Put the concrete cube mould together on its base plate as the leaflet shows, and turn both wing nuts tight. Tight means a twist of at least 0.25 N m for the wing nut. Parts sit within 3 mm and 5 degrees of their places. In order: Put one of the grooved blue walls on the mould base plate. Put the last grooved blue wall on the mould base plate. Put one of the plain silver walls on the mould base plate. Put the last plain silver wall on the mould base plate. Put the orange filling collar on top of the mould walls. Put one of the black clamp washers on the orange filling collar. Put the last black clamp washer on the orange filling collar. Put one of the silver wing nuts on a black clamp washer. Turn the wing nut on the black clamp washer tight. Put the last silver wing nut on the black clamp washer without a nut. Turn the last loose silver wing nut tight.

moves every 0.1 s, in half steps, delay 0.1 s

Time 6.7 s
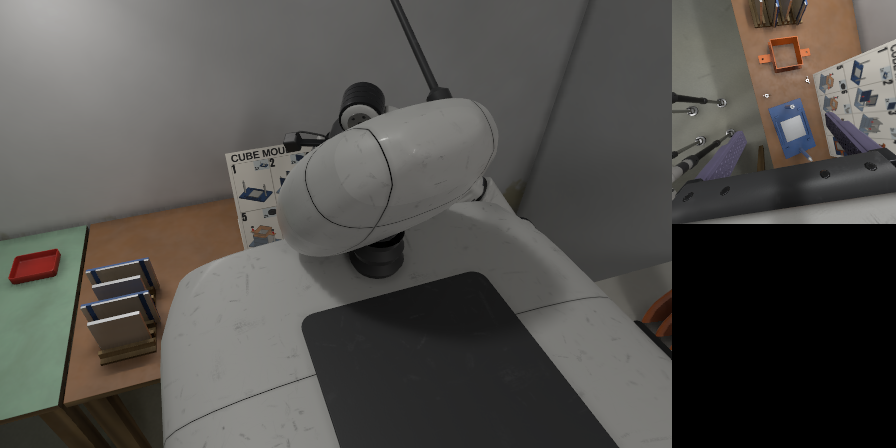C541 R490633412465592516472473592110e577640395

hold
R500496500
R500484500e500484500
R500466500e500466500
R500452500e500452500
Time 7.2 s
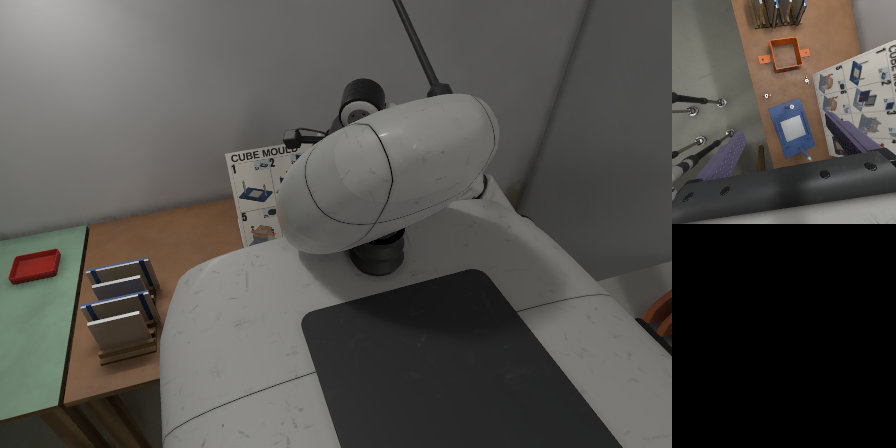C541 R490630412465592516472473592110e577639395

R500444500e498446499
R500450500e498452499
R500460500e500462500
R500464500e500464500
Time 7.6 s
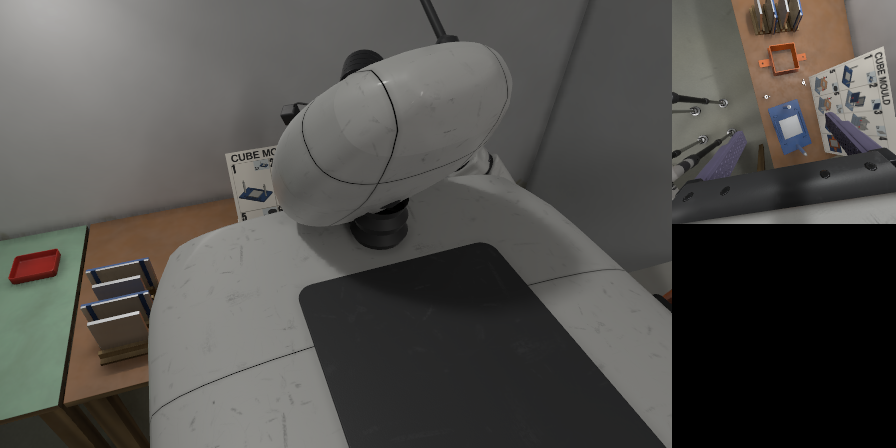C541 R490620412465592516472473592110e576628395

R500466500e500466500
R500468500e500468500
R500470500e500468500
R500466500e500466500
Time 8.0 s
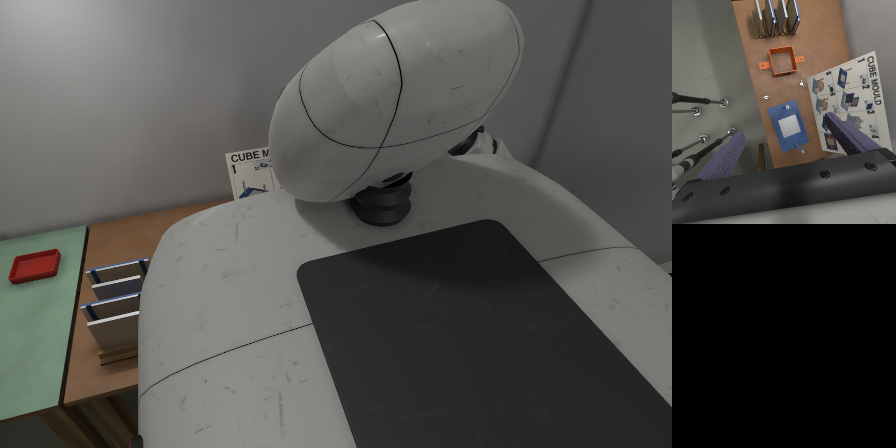C541 R490613412465592516472473592110e576621395

R500470500e502470501
R500482500e502480501
Re502492501
hold
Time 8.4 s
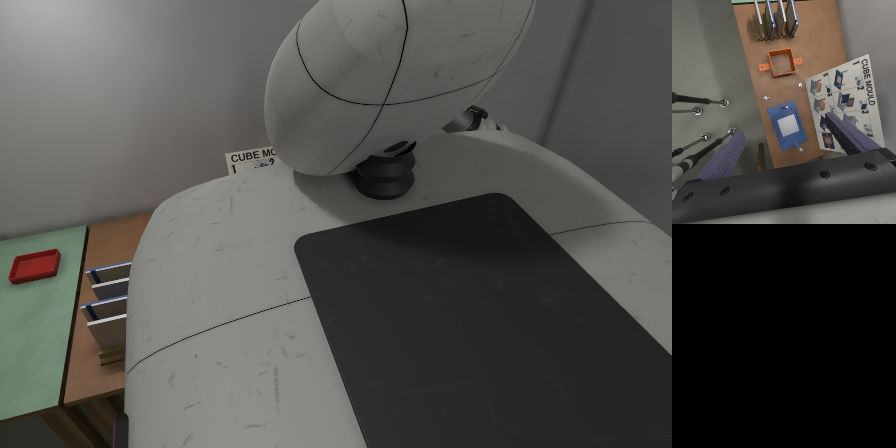C541 R490608411465592516472473592110e576615395

hold
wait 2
R500500500 B500502500
B500505500
B500509500
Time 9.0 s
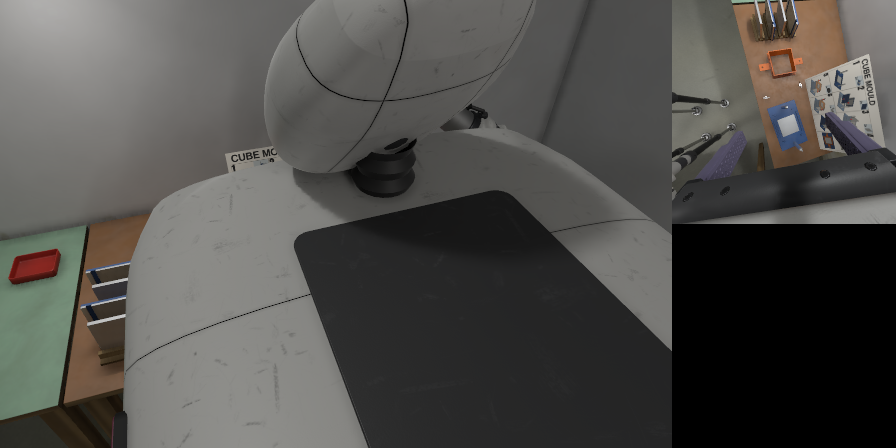C541 R490608412465592516472473592110e576615395

B500514500
B501518500
B501523500
B501526500
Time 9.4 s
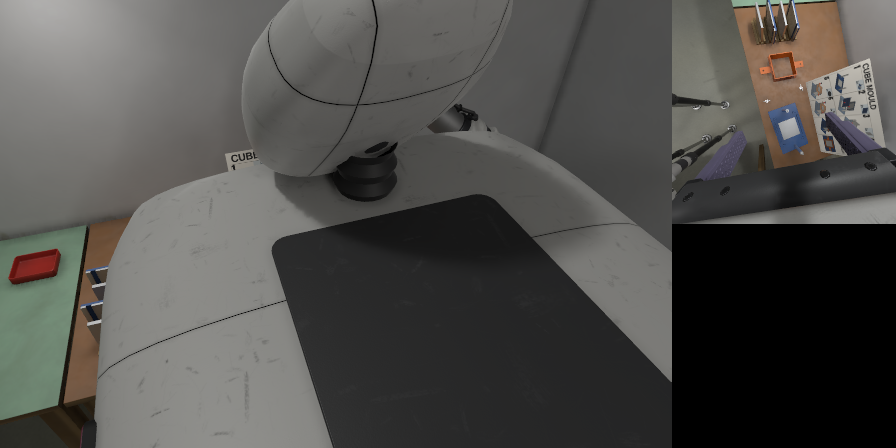C541 R485608410465592516472473592110e571615393

B500530500
B500533500
B501536500
B501538500
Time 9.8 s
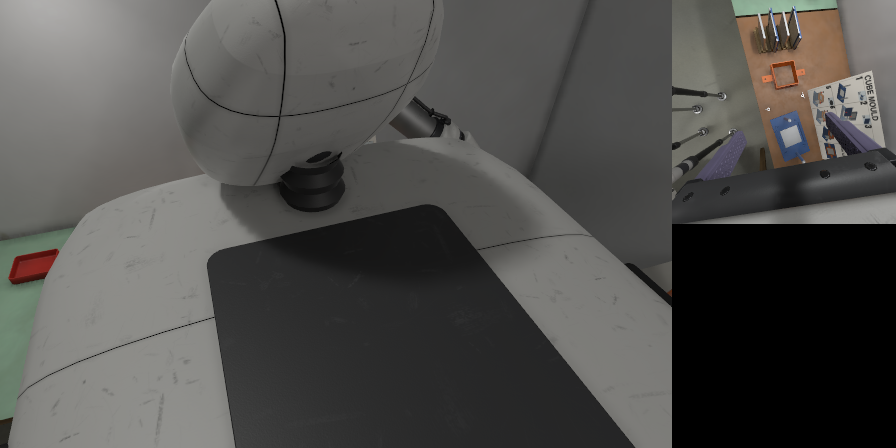C541 R473608406465592516472473592110e560615390

B501541500
B501543500
B501544500
B501545500
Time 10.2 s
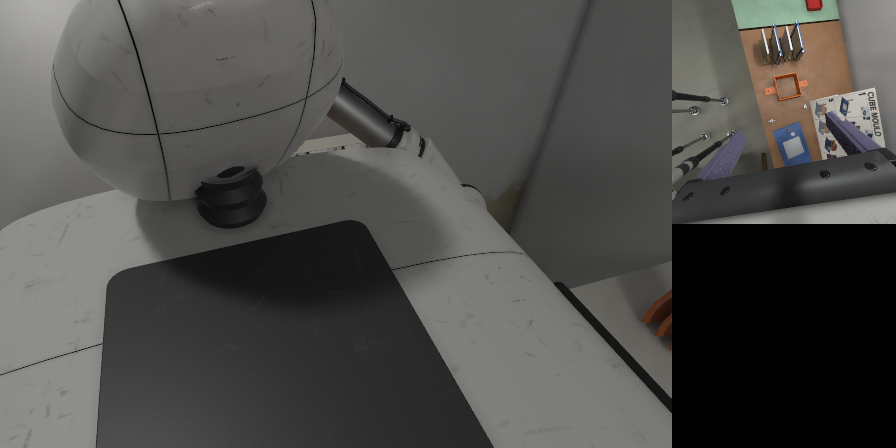C541 R457608401465592516472473592110e544615385

B501546500
B501546500
B501546500
B501546500
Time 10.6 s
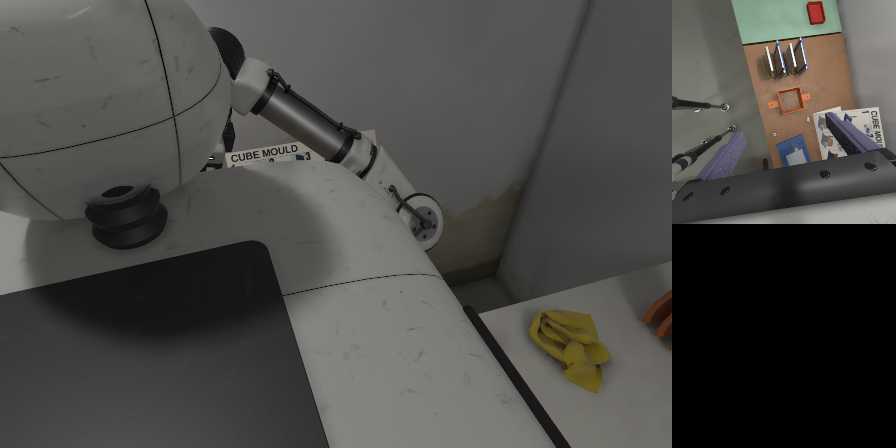C541 R439608396465592516472473592110e526615379

B501545500
B501543500
B501541500
B501538500
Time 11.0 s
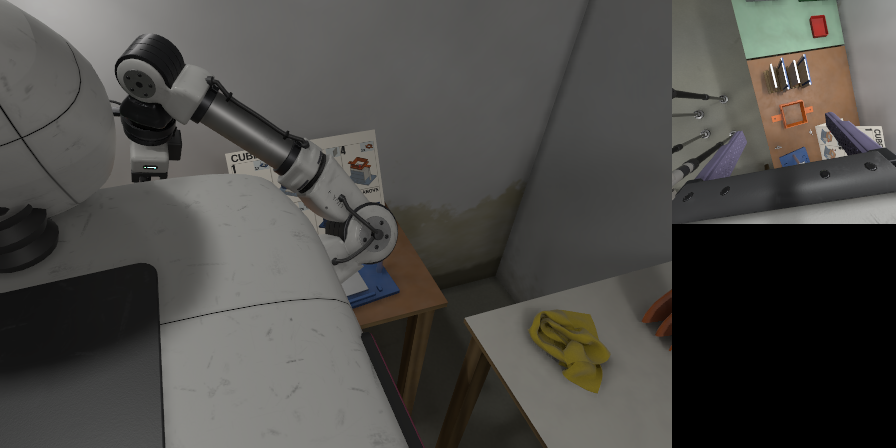C541 R421608390465592516472473592110e508615374

B501536500
B500533500
B500530500
B500526500
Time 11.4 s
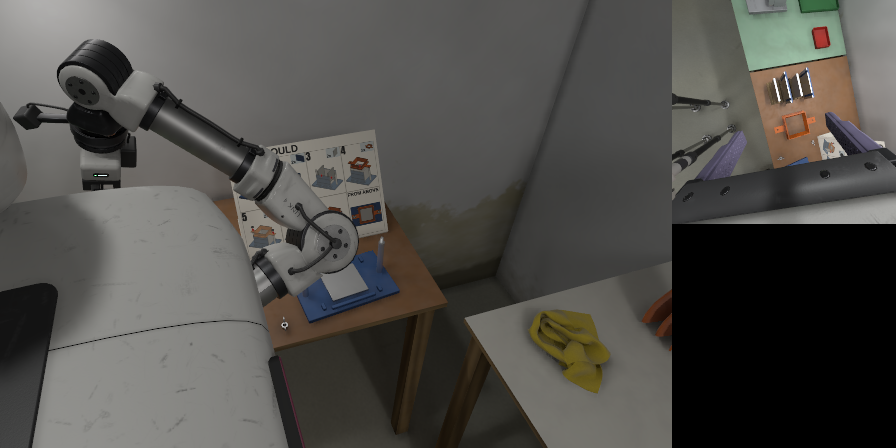C541 R407608386465592516472473592110e493615369

B501523500
B501519500
B501514500
B500510500
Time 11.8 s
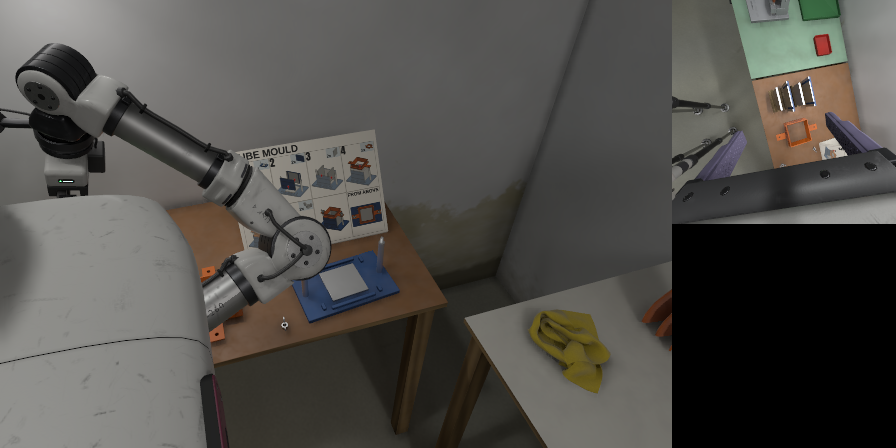C541 R397608383465592516472473592110e484615366

B500506500
hold
hold
hold
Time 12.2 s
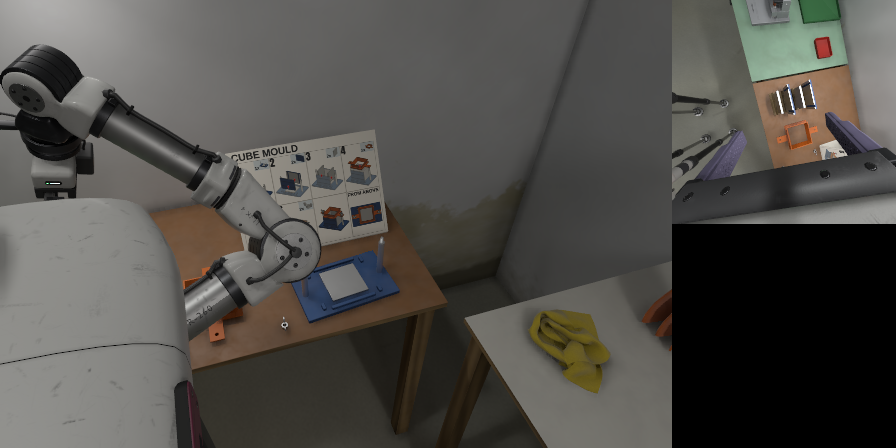C541 R394608382465592516472473592110e481615365

hold
hold
R487512515497500503460e506500494
R474528532491498508460e507498490
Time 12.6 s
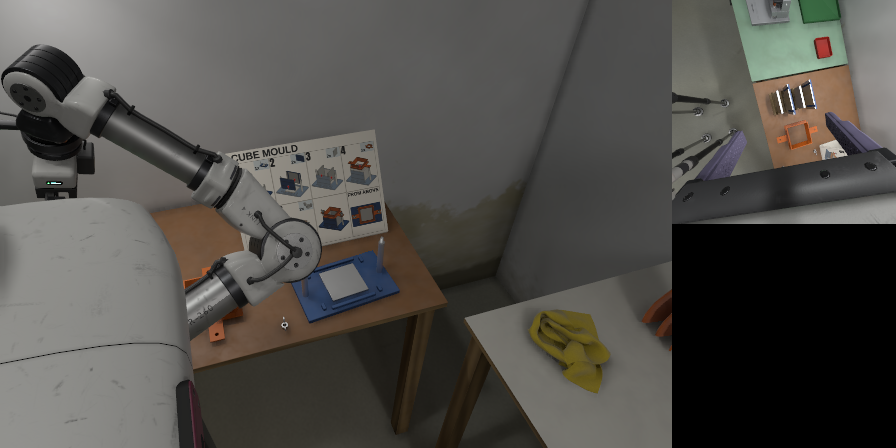C541 R395608382465592516472473592110e481615365

R460542549484498510460e505490489
R452550561482496511500e500480492
R447554565479496513460e487496515
R446556567476498511460
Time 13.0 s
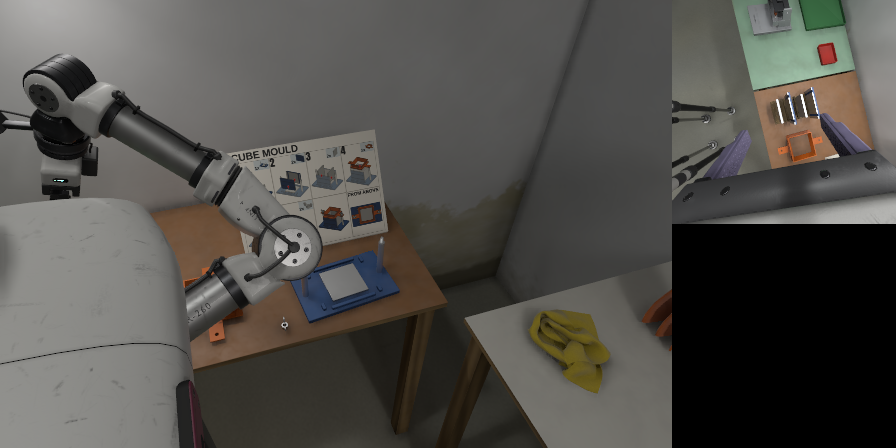C541 R387615391459591506472481594089e482613364

R449562564475498507463
R456572556478496504500
R468586536487496502500
R481598521491498502500e497554511
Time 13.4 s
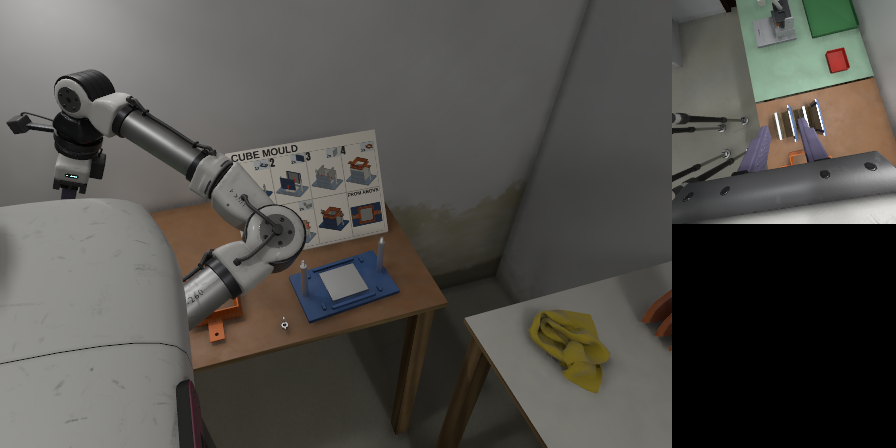C541 R377628404454588490471496595037e475619373

R491604510
R496604505
R498606501500500500500
R500606500
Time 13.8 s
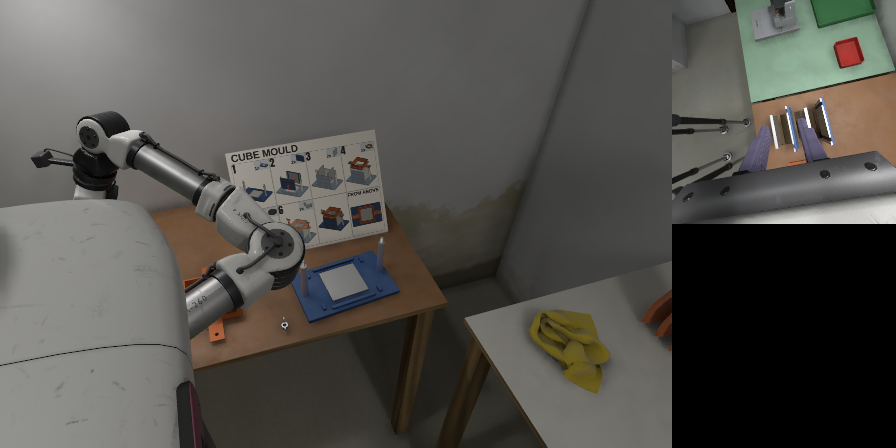C541 R374649407454588485470500595037e475631375

R501606498e512558481
R501604498e508554481
R500600500e505552483
R500594500e503550484
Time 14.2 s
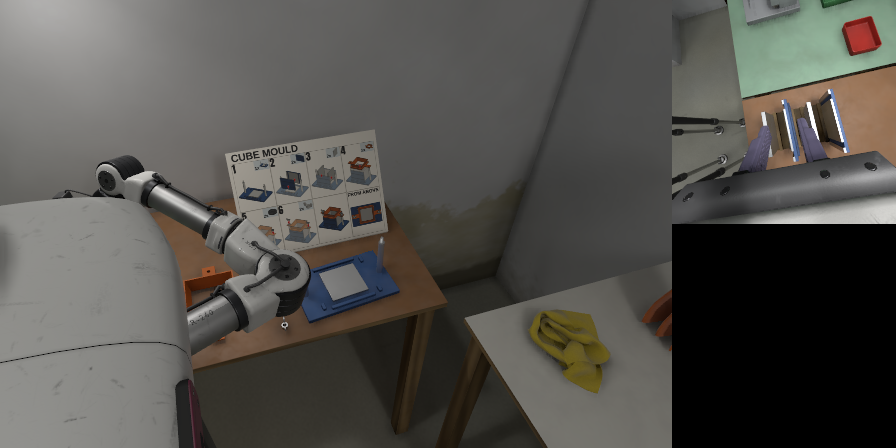C541 R374671407454587485470500595037e477644371

R501576498500500500500e502538486
R501552498e501526490
R500526500e502512494
R500508500
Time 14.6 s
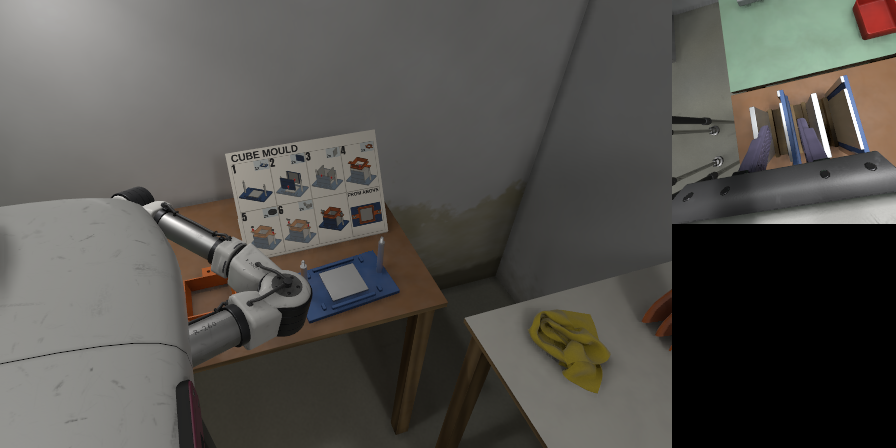C541 R374688407454587485470500595037e477652369

hold
R500500500
hold
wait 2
R499520504
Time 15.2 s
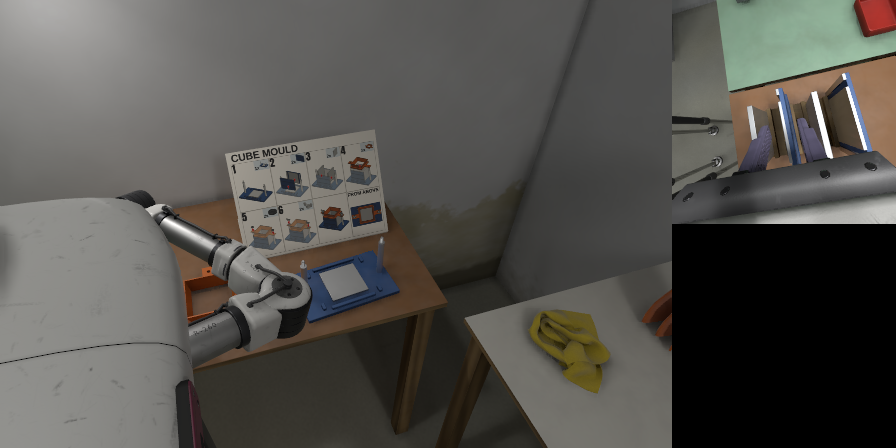C541 R374689407454587485470500595037e477652368

R496542505
R496558505499500502500
R499560502
R500556500
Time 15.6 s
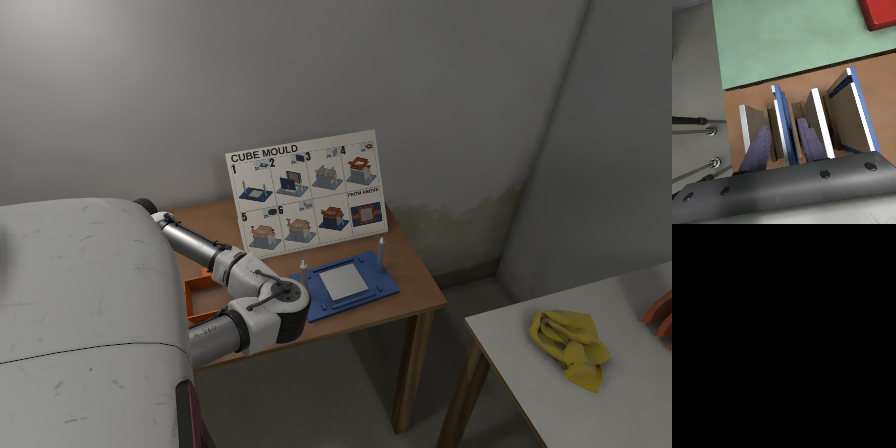C541 R373696408453587485470500595037e476657368

R500546500e500516492
R500526500
R502508501
hold
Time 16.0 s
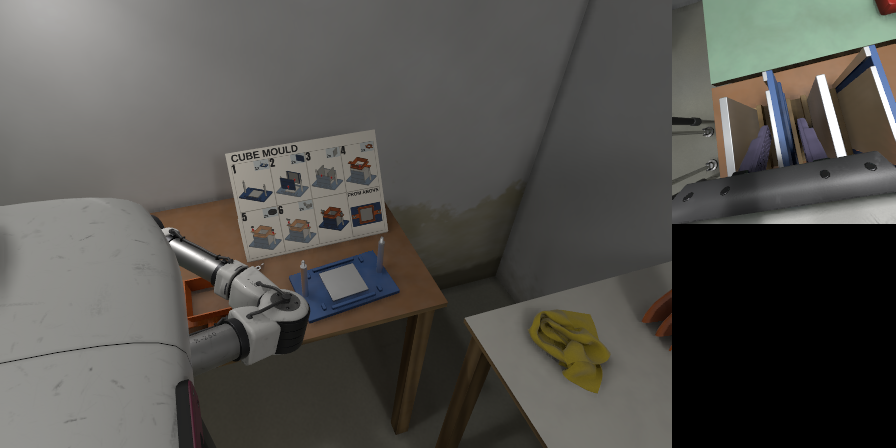C541 R373705408453587485470500595037e476661366

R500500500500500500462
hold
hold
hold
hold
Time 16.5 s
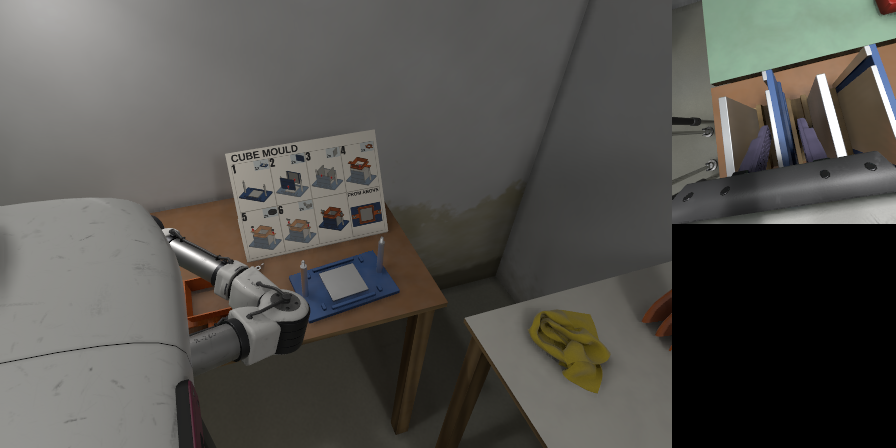C541 R373705408453587485470500595034e476661366

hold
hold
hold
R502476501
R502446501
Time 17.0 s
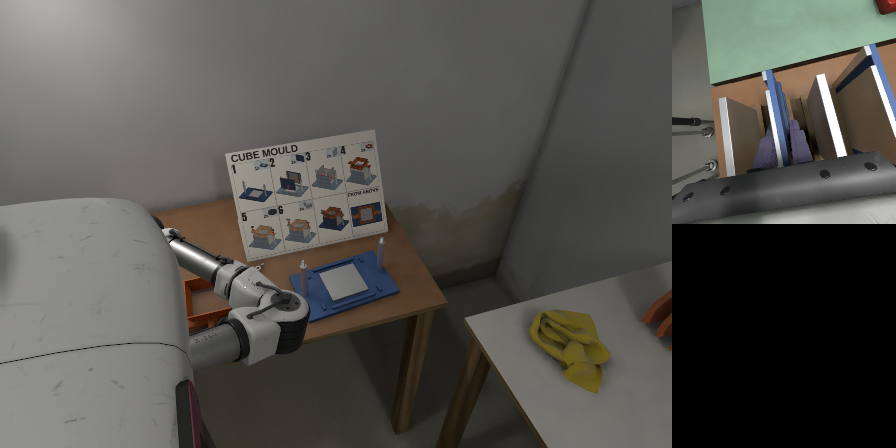C541 R373705408453587485470500596017e476661366

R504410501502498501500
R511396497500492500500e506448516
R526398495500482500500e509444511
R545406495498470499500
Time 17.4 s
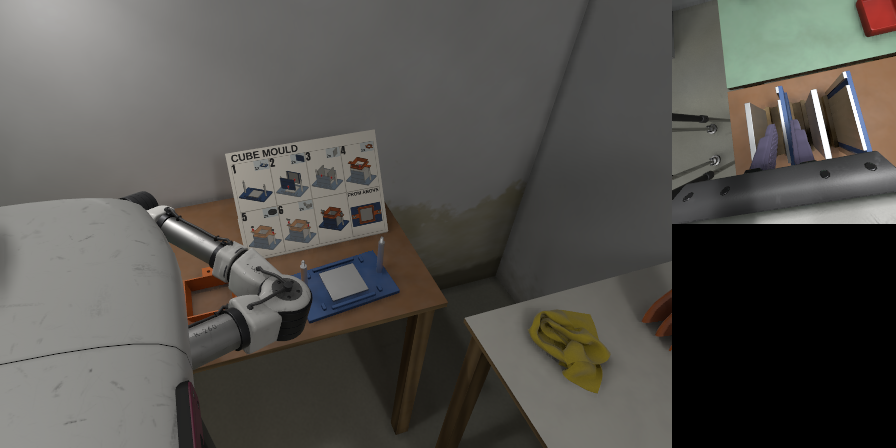C541 R375687408454587484467499594016e477654368

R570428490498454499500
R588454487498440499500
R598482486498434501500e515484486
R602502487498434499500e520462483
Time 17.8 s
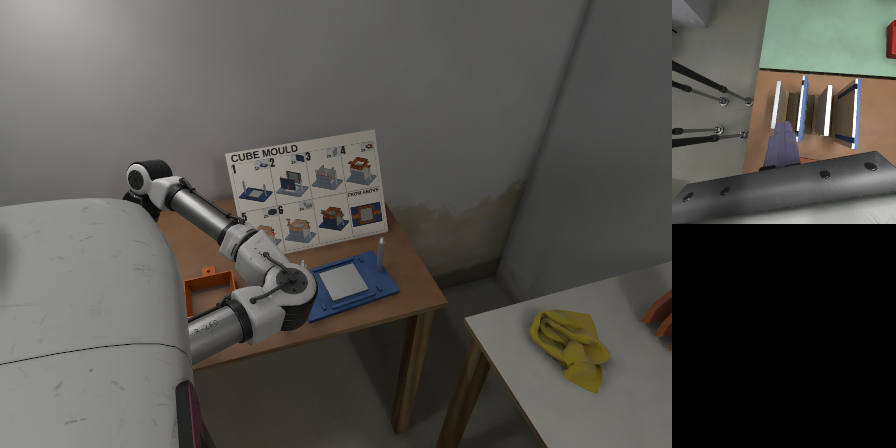C541 R390674406462587470436499577000e480646368

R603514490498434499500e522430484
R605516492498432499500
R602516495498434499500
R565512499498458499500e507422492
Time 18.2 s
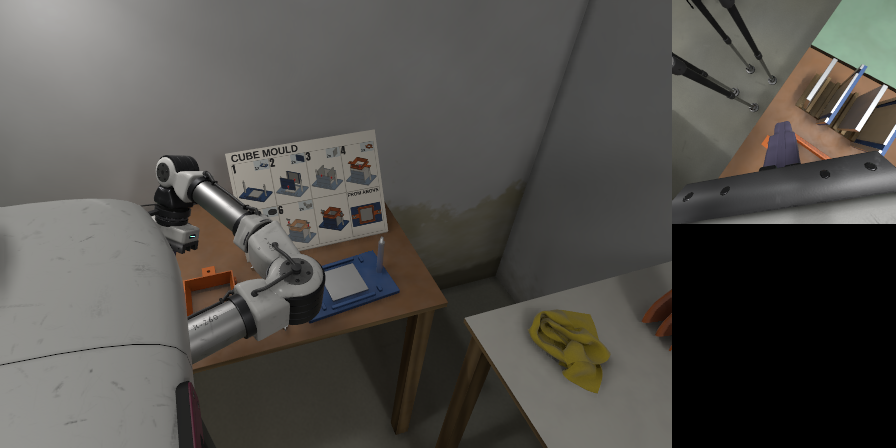C541 R411676404480587455408499539000e484636364

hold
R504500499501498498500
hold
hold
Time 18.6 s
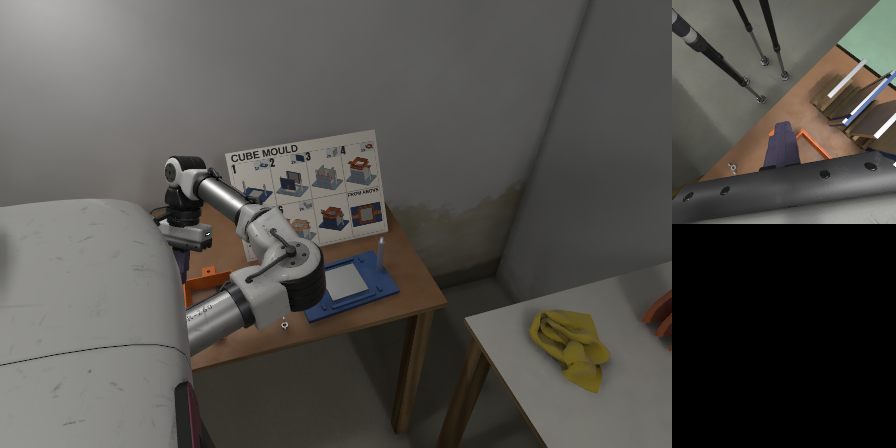C541 R417677403486587453404500527000e485627363

R480504502500514500538
R457506504500528500500
R434512505500542500500
R418514509500552500500e493502510
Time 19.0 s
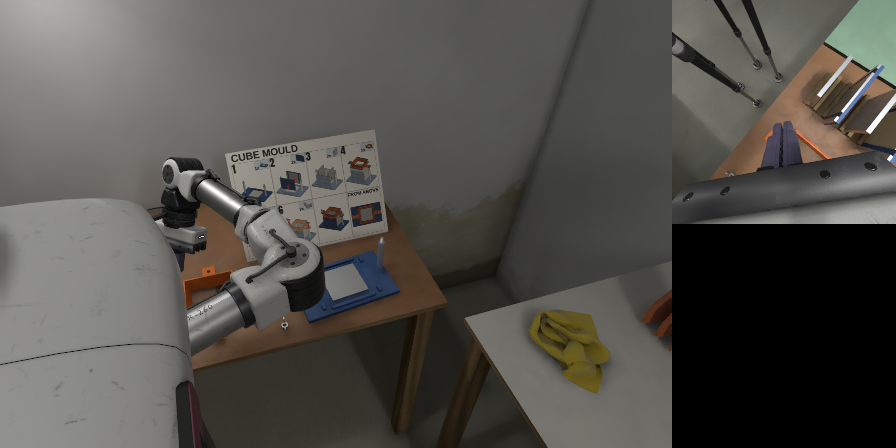C541 R411678404480587455408500540009e484628363

R411516511502558501500
R409514510502560499500
R409514512502562501500
R409516512502562501500
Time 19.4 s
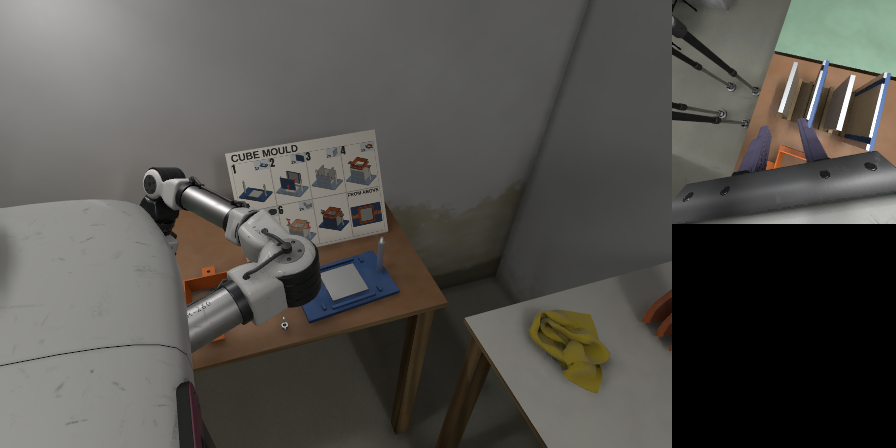C541 R393681406465587467432500573038e483628366

R413516511502560501500e484490518
R422516510500554500500e487484517
R448522507501538502500e488492513
R474530505501520502500
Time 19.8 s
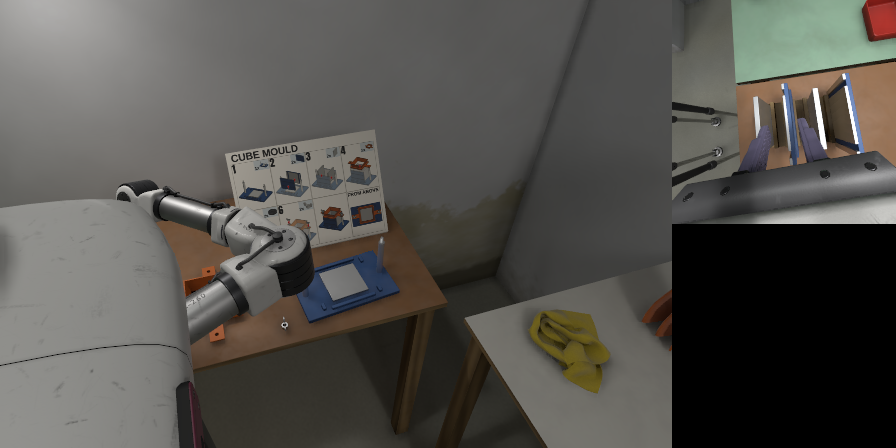C541 R376685408455587483465501594038e479627370

R491520502
R498510501
hold
hold
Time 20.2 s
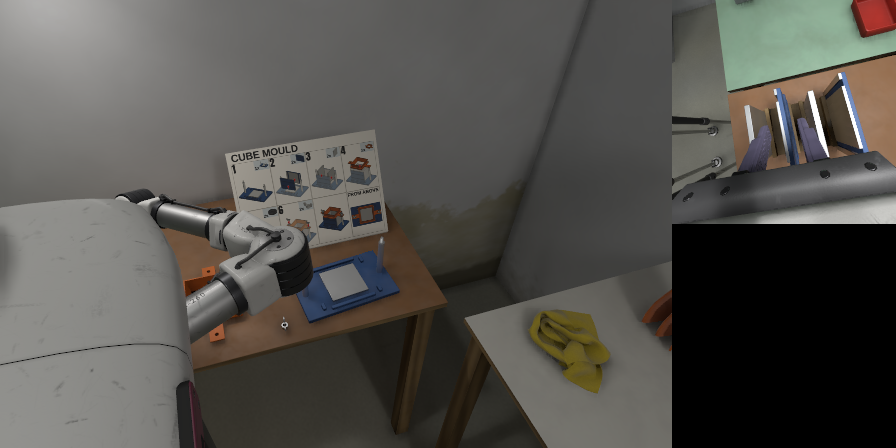C541 R374689409453587485470500595038e479628370

hold
R498520499
R496544499
R496560501
R498562499
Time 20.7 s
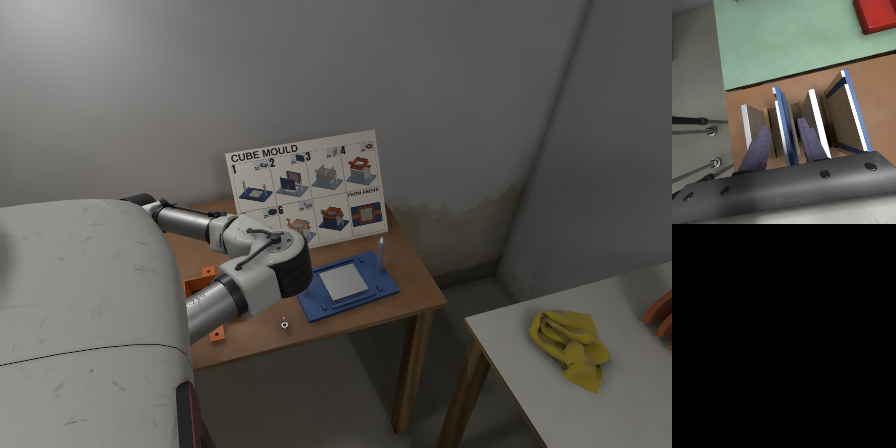C541 R374693409453587486470500595038e478630371

R500556500
R501546498e500518500
R500526500
hold
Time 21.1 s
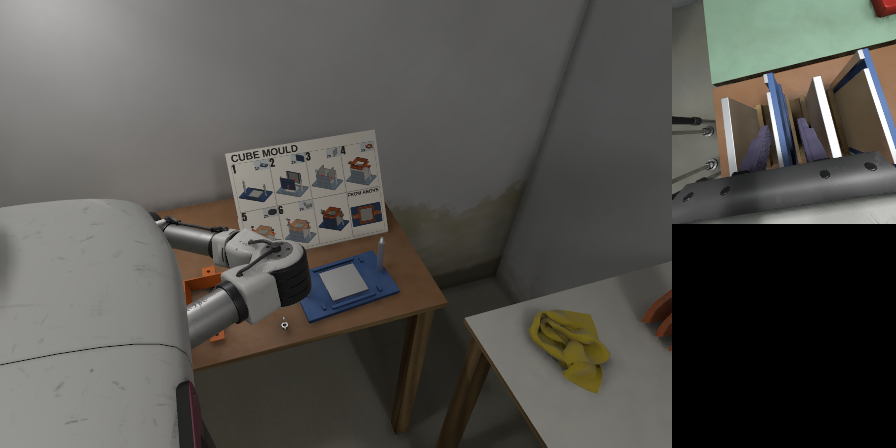C541 R373704409453587486470500595038e478636372

hold
R502500501500500500462
hold
R500500500
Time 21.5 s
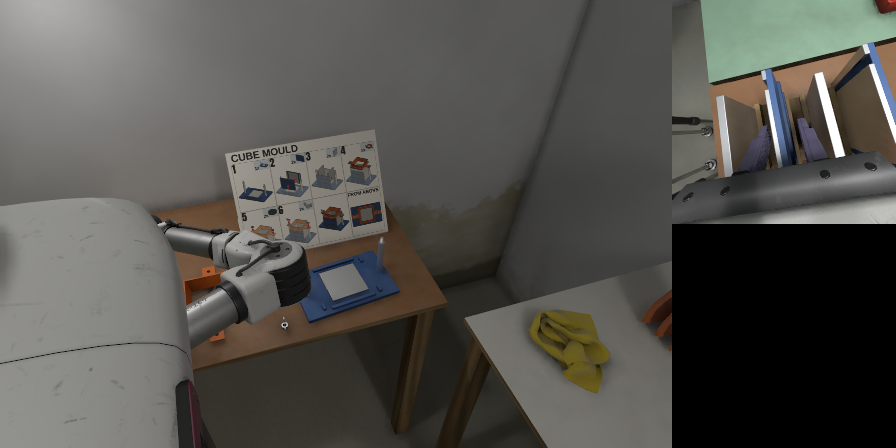C541 R374706409453587486470500595038e477636372

hold
hold
hold
hold
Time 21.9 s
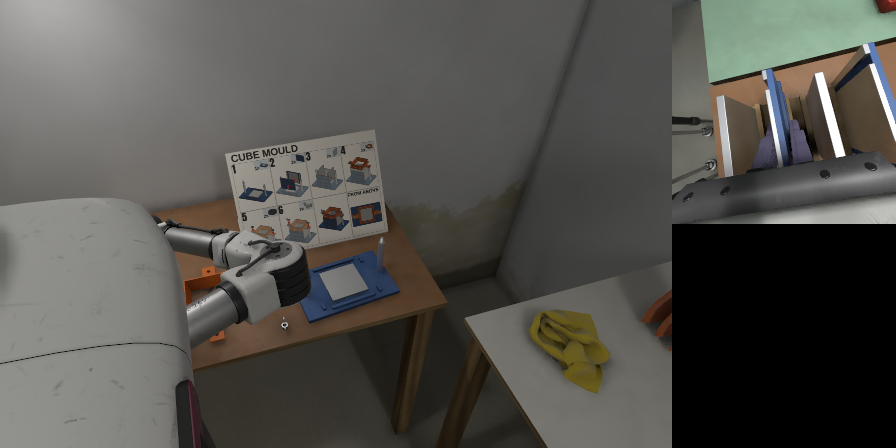C541 R373706409453587486470500595017e478636372

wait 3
R500474500
R500446500
R504410501501498502500
R513386500501494502500
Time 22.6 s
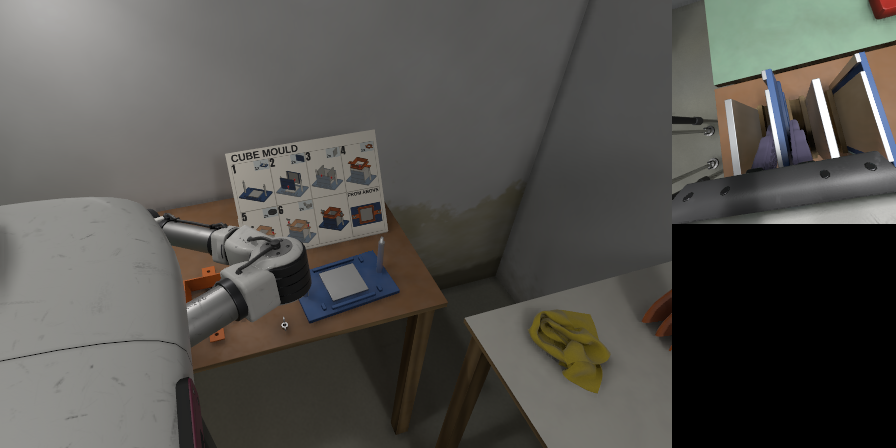C541 R373700409454587485470500595017e478634372

R530382497500482500500e513448483
R546394493500468500500e514458481
R569420492499454502500e517482478
R589446489499442502500e517496478
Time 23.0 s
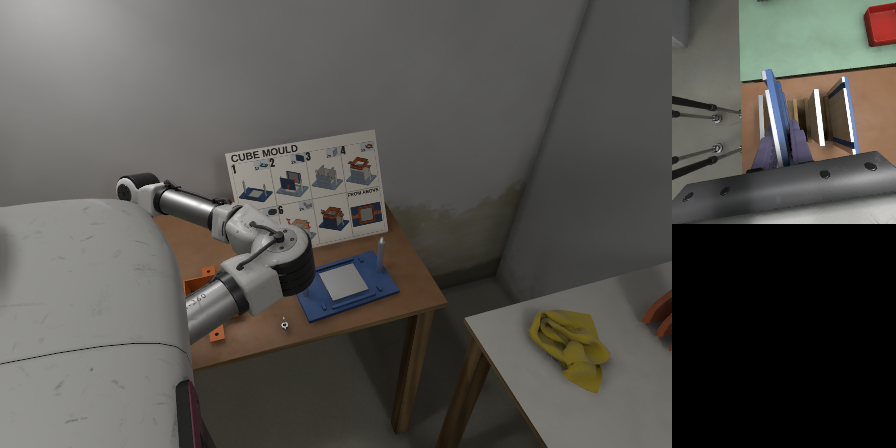C541 R381678408457587478455500589017e480625369

R600476486499436502500e514506481
R602496487500434500500e513510483
R602504489498434499500e510512488
R603506491498434499500e507510492
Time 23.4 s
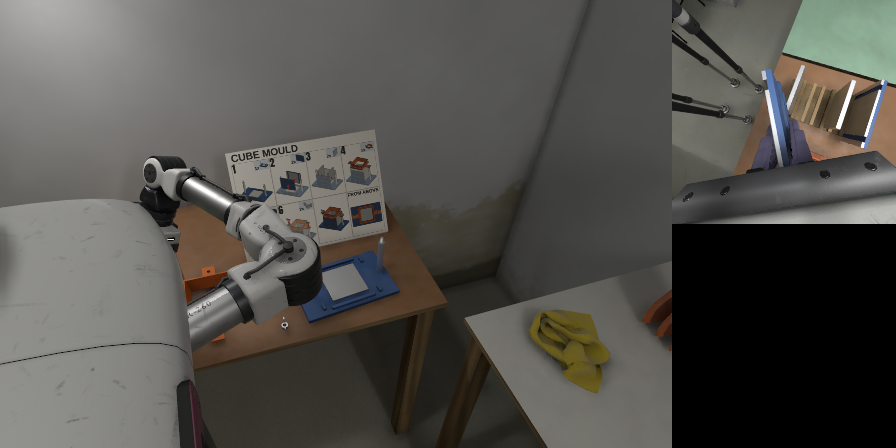C541 R401675405471588462420499560017e483626365

R604510496498434501500e508486488
R605510498498434501500e503448489
R606508503498434499500e497420491
R605506507498432499500e490410493
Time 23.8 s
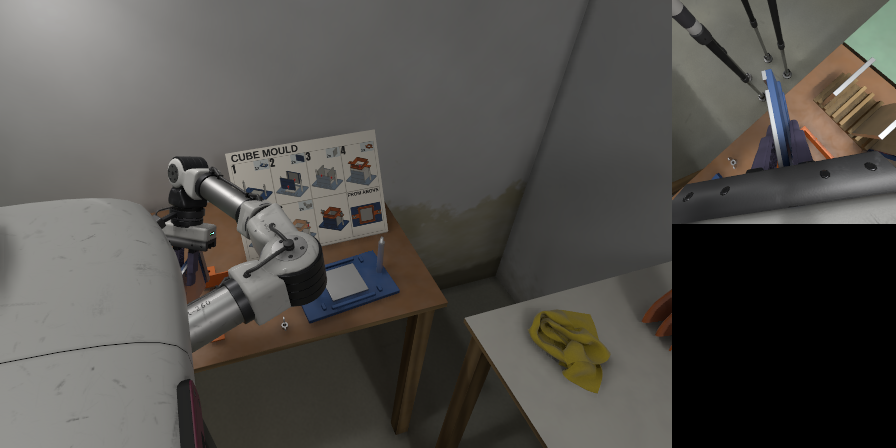C541 R422679404491587452401499517017e485623362

R604506509498432499500e490430493
R605506513500434500500e500462485
R604506515500434500500e507488483
R603506519499434498500e510494482
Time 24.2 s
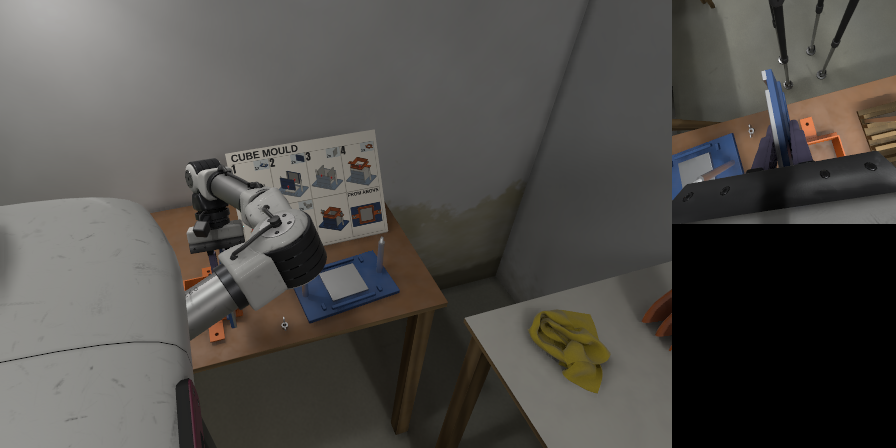C541 R443682407514588454405499470017e484611360

R601508520499434498500e510494480
R599506524498434499500e514492473
R599506526498434499500e516492469
R598508528499434498500e517492465
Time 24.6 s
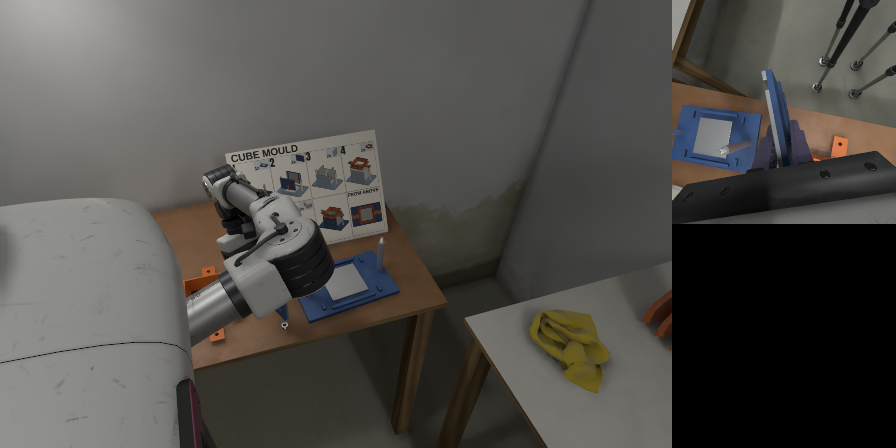C541 R463685411533588466429499429017e486610355

R598508530499434498500e518492462
R595506531499434498500e522504456
R595504533500434500500e523508453
R594506535500434500500e521506450
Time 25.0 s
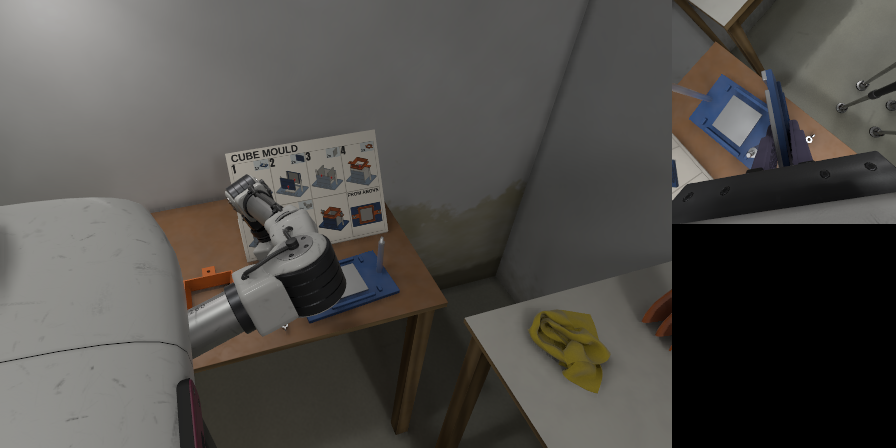C541 R483689417546588485469500405017e490610348

R593506537501434498500e519502451
R591508538501434498500e516504455
R587510537499436498500e515508458
R578512532499442498500e513514464
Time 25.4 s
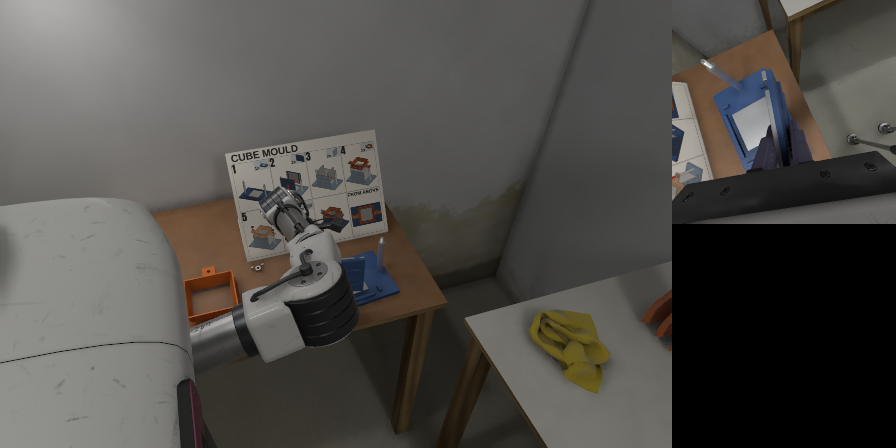C541 R501692425547588508516500401017e495612338

R552522522501460498500e509516478
R524528509501480498500e506522495
R506518502501494498500e502512501
Re500500500
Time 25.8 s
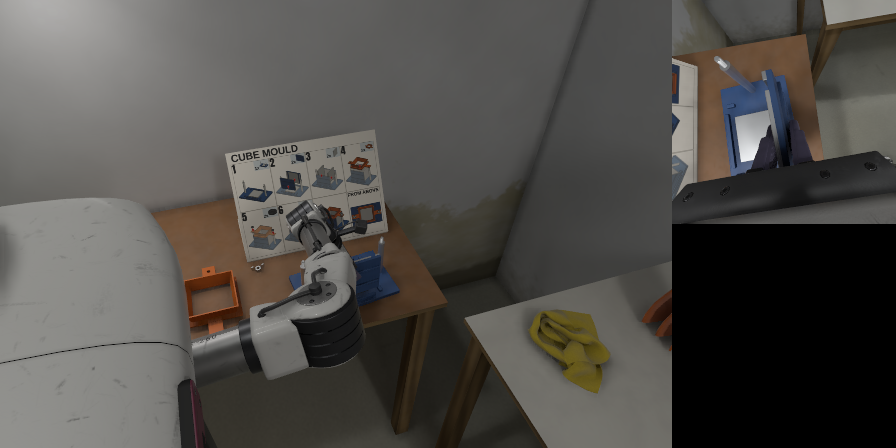C541 R510699429544588518539499408017e497617333

hold
hold
hold
R500492500
hold
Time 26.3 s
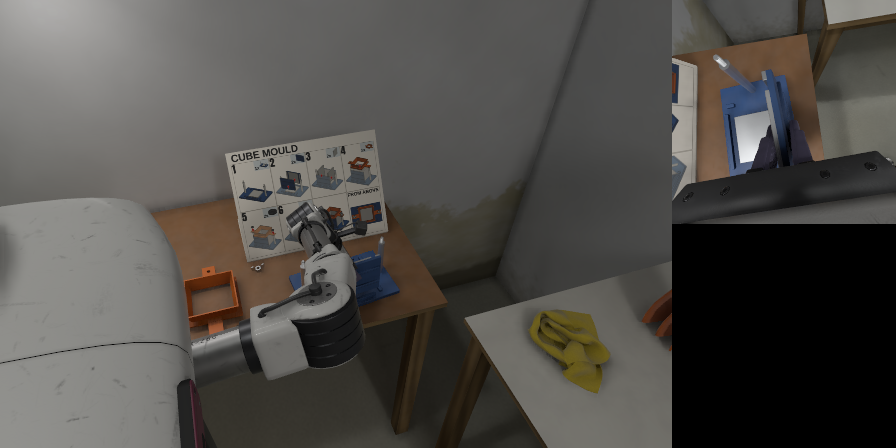C541 R511699429544588519539500408017e497617333

hold
hold
hold
R499490498
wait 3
R498496501
R498502506502502499500
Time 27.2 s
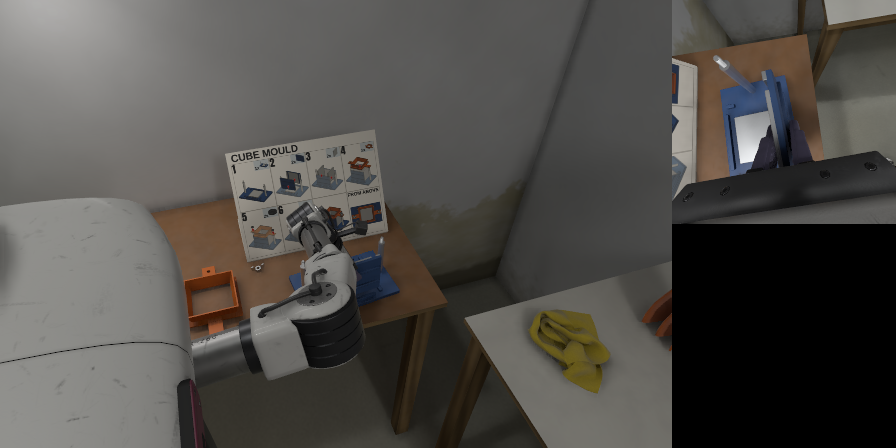C541 R511699429544588519539500408017e497617333

R498508506
R499508502
R498506499
R498504499
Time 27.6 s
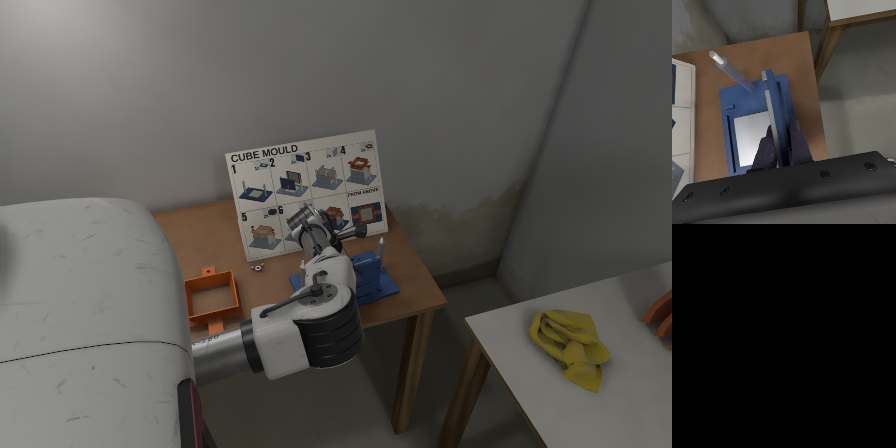C541 R511702430545587519538500408017e497619334

R496504499
R496504499
hold
hold
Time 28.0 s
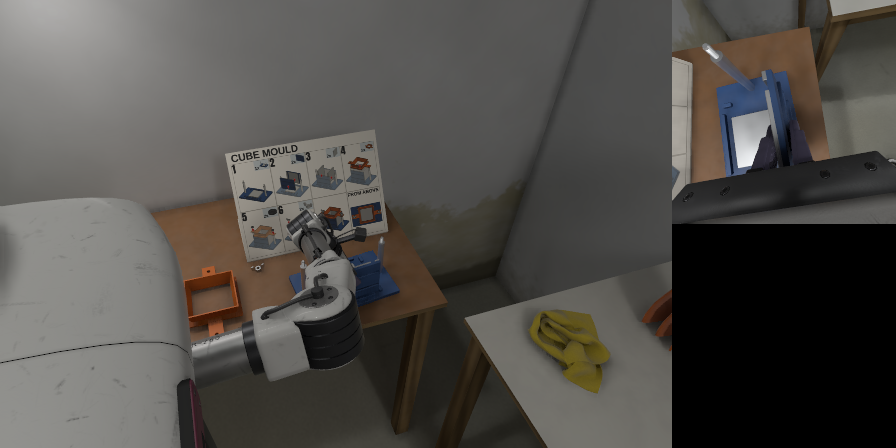C541 R511705430545587519538501408017e497621335

R499492498
hold
hold
R501498498498500499515
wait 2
R501498498500500500500
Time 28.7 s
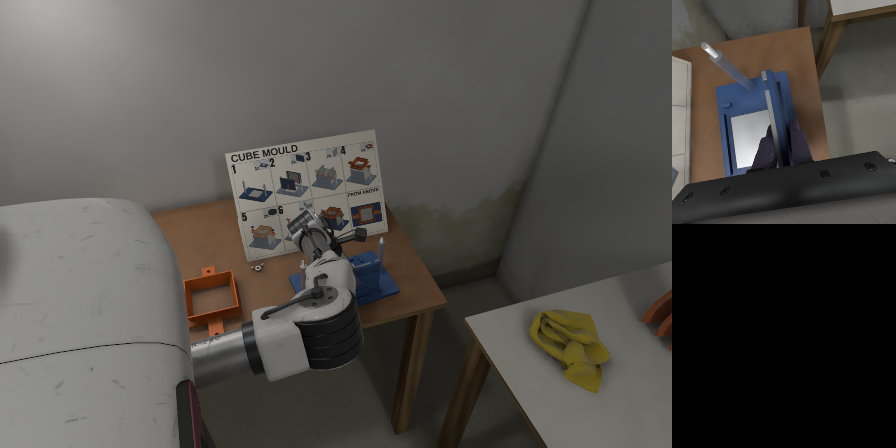C541 R511705430545587519539500408017e497621335

R498502499
hold
hold
hold
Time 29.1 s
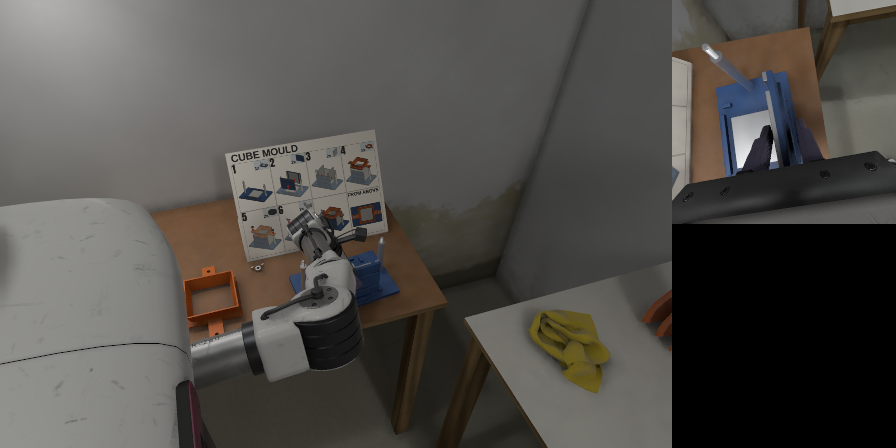C541 R511704430545587519539500408032e497621335

hold
hold
R500502500
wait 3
R500474500
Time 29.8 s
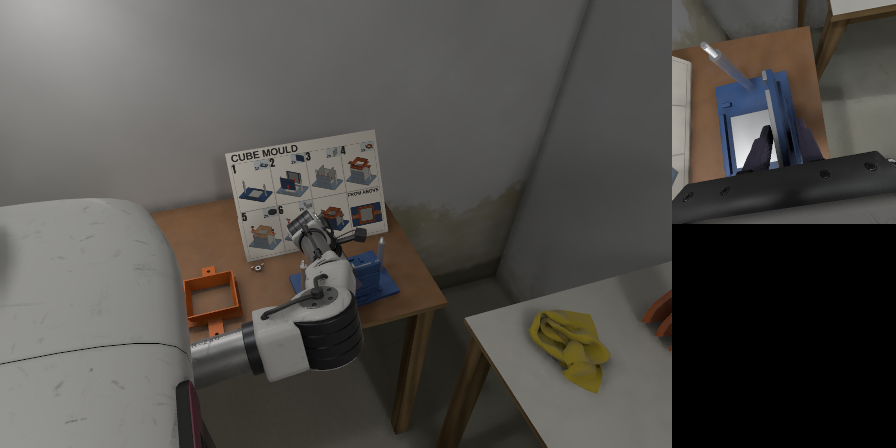C541 R511705430545587519539500408032e497621335

R498446501500500500506e497466497
R489420501e494448494
R473414500e491446495
R441428503500502500500e488452505
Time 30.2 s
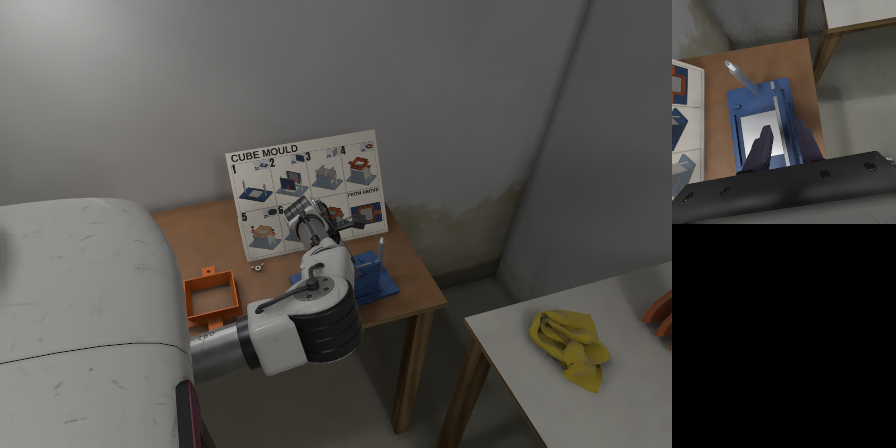C541 R509693430545587519539500408033e496615334

R411452504
R392470505500502500500
R390474504500502500500
R391478502e478480544
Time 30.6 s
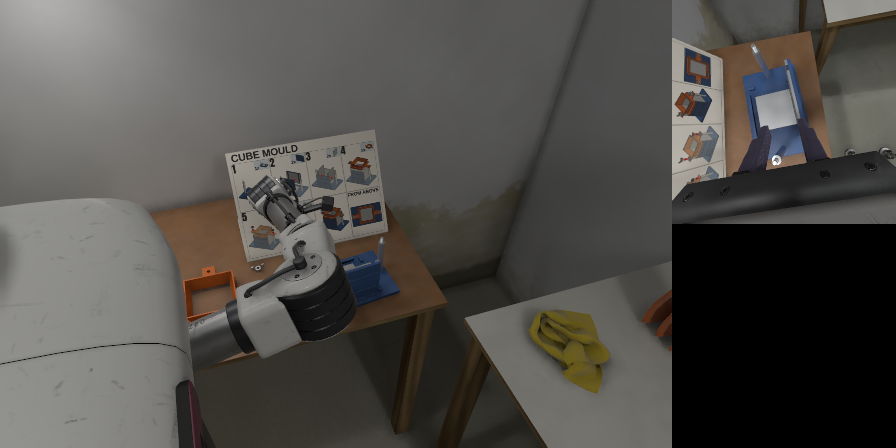C541 R490683431545587519538501407038e494608337

R390480504500502500500e474480551
R389484506500504500500e473484555
R389486506e469490560
R390488504500502500500e467494561
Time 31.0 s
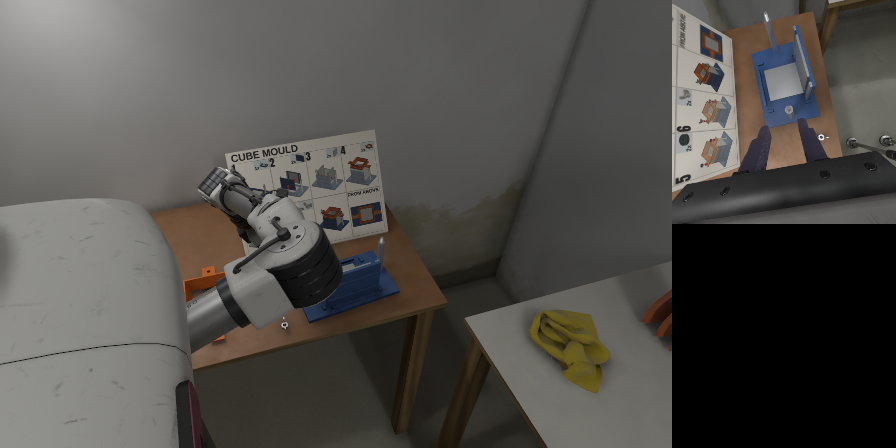C541 R467679432546587518536501407038e489604346

R388490504501502498500e461494566
R388492504e456498568
R388494506500502500500e449500570
R388498506e445504571
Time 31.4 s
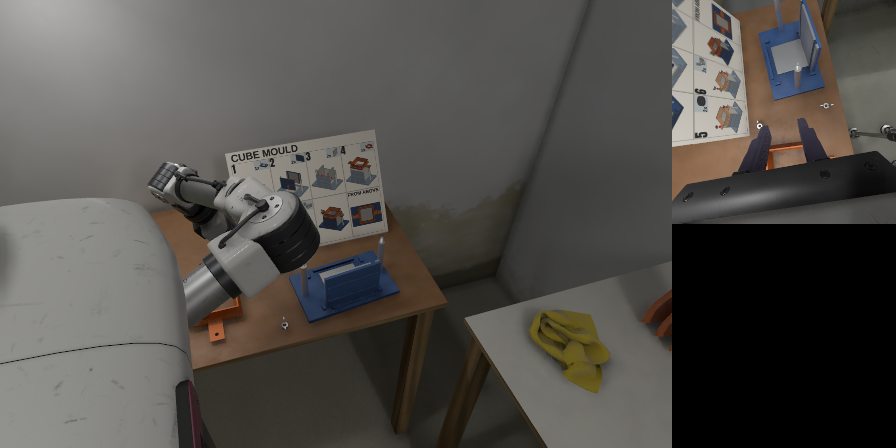C541 R444677433547587518535501406038e481603360

R388500506500502500500e441504572
R388504504e435506570
R388506504500502500500
R388506506500502500500
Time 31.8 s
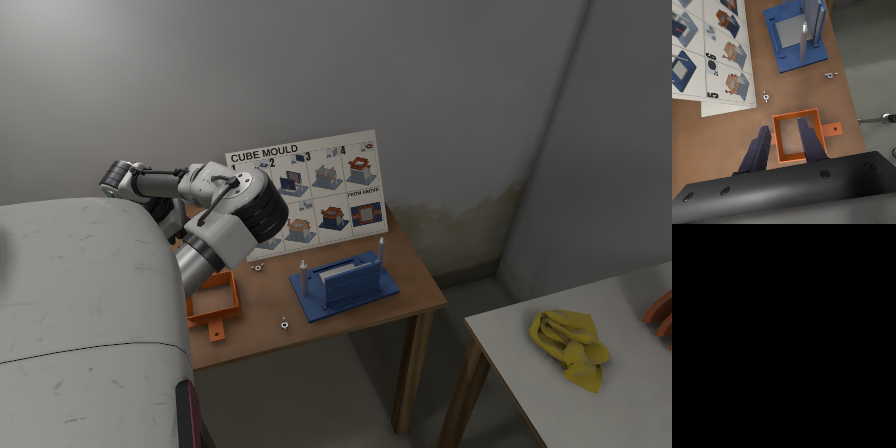C541 R421677434547587517533500406038e469603375

R388508506500502500500
R390512504500502500500e413518559
R390514504501502498500e408516554
R388516506e406520549
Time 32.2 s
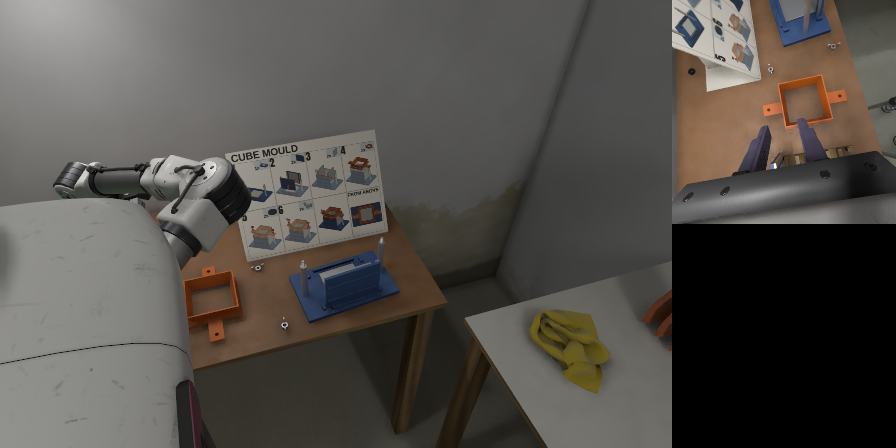C541 R397679435548586516532500405038e453607388

R390520504500502500500e406524542
R394520504e408524535
R405524505502502501500e411512525
R432530503e426500515
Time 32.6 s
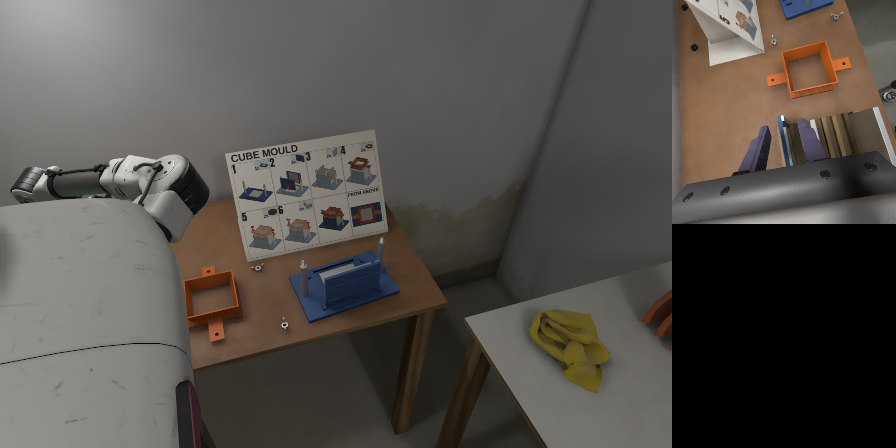C541 R375683435548586515530500405038e433612397

R460532502e452500508
R485522502
R496508501
hold
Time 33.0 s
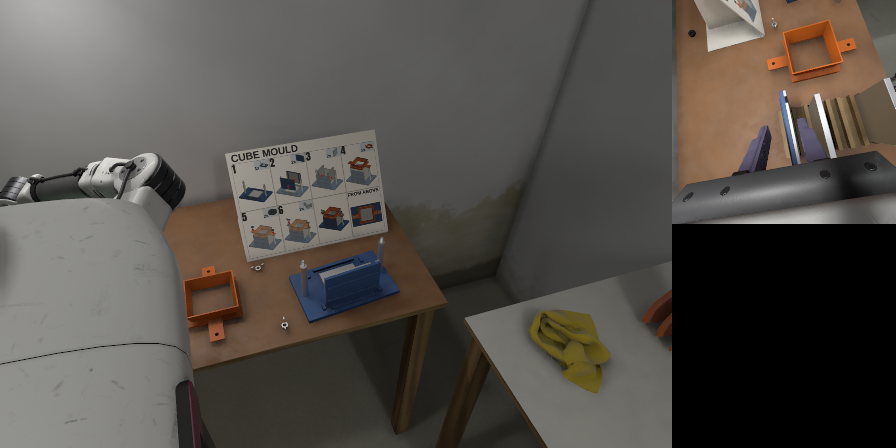C541 R367689436549586515530500405038e422613400

R500498500500500500500
hold
R500500500
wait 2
R499522496
R498544493498500501500
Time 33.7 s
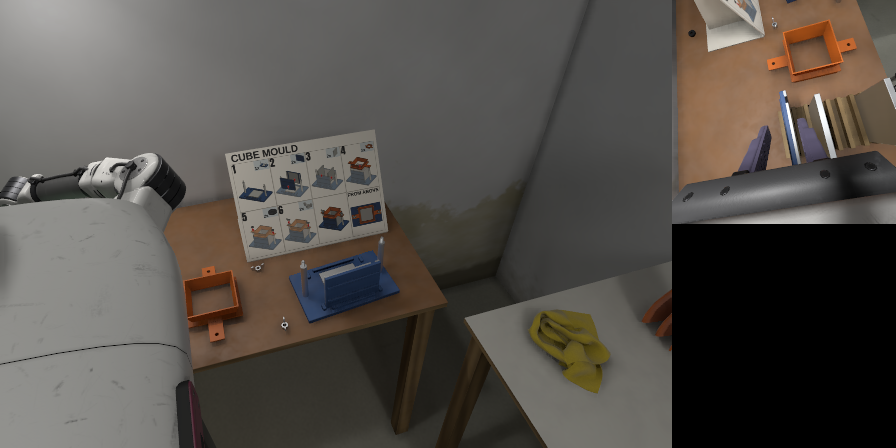C541 R367688436548586515530500405038e422613400

R498560493
R499562498e492532506
R498558499e488526505
R500546500
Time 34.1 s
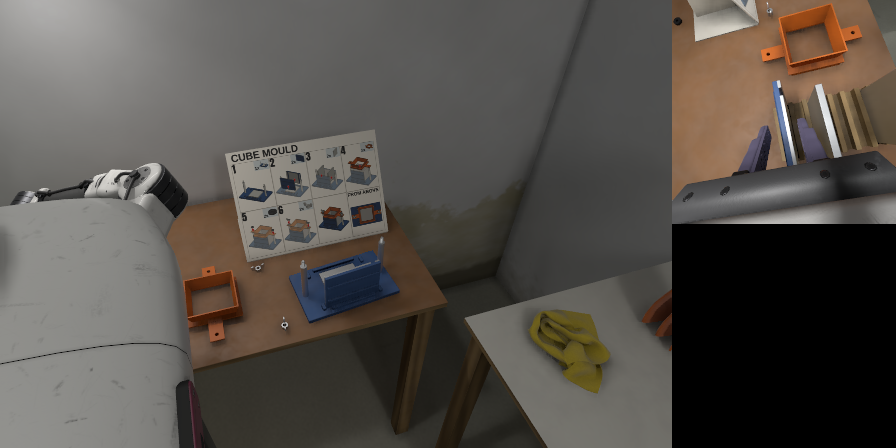C541 R367699435548587514530499404038e421619401

R501528498
hold
R500500500
R500500500500500500462
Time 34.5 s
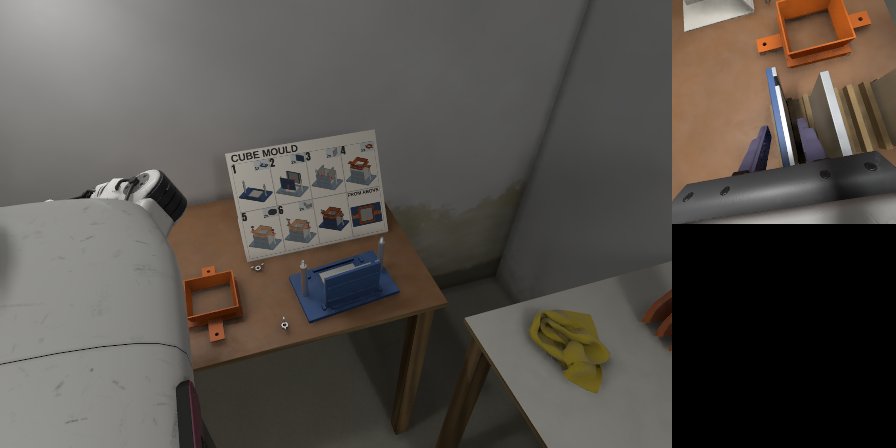C541 R367706434548587514530499404038e420622401

hold
R500500500
hold
hold
hold
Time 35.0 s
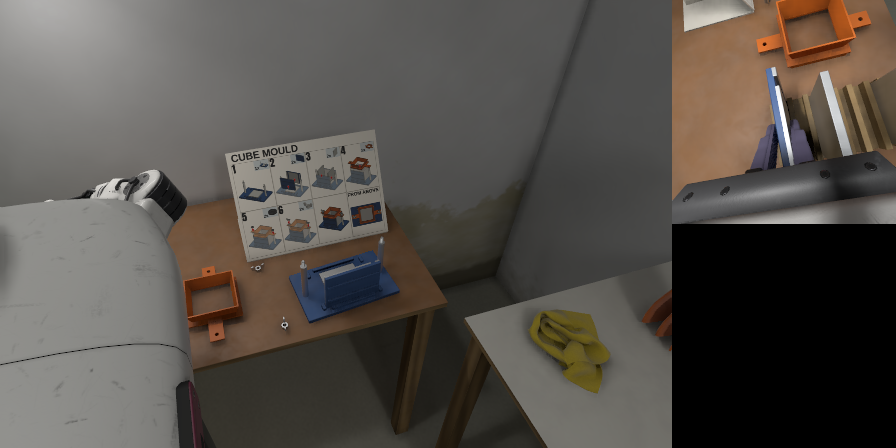C541 R367706435548587514530499404017e420622401

hold
hold
R500474500
R506450502
R529430507
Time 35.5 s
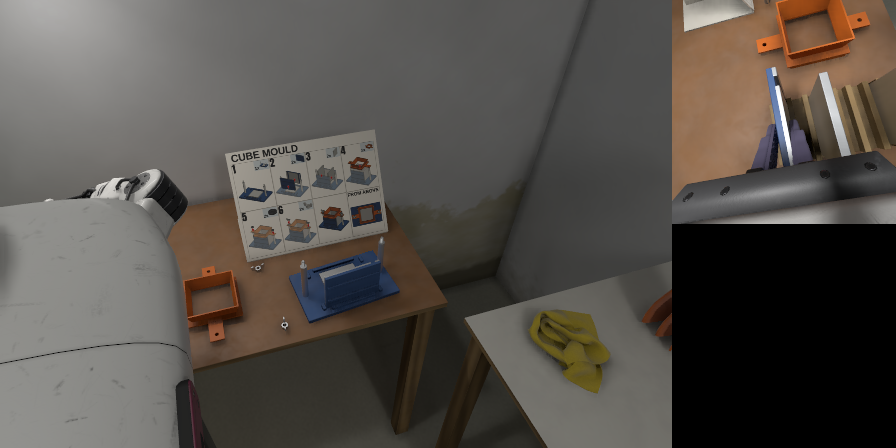C541 R367704435548587514530499404017e420622401

R556426509
R586450513501498498500e573458478
R601476518e581470474
R610492517501498498500e582478471
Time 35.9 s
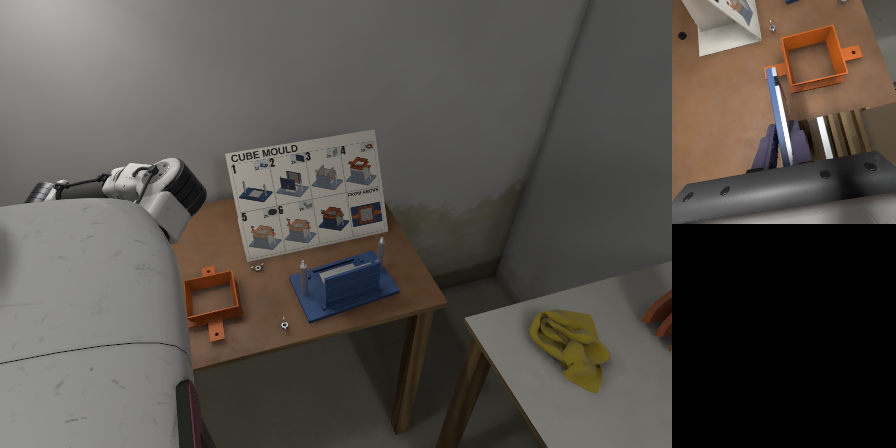C541 R380694437547587515531499405017e431614398

R607492518501498498500e579480467
R608490516e571478465
R608492516e570484463
R608492516501498498500e569484458
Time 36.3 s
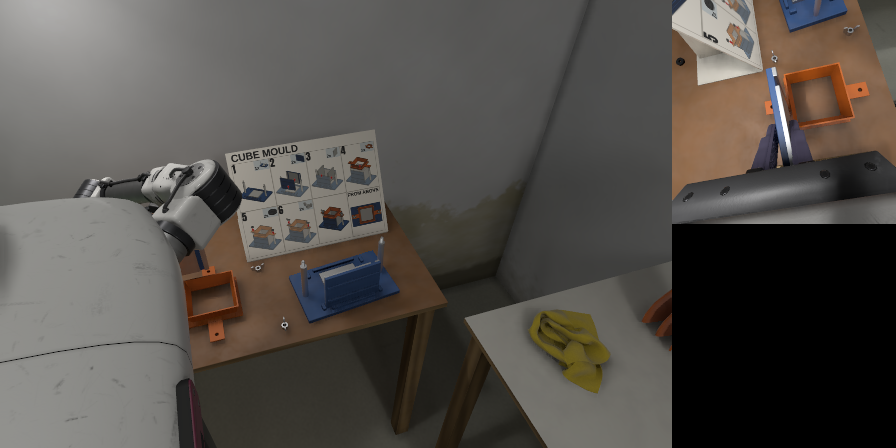C541 R403694441547587516532500405017e448611392

R607492518e563486458
R607492518501498498500e559486457
R607492518501498498500e555488456
R608490516501498498500e551490457
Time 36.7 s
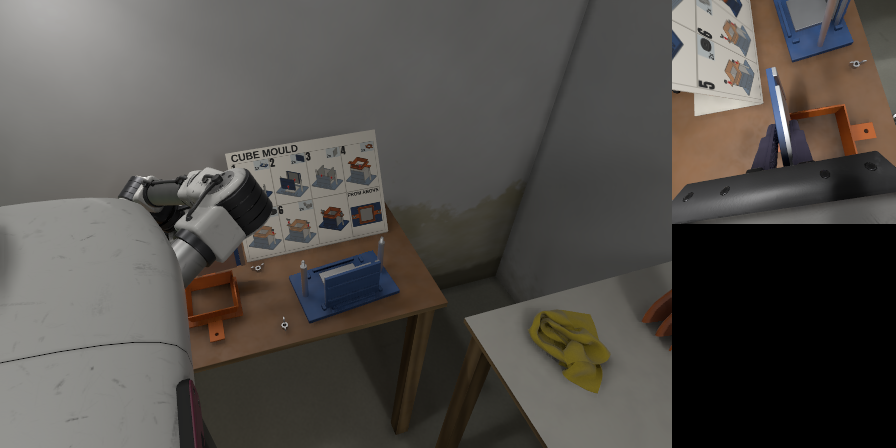C541 R426694445547586517534500406017e461609383

R608492516e546492458
R608492516501498498500e542492458
R607492518e539498460
R606490517501498498500e534498462
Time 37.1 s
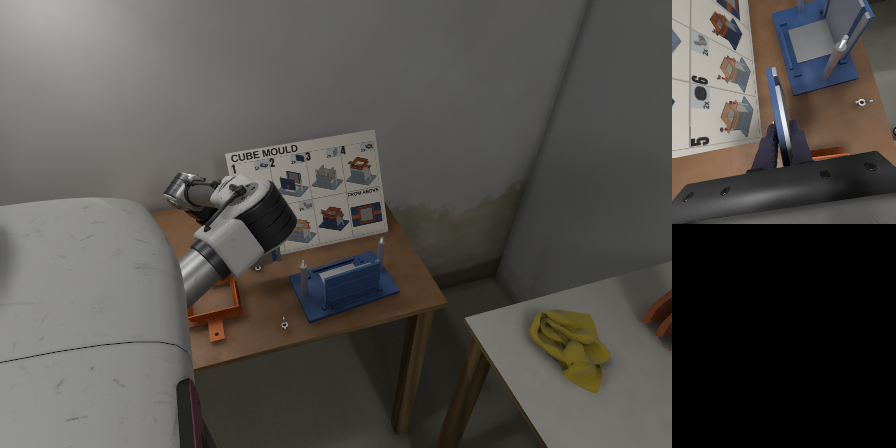C541 R449694449547586518535500406017e472608374

R607490518501498498500e529498467
R608490516501498498500e526500468
R608490516501498498500e525506472
R606492515e522508475
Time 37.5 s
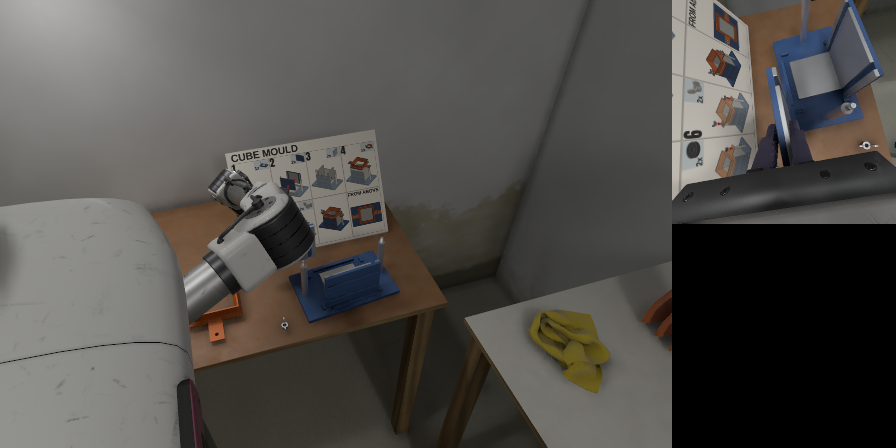C541 R471694453547586518537500407017e478608366

R606492517500498500500e518510481
R602496516500498500500e515514486
R592498515501498498500e511518491
R558514509e506524500
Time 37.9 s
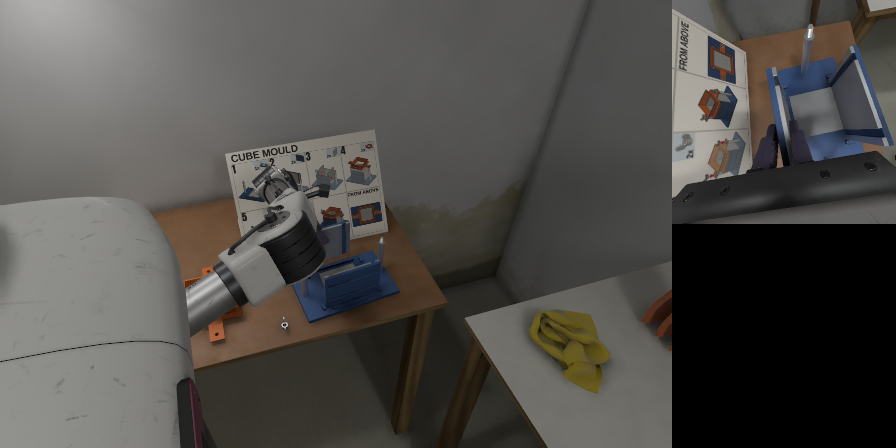C541 R494695456547586519538500407017e483612362

R524526505e501520504
R499518502e498510506
Re499502502
R496488499
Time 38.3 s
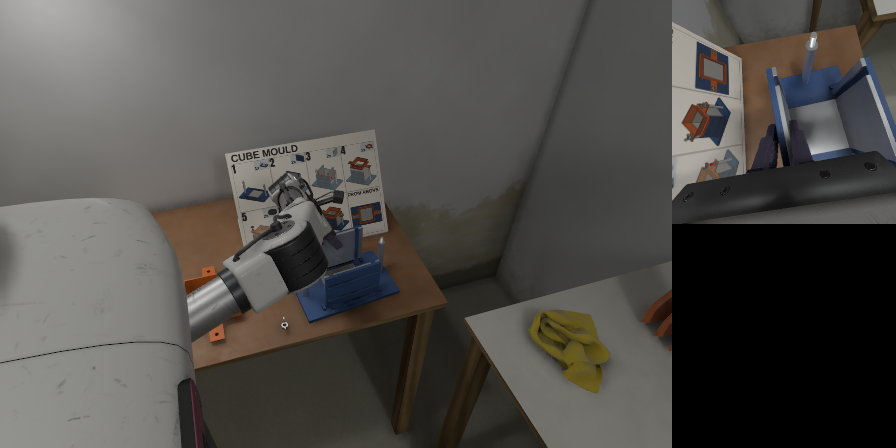C541 R499700458547586519538500408017e484616362

hold
hold
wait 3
R499488498
hold
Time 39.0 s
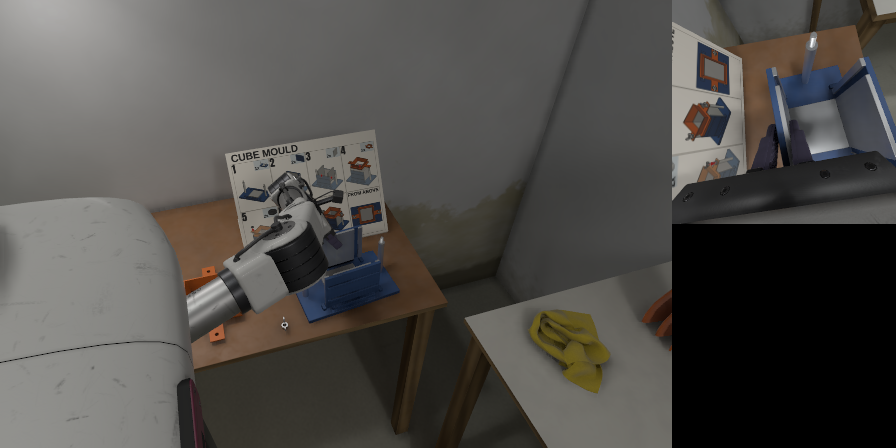C541 R499700458547586519538500408017e484617362

hold
hold
R494498498502498501500e500496500
R492504498e501498498
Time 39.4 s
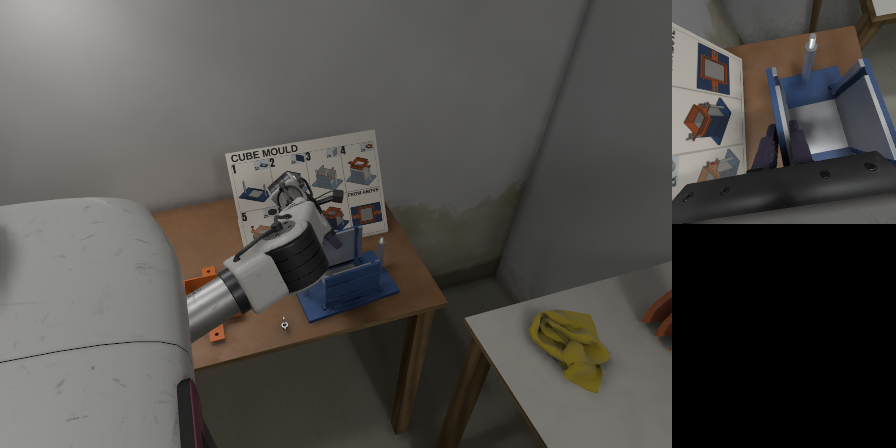C541 R499699457547586519538500408017e484616362

R495506496502498501500e502504499
R497504497e502504499
R499504498e501506502
R499506498e498504506
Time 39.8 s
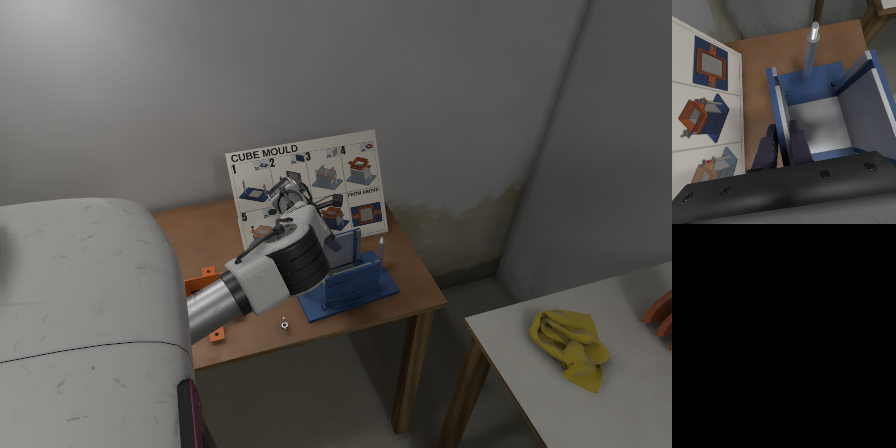C541 R498702457546586521539501408017e484617362

R499506498e498504506
R496504499e499504504
Re499500502
hold
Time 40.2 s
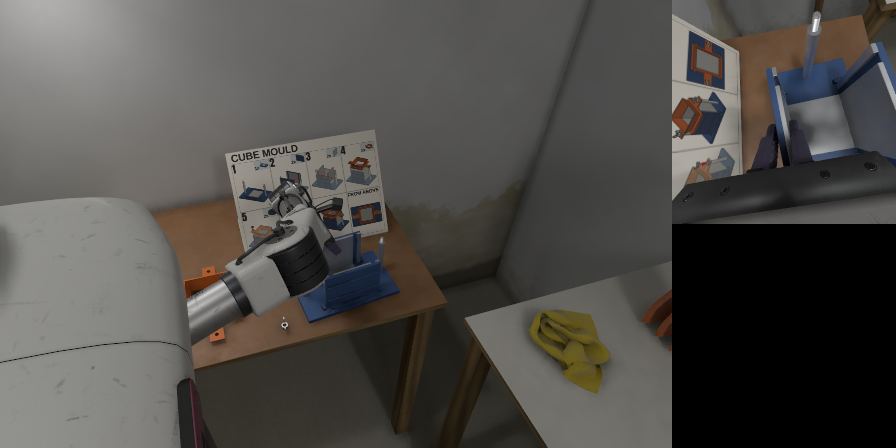C541 R498705457546586520539501408017e484619362

R499496498
hold
hold
R498492499
hold
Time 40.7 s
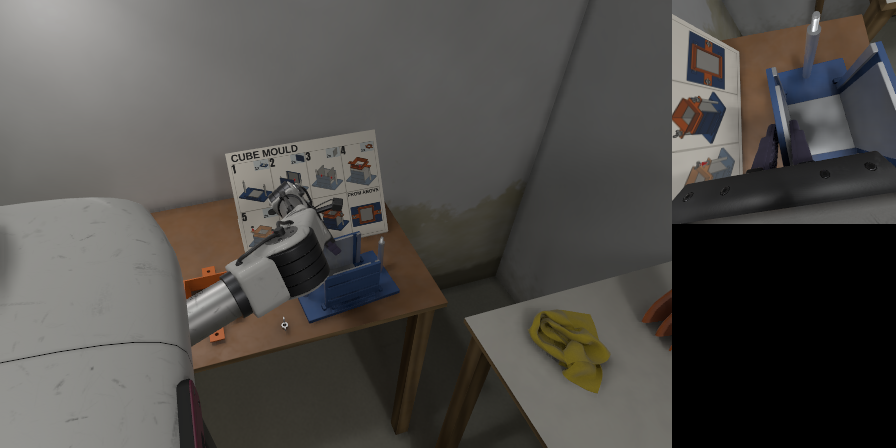C541 R498705457546586521539501408017e484619362

hold
hold
R500498500500500500515
hold
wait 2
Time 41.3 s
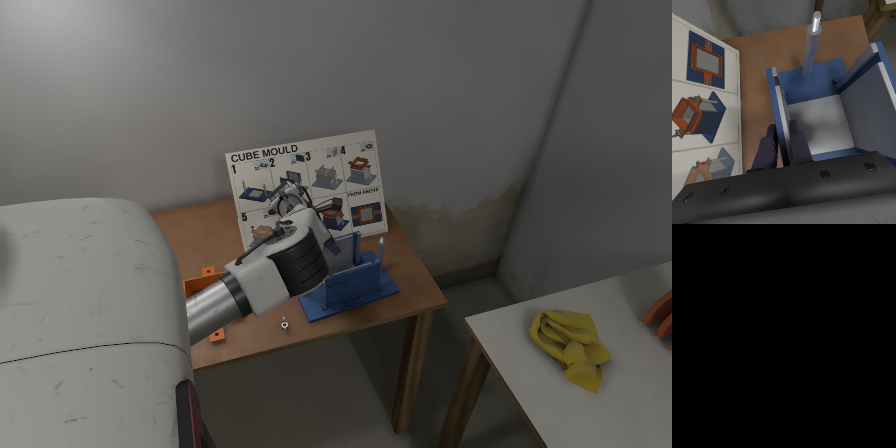C541 R498705457546586520539501408019e484619362

hold
hold
hold
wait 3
R500504500
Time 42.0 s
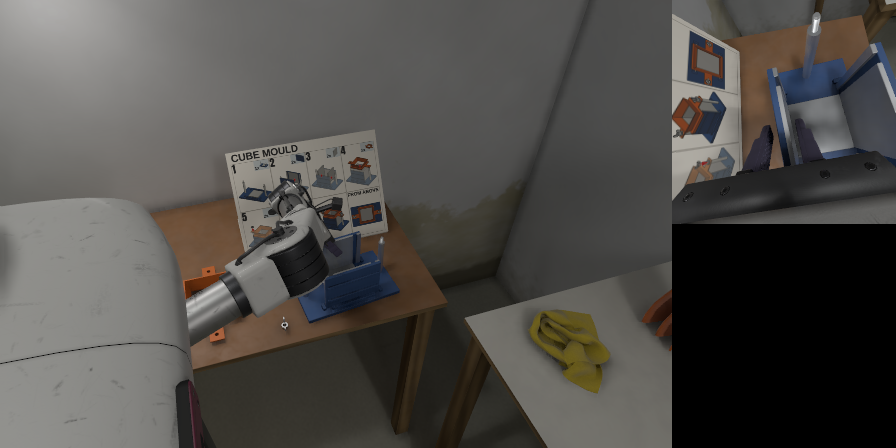C541 R498704457546586520539501408032e484619362

hold
hold
hold
R500476500
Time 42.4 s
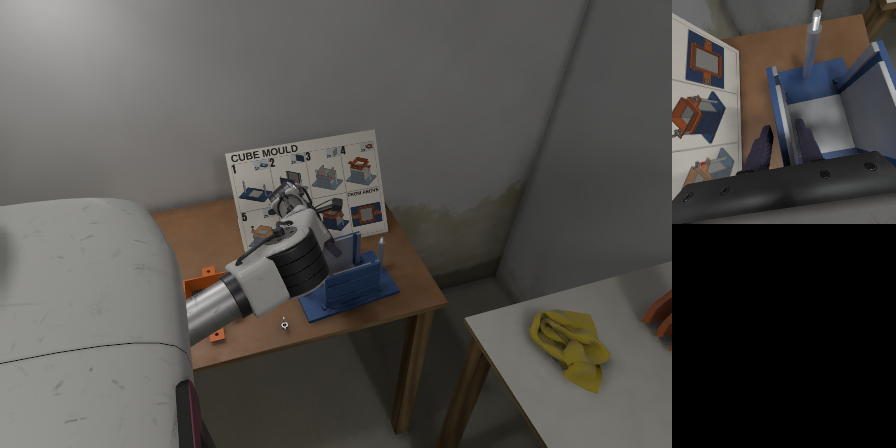C541 R498705457546586520539501408032e484619362

R498450499502502501500
R490426497509506505500
R476420495516514509500e506450473
R455442490528526517500
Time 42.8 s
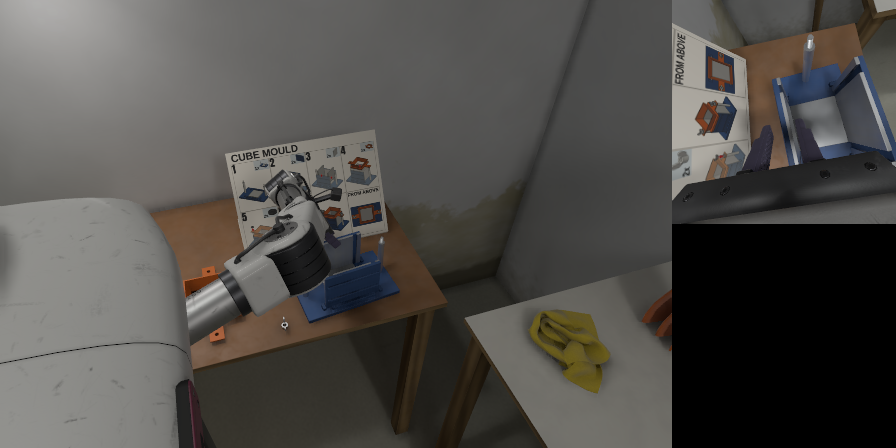C541 R497694457545586523537505407032e485615360

R435474489536534526500
R429494487540538533500
R427498486539540537500
R425498486534540540500e521516465
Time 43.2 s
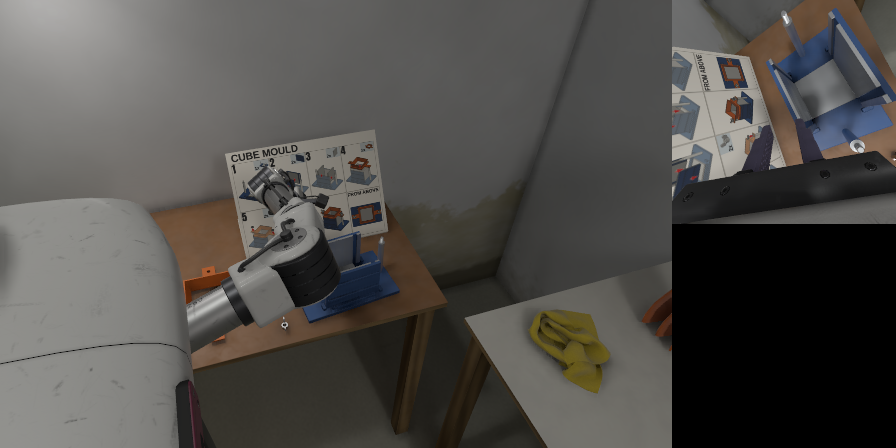C541 R484688454536587535510534406032e488611352

R423498485532540541500e518518470
R425498486527540544500
R426500484523540547500
R426498484518540549500
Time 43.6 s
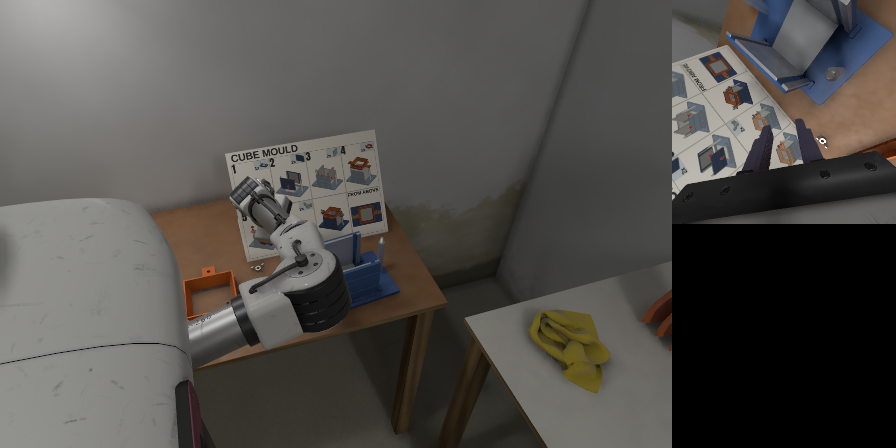C541 R468687451521587545471550418032e493615345

R424500483514540550500e512540481
R424498483510540551500
R424498481505540552500
R425498479501540552500
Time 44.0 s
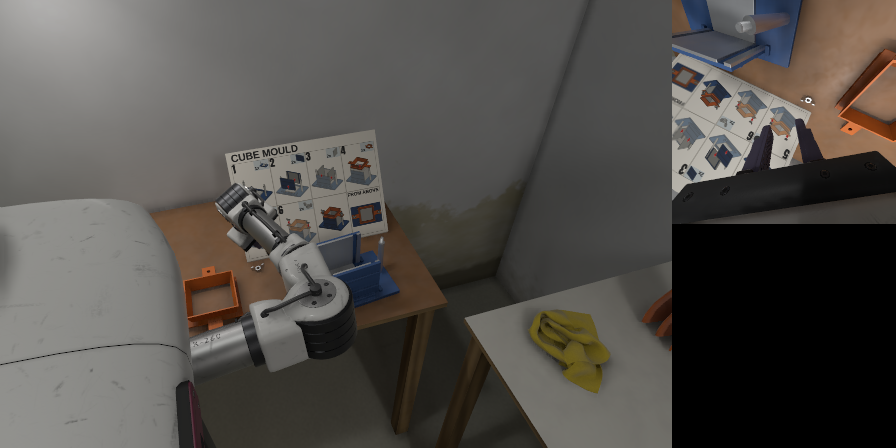C541 R453687448504587550433539437032e495624341

R422498481495540553500e504544495
R424498481491540552500e499536502
R425498479487540550500
R425498477481540549500
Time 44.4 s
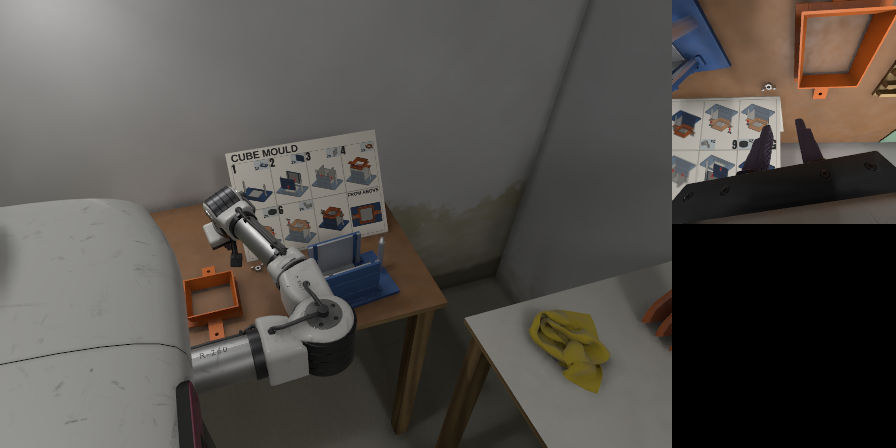C541 R437687443486587548409507460032e496633340

R423500477477540547500
R425498479474540544500e489528522
R425498477471540541500
R428498476466540538500
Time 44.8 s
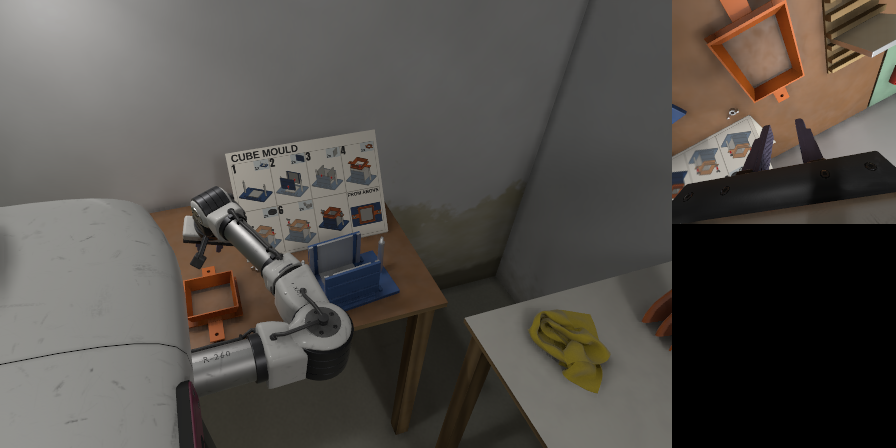C541 R421686439470587540405471490032e494641343

R426498475462540535500
R428498476459542532500e483508537
R428498476458542529500e480504540
R428498476455540524500e476502545
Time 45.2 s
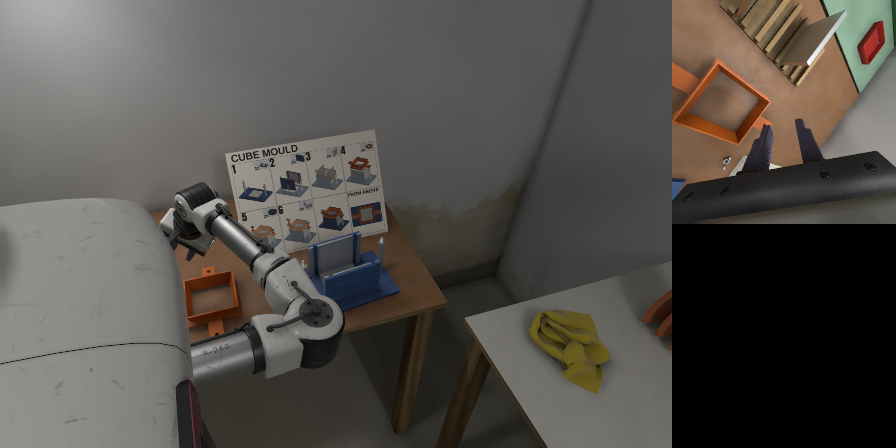C541 R406686434458587526417452528032e491644349

R428498474452540519500e473504548
R428498474452540515500e470496551
R430498475450540512500e467490553
R430498475450542506500
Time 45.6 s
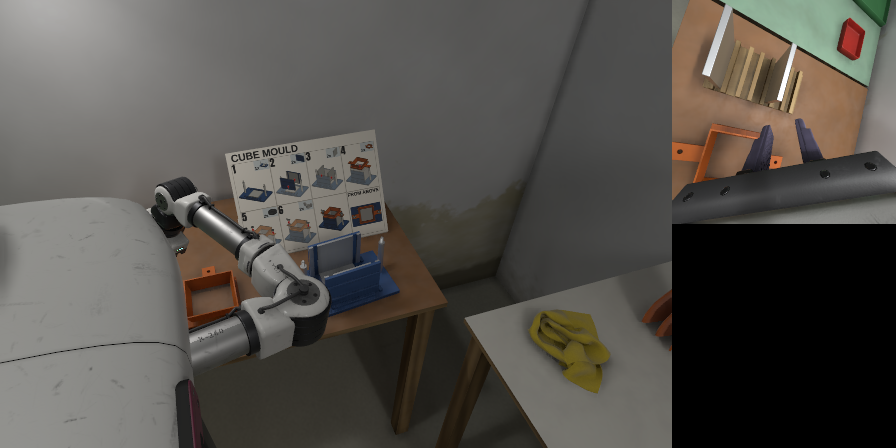C541 R391685428452587509437458565032e486644359

R433498473449542501500
R435498474451540498500
R440500478456536495500
R455514484466526494500e468492536
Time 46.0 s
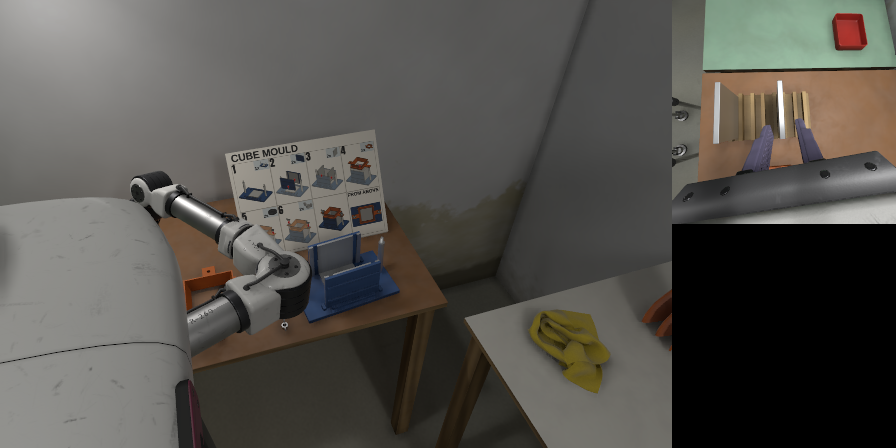C541 R377685423451587492460486591032e478642370

R472524489478516496500e478496523
R489518495490508497500
R496506499
R500500500
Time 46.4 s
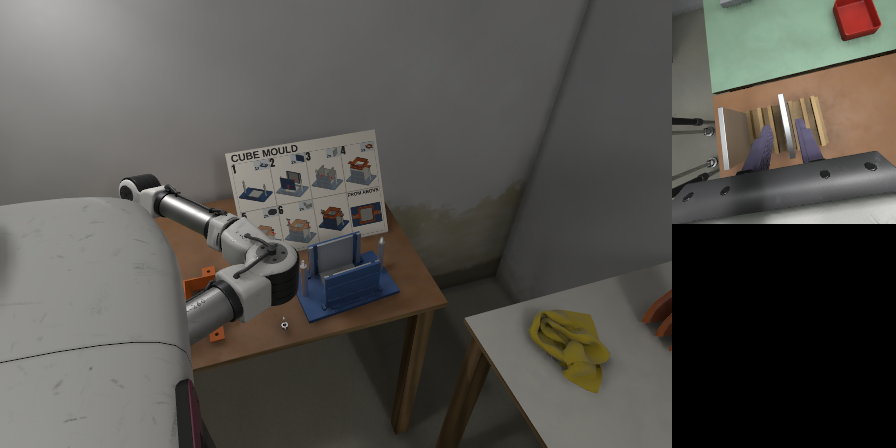C541 R372688421453587485470500595032e473640376

hold
hold
R498522501
R492542500
R488556498499502502500
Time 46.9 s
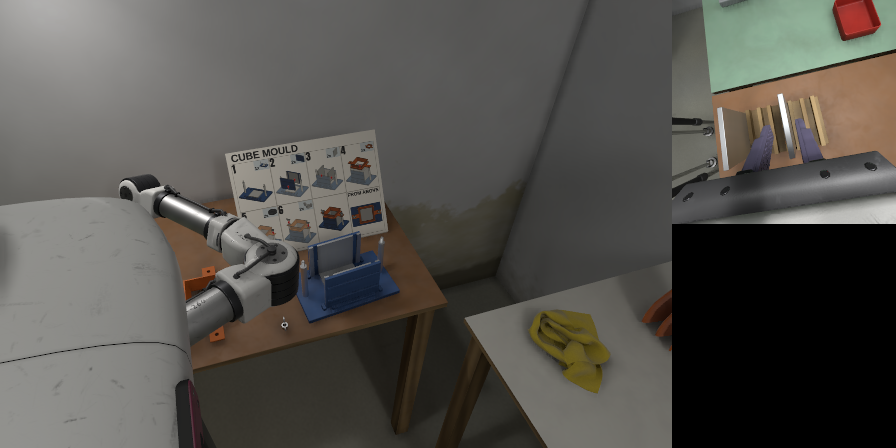C541 R372689421453587485470500595032e473641376

R486558498
R487554496500500500500
R489542495
R495524496e498506501
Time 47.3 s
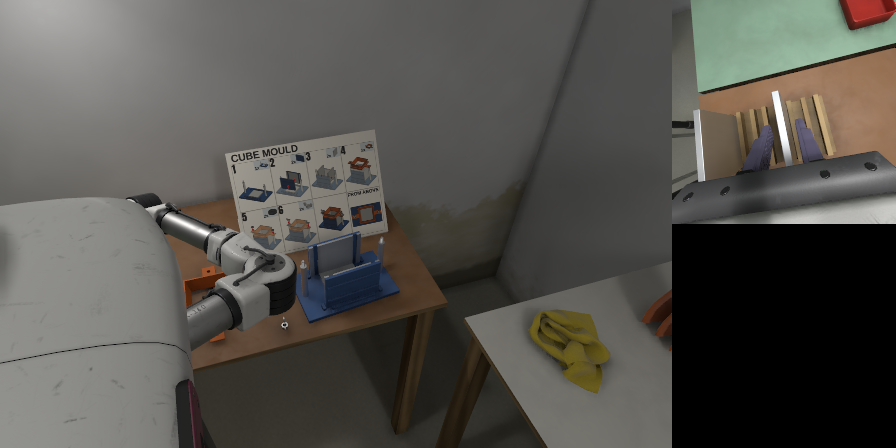C541 R369701421452587485471500596032e471648376

R498508499
hold
R500500500500500500468
hold
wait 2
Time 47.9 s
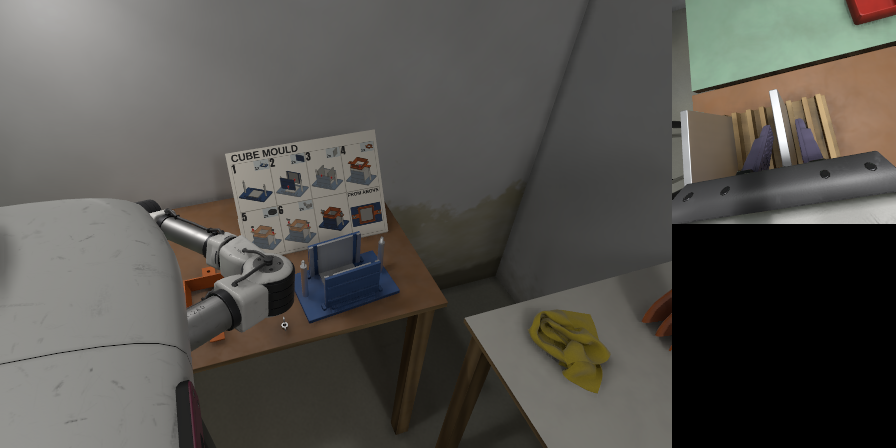C541 R368704421452587485470500596032e470649377

hold
hold
hold
hold
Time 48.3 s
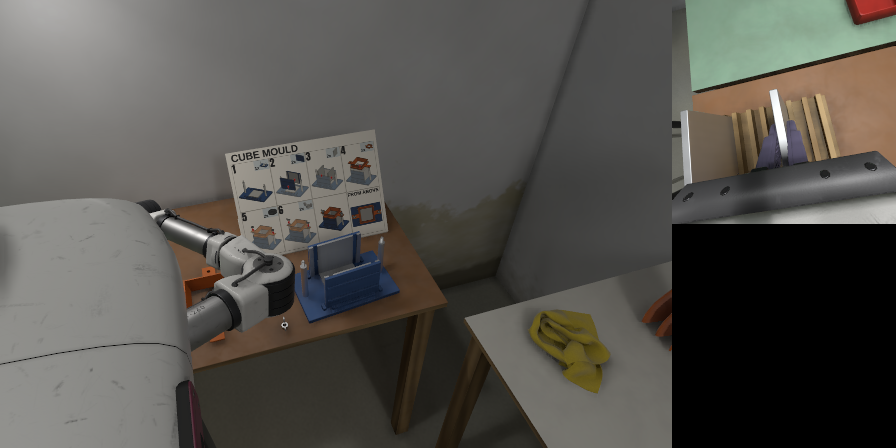C541 R368704420452587485470500596010e470649377

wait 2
R500474500
R504448501500502500500
R524422505502510501500
R552412509502518501500e541456468
R577420515500526500500e552456453
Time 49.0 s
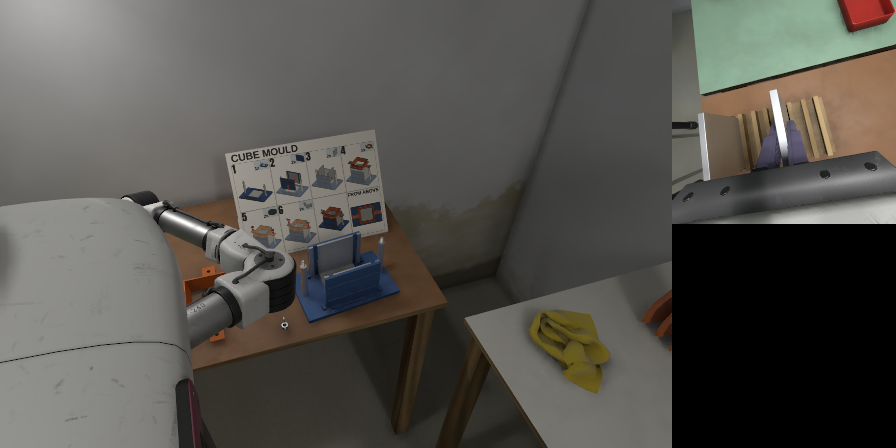C541 R370696421452587486473500596010e472645376

R593438518500532500500e558464438
R602450516499536502500e560476426
R606452517499538502500e554478424
R606456517500538500500e547476427
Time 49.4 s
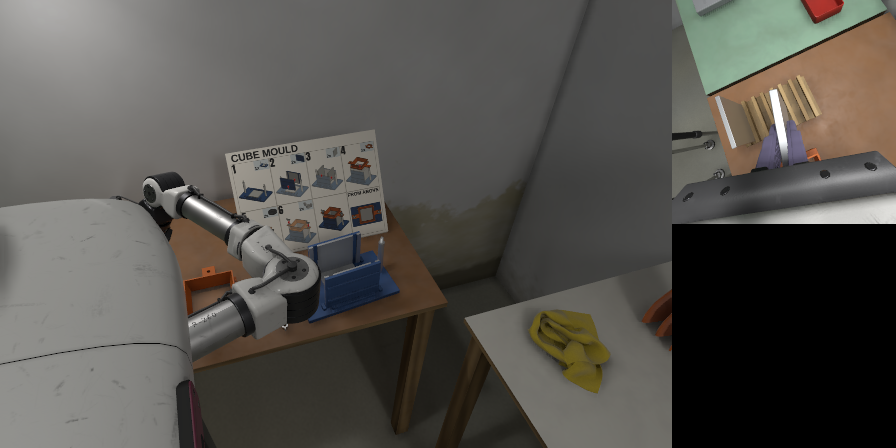C541 R388683424450587497495500600010e484638364

R606460517501538498500e540476431
R607464518500538500500e536482429
R609464518500538500500e531480432
R611468519500538500500e525480437
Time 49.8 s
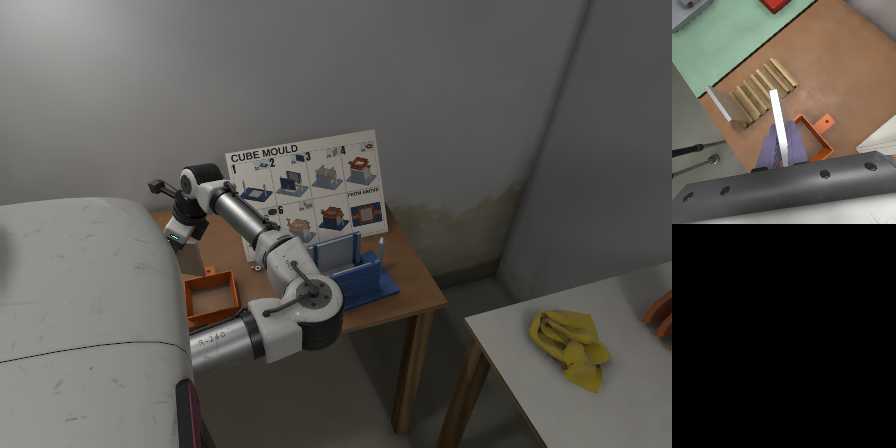C541 R410675428452587511522500598010e493634349

R611470519500538500500e522484440
R613474520502538501500e517484444
R614480518502538501500e516490446
R614482518500540500500e512490453
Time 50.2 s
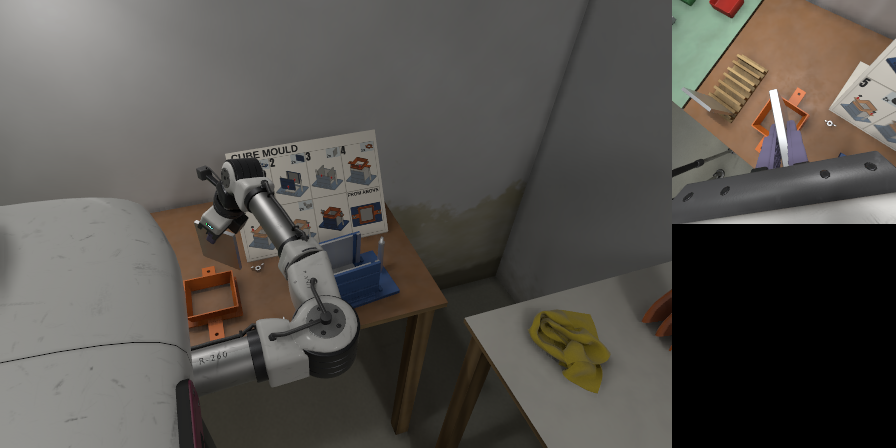C541 R433670432456587524548500588010e497630336

R614484516500540500500e509488457
R614488516501540498500e507488464
R616492516501540498500e505492470
R616492518500540500500e504490474
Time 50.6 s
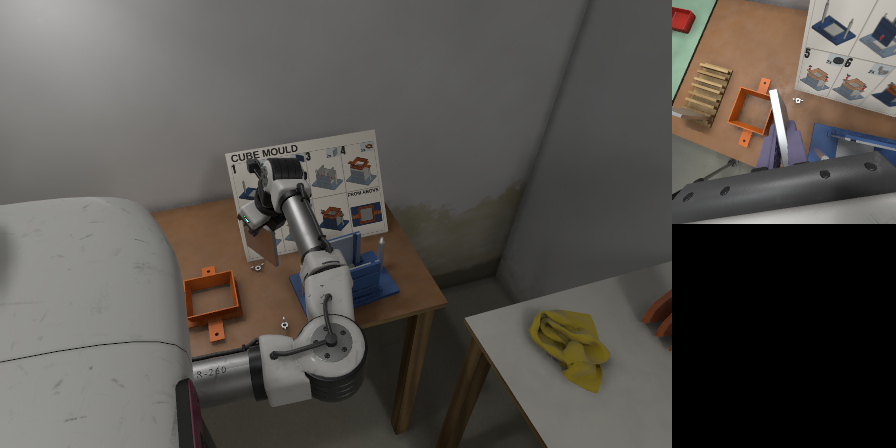C541 R457668435465587535571500571010e499629327

R616498516500540500500e503490478
R610502515500538500500e502496488
R599510511501534498500e501498490
R565520507502522501500e501506496
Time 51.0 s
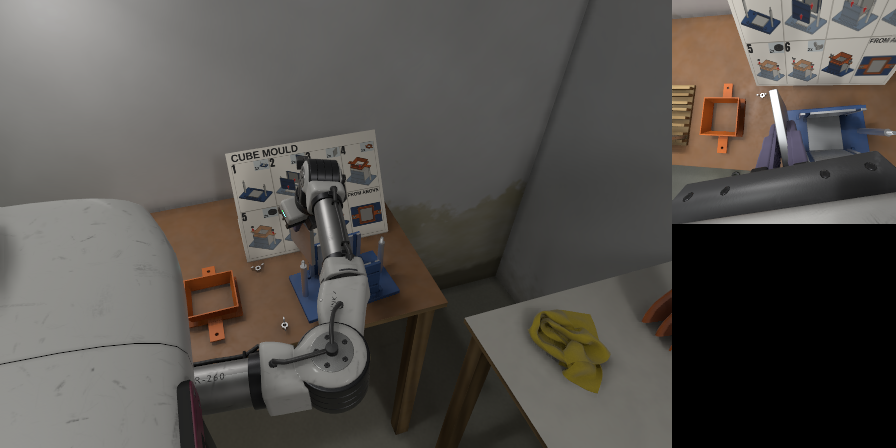C541 R481668439476587543588500548010e500627323

R529528502500510500500e504514495
R504522501500502500500e501514498
R498510499e500508500
Re503500497
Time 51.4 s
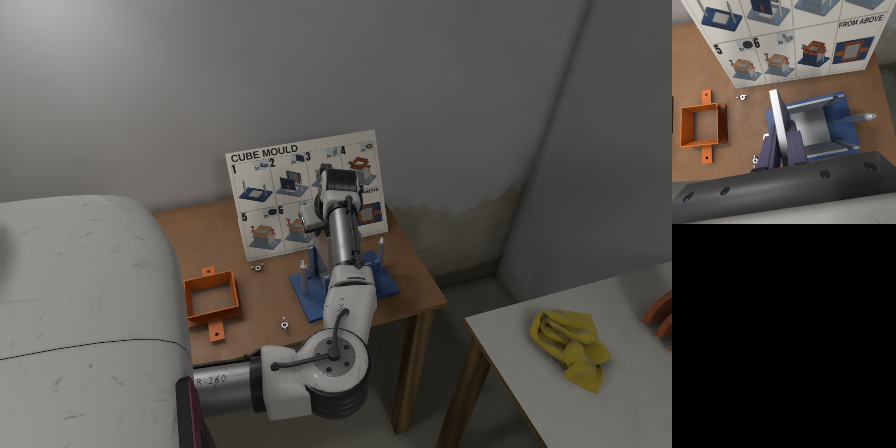C541 R490674440481587546592500539010e500630323

hold
R501494498
hold
hold
hold
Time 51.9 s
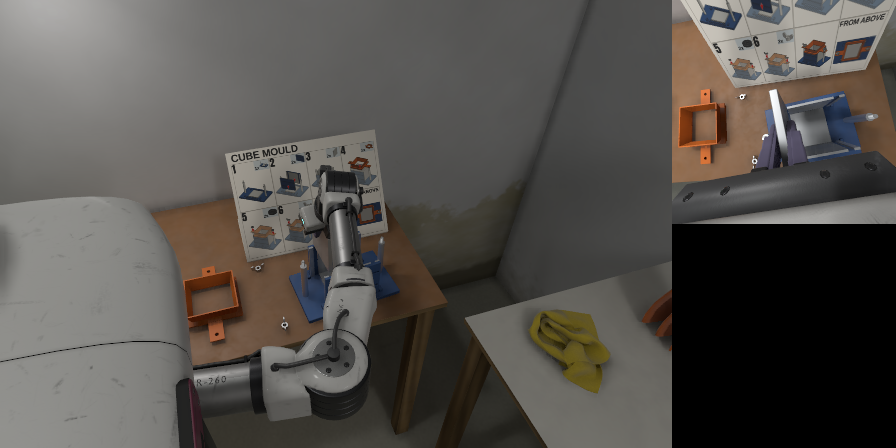C541 R490674440481587546592500539010e500630323

R501496498502500501500
R501500496
R502504494504500501500
R501506496
R501506498
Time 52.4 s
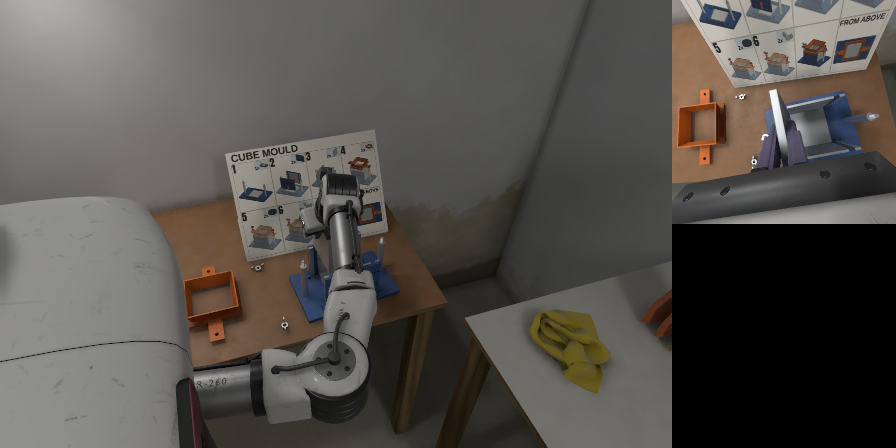C541 R490675440480586547592500539010e500631322

R500506500
R498506499
R499506498
R501504498
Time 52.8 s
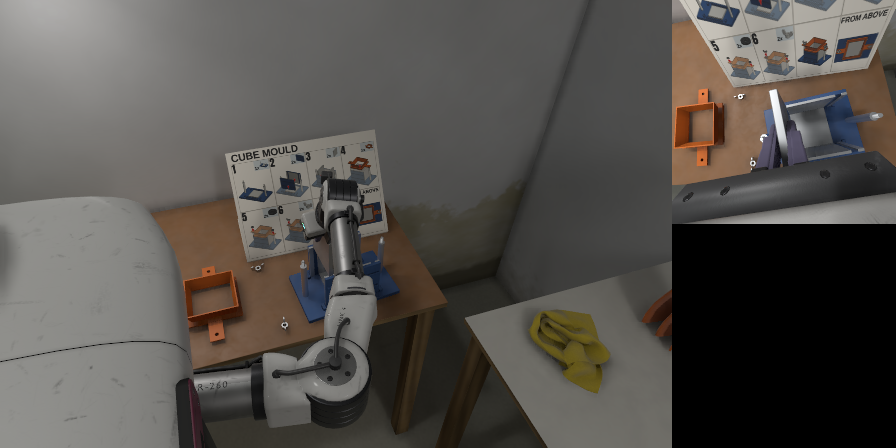C541 R490678440480586547592500539010e500633321

R501500498
hold
hold
hold
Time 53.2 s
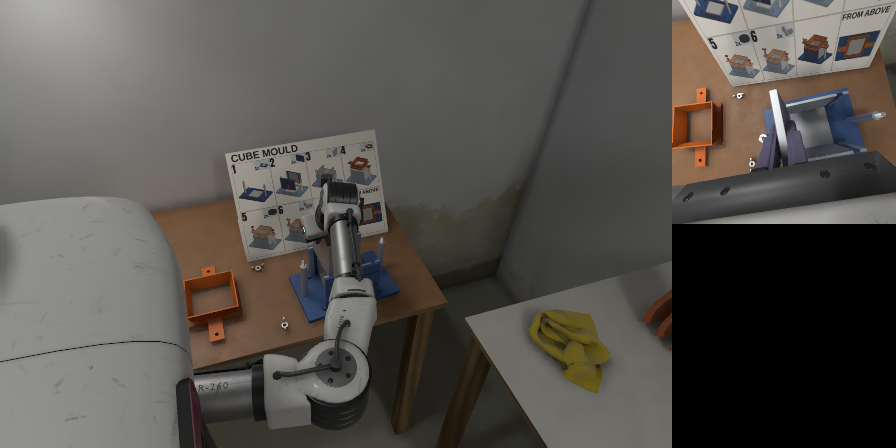C541 R490679440480586547592500539010e500633321

hold
hold
R500492500
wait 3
R499516498e500508500
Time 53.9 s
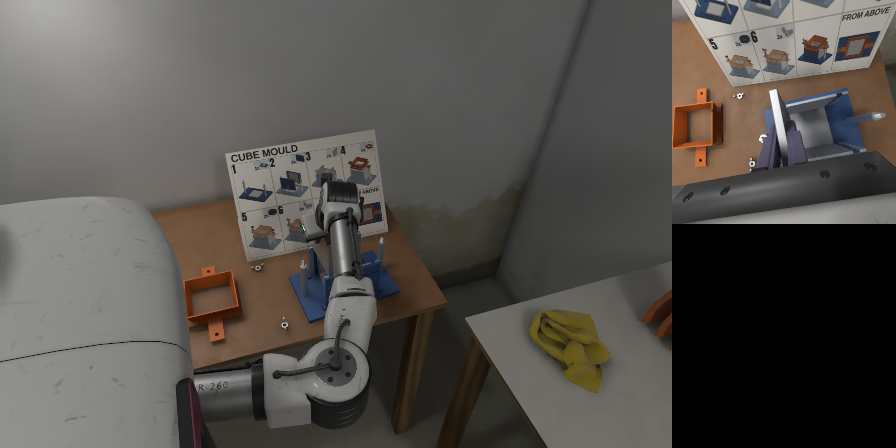C541 R490679440480586547592500539010e500633321

R499540498e500514500
R499556498
R500558500
R498560499
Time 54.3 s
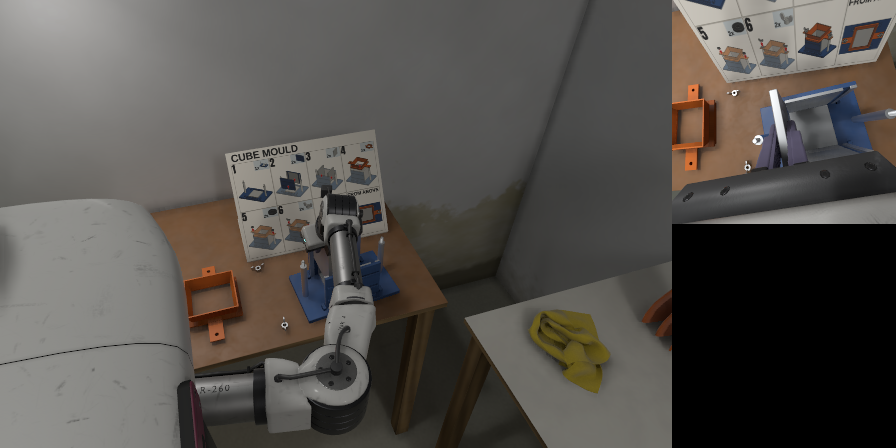C541 R490688440480586547592500539010e500636321

R498560499
R498550499e497522503
R498536499
R498522499
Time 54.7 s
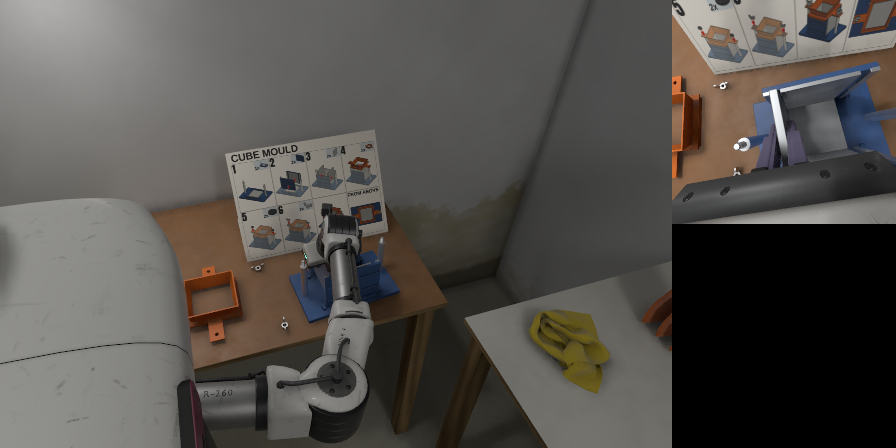C541 R490700440480586547592500539010e499643322

R498514499
R496506499
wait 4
R501496498
hold
hold
R500496500500500500500
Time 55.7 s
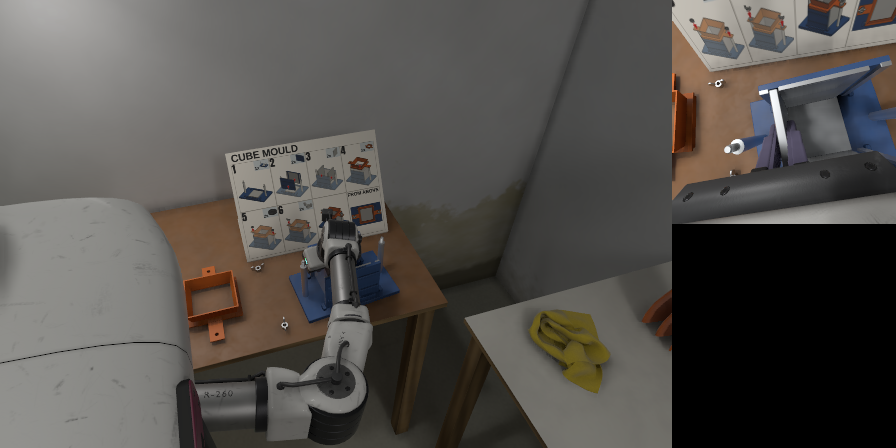C541 R490703440480586547592500539010e499645322

R501496498
hold
R501494498502500501500
hold
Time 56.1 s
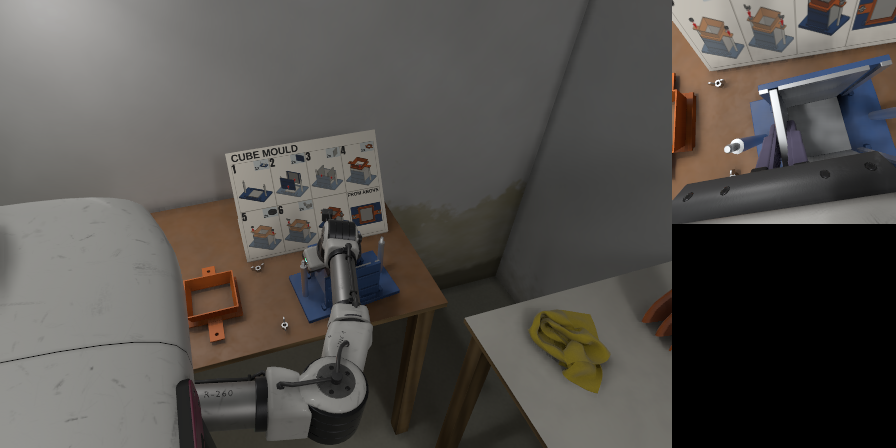C541 R490703440480586546592500539010e499645322

hold
R500500500500500500515
R500500500500500500514
hold
hold
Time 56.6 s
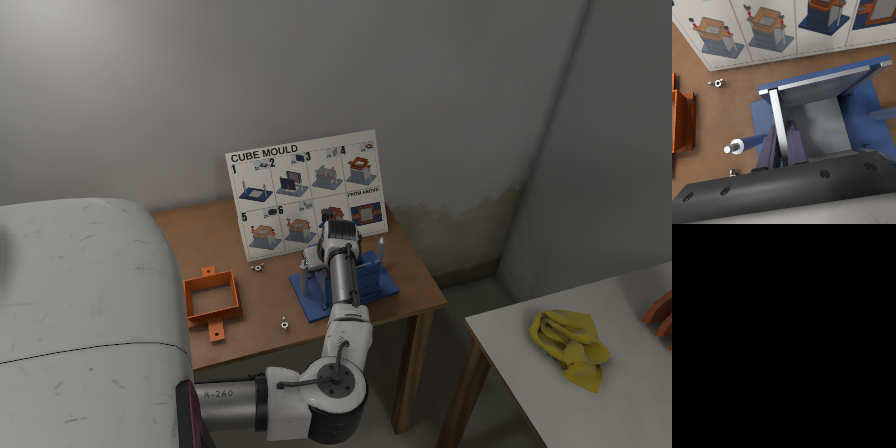C541 R490703440480586546592500539010e499645322

hold
hold
hold
hold
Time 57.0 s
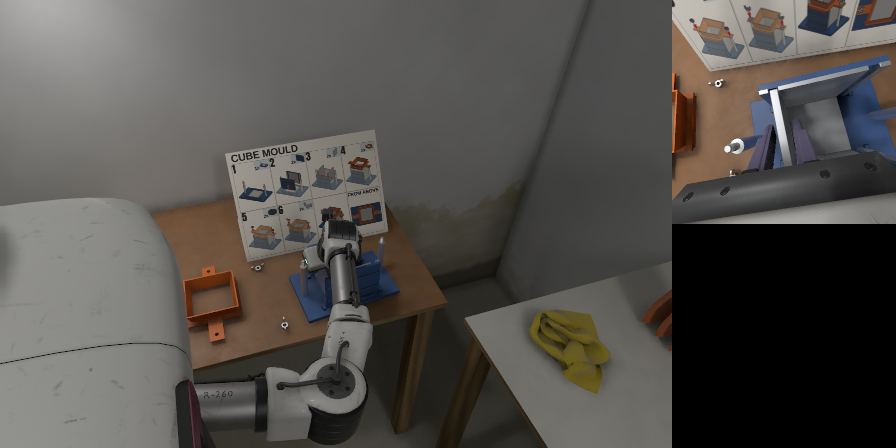C541 R490703440480586547592500539024e499645322

hold
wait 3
R498480501
R496454501500500500508
R492424498500498500500e506460495
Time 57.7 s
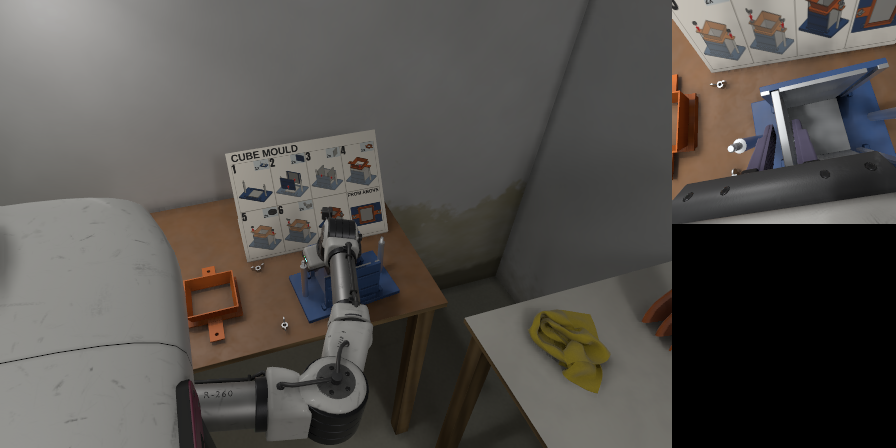C541 R490700440480586547592500539024e499645322

R485410493500494500500e506450494
R457420485500484500500
R427444474500472500500
R406474465498464499500
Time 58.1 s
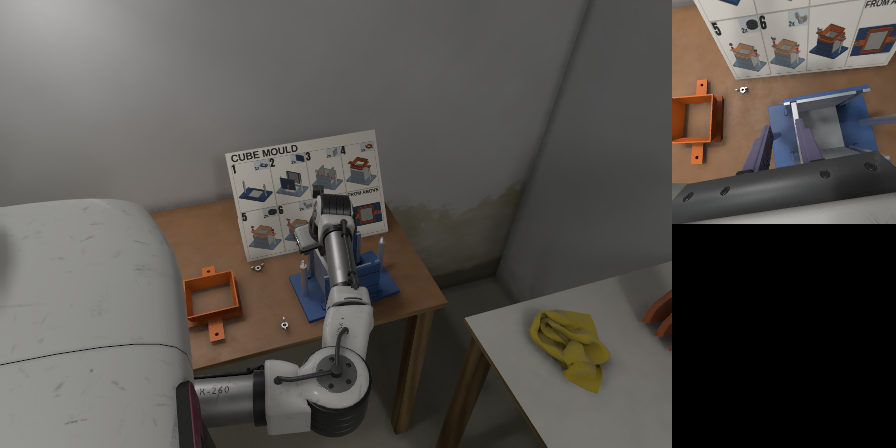C541 R483684438477586545589500546032e500636321

R399492461498460501500e501502490
R394502457498458501500e501502498
R394502457500458500500e499502502
R394504457500460500500
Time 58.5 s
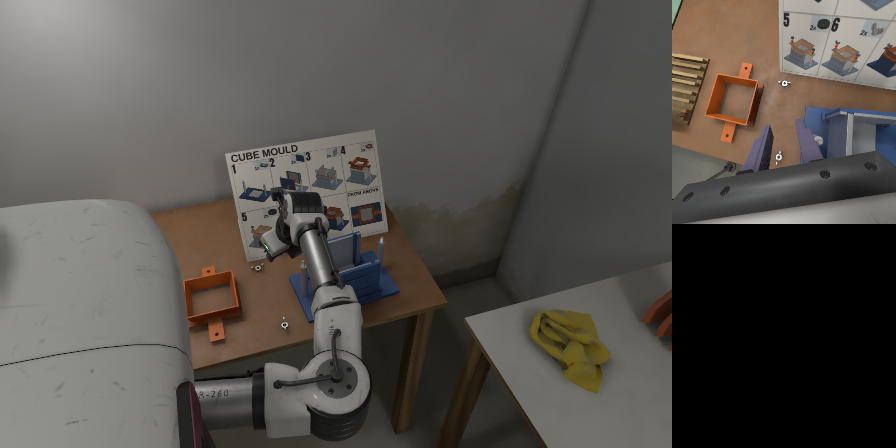C541 R462682429466587536572500569032e500636319

R394502457500460500500
R394504457498460501500
R396502458498458499500e498500527
R396502458498458499500e496498534
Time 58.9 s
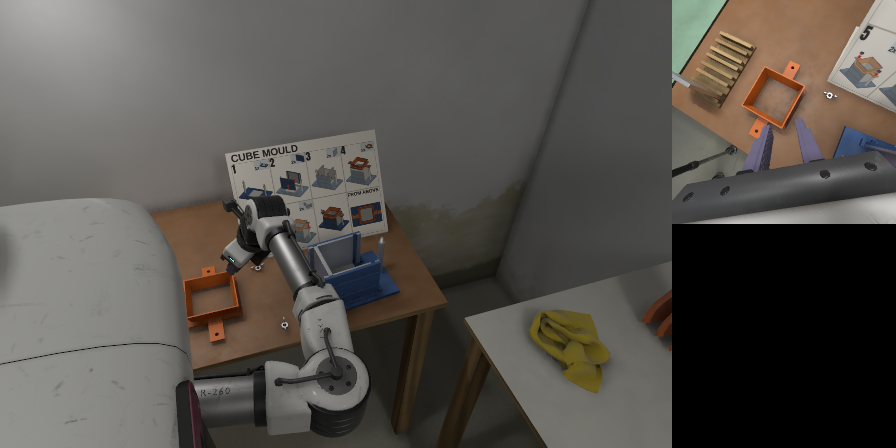C541 R440683421457587525550500587032e500638321

R396500458498460499500e494500540
R396500458500460500500e490504547
R398504457500460500500e489502551
R398502457500460500500
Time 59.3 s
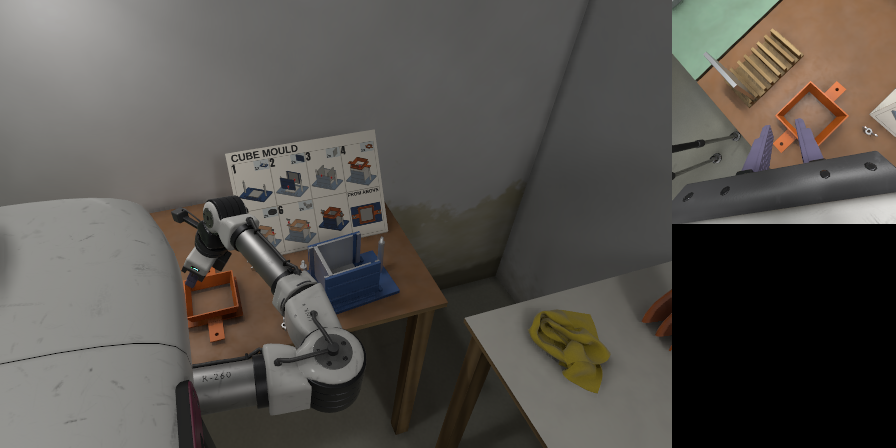C541 R419683412453587512523499597032e498638329

R398502457498460499500
R398500457498458499500
R400502457500458500500e467500580
R401502460500462500500e466500579
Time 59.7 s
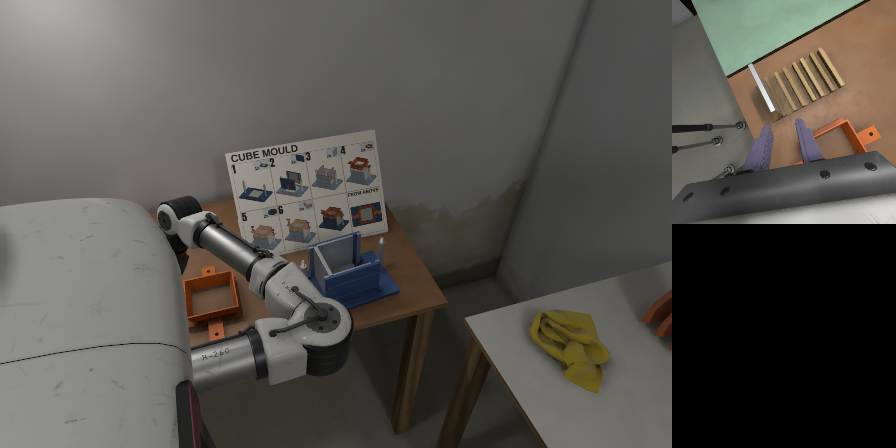C541 R398684403452588497493500600032e495639343

R411504463500466500500e460500578
R437516473500474500500e469508555
R465524485500484500500e480512532
R485520493e492508512
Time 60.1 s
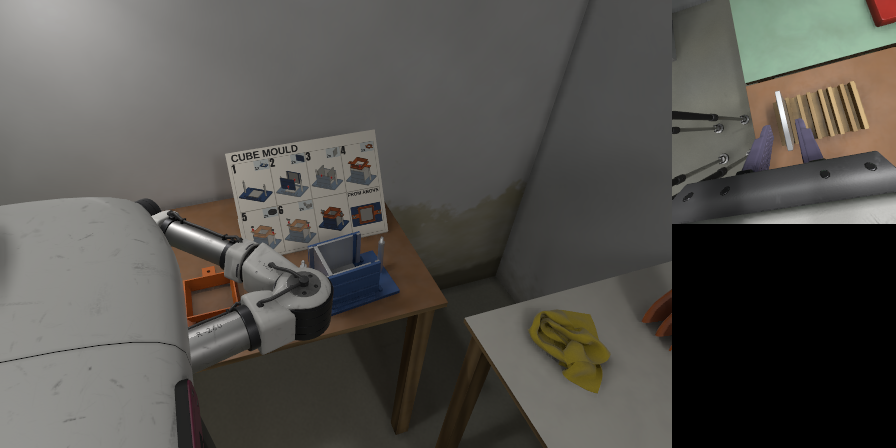C541 R382686396455588487471500596032e487639358

Re499504502
hold
hold
hold
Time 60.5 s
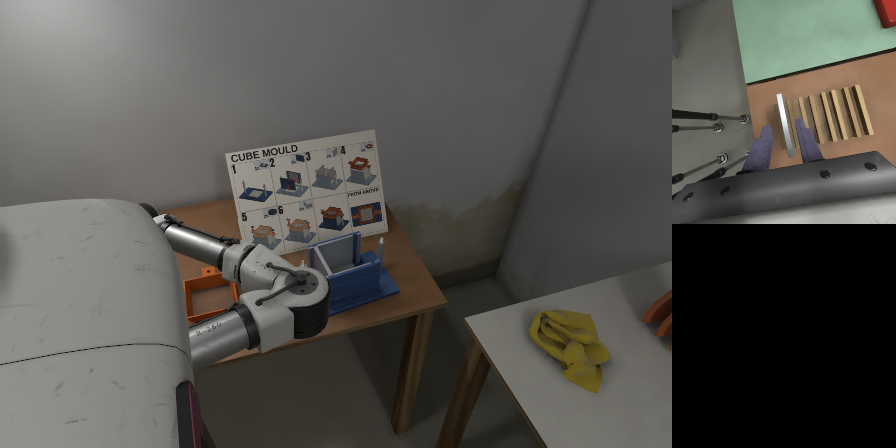C541 R380688396455588486470500595032e486640360

R496522499
R493544496
R489560495
R487562496
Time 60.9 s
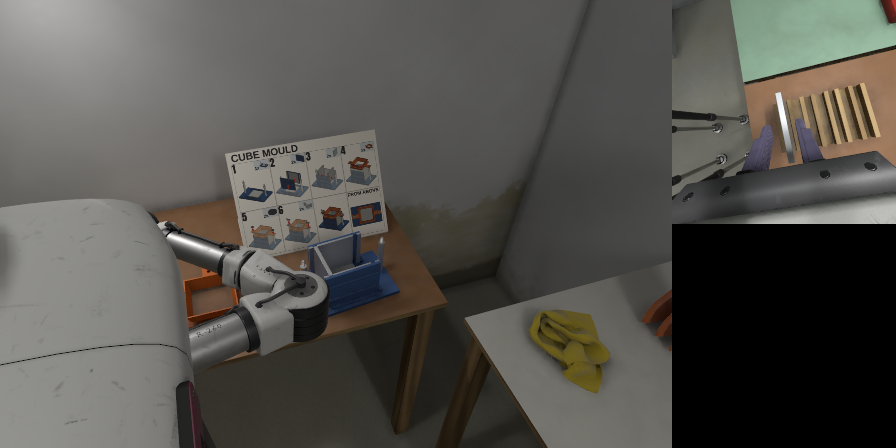C541 R380694395455588486470500595032e486642360

R485556495
R489544497e495520503
R494526498e500508500
Re502500499
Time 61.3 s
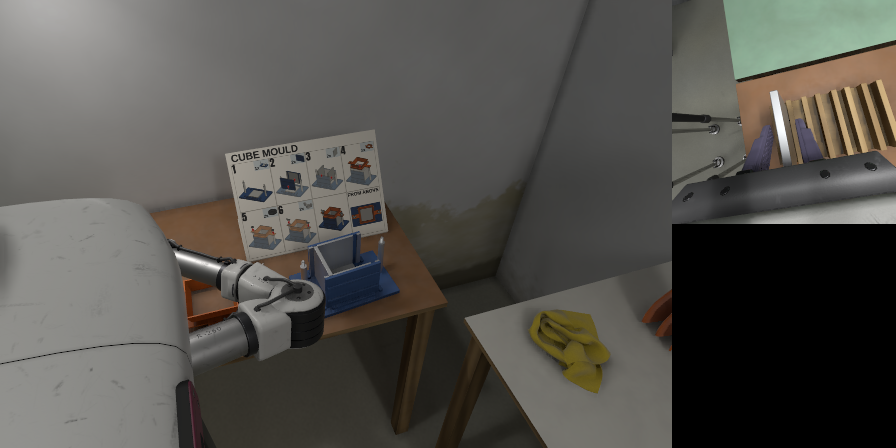C541 R377704394455588486470500595032e484648361

hold
R500500500500500500468
hold
hold
hold
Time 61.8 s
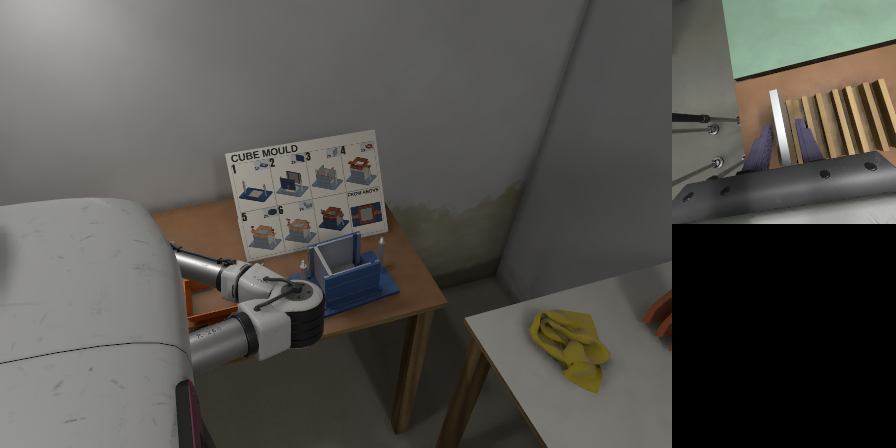C541 R377705394455588486470500595031e484648361

hold
hold
hold
hold
R500474500
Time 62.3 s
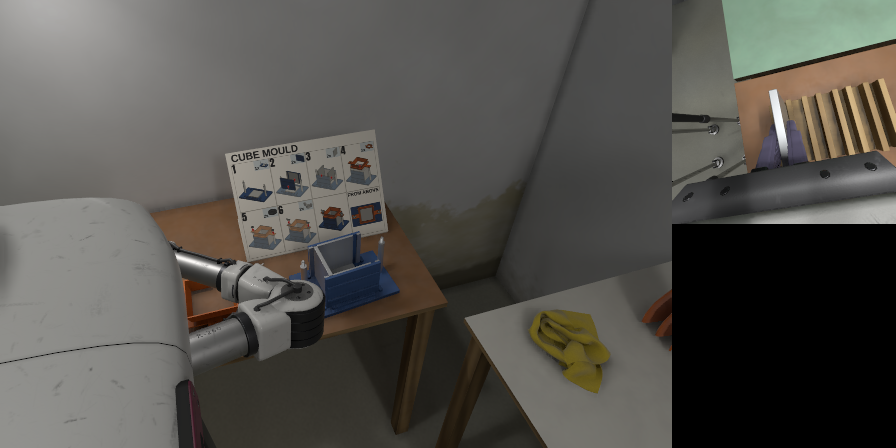C541 R377705394455588486470500596010e484648361

R504446501500502500500
R524424511502508501500
R552416522502516501500e531458461
R577426534499524502500e539462441
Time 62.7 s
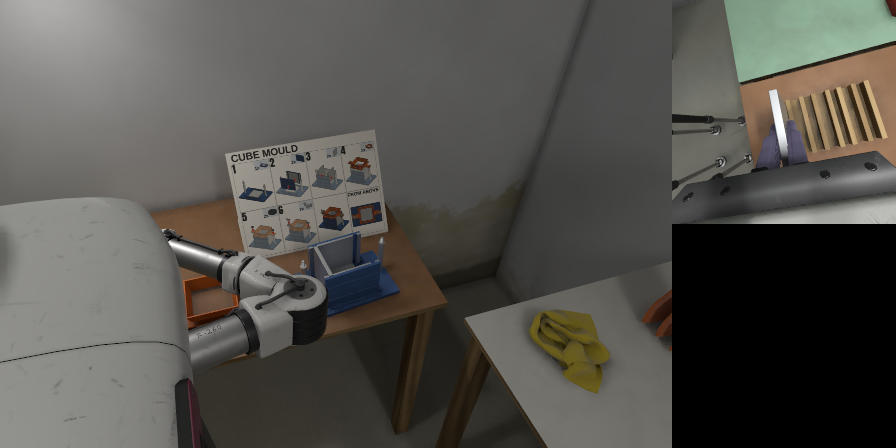C541 R380695396454588488474500597010e485645360

R593444539499528502500e538472430
R600456543500530500500e537480426
R600460541500532500500e530482430
R602462541500532500500e524484436
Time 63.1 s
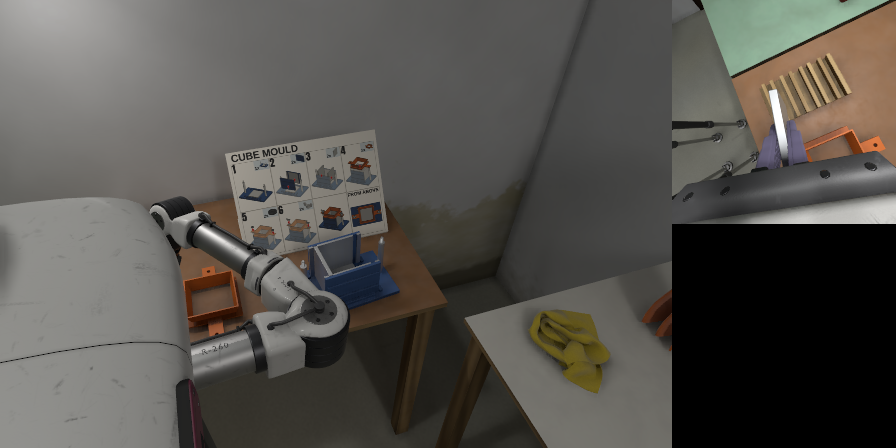C541 R399683404452588497494500600010e493638346

R602464541500532500500e520480441
R604464544501532498500e515484450
R604466544502532499500e512484453
R604468544502532501500e511482457
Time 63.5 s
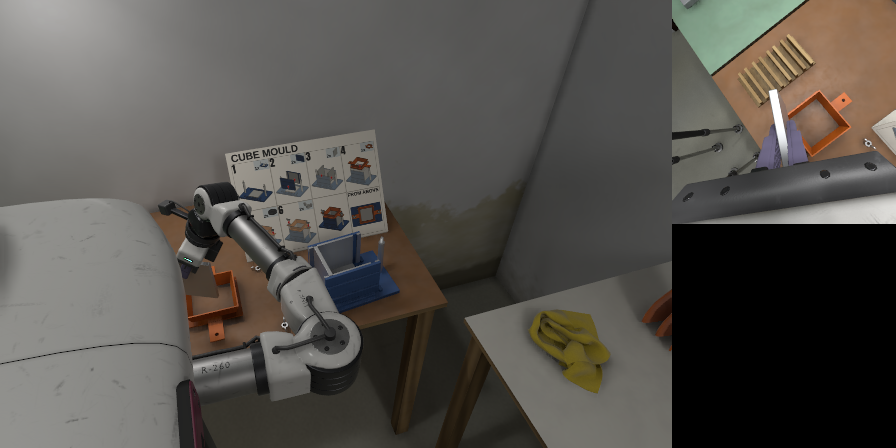C541 R420676413453588508517500599010e498635334

R606472543500532500500e506484466
R606474543500532500500e506484475
R606474543500532500500
R606480543500532500500
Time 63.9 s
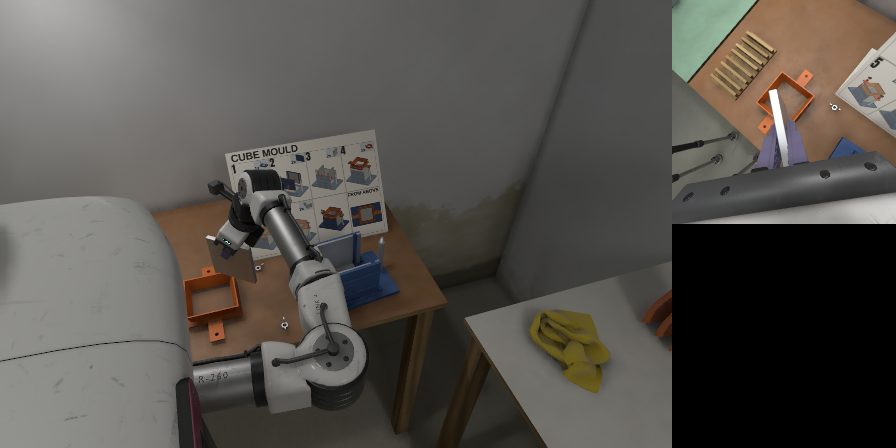C541 R442672421456588519539500592010e499632326

R608478545501532498500e502488492
R609482541501534498500
R609484541500534500500
R611488542500534500500
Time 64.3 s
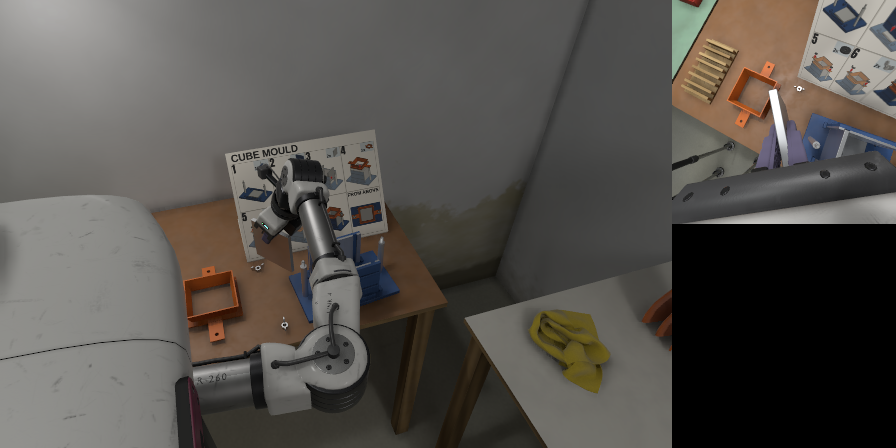C541 R465668430462588528560500580010e499630325

R610490544501532498500
R608492543501532498500
R608492543501534498500e494478525
R609494541502534501500e495476532
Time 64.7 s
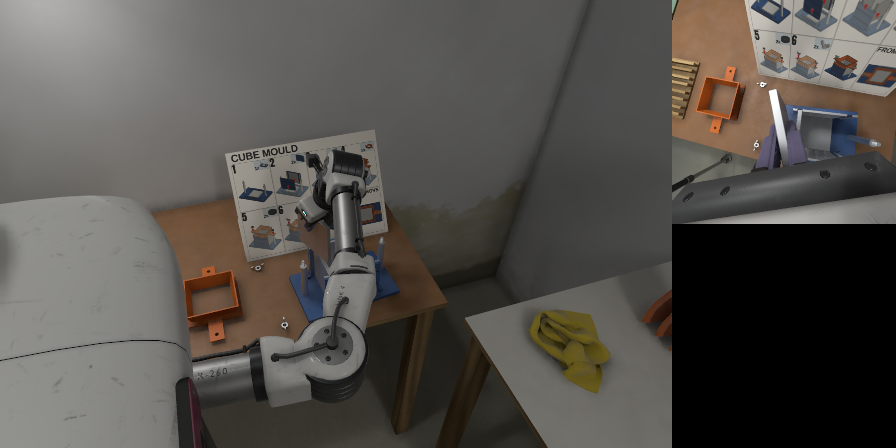C541 R487667439469588536577501564010e499630328

R611496542501534498500e491484537
R605502540501532498500e489492543
R593510537501528498500e487500542
R561520525501518498500e490508526
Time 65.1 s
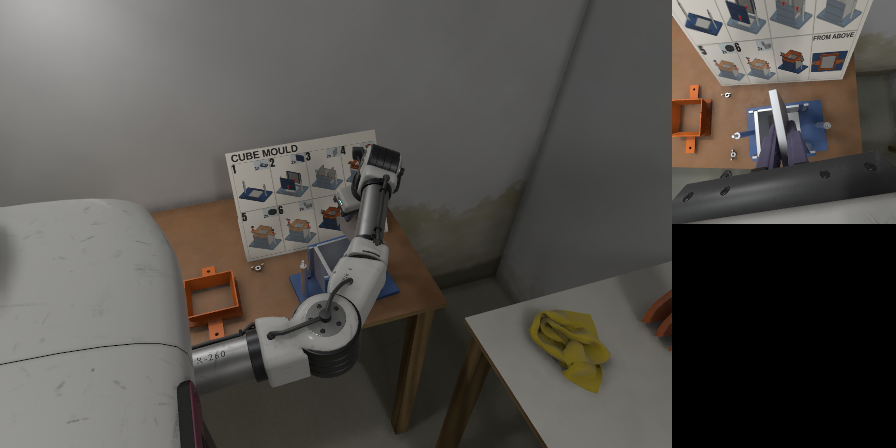C541 R510668448479588542590501545010e497627335

R528528511501508498500e496514513
R506522502e499510502
R500508500e500504500
hold
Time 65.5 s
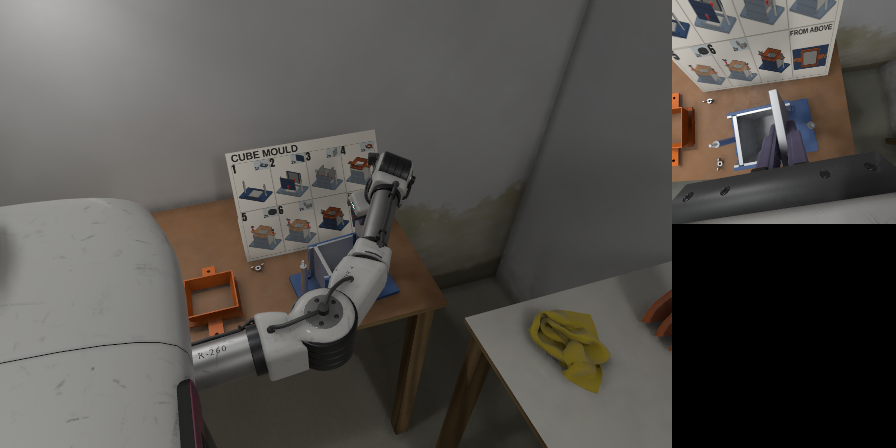C541 R516674450482588543592500539010e496629339

hold
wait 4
R501494498502502501500
R501492498
hold
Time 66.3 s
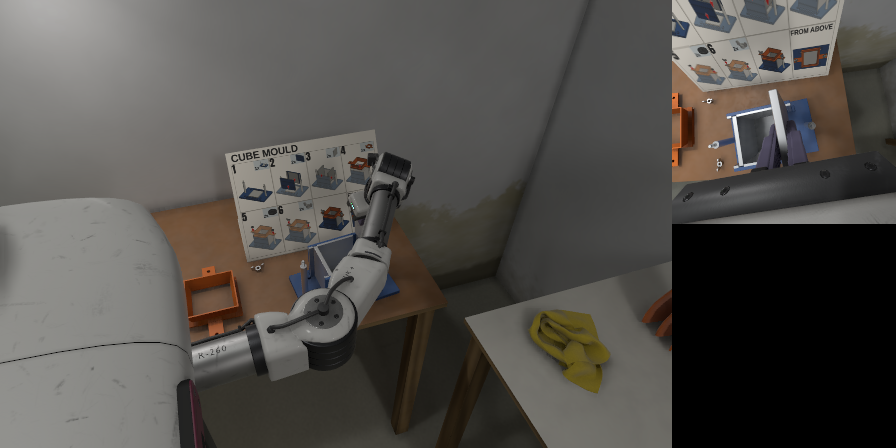C541 R516674450482588544592500539010e496630339

hold
hold
hold
R498500499499500502500
R498504499
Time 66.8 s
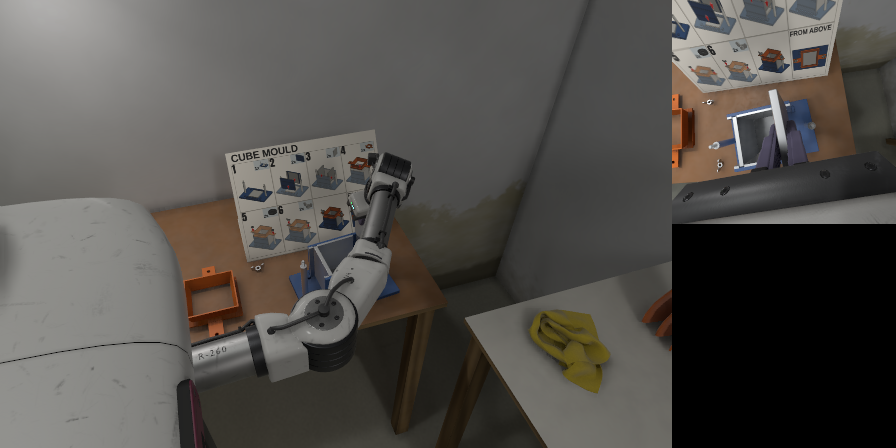C541 R516674450482588544592500538010e496630339

R496506501501498502500
R498506499
R498506499
R501504498
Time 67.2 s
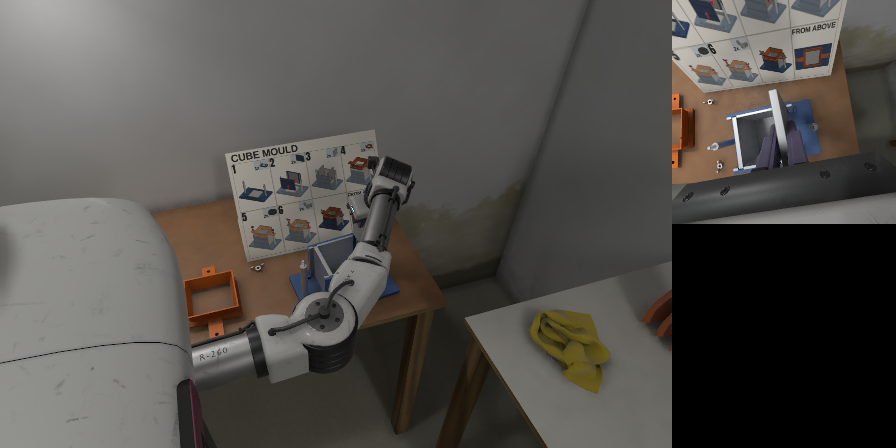C541 R515676451480588544592501539010e496631340

R501504498
R501504498
R501506498
hold
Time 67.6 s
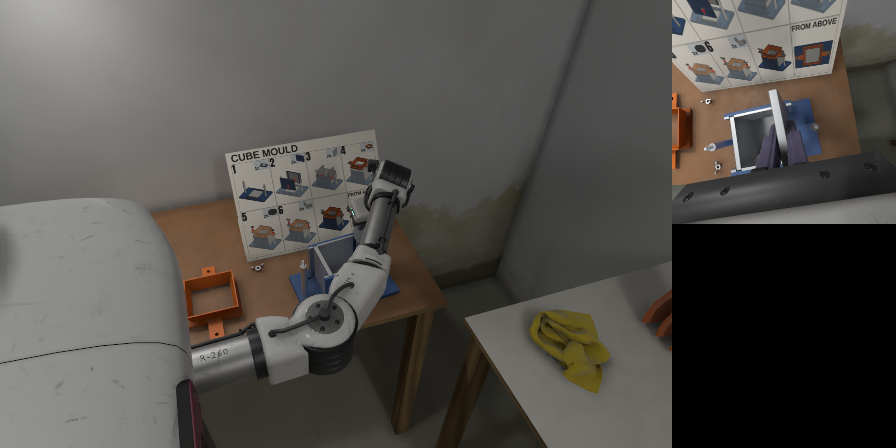C541 R515678451480588544592501539010e496632340

hold
hold
R498516499
R498538499
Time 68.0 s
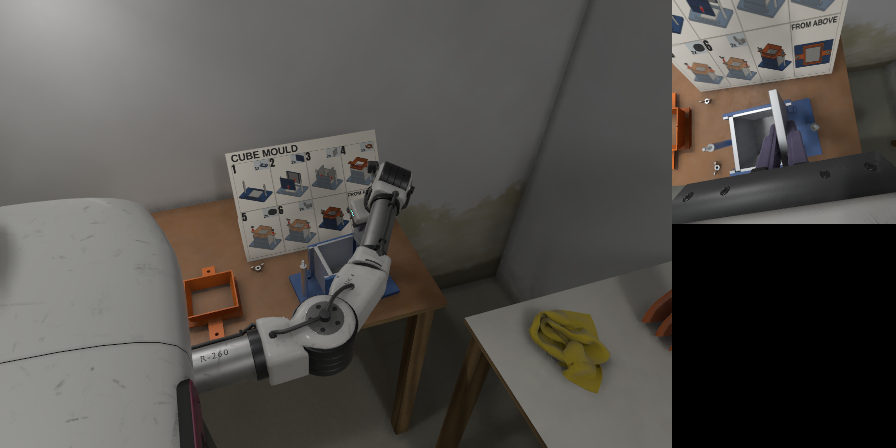C541 R515679451480588544592501539010e496633339

R498556499e499526498
R500558500e498528501
R499560498e498530501
R498560499e496532501
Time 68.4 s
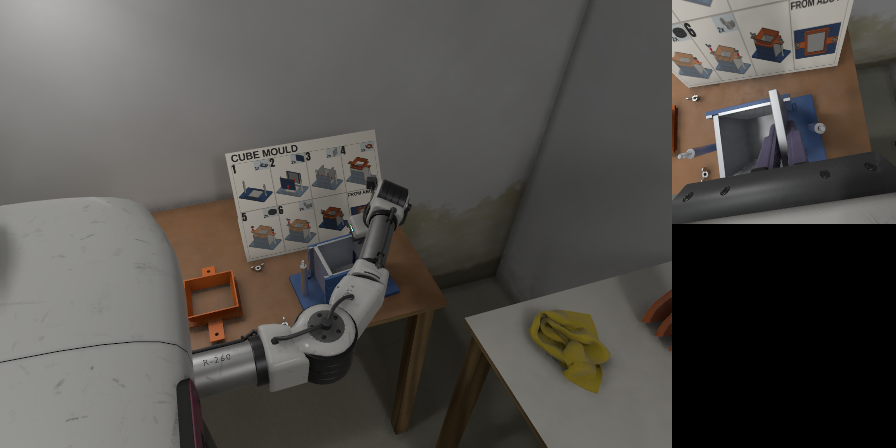C541 R515692451480588544592501539010e496638340

R498548499e497524503
R498534499e497518503
R498522499e498512501
R498514499e498508499
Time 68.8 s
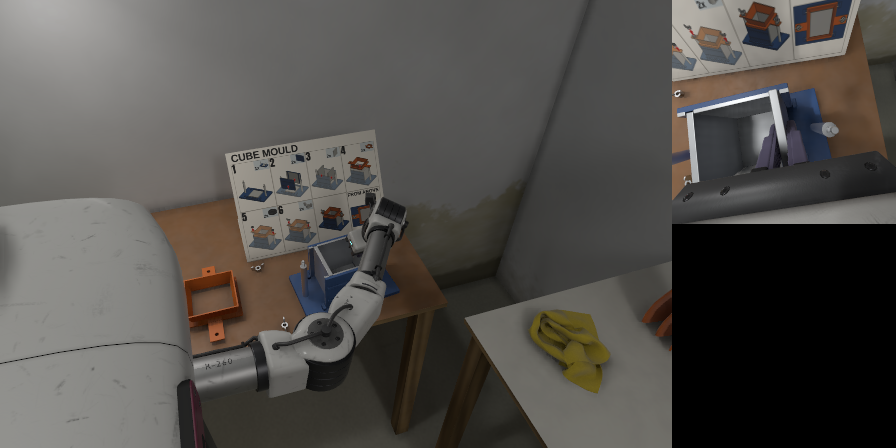C541 R515702451481588544592501539010e495644340

R498506499e499504502
Re500502500
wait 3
R498500499499500502515
R498500499499500502514
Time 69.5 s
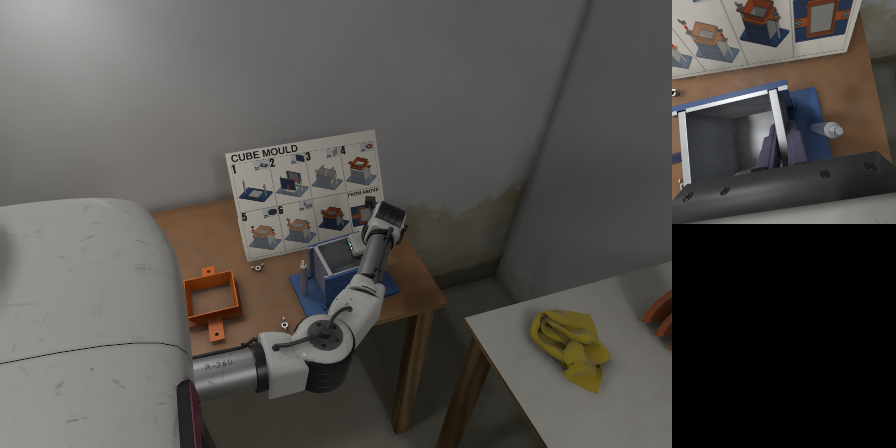C541 R515704451481588544592501539010e495645340

hold
hold
hold
hold
hold
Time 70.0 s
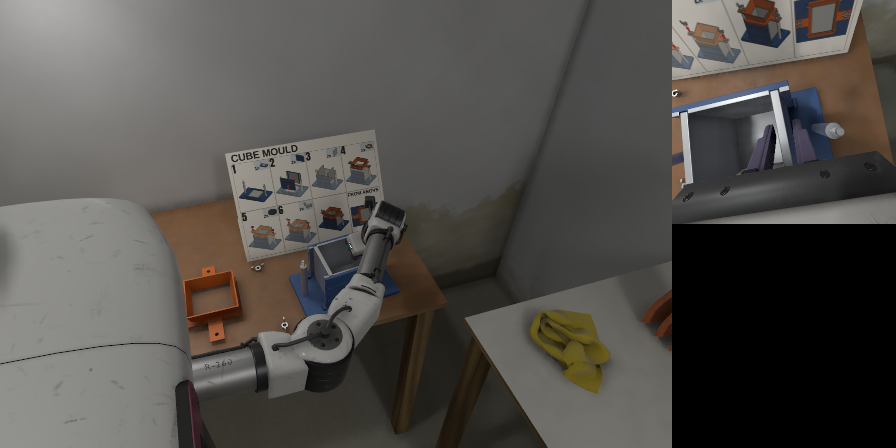C541 R515704451480588544592501539024e494645340

hold
hold
hold
R500502500
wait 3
R500474500
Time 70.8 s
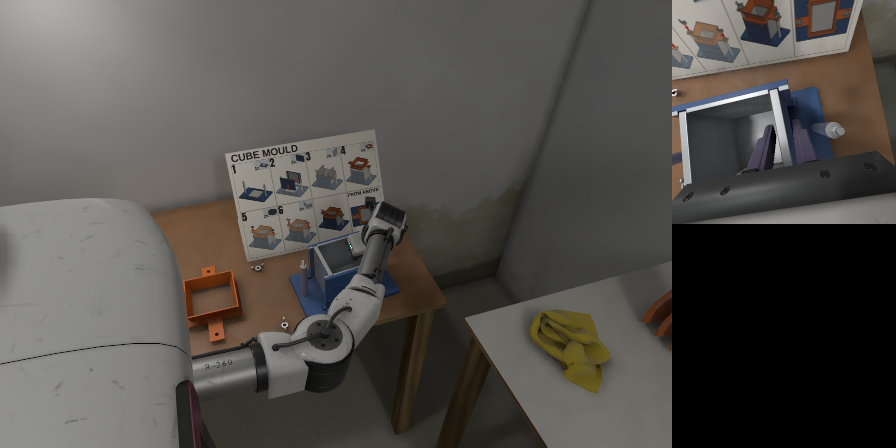C541 R515704451480588544592502539024e494646340

R500448500501498498496
R492424500504488493500e509462490
R480422498507476485500e510456480
R465442498509462476506e510466474
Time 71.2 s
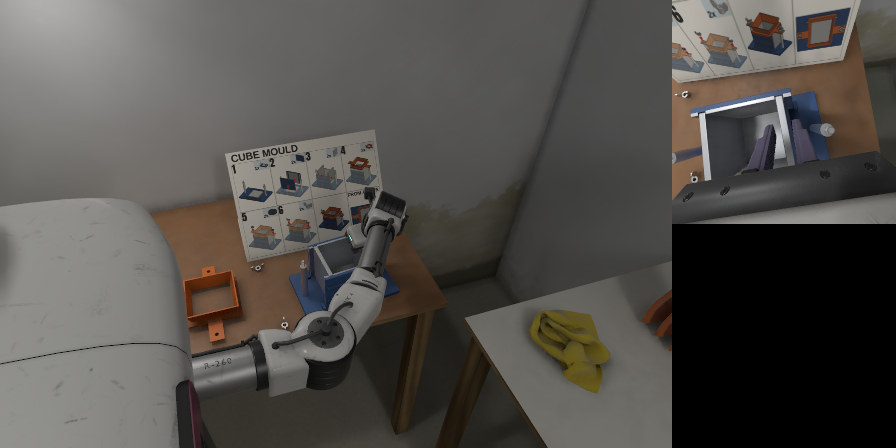C541 R514695451480588544591499542024e495641339

R457472497511452470500e508486475
R451490496512446466500e508492475
R451494496512446466500
R452494494511446464500
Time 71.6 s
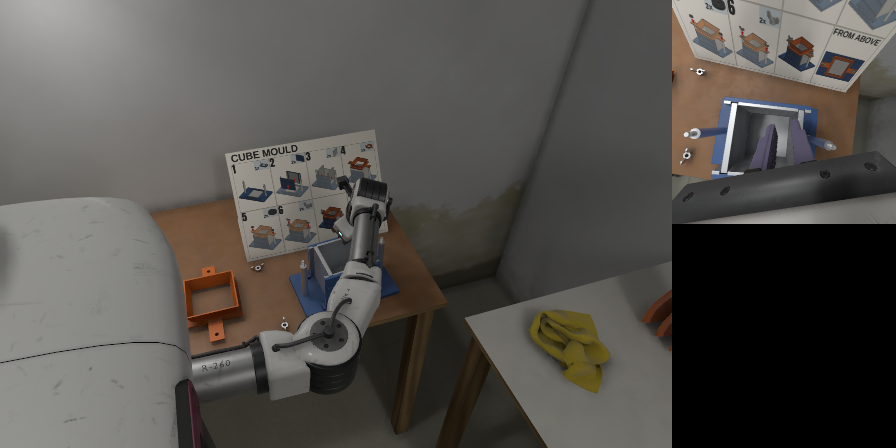C541 R506687450485588546571478567020e497636334

R454494494509446463500
R452496492507444464500
R452498492507444464500e503488490
R453498490507446464500e503486490
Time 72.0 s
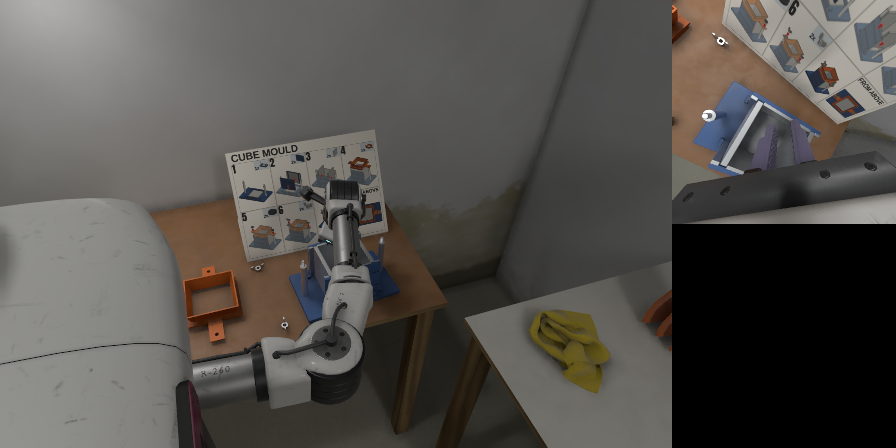C541 R496686449490588547532458585020e498635331

R453498490505446464500e502480492
R455502489505446464500e502482494
R455502489503446463500
R454502486503446463500
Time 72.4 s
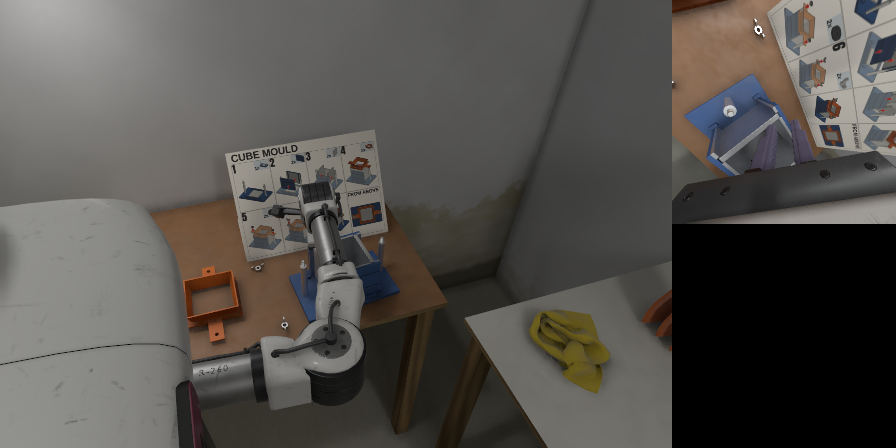C541 R486686447495588548485452586020e499632329

R454502486501446463500
R456504487498446464500e499476502
R456504487498446464500e498472506
R457506485498446464500e498470506
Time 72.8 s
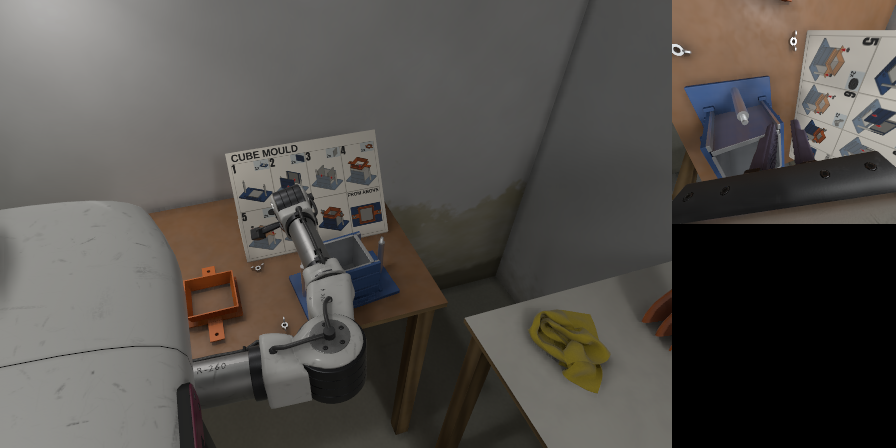C541 R477686444500588548441462571020e499628328

R455508482496446463500
R455508482496446463500
R455508482495446463500
R458508481495444463500e491466516
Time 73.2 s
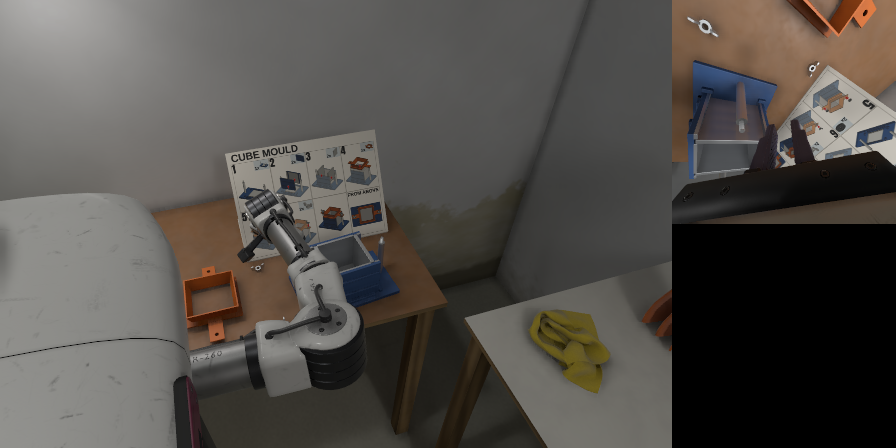C541 R468688441506588547411483542020e498623330

R458510481492444464500e491462516
R458512479490446464500e490466520
R456510478490446464500e489468524
R457514477490446465500e486466527
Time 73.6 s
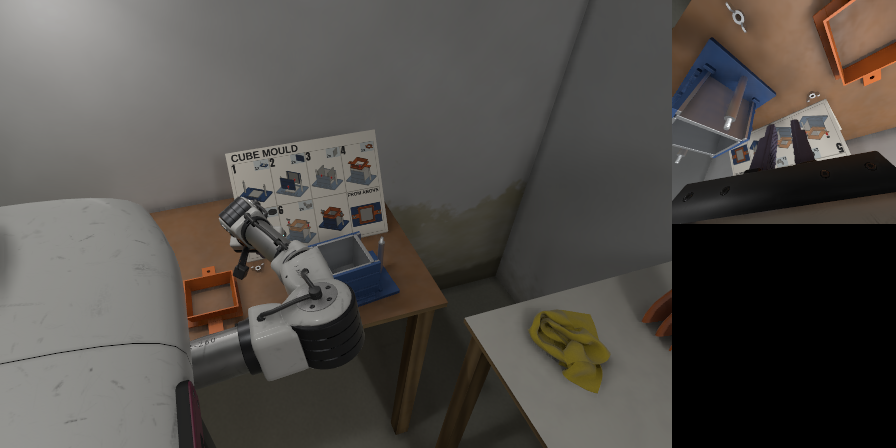C541 R459690437511588546401510504020e496616333

R459514477490446465500e483464528
R459514477488446465500e482464530
R459516475488446465500e479468533
R459516475485446466500e479474535
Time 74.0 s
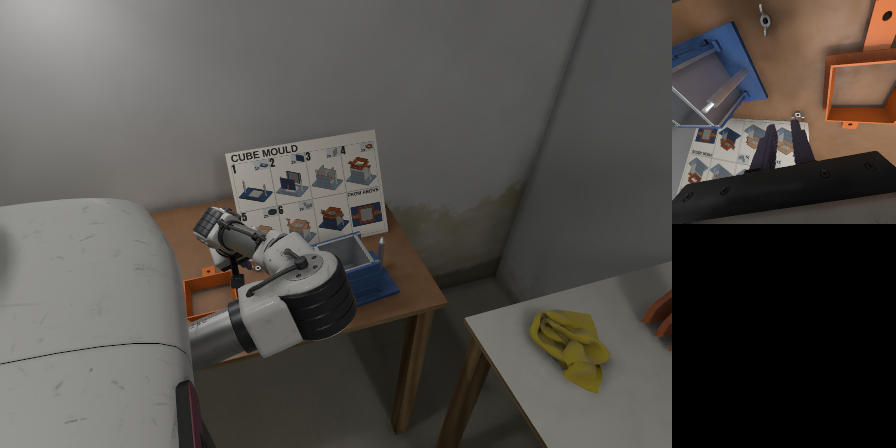C541 R450693432516588545413533465020e493609339

R460518473485446466500e489502530
R458518473483446466500e488504534
R458520473483446468500e482494538
R460520473483446468500e485504537
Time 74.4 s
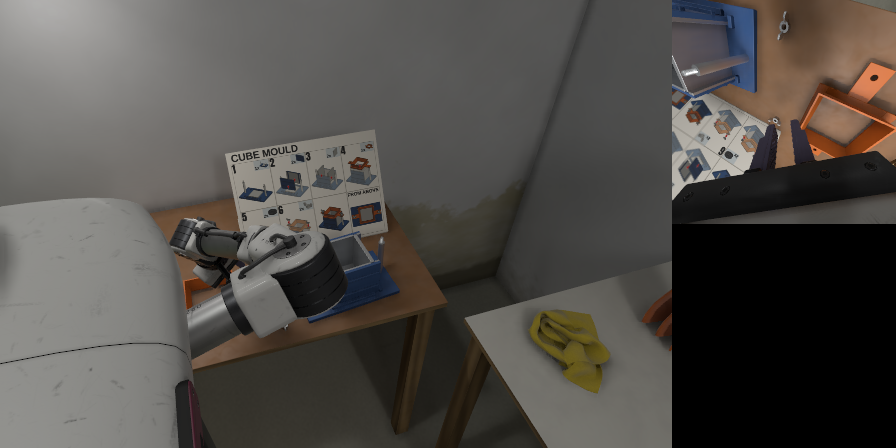C541 R441696426520588543443546432020e490607346

R461522471483446468500e485508537
R459522469480446469500
R461522469480446469500e474500544
R463524470480448471500e482516538
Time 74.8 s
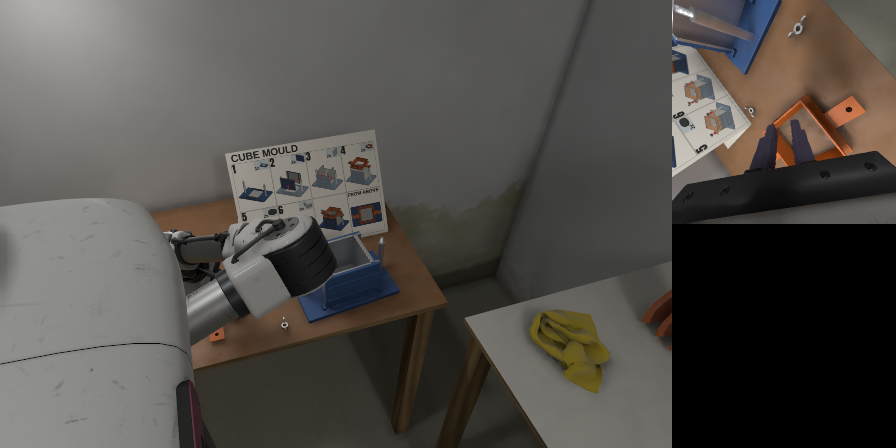C541 R433701421525588540486544411020e486606354

R466528473481452473500
R475532480485464481500
R483532487489478488500
R492522493495490494500
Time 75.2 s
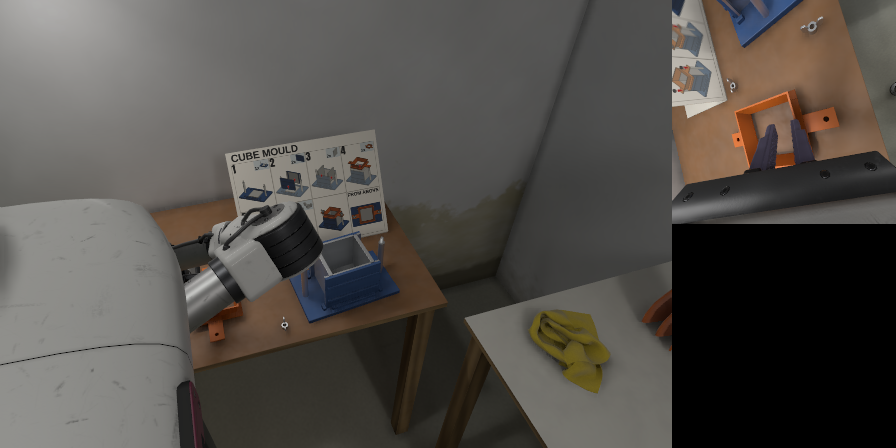C541 R426707415528588538524531408020e481608363

hold
R501502498
hold
hold
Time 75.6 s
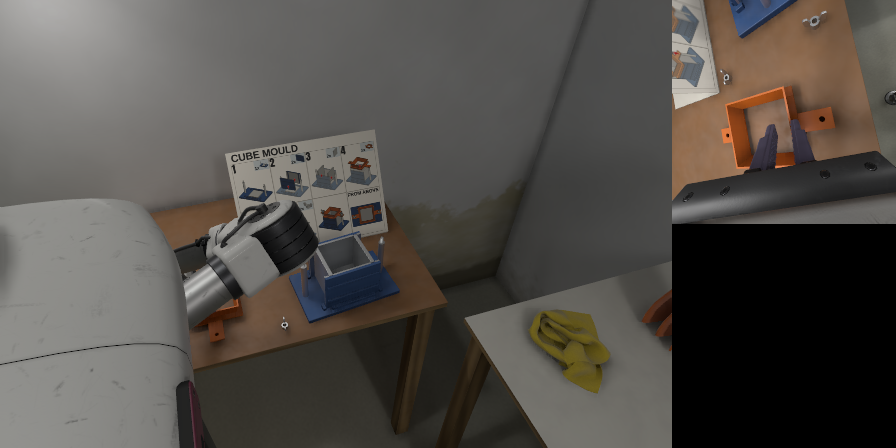C541 R425709414529588537529529409020e480610365

hold
R499522504
R498544506
R496552505499502502500
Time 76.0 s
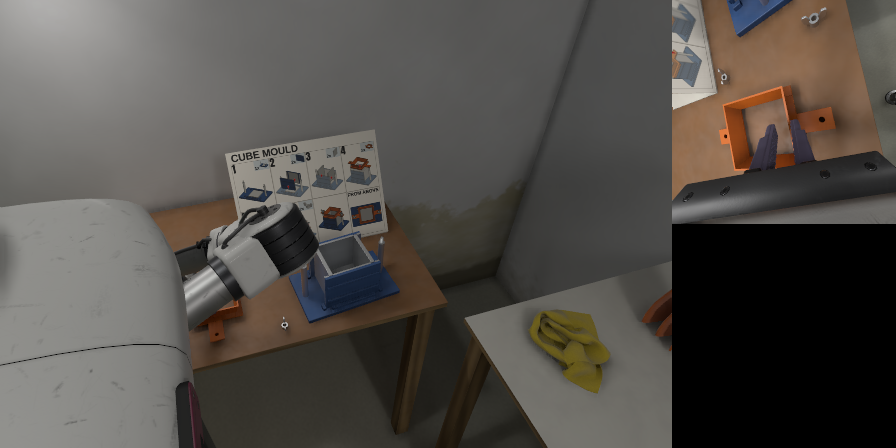C541 R425712415529588537529529409020e480611365

R498544501
R500526500
hold
hold
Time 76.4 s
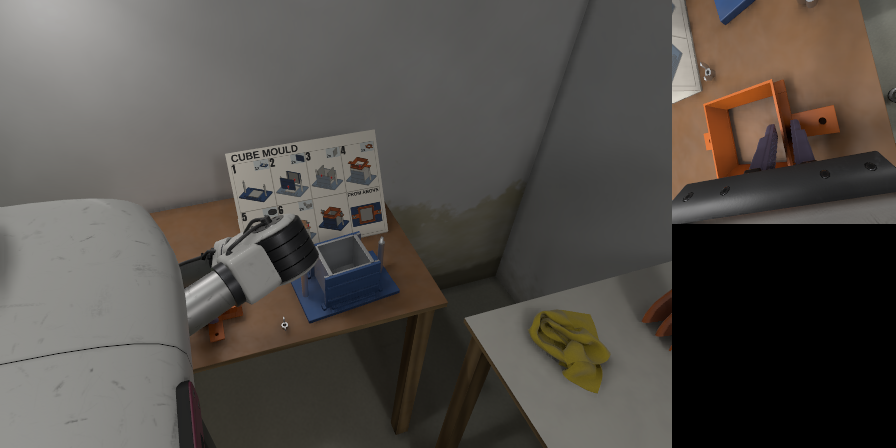C541 R425720415529589537528529408020e480619368

R500500500500498500480
hold
hold
hold
hold
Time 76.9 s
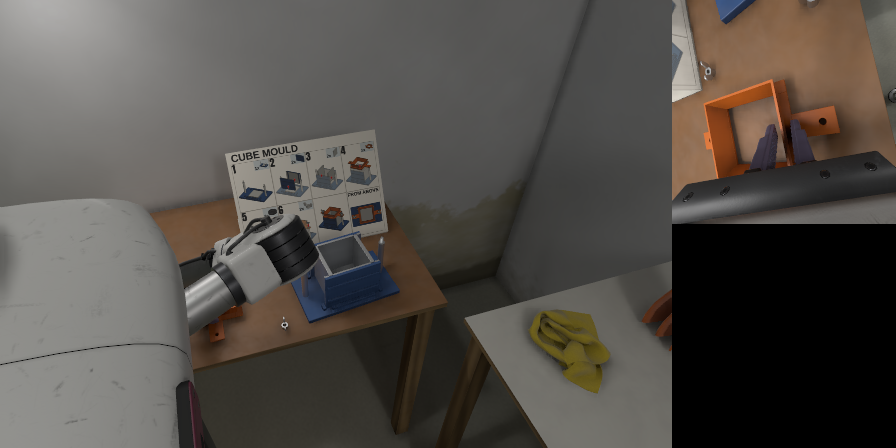C541 R425720415528589537528529409015e480618368

hold
hold
hold
R500476500500502500500
R502448501
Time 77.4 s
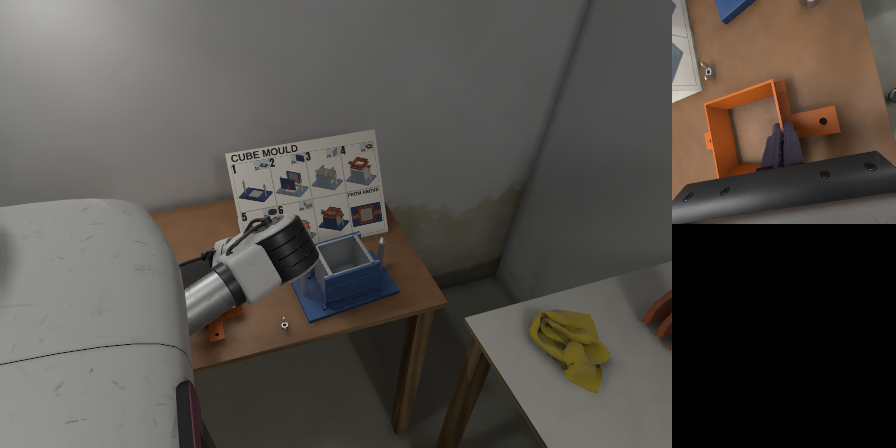C541 R425720415528588537528529409003e480619368

R508416507502506499500e503432478
R517396507504510499500e507428464
R531392514504520499500e521458452
R551398519504530499500e529478446
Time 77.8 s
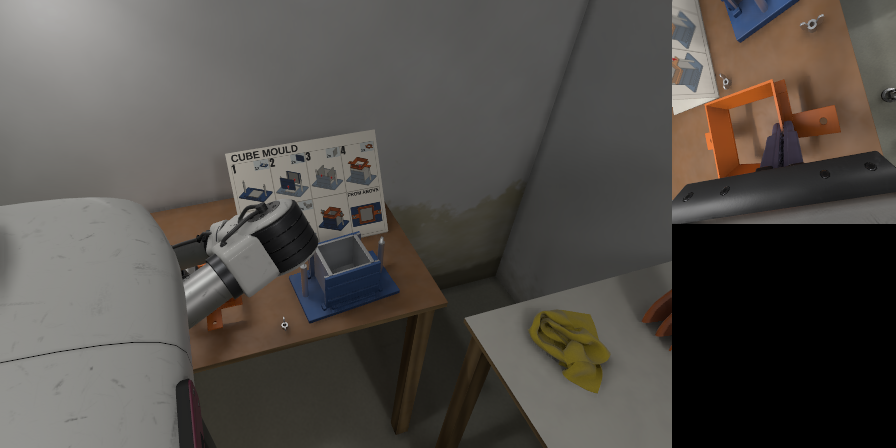C541 R426706415530589534525527407003e480607364

R569414527504540499500e532504451
R581426531504548499500e522502463
R589438531504556499500e512494474
R594444535505558497500e502482486
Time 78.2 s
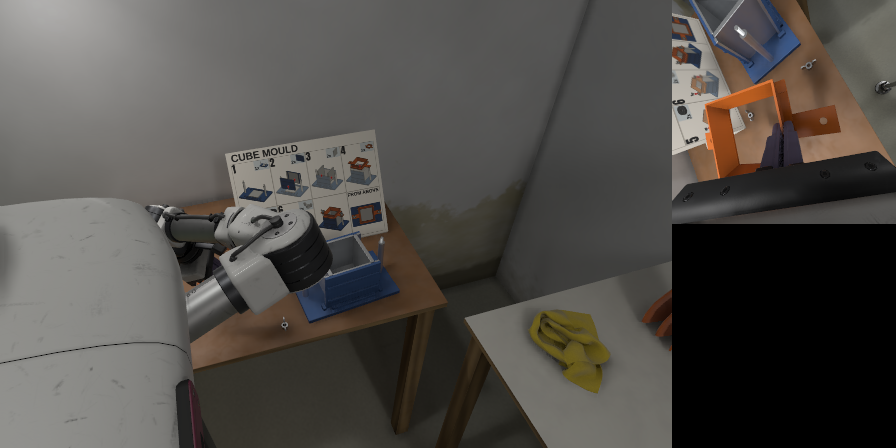C541 R439688420538589525498527404003e486606354

R596452533505560497500e500488494
R598460534503560497500e498494501
R598470534503560497500e495500509
R600480536503562497500e493508517
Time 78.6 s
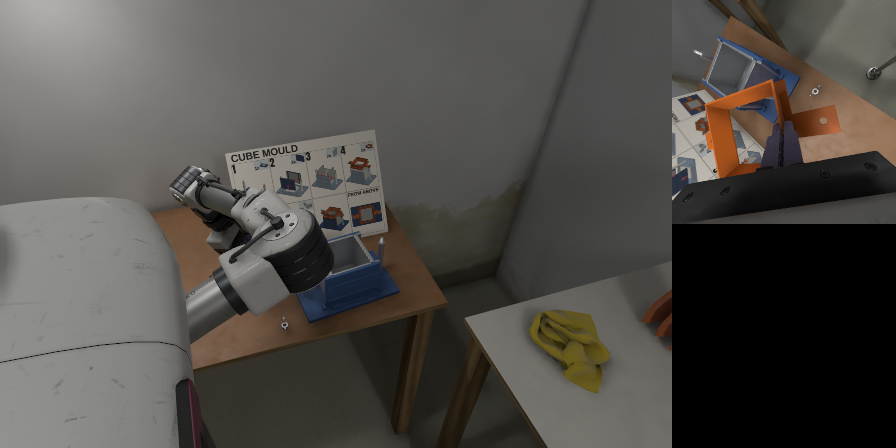C541 R459679427545589506458527413003e486604353

R600488536505564497500e491514524
R598496536503562497500e486518531
R593506532504558495500e480514538
R579516528504552495500e479522542
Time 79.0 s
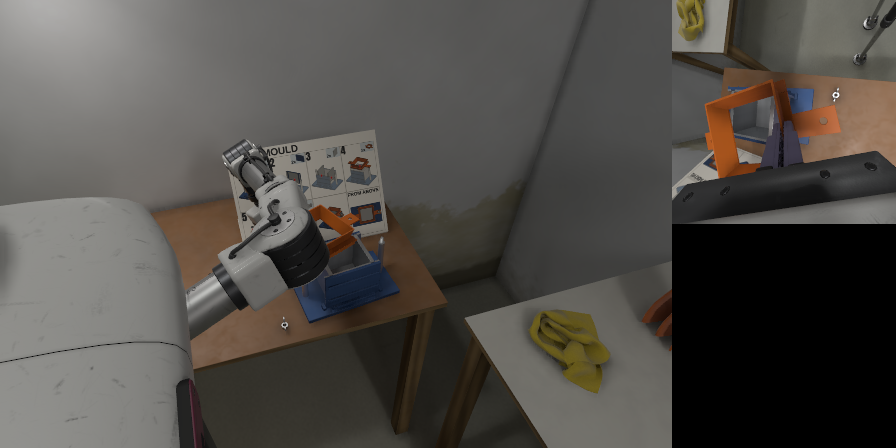C541 R480677434543589485424527441003e484608358

R551524519504532495500e487524529
R520530510501512496500e493520517
R503522503
R499508502
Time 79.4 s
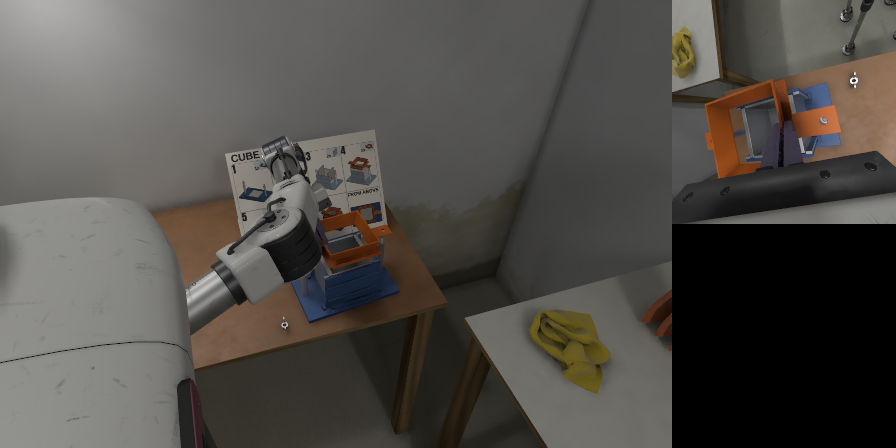C541 R491683438538589474411527463003e481613364

hold
R500496500501500496500
R500496500
R500496500502500494500
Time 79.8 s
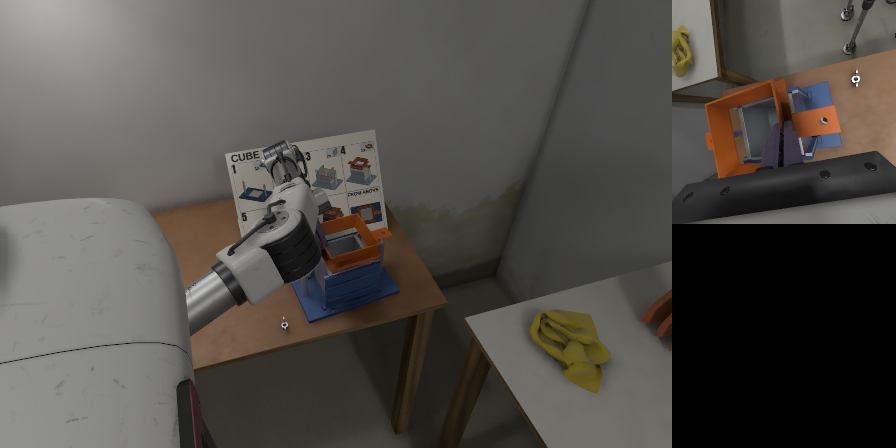C541 R491684438538589475411527463003e481614365

hold
hold
R500494500
hold
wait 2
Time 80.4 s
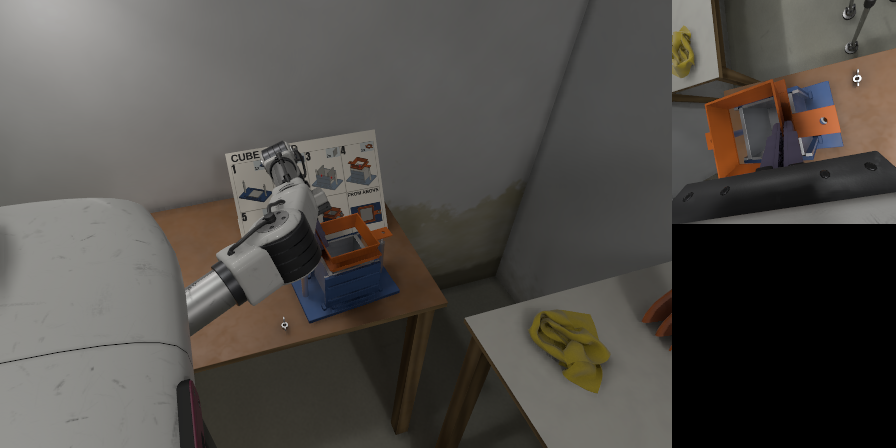C541 R491684438539589475412528463003e481614365

hold
R500494500
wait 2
R498496499
R496500499503500497500
R494506498
R497506497
R498506499
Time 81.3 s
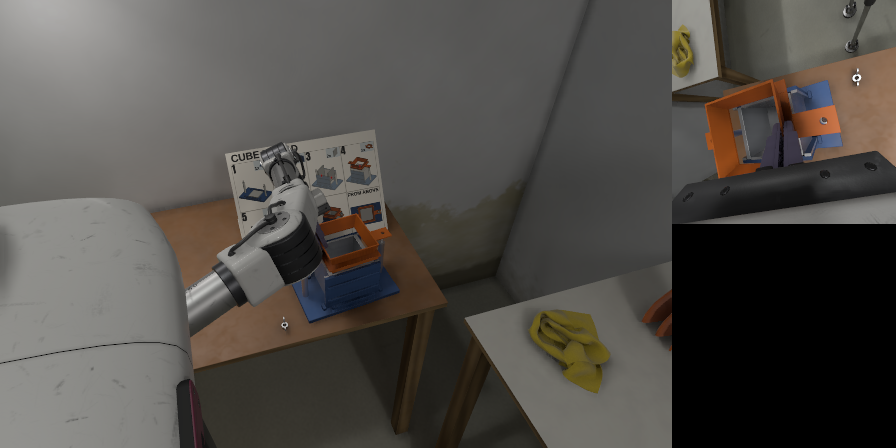C541 R491685438539589476412529463003e482614364

R500506500
R500506500
R500506500
R500506500
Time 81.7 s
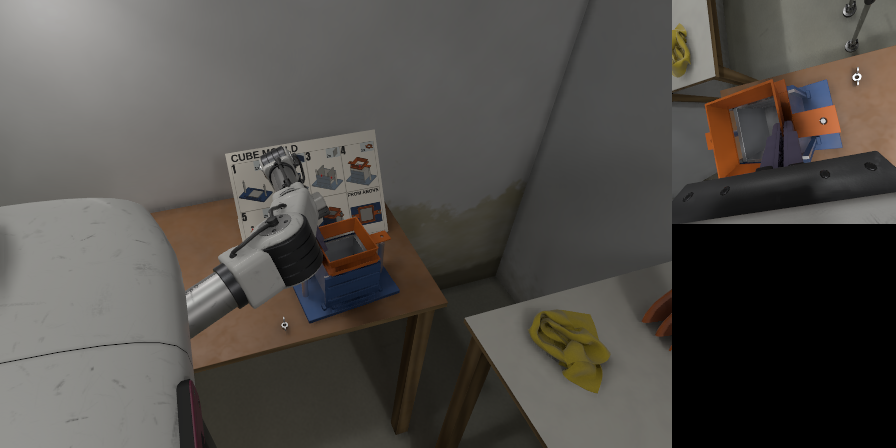C541 R491688438539589476412529463003e482615364

R499506502
R499506502
R498506499
R498506499
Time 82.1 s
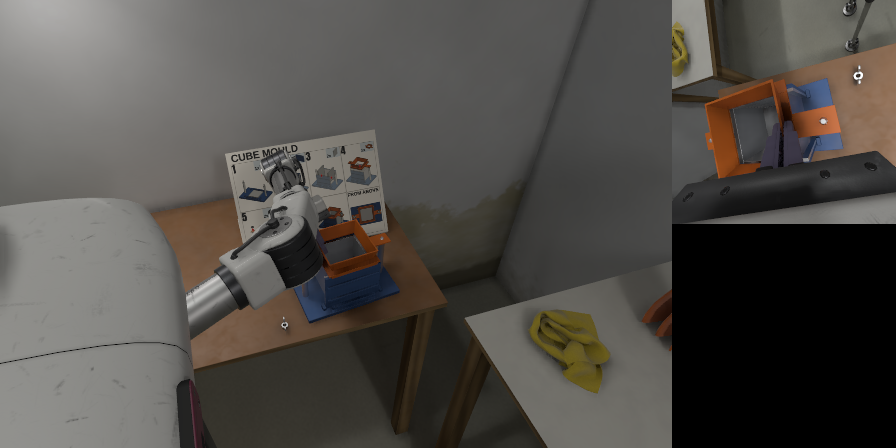C541 R491690438539589476412529463003e482617365

R500504500
R500504500
R500502500
hold
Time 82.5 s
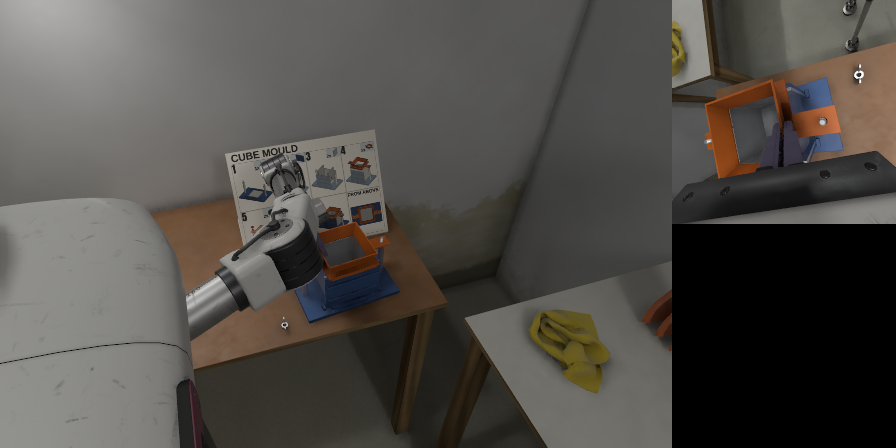C541 R491692438539589476412529463003e482618365

hold
R500496500
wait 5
R500500500502500501514
R500500500502500501513
hold
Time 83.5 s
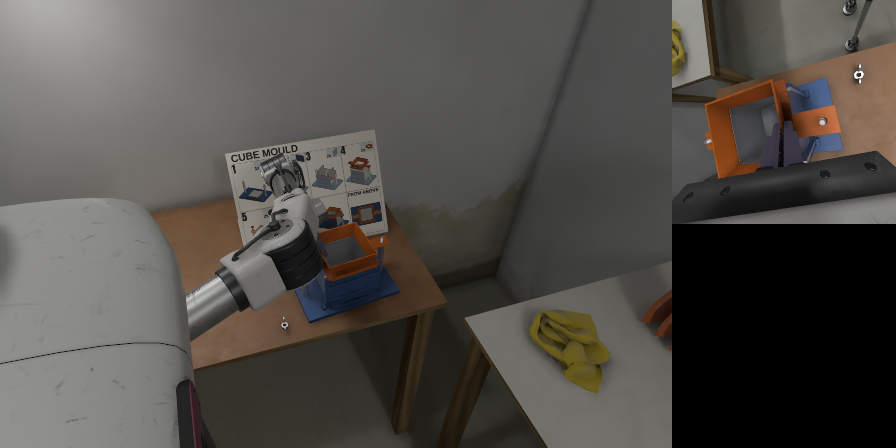C541 R490692438539589476411529463003e482618365

hold
hold
hold
hold
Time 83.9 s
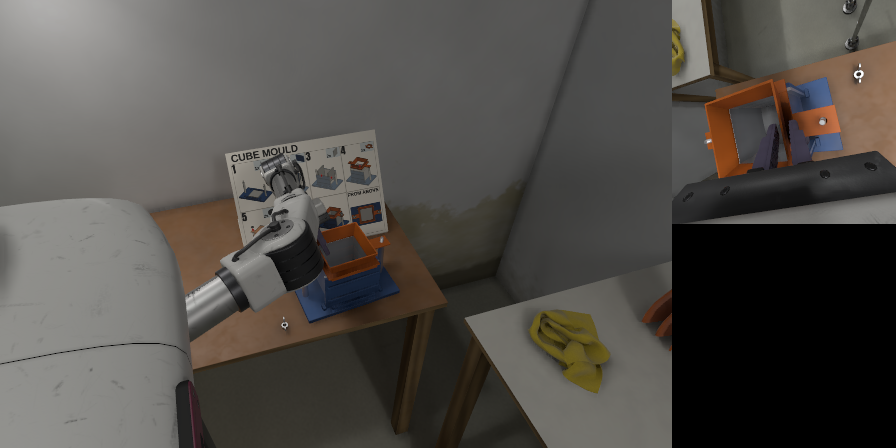C541 R490692438539589476412529464016e482618365

hold
hold
hold
R500502500
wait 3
R500482500
R500462500500500500540
R500440500500500500540
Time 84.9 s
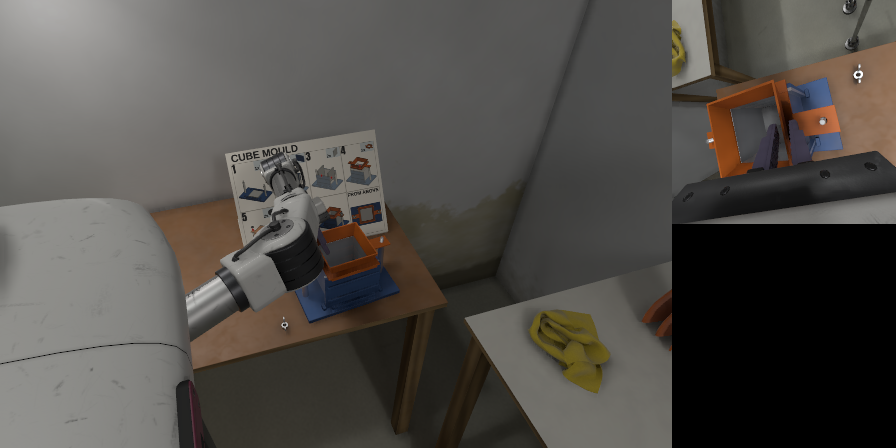C541 R490690438539589476412529464016e482617364

R500430500500500500540
R502424501500502500540e493458496
R502428501498502499540
R500442500
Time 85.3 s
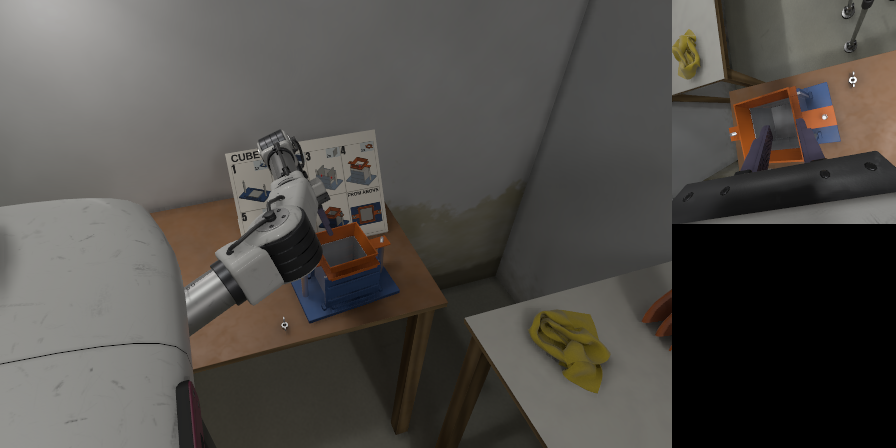C541 R491675438539589476411529464041e482611363

R499460502
R500480500500500500500
hold
hold
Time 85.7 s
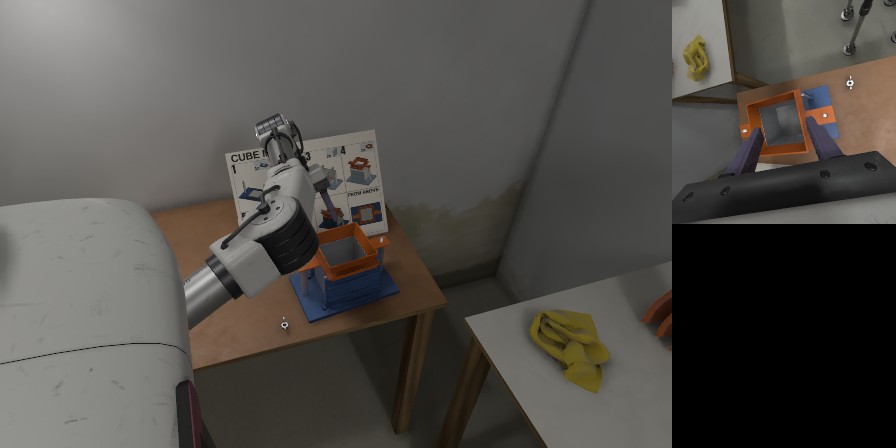C541 R490668438539589476411529464059e481606363

hold
B501499499
B504496496
B508491491
B512486487
B516482482
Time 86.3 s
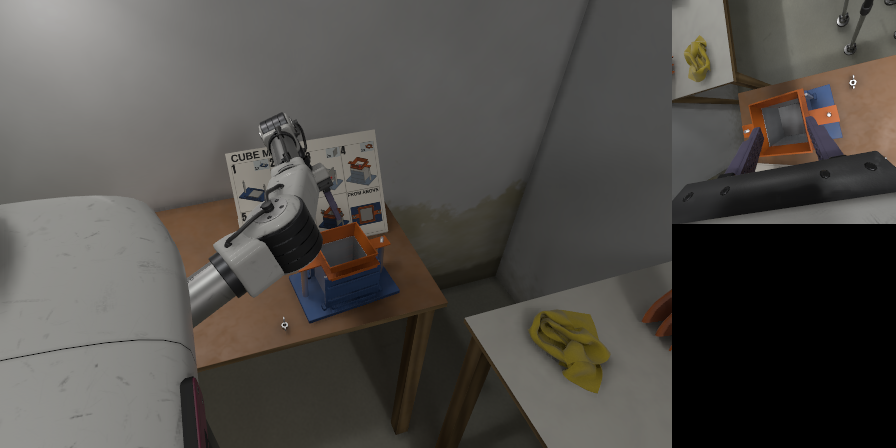C541 R493668439539589475411529465059e483606364

B519478478
B523473473
B526469470
B529465466
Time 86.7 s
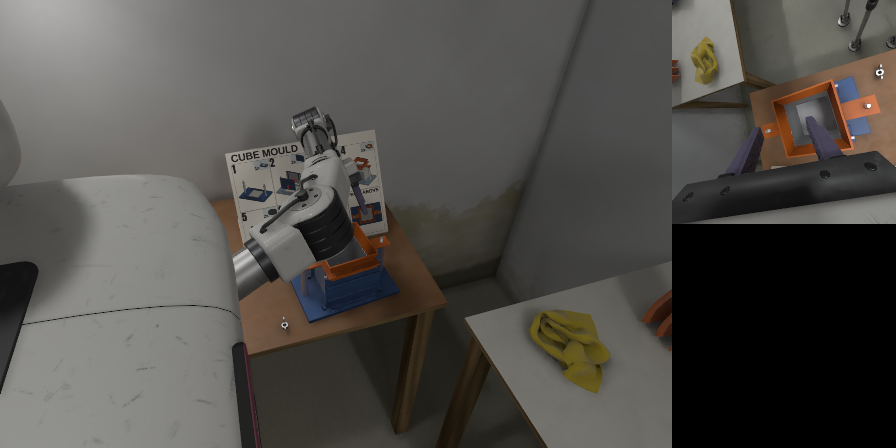C541 R511668444537589473409529470059e496606370

B532462464
B534460461
B536458459
B537455456
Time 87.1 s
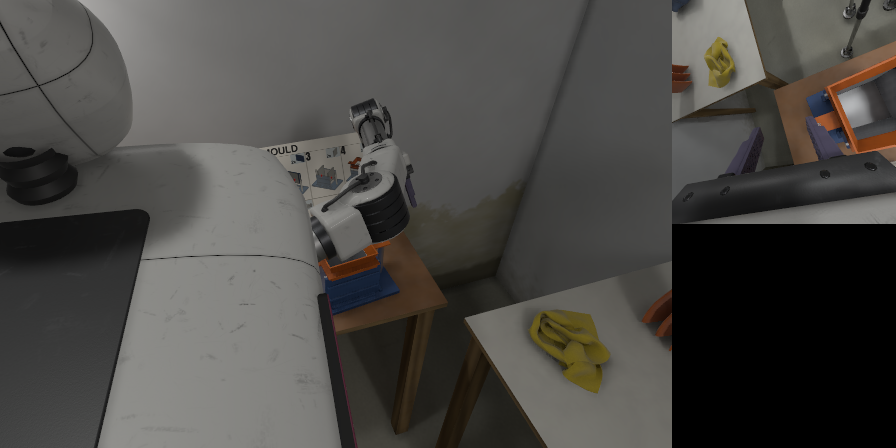C541 R541668452534589469406529480059e518606380

B538453455
B539453454
B539453454
B539453454
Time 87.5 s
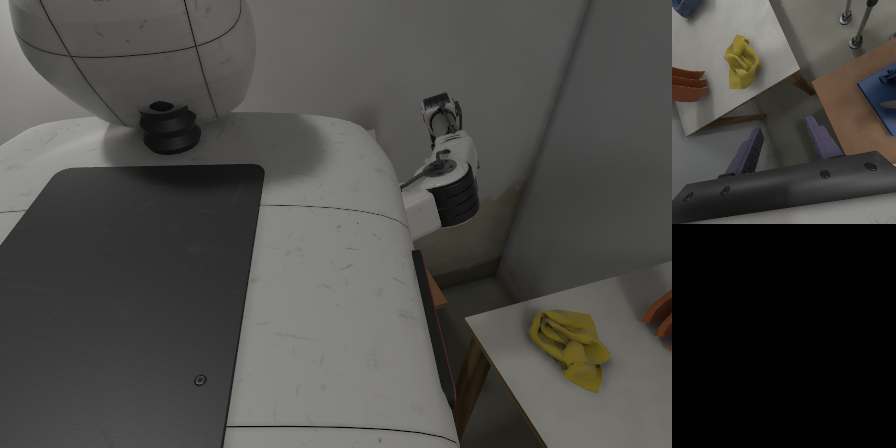C541 R579668457530589465405529492059e547606388

B538453455
B538455456
B536456458
B535459460
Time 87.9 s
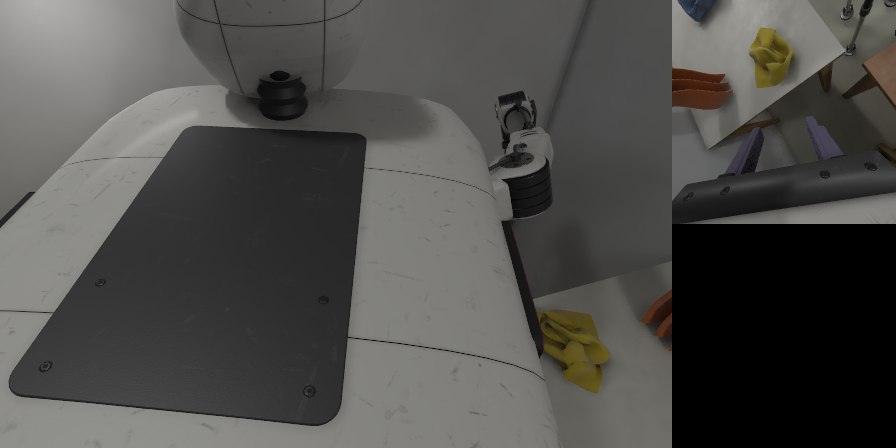C541 R618668456525589462404529505059e577606392

B533461462
B530464465
B527468469
B524472472
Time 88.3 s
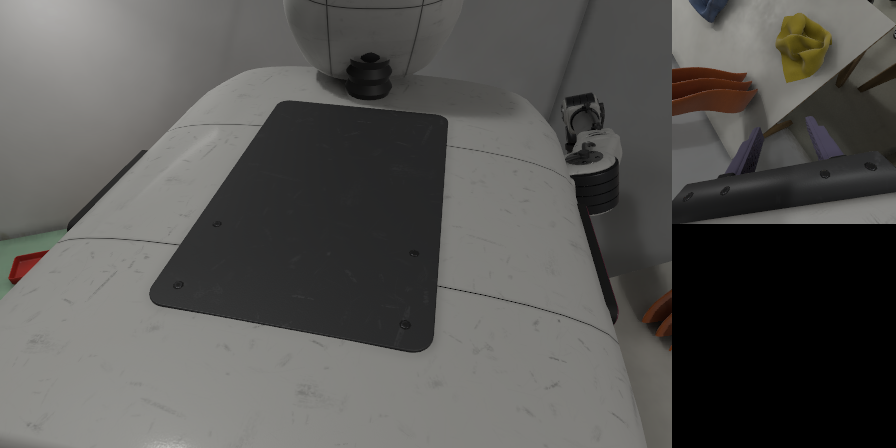C541 R651668452520589459405529515059e603606393

B521476476
B517480480
B514484485
B510489489
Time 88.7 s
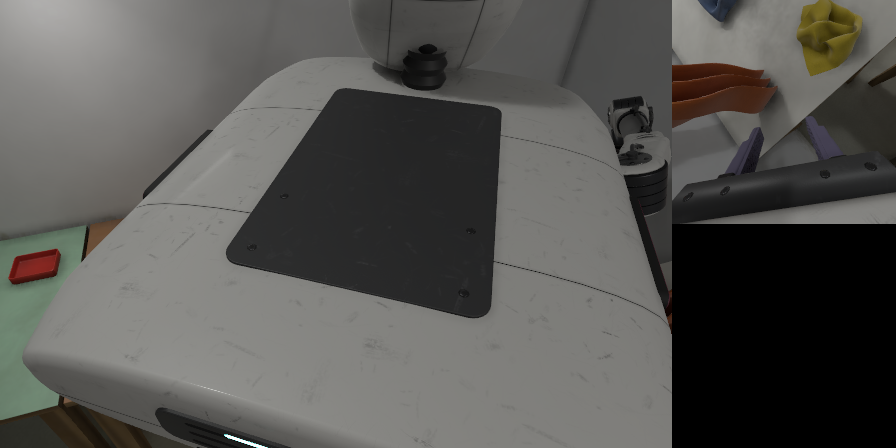C541 R671668448517589458407529522059e620606392

B505494494
hold
hold
hold
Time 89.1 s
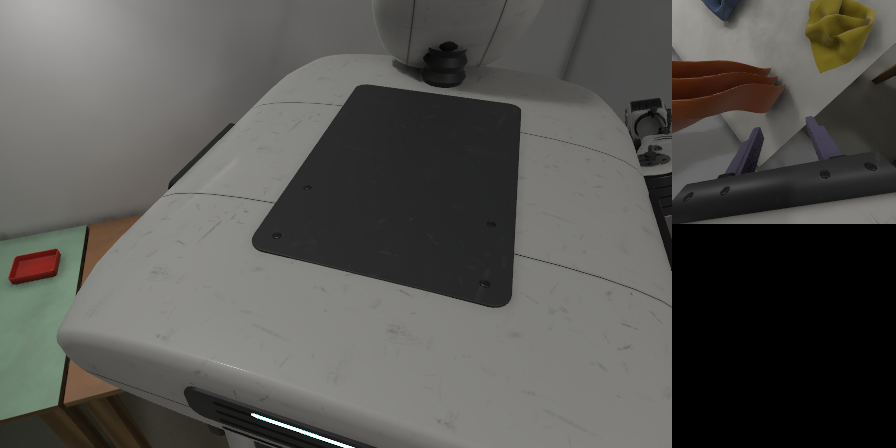C541 R678668446517589457407529524059e625606391

hold
hold
hold
hold
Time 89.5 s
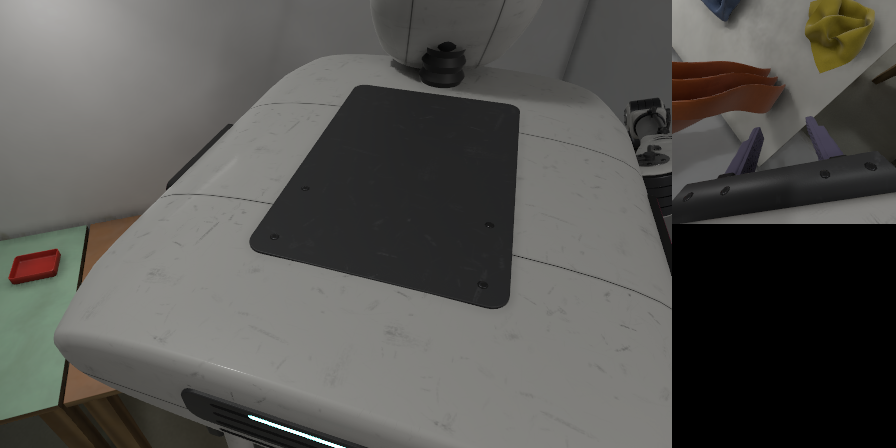C541 R677668446517589457407529524059e624606391

R500504500
R500514500e500514500
R500530500e500530500
R500544500e500544500
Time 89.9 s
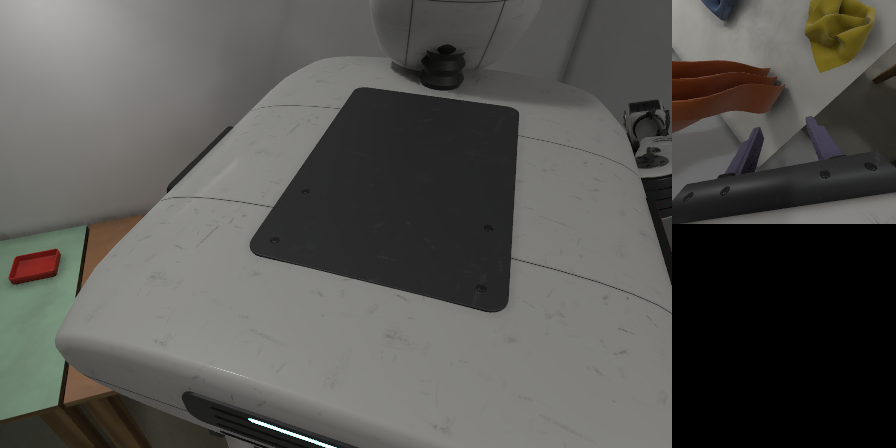C541 R677670446517589457407529524059e625607391

R500554500e502550501
R500554500e502550501
R500546500e500544500
R500542500e500542500
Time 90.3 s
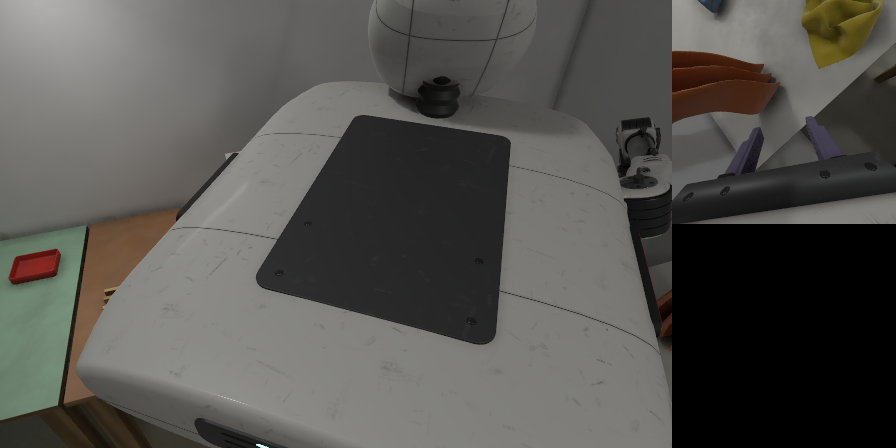C541 R677681446517589457407529524059e625617391

R500542500e500542500
R500542500e500542500
R500540500e500542500
R500532500e498538499
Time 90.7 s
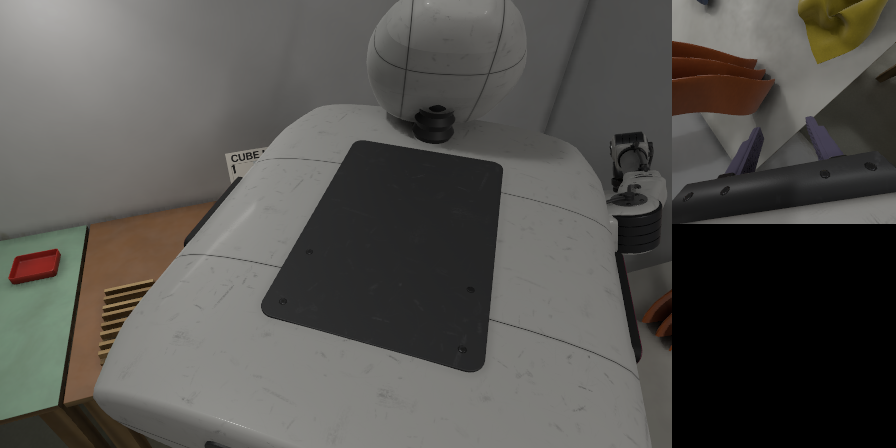C541 R677690446517589457407529524059e625626391

R500518500e498524499
hold
hold
hold
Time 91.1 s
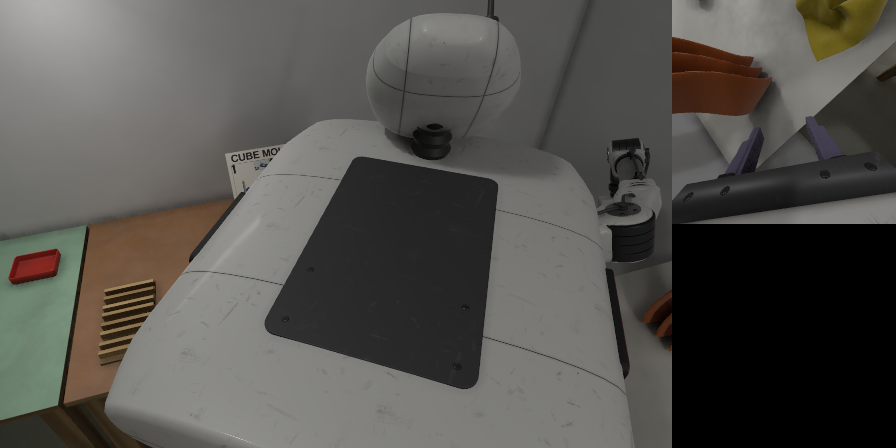C541 R677693446517589457407529524059e625631391

hold
R481502515503502490511
R459502532506504479500
R437504548514504469500
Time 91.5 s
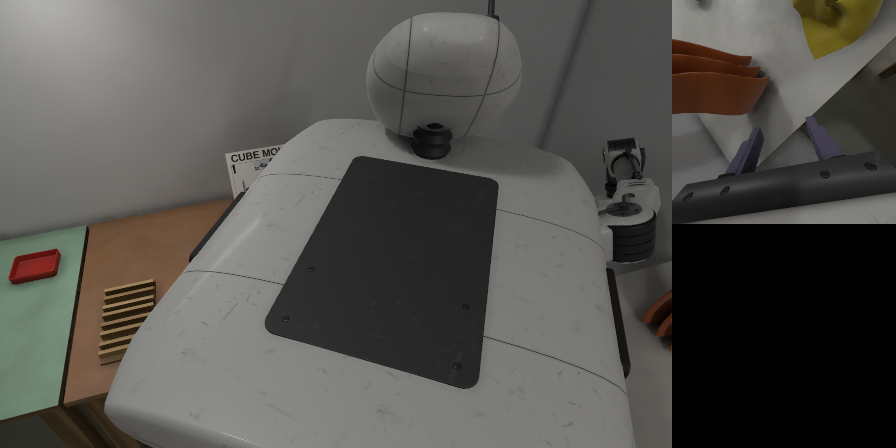C541 R675693448520589458409533525059e624631391

R426504557522506463500e491476487
R418506565529506461500e491476489
R415504568534506464500e494482494
R412506570542504471500e497494495
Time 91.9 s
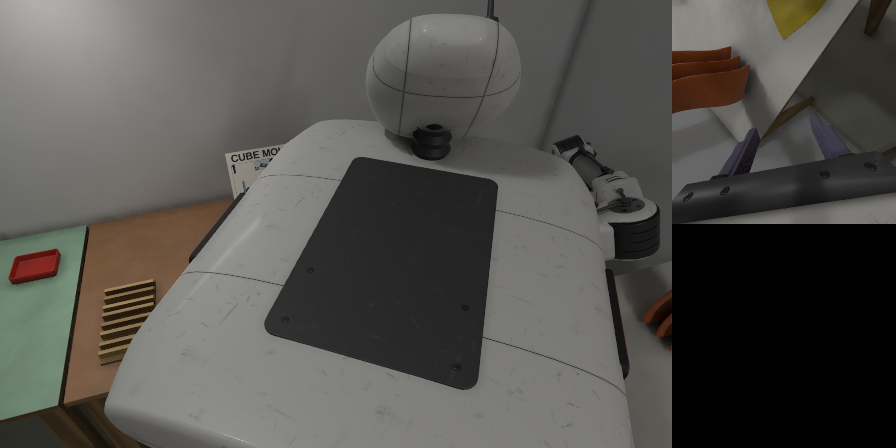C541 R659694460542586471422551536070e623626389

R412504571547504475500e501502496
R410506571551504482500e505514497
R407506574555502490500e507522498
R405508574557502498500e511534499
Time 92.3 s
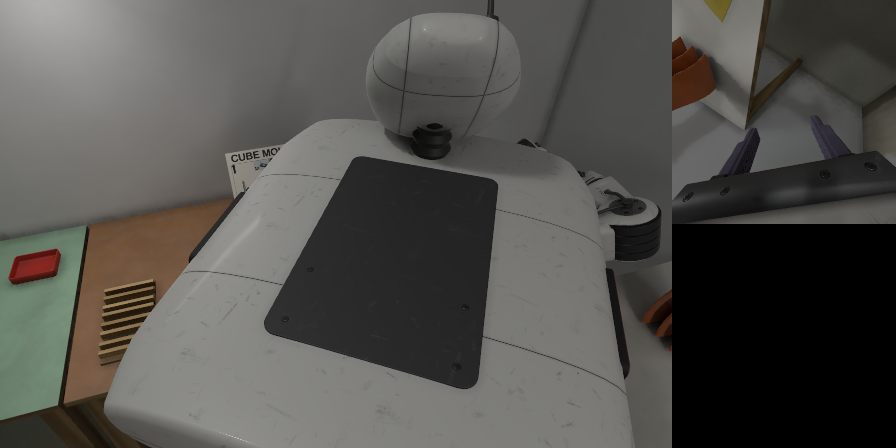C541 R641695474556583498432548555070e623626388

R405504574559502505500e513542500
R403504573558500515500e515556500
R401506572556498523500e515566500
R401506572553498531500e513574504
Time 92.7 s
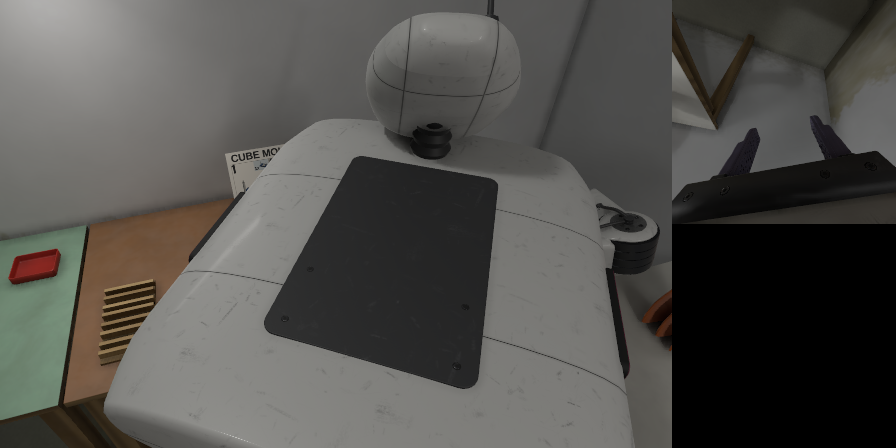C541 R621696490552580531430517570070e625635388

R399506572549498538500e512584508
R398504569544496547500e507590512
R396506569538496553500e503594518
R396506567530494559500e499592523
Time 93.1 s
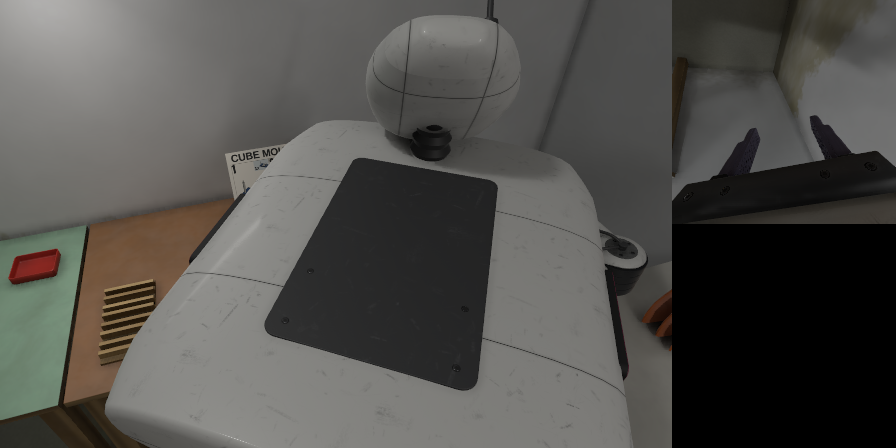C541 R599697504528576559431474568070e628651390

R397504563521494561500e495588532
R397506559512492564500e490582539
R399506557503492566500e485574550
R400506555495492565500e481562561
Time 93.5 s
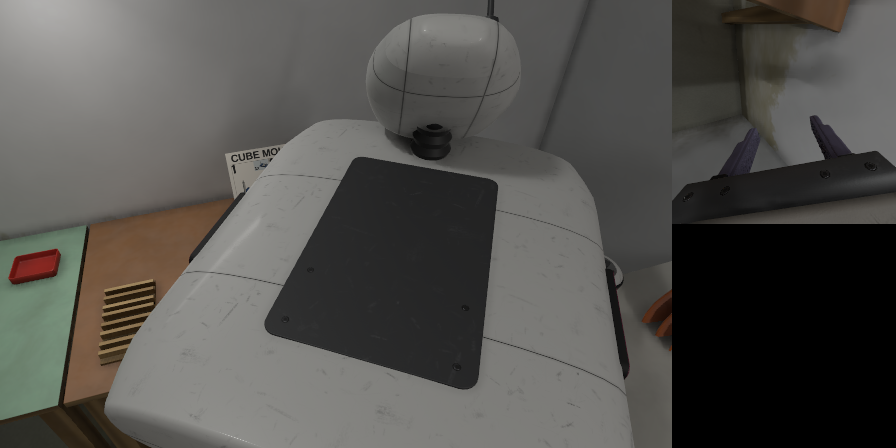C541 R578697517492572569449438559070e627669397

R401506551487490563500e479550569
R404504548478490560500
R406504547471490556500
R409504546463490552500
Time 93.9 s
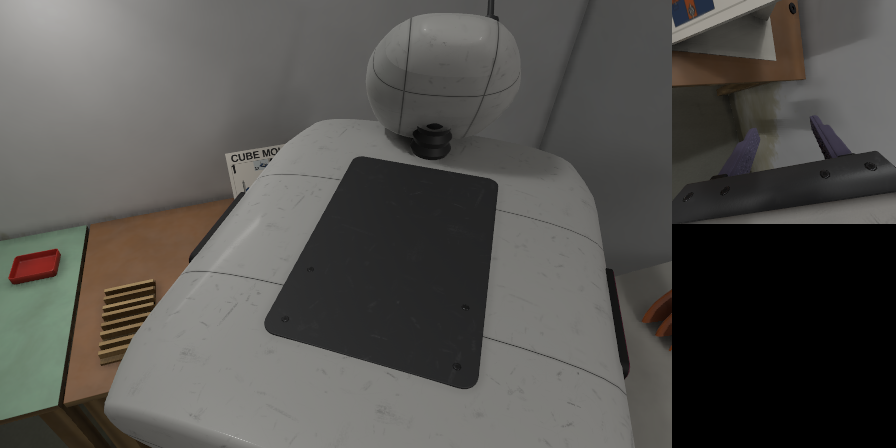C541 R558698528457568559476428565070e623680412

R410506542458488548500e457516600
R413506540452488542500e452502604
R415504539448488534500e444492608
R418504538444486527500e434480614
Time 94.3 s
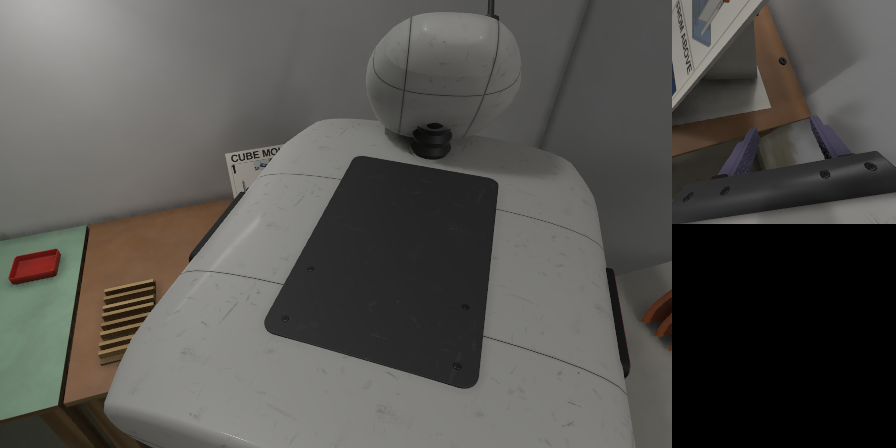C541 R539699537431564533491447584070e614683432

R422504537443486522500
R427504534443488514500
R437502529448488507500
R452500521460490502500
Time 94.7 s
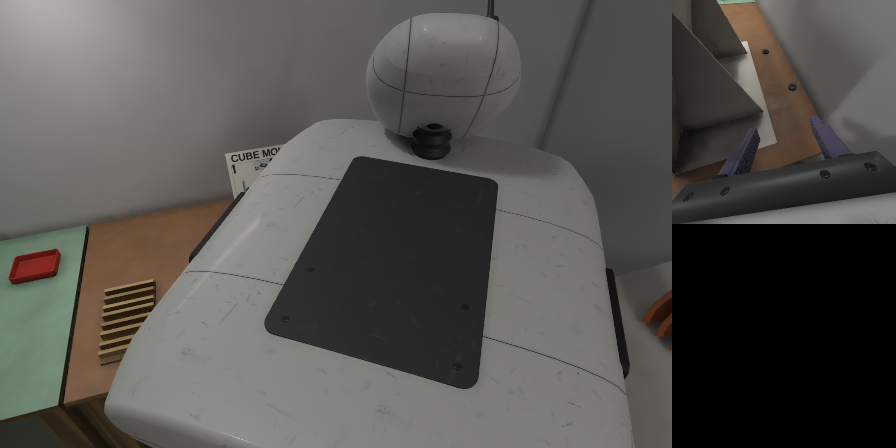C541 R523700544420560499487484598070e599679456

R468500515475494501500
R487500509488498498500
R497500503
hold
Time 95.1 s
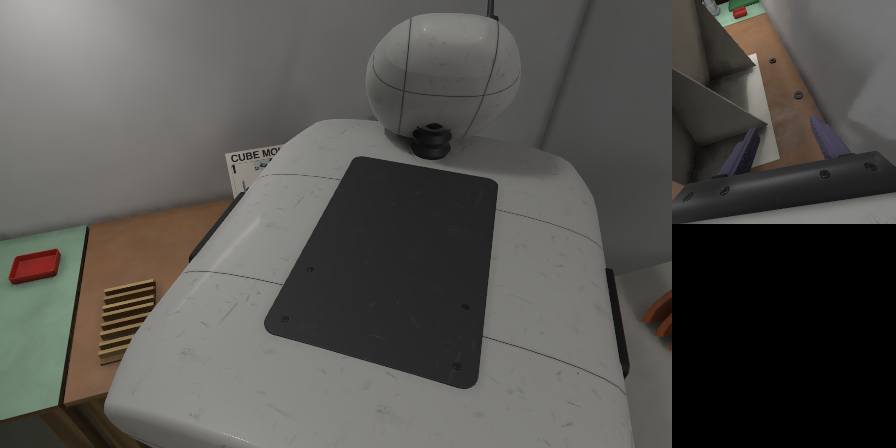C541 R517699546420558485482500598070e586674467

hold
hold
R482510499500500500514
R463520497
R445530496e486512506
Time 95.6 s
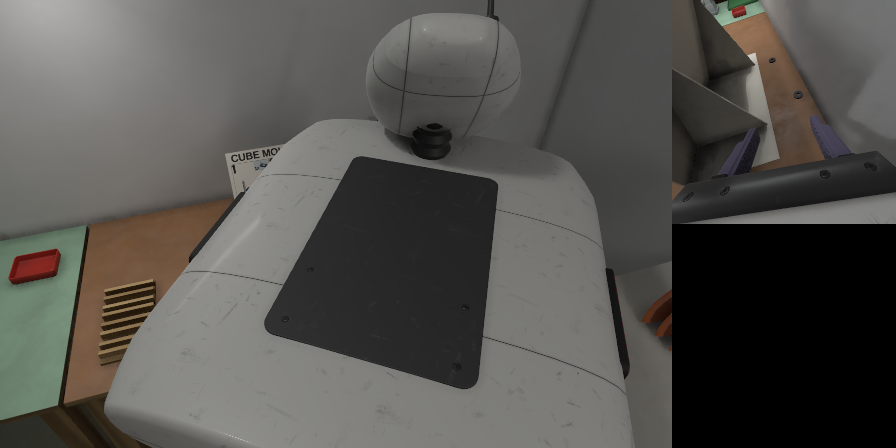C541 R516700546420558486483500598070e586675467

R439534496
R437534495
R439534496
R441532495
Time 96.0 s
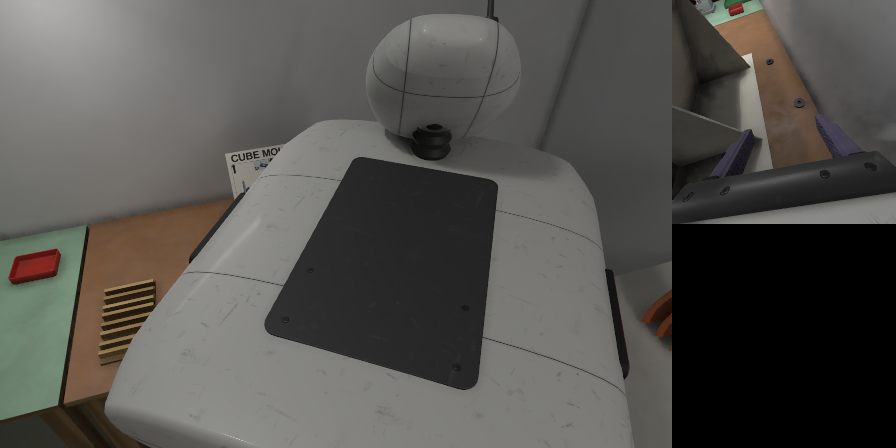C541 R504707546420558486482500598084e582678469

R447530495
R452524494
R458522494e487508502
R464520493e489506501
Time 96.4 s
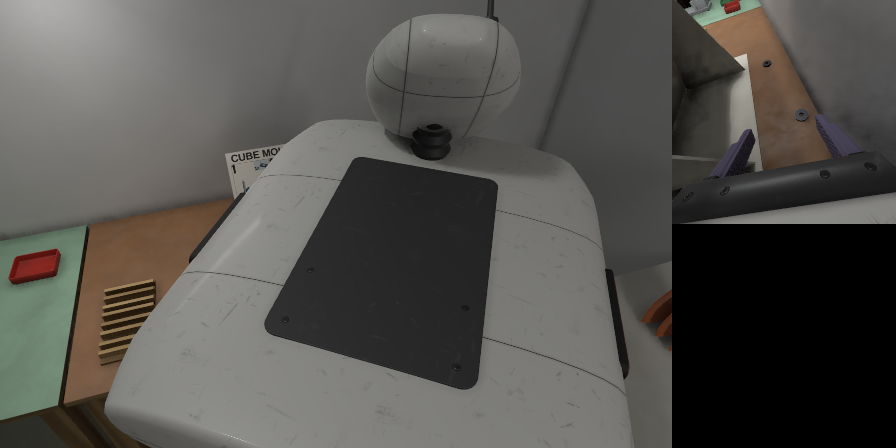C541 R493713545420558486483500598084e577682470

R469518493e489508503
R473516494e490512499
R476514495e494506498
R484506497
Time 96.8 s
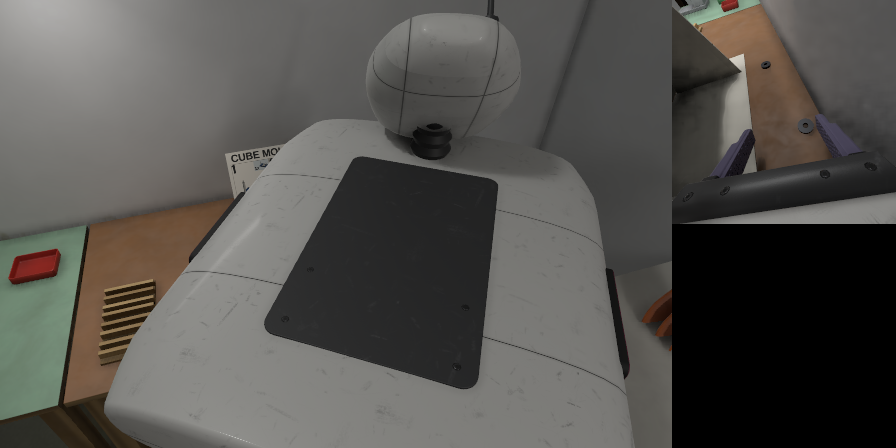C541 R486717543420558486482500598084e575683471

R494502498
hold
hold
hold
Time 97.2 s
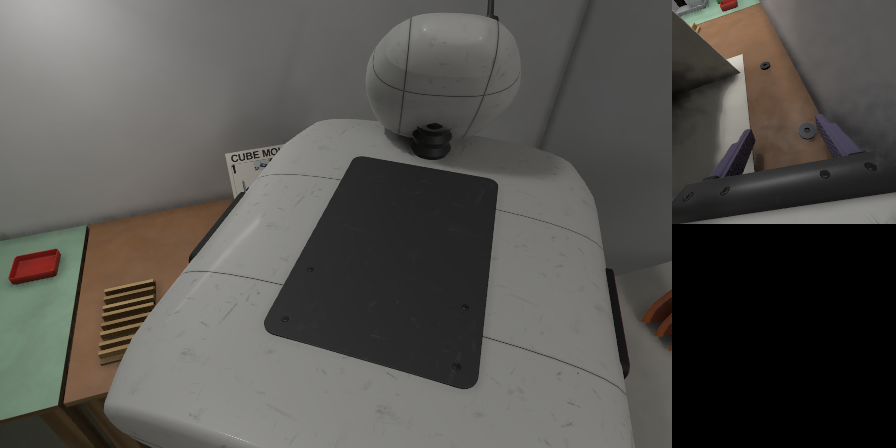C541 R484718543420558486483500598084e574684471

hold
R498504501
R493508502
R493510502
R495510503
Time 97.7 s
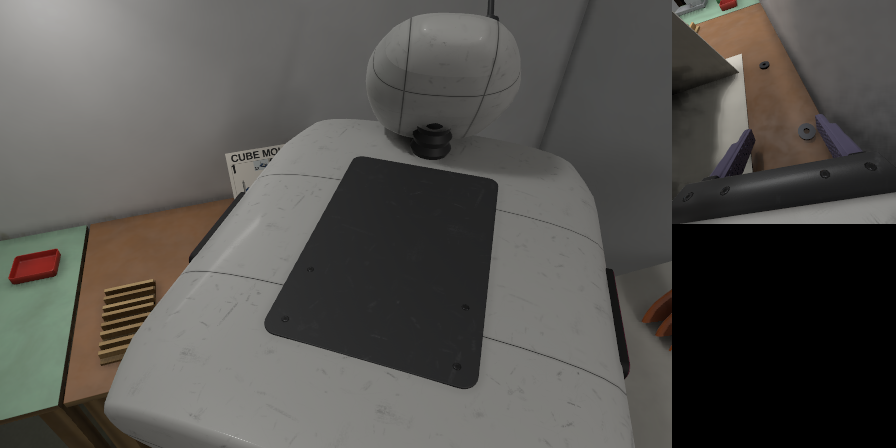C541 R483719543420558486483500598084e573684471

R498510501
R498512499
R500512500
R500512500
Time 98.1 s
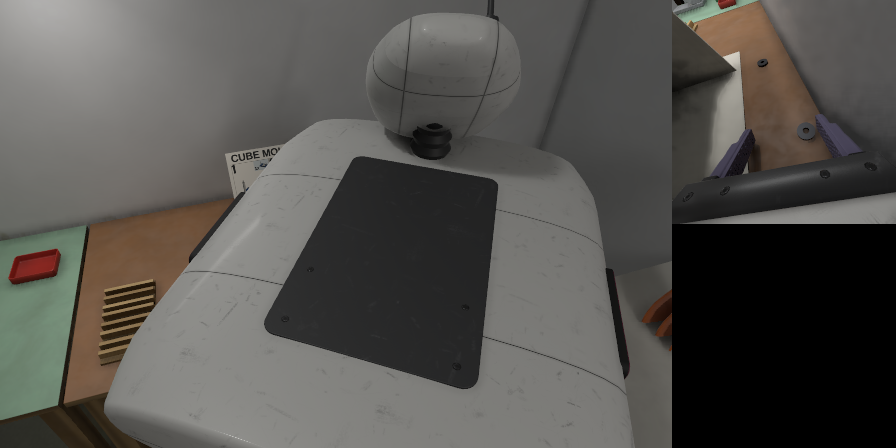C541 R483721543420558486483500598084e572685471

R500512500
R500512500
R500500500
hold
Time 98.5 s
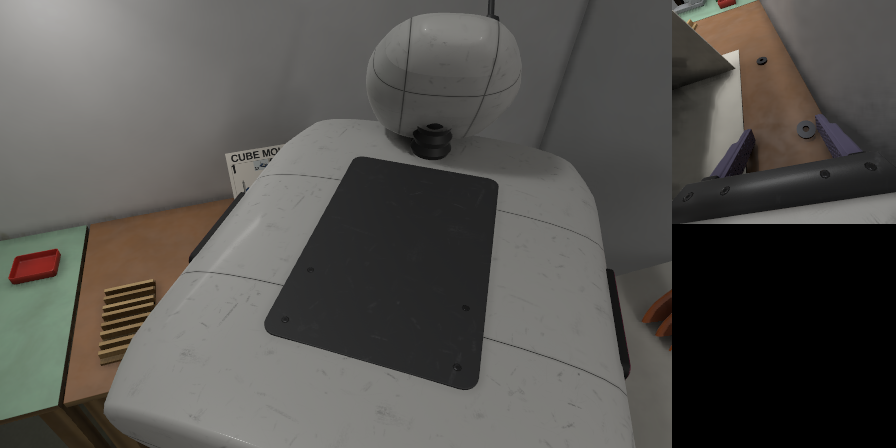C541 R483722543420558486483500598084e572686471

hold
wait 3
R500500500500500500460
R500500500500500500460
R500500500500500500460
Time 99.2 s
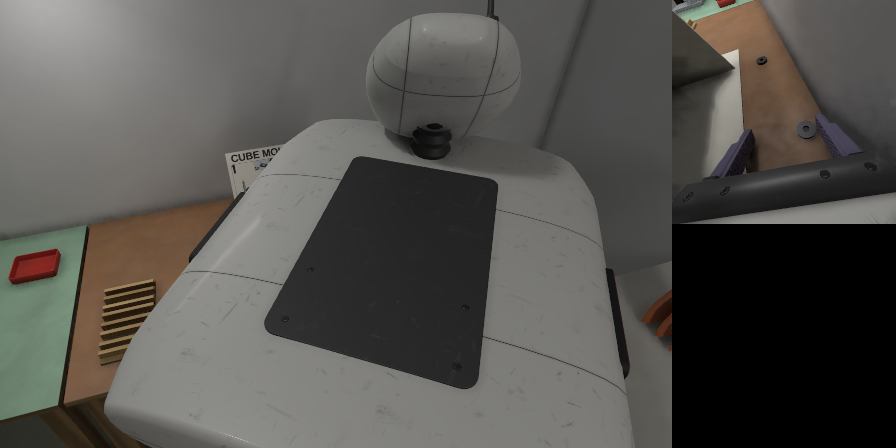C541 R483722543420558486483500598084e572686471

R500500500500502500460
R500500500500500500460
R500500500500500500460
R500500500500500500462
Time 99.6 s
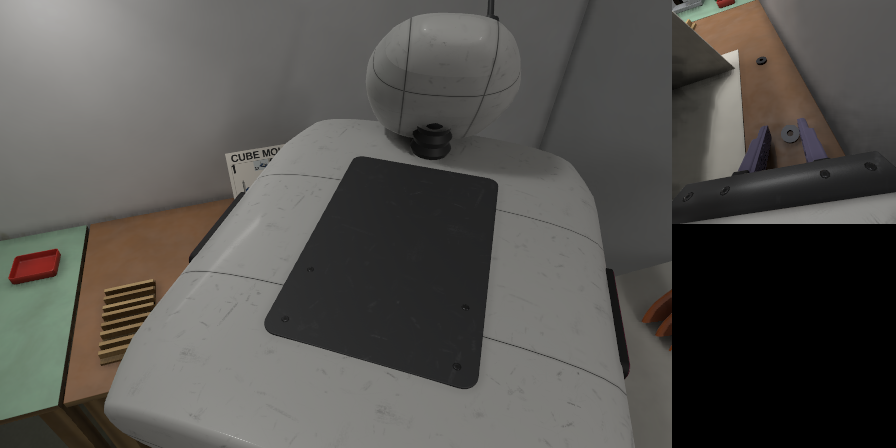C541 R483722543420558486483500599030e572686471

hold
R500500500
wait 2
R508486502
R518472503
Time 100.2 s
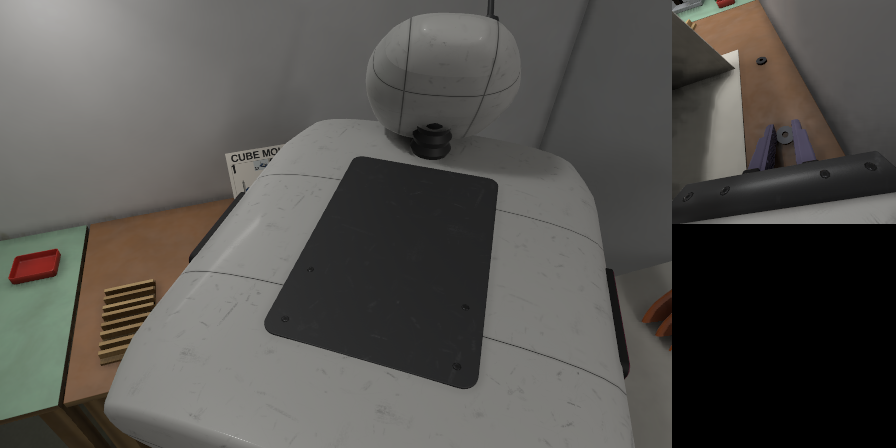C541 R483722543420558486483501599022e572686471

R534462504
R550462507
R562460510
R571458513
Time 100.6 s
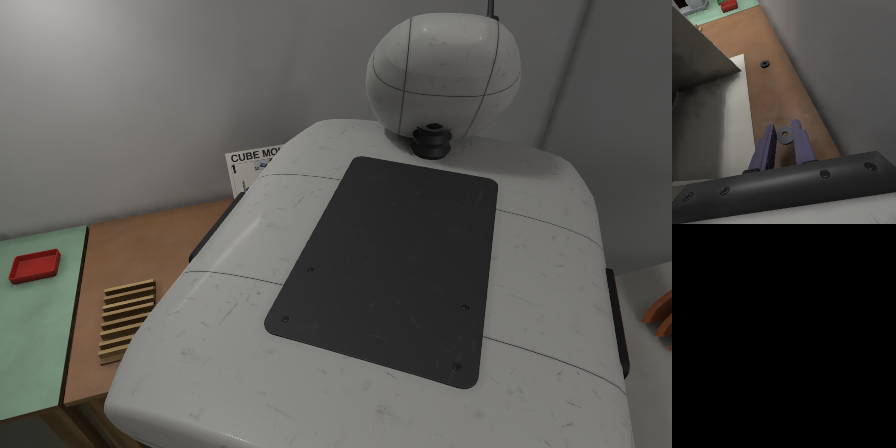C541 R491715544420558486483500599022e576683470

R579452514e528468496
R588452514e531464493
R594450514
R597450511
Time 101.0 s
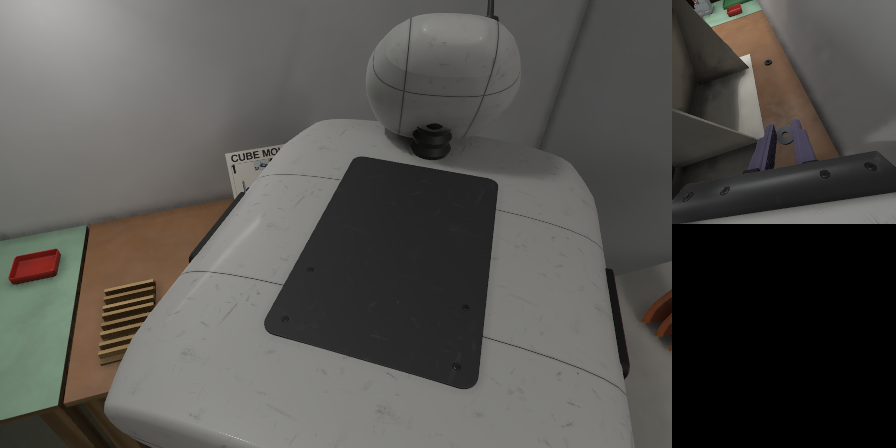C541 R508705547420558486483500599022e582677469

R596448502500498500500
R595448489500496500500
R588450466500494500500e547472475
R578456442498490499500
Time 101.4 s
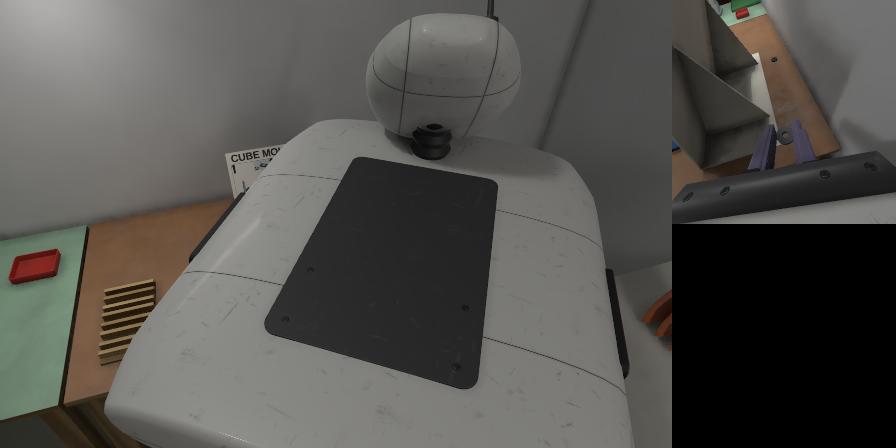C541 R528694546420558485482500598022e588672467

R562464420498486499500
R547470406499484502500
R536476396499484502500
R531478390498484501500e558512432
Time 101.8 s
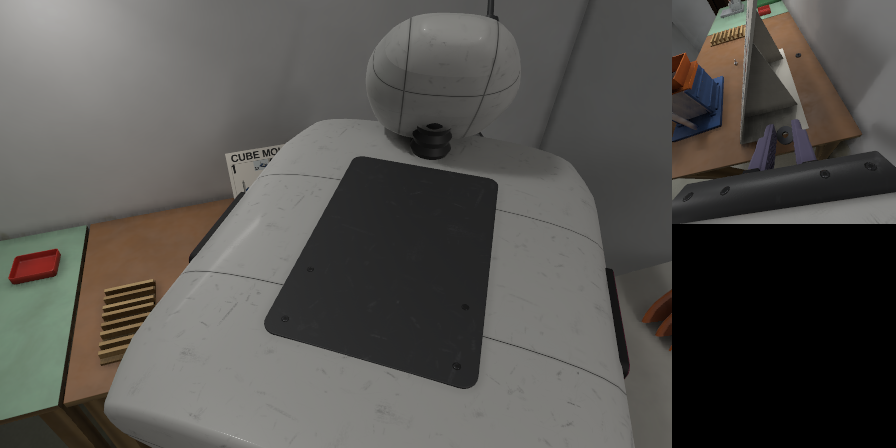C541 R540687529422558478473499596022e600671456

R527480389498482499500
R523480388498482499500
R515482388498482501500
R507484387499480502500e534516437
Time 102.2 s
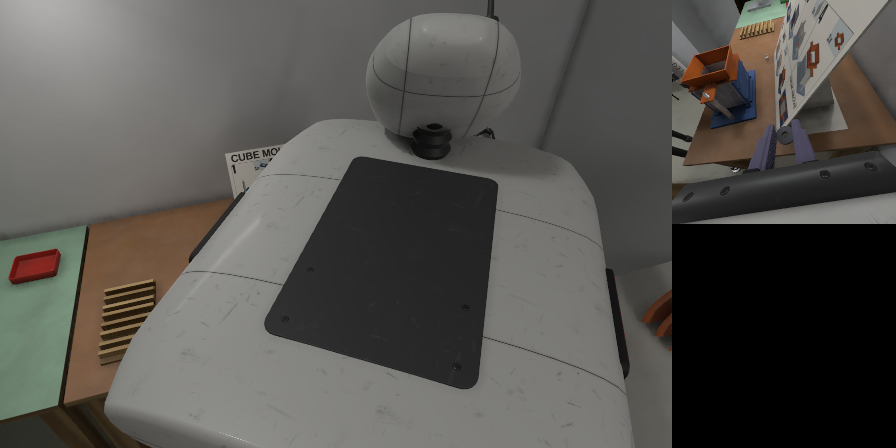C541 R546682506425559469462500592022e611673442

R497488386499478502500e528514442
R487492385498478501500
R473496387498478501500
R462500392500478500500
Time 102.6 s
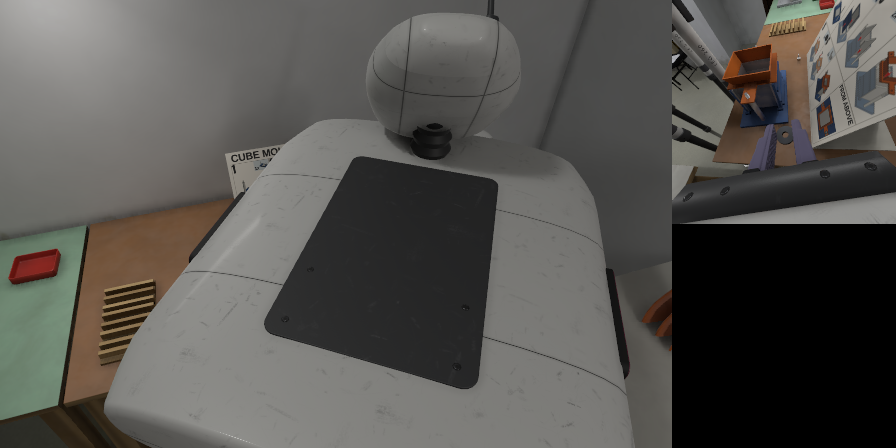C541 R545680483430558459449500586022e618677429

R452502398500478500500
R444506402498480501500
R441512413498482501500e500518487
R441514426499486502500
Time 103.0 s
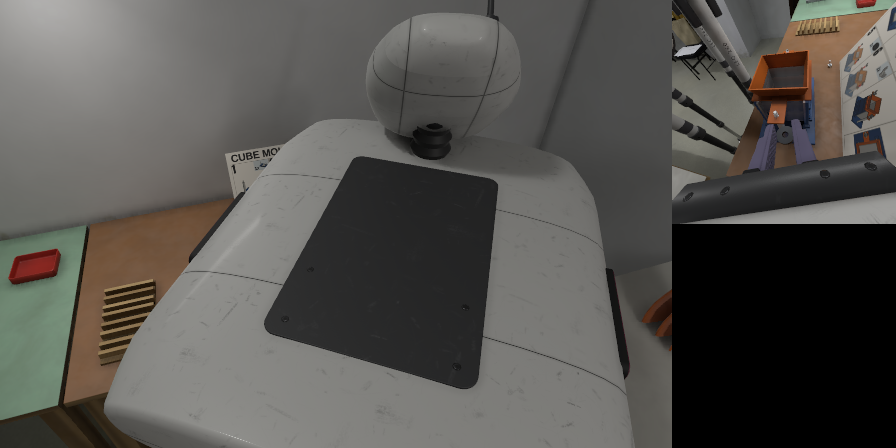C541 R535681462437558449437500578022e619682423

R452516446
R465516464
R482510484
R493504496
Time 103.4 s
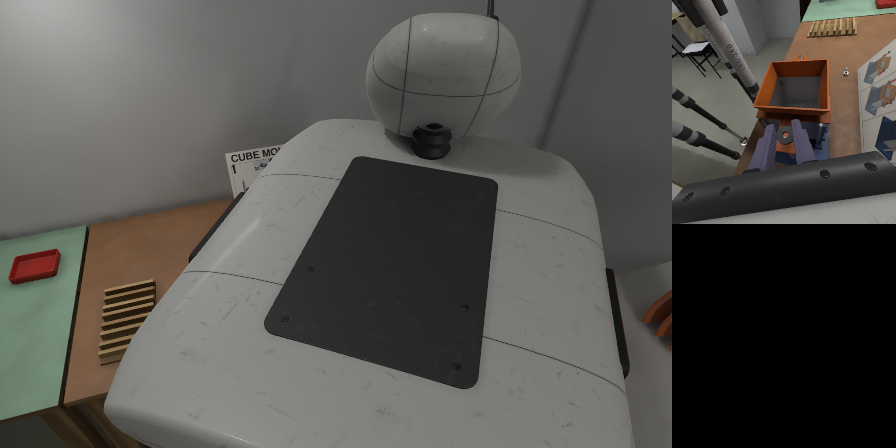C541 R526685452439558446434500575022e618685422

hold
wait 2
R501502498
R503506497
R505510497
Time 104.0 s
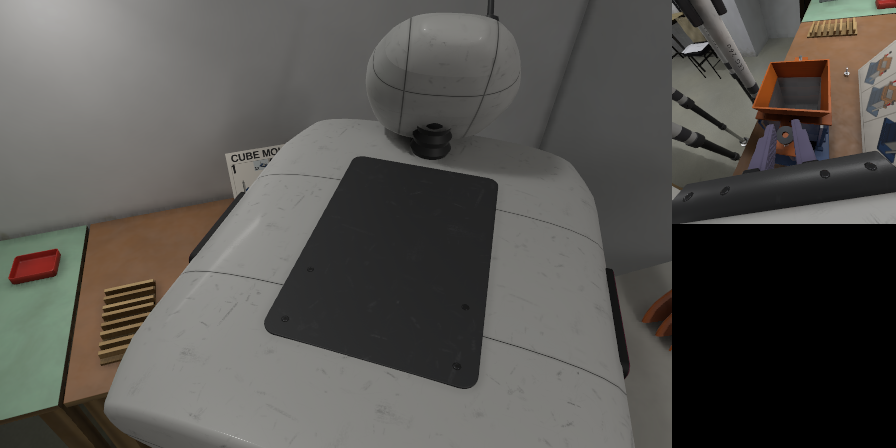C541 R526685452439558446434500575022e618686421

R503510497
R502510499
R500510500
R500512500
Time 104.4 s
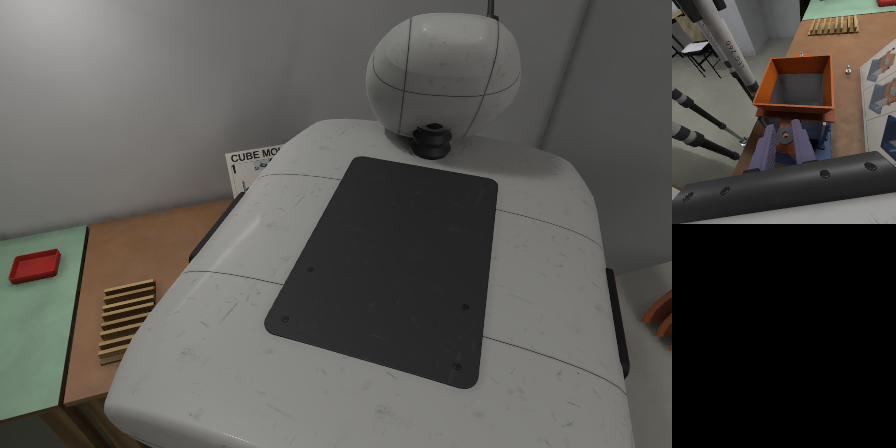C541 R527687452439558446434500575022e618687420

R500512500
R500510500
R500500500
hold
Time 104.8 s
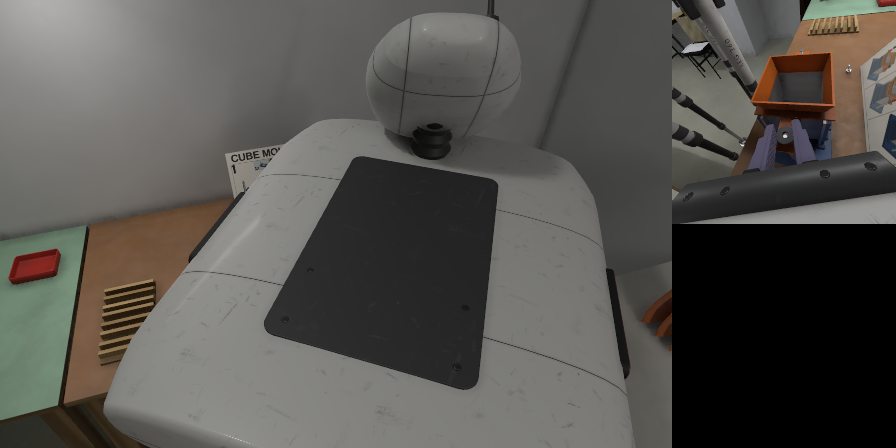C541 R527688452438557446434500575022e618688419

hold
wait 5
R502500499
R502504499
R500508500
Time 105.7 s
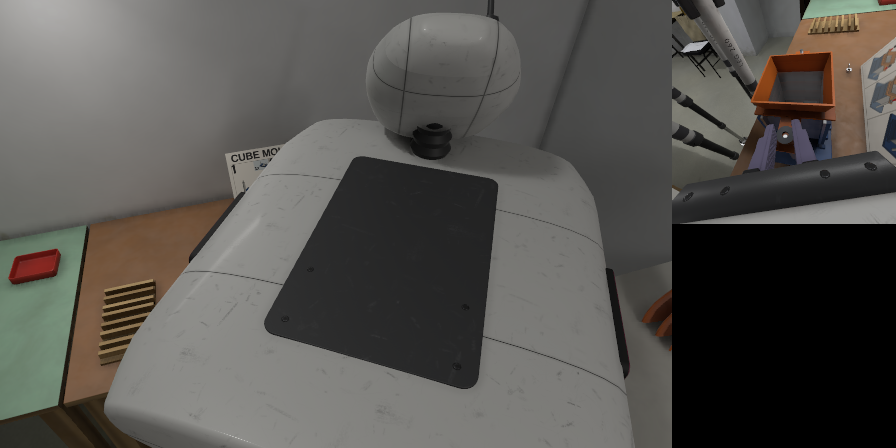C541 R527689451439558446434500575022e618688419

R500510500
R500510500
R500510500
R500510500
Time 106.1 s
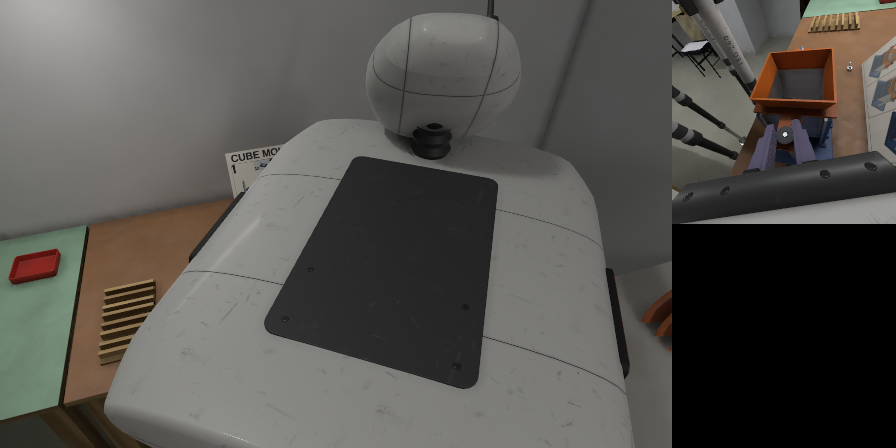C541 R527690451439558446434500575022e618689418

R500512500
R500510500
R500500500
hold
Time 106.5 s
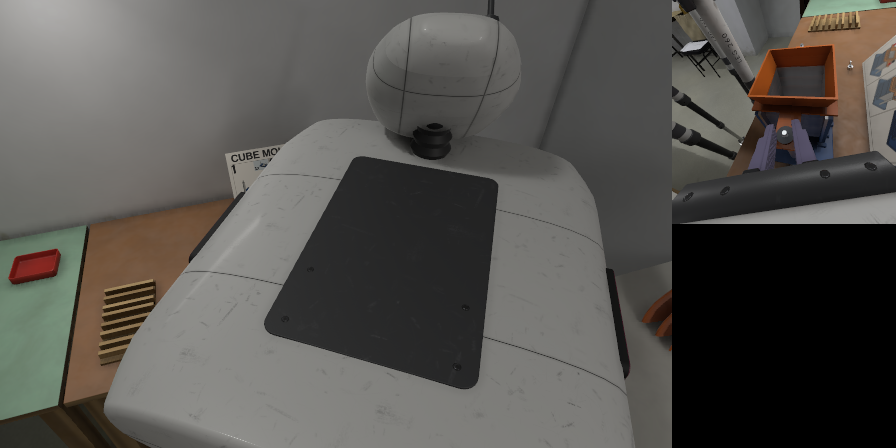C541 R527692451439558446434499575022e617690418

hold
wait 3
R500500500500500500514
R500500500500500500510
hold
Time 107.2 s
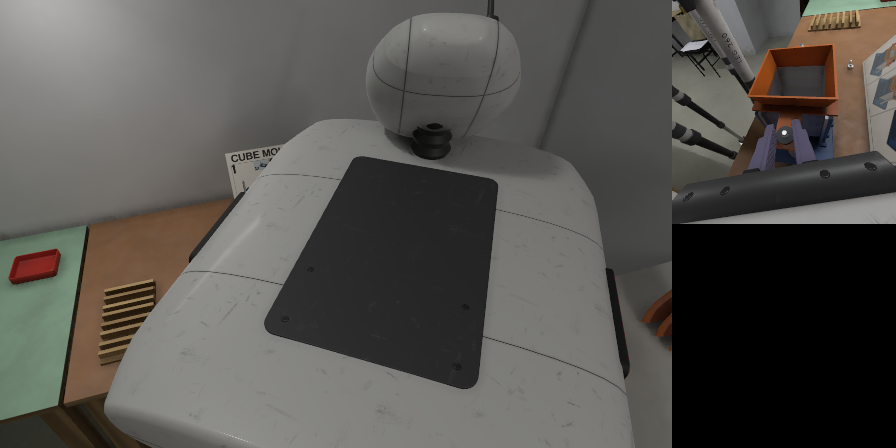C541 R527692451439558446434500575022e617690418

hold
hold
hold
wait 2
R500478500500500500512
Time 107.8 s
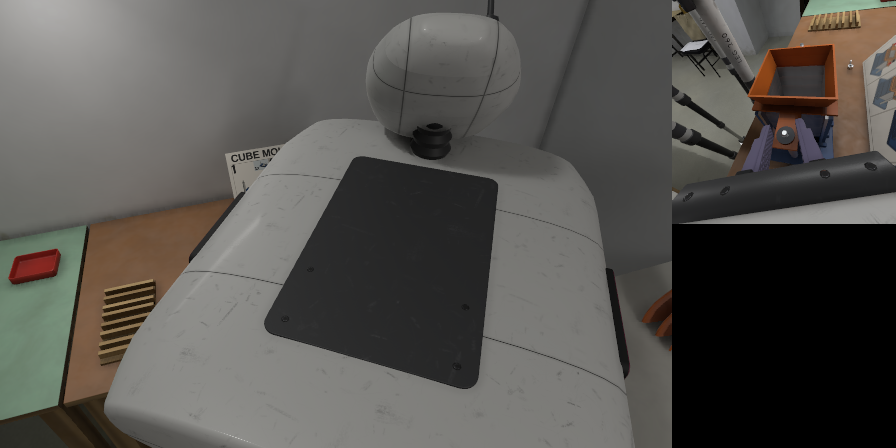C541 R527692451439558446434500575032e617690418

R499454502501502498500
R503438511504518495500
R506436523507538490500
R510440530508554486500
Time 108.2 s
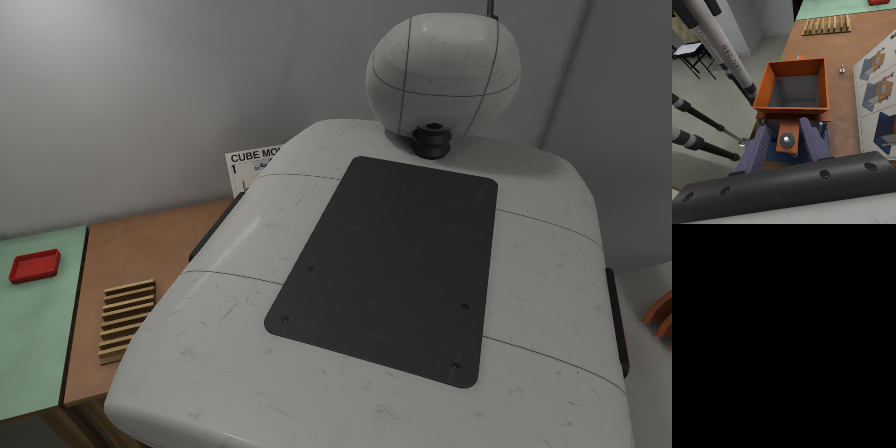C541 R527682453436561452440500580044e619685419

R512448535510562482500
R516452538508564480500
R516454538506562481500
R515458534503558482500
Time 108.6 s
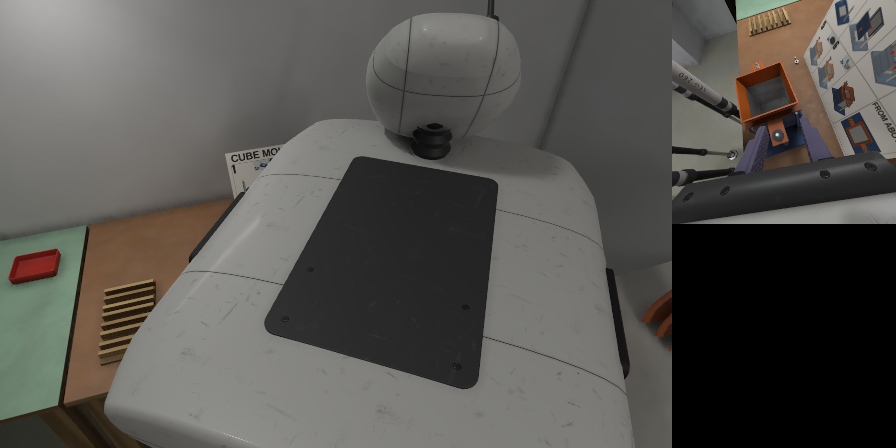C541 R530671460432572486480500598044e625671410

R515464527501552484500e512420460
R513472521500540487500e505428468
R510480516500528492500
R505490510499514496500
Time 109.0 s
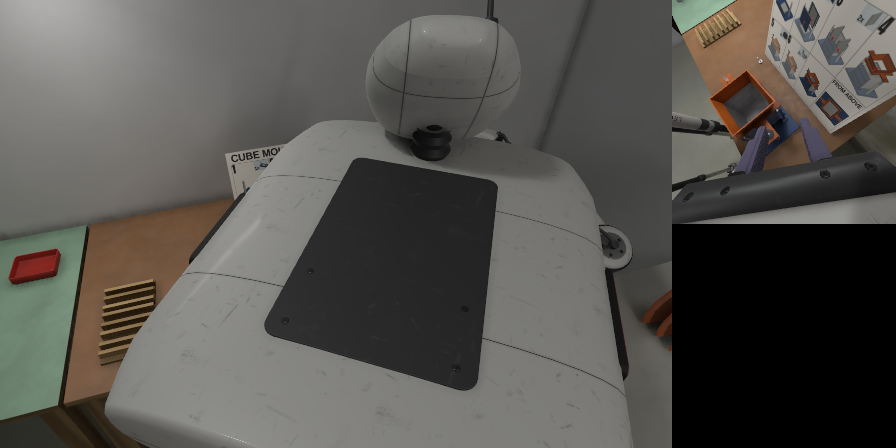C541 R532664465439579508513500599044e627655402

hold
R500500500
hold
hold
B499502501
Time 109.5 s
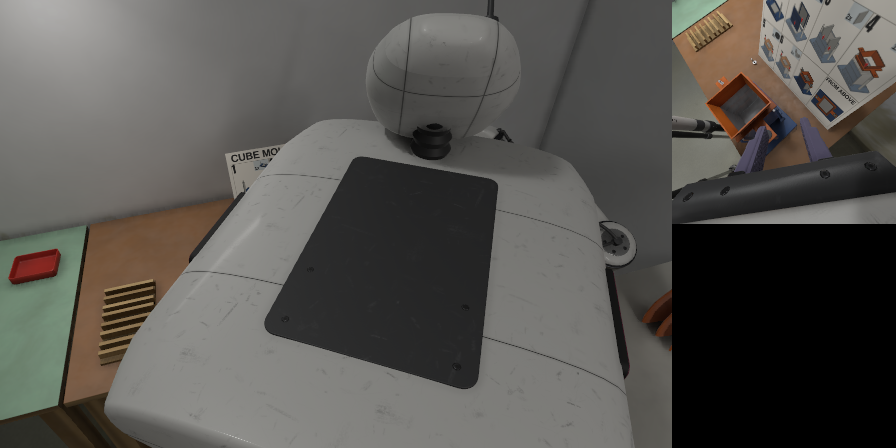C541 R533663466441580510517500599044e627651401

B496506503
B493510505
B489515507
B486519509
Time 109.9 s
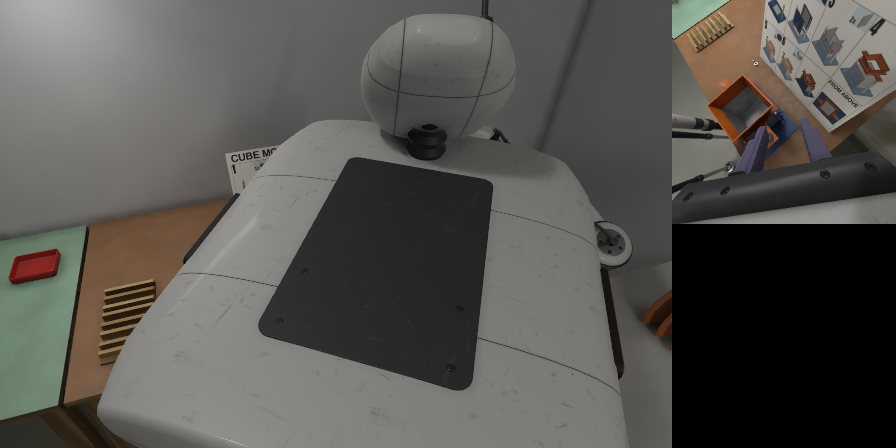C541 R530663465440580510516500599044e625651401

B484523510
B481526512
B479530514
B476533516
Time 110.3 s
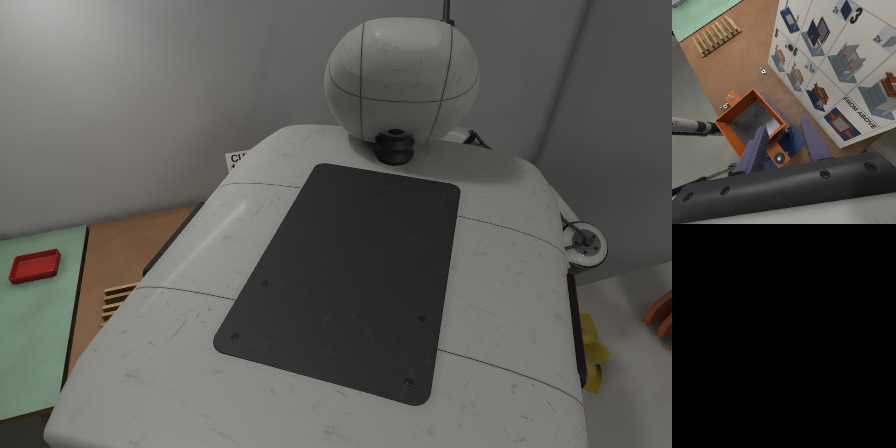C541 R515663462440580508513500599044e612651401

B474536517
B472538518
B471540519
B470542520
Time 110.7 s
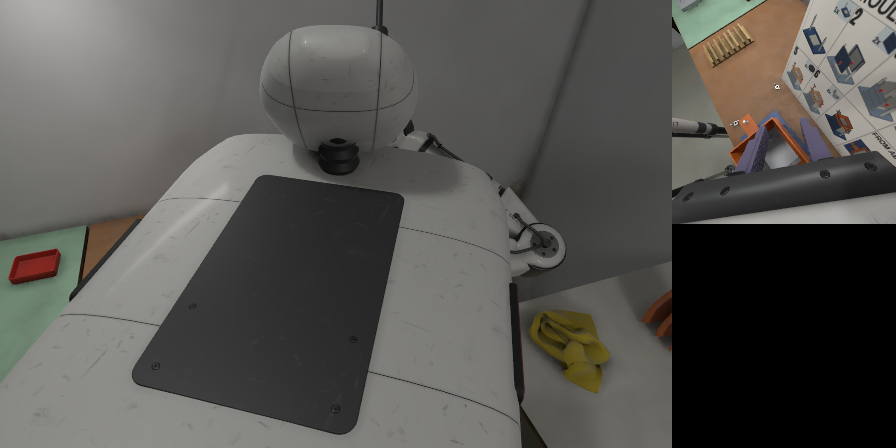C541 R492663456440580505509500600044e592651400

B468544521
B467545521
B467545521
B467545522
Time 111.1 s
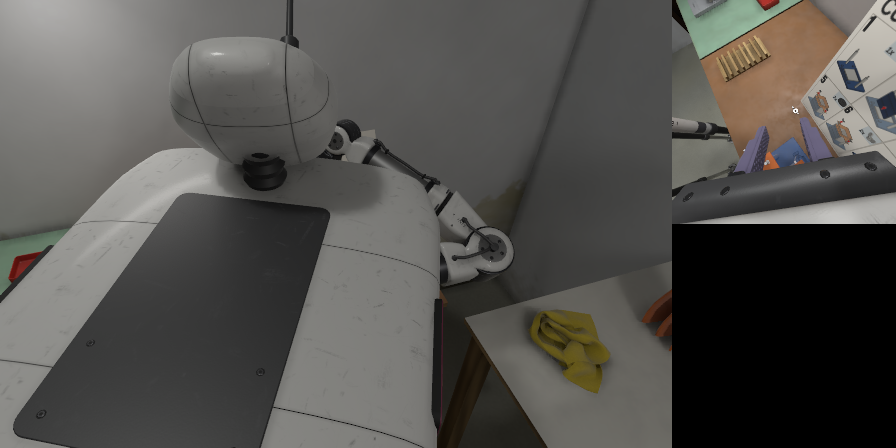C541 R464663447440580501503500600044e567651397

B467545522
B467545521
B468544520
B469543520
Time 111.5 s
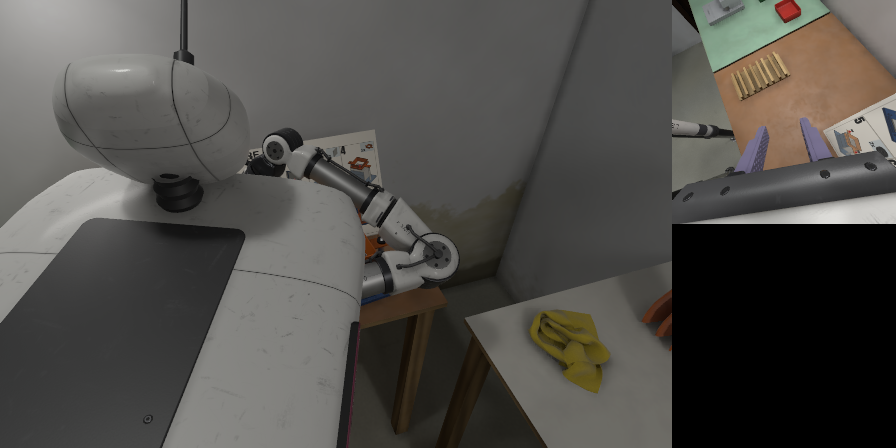C541 R435663436440580498496500600044e541651392

B471541520
B472538519
B474536517
B476533515
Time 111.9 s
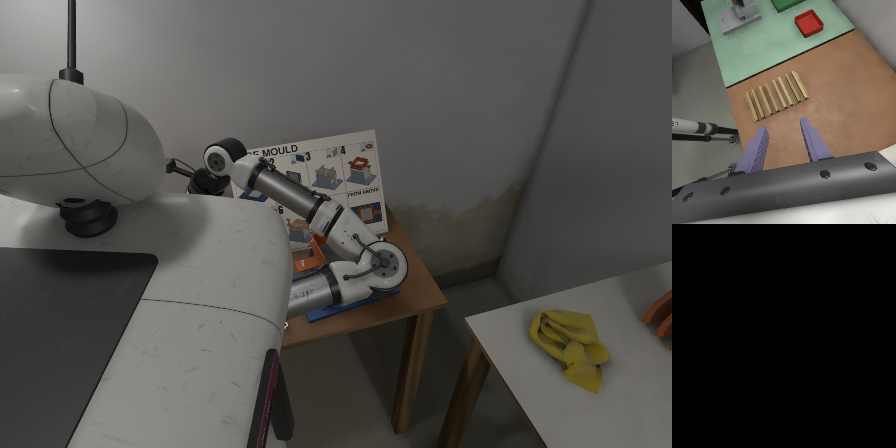C541 R409663425440580494491500600044e517651387

B479530514
B481526513
B484523511
B486519509
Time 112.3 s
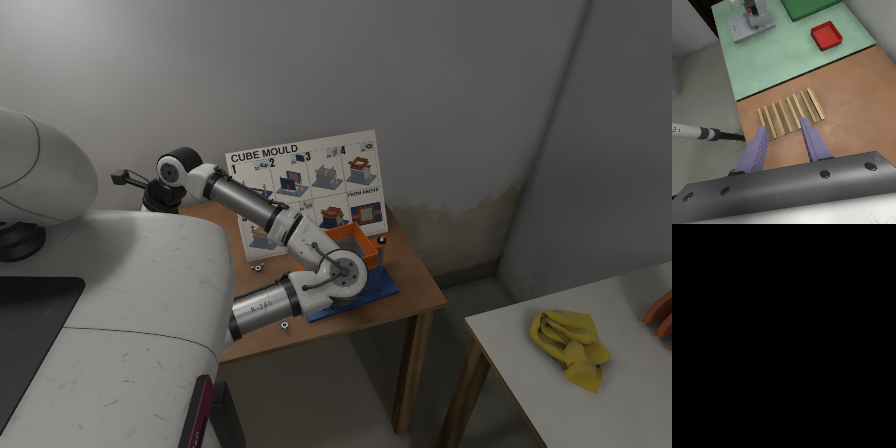C541 R391663415440580492487500599044e500651382

B489515507
B492511505
B496507503
hold
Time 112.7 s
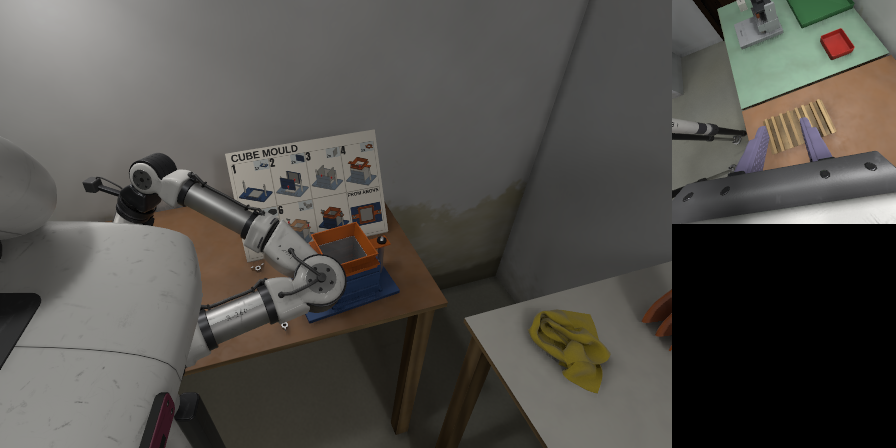C541 R381663410440580490484500599044e492651379

hold
hold
hold
hold
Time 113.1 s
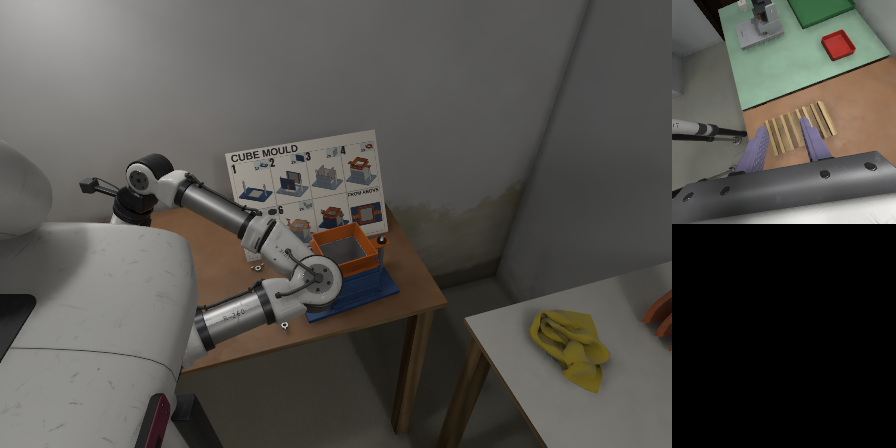C541 R380663410440580490484500599044e491651379

R503506511511494499500
R503510524523486499500
R505516537534476498500
R506520548542472494500
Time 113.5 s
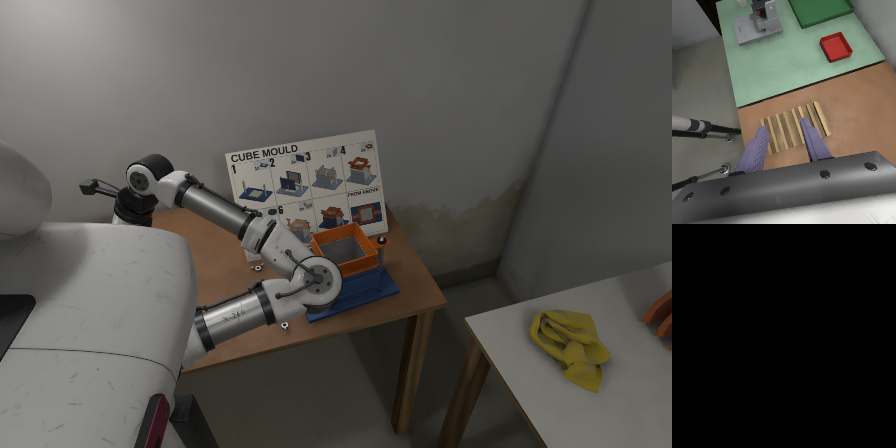C541 R381664412441581494480493598044e491653379

R508524555547466491500
R509524559550462488500
R511526562551462484500
R511526560550460480500e491504516
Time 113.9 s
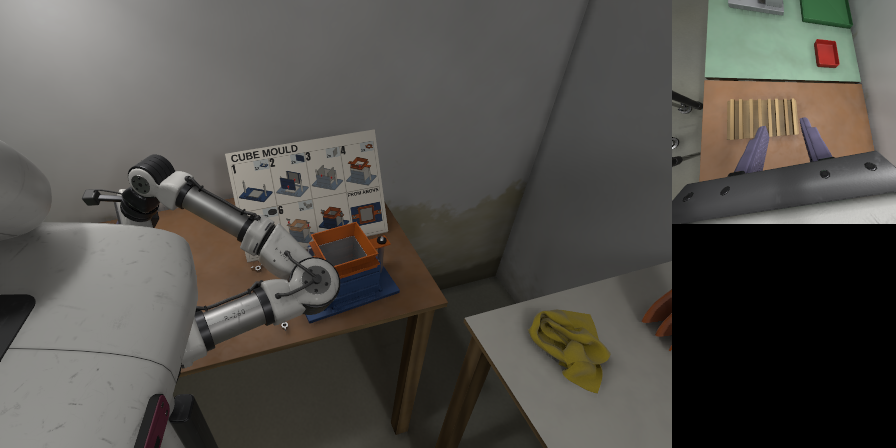C541 R382669423446584507457465583044e489657383

R511526560547458477500e493498515
R513526560543458475500
R512526562542458473500
R512526562540456470500
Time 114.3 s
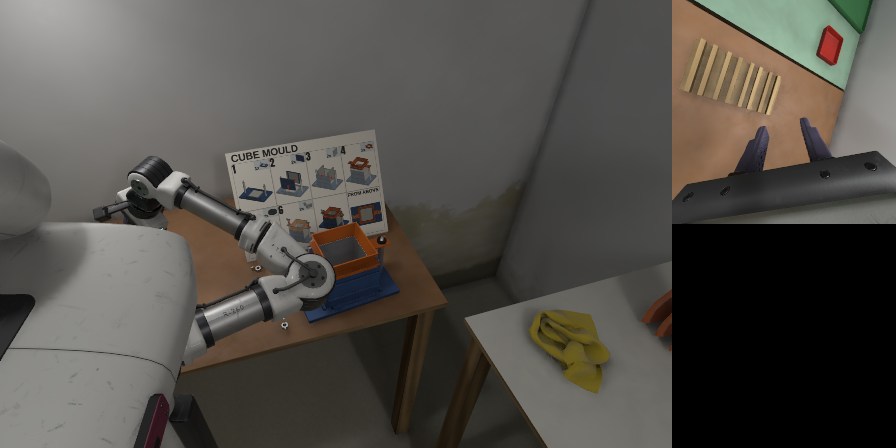C541 R385675435455587521430451551044e487658387

R511526560537456467500
R511526560533456466500
R513526560532454464500e487480521
R514526563530454463500e485476521
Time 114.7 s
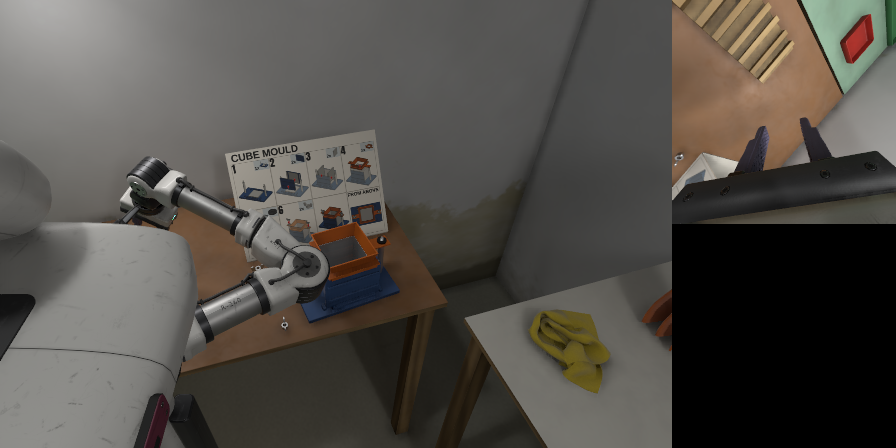C541 R387680448466589532409460513044e484658391

R513526560528454463500e483478522
R513526560524454461500e485480521
R513526560523452459500e483474522
R513526560522454456500
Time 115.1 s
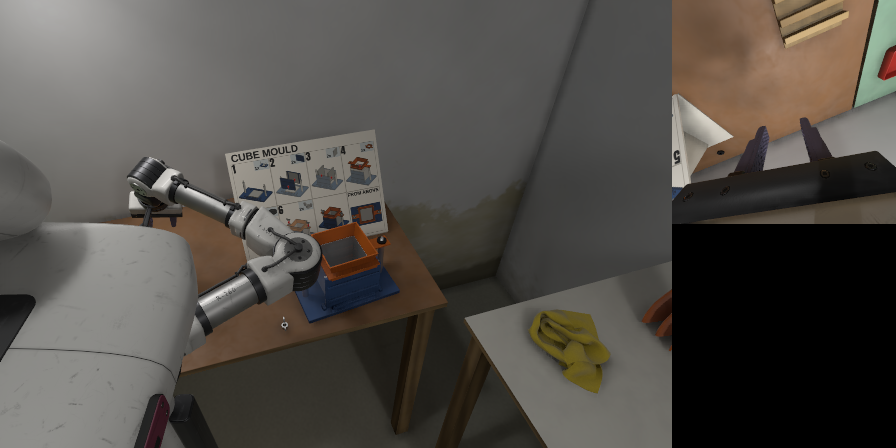C541 R390686461478589540404487476044e481653396

R513524560520454456500
R513526560516454455500
R513524560514456454500
R514524558512456453500
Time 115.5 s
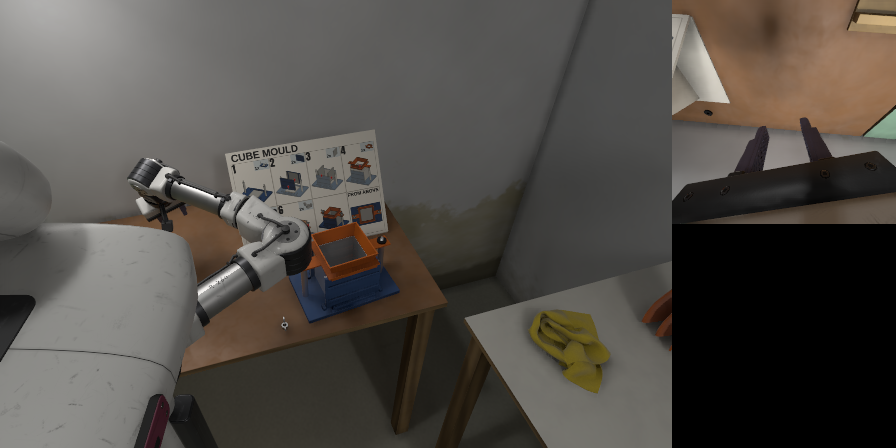C541 R393691474491588547419521446044e476648401

R514524557509458450500e464464531
R514524557505458449500e459460532
R514522557501460448500
R518524558499462448500
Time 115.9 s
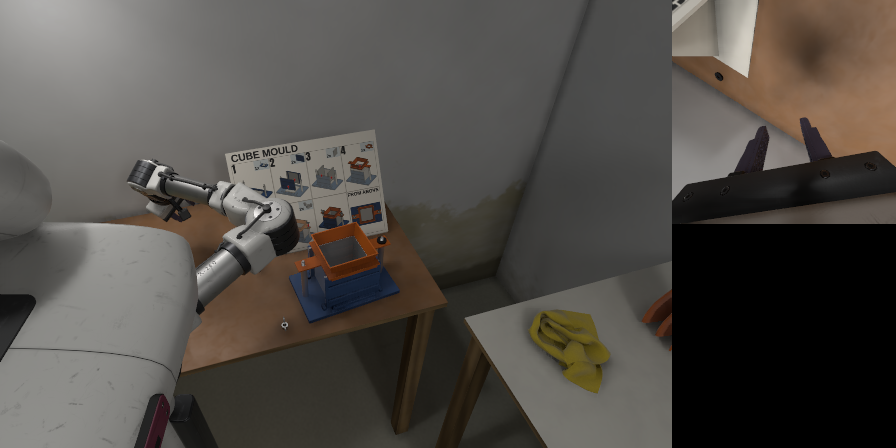C541 R395696486507585552452548427044e469641408

R521524556495462446500
R525524556492464445500
R529522555490466445500e444482533
R533524556485468445500e442486533
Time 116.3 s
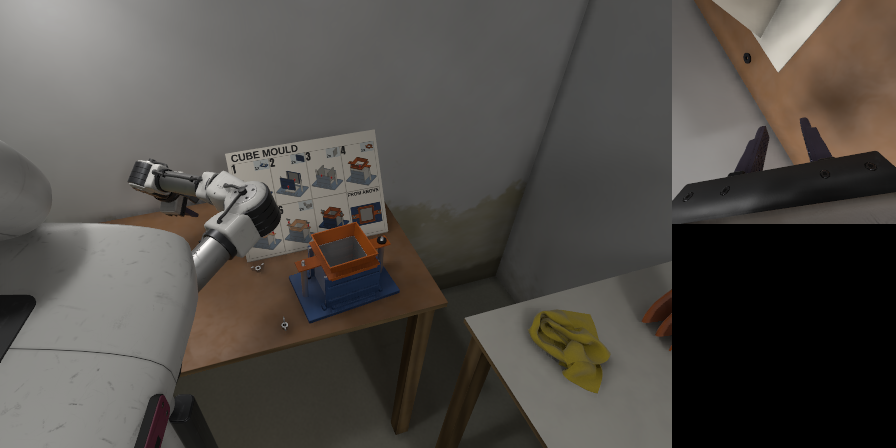C541 R399701498524581553494556418044e458637415

R540524556481468446500e443492531
R548528556476470447500
R562530556473474450500
R577532557470476453500
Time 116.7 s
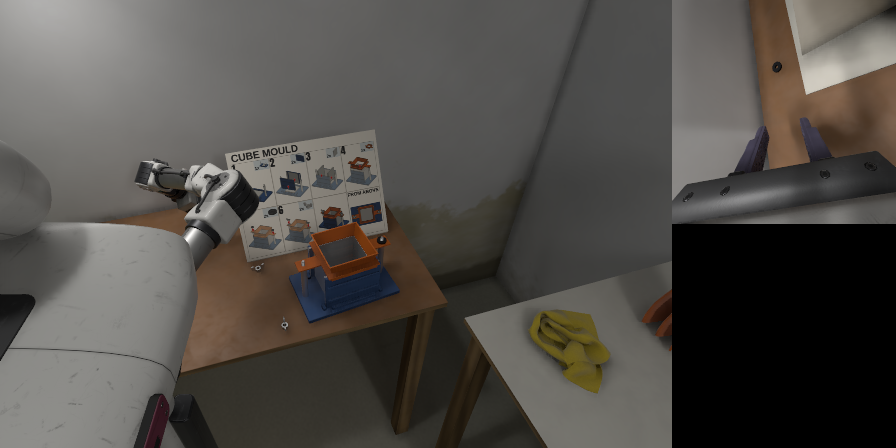C541 R408707510543575551533539414044e447636422

R589530552474482463500
R595528545479488473500e491526508
R591526536485492481500e498524506
R579524530488492486500e501520502
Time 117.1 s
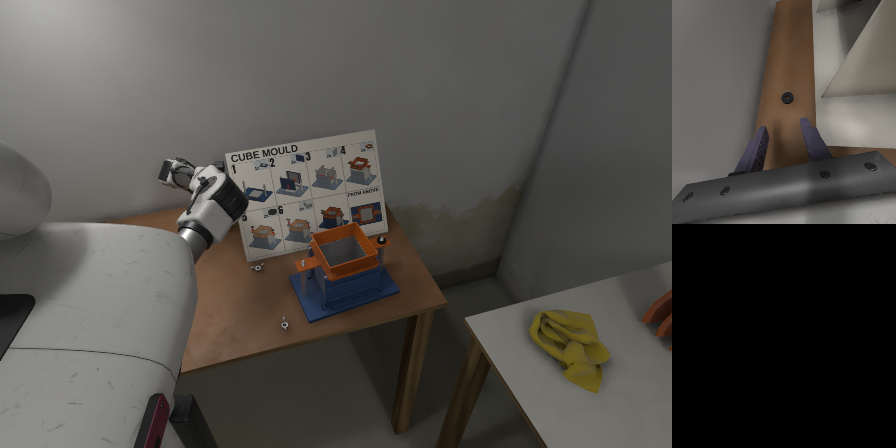C541 R425713521556570544552512415044e441641425

R560518522491494489500
R543512517494496492500
R522506509
hold
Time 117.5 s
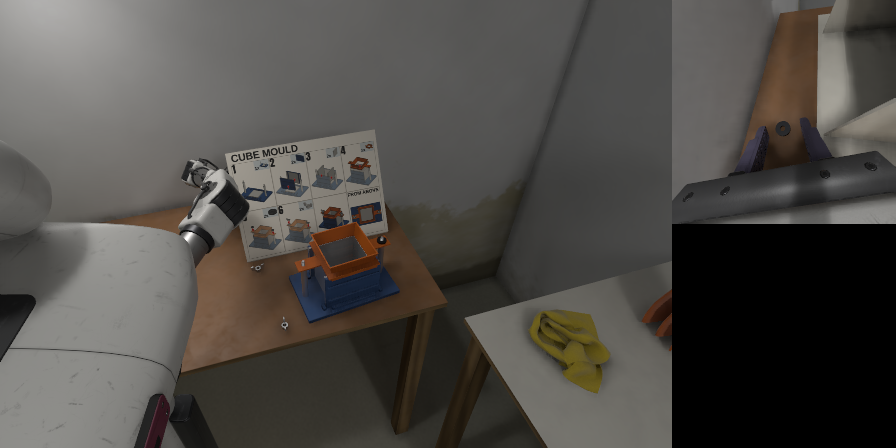C541 R438717526560568541556500417044e441645426

R500500500500500500500
hold
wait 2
R501502504
R502504509
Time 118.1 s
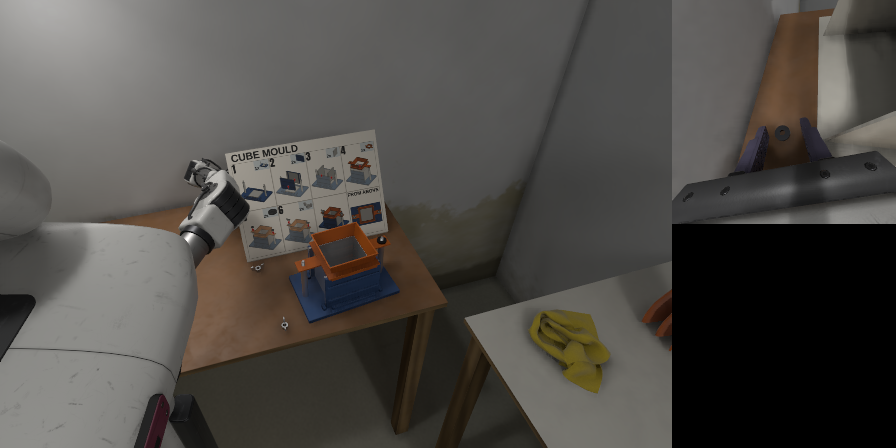C541 R439717526561568541556500417044e441645426

R503504511
R505504510
R503504509
R502506507
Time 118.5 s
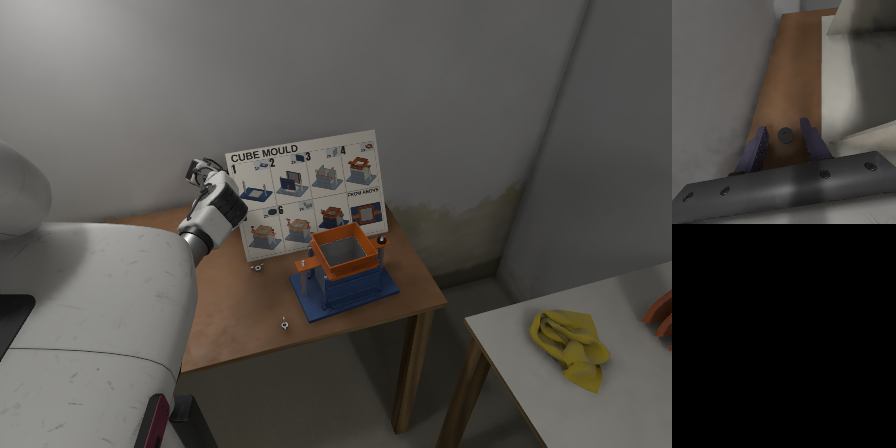C541 R440718528561568541556500417044e440647426

R501510502
R500512500
R500512500
R500512500
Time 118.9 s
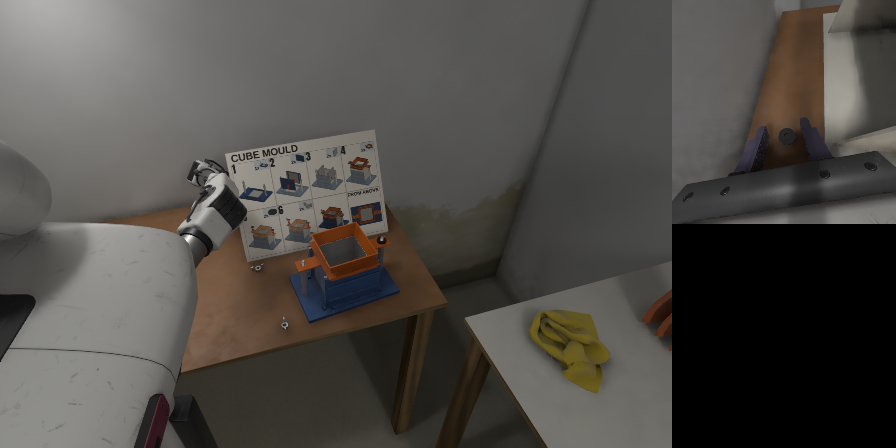C541 R440719529561568541556500417044e439649427

R500512500
R500512500
R500512500
R500512500
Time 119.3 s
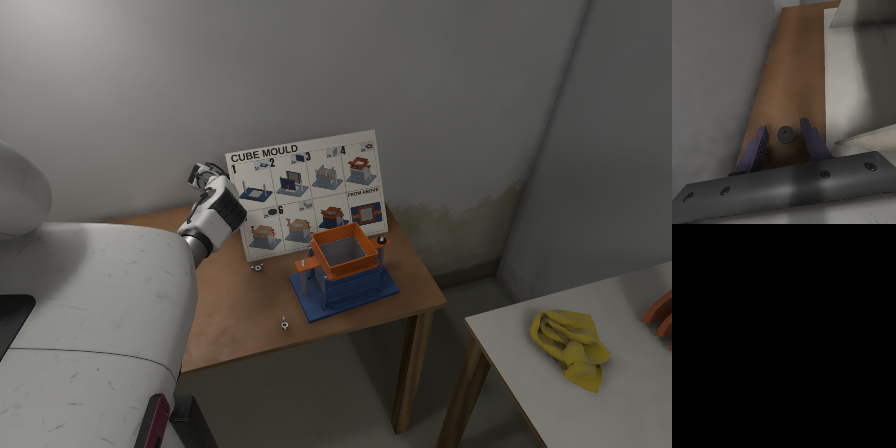C541 R440722529561568541556500417044e439650427

R498512499
R498512499
R500500500
hold
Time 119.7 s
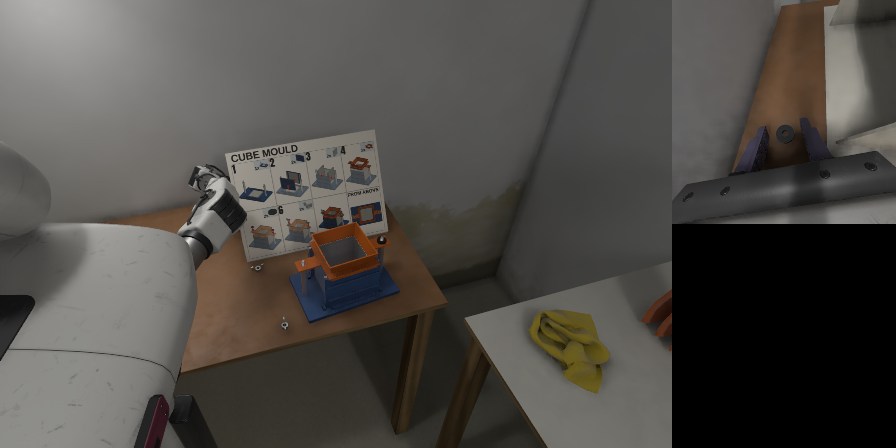C541 R440723529561568542556501417044e439651427

hold
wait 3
R500500500500500500460
R500500500500500500460
R500500500500500500460
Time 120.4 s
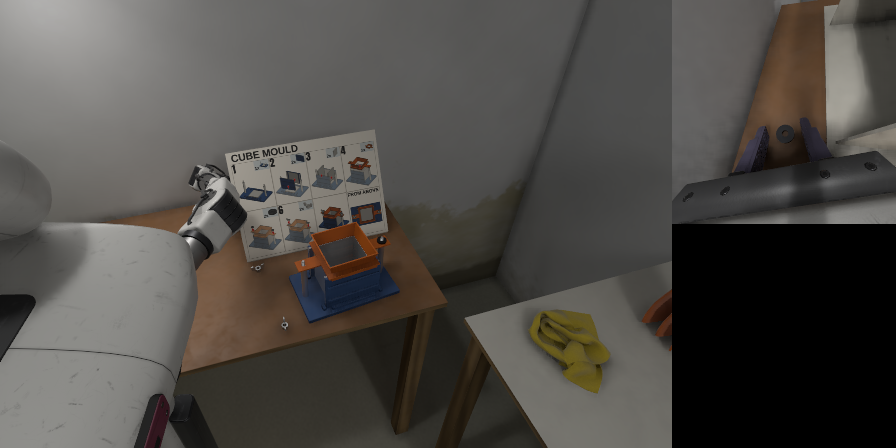C541 R440723529561568541556500417044e439651427

hold
R500500500500500500471
hold
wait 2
R491482495
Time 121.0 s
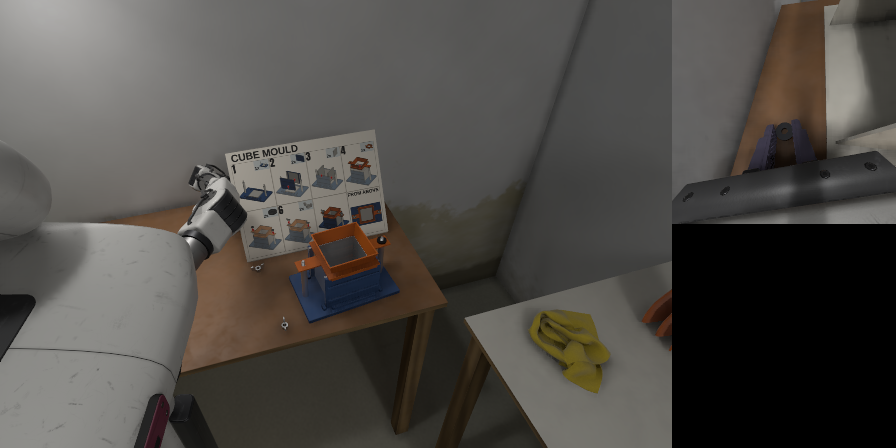C541 R440723529561568541556500417022e439651427

R478464489
R454458478
R433464467
R414466459500502500500e480464502
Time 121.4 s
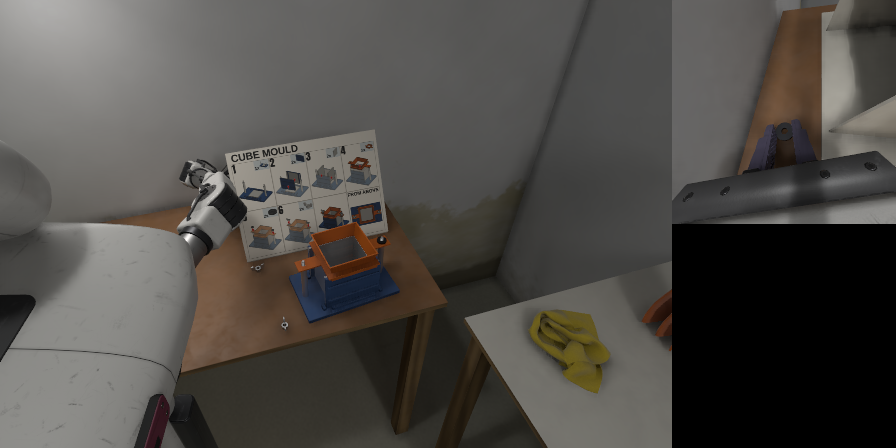C541 R434717526560568542556500417022e439647427

R409464456e472460504
R412460446500504500500
R423456437
R446452423498504499500
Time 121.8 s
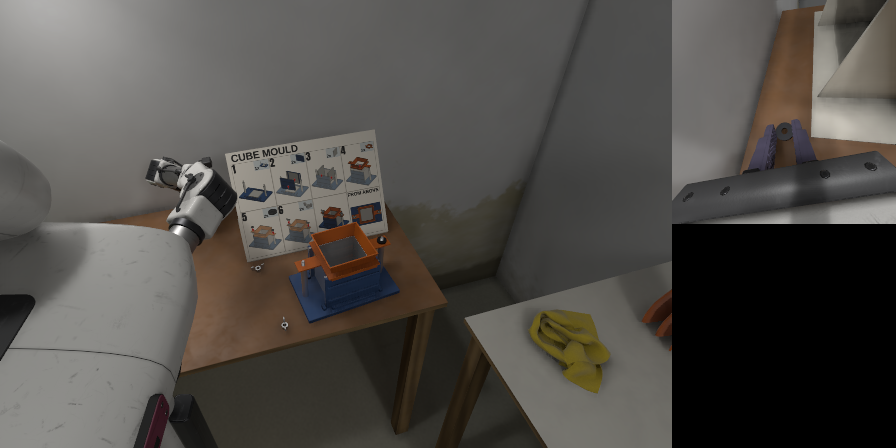C541 R416709516561568541555501417022e435639427

R475448411498506499500
R504450403500506500500e544440465
R526454401499506502500e560452460
R540456403498506499500e574472456
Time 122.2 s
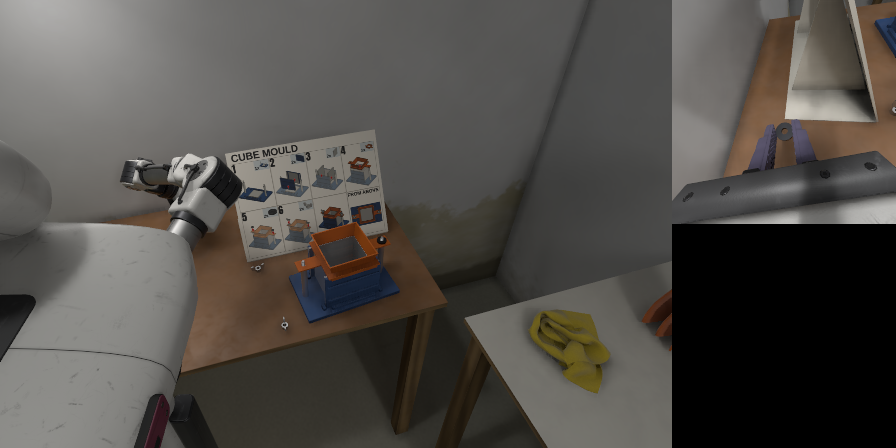C541 R411699497562568540553501415022e440629422

R547456406498506499500e571470451
R551458407498506499500e567466443
R553460407500508500500e574482441
R559464409500508500500e575490437
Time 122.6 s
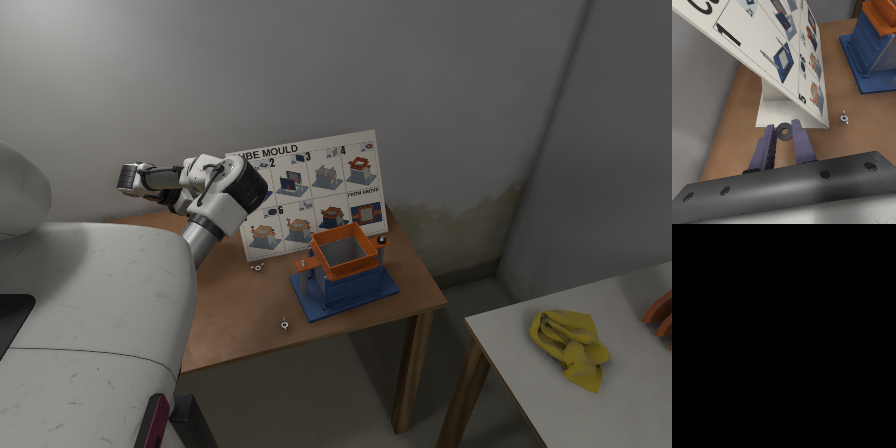C541 R421689478563568537550500414022e455621412

R568468414498508499500e570480429
R575474416498506499500e565472417
R581480420498506499500e565480411
R587486426499506502500e576514408
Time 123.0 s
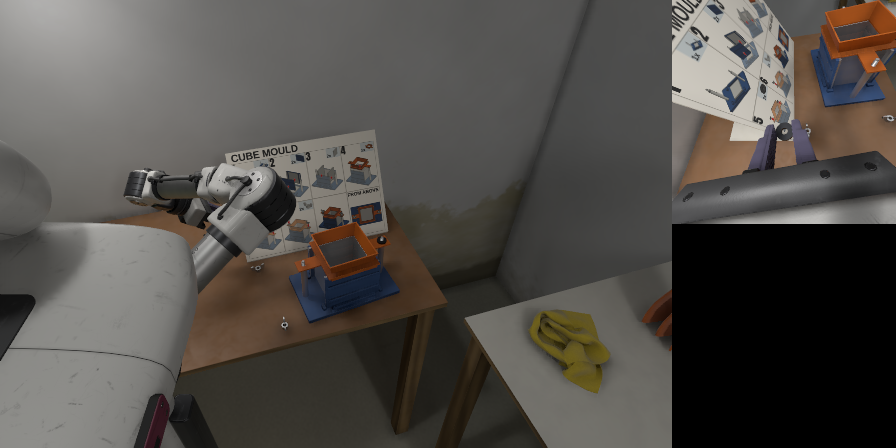C541 R435683460565568535547500412022e469618397

R591490434499508502500e573520405
R596494437500508500500
R598496440499506498500
R597498442498506499500
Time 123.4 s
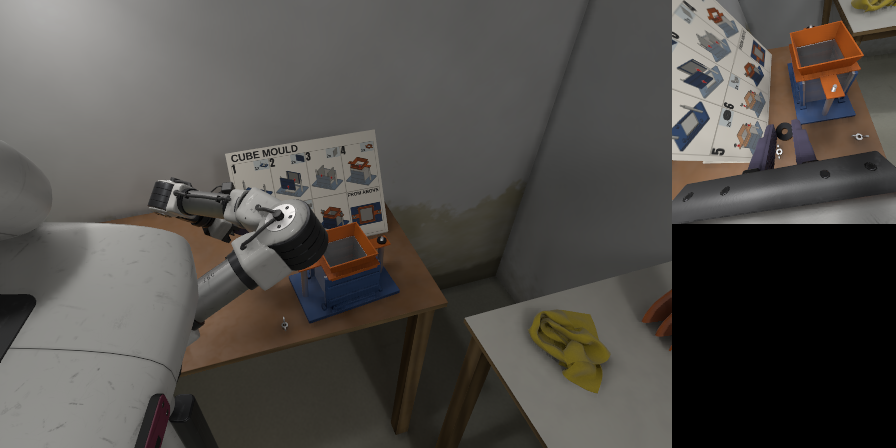C541 R454681446566568531543500410022e483619377

R595500443500506500500e540520389
R586504451e537542398
R573512459500504500500e527538416
R554516474
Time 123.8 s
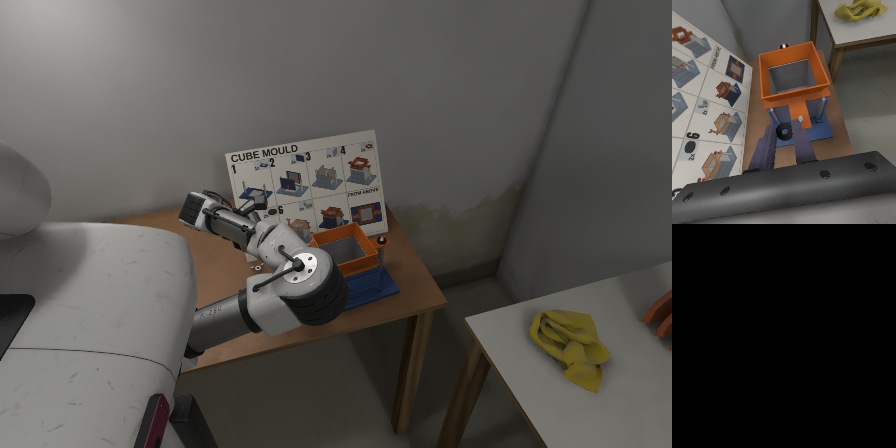C541 R473682435567568529540500408022e492623354

R535518488
R518512495
R509506498
R502502499
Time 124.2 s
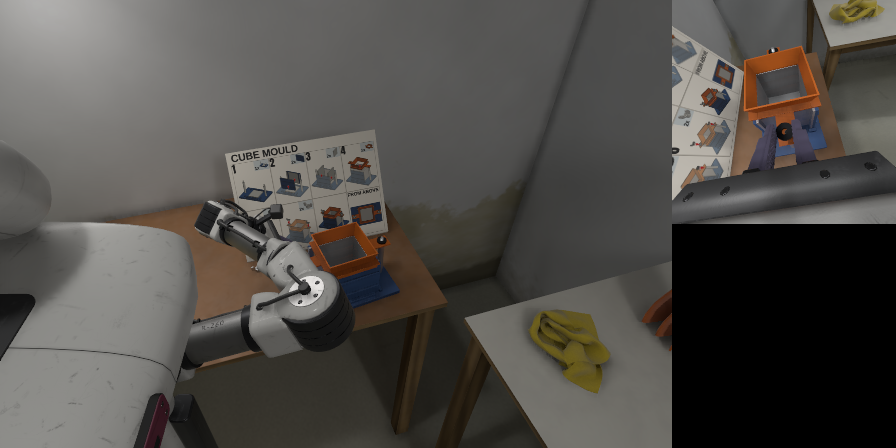C541 R479685433567568528539500408022e494627345

hold
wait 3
R502502501
R504506501
R504510501
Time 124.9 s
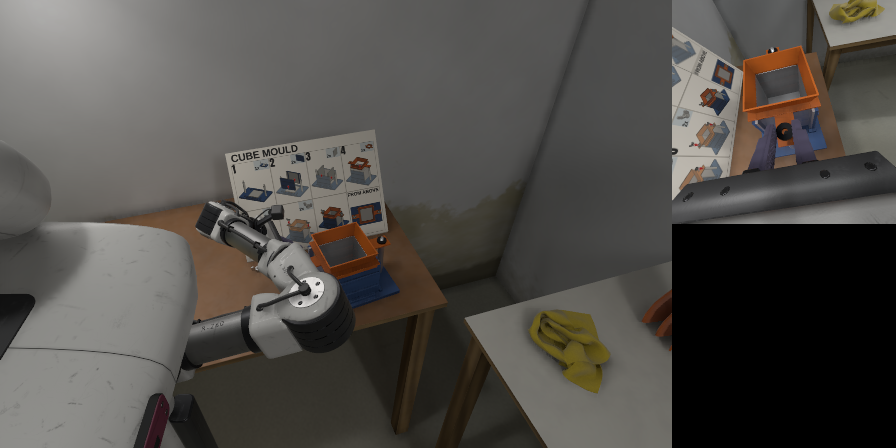C541 R480685433567568528539500408022e494627345

R504510501
R501510502
R500512500
R500512500
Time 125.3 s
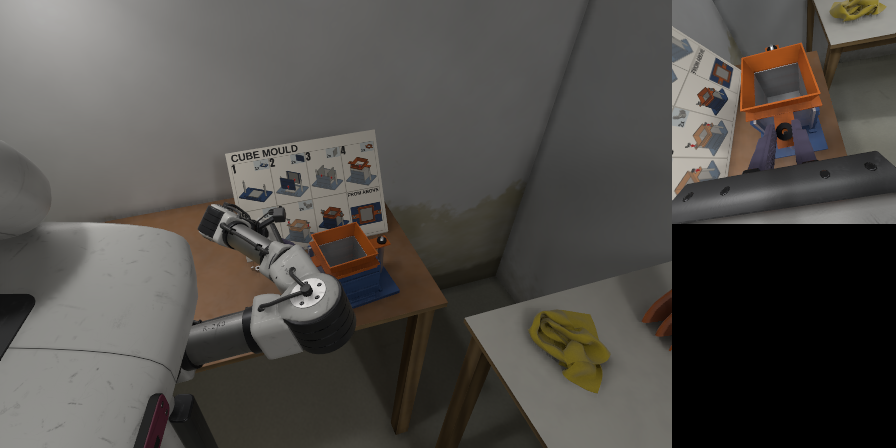C541 R480687433567568528539500408022e494628345

R500510500
R500510500
R500510500
R500510500
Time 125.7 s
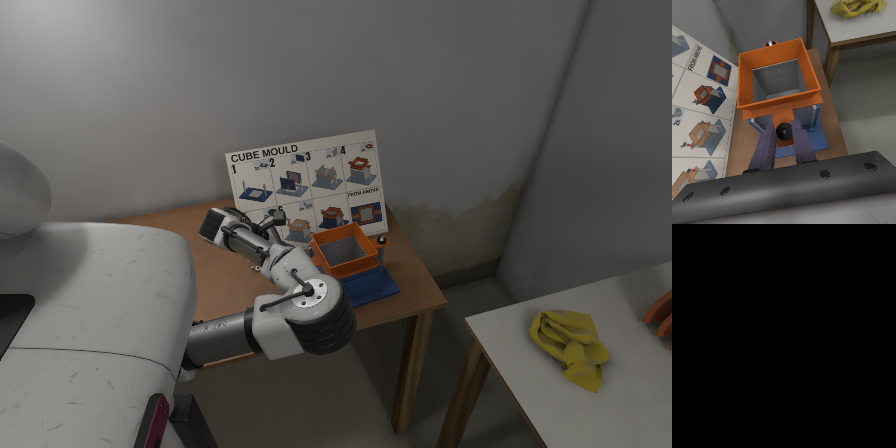C541 R480690433567568528539500408022e495629346

R500510500
R498510499
R498510499
R500510500
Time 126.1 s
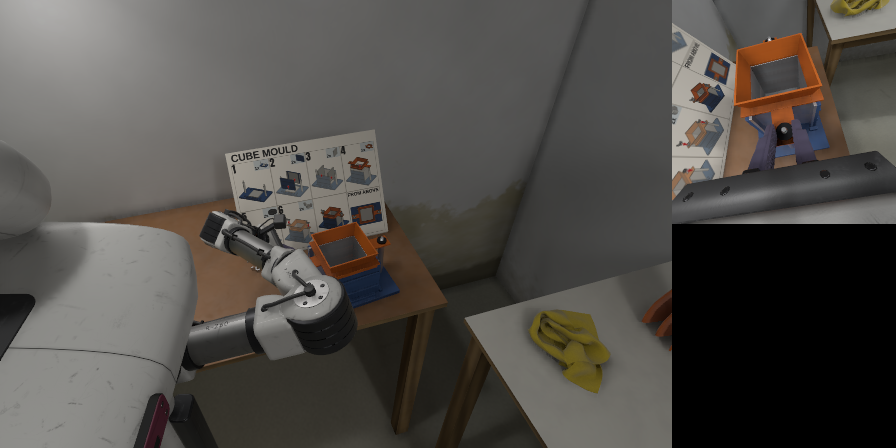C541 R480692433568568528539500408022e495630346

R500508500
R500500500
hold
hold
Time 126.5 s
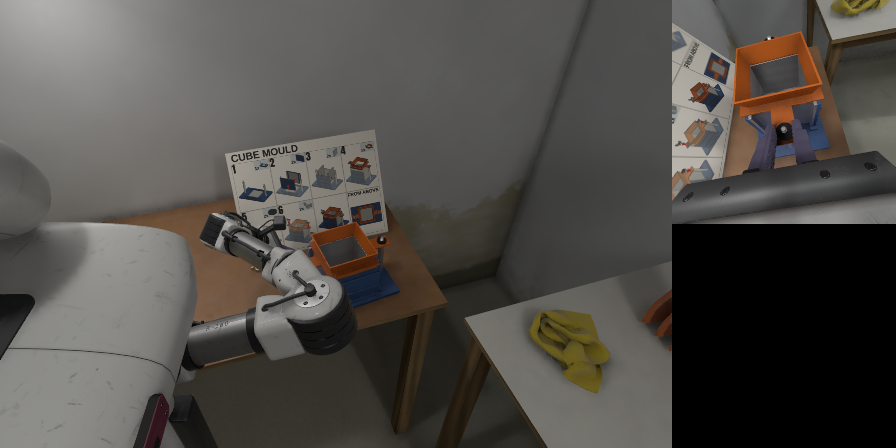C541 R480692433568568528539500408022e495631347

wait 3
R500500500500500500514
R500500500500500500510
hold
hold
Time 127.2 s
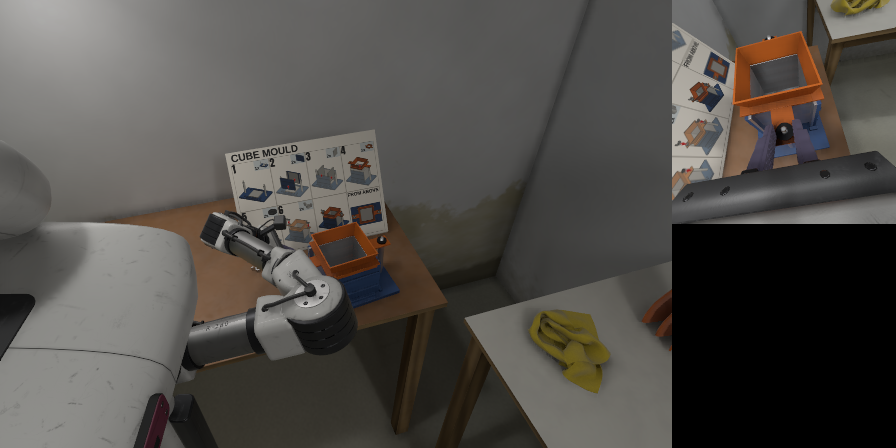C541 R480692433567568528539500408032e495631347

hold
hold
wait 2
R500474500500500500524
R499450496499500504500
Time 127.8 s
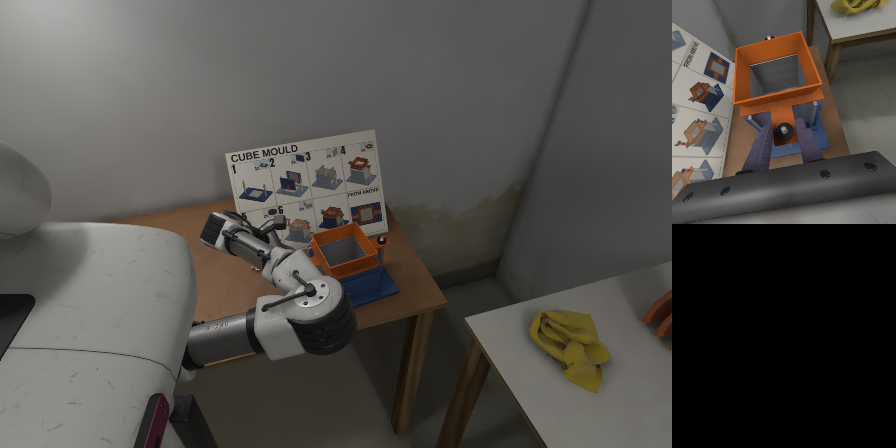C541 R480692433567568528539500408032e495631347

R492454479492504520500
R482478457486508540500
R473518444481510555500
R469554436480512561500
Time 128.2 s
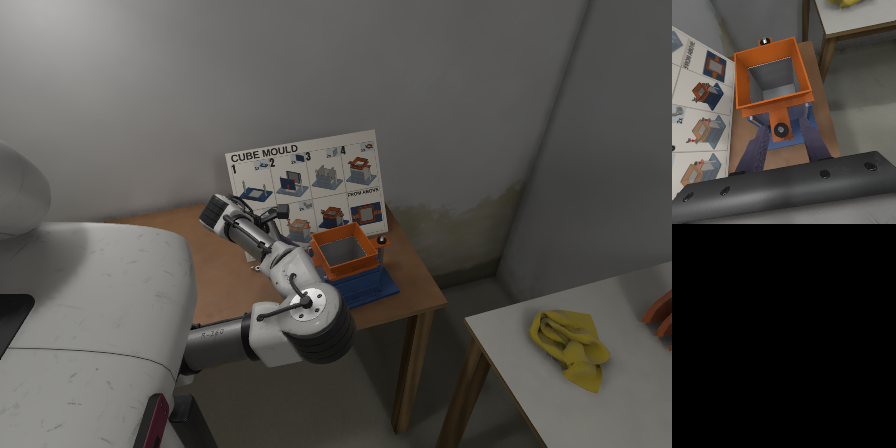C541 R478684428558578523536501407050e495629340

R469586438480512561500
R469602443481512557500e509582450
R473606450483510549500e504580459
R477600458485508542500e500578466
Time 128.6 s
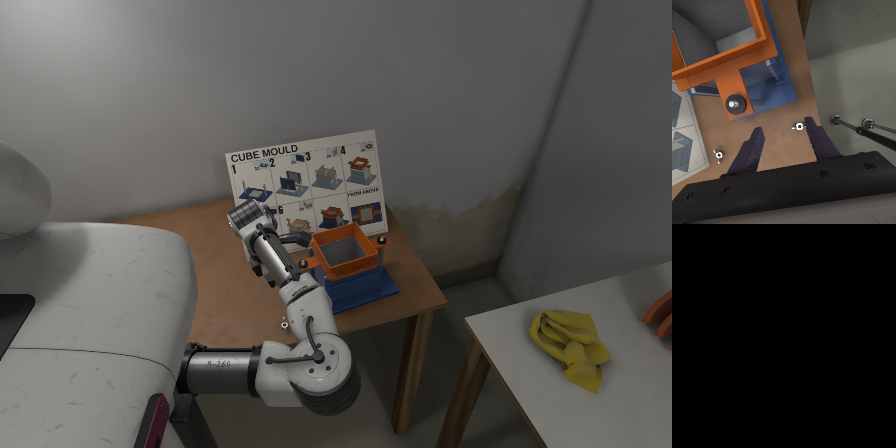C541 R472700416521597508528501404056e497644329

R485584473492504527500e499560475
R491562487496502513500
R497530495
hold
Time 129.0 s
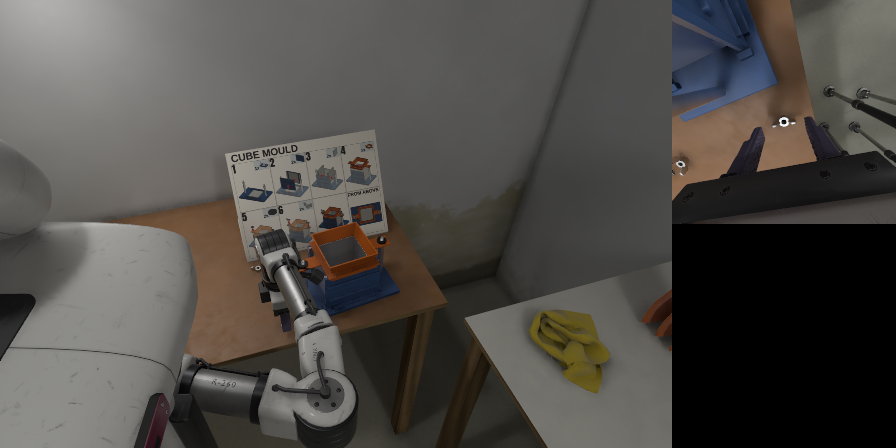C541 R469717410501600500524500403056e497656323

hold
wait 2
R499502502500502500500
R499508502500504500500
R499512502500504500500
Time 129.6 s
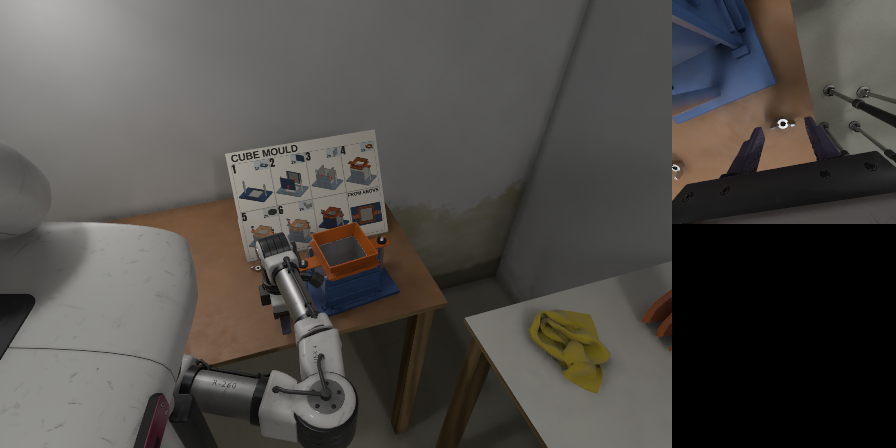C541 R469718410500600500524500403056e497657323

R498512501500506500500
R498512499
R500512500
R500512500
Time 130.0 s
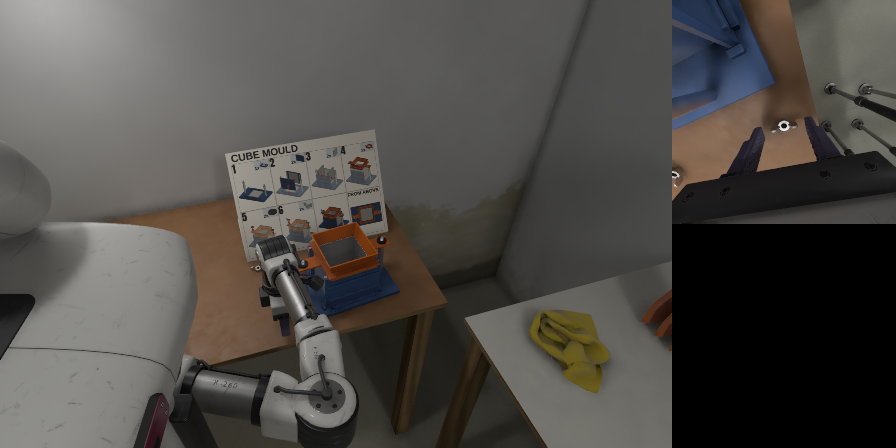C541 R468721410500600500521500402056e497659324

R500512500
R500512500
R500512500
R500512500
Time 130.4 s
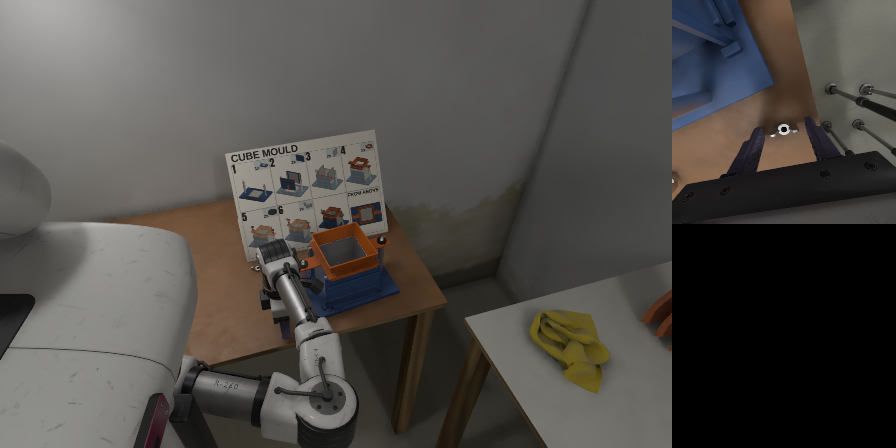C541 R469723410500600500521500402056e497660324

R500512500
R500510500
R500500500
hold
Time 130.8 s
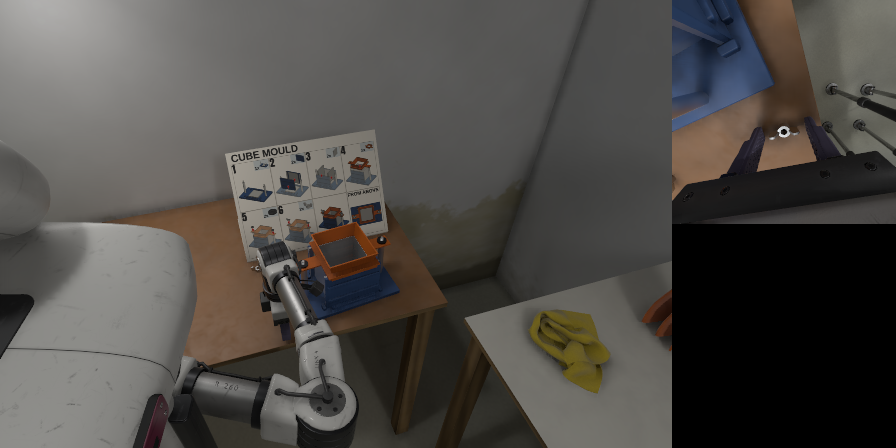C541 R469725410500600501521500402056e496661324

hold
hold
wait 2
R500500500500500500460
R500500500500500500460
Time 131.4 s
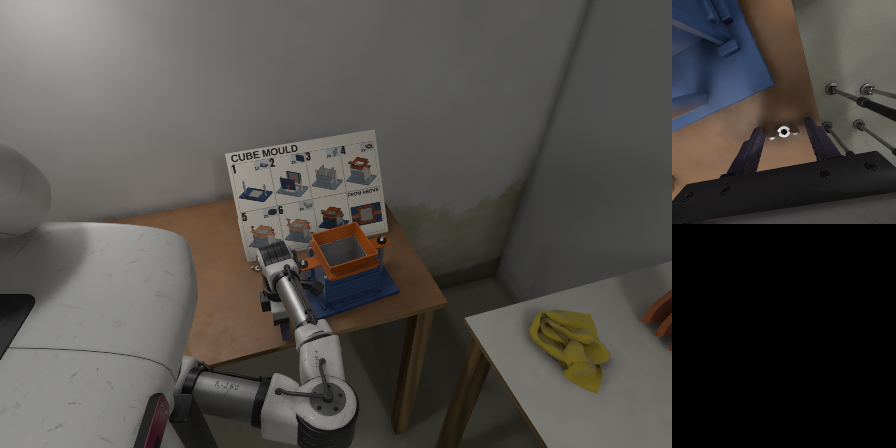C541 R469725410500600500521500402056e496661324

R500500500500500500460
R500500500500500500460
R500500500500500500490
R500500500500500500490
R500500500500500500490
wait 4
R502478501
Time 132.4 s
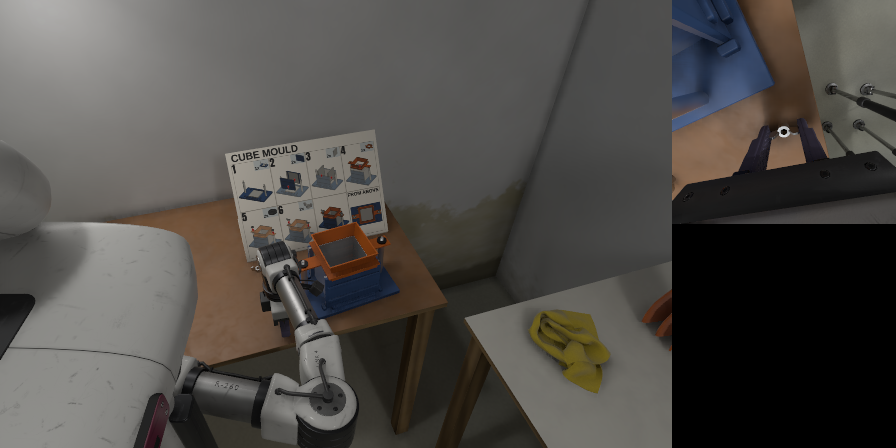C541 R468725410500600500521500402037e496661324

R502452501
R502428501
R501414502
R503404505500502500500e500450508
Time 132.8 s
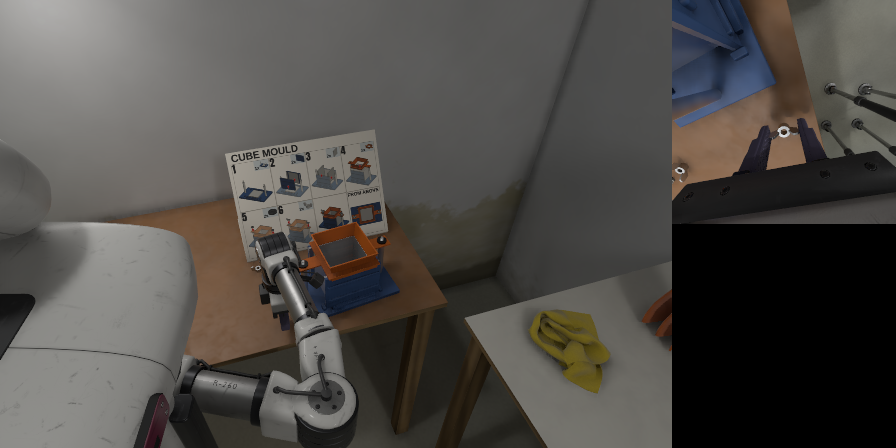C541 R469716410500600501521500402037e497657323

R505402512500506500500e499444516
R514412529500514500500e501450530
R523424547498520501500e503454545
R532438566498526501500e504462562
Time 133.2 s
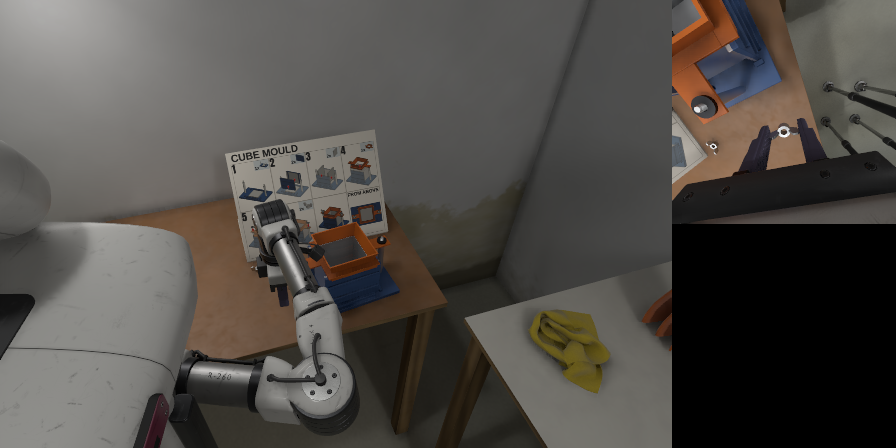C541 R470696413501600501516501401037e497647326

R538450576500532500500e501464567
R538462576501532498500
R533474564501528498500
R519498539502518499500
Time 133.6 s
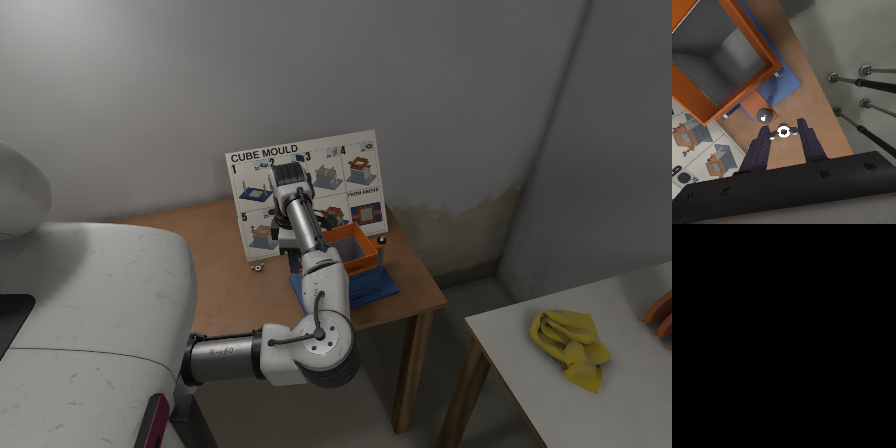C541 R477685427500600499495499400037e497639340

R508522515
R501524502
R500514500
hold
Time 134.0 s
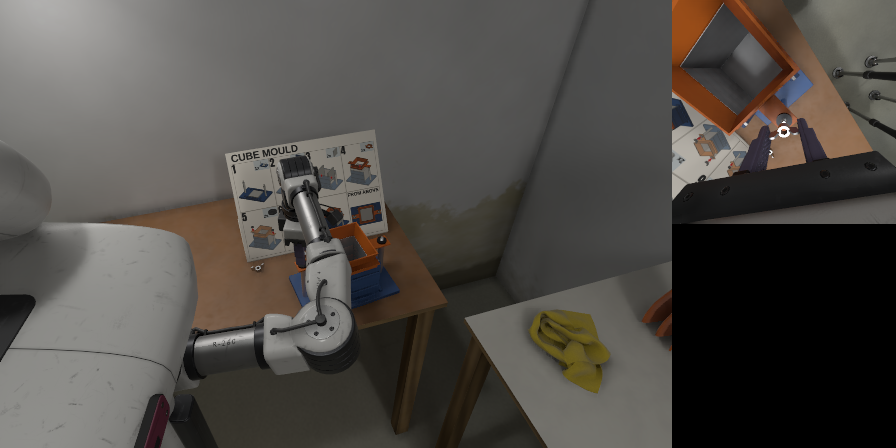C541 R479687433500600500487500401037e497640344

hold
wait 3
R500502500
R500508500
R498510499
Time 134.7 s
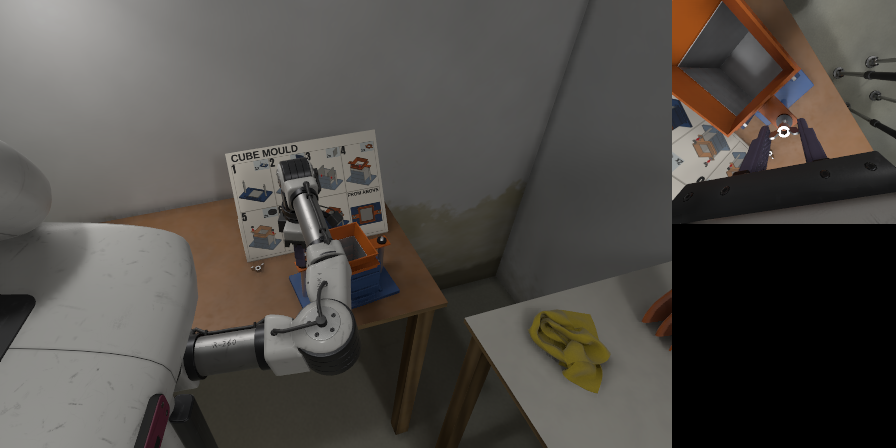C541 R479688433500600500487500401037e497641344

R498512499
R500510500e500498500
R502510501
R500510500
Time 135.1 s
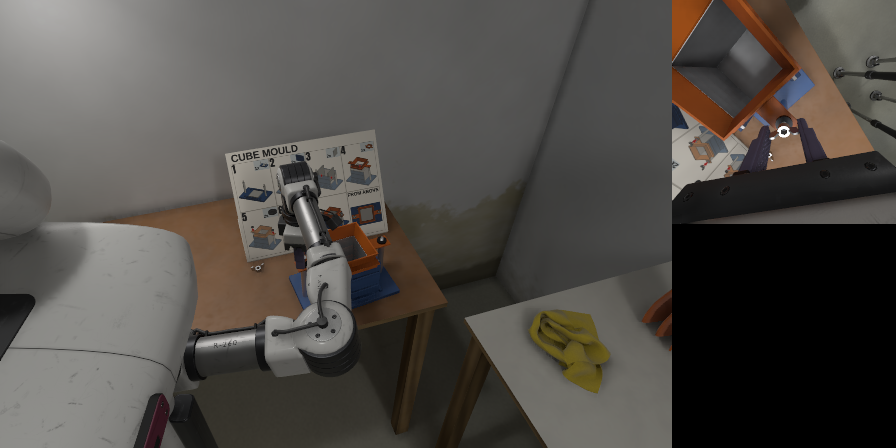C541 R479690433500600500487500401037e497642344

R500512500
R500510500
R500500500
hold
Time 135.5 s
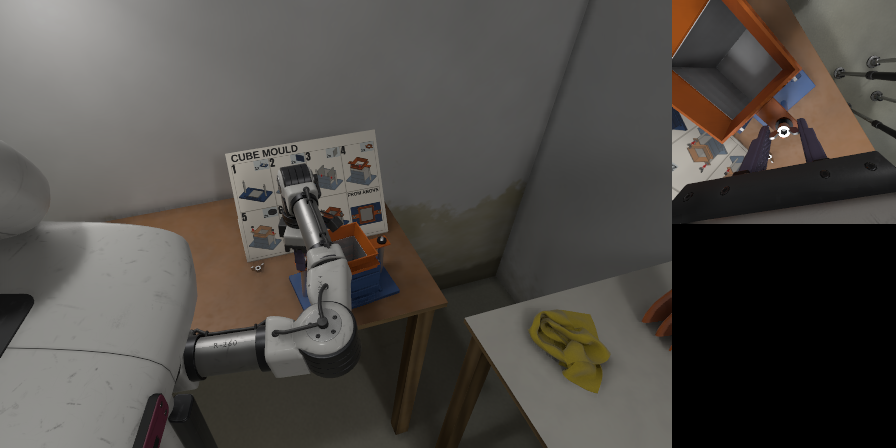C541 R479691433500600501487501401037e498642344

hold
hold
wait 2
R500500500500544500500
R500502500500590500500e498484501
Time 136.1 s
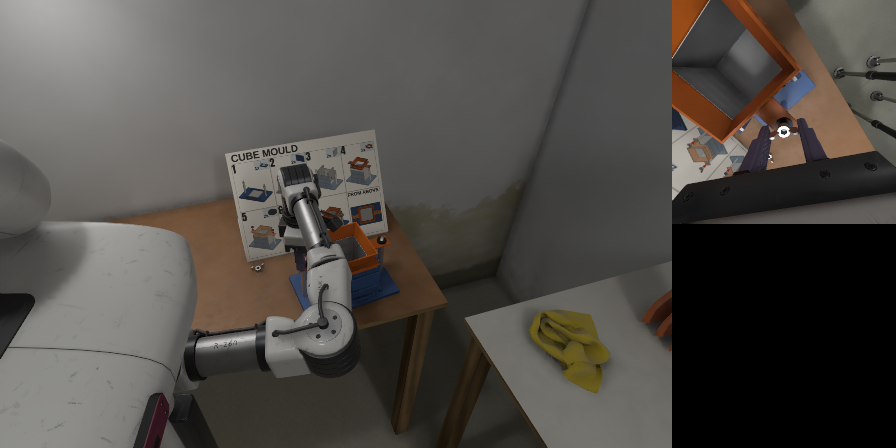C541 R479691433500600500485500401037e498642344

R500502500500612500500
R500502500500614500500e496478501
R500502500500614500500e494474498
R500502500501614498500
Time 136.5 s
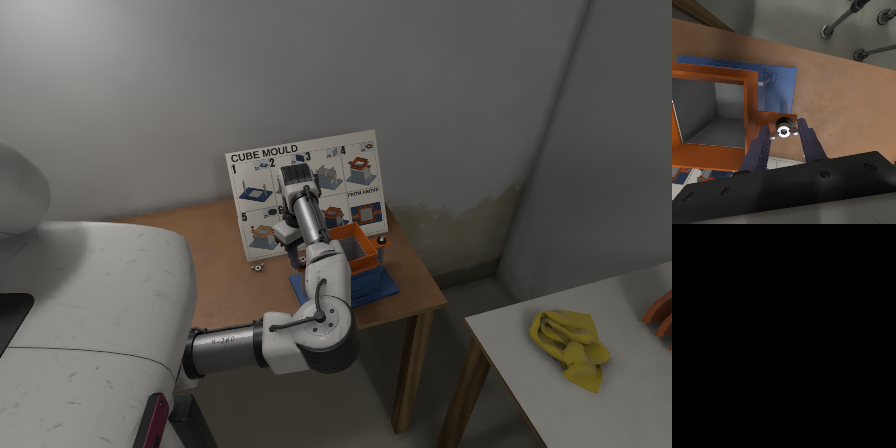C541 R479691433500600500419500441037e497639344

R500502500501614498500e495474496
R500502500501614498500
R502502501501614498500e493470496
R502502501501614498500
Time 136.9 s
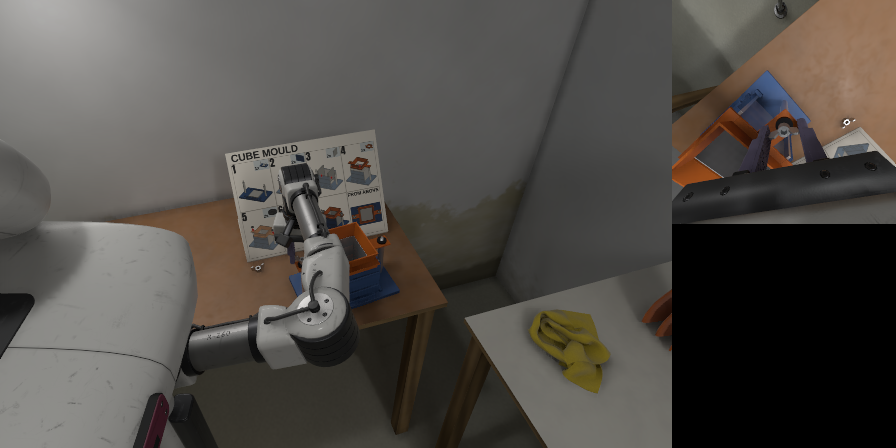C541 R479691433500600500402500519037e496633344

R502502499501614498500e492472500
R502502499501606498500
R501502498501570498500e494480500
hold
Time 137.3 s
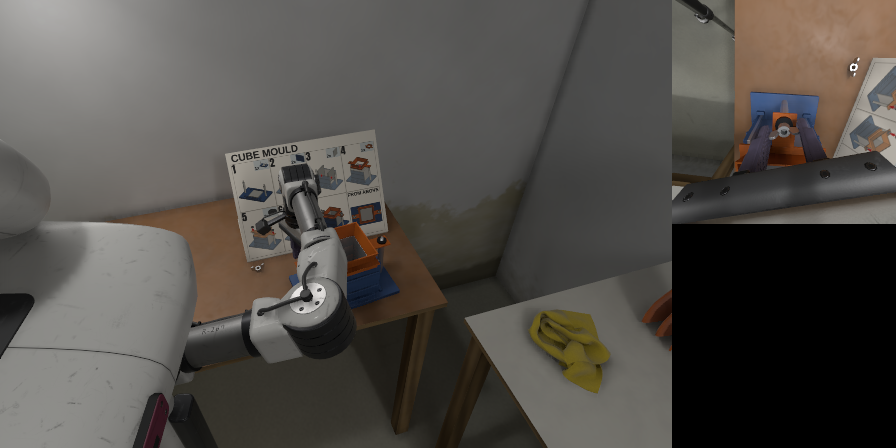C541 R479691433500600500442500581037e494628343

hold
hold
R500500500500500500500
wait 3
R500500500500500500514
R500500500500500500511
hold
hold
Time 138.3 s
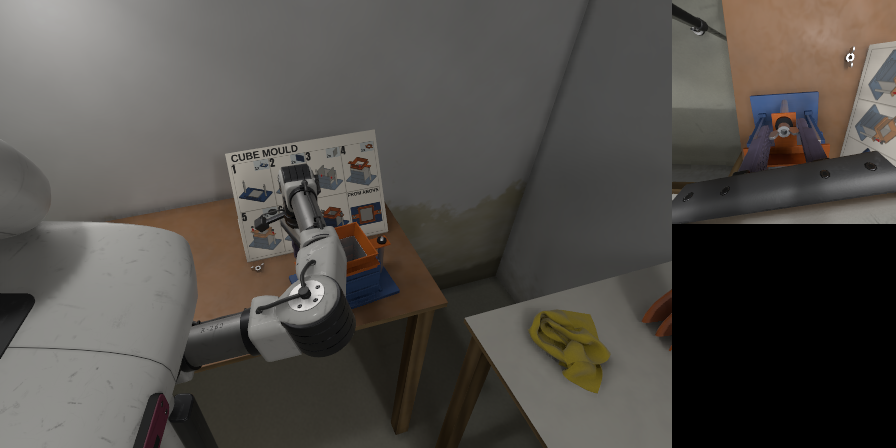C541 R479691433500600500447500585037e494627343

hold
hold
R494496498500496500500
R480486490500492500500
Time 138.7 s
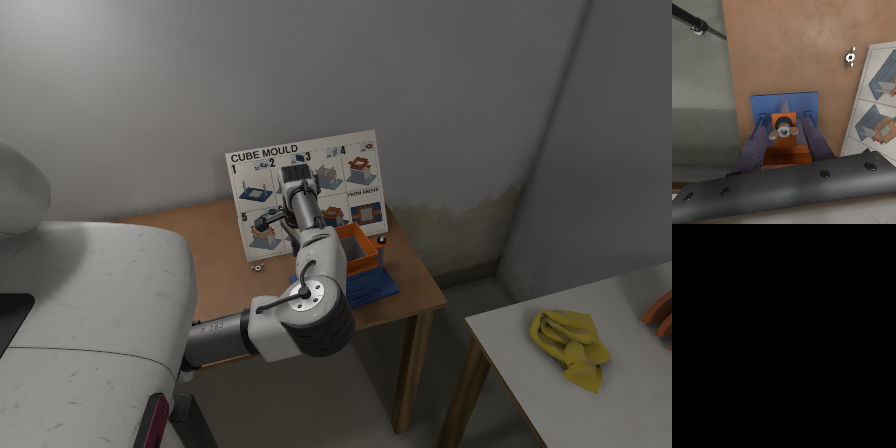C541 R479691433500600500447500585048e494627343

R465480491500488500500
R455486509500486500500
R455496530500486500500e504516541
R469500539500486500500e506530548
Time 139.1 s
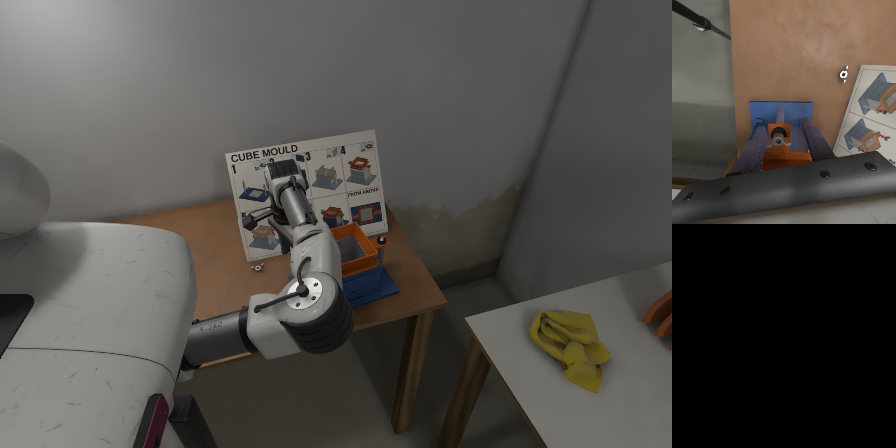C541 R472688433500600500439500579048e494626344

R492502539500486500500e504526543
R523500542500486500500
R541500537500486500500
R545500518500484500500
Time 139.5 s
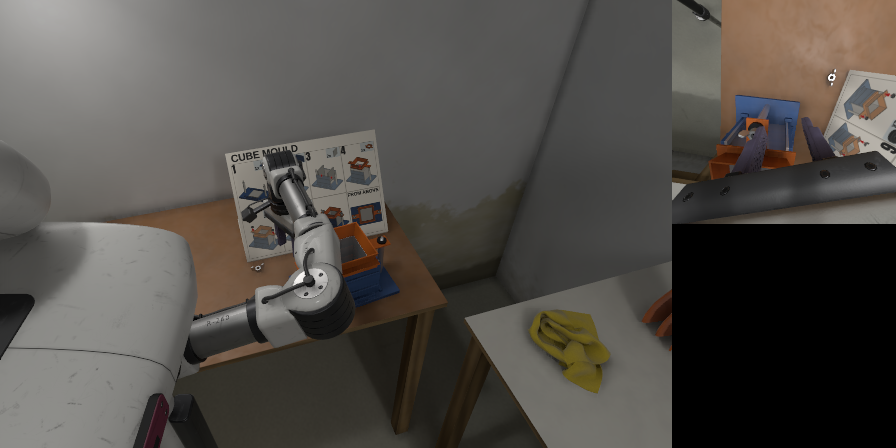C541 R472688442500600500432500573048e494630353

R538502493500484500500
R525500472500486500500
R510500459501486498500
R483502447501486498500e502494451
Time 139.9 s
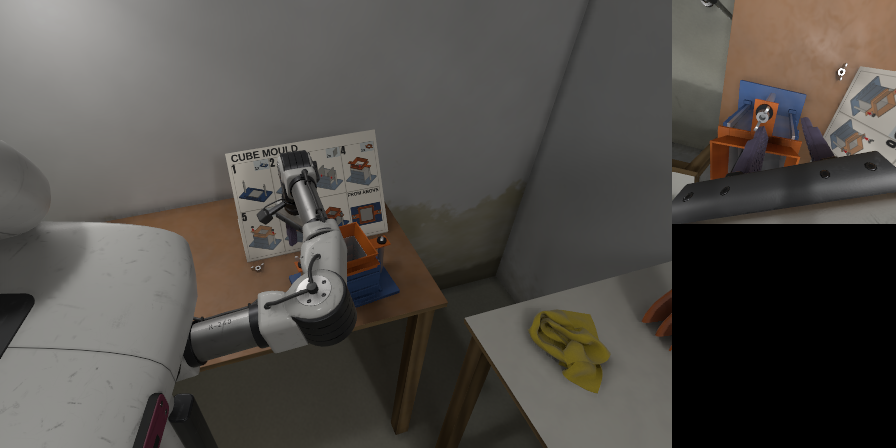C541 R478689440500600500424500565047e495633351

R461502449500486500500e501492456
R454500467498486501500
R458500494500486500500
R466500517500484500500
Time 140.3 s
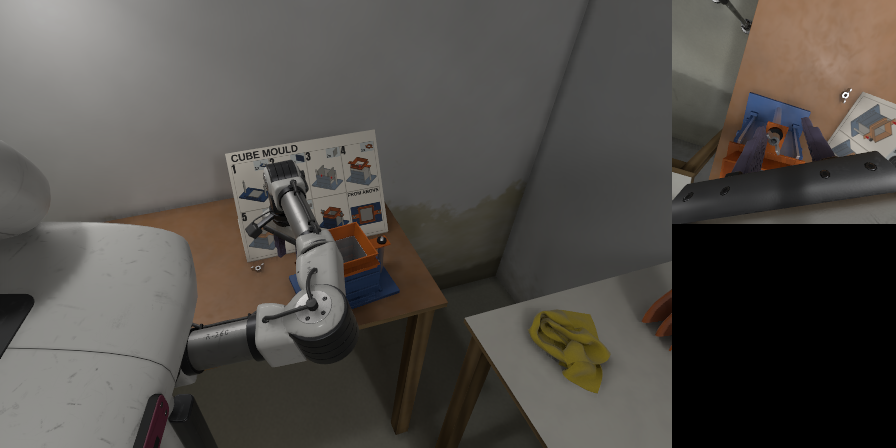C541 R472689432500600500418500557048e496632344

R479500533499486502500
R504500549499486502500
R526502552500486500500
R536502532500484500500e499502518
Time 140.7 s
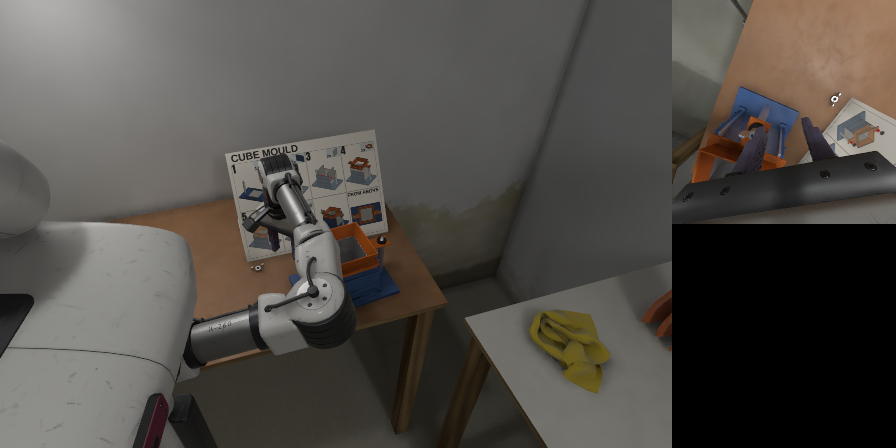C541 R470689439500600500413500548048e495633350

R536502505500484500500
R535498481500486500500
R524498463500486500500
R500500444501486498500
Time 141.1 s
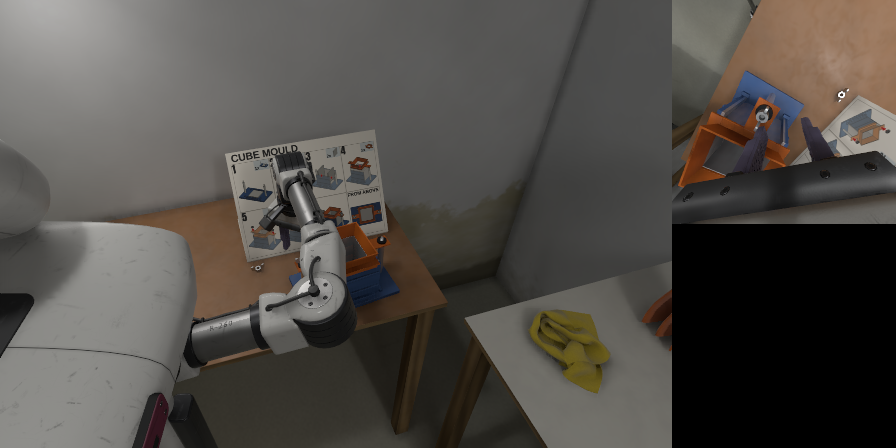C541 R477689439500600500408500539047e495634351

R479500439501486498500
R465500456500486500500
R462500482499486502500e499498496
R463502505498486501500e499494516
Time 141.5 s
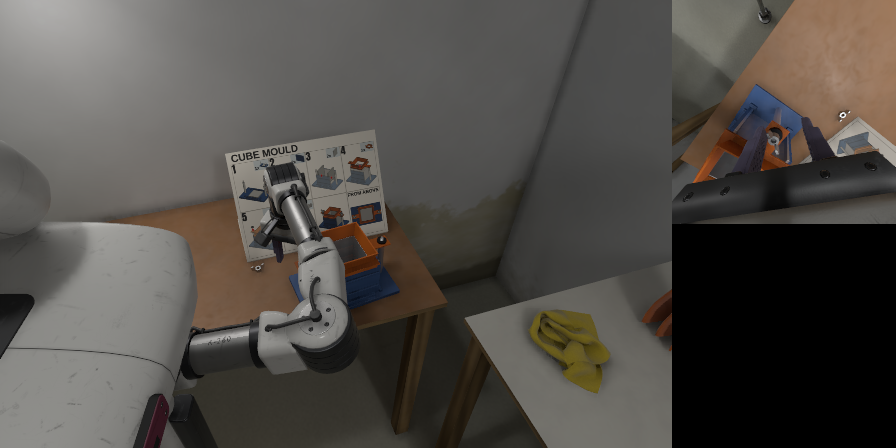C541 R472689429500600501404500529048e496635342

R472502525498486499500e498494535
R489502549500486500500e497502551
R510500557500486500500e497504551
R525500543502484501500
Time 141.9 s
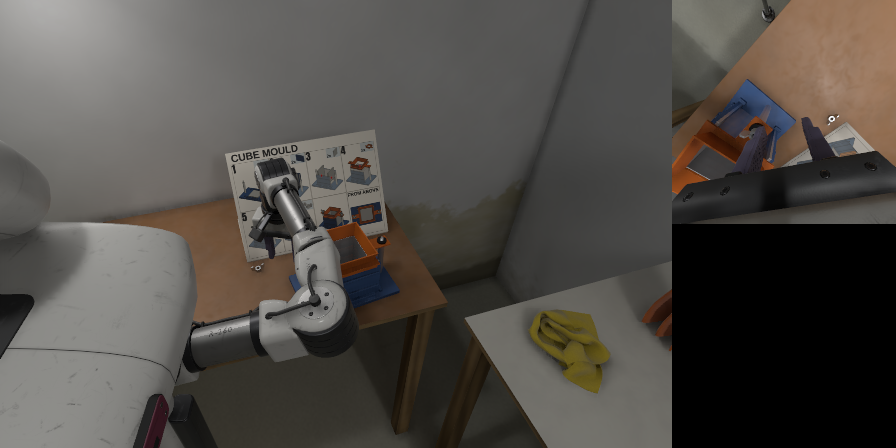C541 R468689436500600500402500519048e496634348

R533500514500484500500e501502504
R536500492500486500500e500490479
R531500472500486500500e500490465
R520500448500486500500e503498442
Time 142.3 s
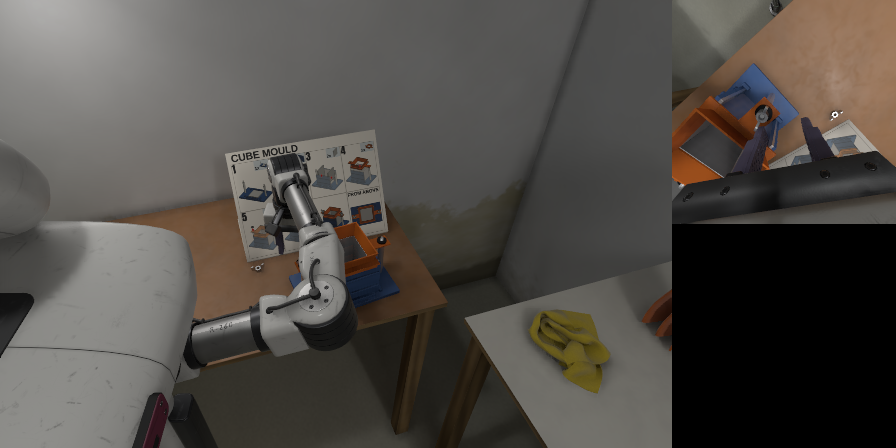C541 R474689438500600500400500509047e496634351

R501500435500486500500e502502438
R483500447498486499500e501500456
R469500472500486500500e499498481
R462502495500486500500
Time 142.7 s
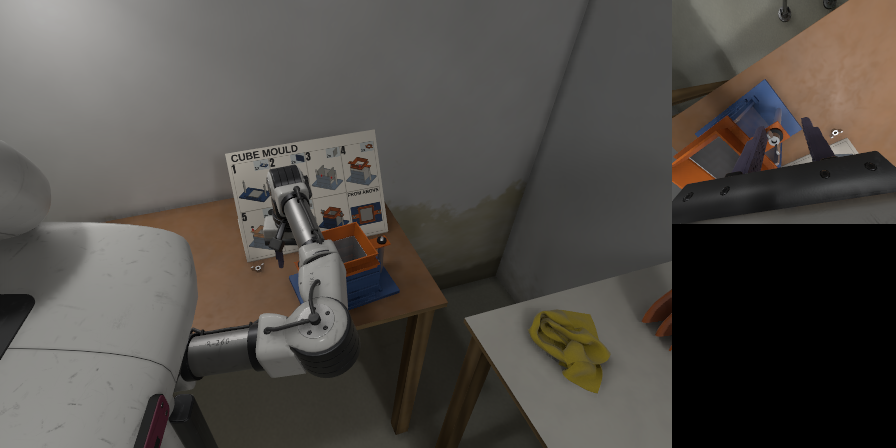C541 R474689428500600500400500498048e496634340

R464502514500486500500
R475500542500486500500
R491500556500486500500
R510500549499484502500
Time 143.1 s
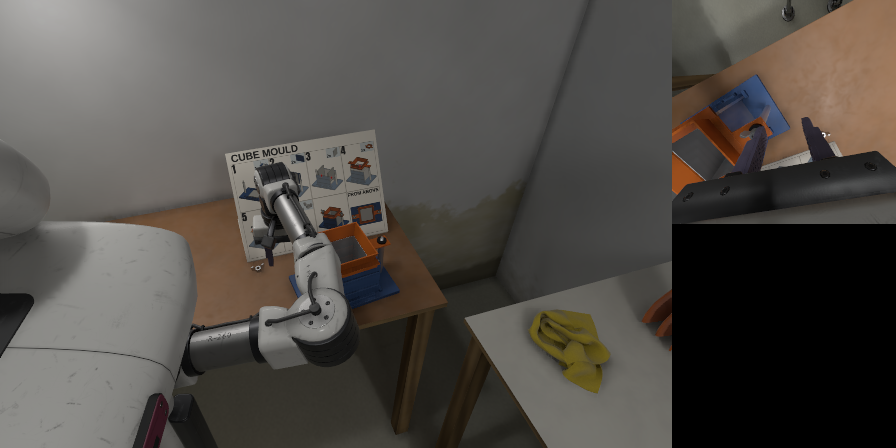C541 R468689432501600500401501488048e496634344

R528502525500484500500
R539500503500486500500
R539500482500486500500e502500473
R532500455500486500500e502498446
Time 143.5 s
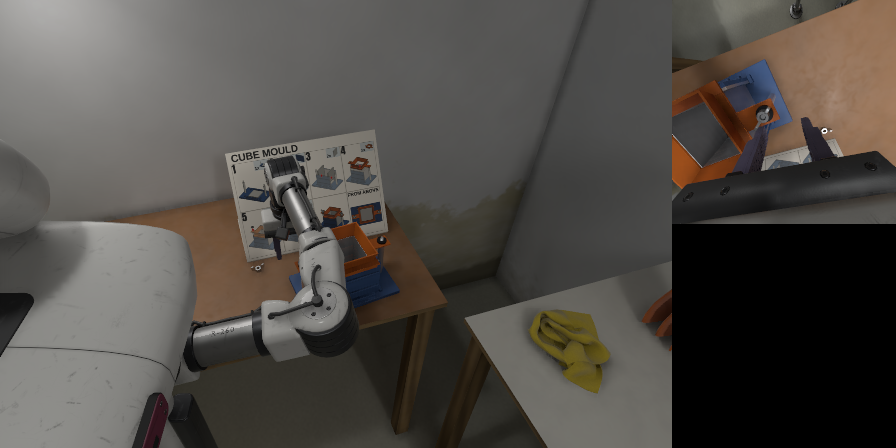C541 R473689436500600500403500478047e496636349

R525502451501488498500
R524504484
R518508518500498500500
R508512521
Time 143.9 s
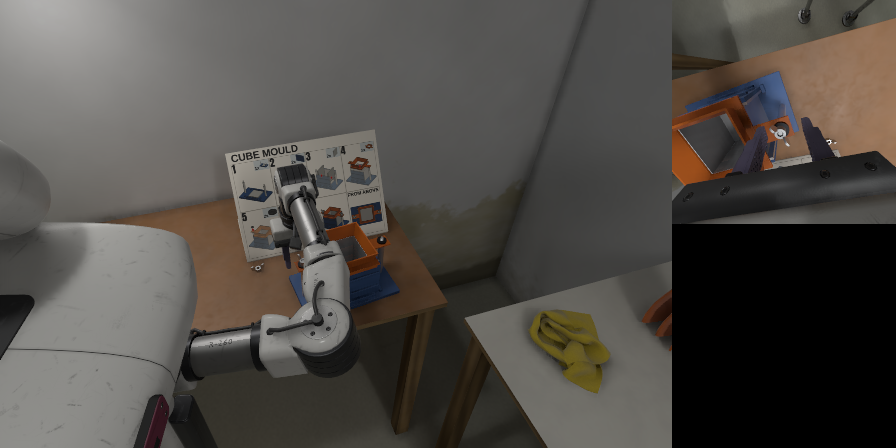C541 R479690431500600500404500471048e497637341

R502510507
hold
hold
R500500500500500500460
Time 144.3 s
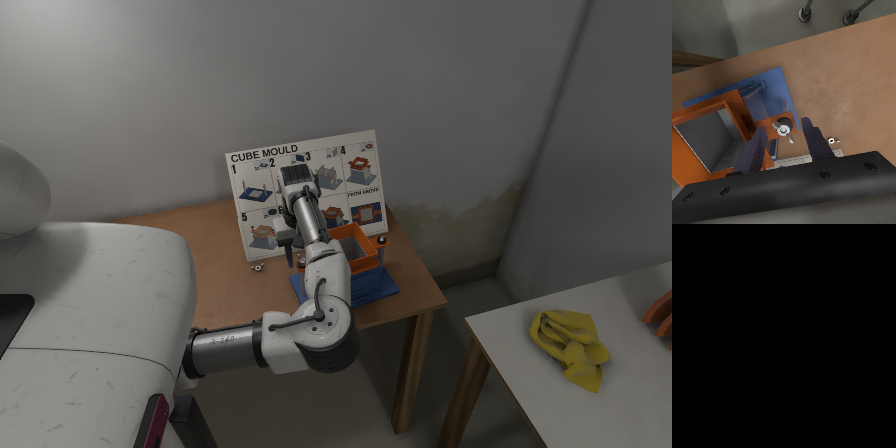C541 R479692433500600500404500471048e497638344

R500500500500500500460
R500500500500500500460
hold
R500500500500500500460
R500500500500500500472
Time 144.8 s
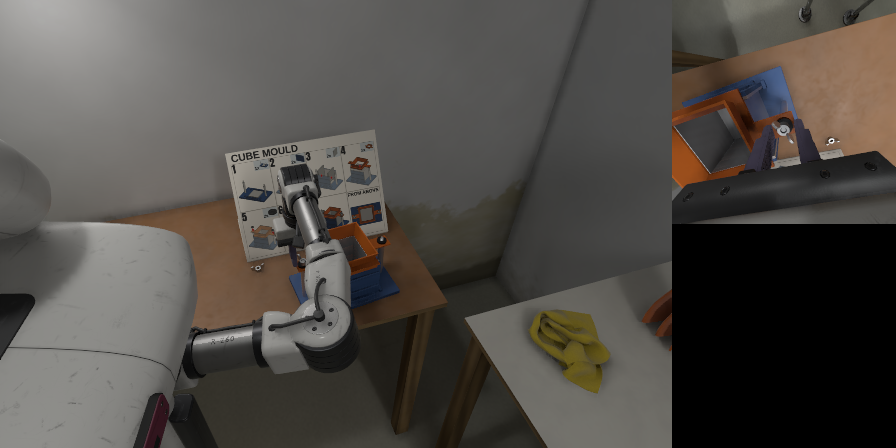C541 R479692433500600500404500471021e497638344

hold
hold
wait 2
R500500500500546500500e498488501
R500500500501586498500
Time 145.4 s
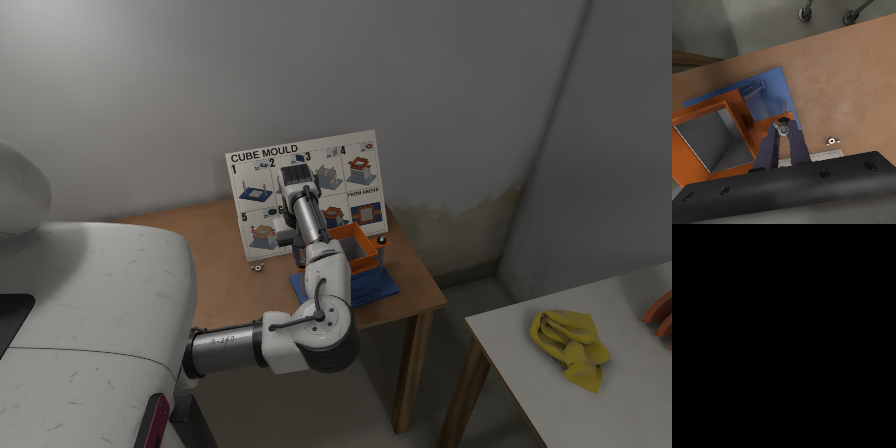C541 R479692433500600500404500473014e497638344

R500500500501586498500e496480499
R500500500500562500500
R500500500500548500500
R500500500500544500500e497486497
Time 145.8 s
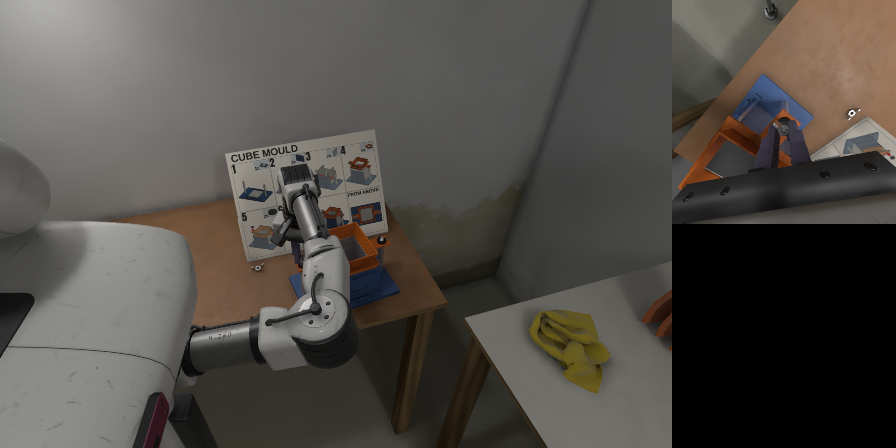C541 R479692433500600500404500528014e496635344

R500500500500544500500
R500500500501544498500
R500500500501544498500
R500500500500544500500
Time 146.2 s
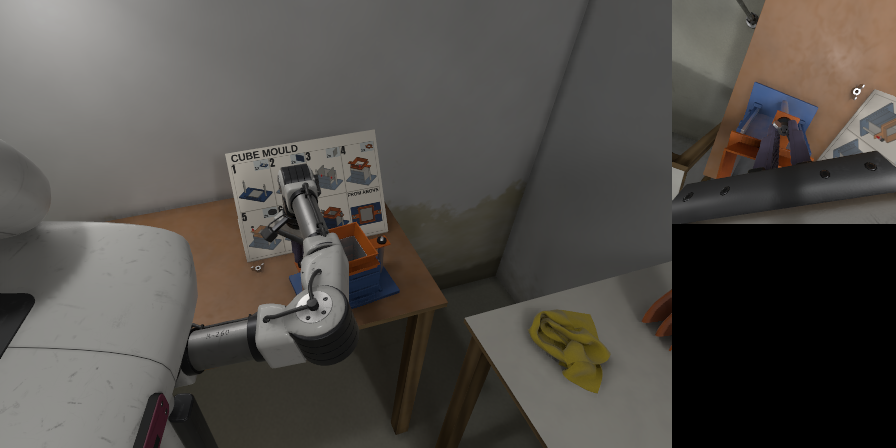C541 R479692433500600500417500556014e496633343

R500500500500544500500e496486499
R500500500502544501500
R500500500502546499500
R500500500500544500500
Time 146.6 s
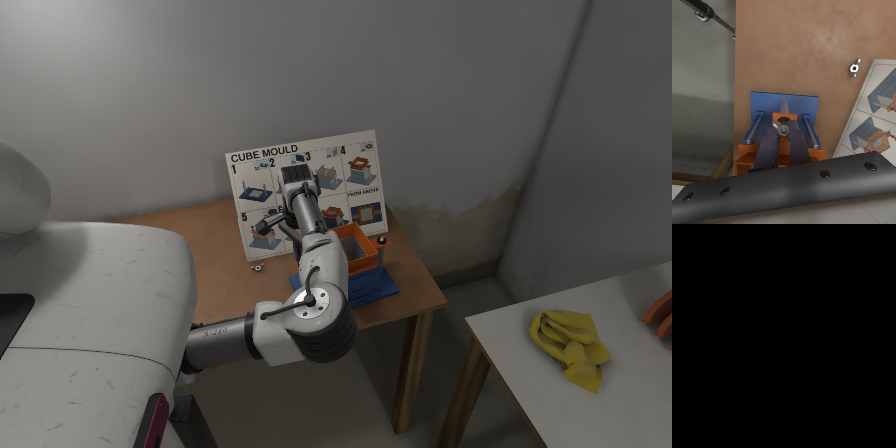C541 R479692433500600500438500579014e495630343

R500500500500534500500e496486501
R500500500500524500500
R500500500500518500500
R500500500500518500500
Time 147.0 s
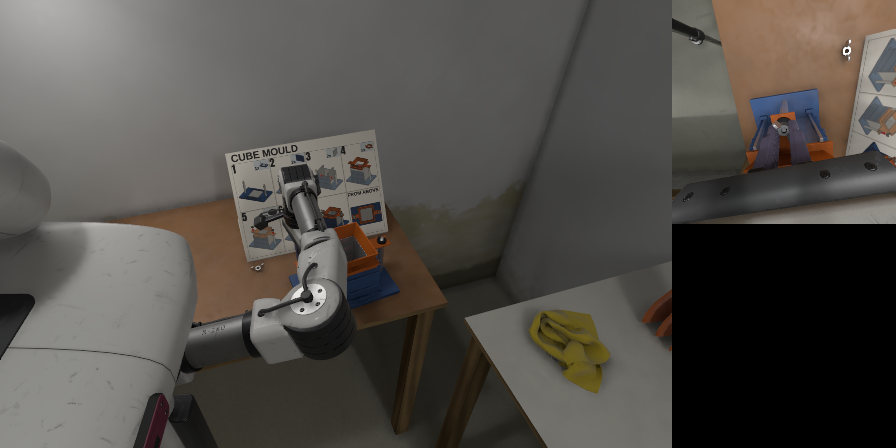C541 R479692433500600500456500590014e494628343

R500500500500496500500
hold
hold
hold
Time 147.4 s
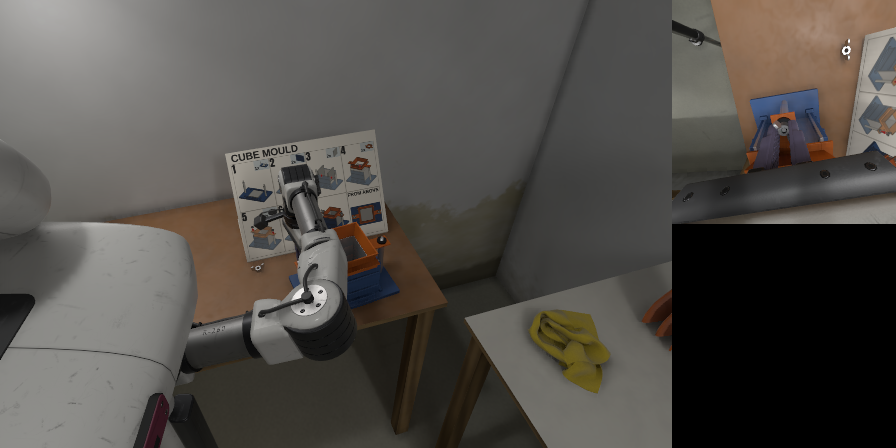C541 R479692433500600500456500590014e495629343

hold
R500500500500500500516
hold
hold
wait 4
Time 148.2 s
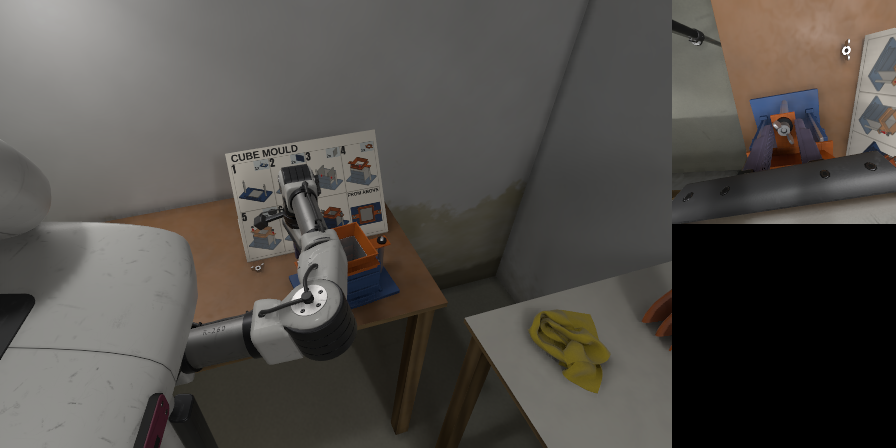C541 R479692433500600500456500590030e495629343

hold
R500476500500500500526
R498454501500496500500
R486446511500482500500e492476512
R473456521500464500500e492482525
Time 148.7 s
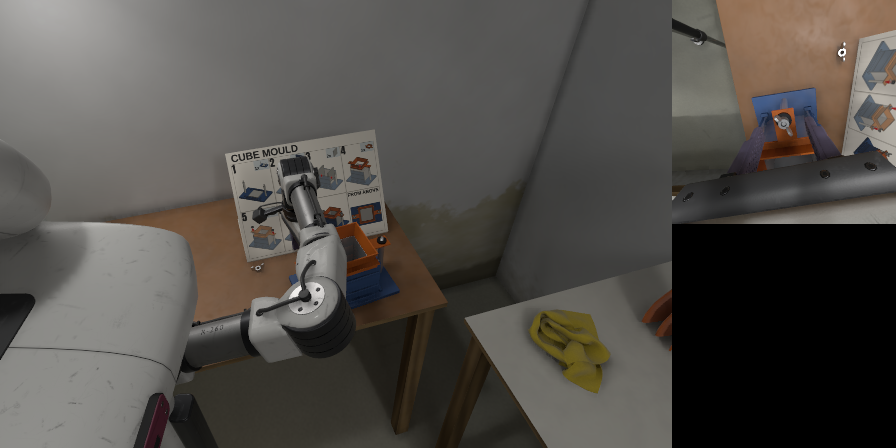C541 R479686433500600500454500589056e494627343

R460480530500448500500e497498537
R455504532500440500500e501514544
R452520534500438500500e502522549
R452528534500438500500e502526549
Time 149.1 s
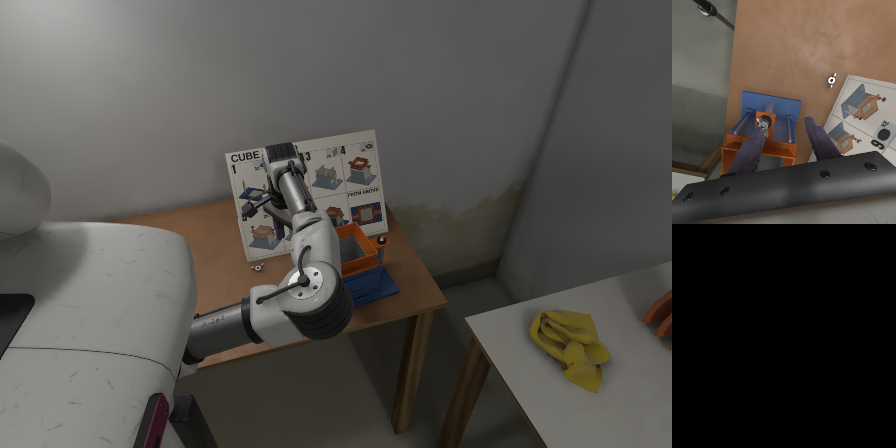C541 R471683439500600500424500565056e493626350

R450538533500438500500e501530551
R452544534500436500500e499532552
R452554534500436500500e499540550
R452560536500438500500e496540553
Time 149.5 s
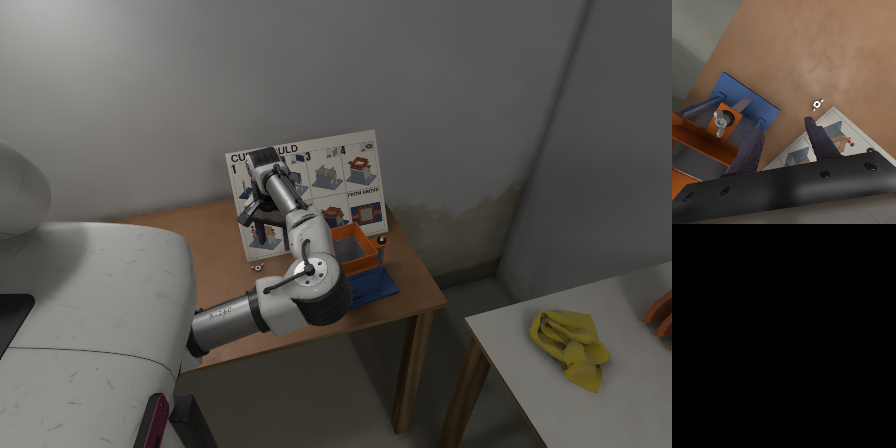C541 R461691446500600500403500525056e494632360

R450570533500438500500e494542555
R450576533500438500500e493546552
R455580530500440500500e488546553
R460578530500448500500
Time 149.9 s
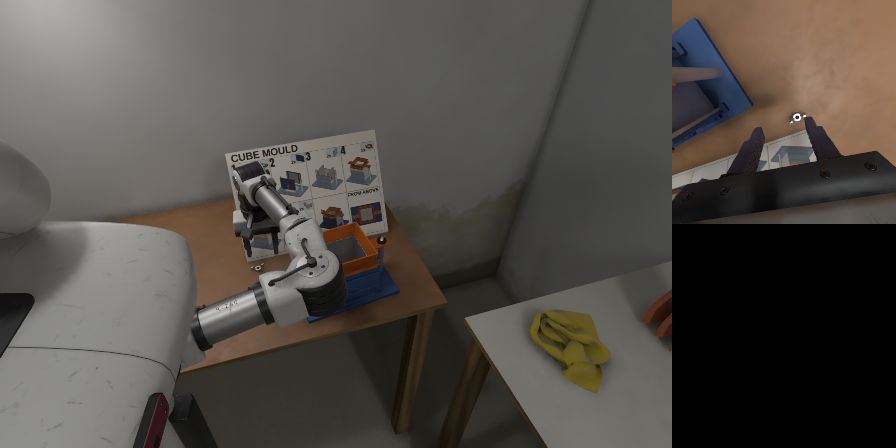C541 R450706453500600500402500481056e493641371

R473564519500466500500
R485548508502482501500
R496526501
R500510500
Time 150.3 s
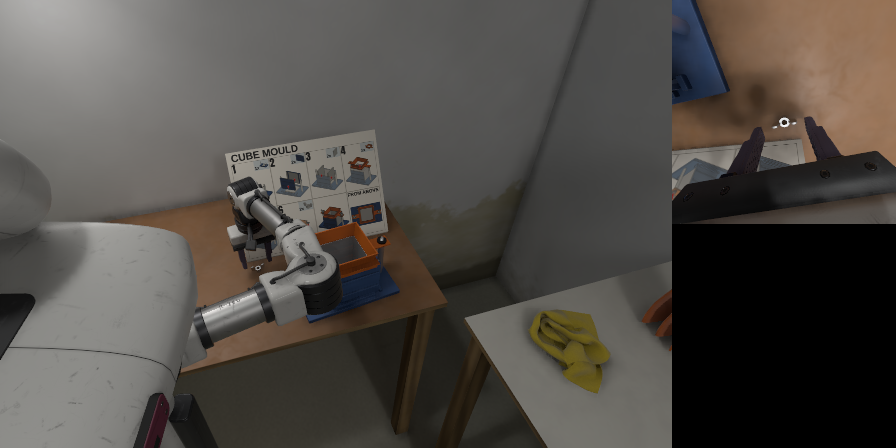C541 R446718456500600500409500459056e491649378

hold
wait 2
R500502500
R500506500
R499510502
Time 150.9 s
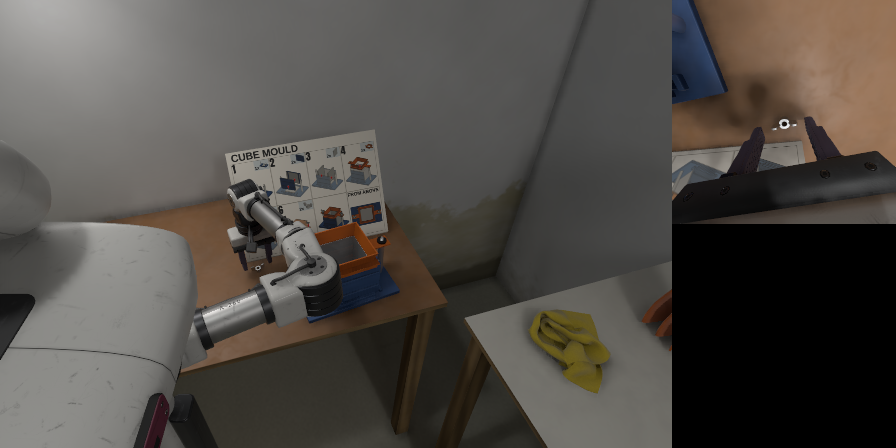C541 R446719456500600501409500460056e491650378

R499512502
R499512502
R499512502
R500512500
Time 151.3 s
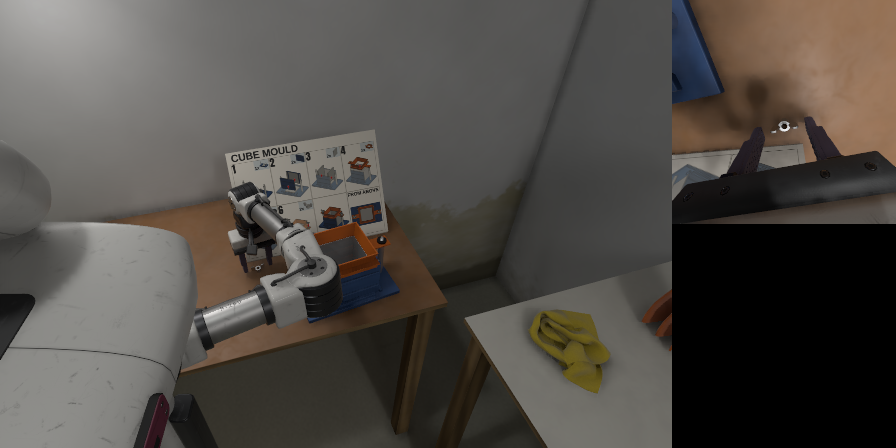C541 R446721457500600501409500460056e491651378

R500512500
R500512500
R500512500e499500502
R500512500e500496500
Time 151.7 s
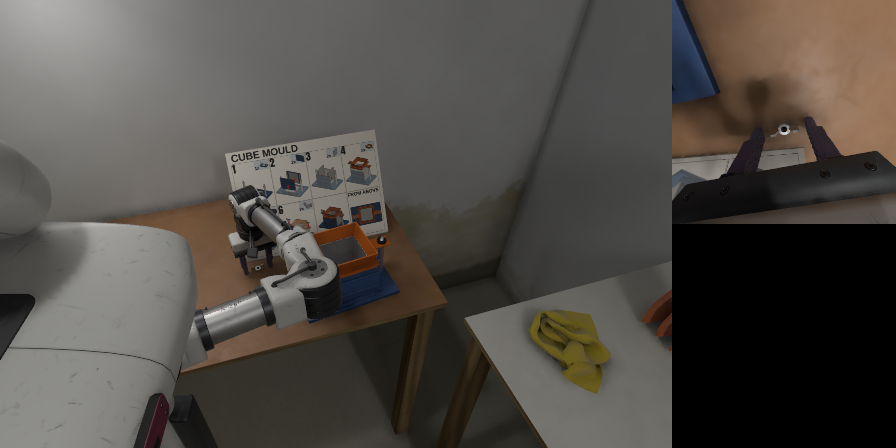C541 R446724457500600501409500460056e491653379

R500512500e500500500
R500500500
hold
hold
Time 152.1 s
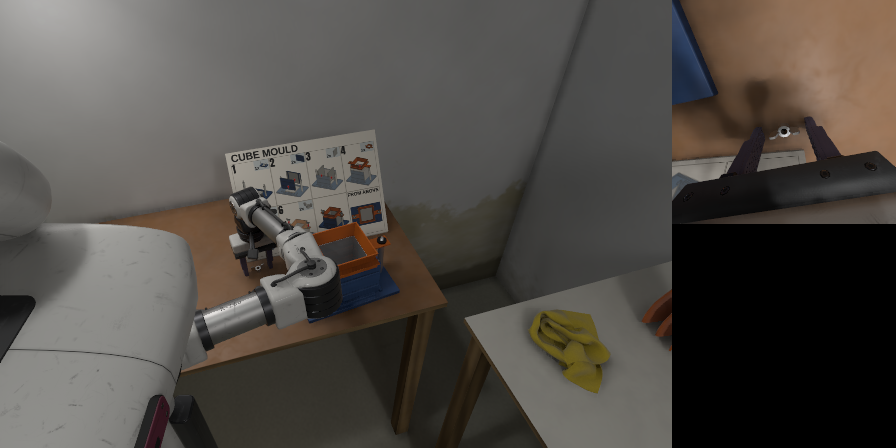C541 R446725457500600500409500460056e491652379

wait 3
R500500500500500500460
R500500500500500500460
R500500500500500500460
hold
hold
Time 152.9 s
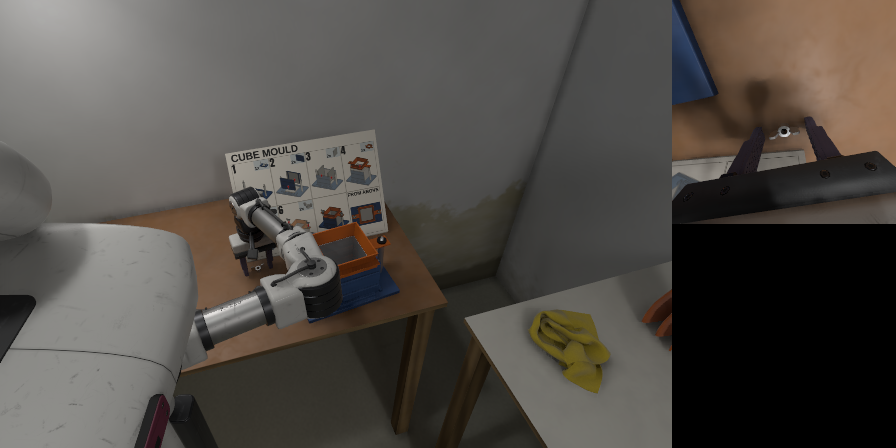C541 R446724457500600501409500460054e491652379

R500500500500500500460
R500500500500500500490
R500500500500500500490
R500500500500500500490
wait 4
R502474501
R504446501
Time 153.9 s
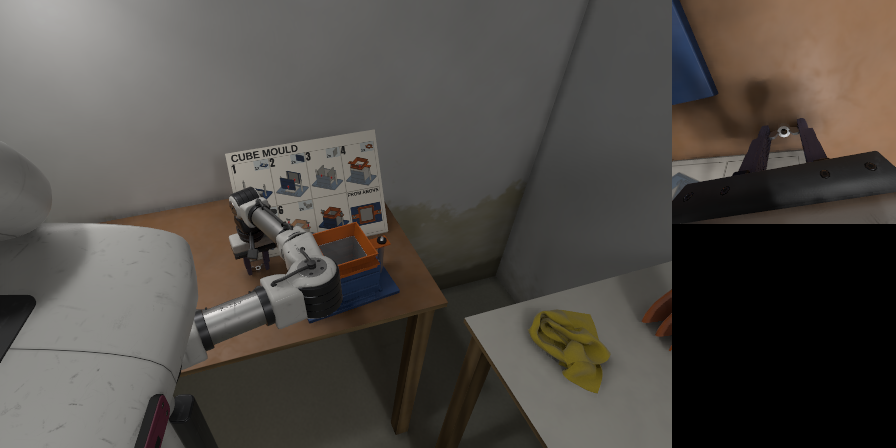C541 R446725457500600501409500460037e491652379

R511420505502498499500
R522406509507492496500e503452482
R539402516512486493500e507448471
R556408521517480491500e506452466
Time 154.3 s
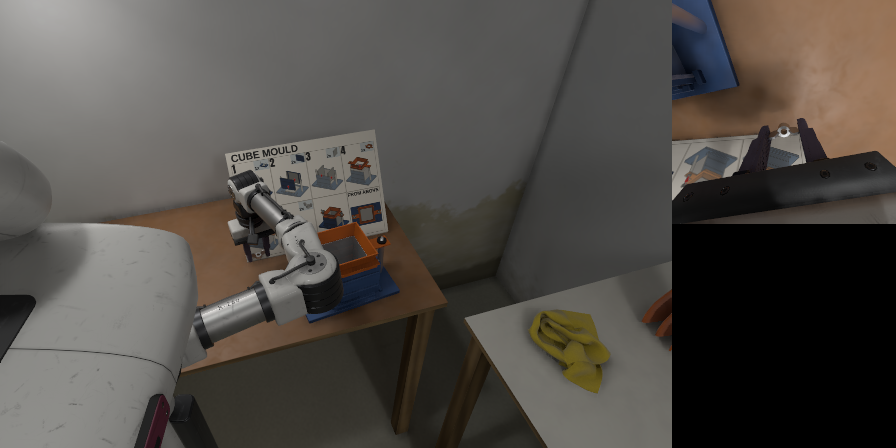C541 R448710458501600503410502457037e491646376

R575424527521476487500e511470457
R589434531524470482500e512480453
R598444528521468479500e510480455
R600450522518466476500e509484457
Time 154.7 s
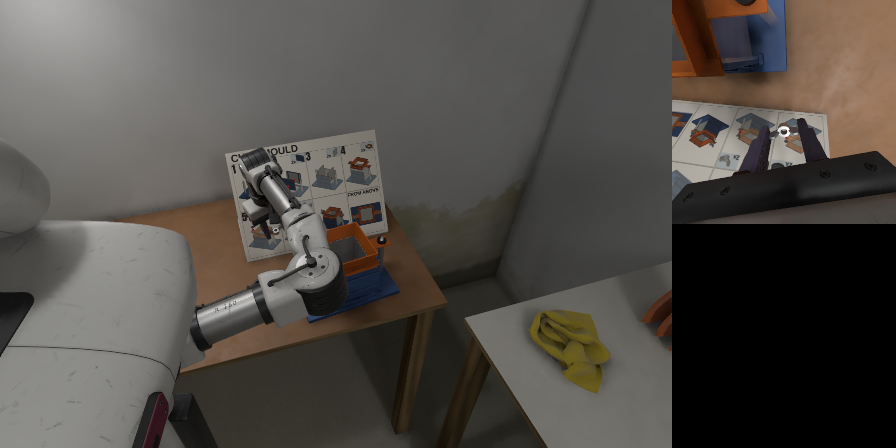C541 R462693463508598518419517444037e493638368

R604456515511466476500e507488462
R607462505503466478500e505490468
R610472496493466481500e503492478
R610478489486464485500e502496488
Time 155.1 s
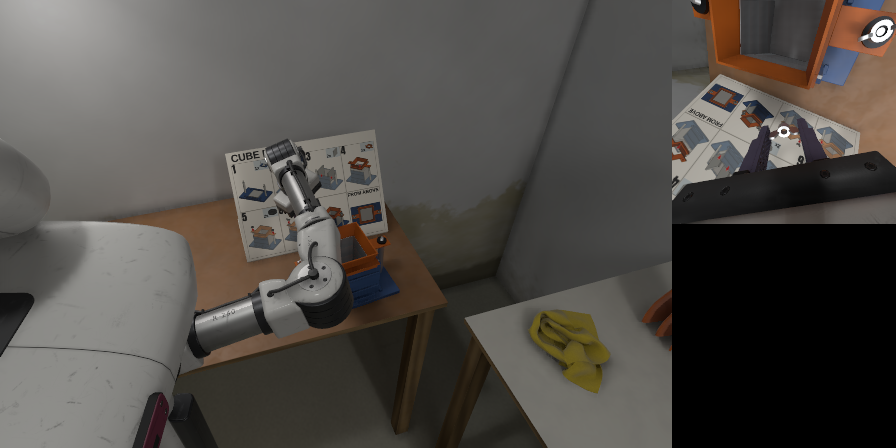C541 R484683466517594529439534428037e494635361

R608486481480464492500e501498498
R606492474473464498500e497498510
R602500466469462505500e495500524
R599506463467462513500
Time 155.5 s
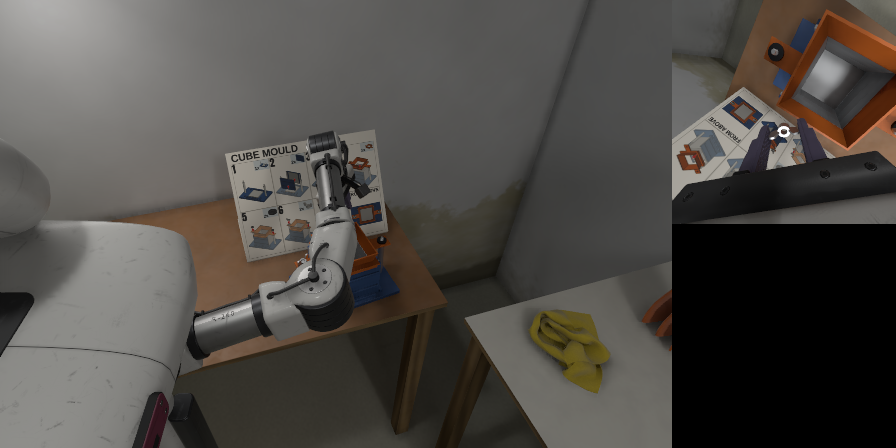C541 R507680462516596521462526411037e495635360

R589512460470466516500
R574520464474470517500
R545528476484480512500
R520534489
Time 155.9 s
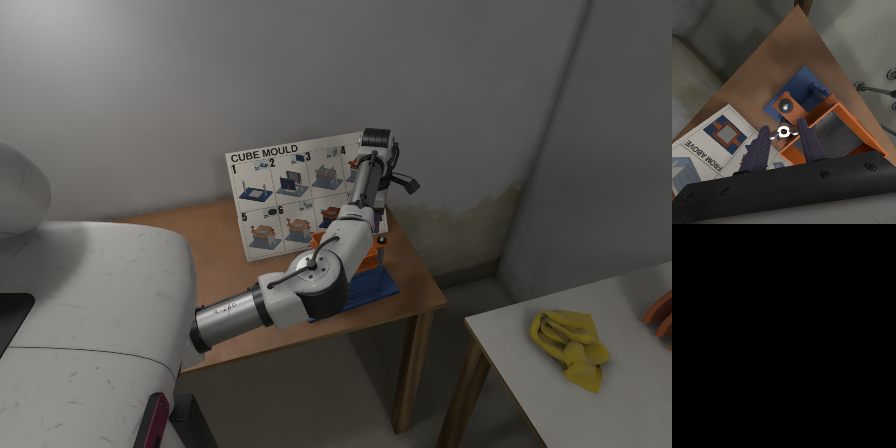C541 R525682455502600503484504401037e493638368

R505526497498498499500
R500512500
R500504500
R500502500
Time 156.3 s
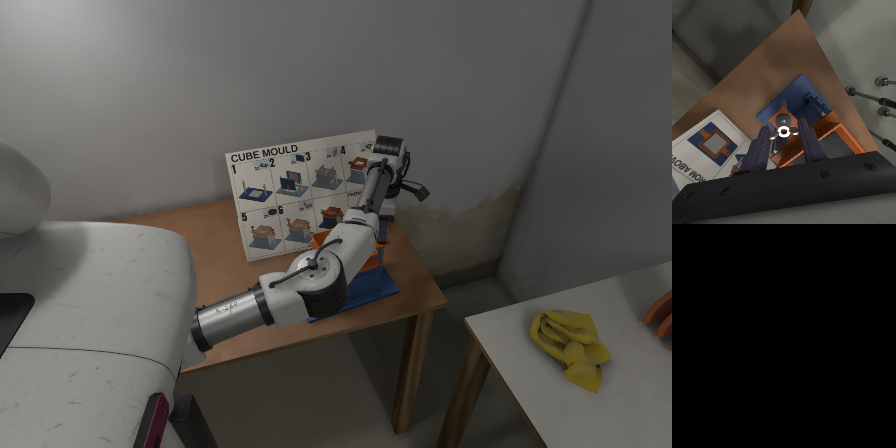C541 R528687453500600500488500401037e493641370

hold
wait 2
R500502500
R499508502
R499512504
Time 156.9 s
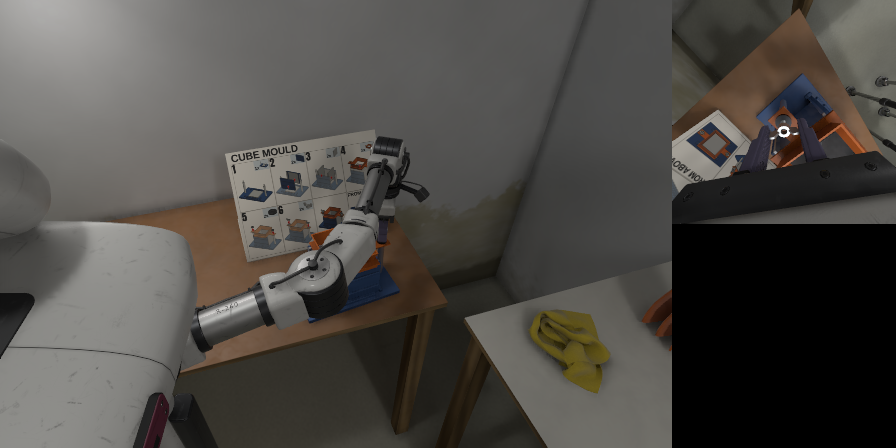C541 R528688453500600500488500401037e493641370

R497512503
R500508500
R500508500e500494500
R500510500e501498498
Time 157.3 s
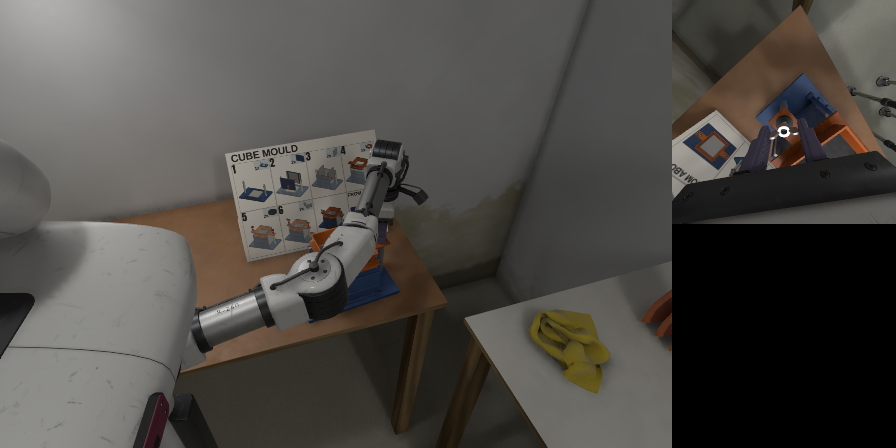C541 R527690454500600500488500401037e493642370

R500510500
R500510500
R500500500
hold
hold
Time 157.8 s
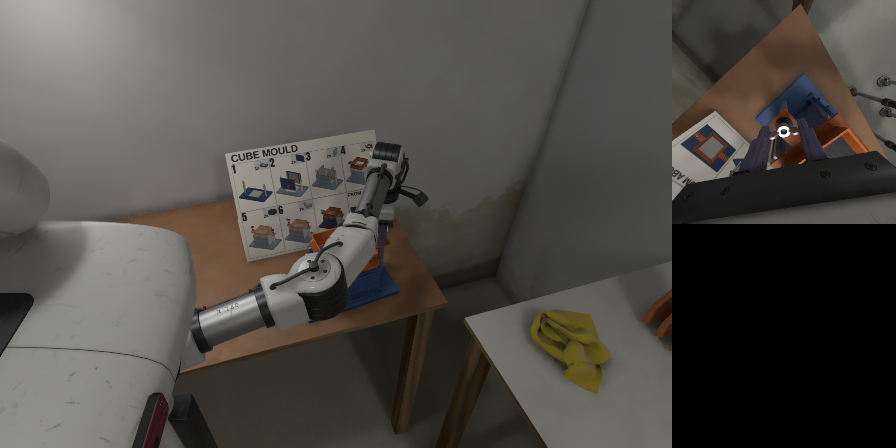C541 R527691454500600500488500401037e493642370

hold
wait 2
R499500502500546500500
R499502502500590500500e498498501
R499502502502612499500
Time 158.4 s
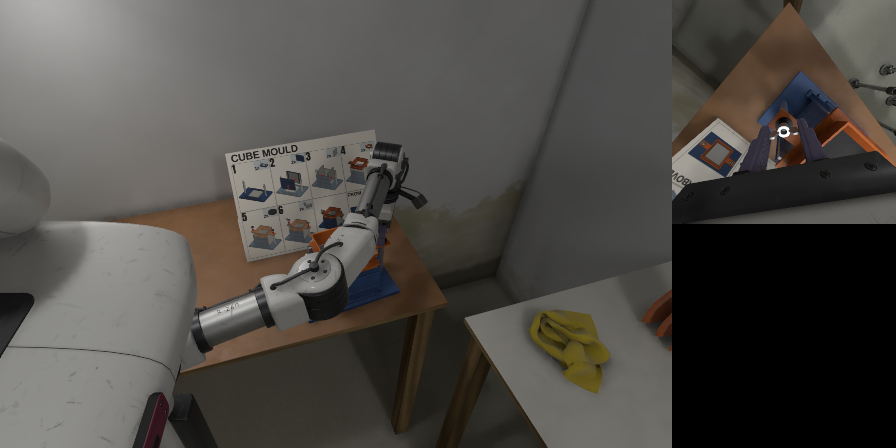C541 R527691454500600500467500405037e493642370

R499502502501614498500e498494499
R499502502502614499500
R502502501502614499500e500492500
R502502501502614499500
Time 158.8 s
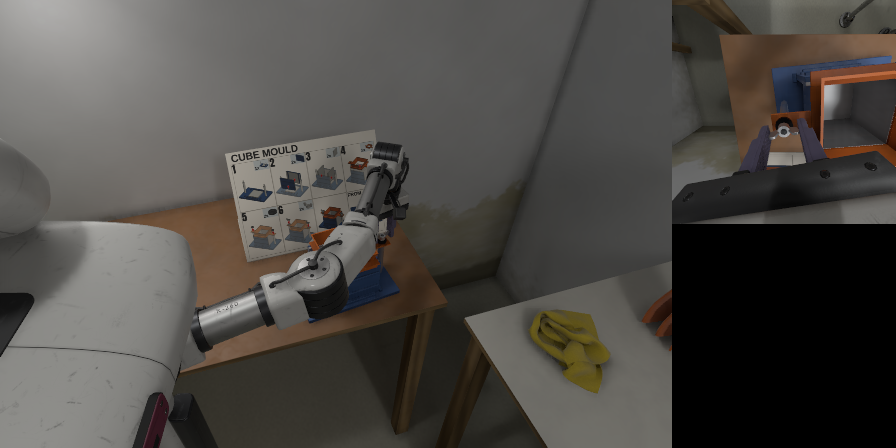C541 R527691454500600500409500459037e493641370

R502502501501614498500
R502502501501614498500e498492499
R502502501501614498500
R502502501501614498500
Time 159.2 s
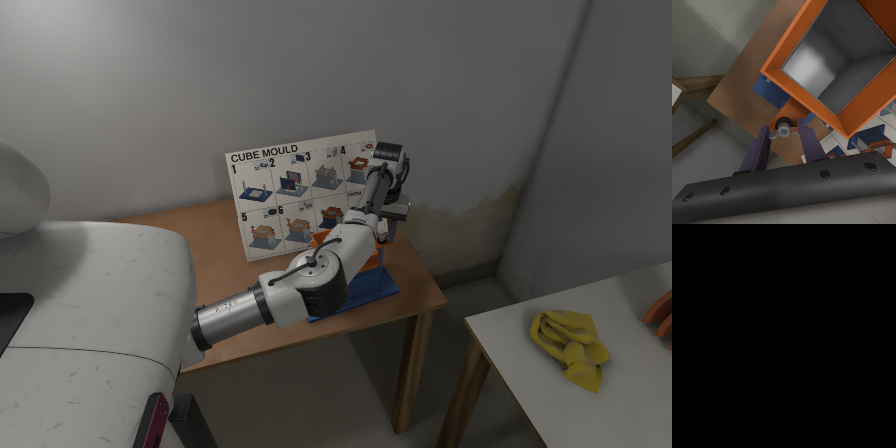C541 R528692454500600500407500538037e493640370

R502502501501606498500e499494498
R500502500501568498500
R500502500501528498500
hold
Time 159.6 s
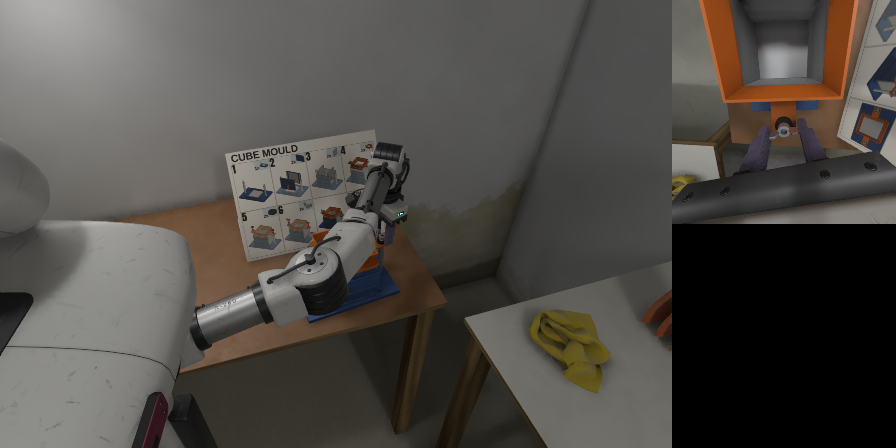C541 R528692454500600500446499584037e493639370

hold
R500502500500498500514
R500502500500498500511
hold
hold
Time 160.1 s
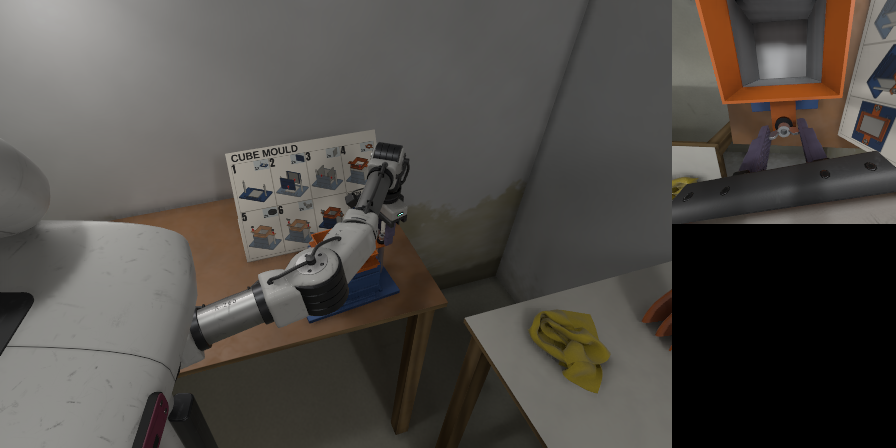C541 R528692454500600501446499584044e493639370

R504498501
R517486507500494500500
R531476509498490499500
R541480496498486499500
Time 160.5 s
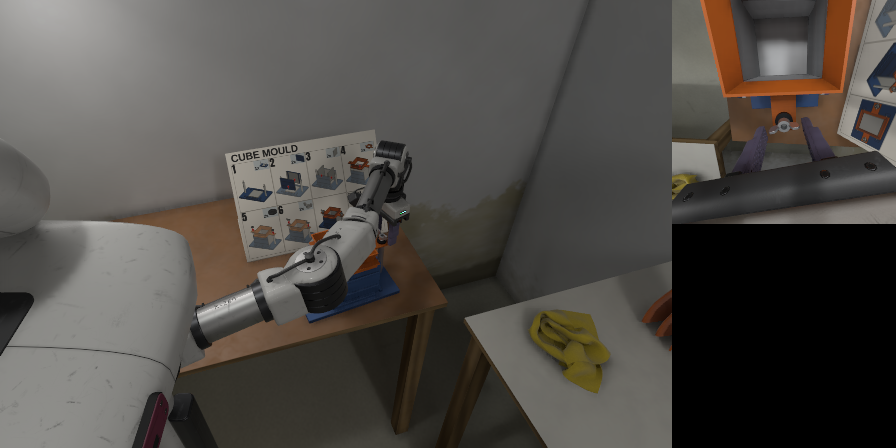C541 R530690455500600501444499583048e492639371

R543492475500486500500
R534500462500486500500
R517502459500486500500
R486502458500486500500e517490438
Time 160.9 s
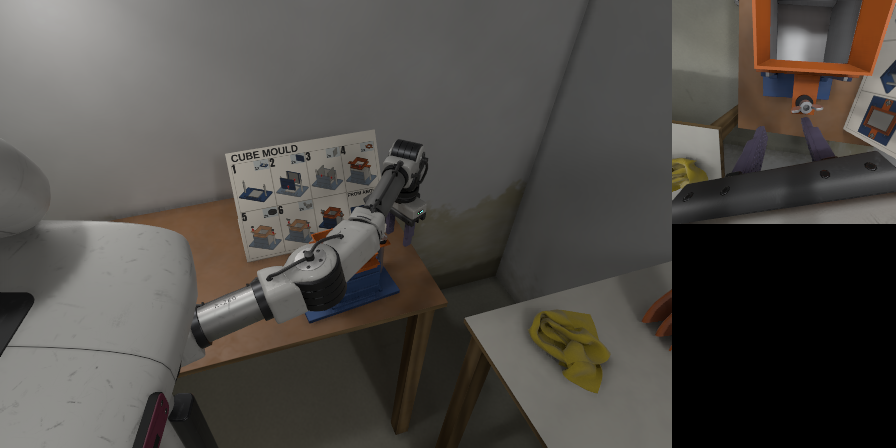C541 R537688450500600500436500577048e492639372

R463502457500486500500e518486428
R455500476500484500500e511492449
R460498500499484502500e503496484
R472500525499486502500
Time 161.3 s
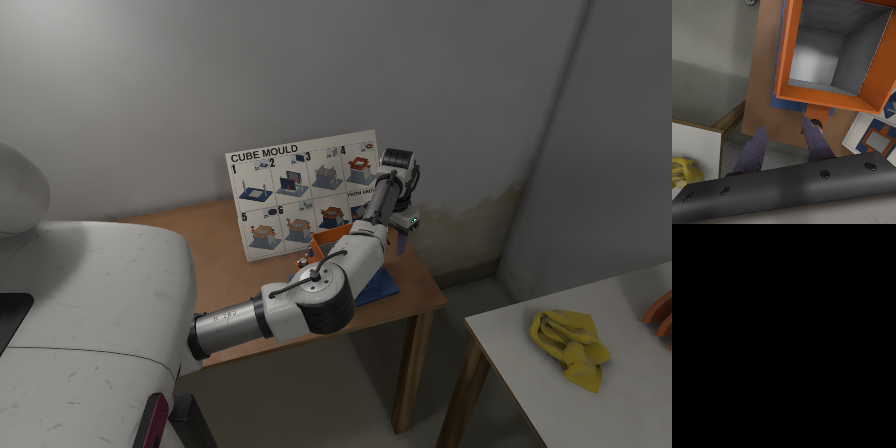C541 R531689443501600501428500569048e495637360

R482500538499486502500
R507500552500484500500
R533500558500484500500
R544500541500486500500
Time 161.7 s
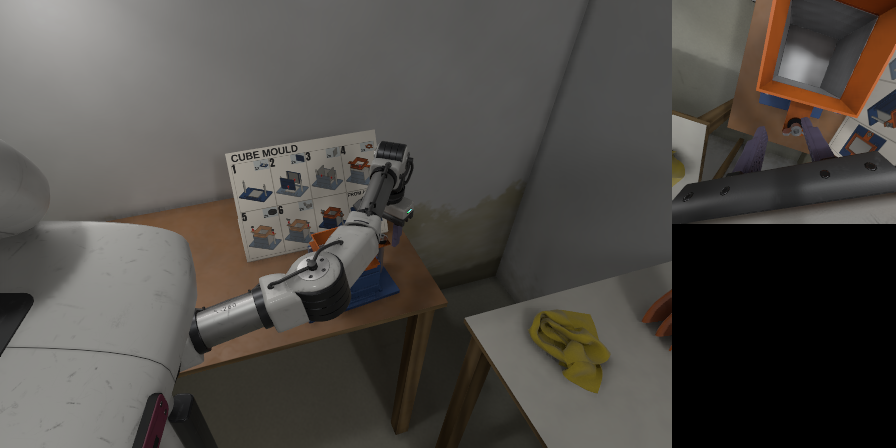C541 R530689451500600500421500561048e494638366

R543502511500486500500
R538500486501486498500
R527500473501486498500
R508500454500488500500e518488447
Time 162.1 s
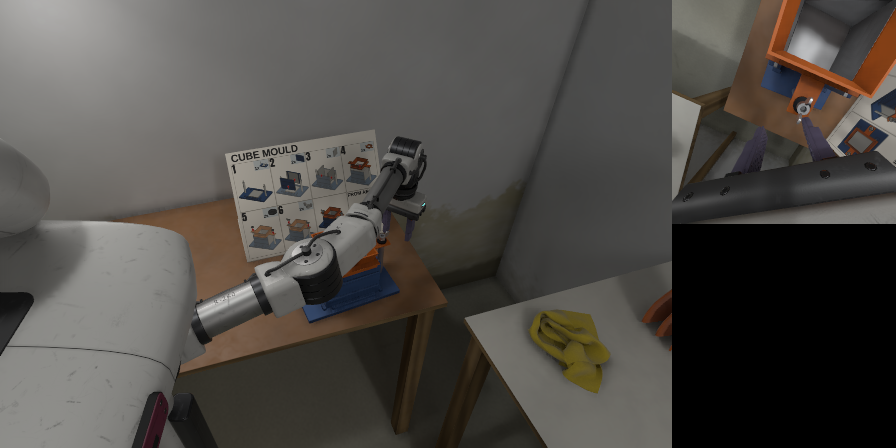C541 R537689453500600500415500553049e490640377

R481502446500486500500
R467500459498486499500
R460500486500486500500
R464500514500486500500
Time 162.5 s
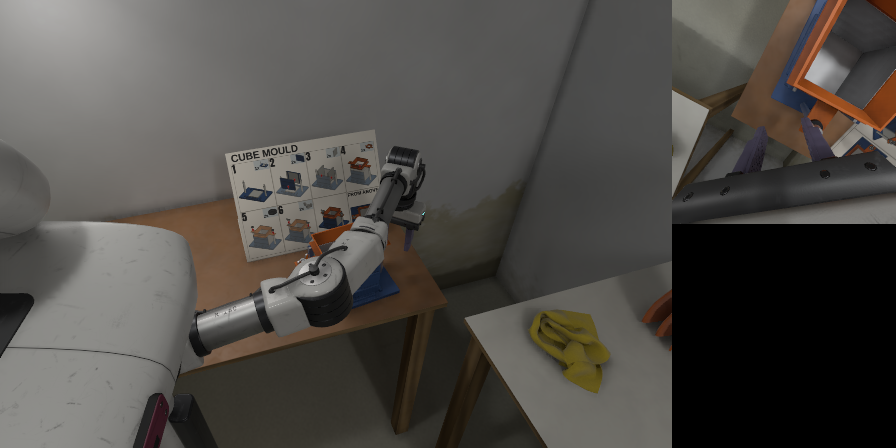C541 R534689445500600500410500544048e494638364

R472502531499484502500
R491500552499484502500
R512500564499484502500
R530500553500486500500
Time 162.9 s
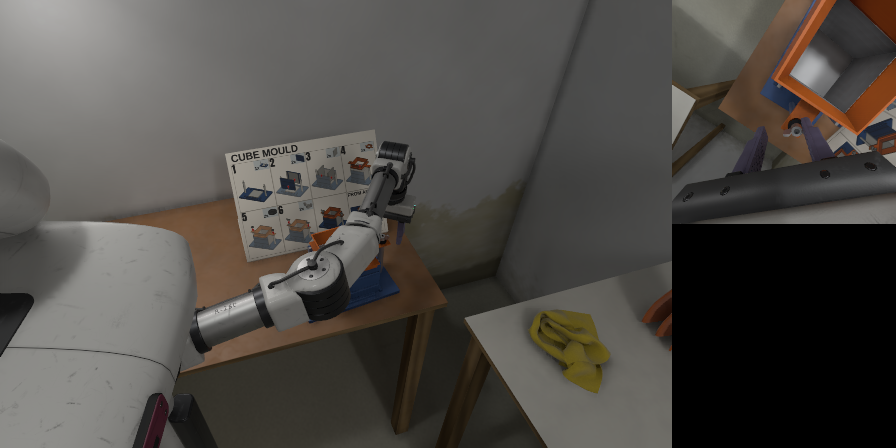C541 R531689452500600500406500534048e493639368

R537500528500486500500
R540500500501486498500
R533500481501486498500
R517500457501486498500e521490452
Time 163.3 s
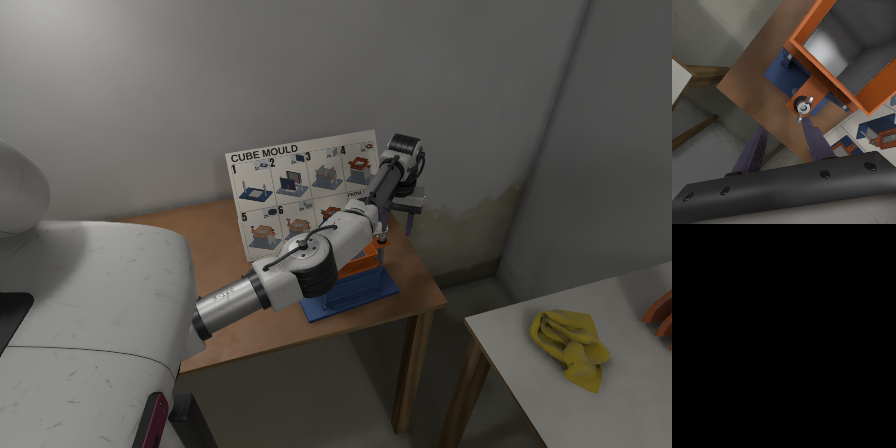C541 R537689456500600500403500524048e489641381

R499502441500486500500
R480502450500486500500
R468500474500486500500
R461500503499486502500
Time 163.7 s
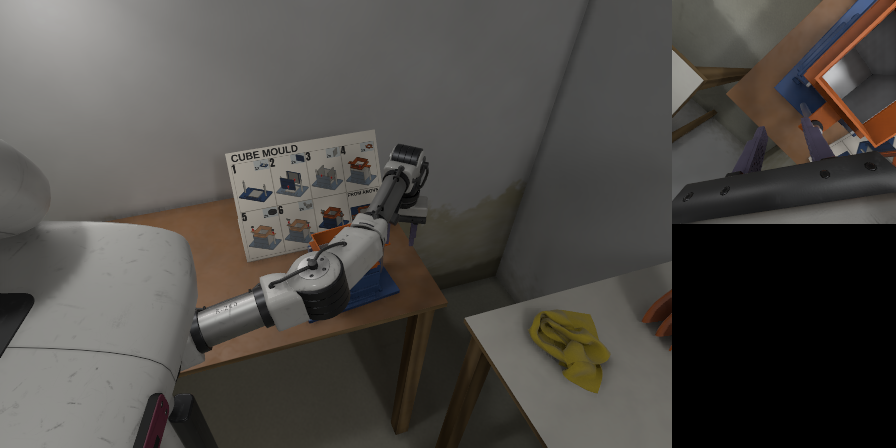C541 R536689447500600501401500514048e493640368

R465500521499484502500
R475500547499484502500
R493500565500484500500
R513500560500486500500
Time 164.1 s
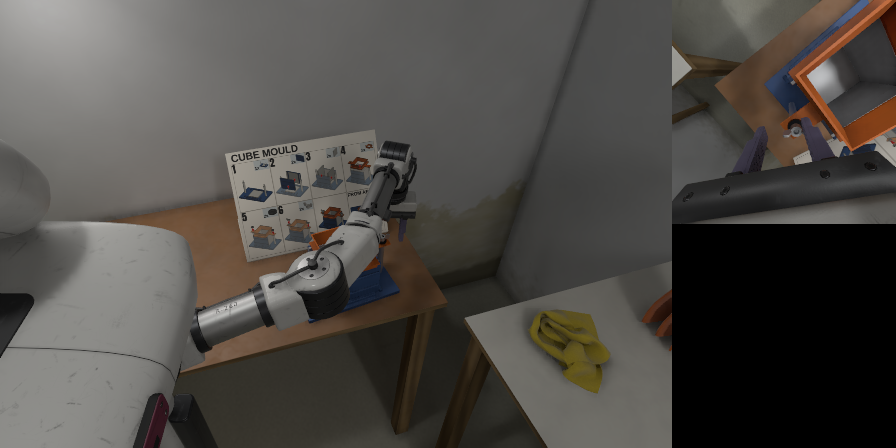C541 R531689453500600500400500504048e493640369

R528500540500486500500
R536500511500486500500
R536500490500486500500
R528500463500486500500e513492471
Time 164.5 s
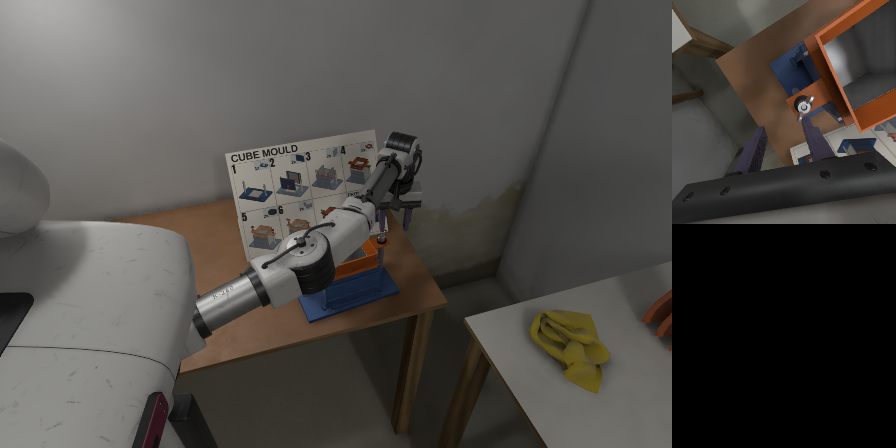C541 R536689459499600500400499493048e488641383

R515502444501486498500
R495500446501486498500
R477500464498486499500
R463500491498486501500
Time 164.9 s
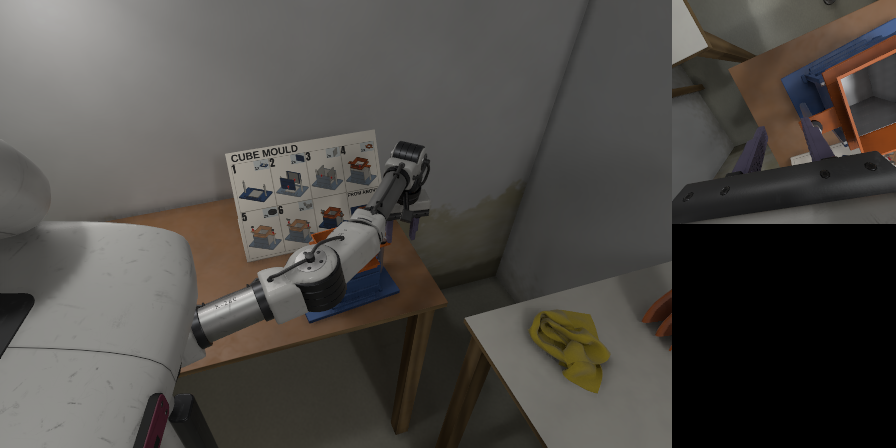C541 R538689450500600501401500483048e492640373

R462502509499486502500
R466500536499484502500
R471500554500486500500
R474504530500492500500
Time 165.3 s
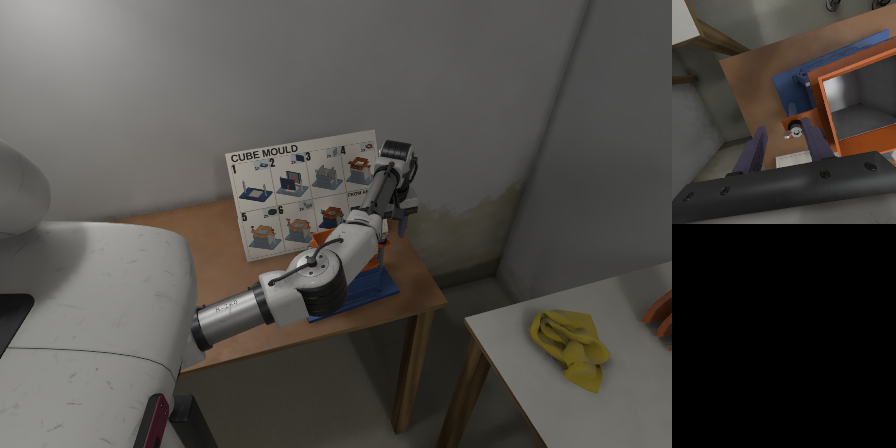C541 R531690453500600500404500473048e493640371

R478508489e509496476
R491510474e512496462
R497508489
hold
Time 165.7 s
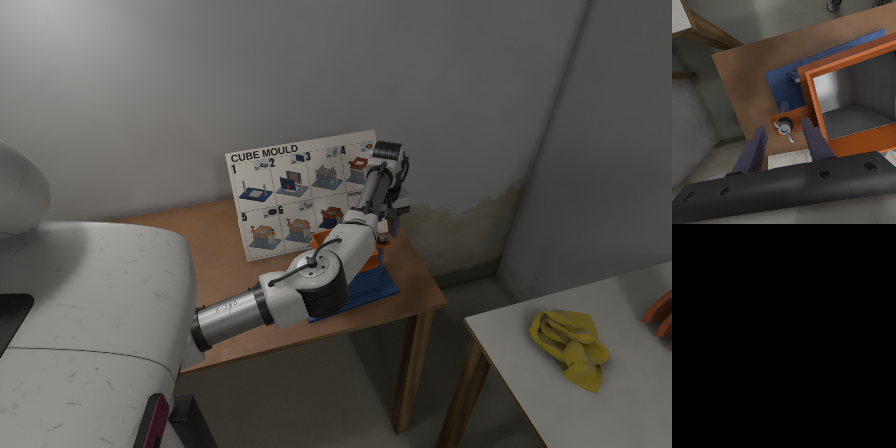C541 R528691453500600500404500471048e493640370

hold
hold
R500500500500498500460
R500500500500498500460
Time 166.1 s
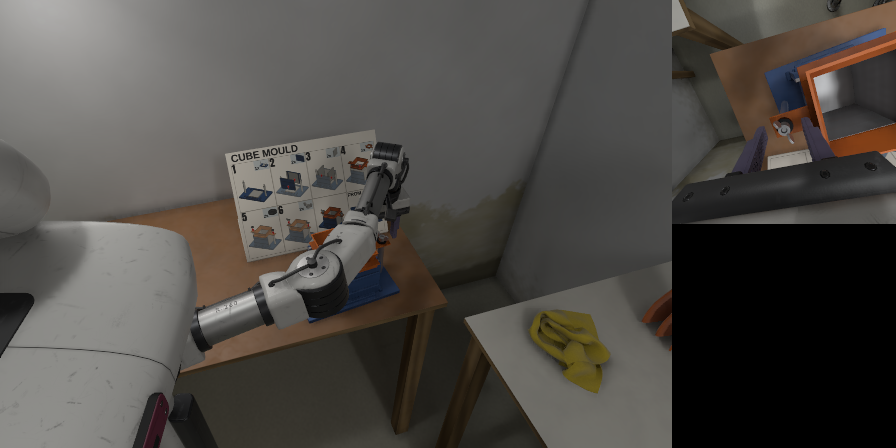C541 R528691453500600500404500471048e493640370

R500500500500500500460
hold
R500500500500500500460
hold
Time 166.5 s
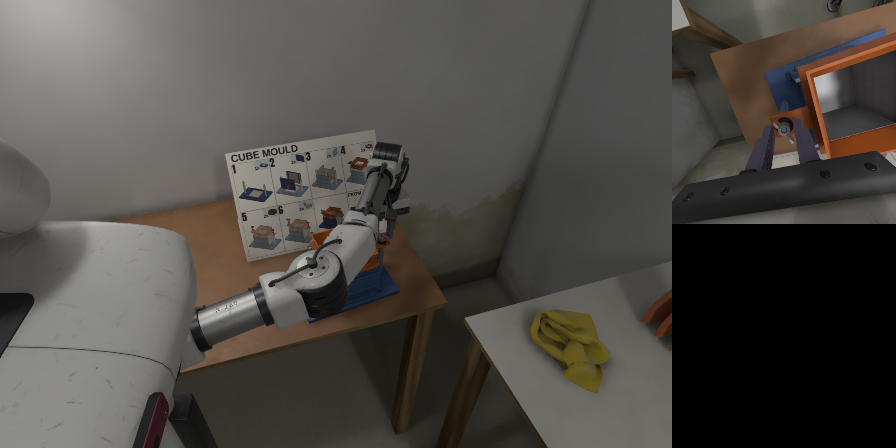C541 R528691453500600500404500471020e493640370

hold
hold
hold
hold
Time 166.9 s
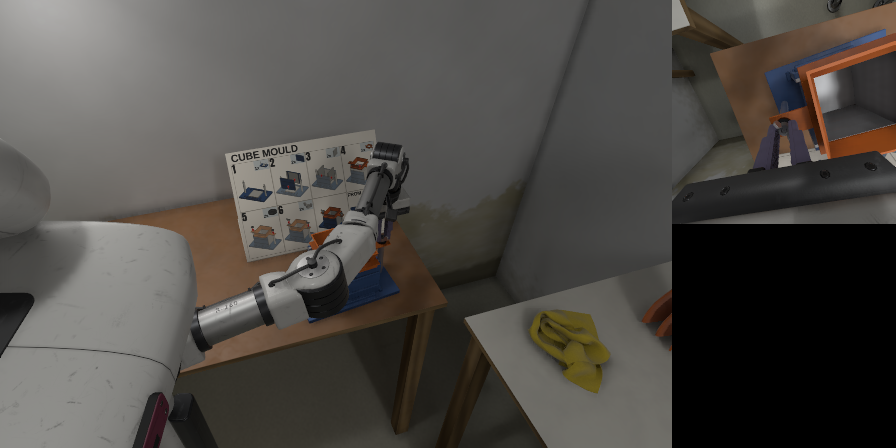C541 R528691453500600500405500470014e493640370

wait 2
R500500500500546500500
R500500500502588501500e500496500
R500500500502586499500
R500500500501560498500
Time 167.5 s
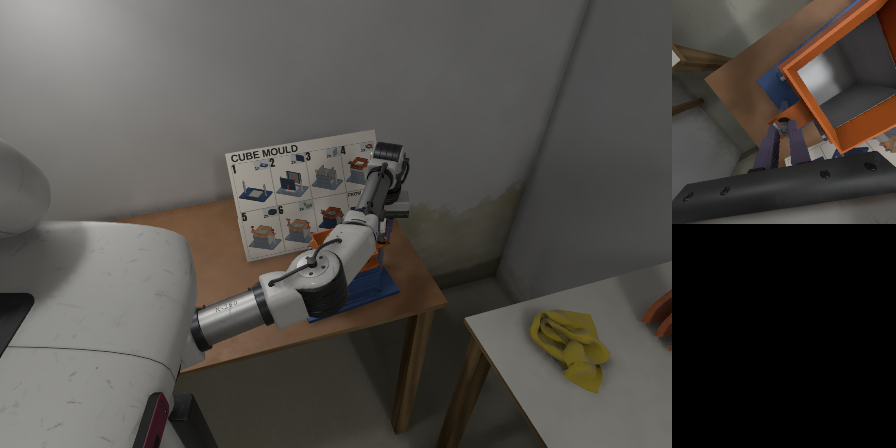C541 R527691453500600500400500508014e493640370

R500500500500546500500
R500500500500544500500
R500500500500544500500e498494499
R500500500501544498500
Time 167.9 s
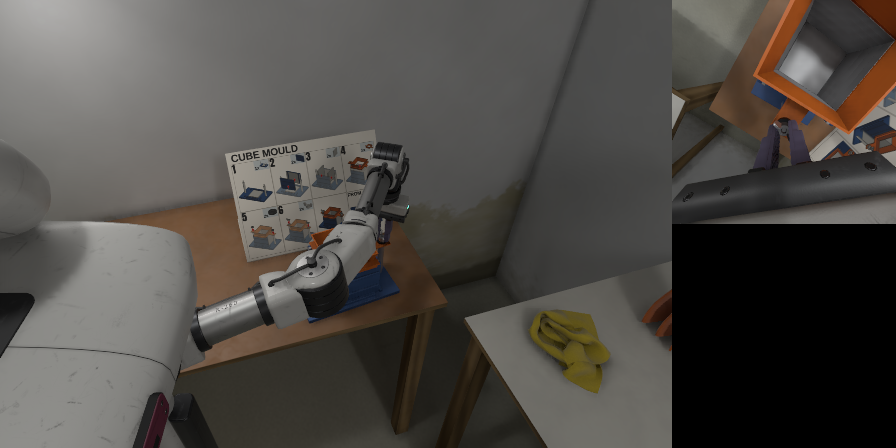C541 R527691453500600500409500542014e493640370

R500500500501546498500
R500500500500546500500
R500500500500544500500
R500500500500544500500e498492499
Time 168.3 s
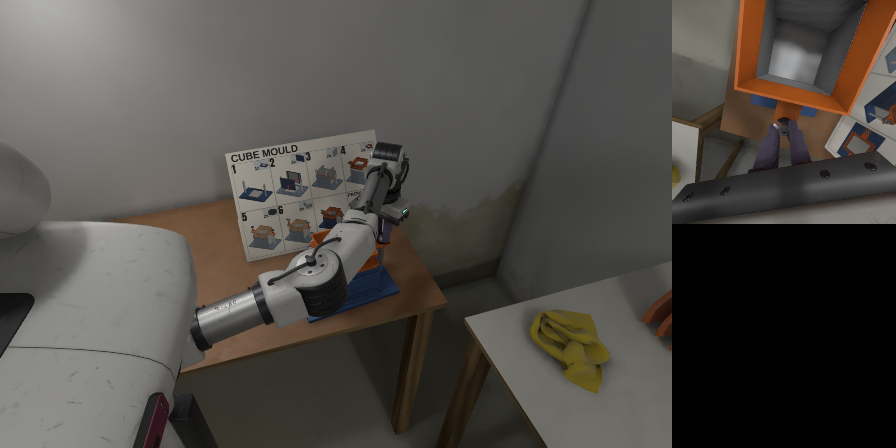C541 R527691454500600500427500568014e493639370

R500500500501546498500
R500500500501544498500
R500500500500534500500
R501500498500524500500
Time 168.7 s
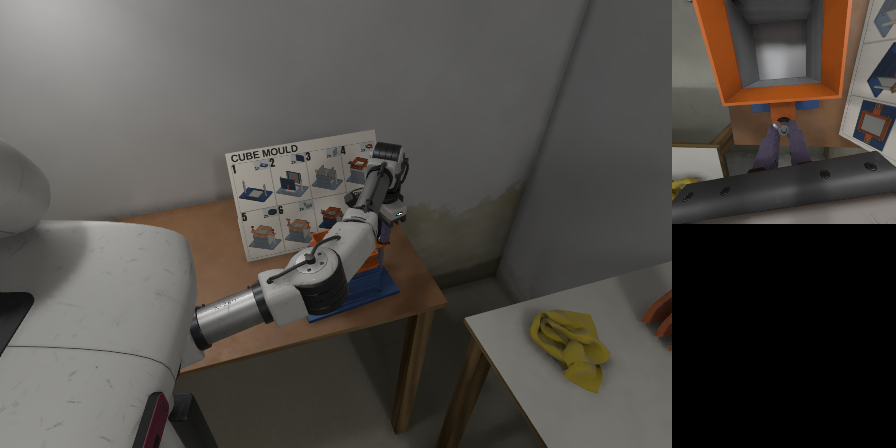C541 R527691454500600500450500587014e493638370

R501500498500518500500
R501500498500518500500
R500500500500498500500
hold
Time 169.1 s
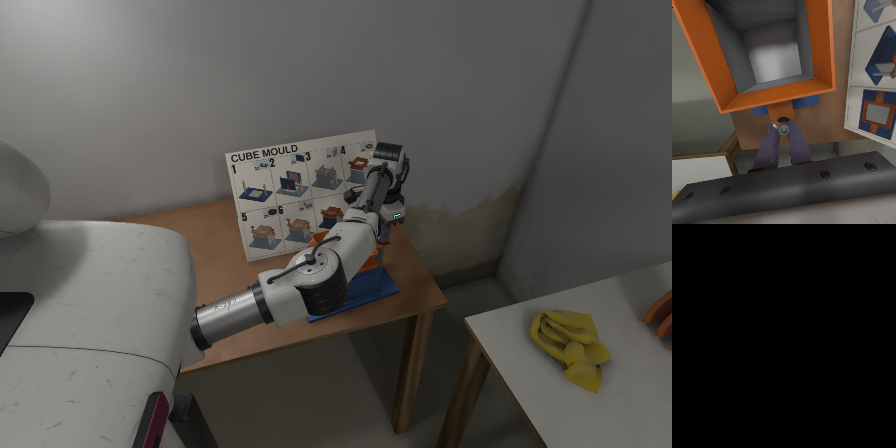C541 R527691454499600500460499592014e493639370

hold
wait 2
R500500500500500500516
hold
hold
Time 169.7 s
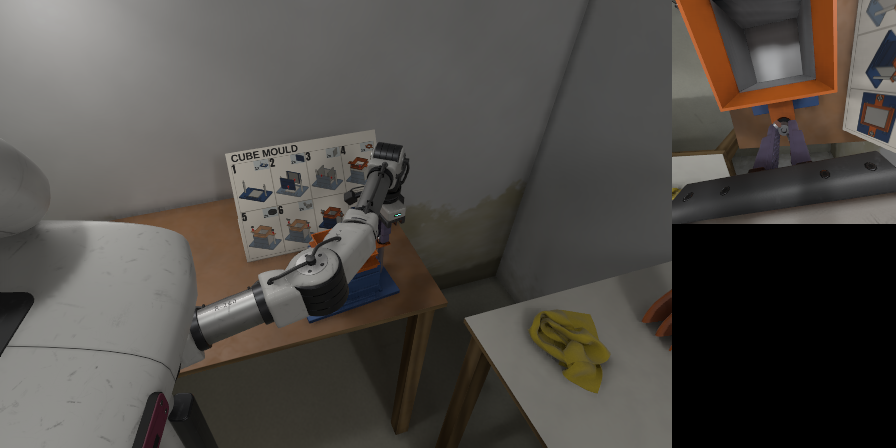C541 R527691454500600501456499590015e493639370

hold
hold
hold
R500476500500500500510
R499452498501500498500
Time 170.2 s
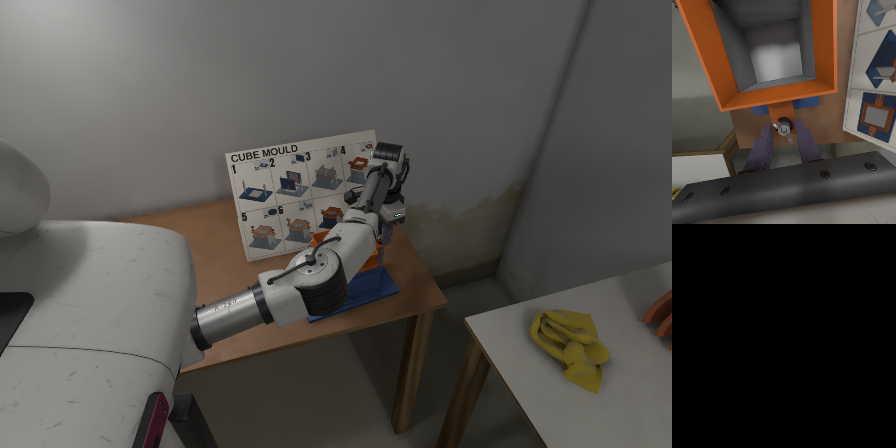C541 R527691454500600500456499590037e493639370

R494434494506500494500
R490432491512500489500e503456457
R484436485518500481500
R477444478523500473500
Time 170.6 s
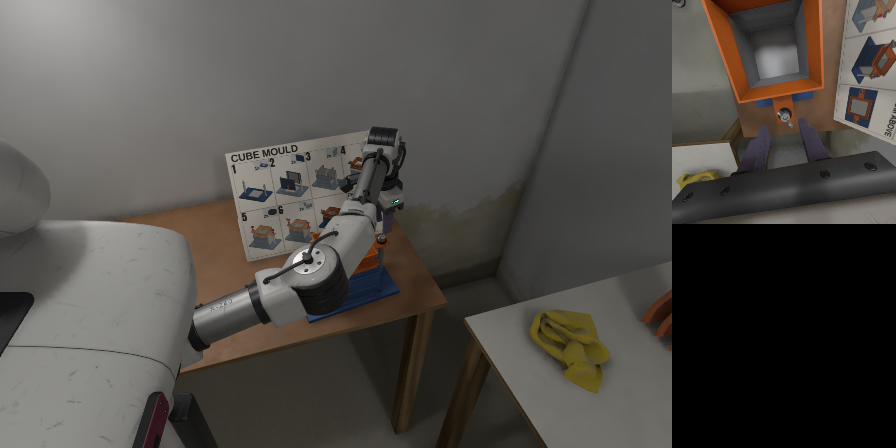C541 R526678452506600506456497590040e493633365

R473446473528500471500
R472446475527500473500e502478404
R475454480523500478500e502498423
R481466486518500482500e501504448
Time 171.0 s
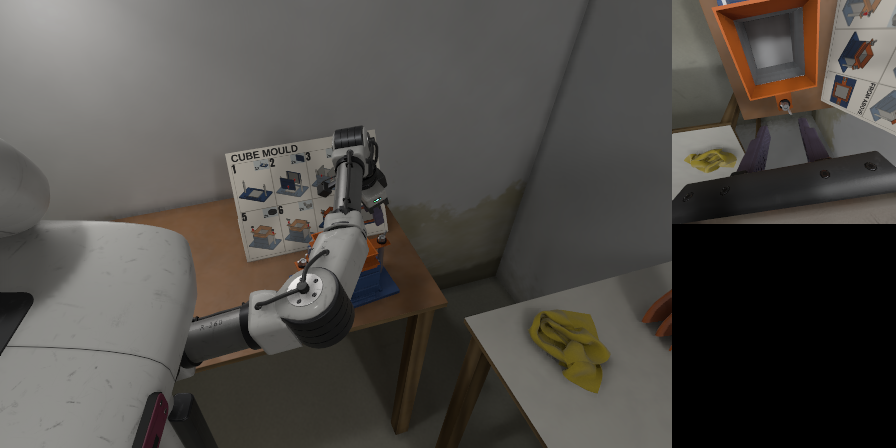C541 R520667447526594524455490589040e494625346

R492482493509500490500
hold
R500500500
hold
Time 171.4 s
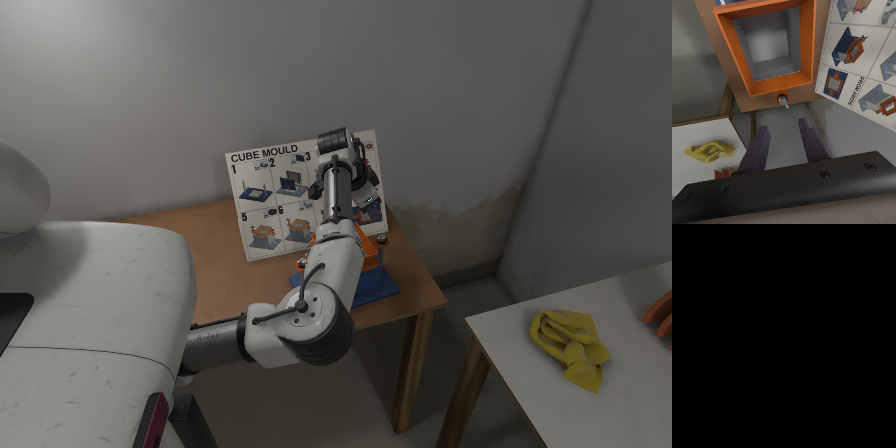C541 R519663446532590530455487588040e494626339

hold
hold
R500500500
hold
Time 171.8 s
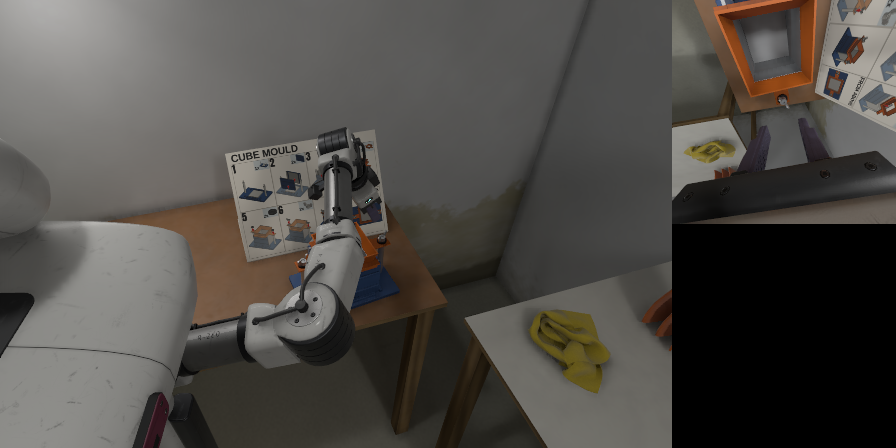C541 R519663445532590529455487588040e494626339

hold
hold
hold
hold
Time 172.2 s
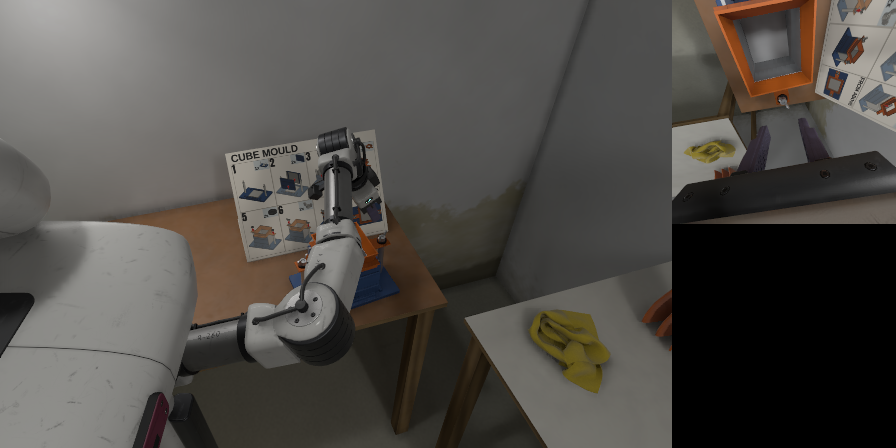C541 R519663445532590529455487588040e494626339

done
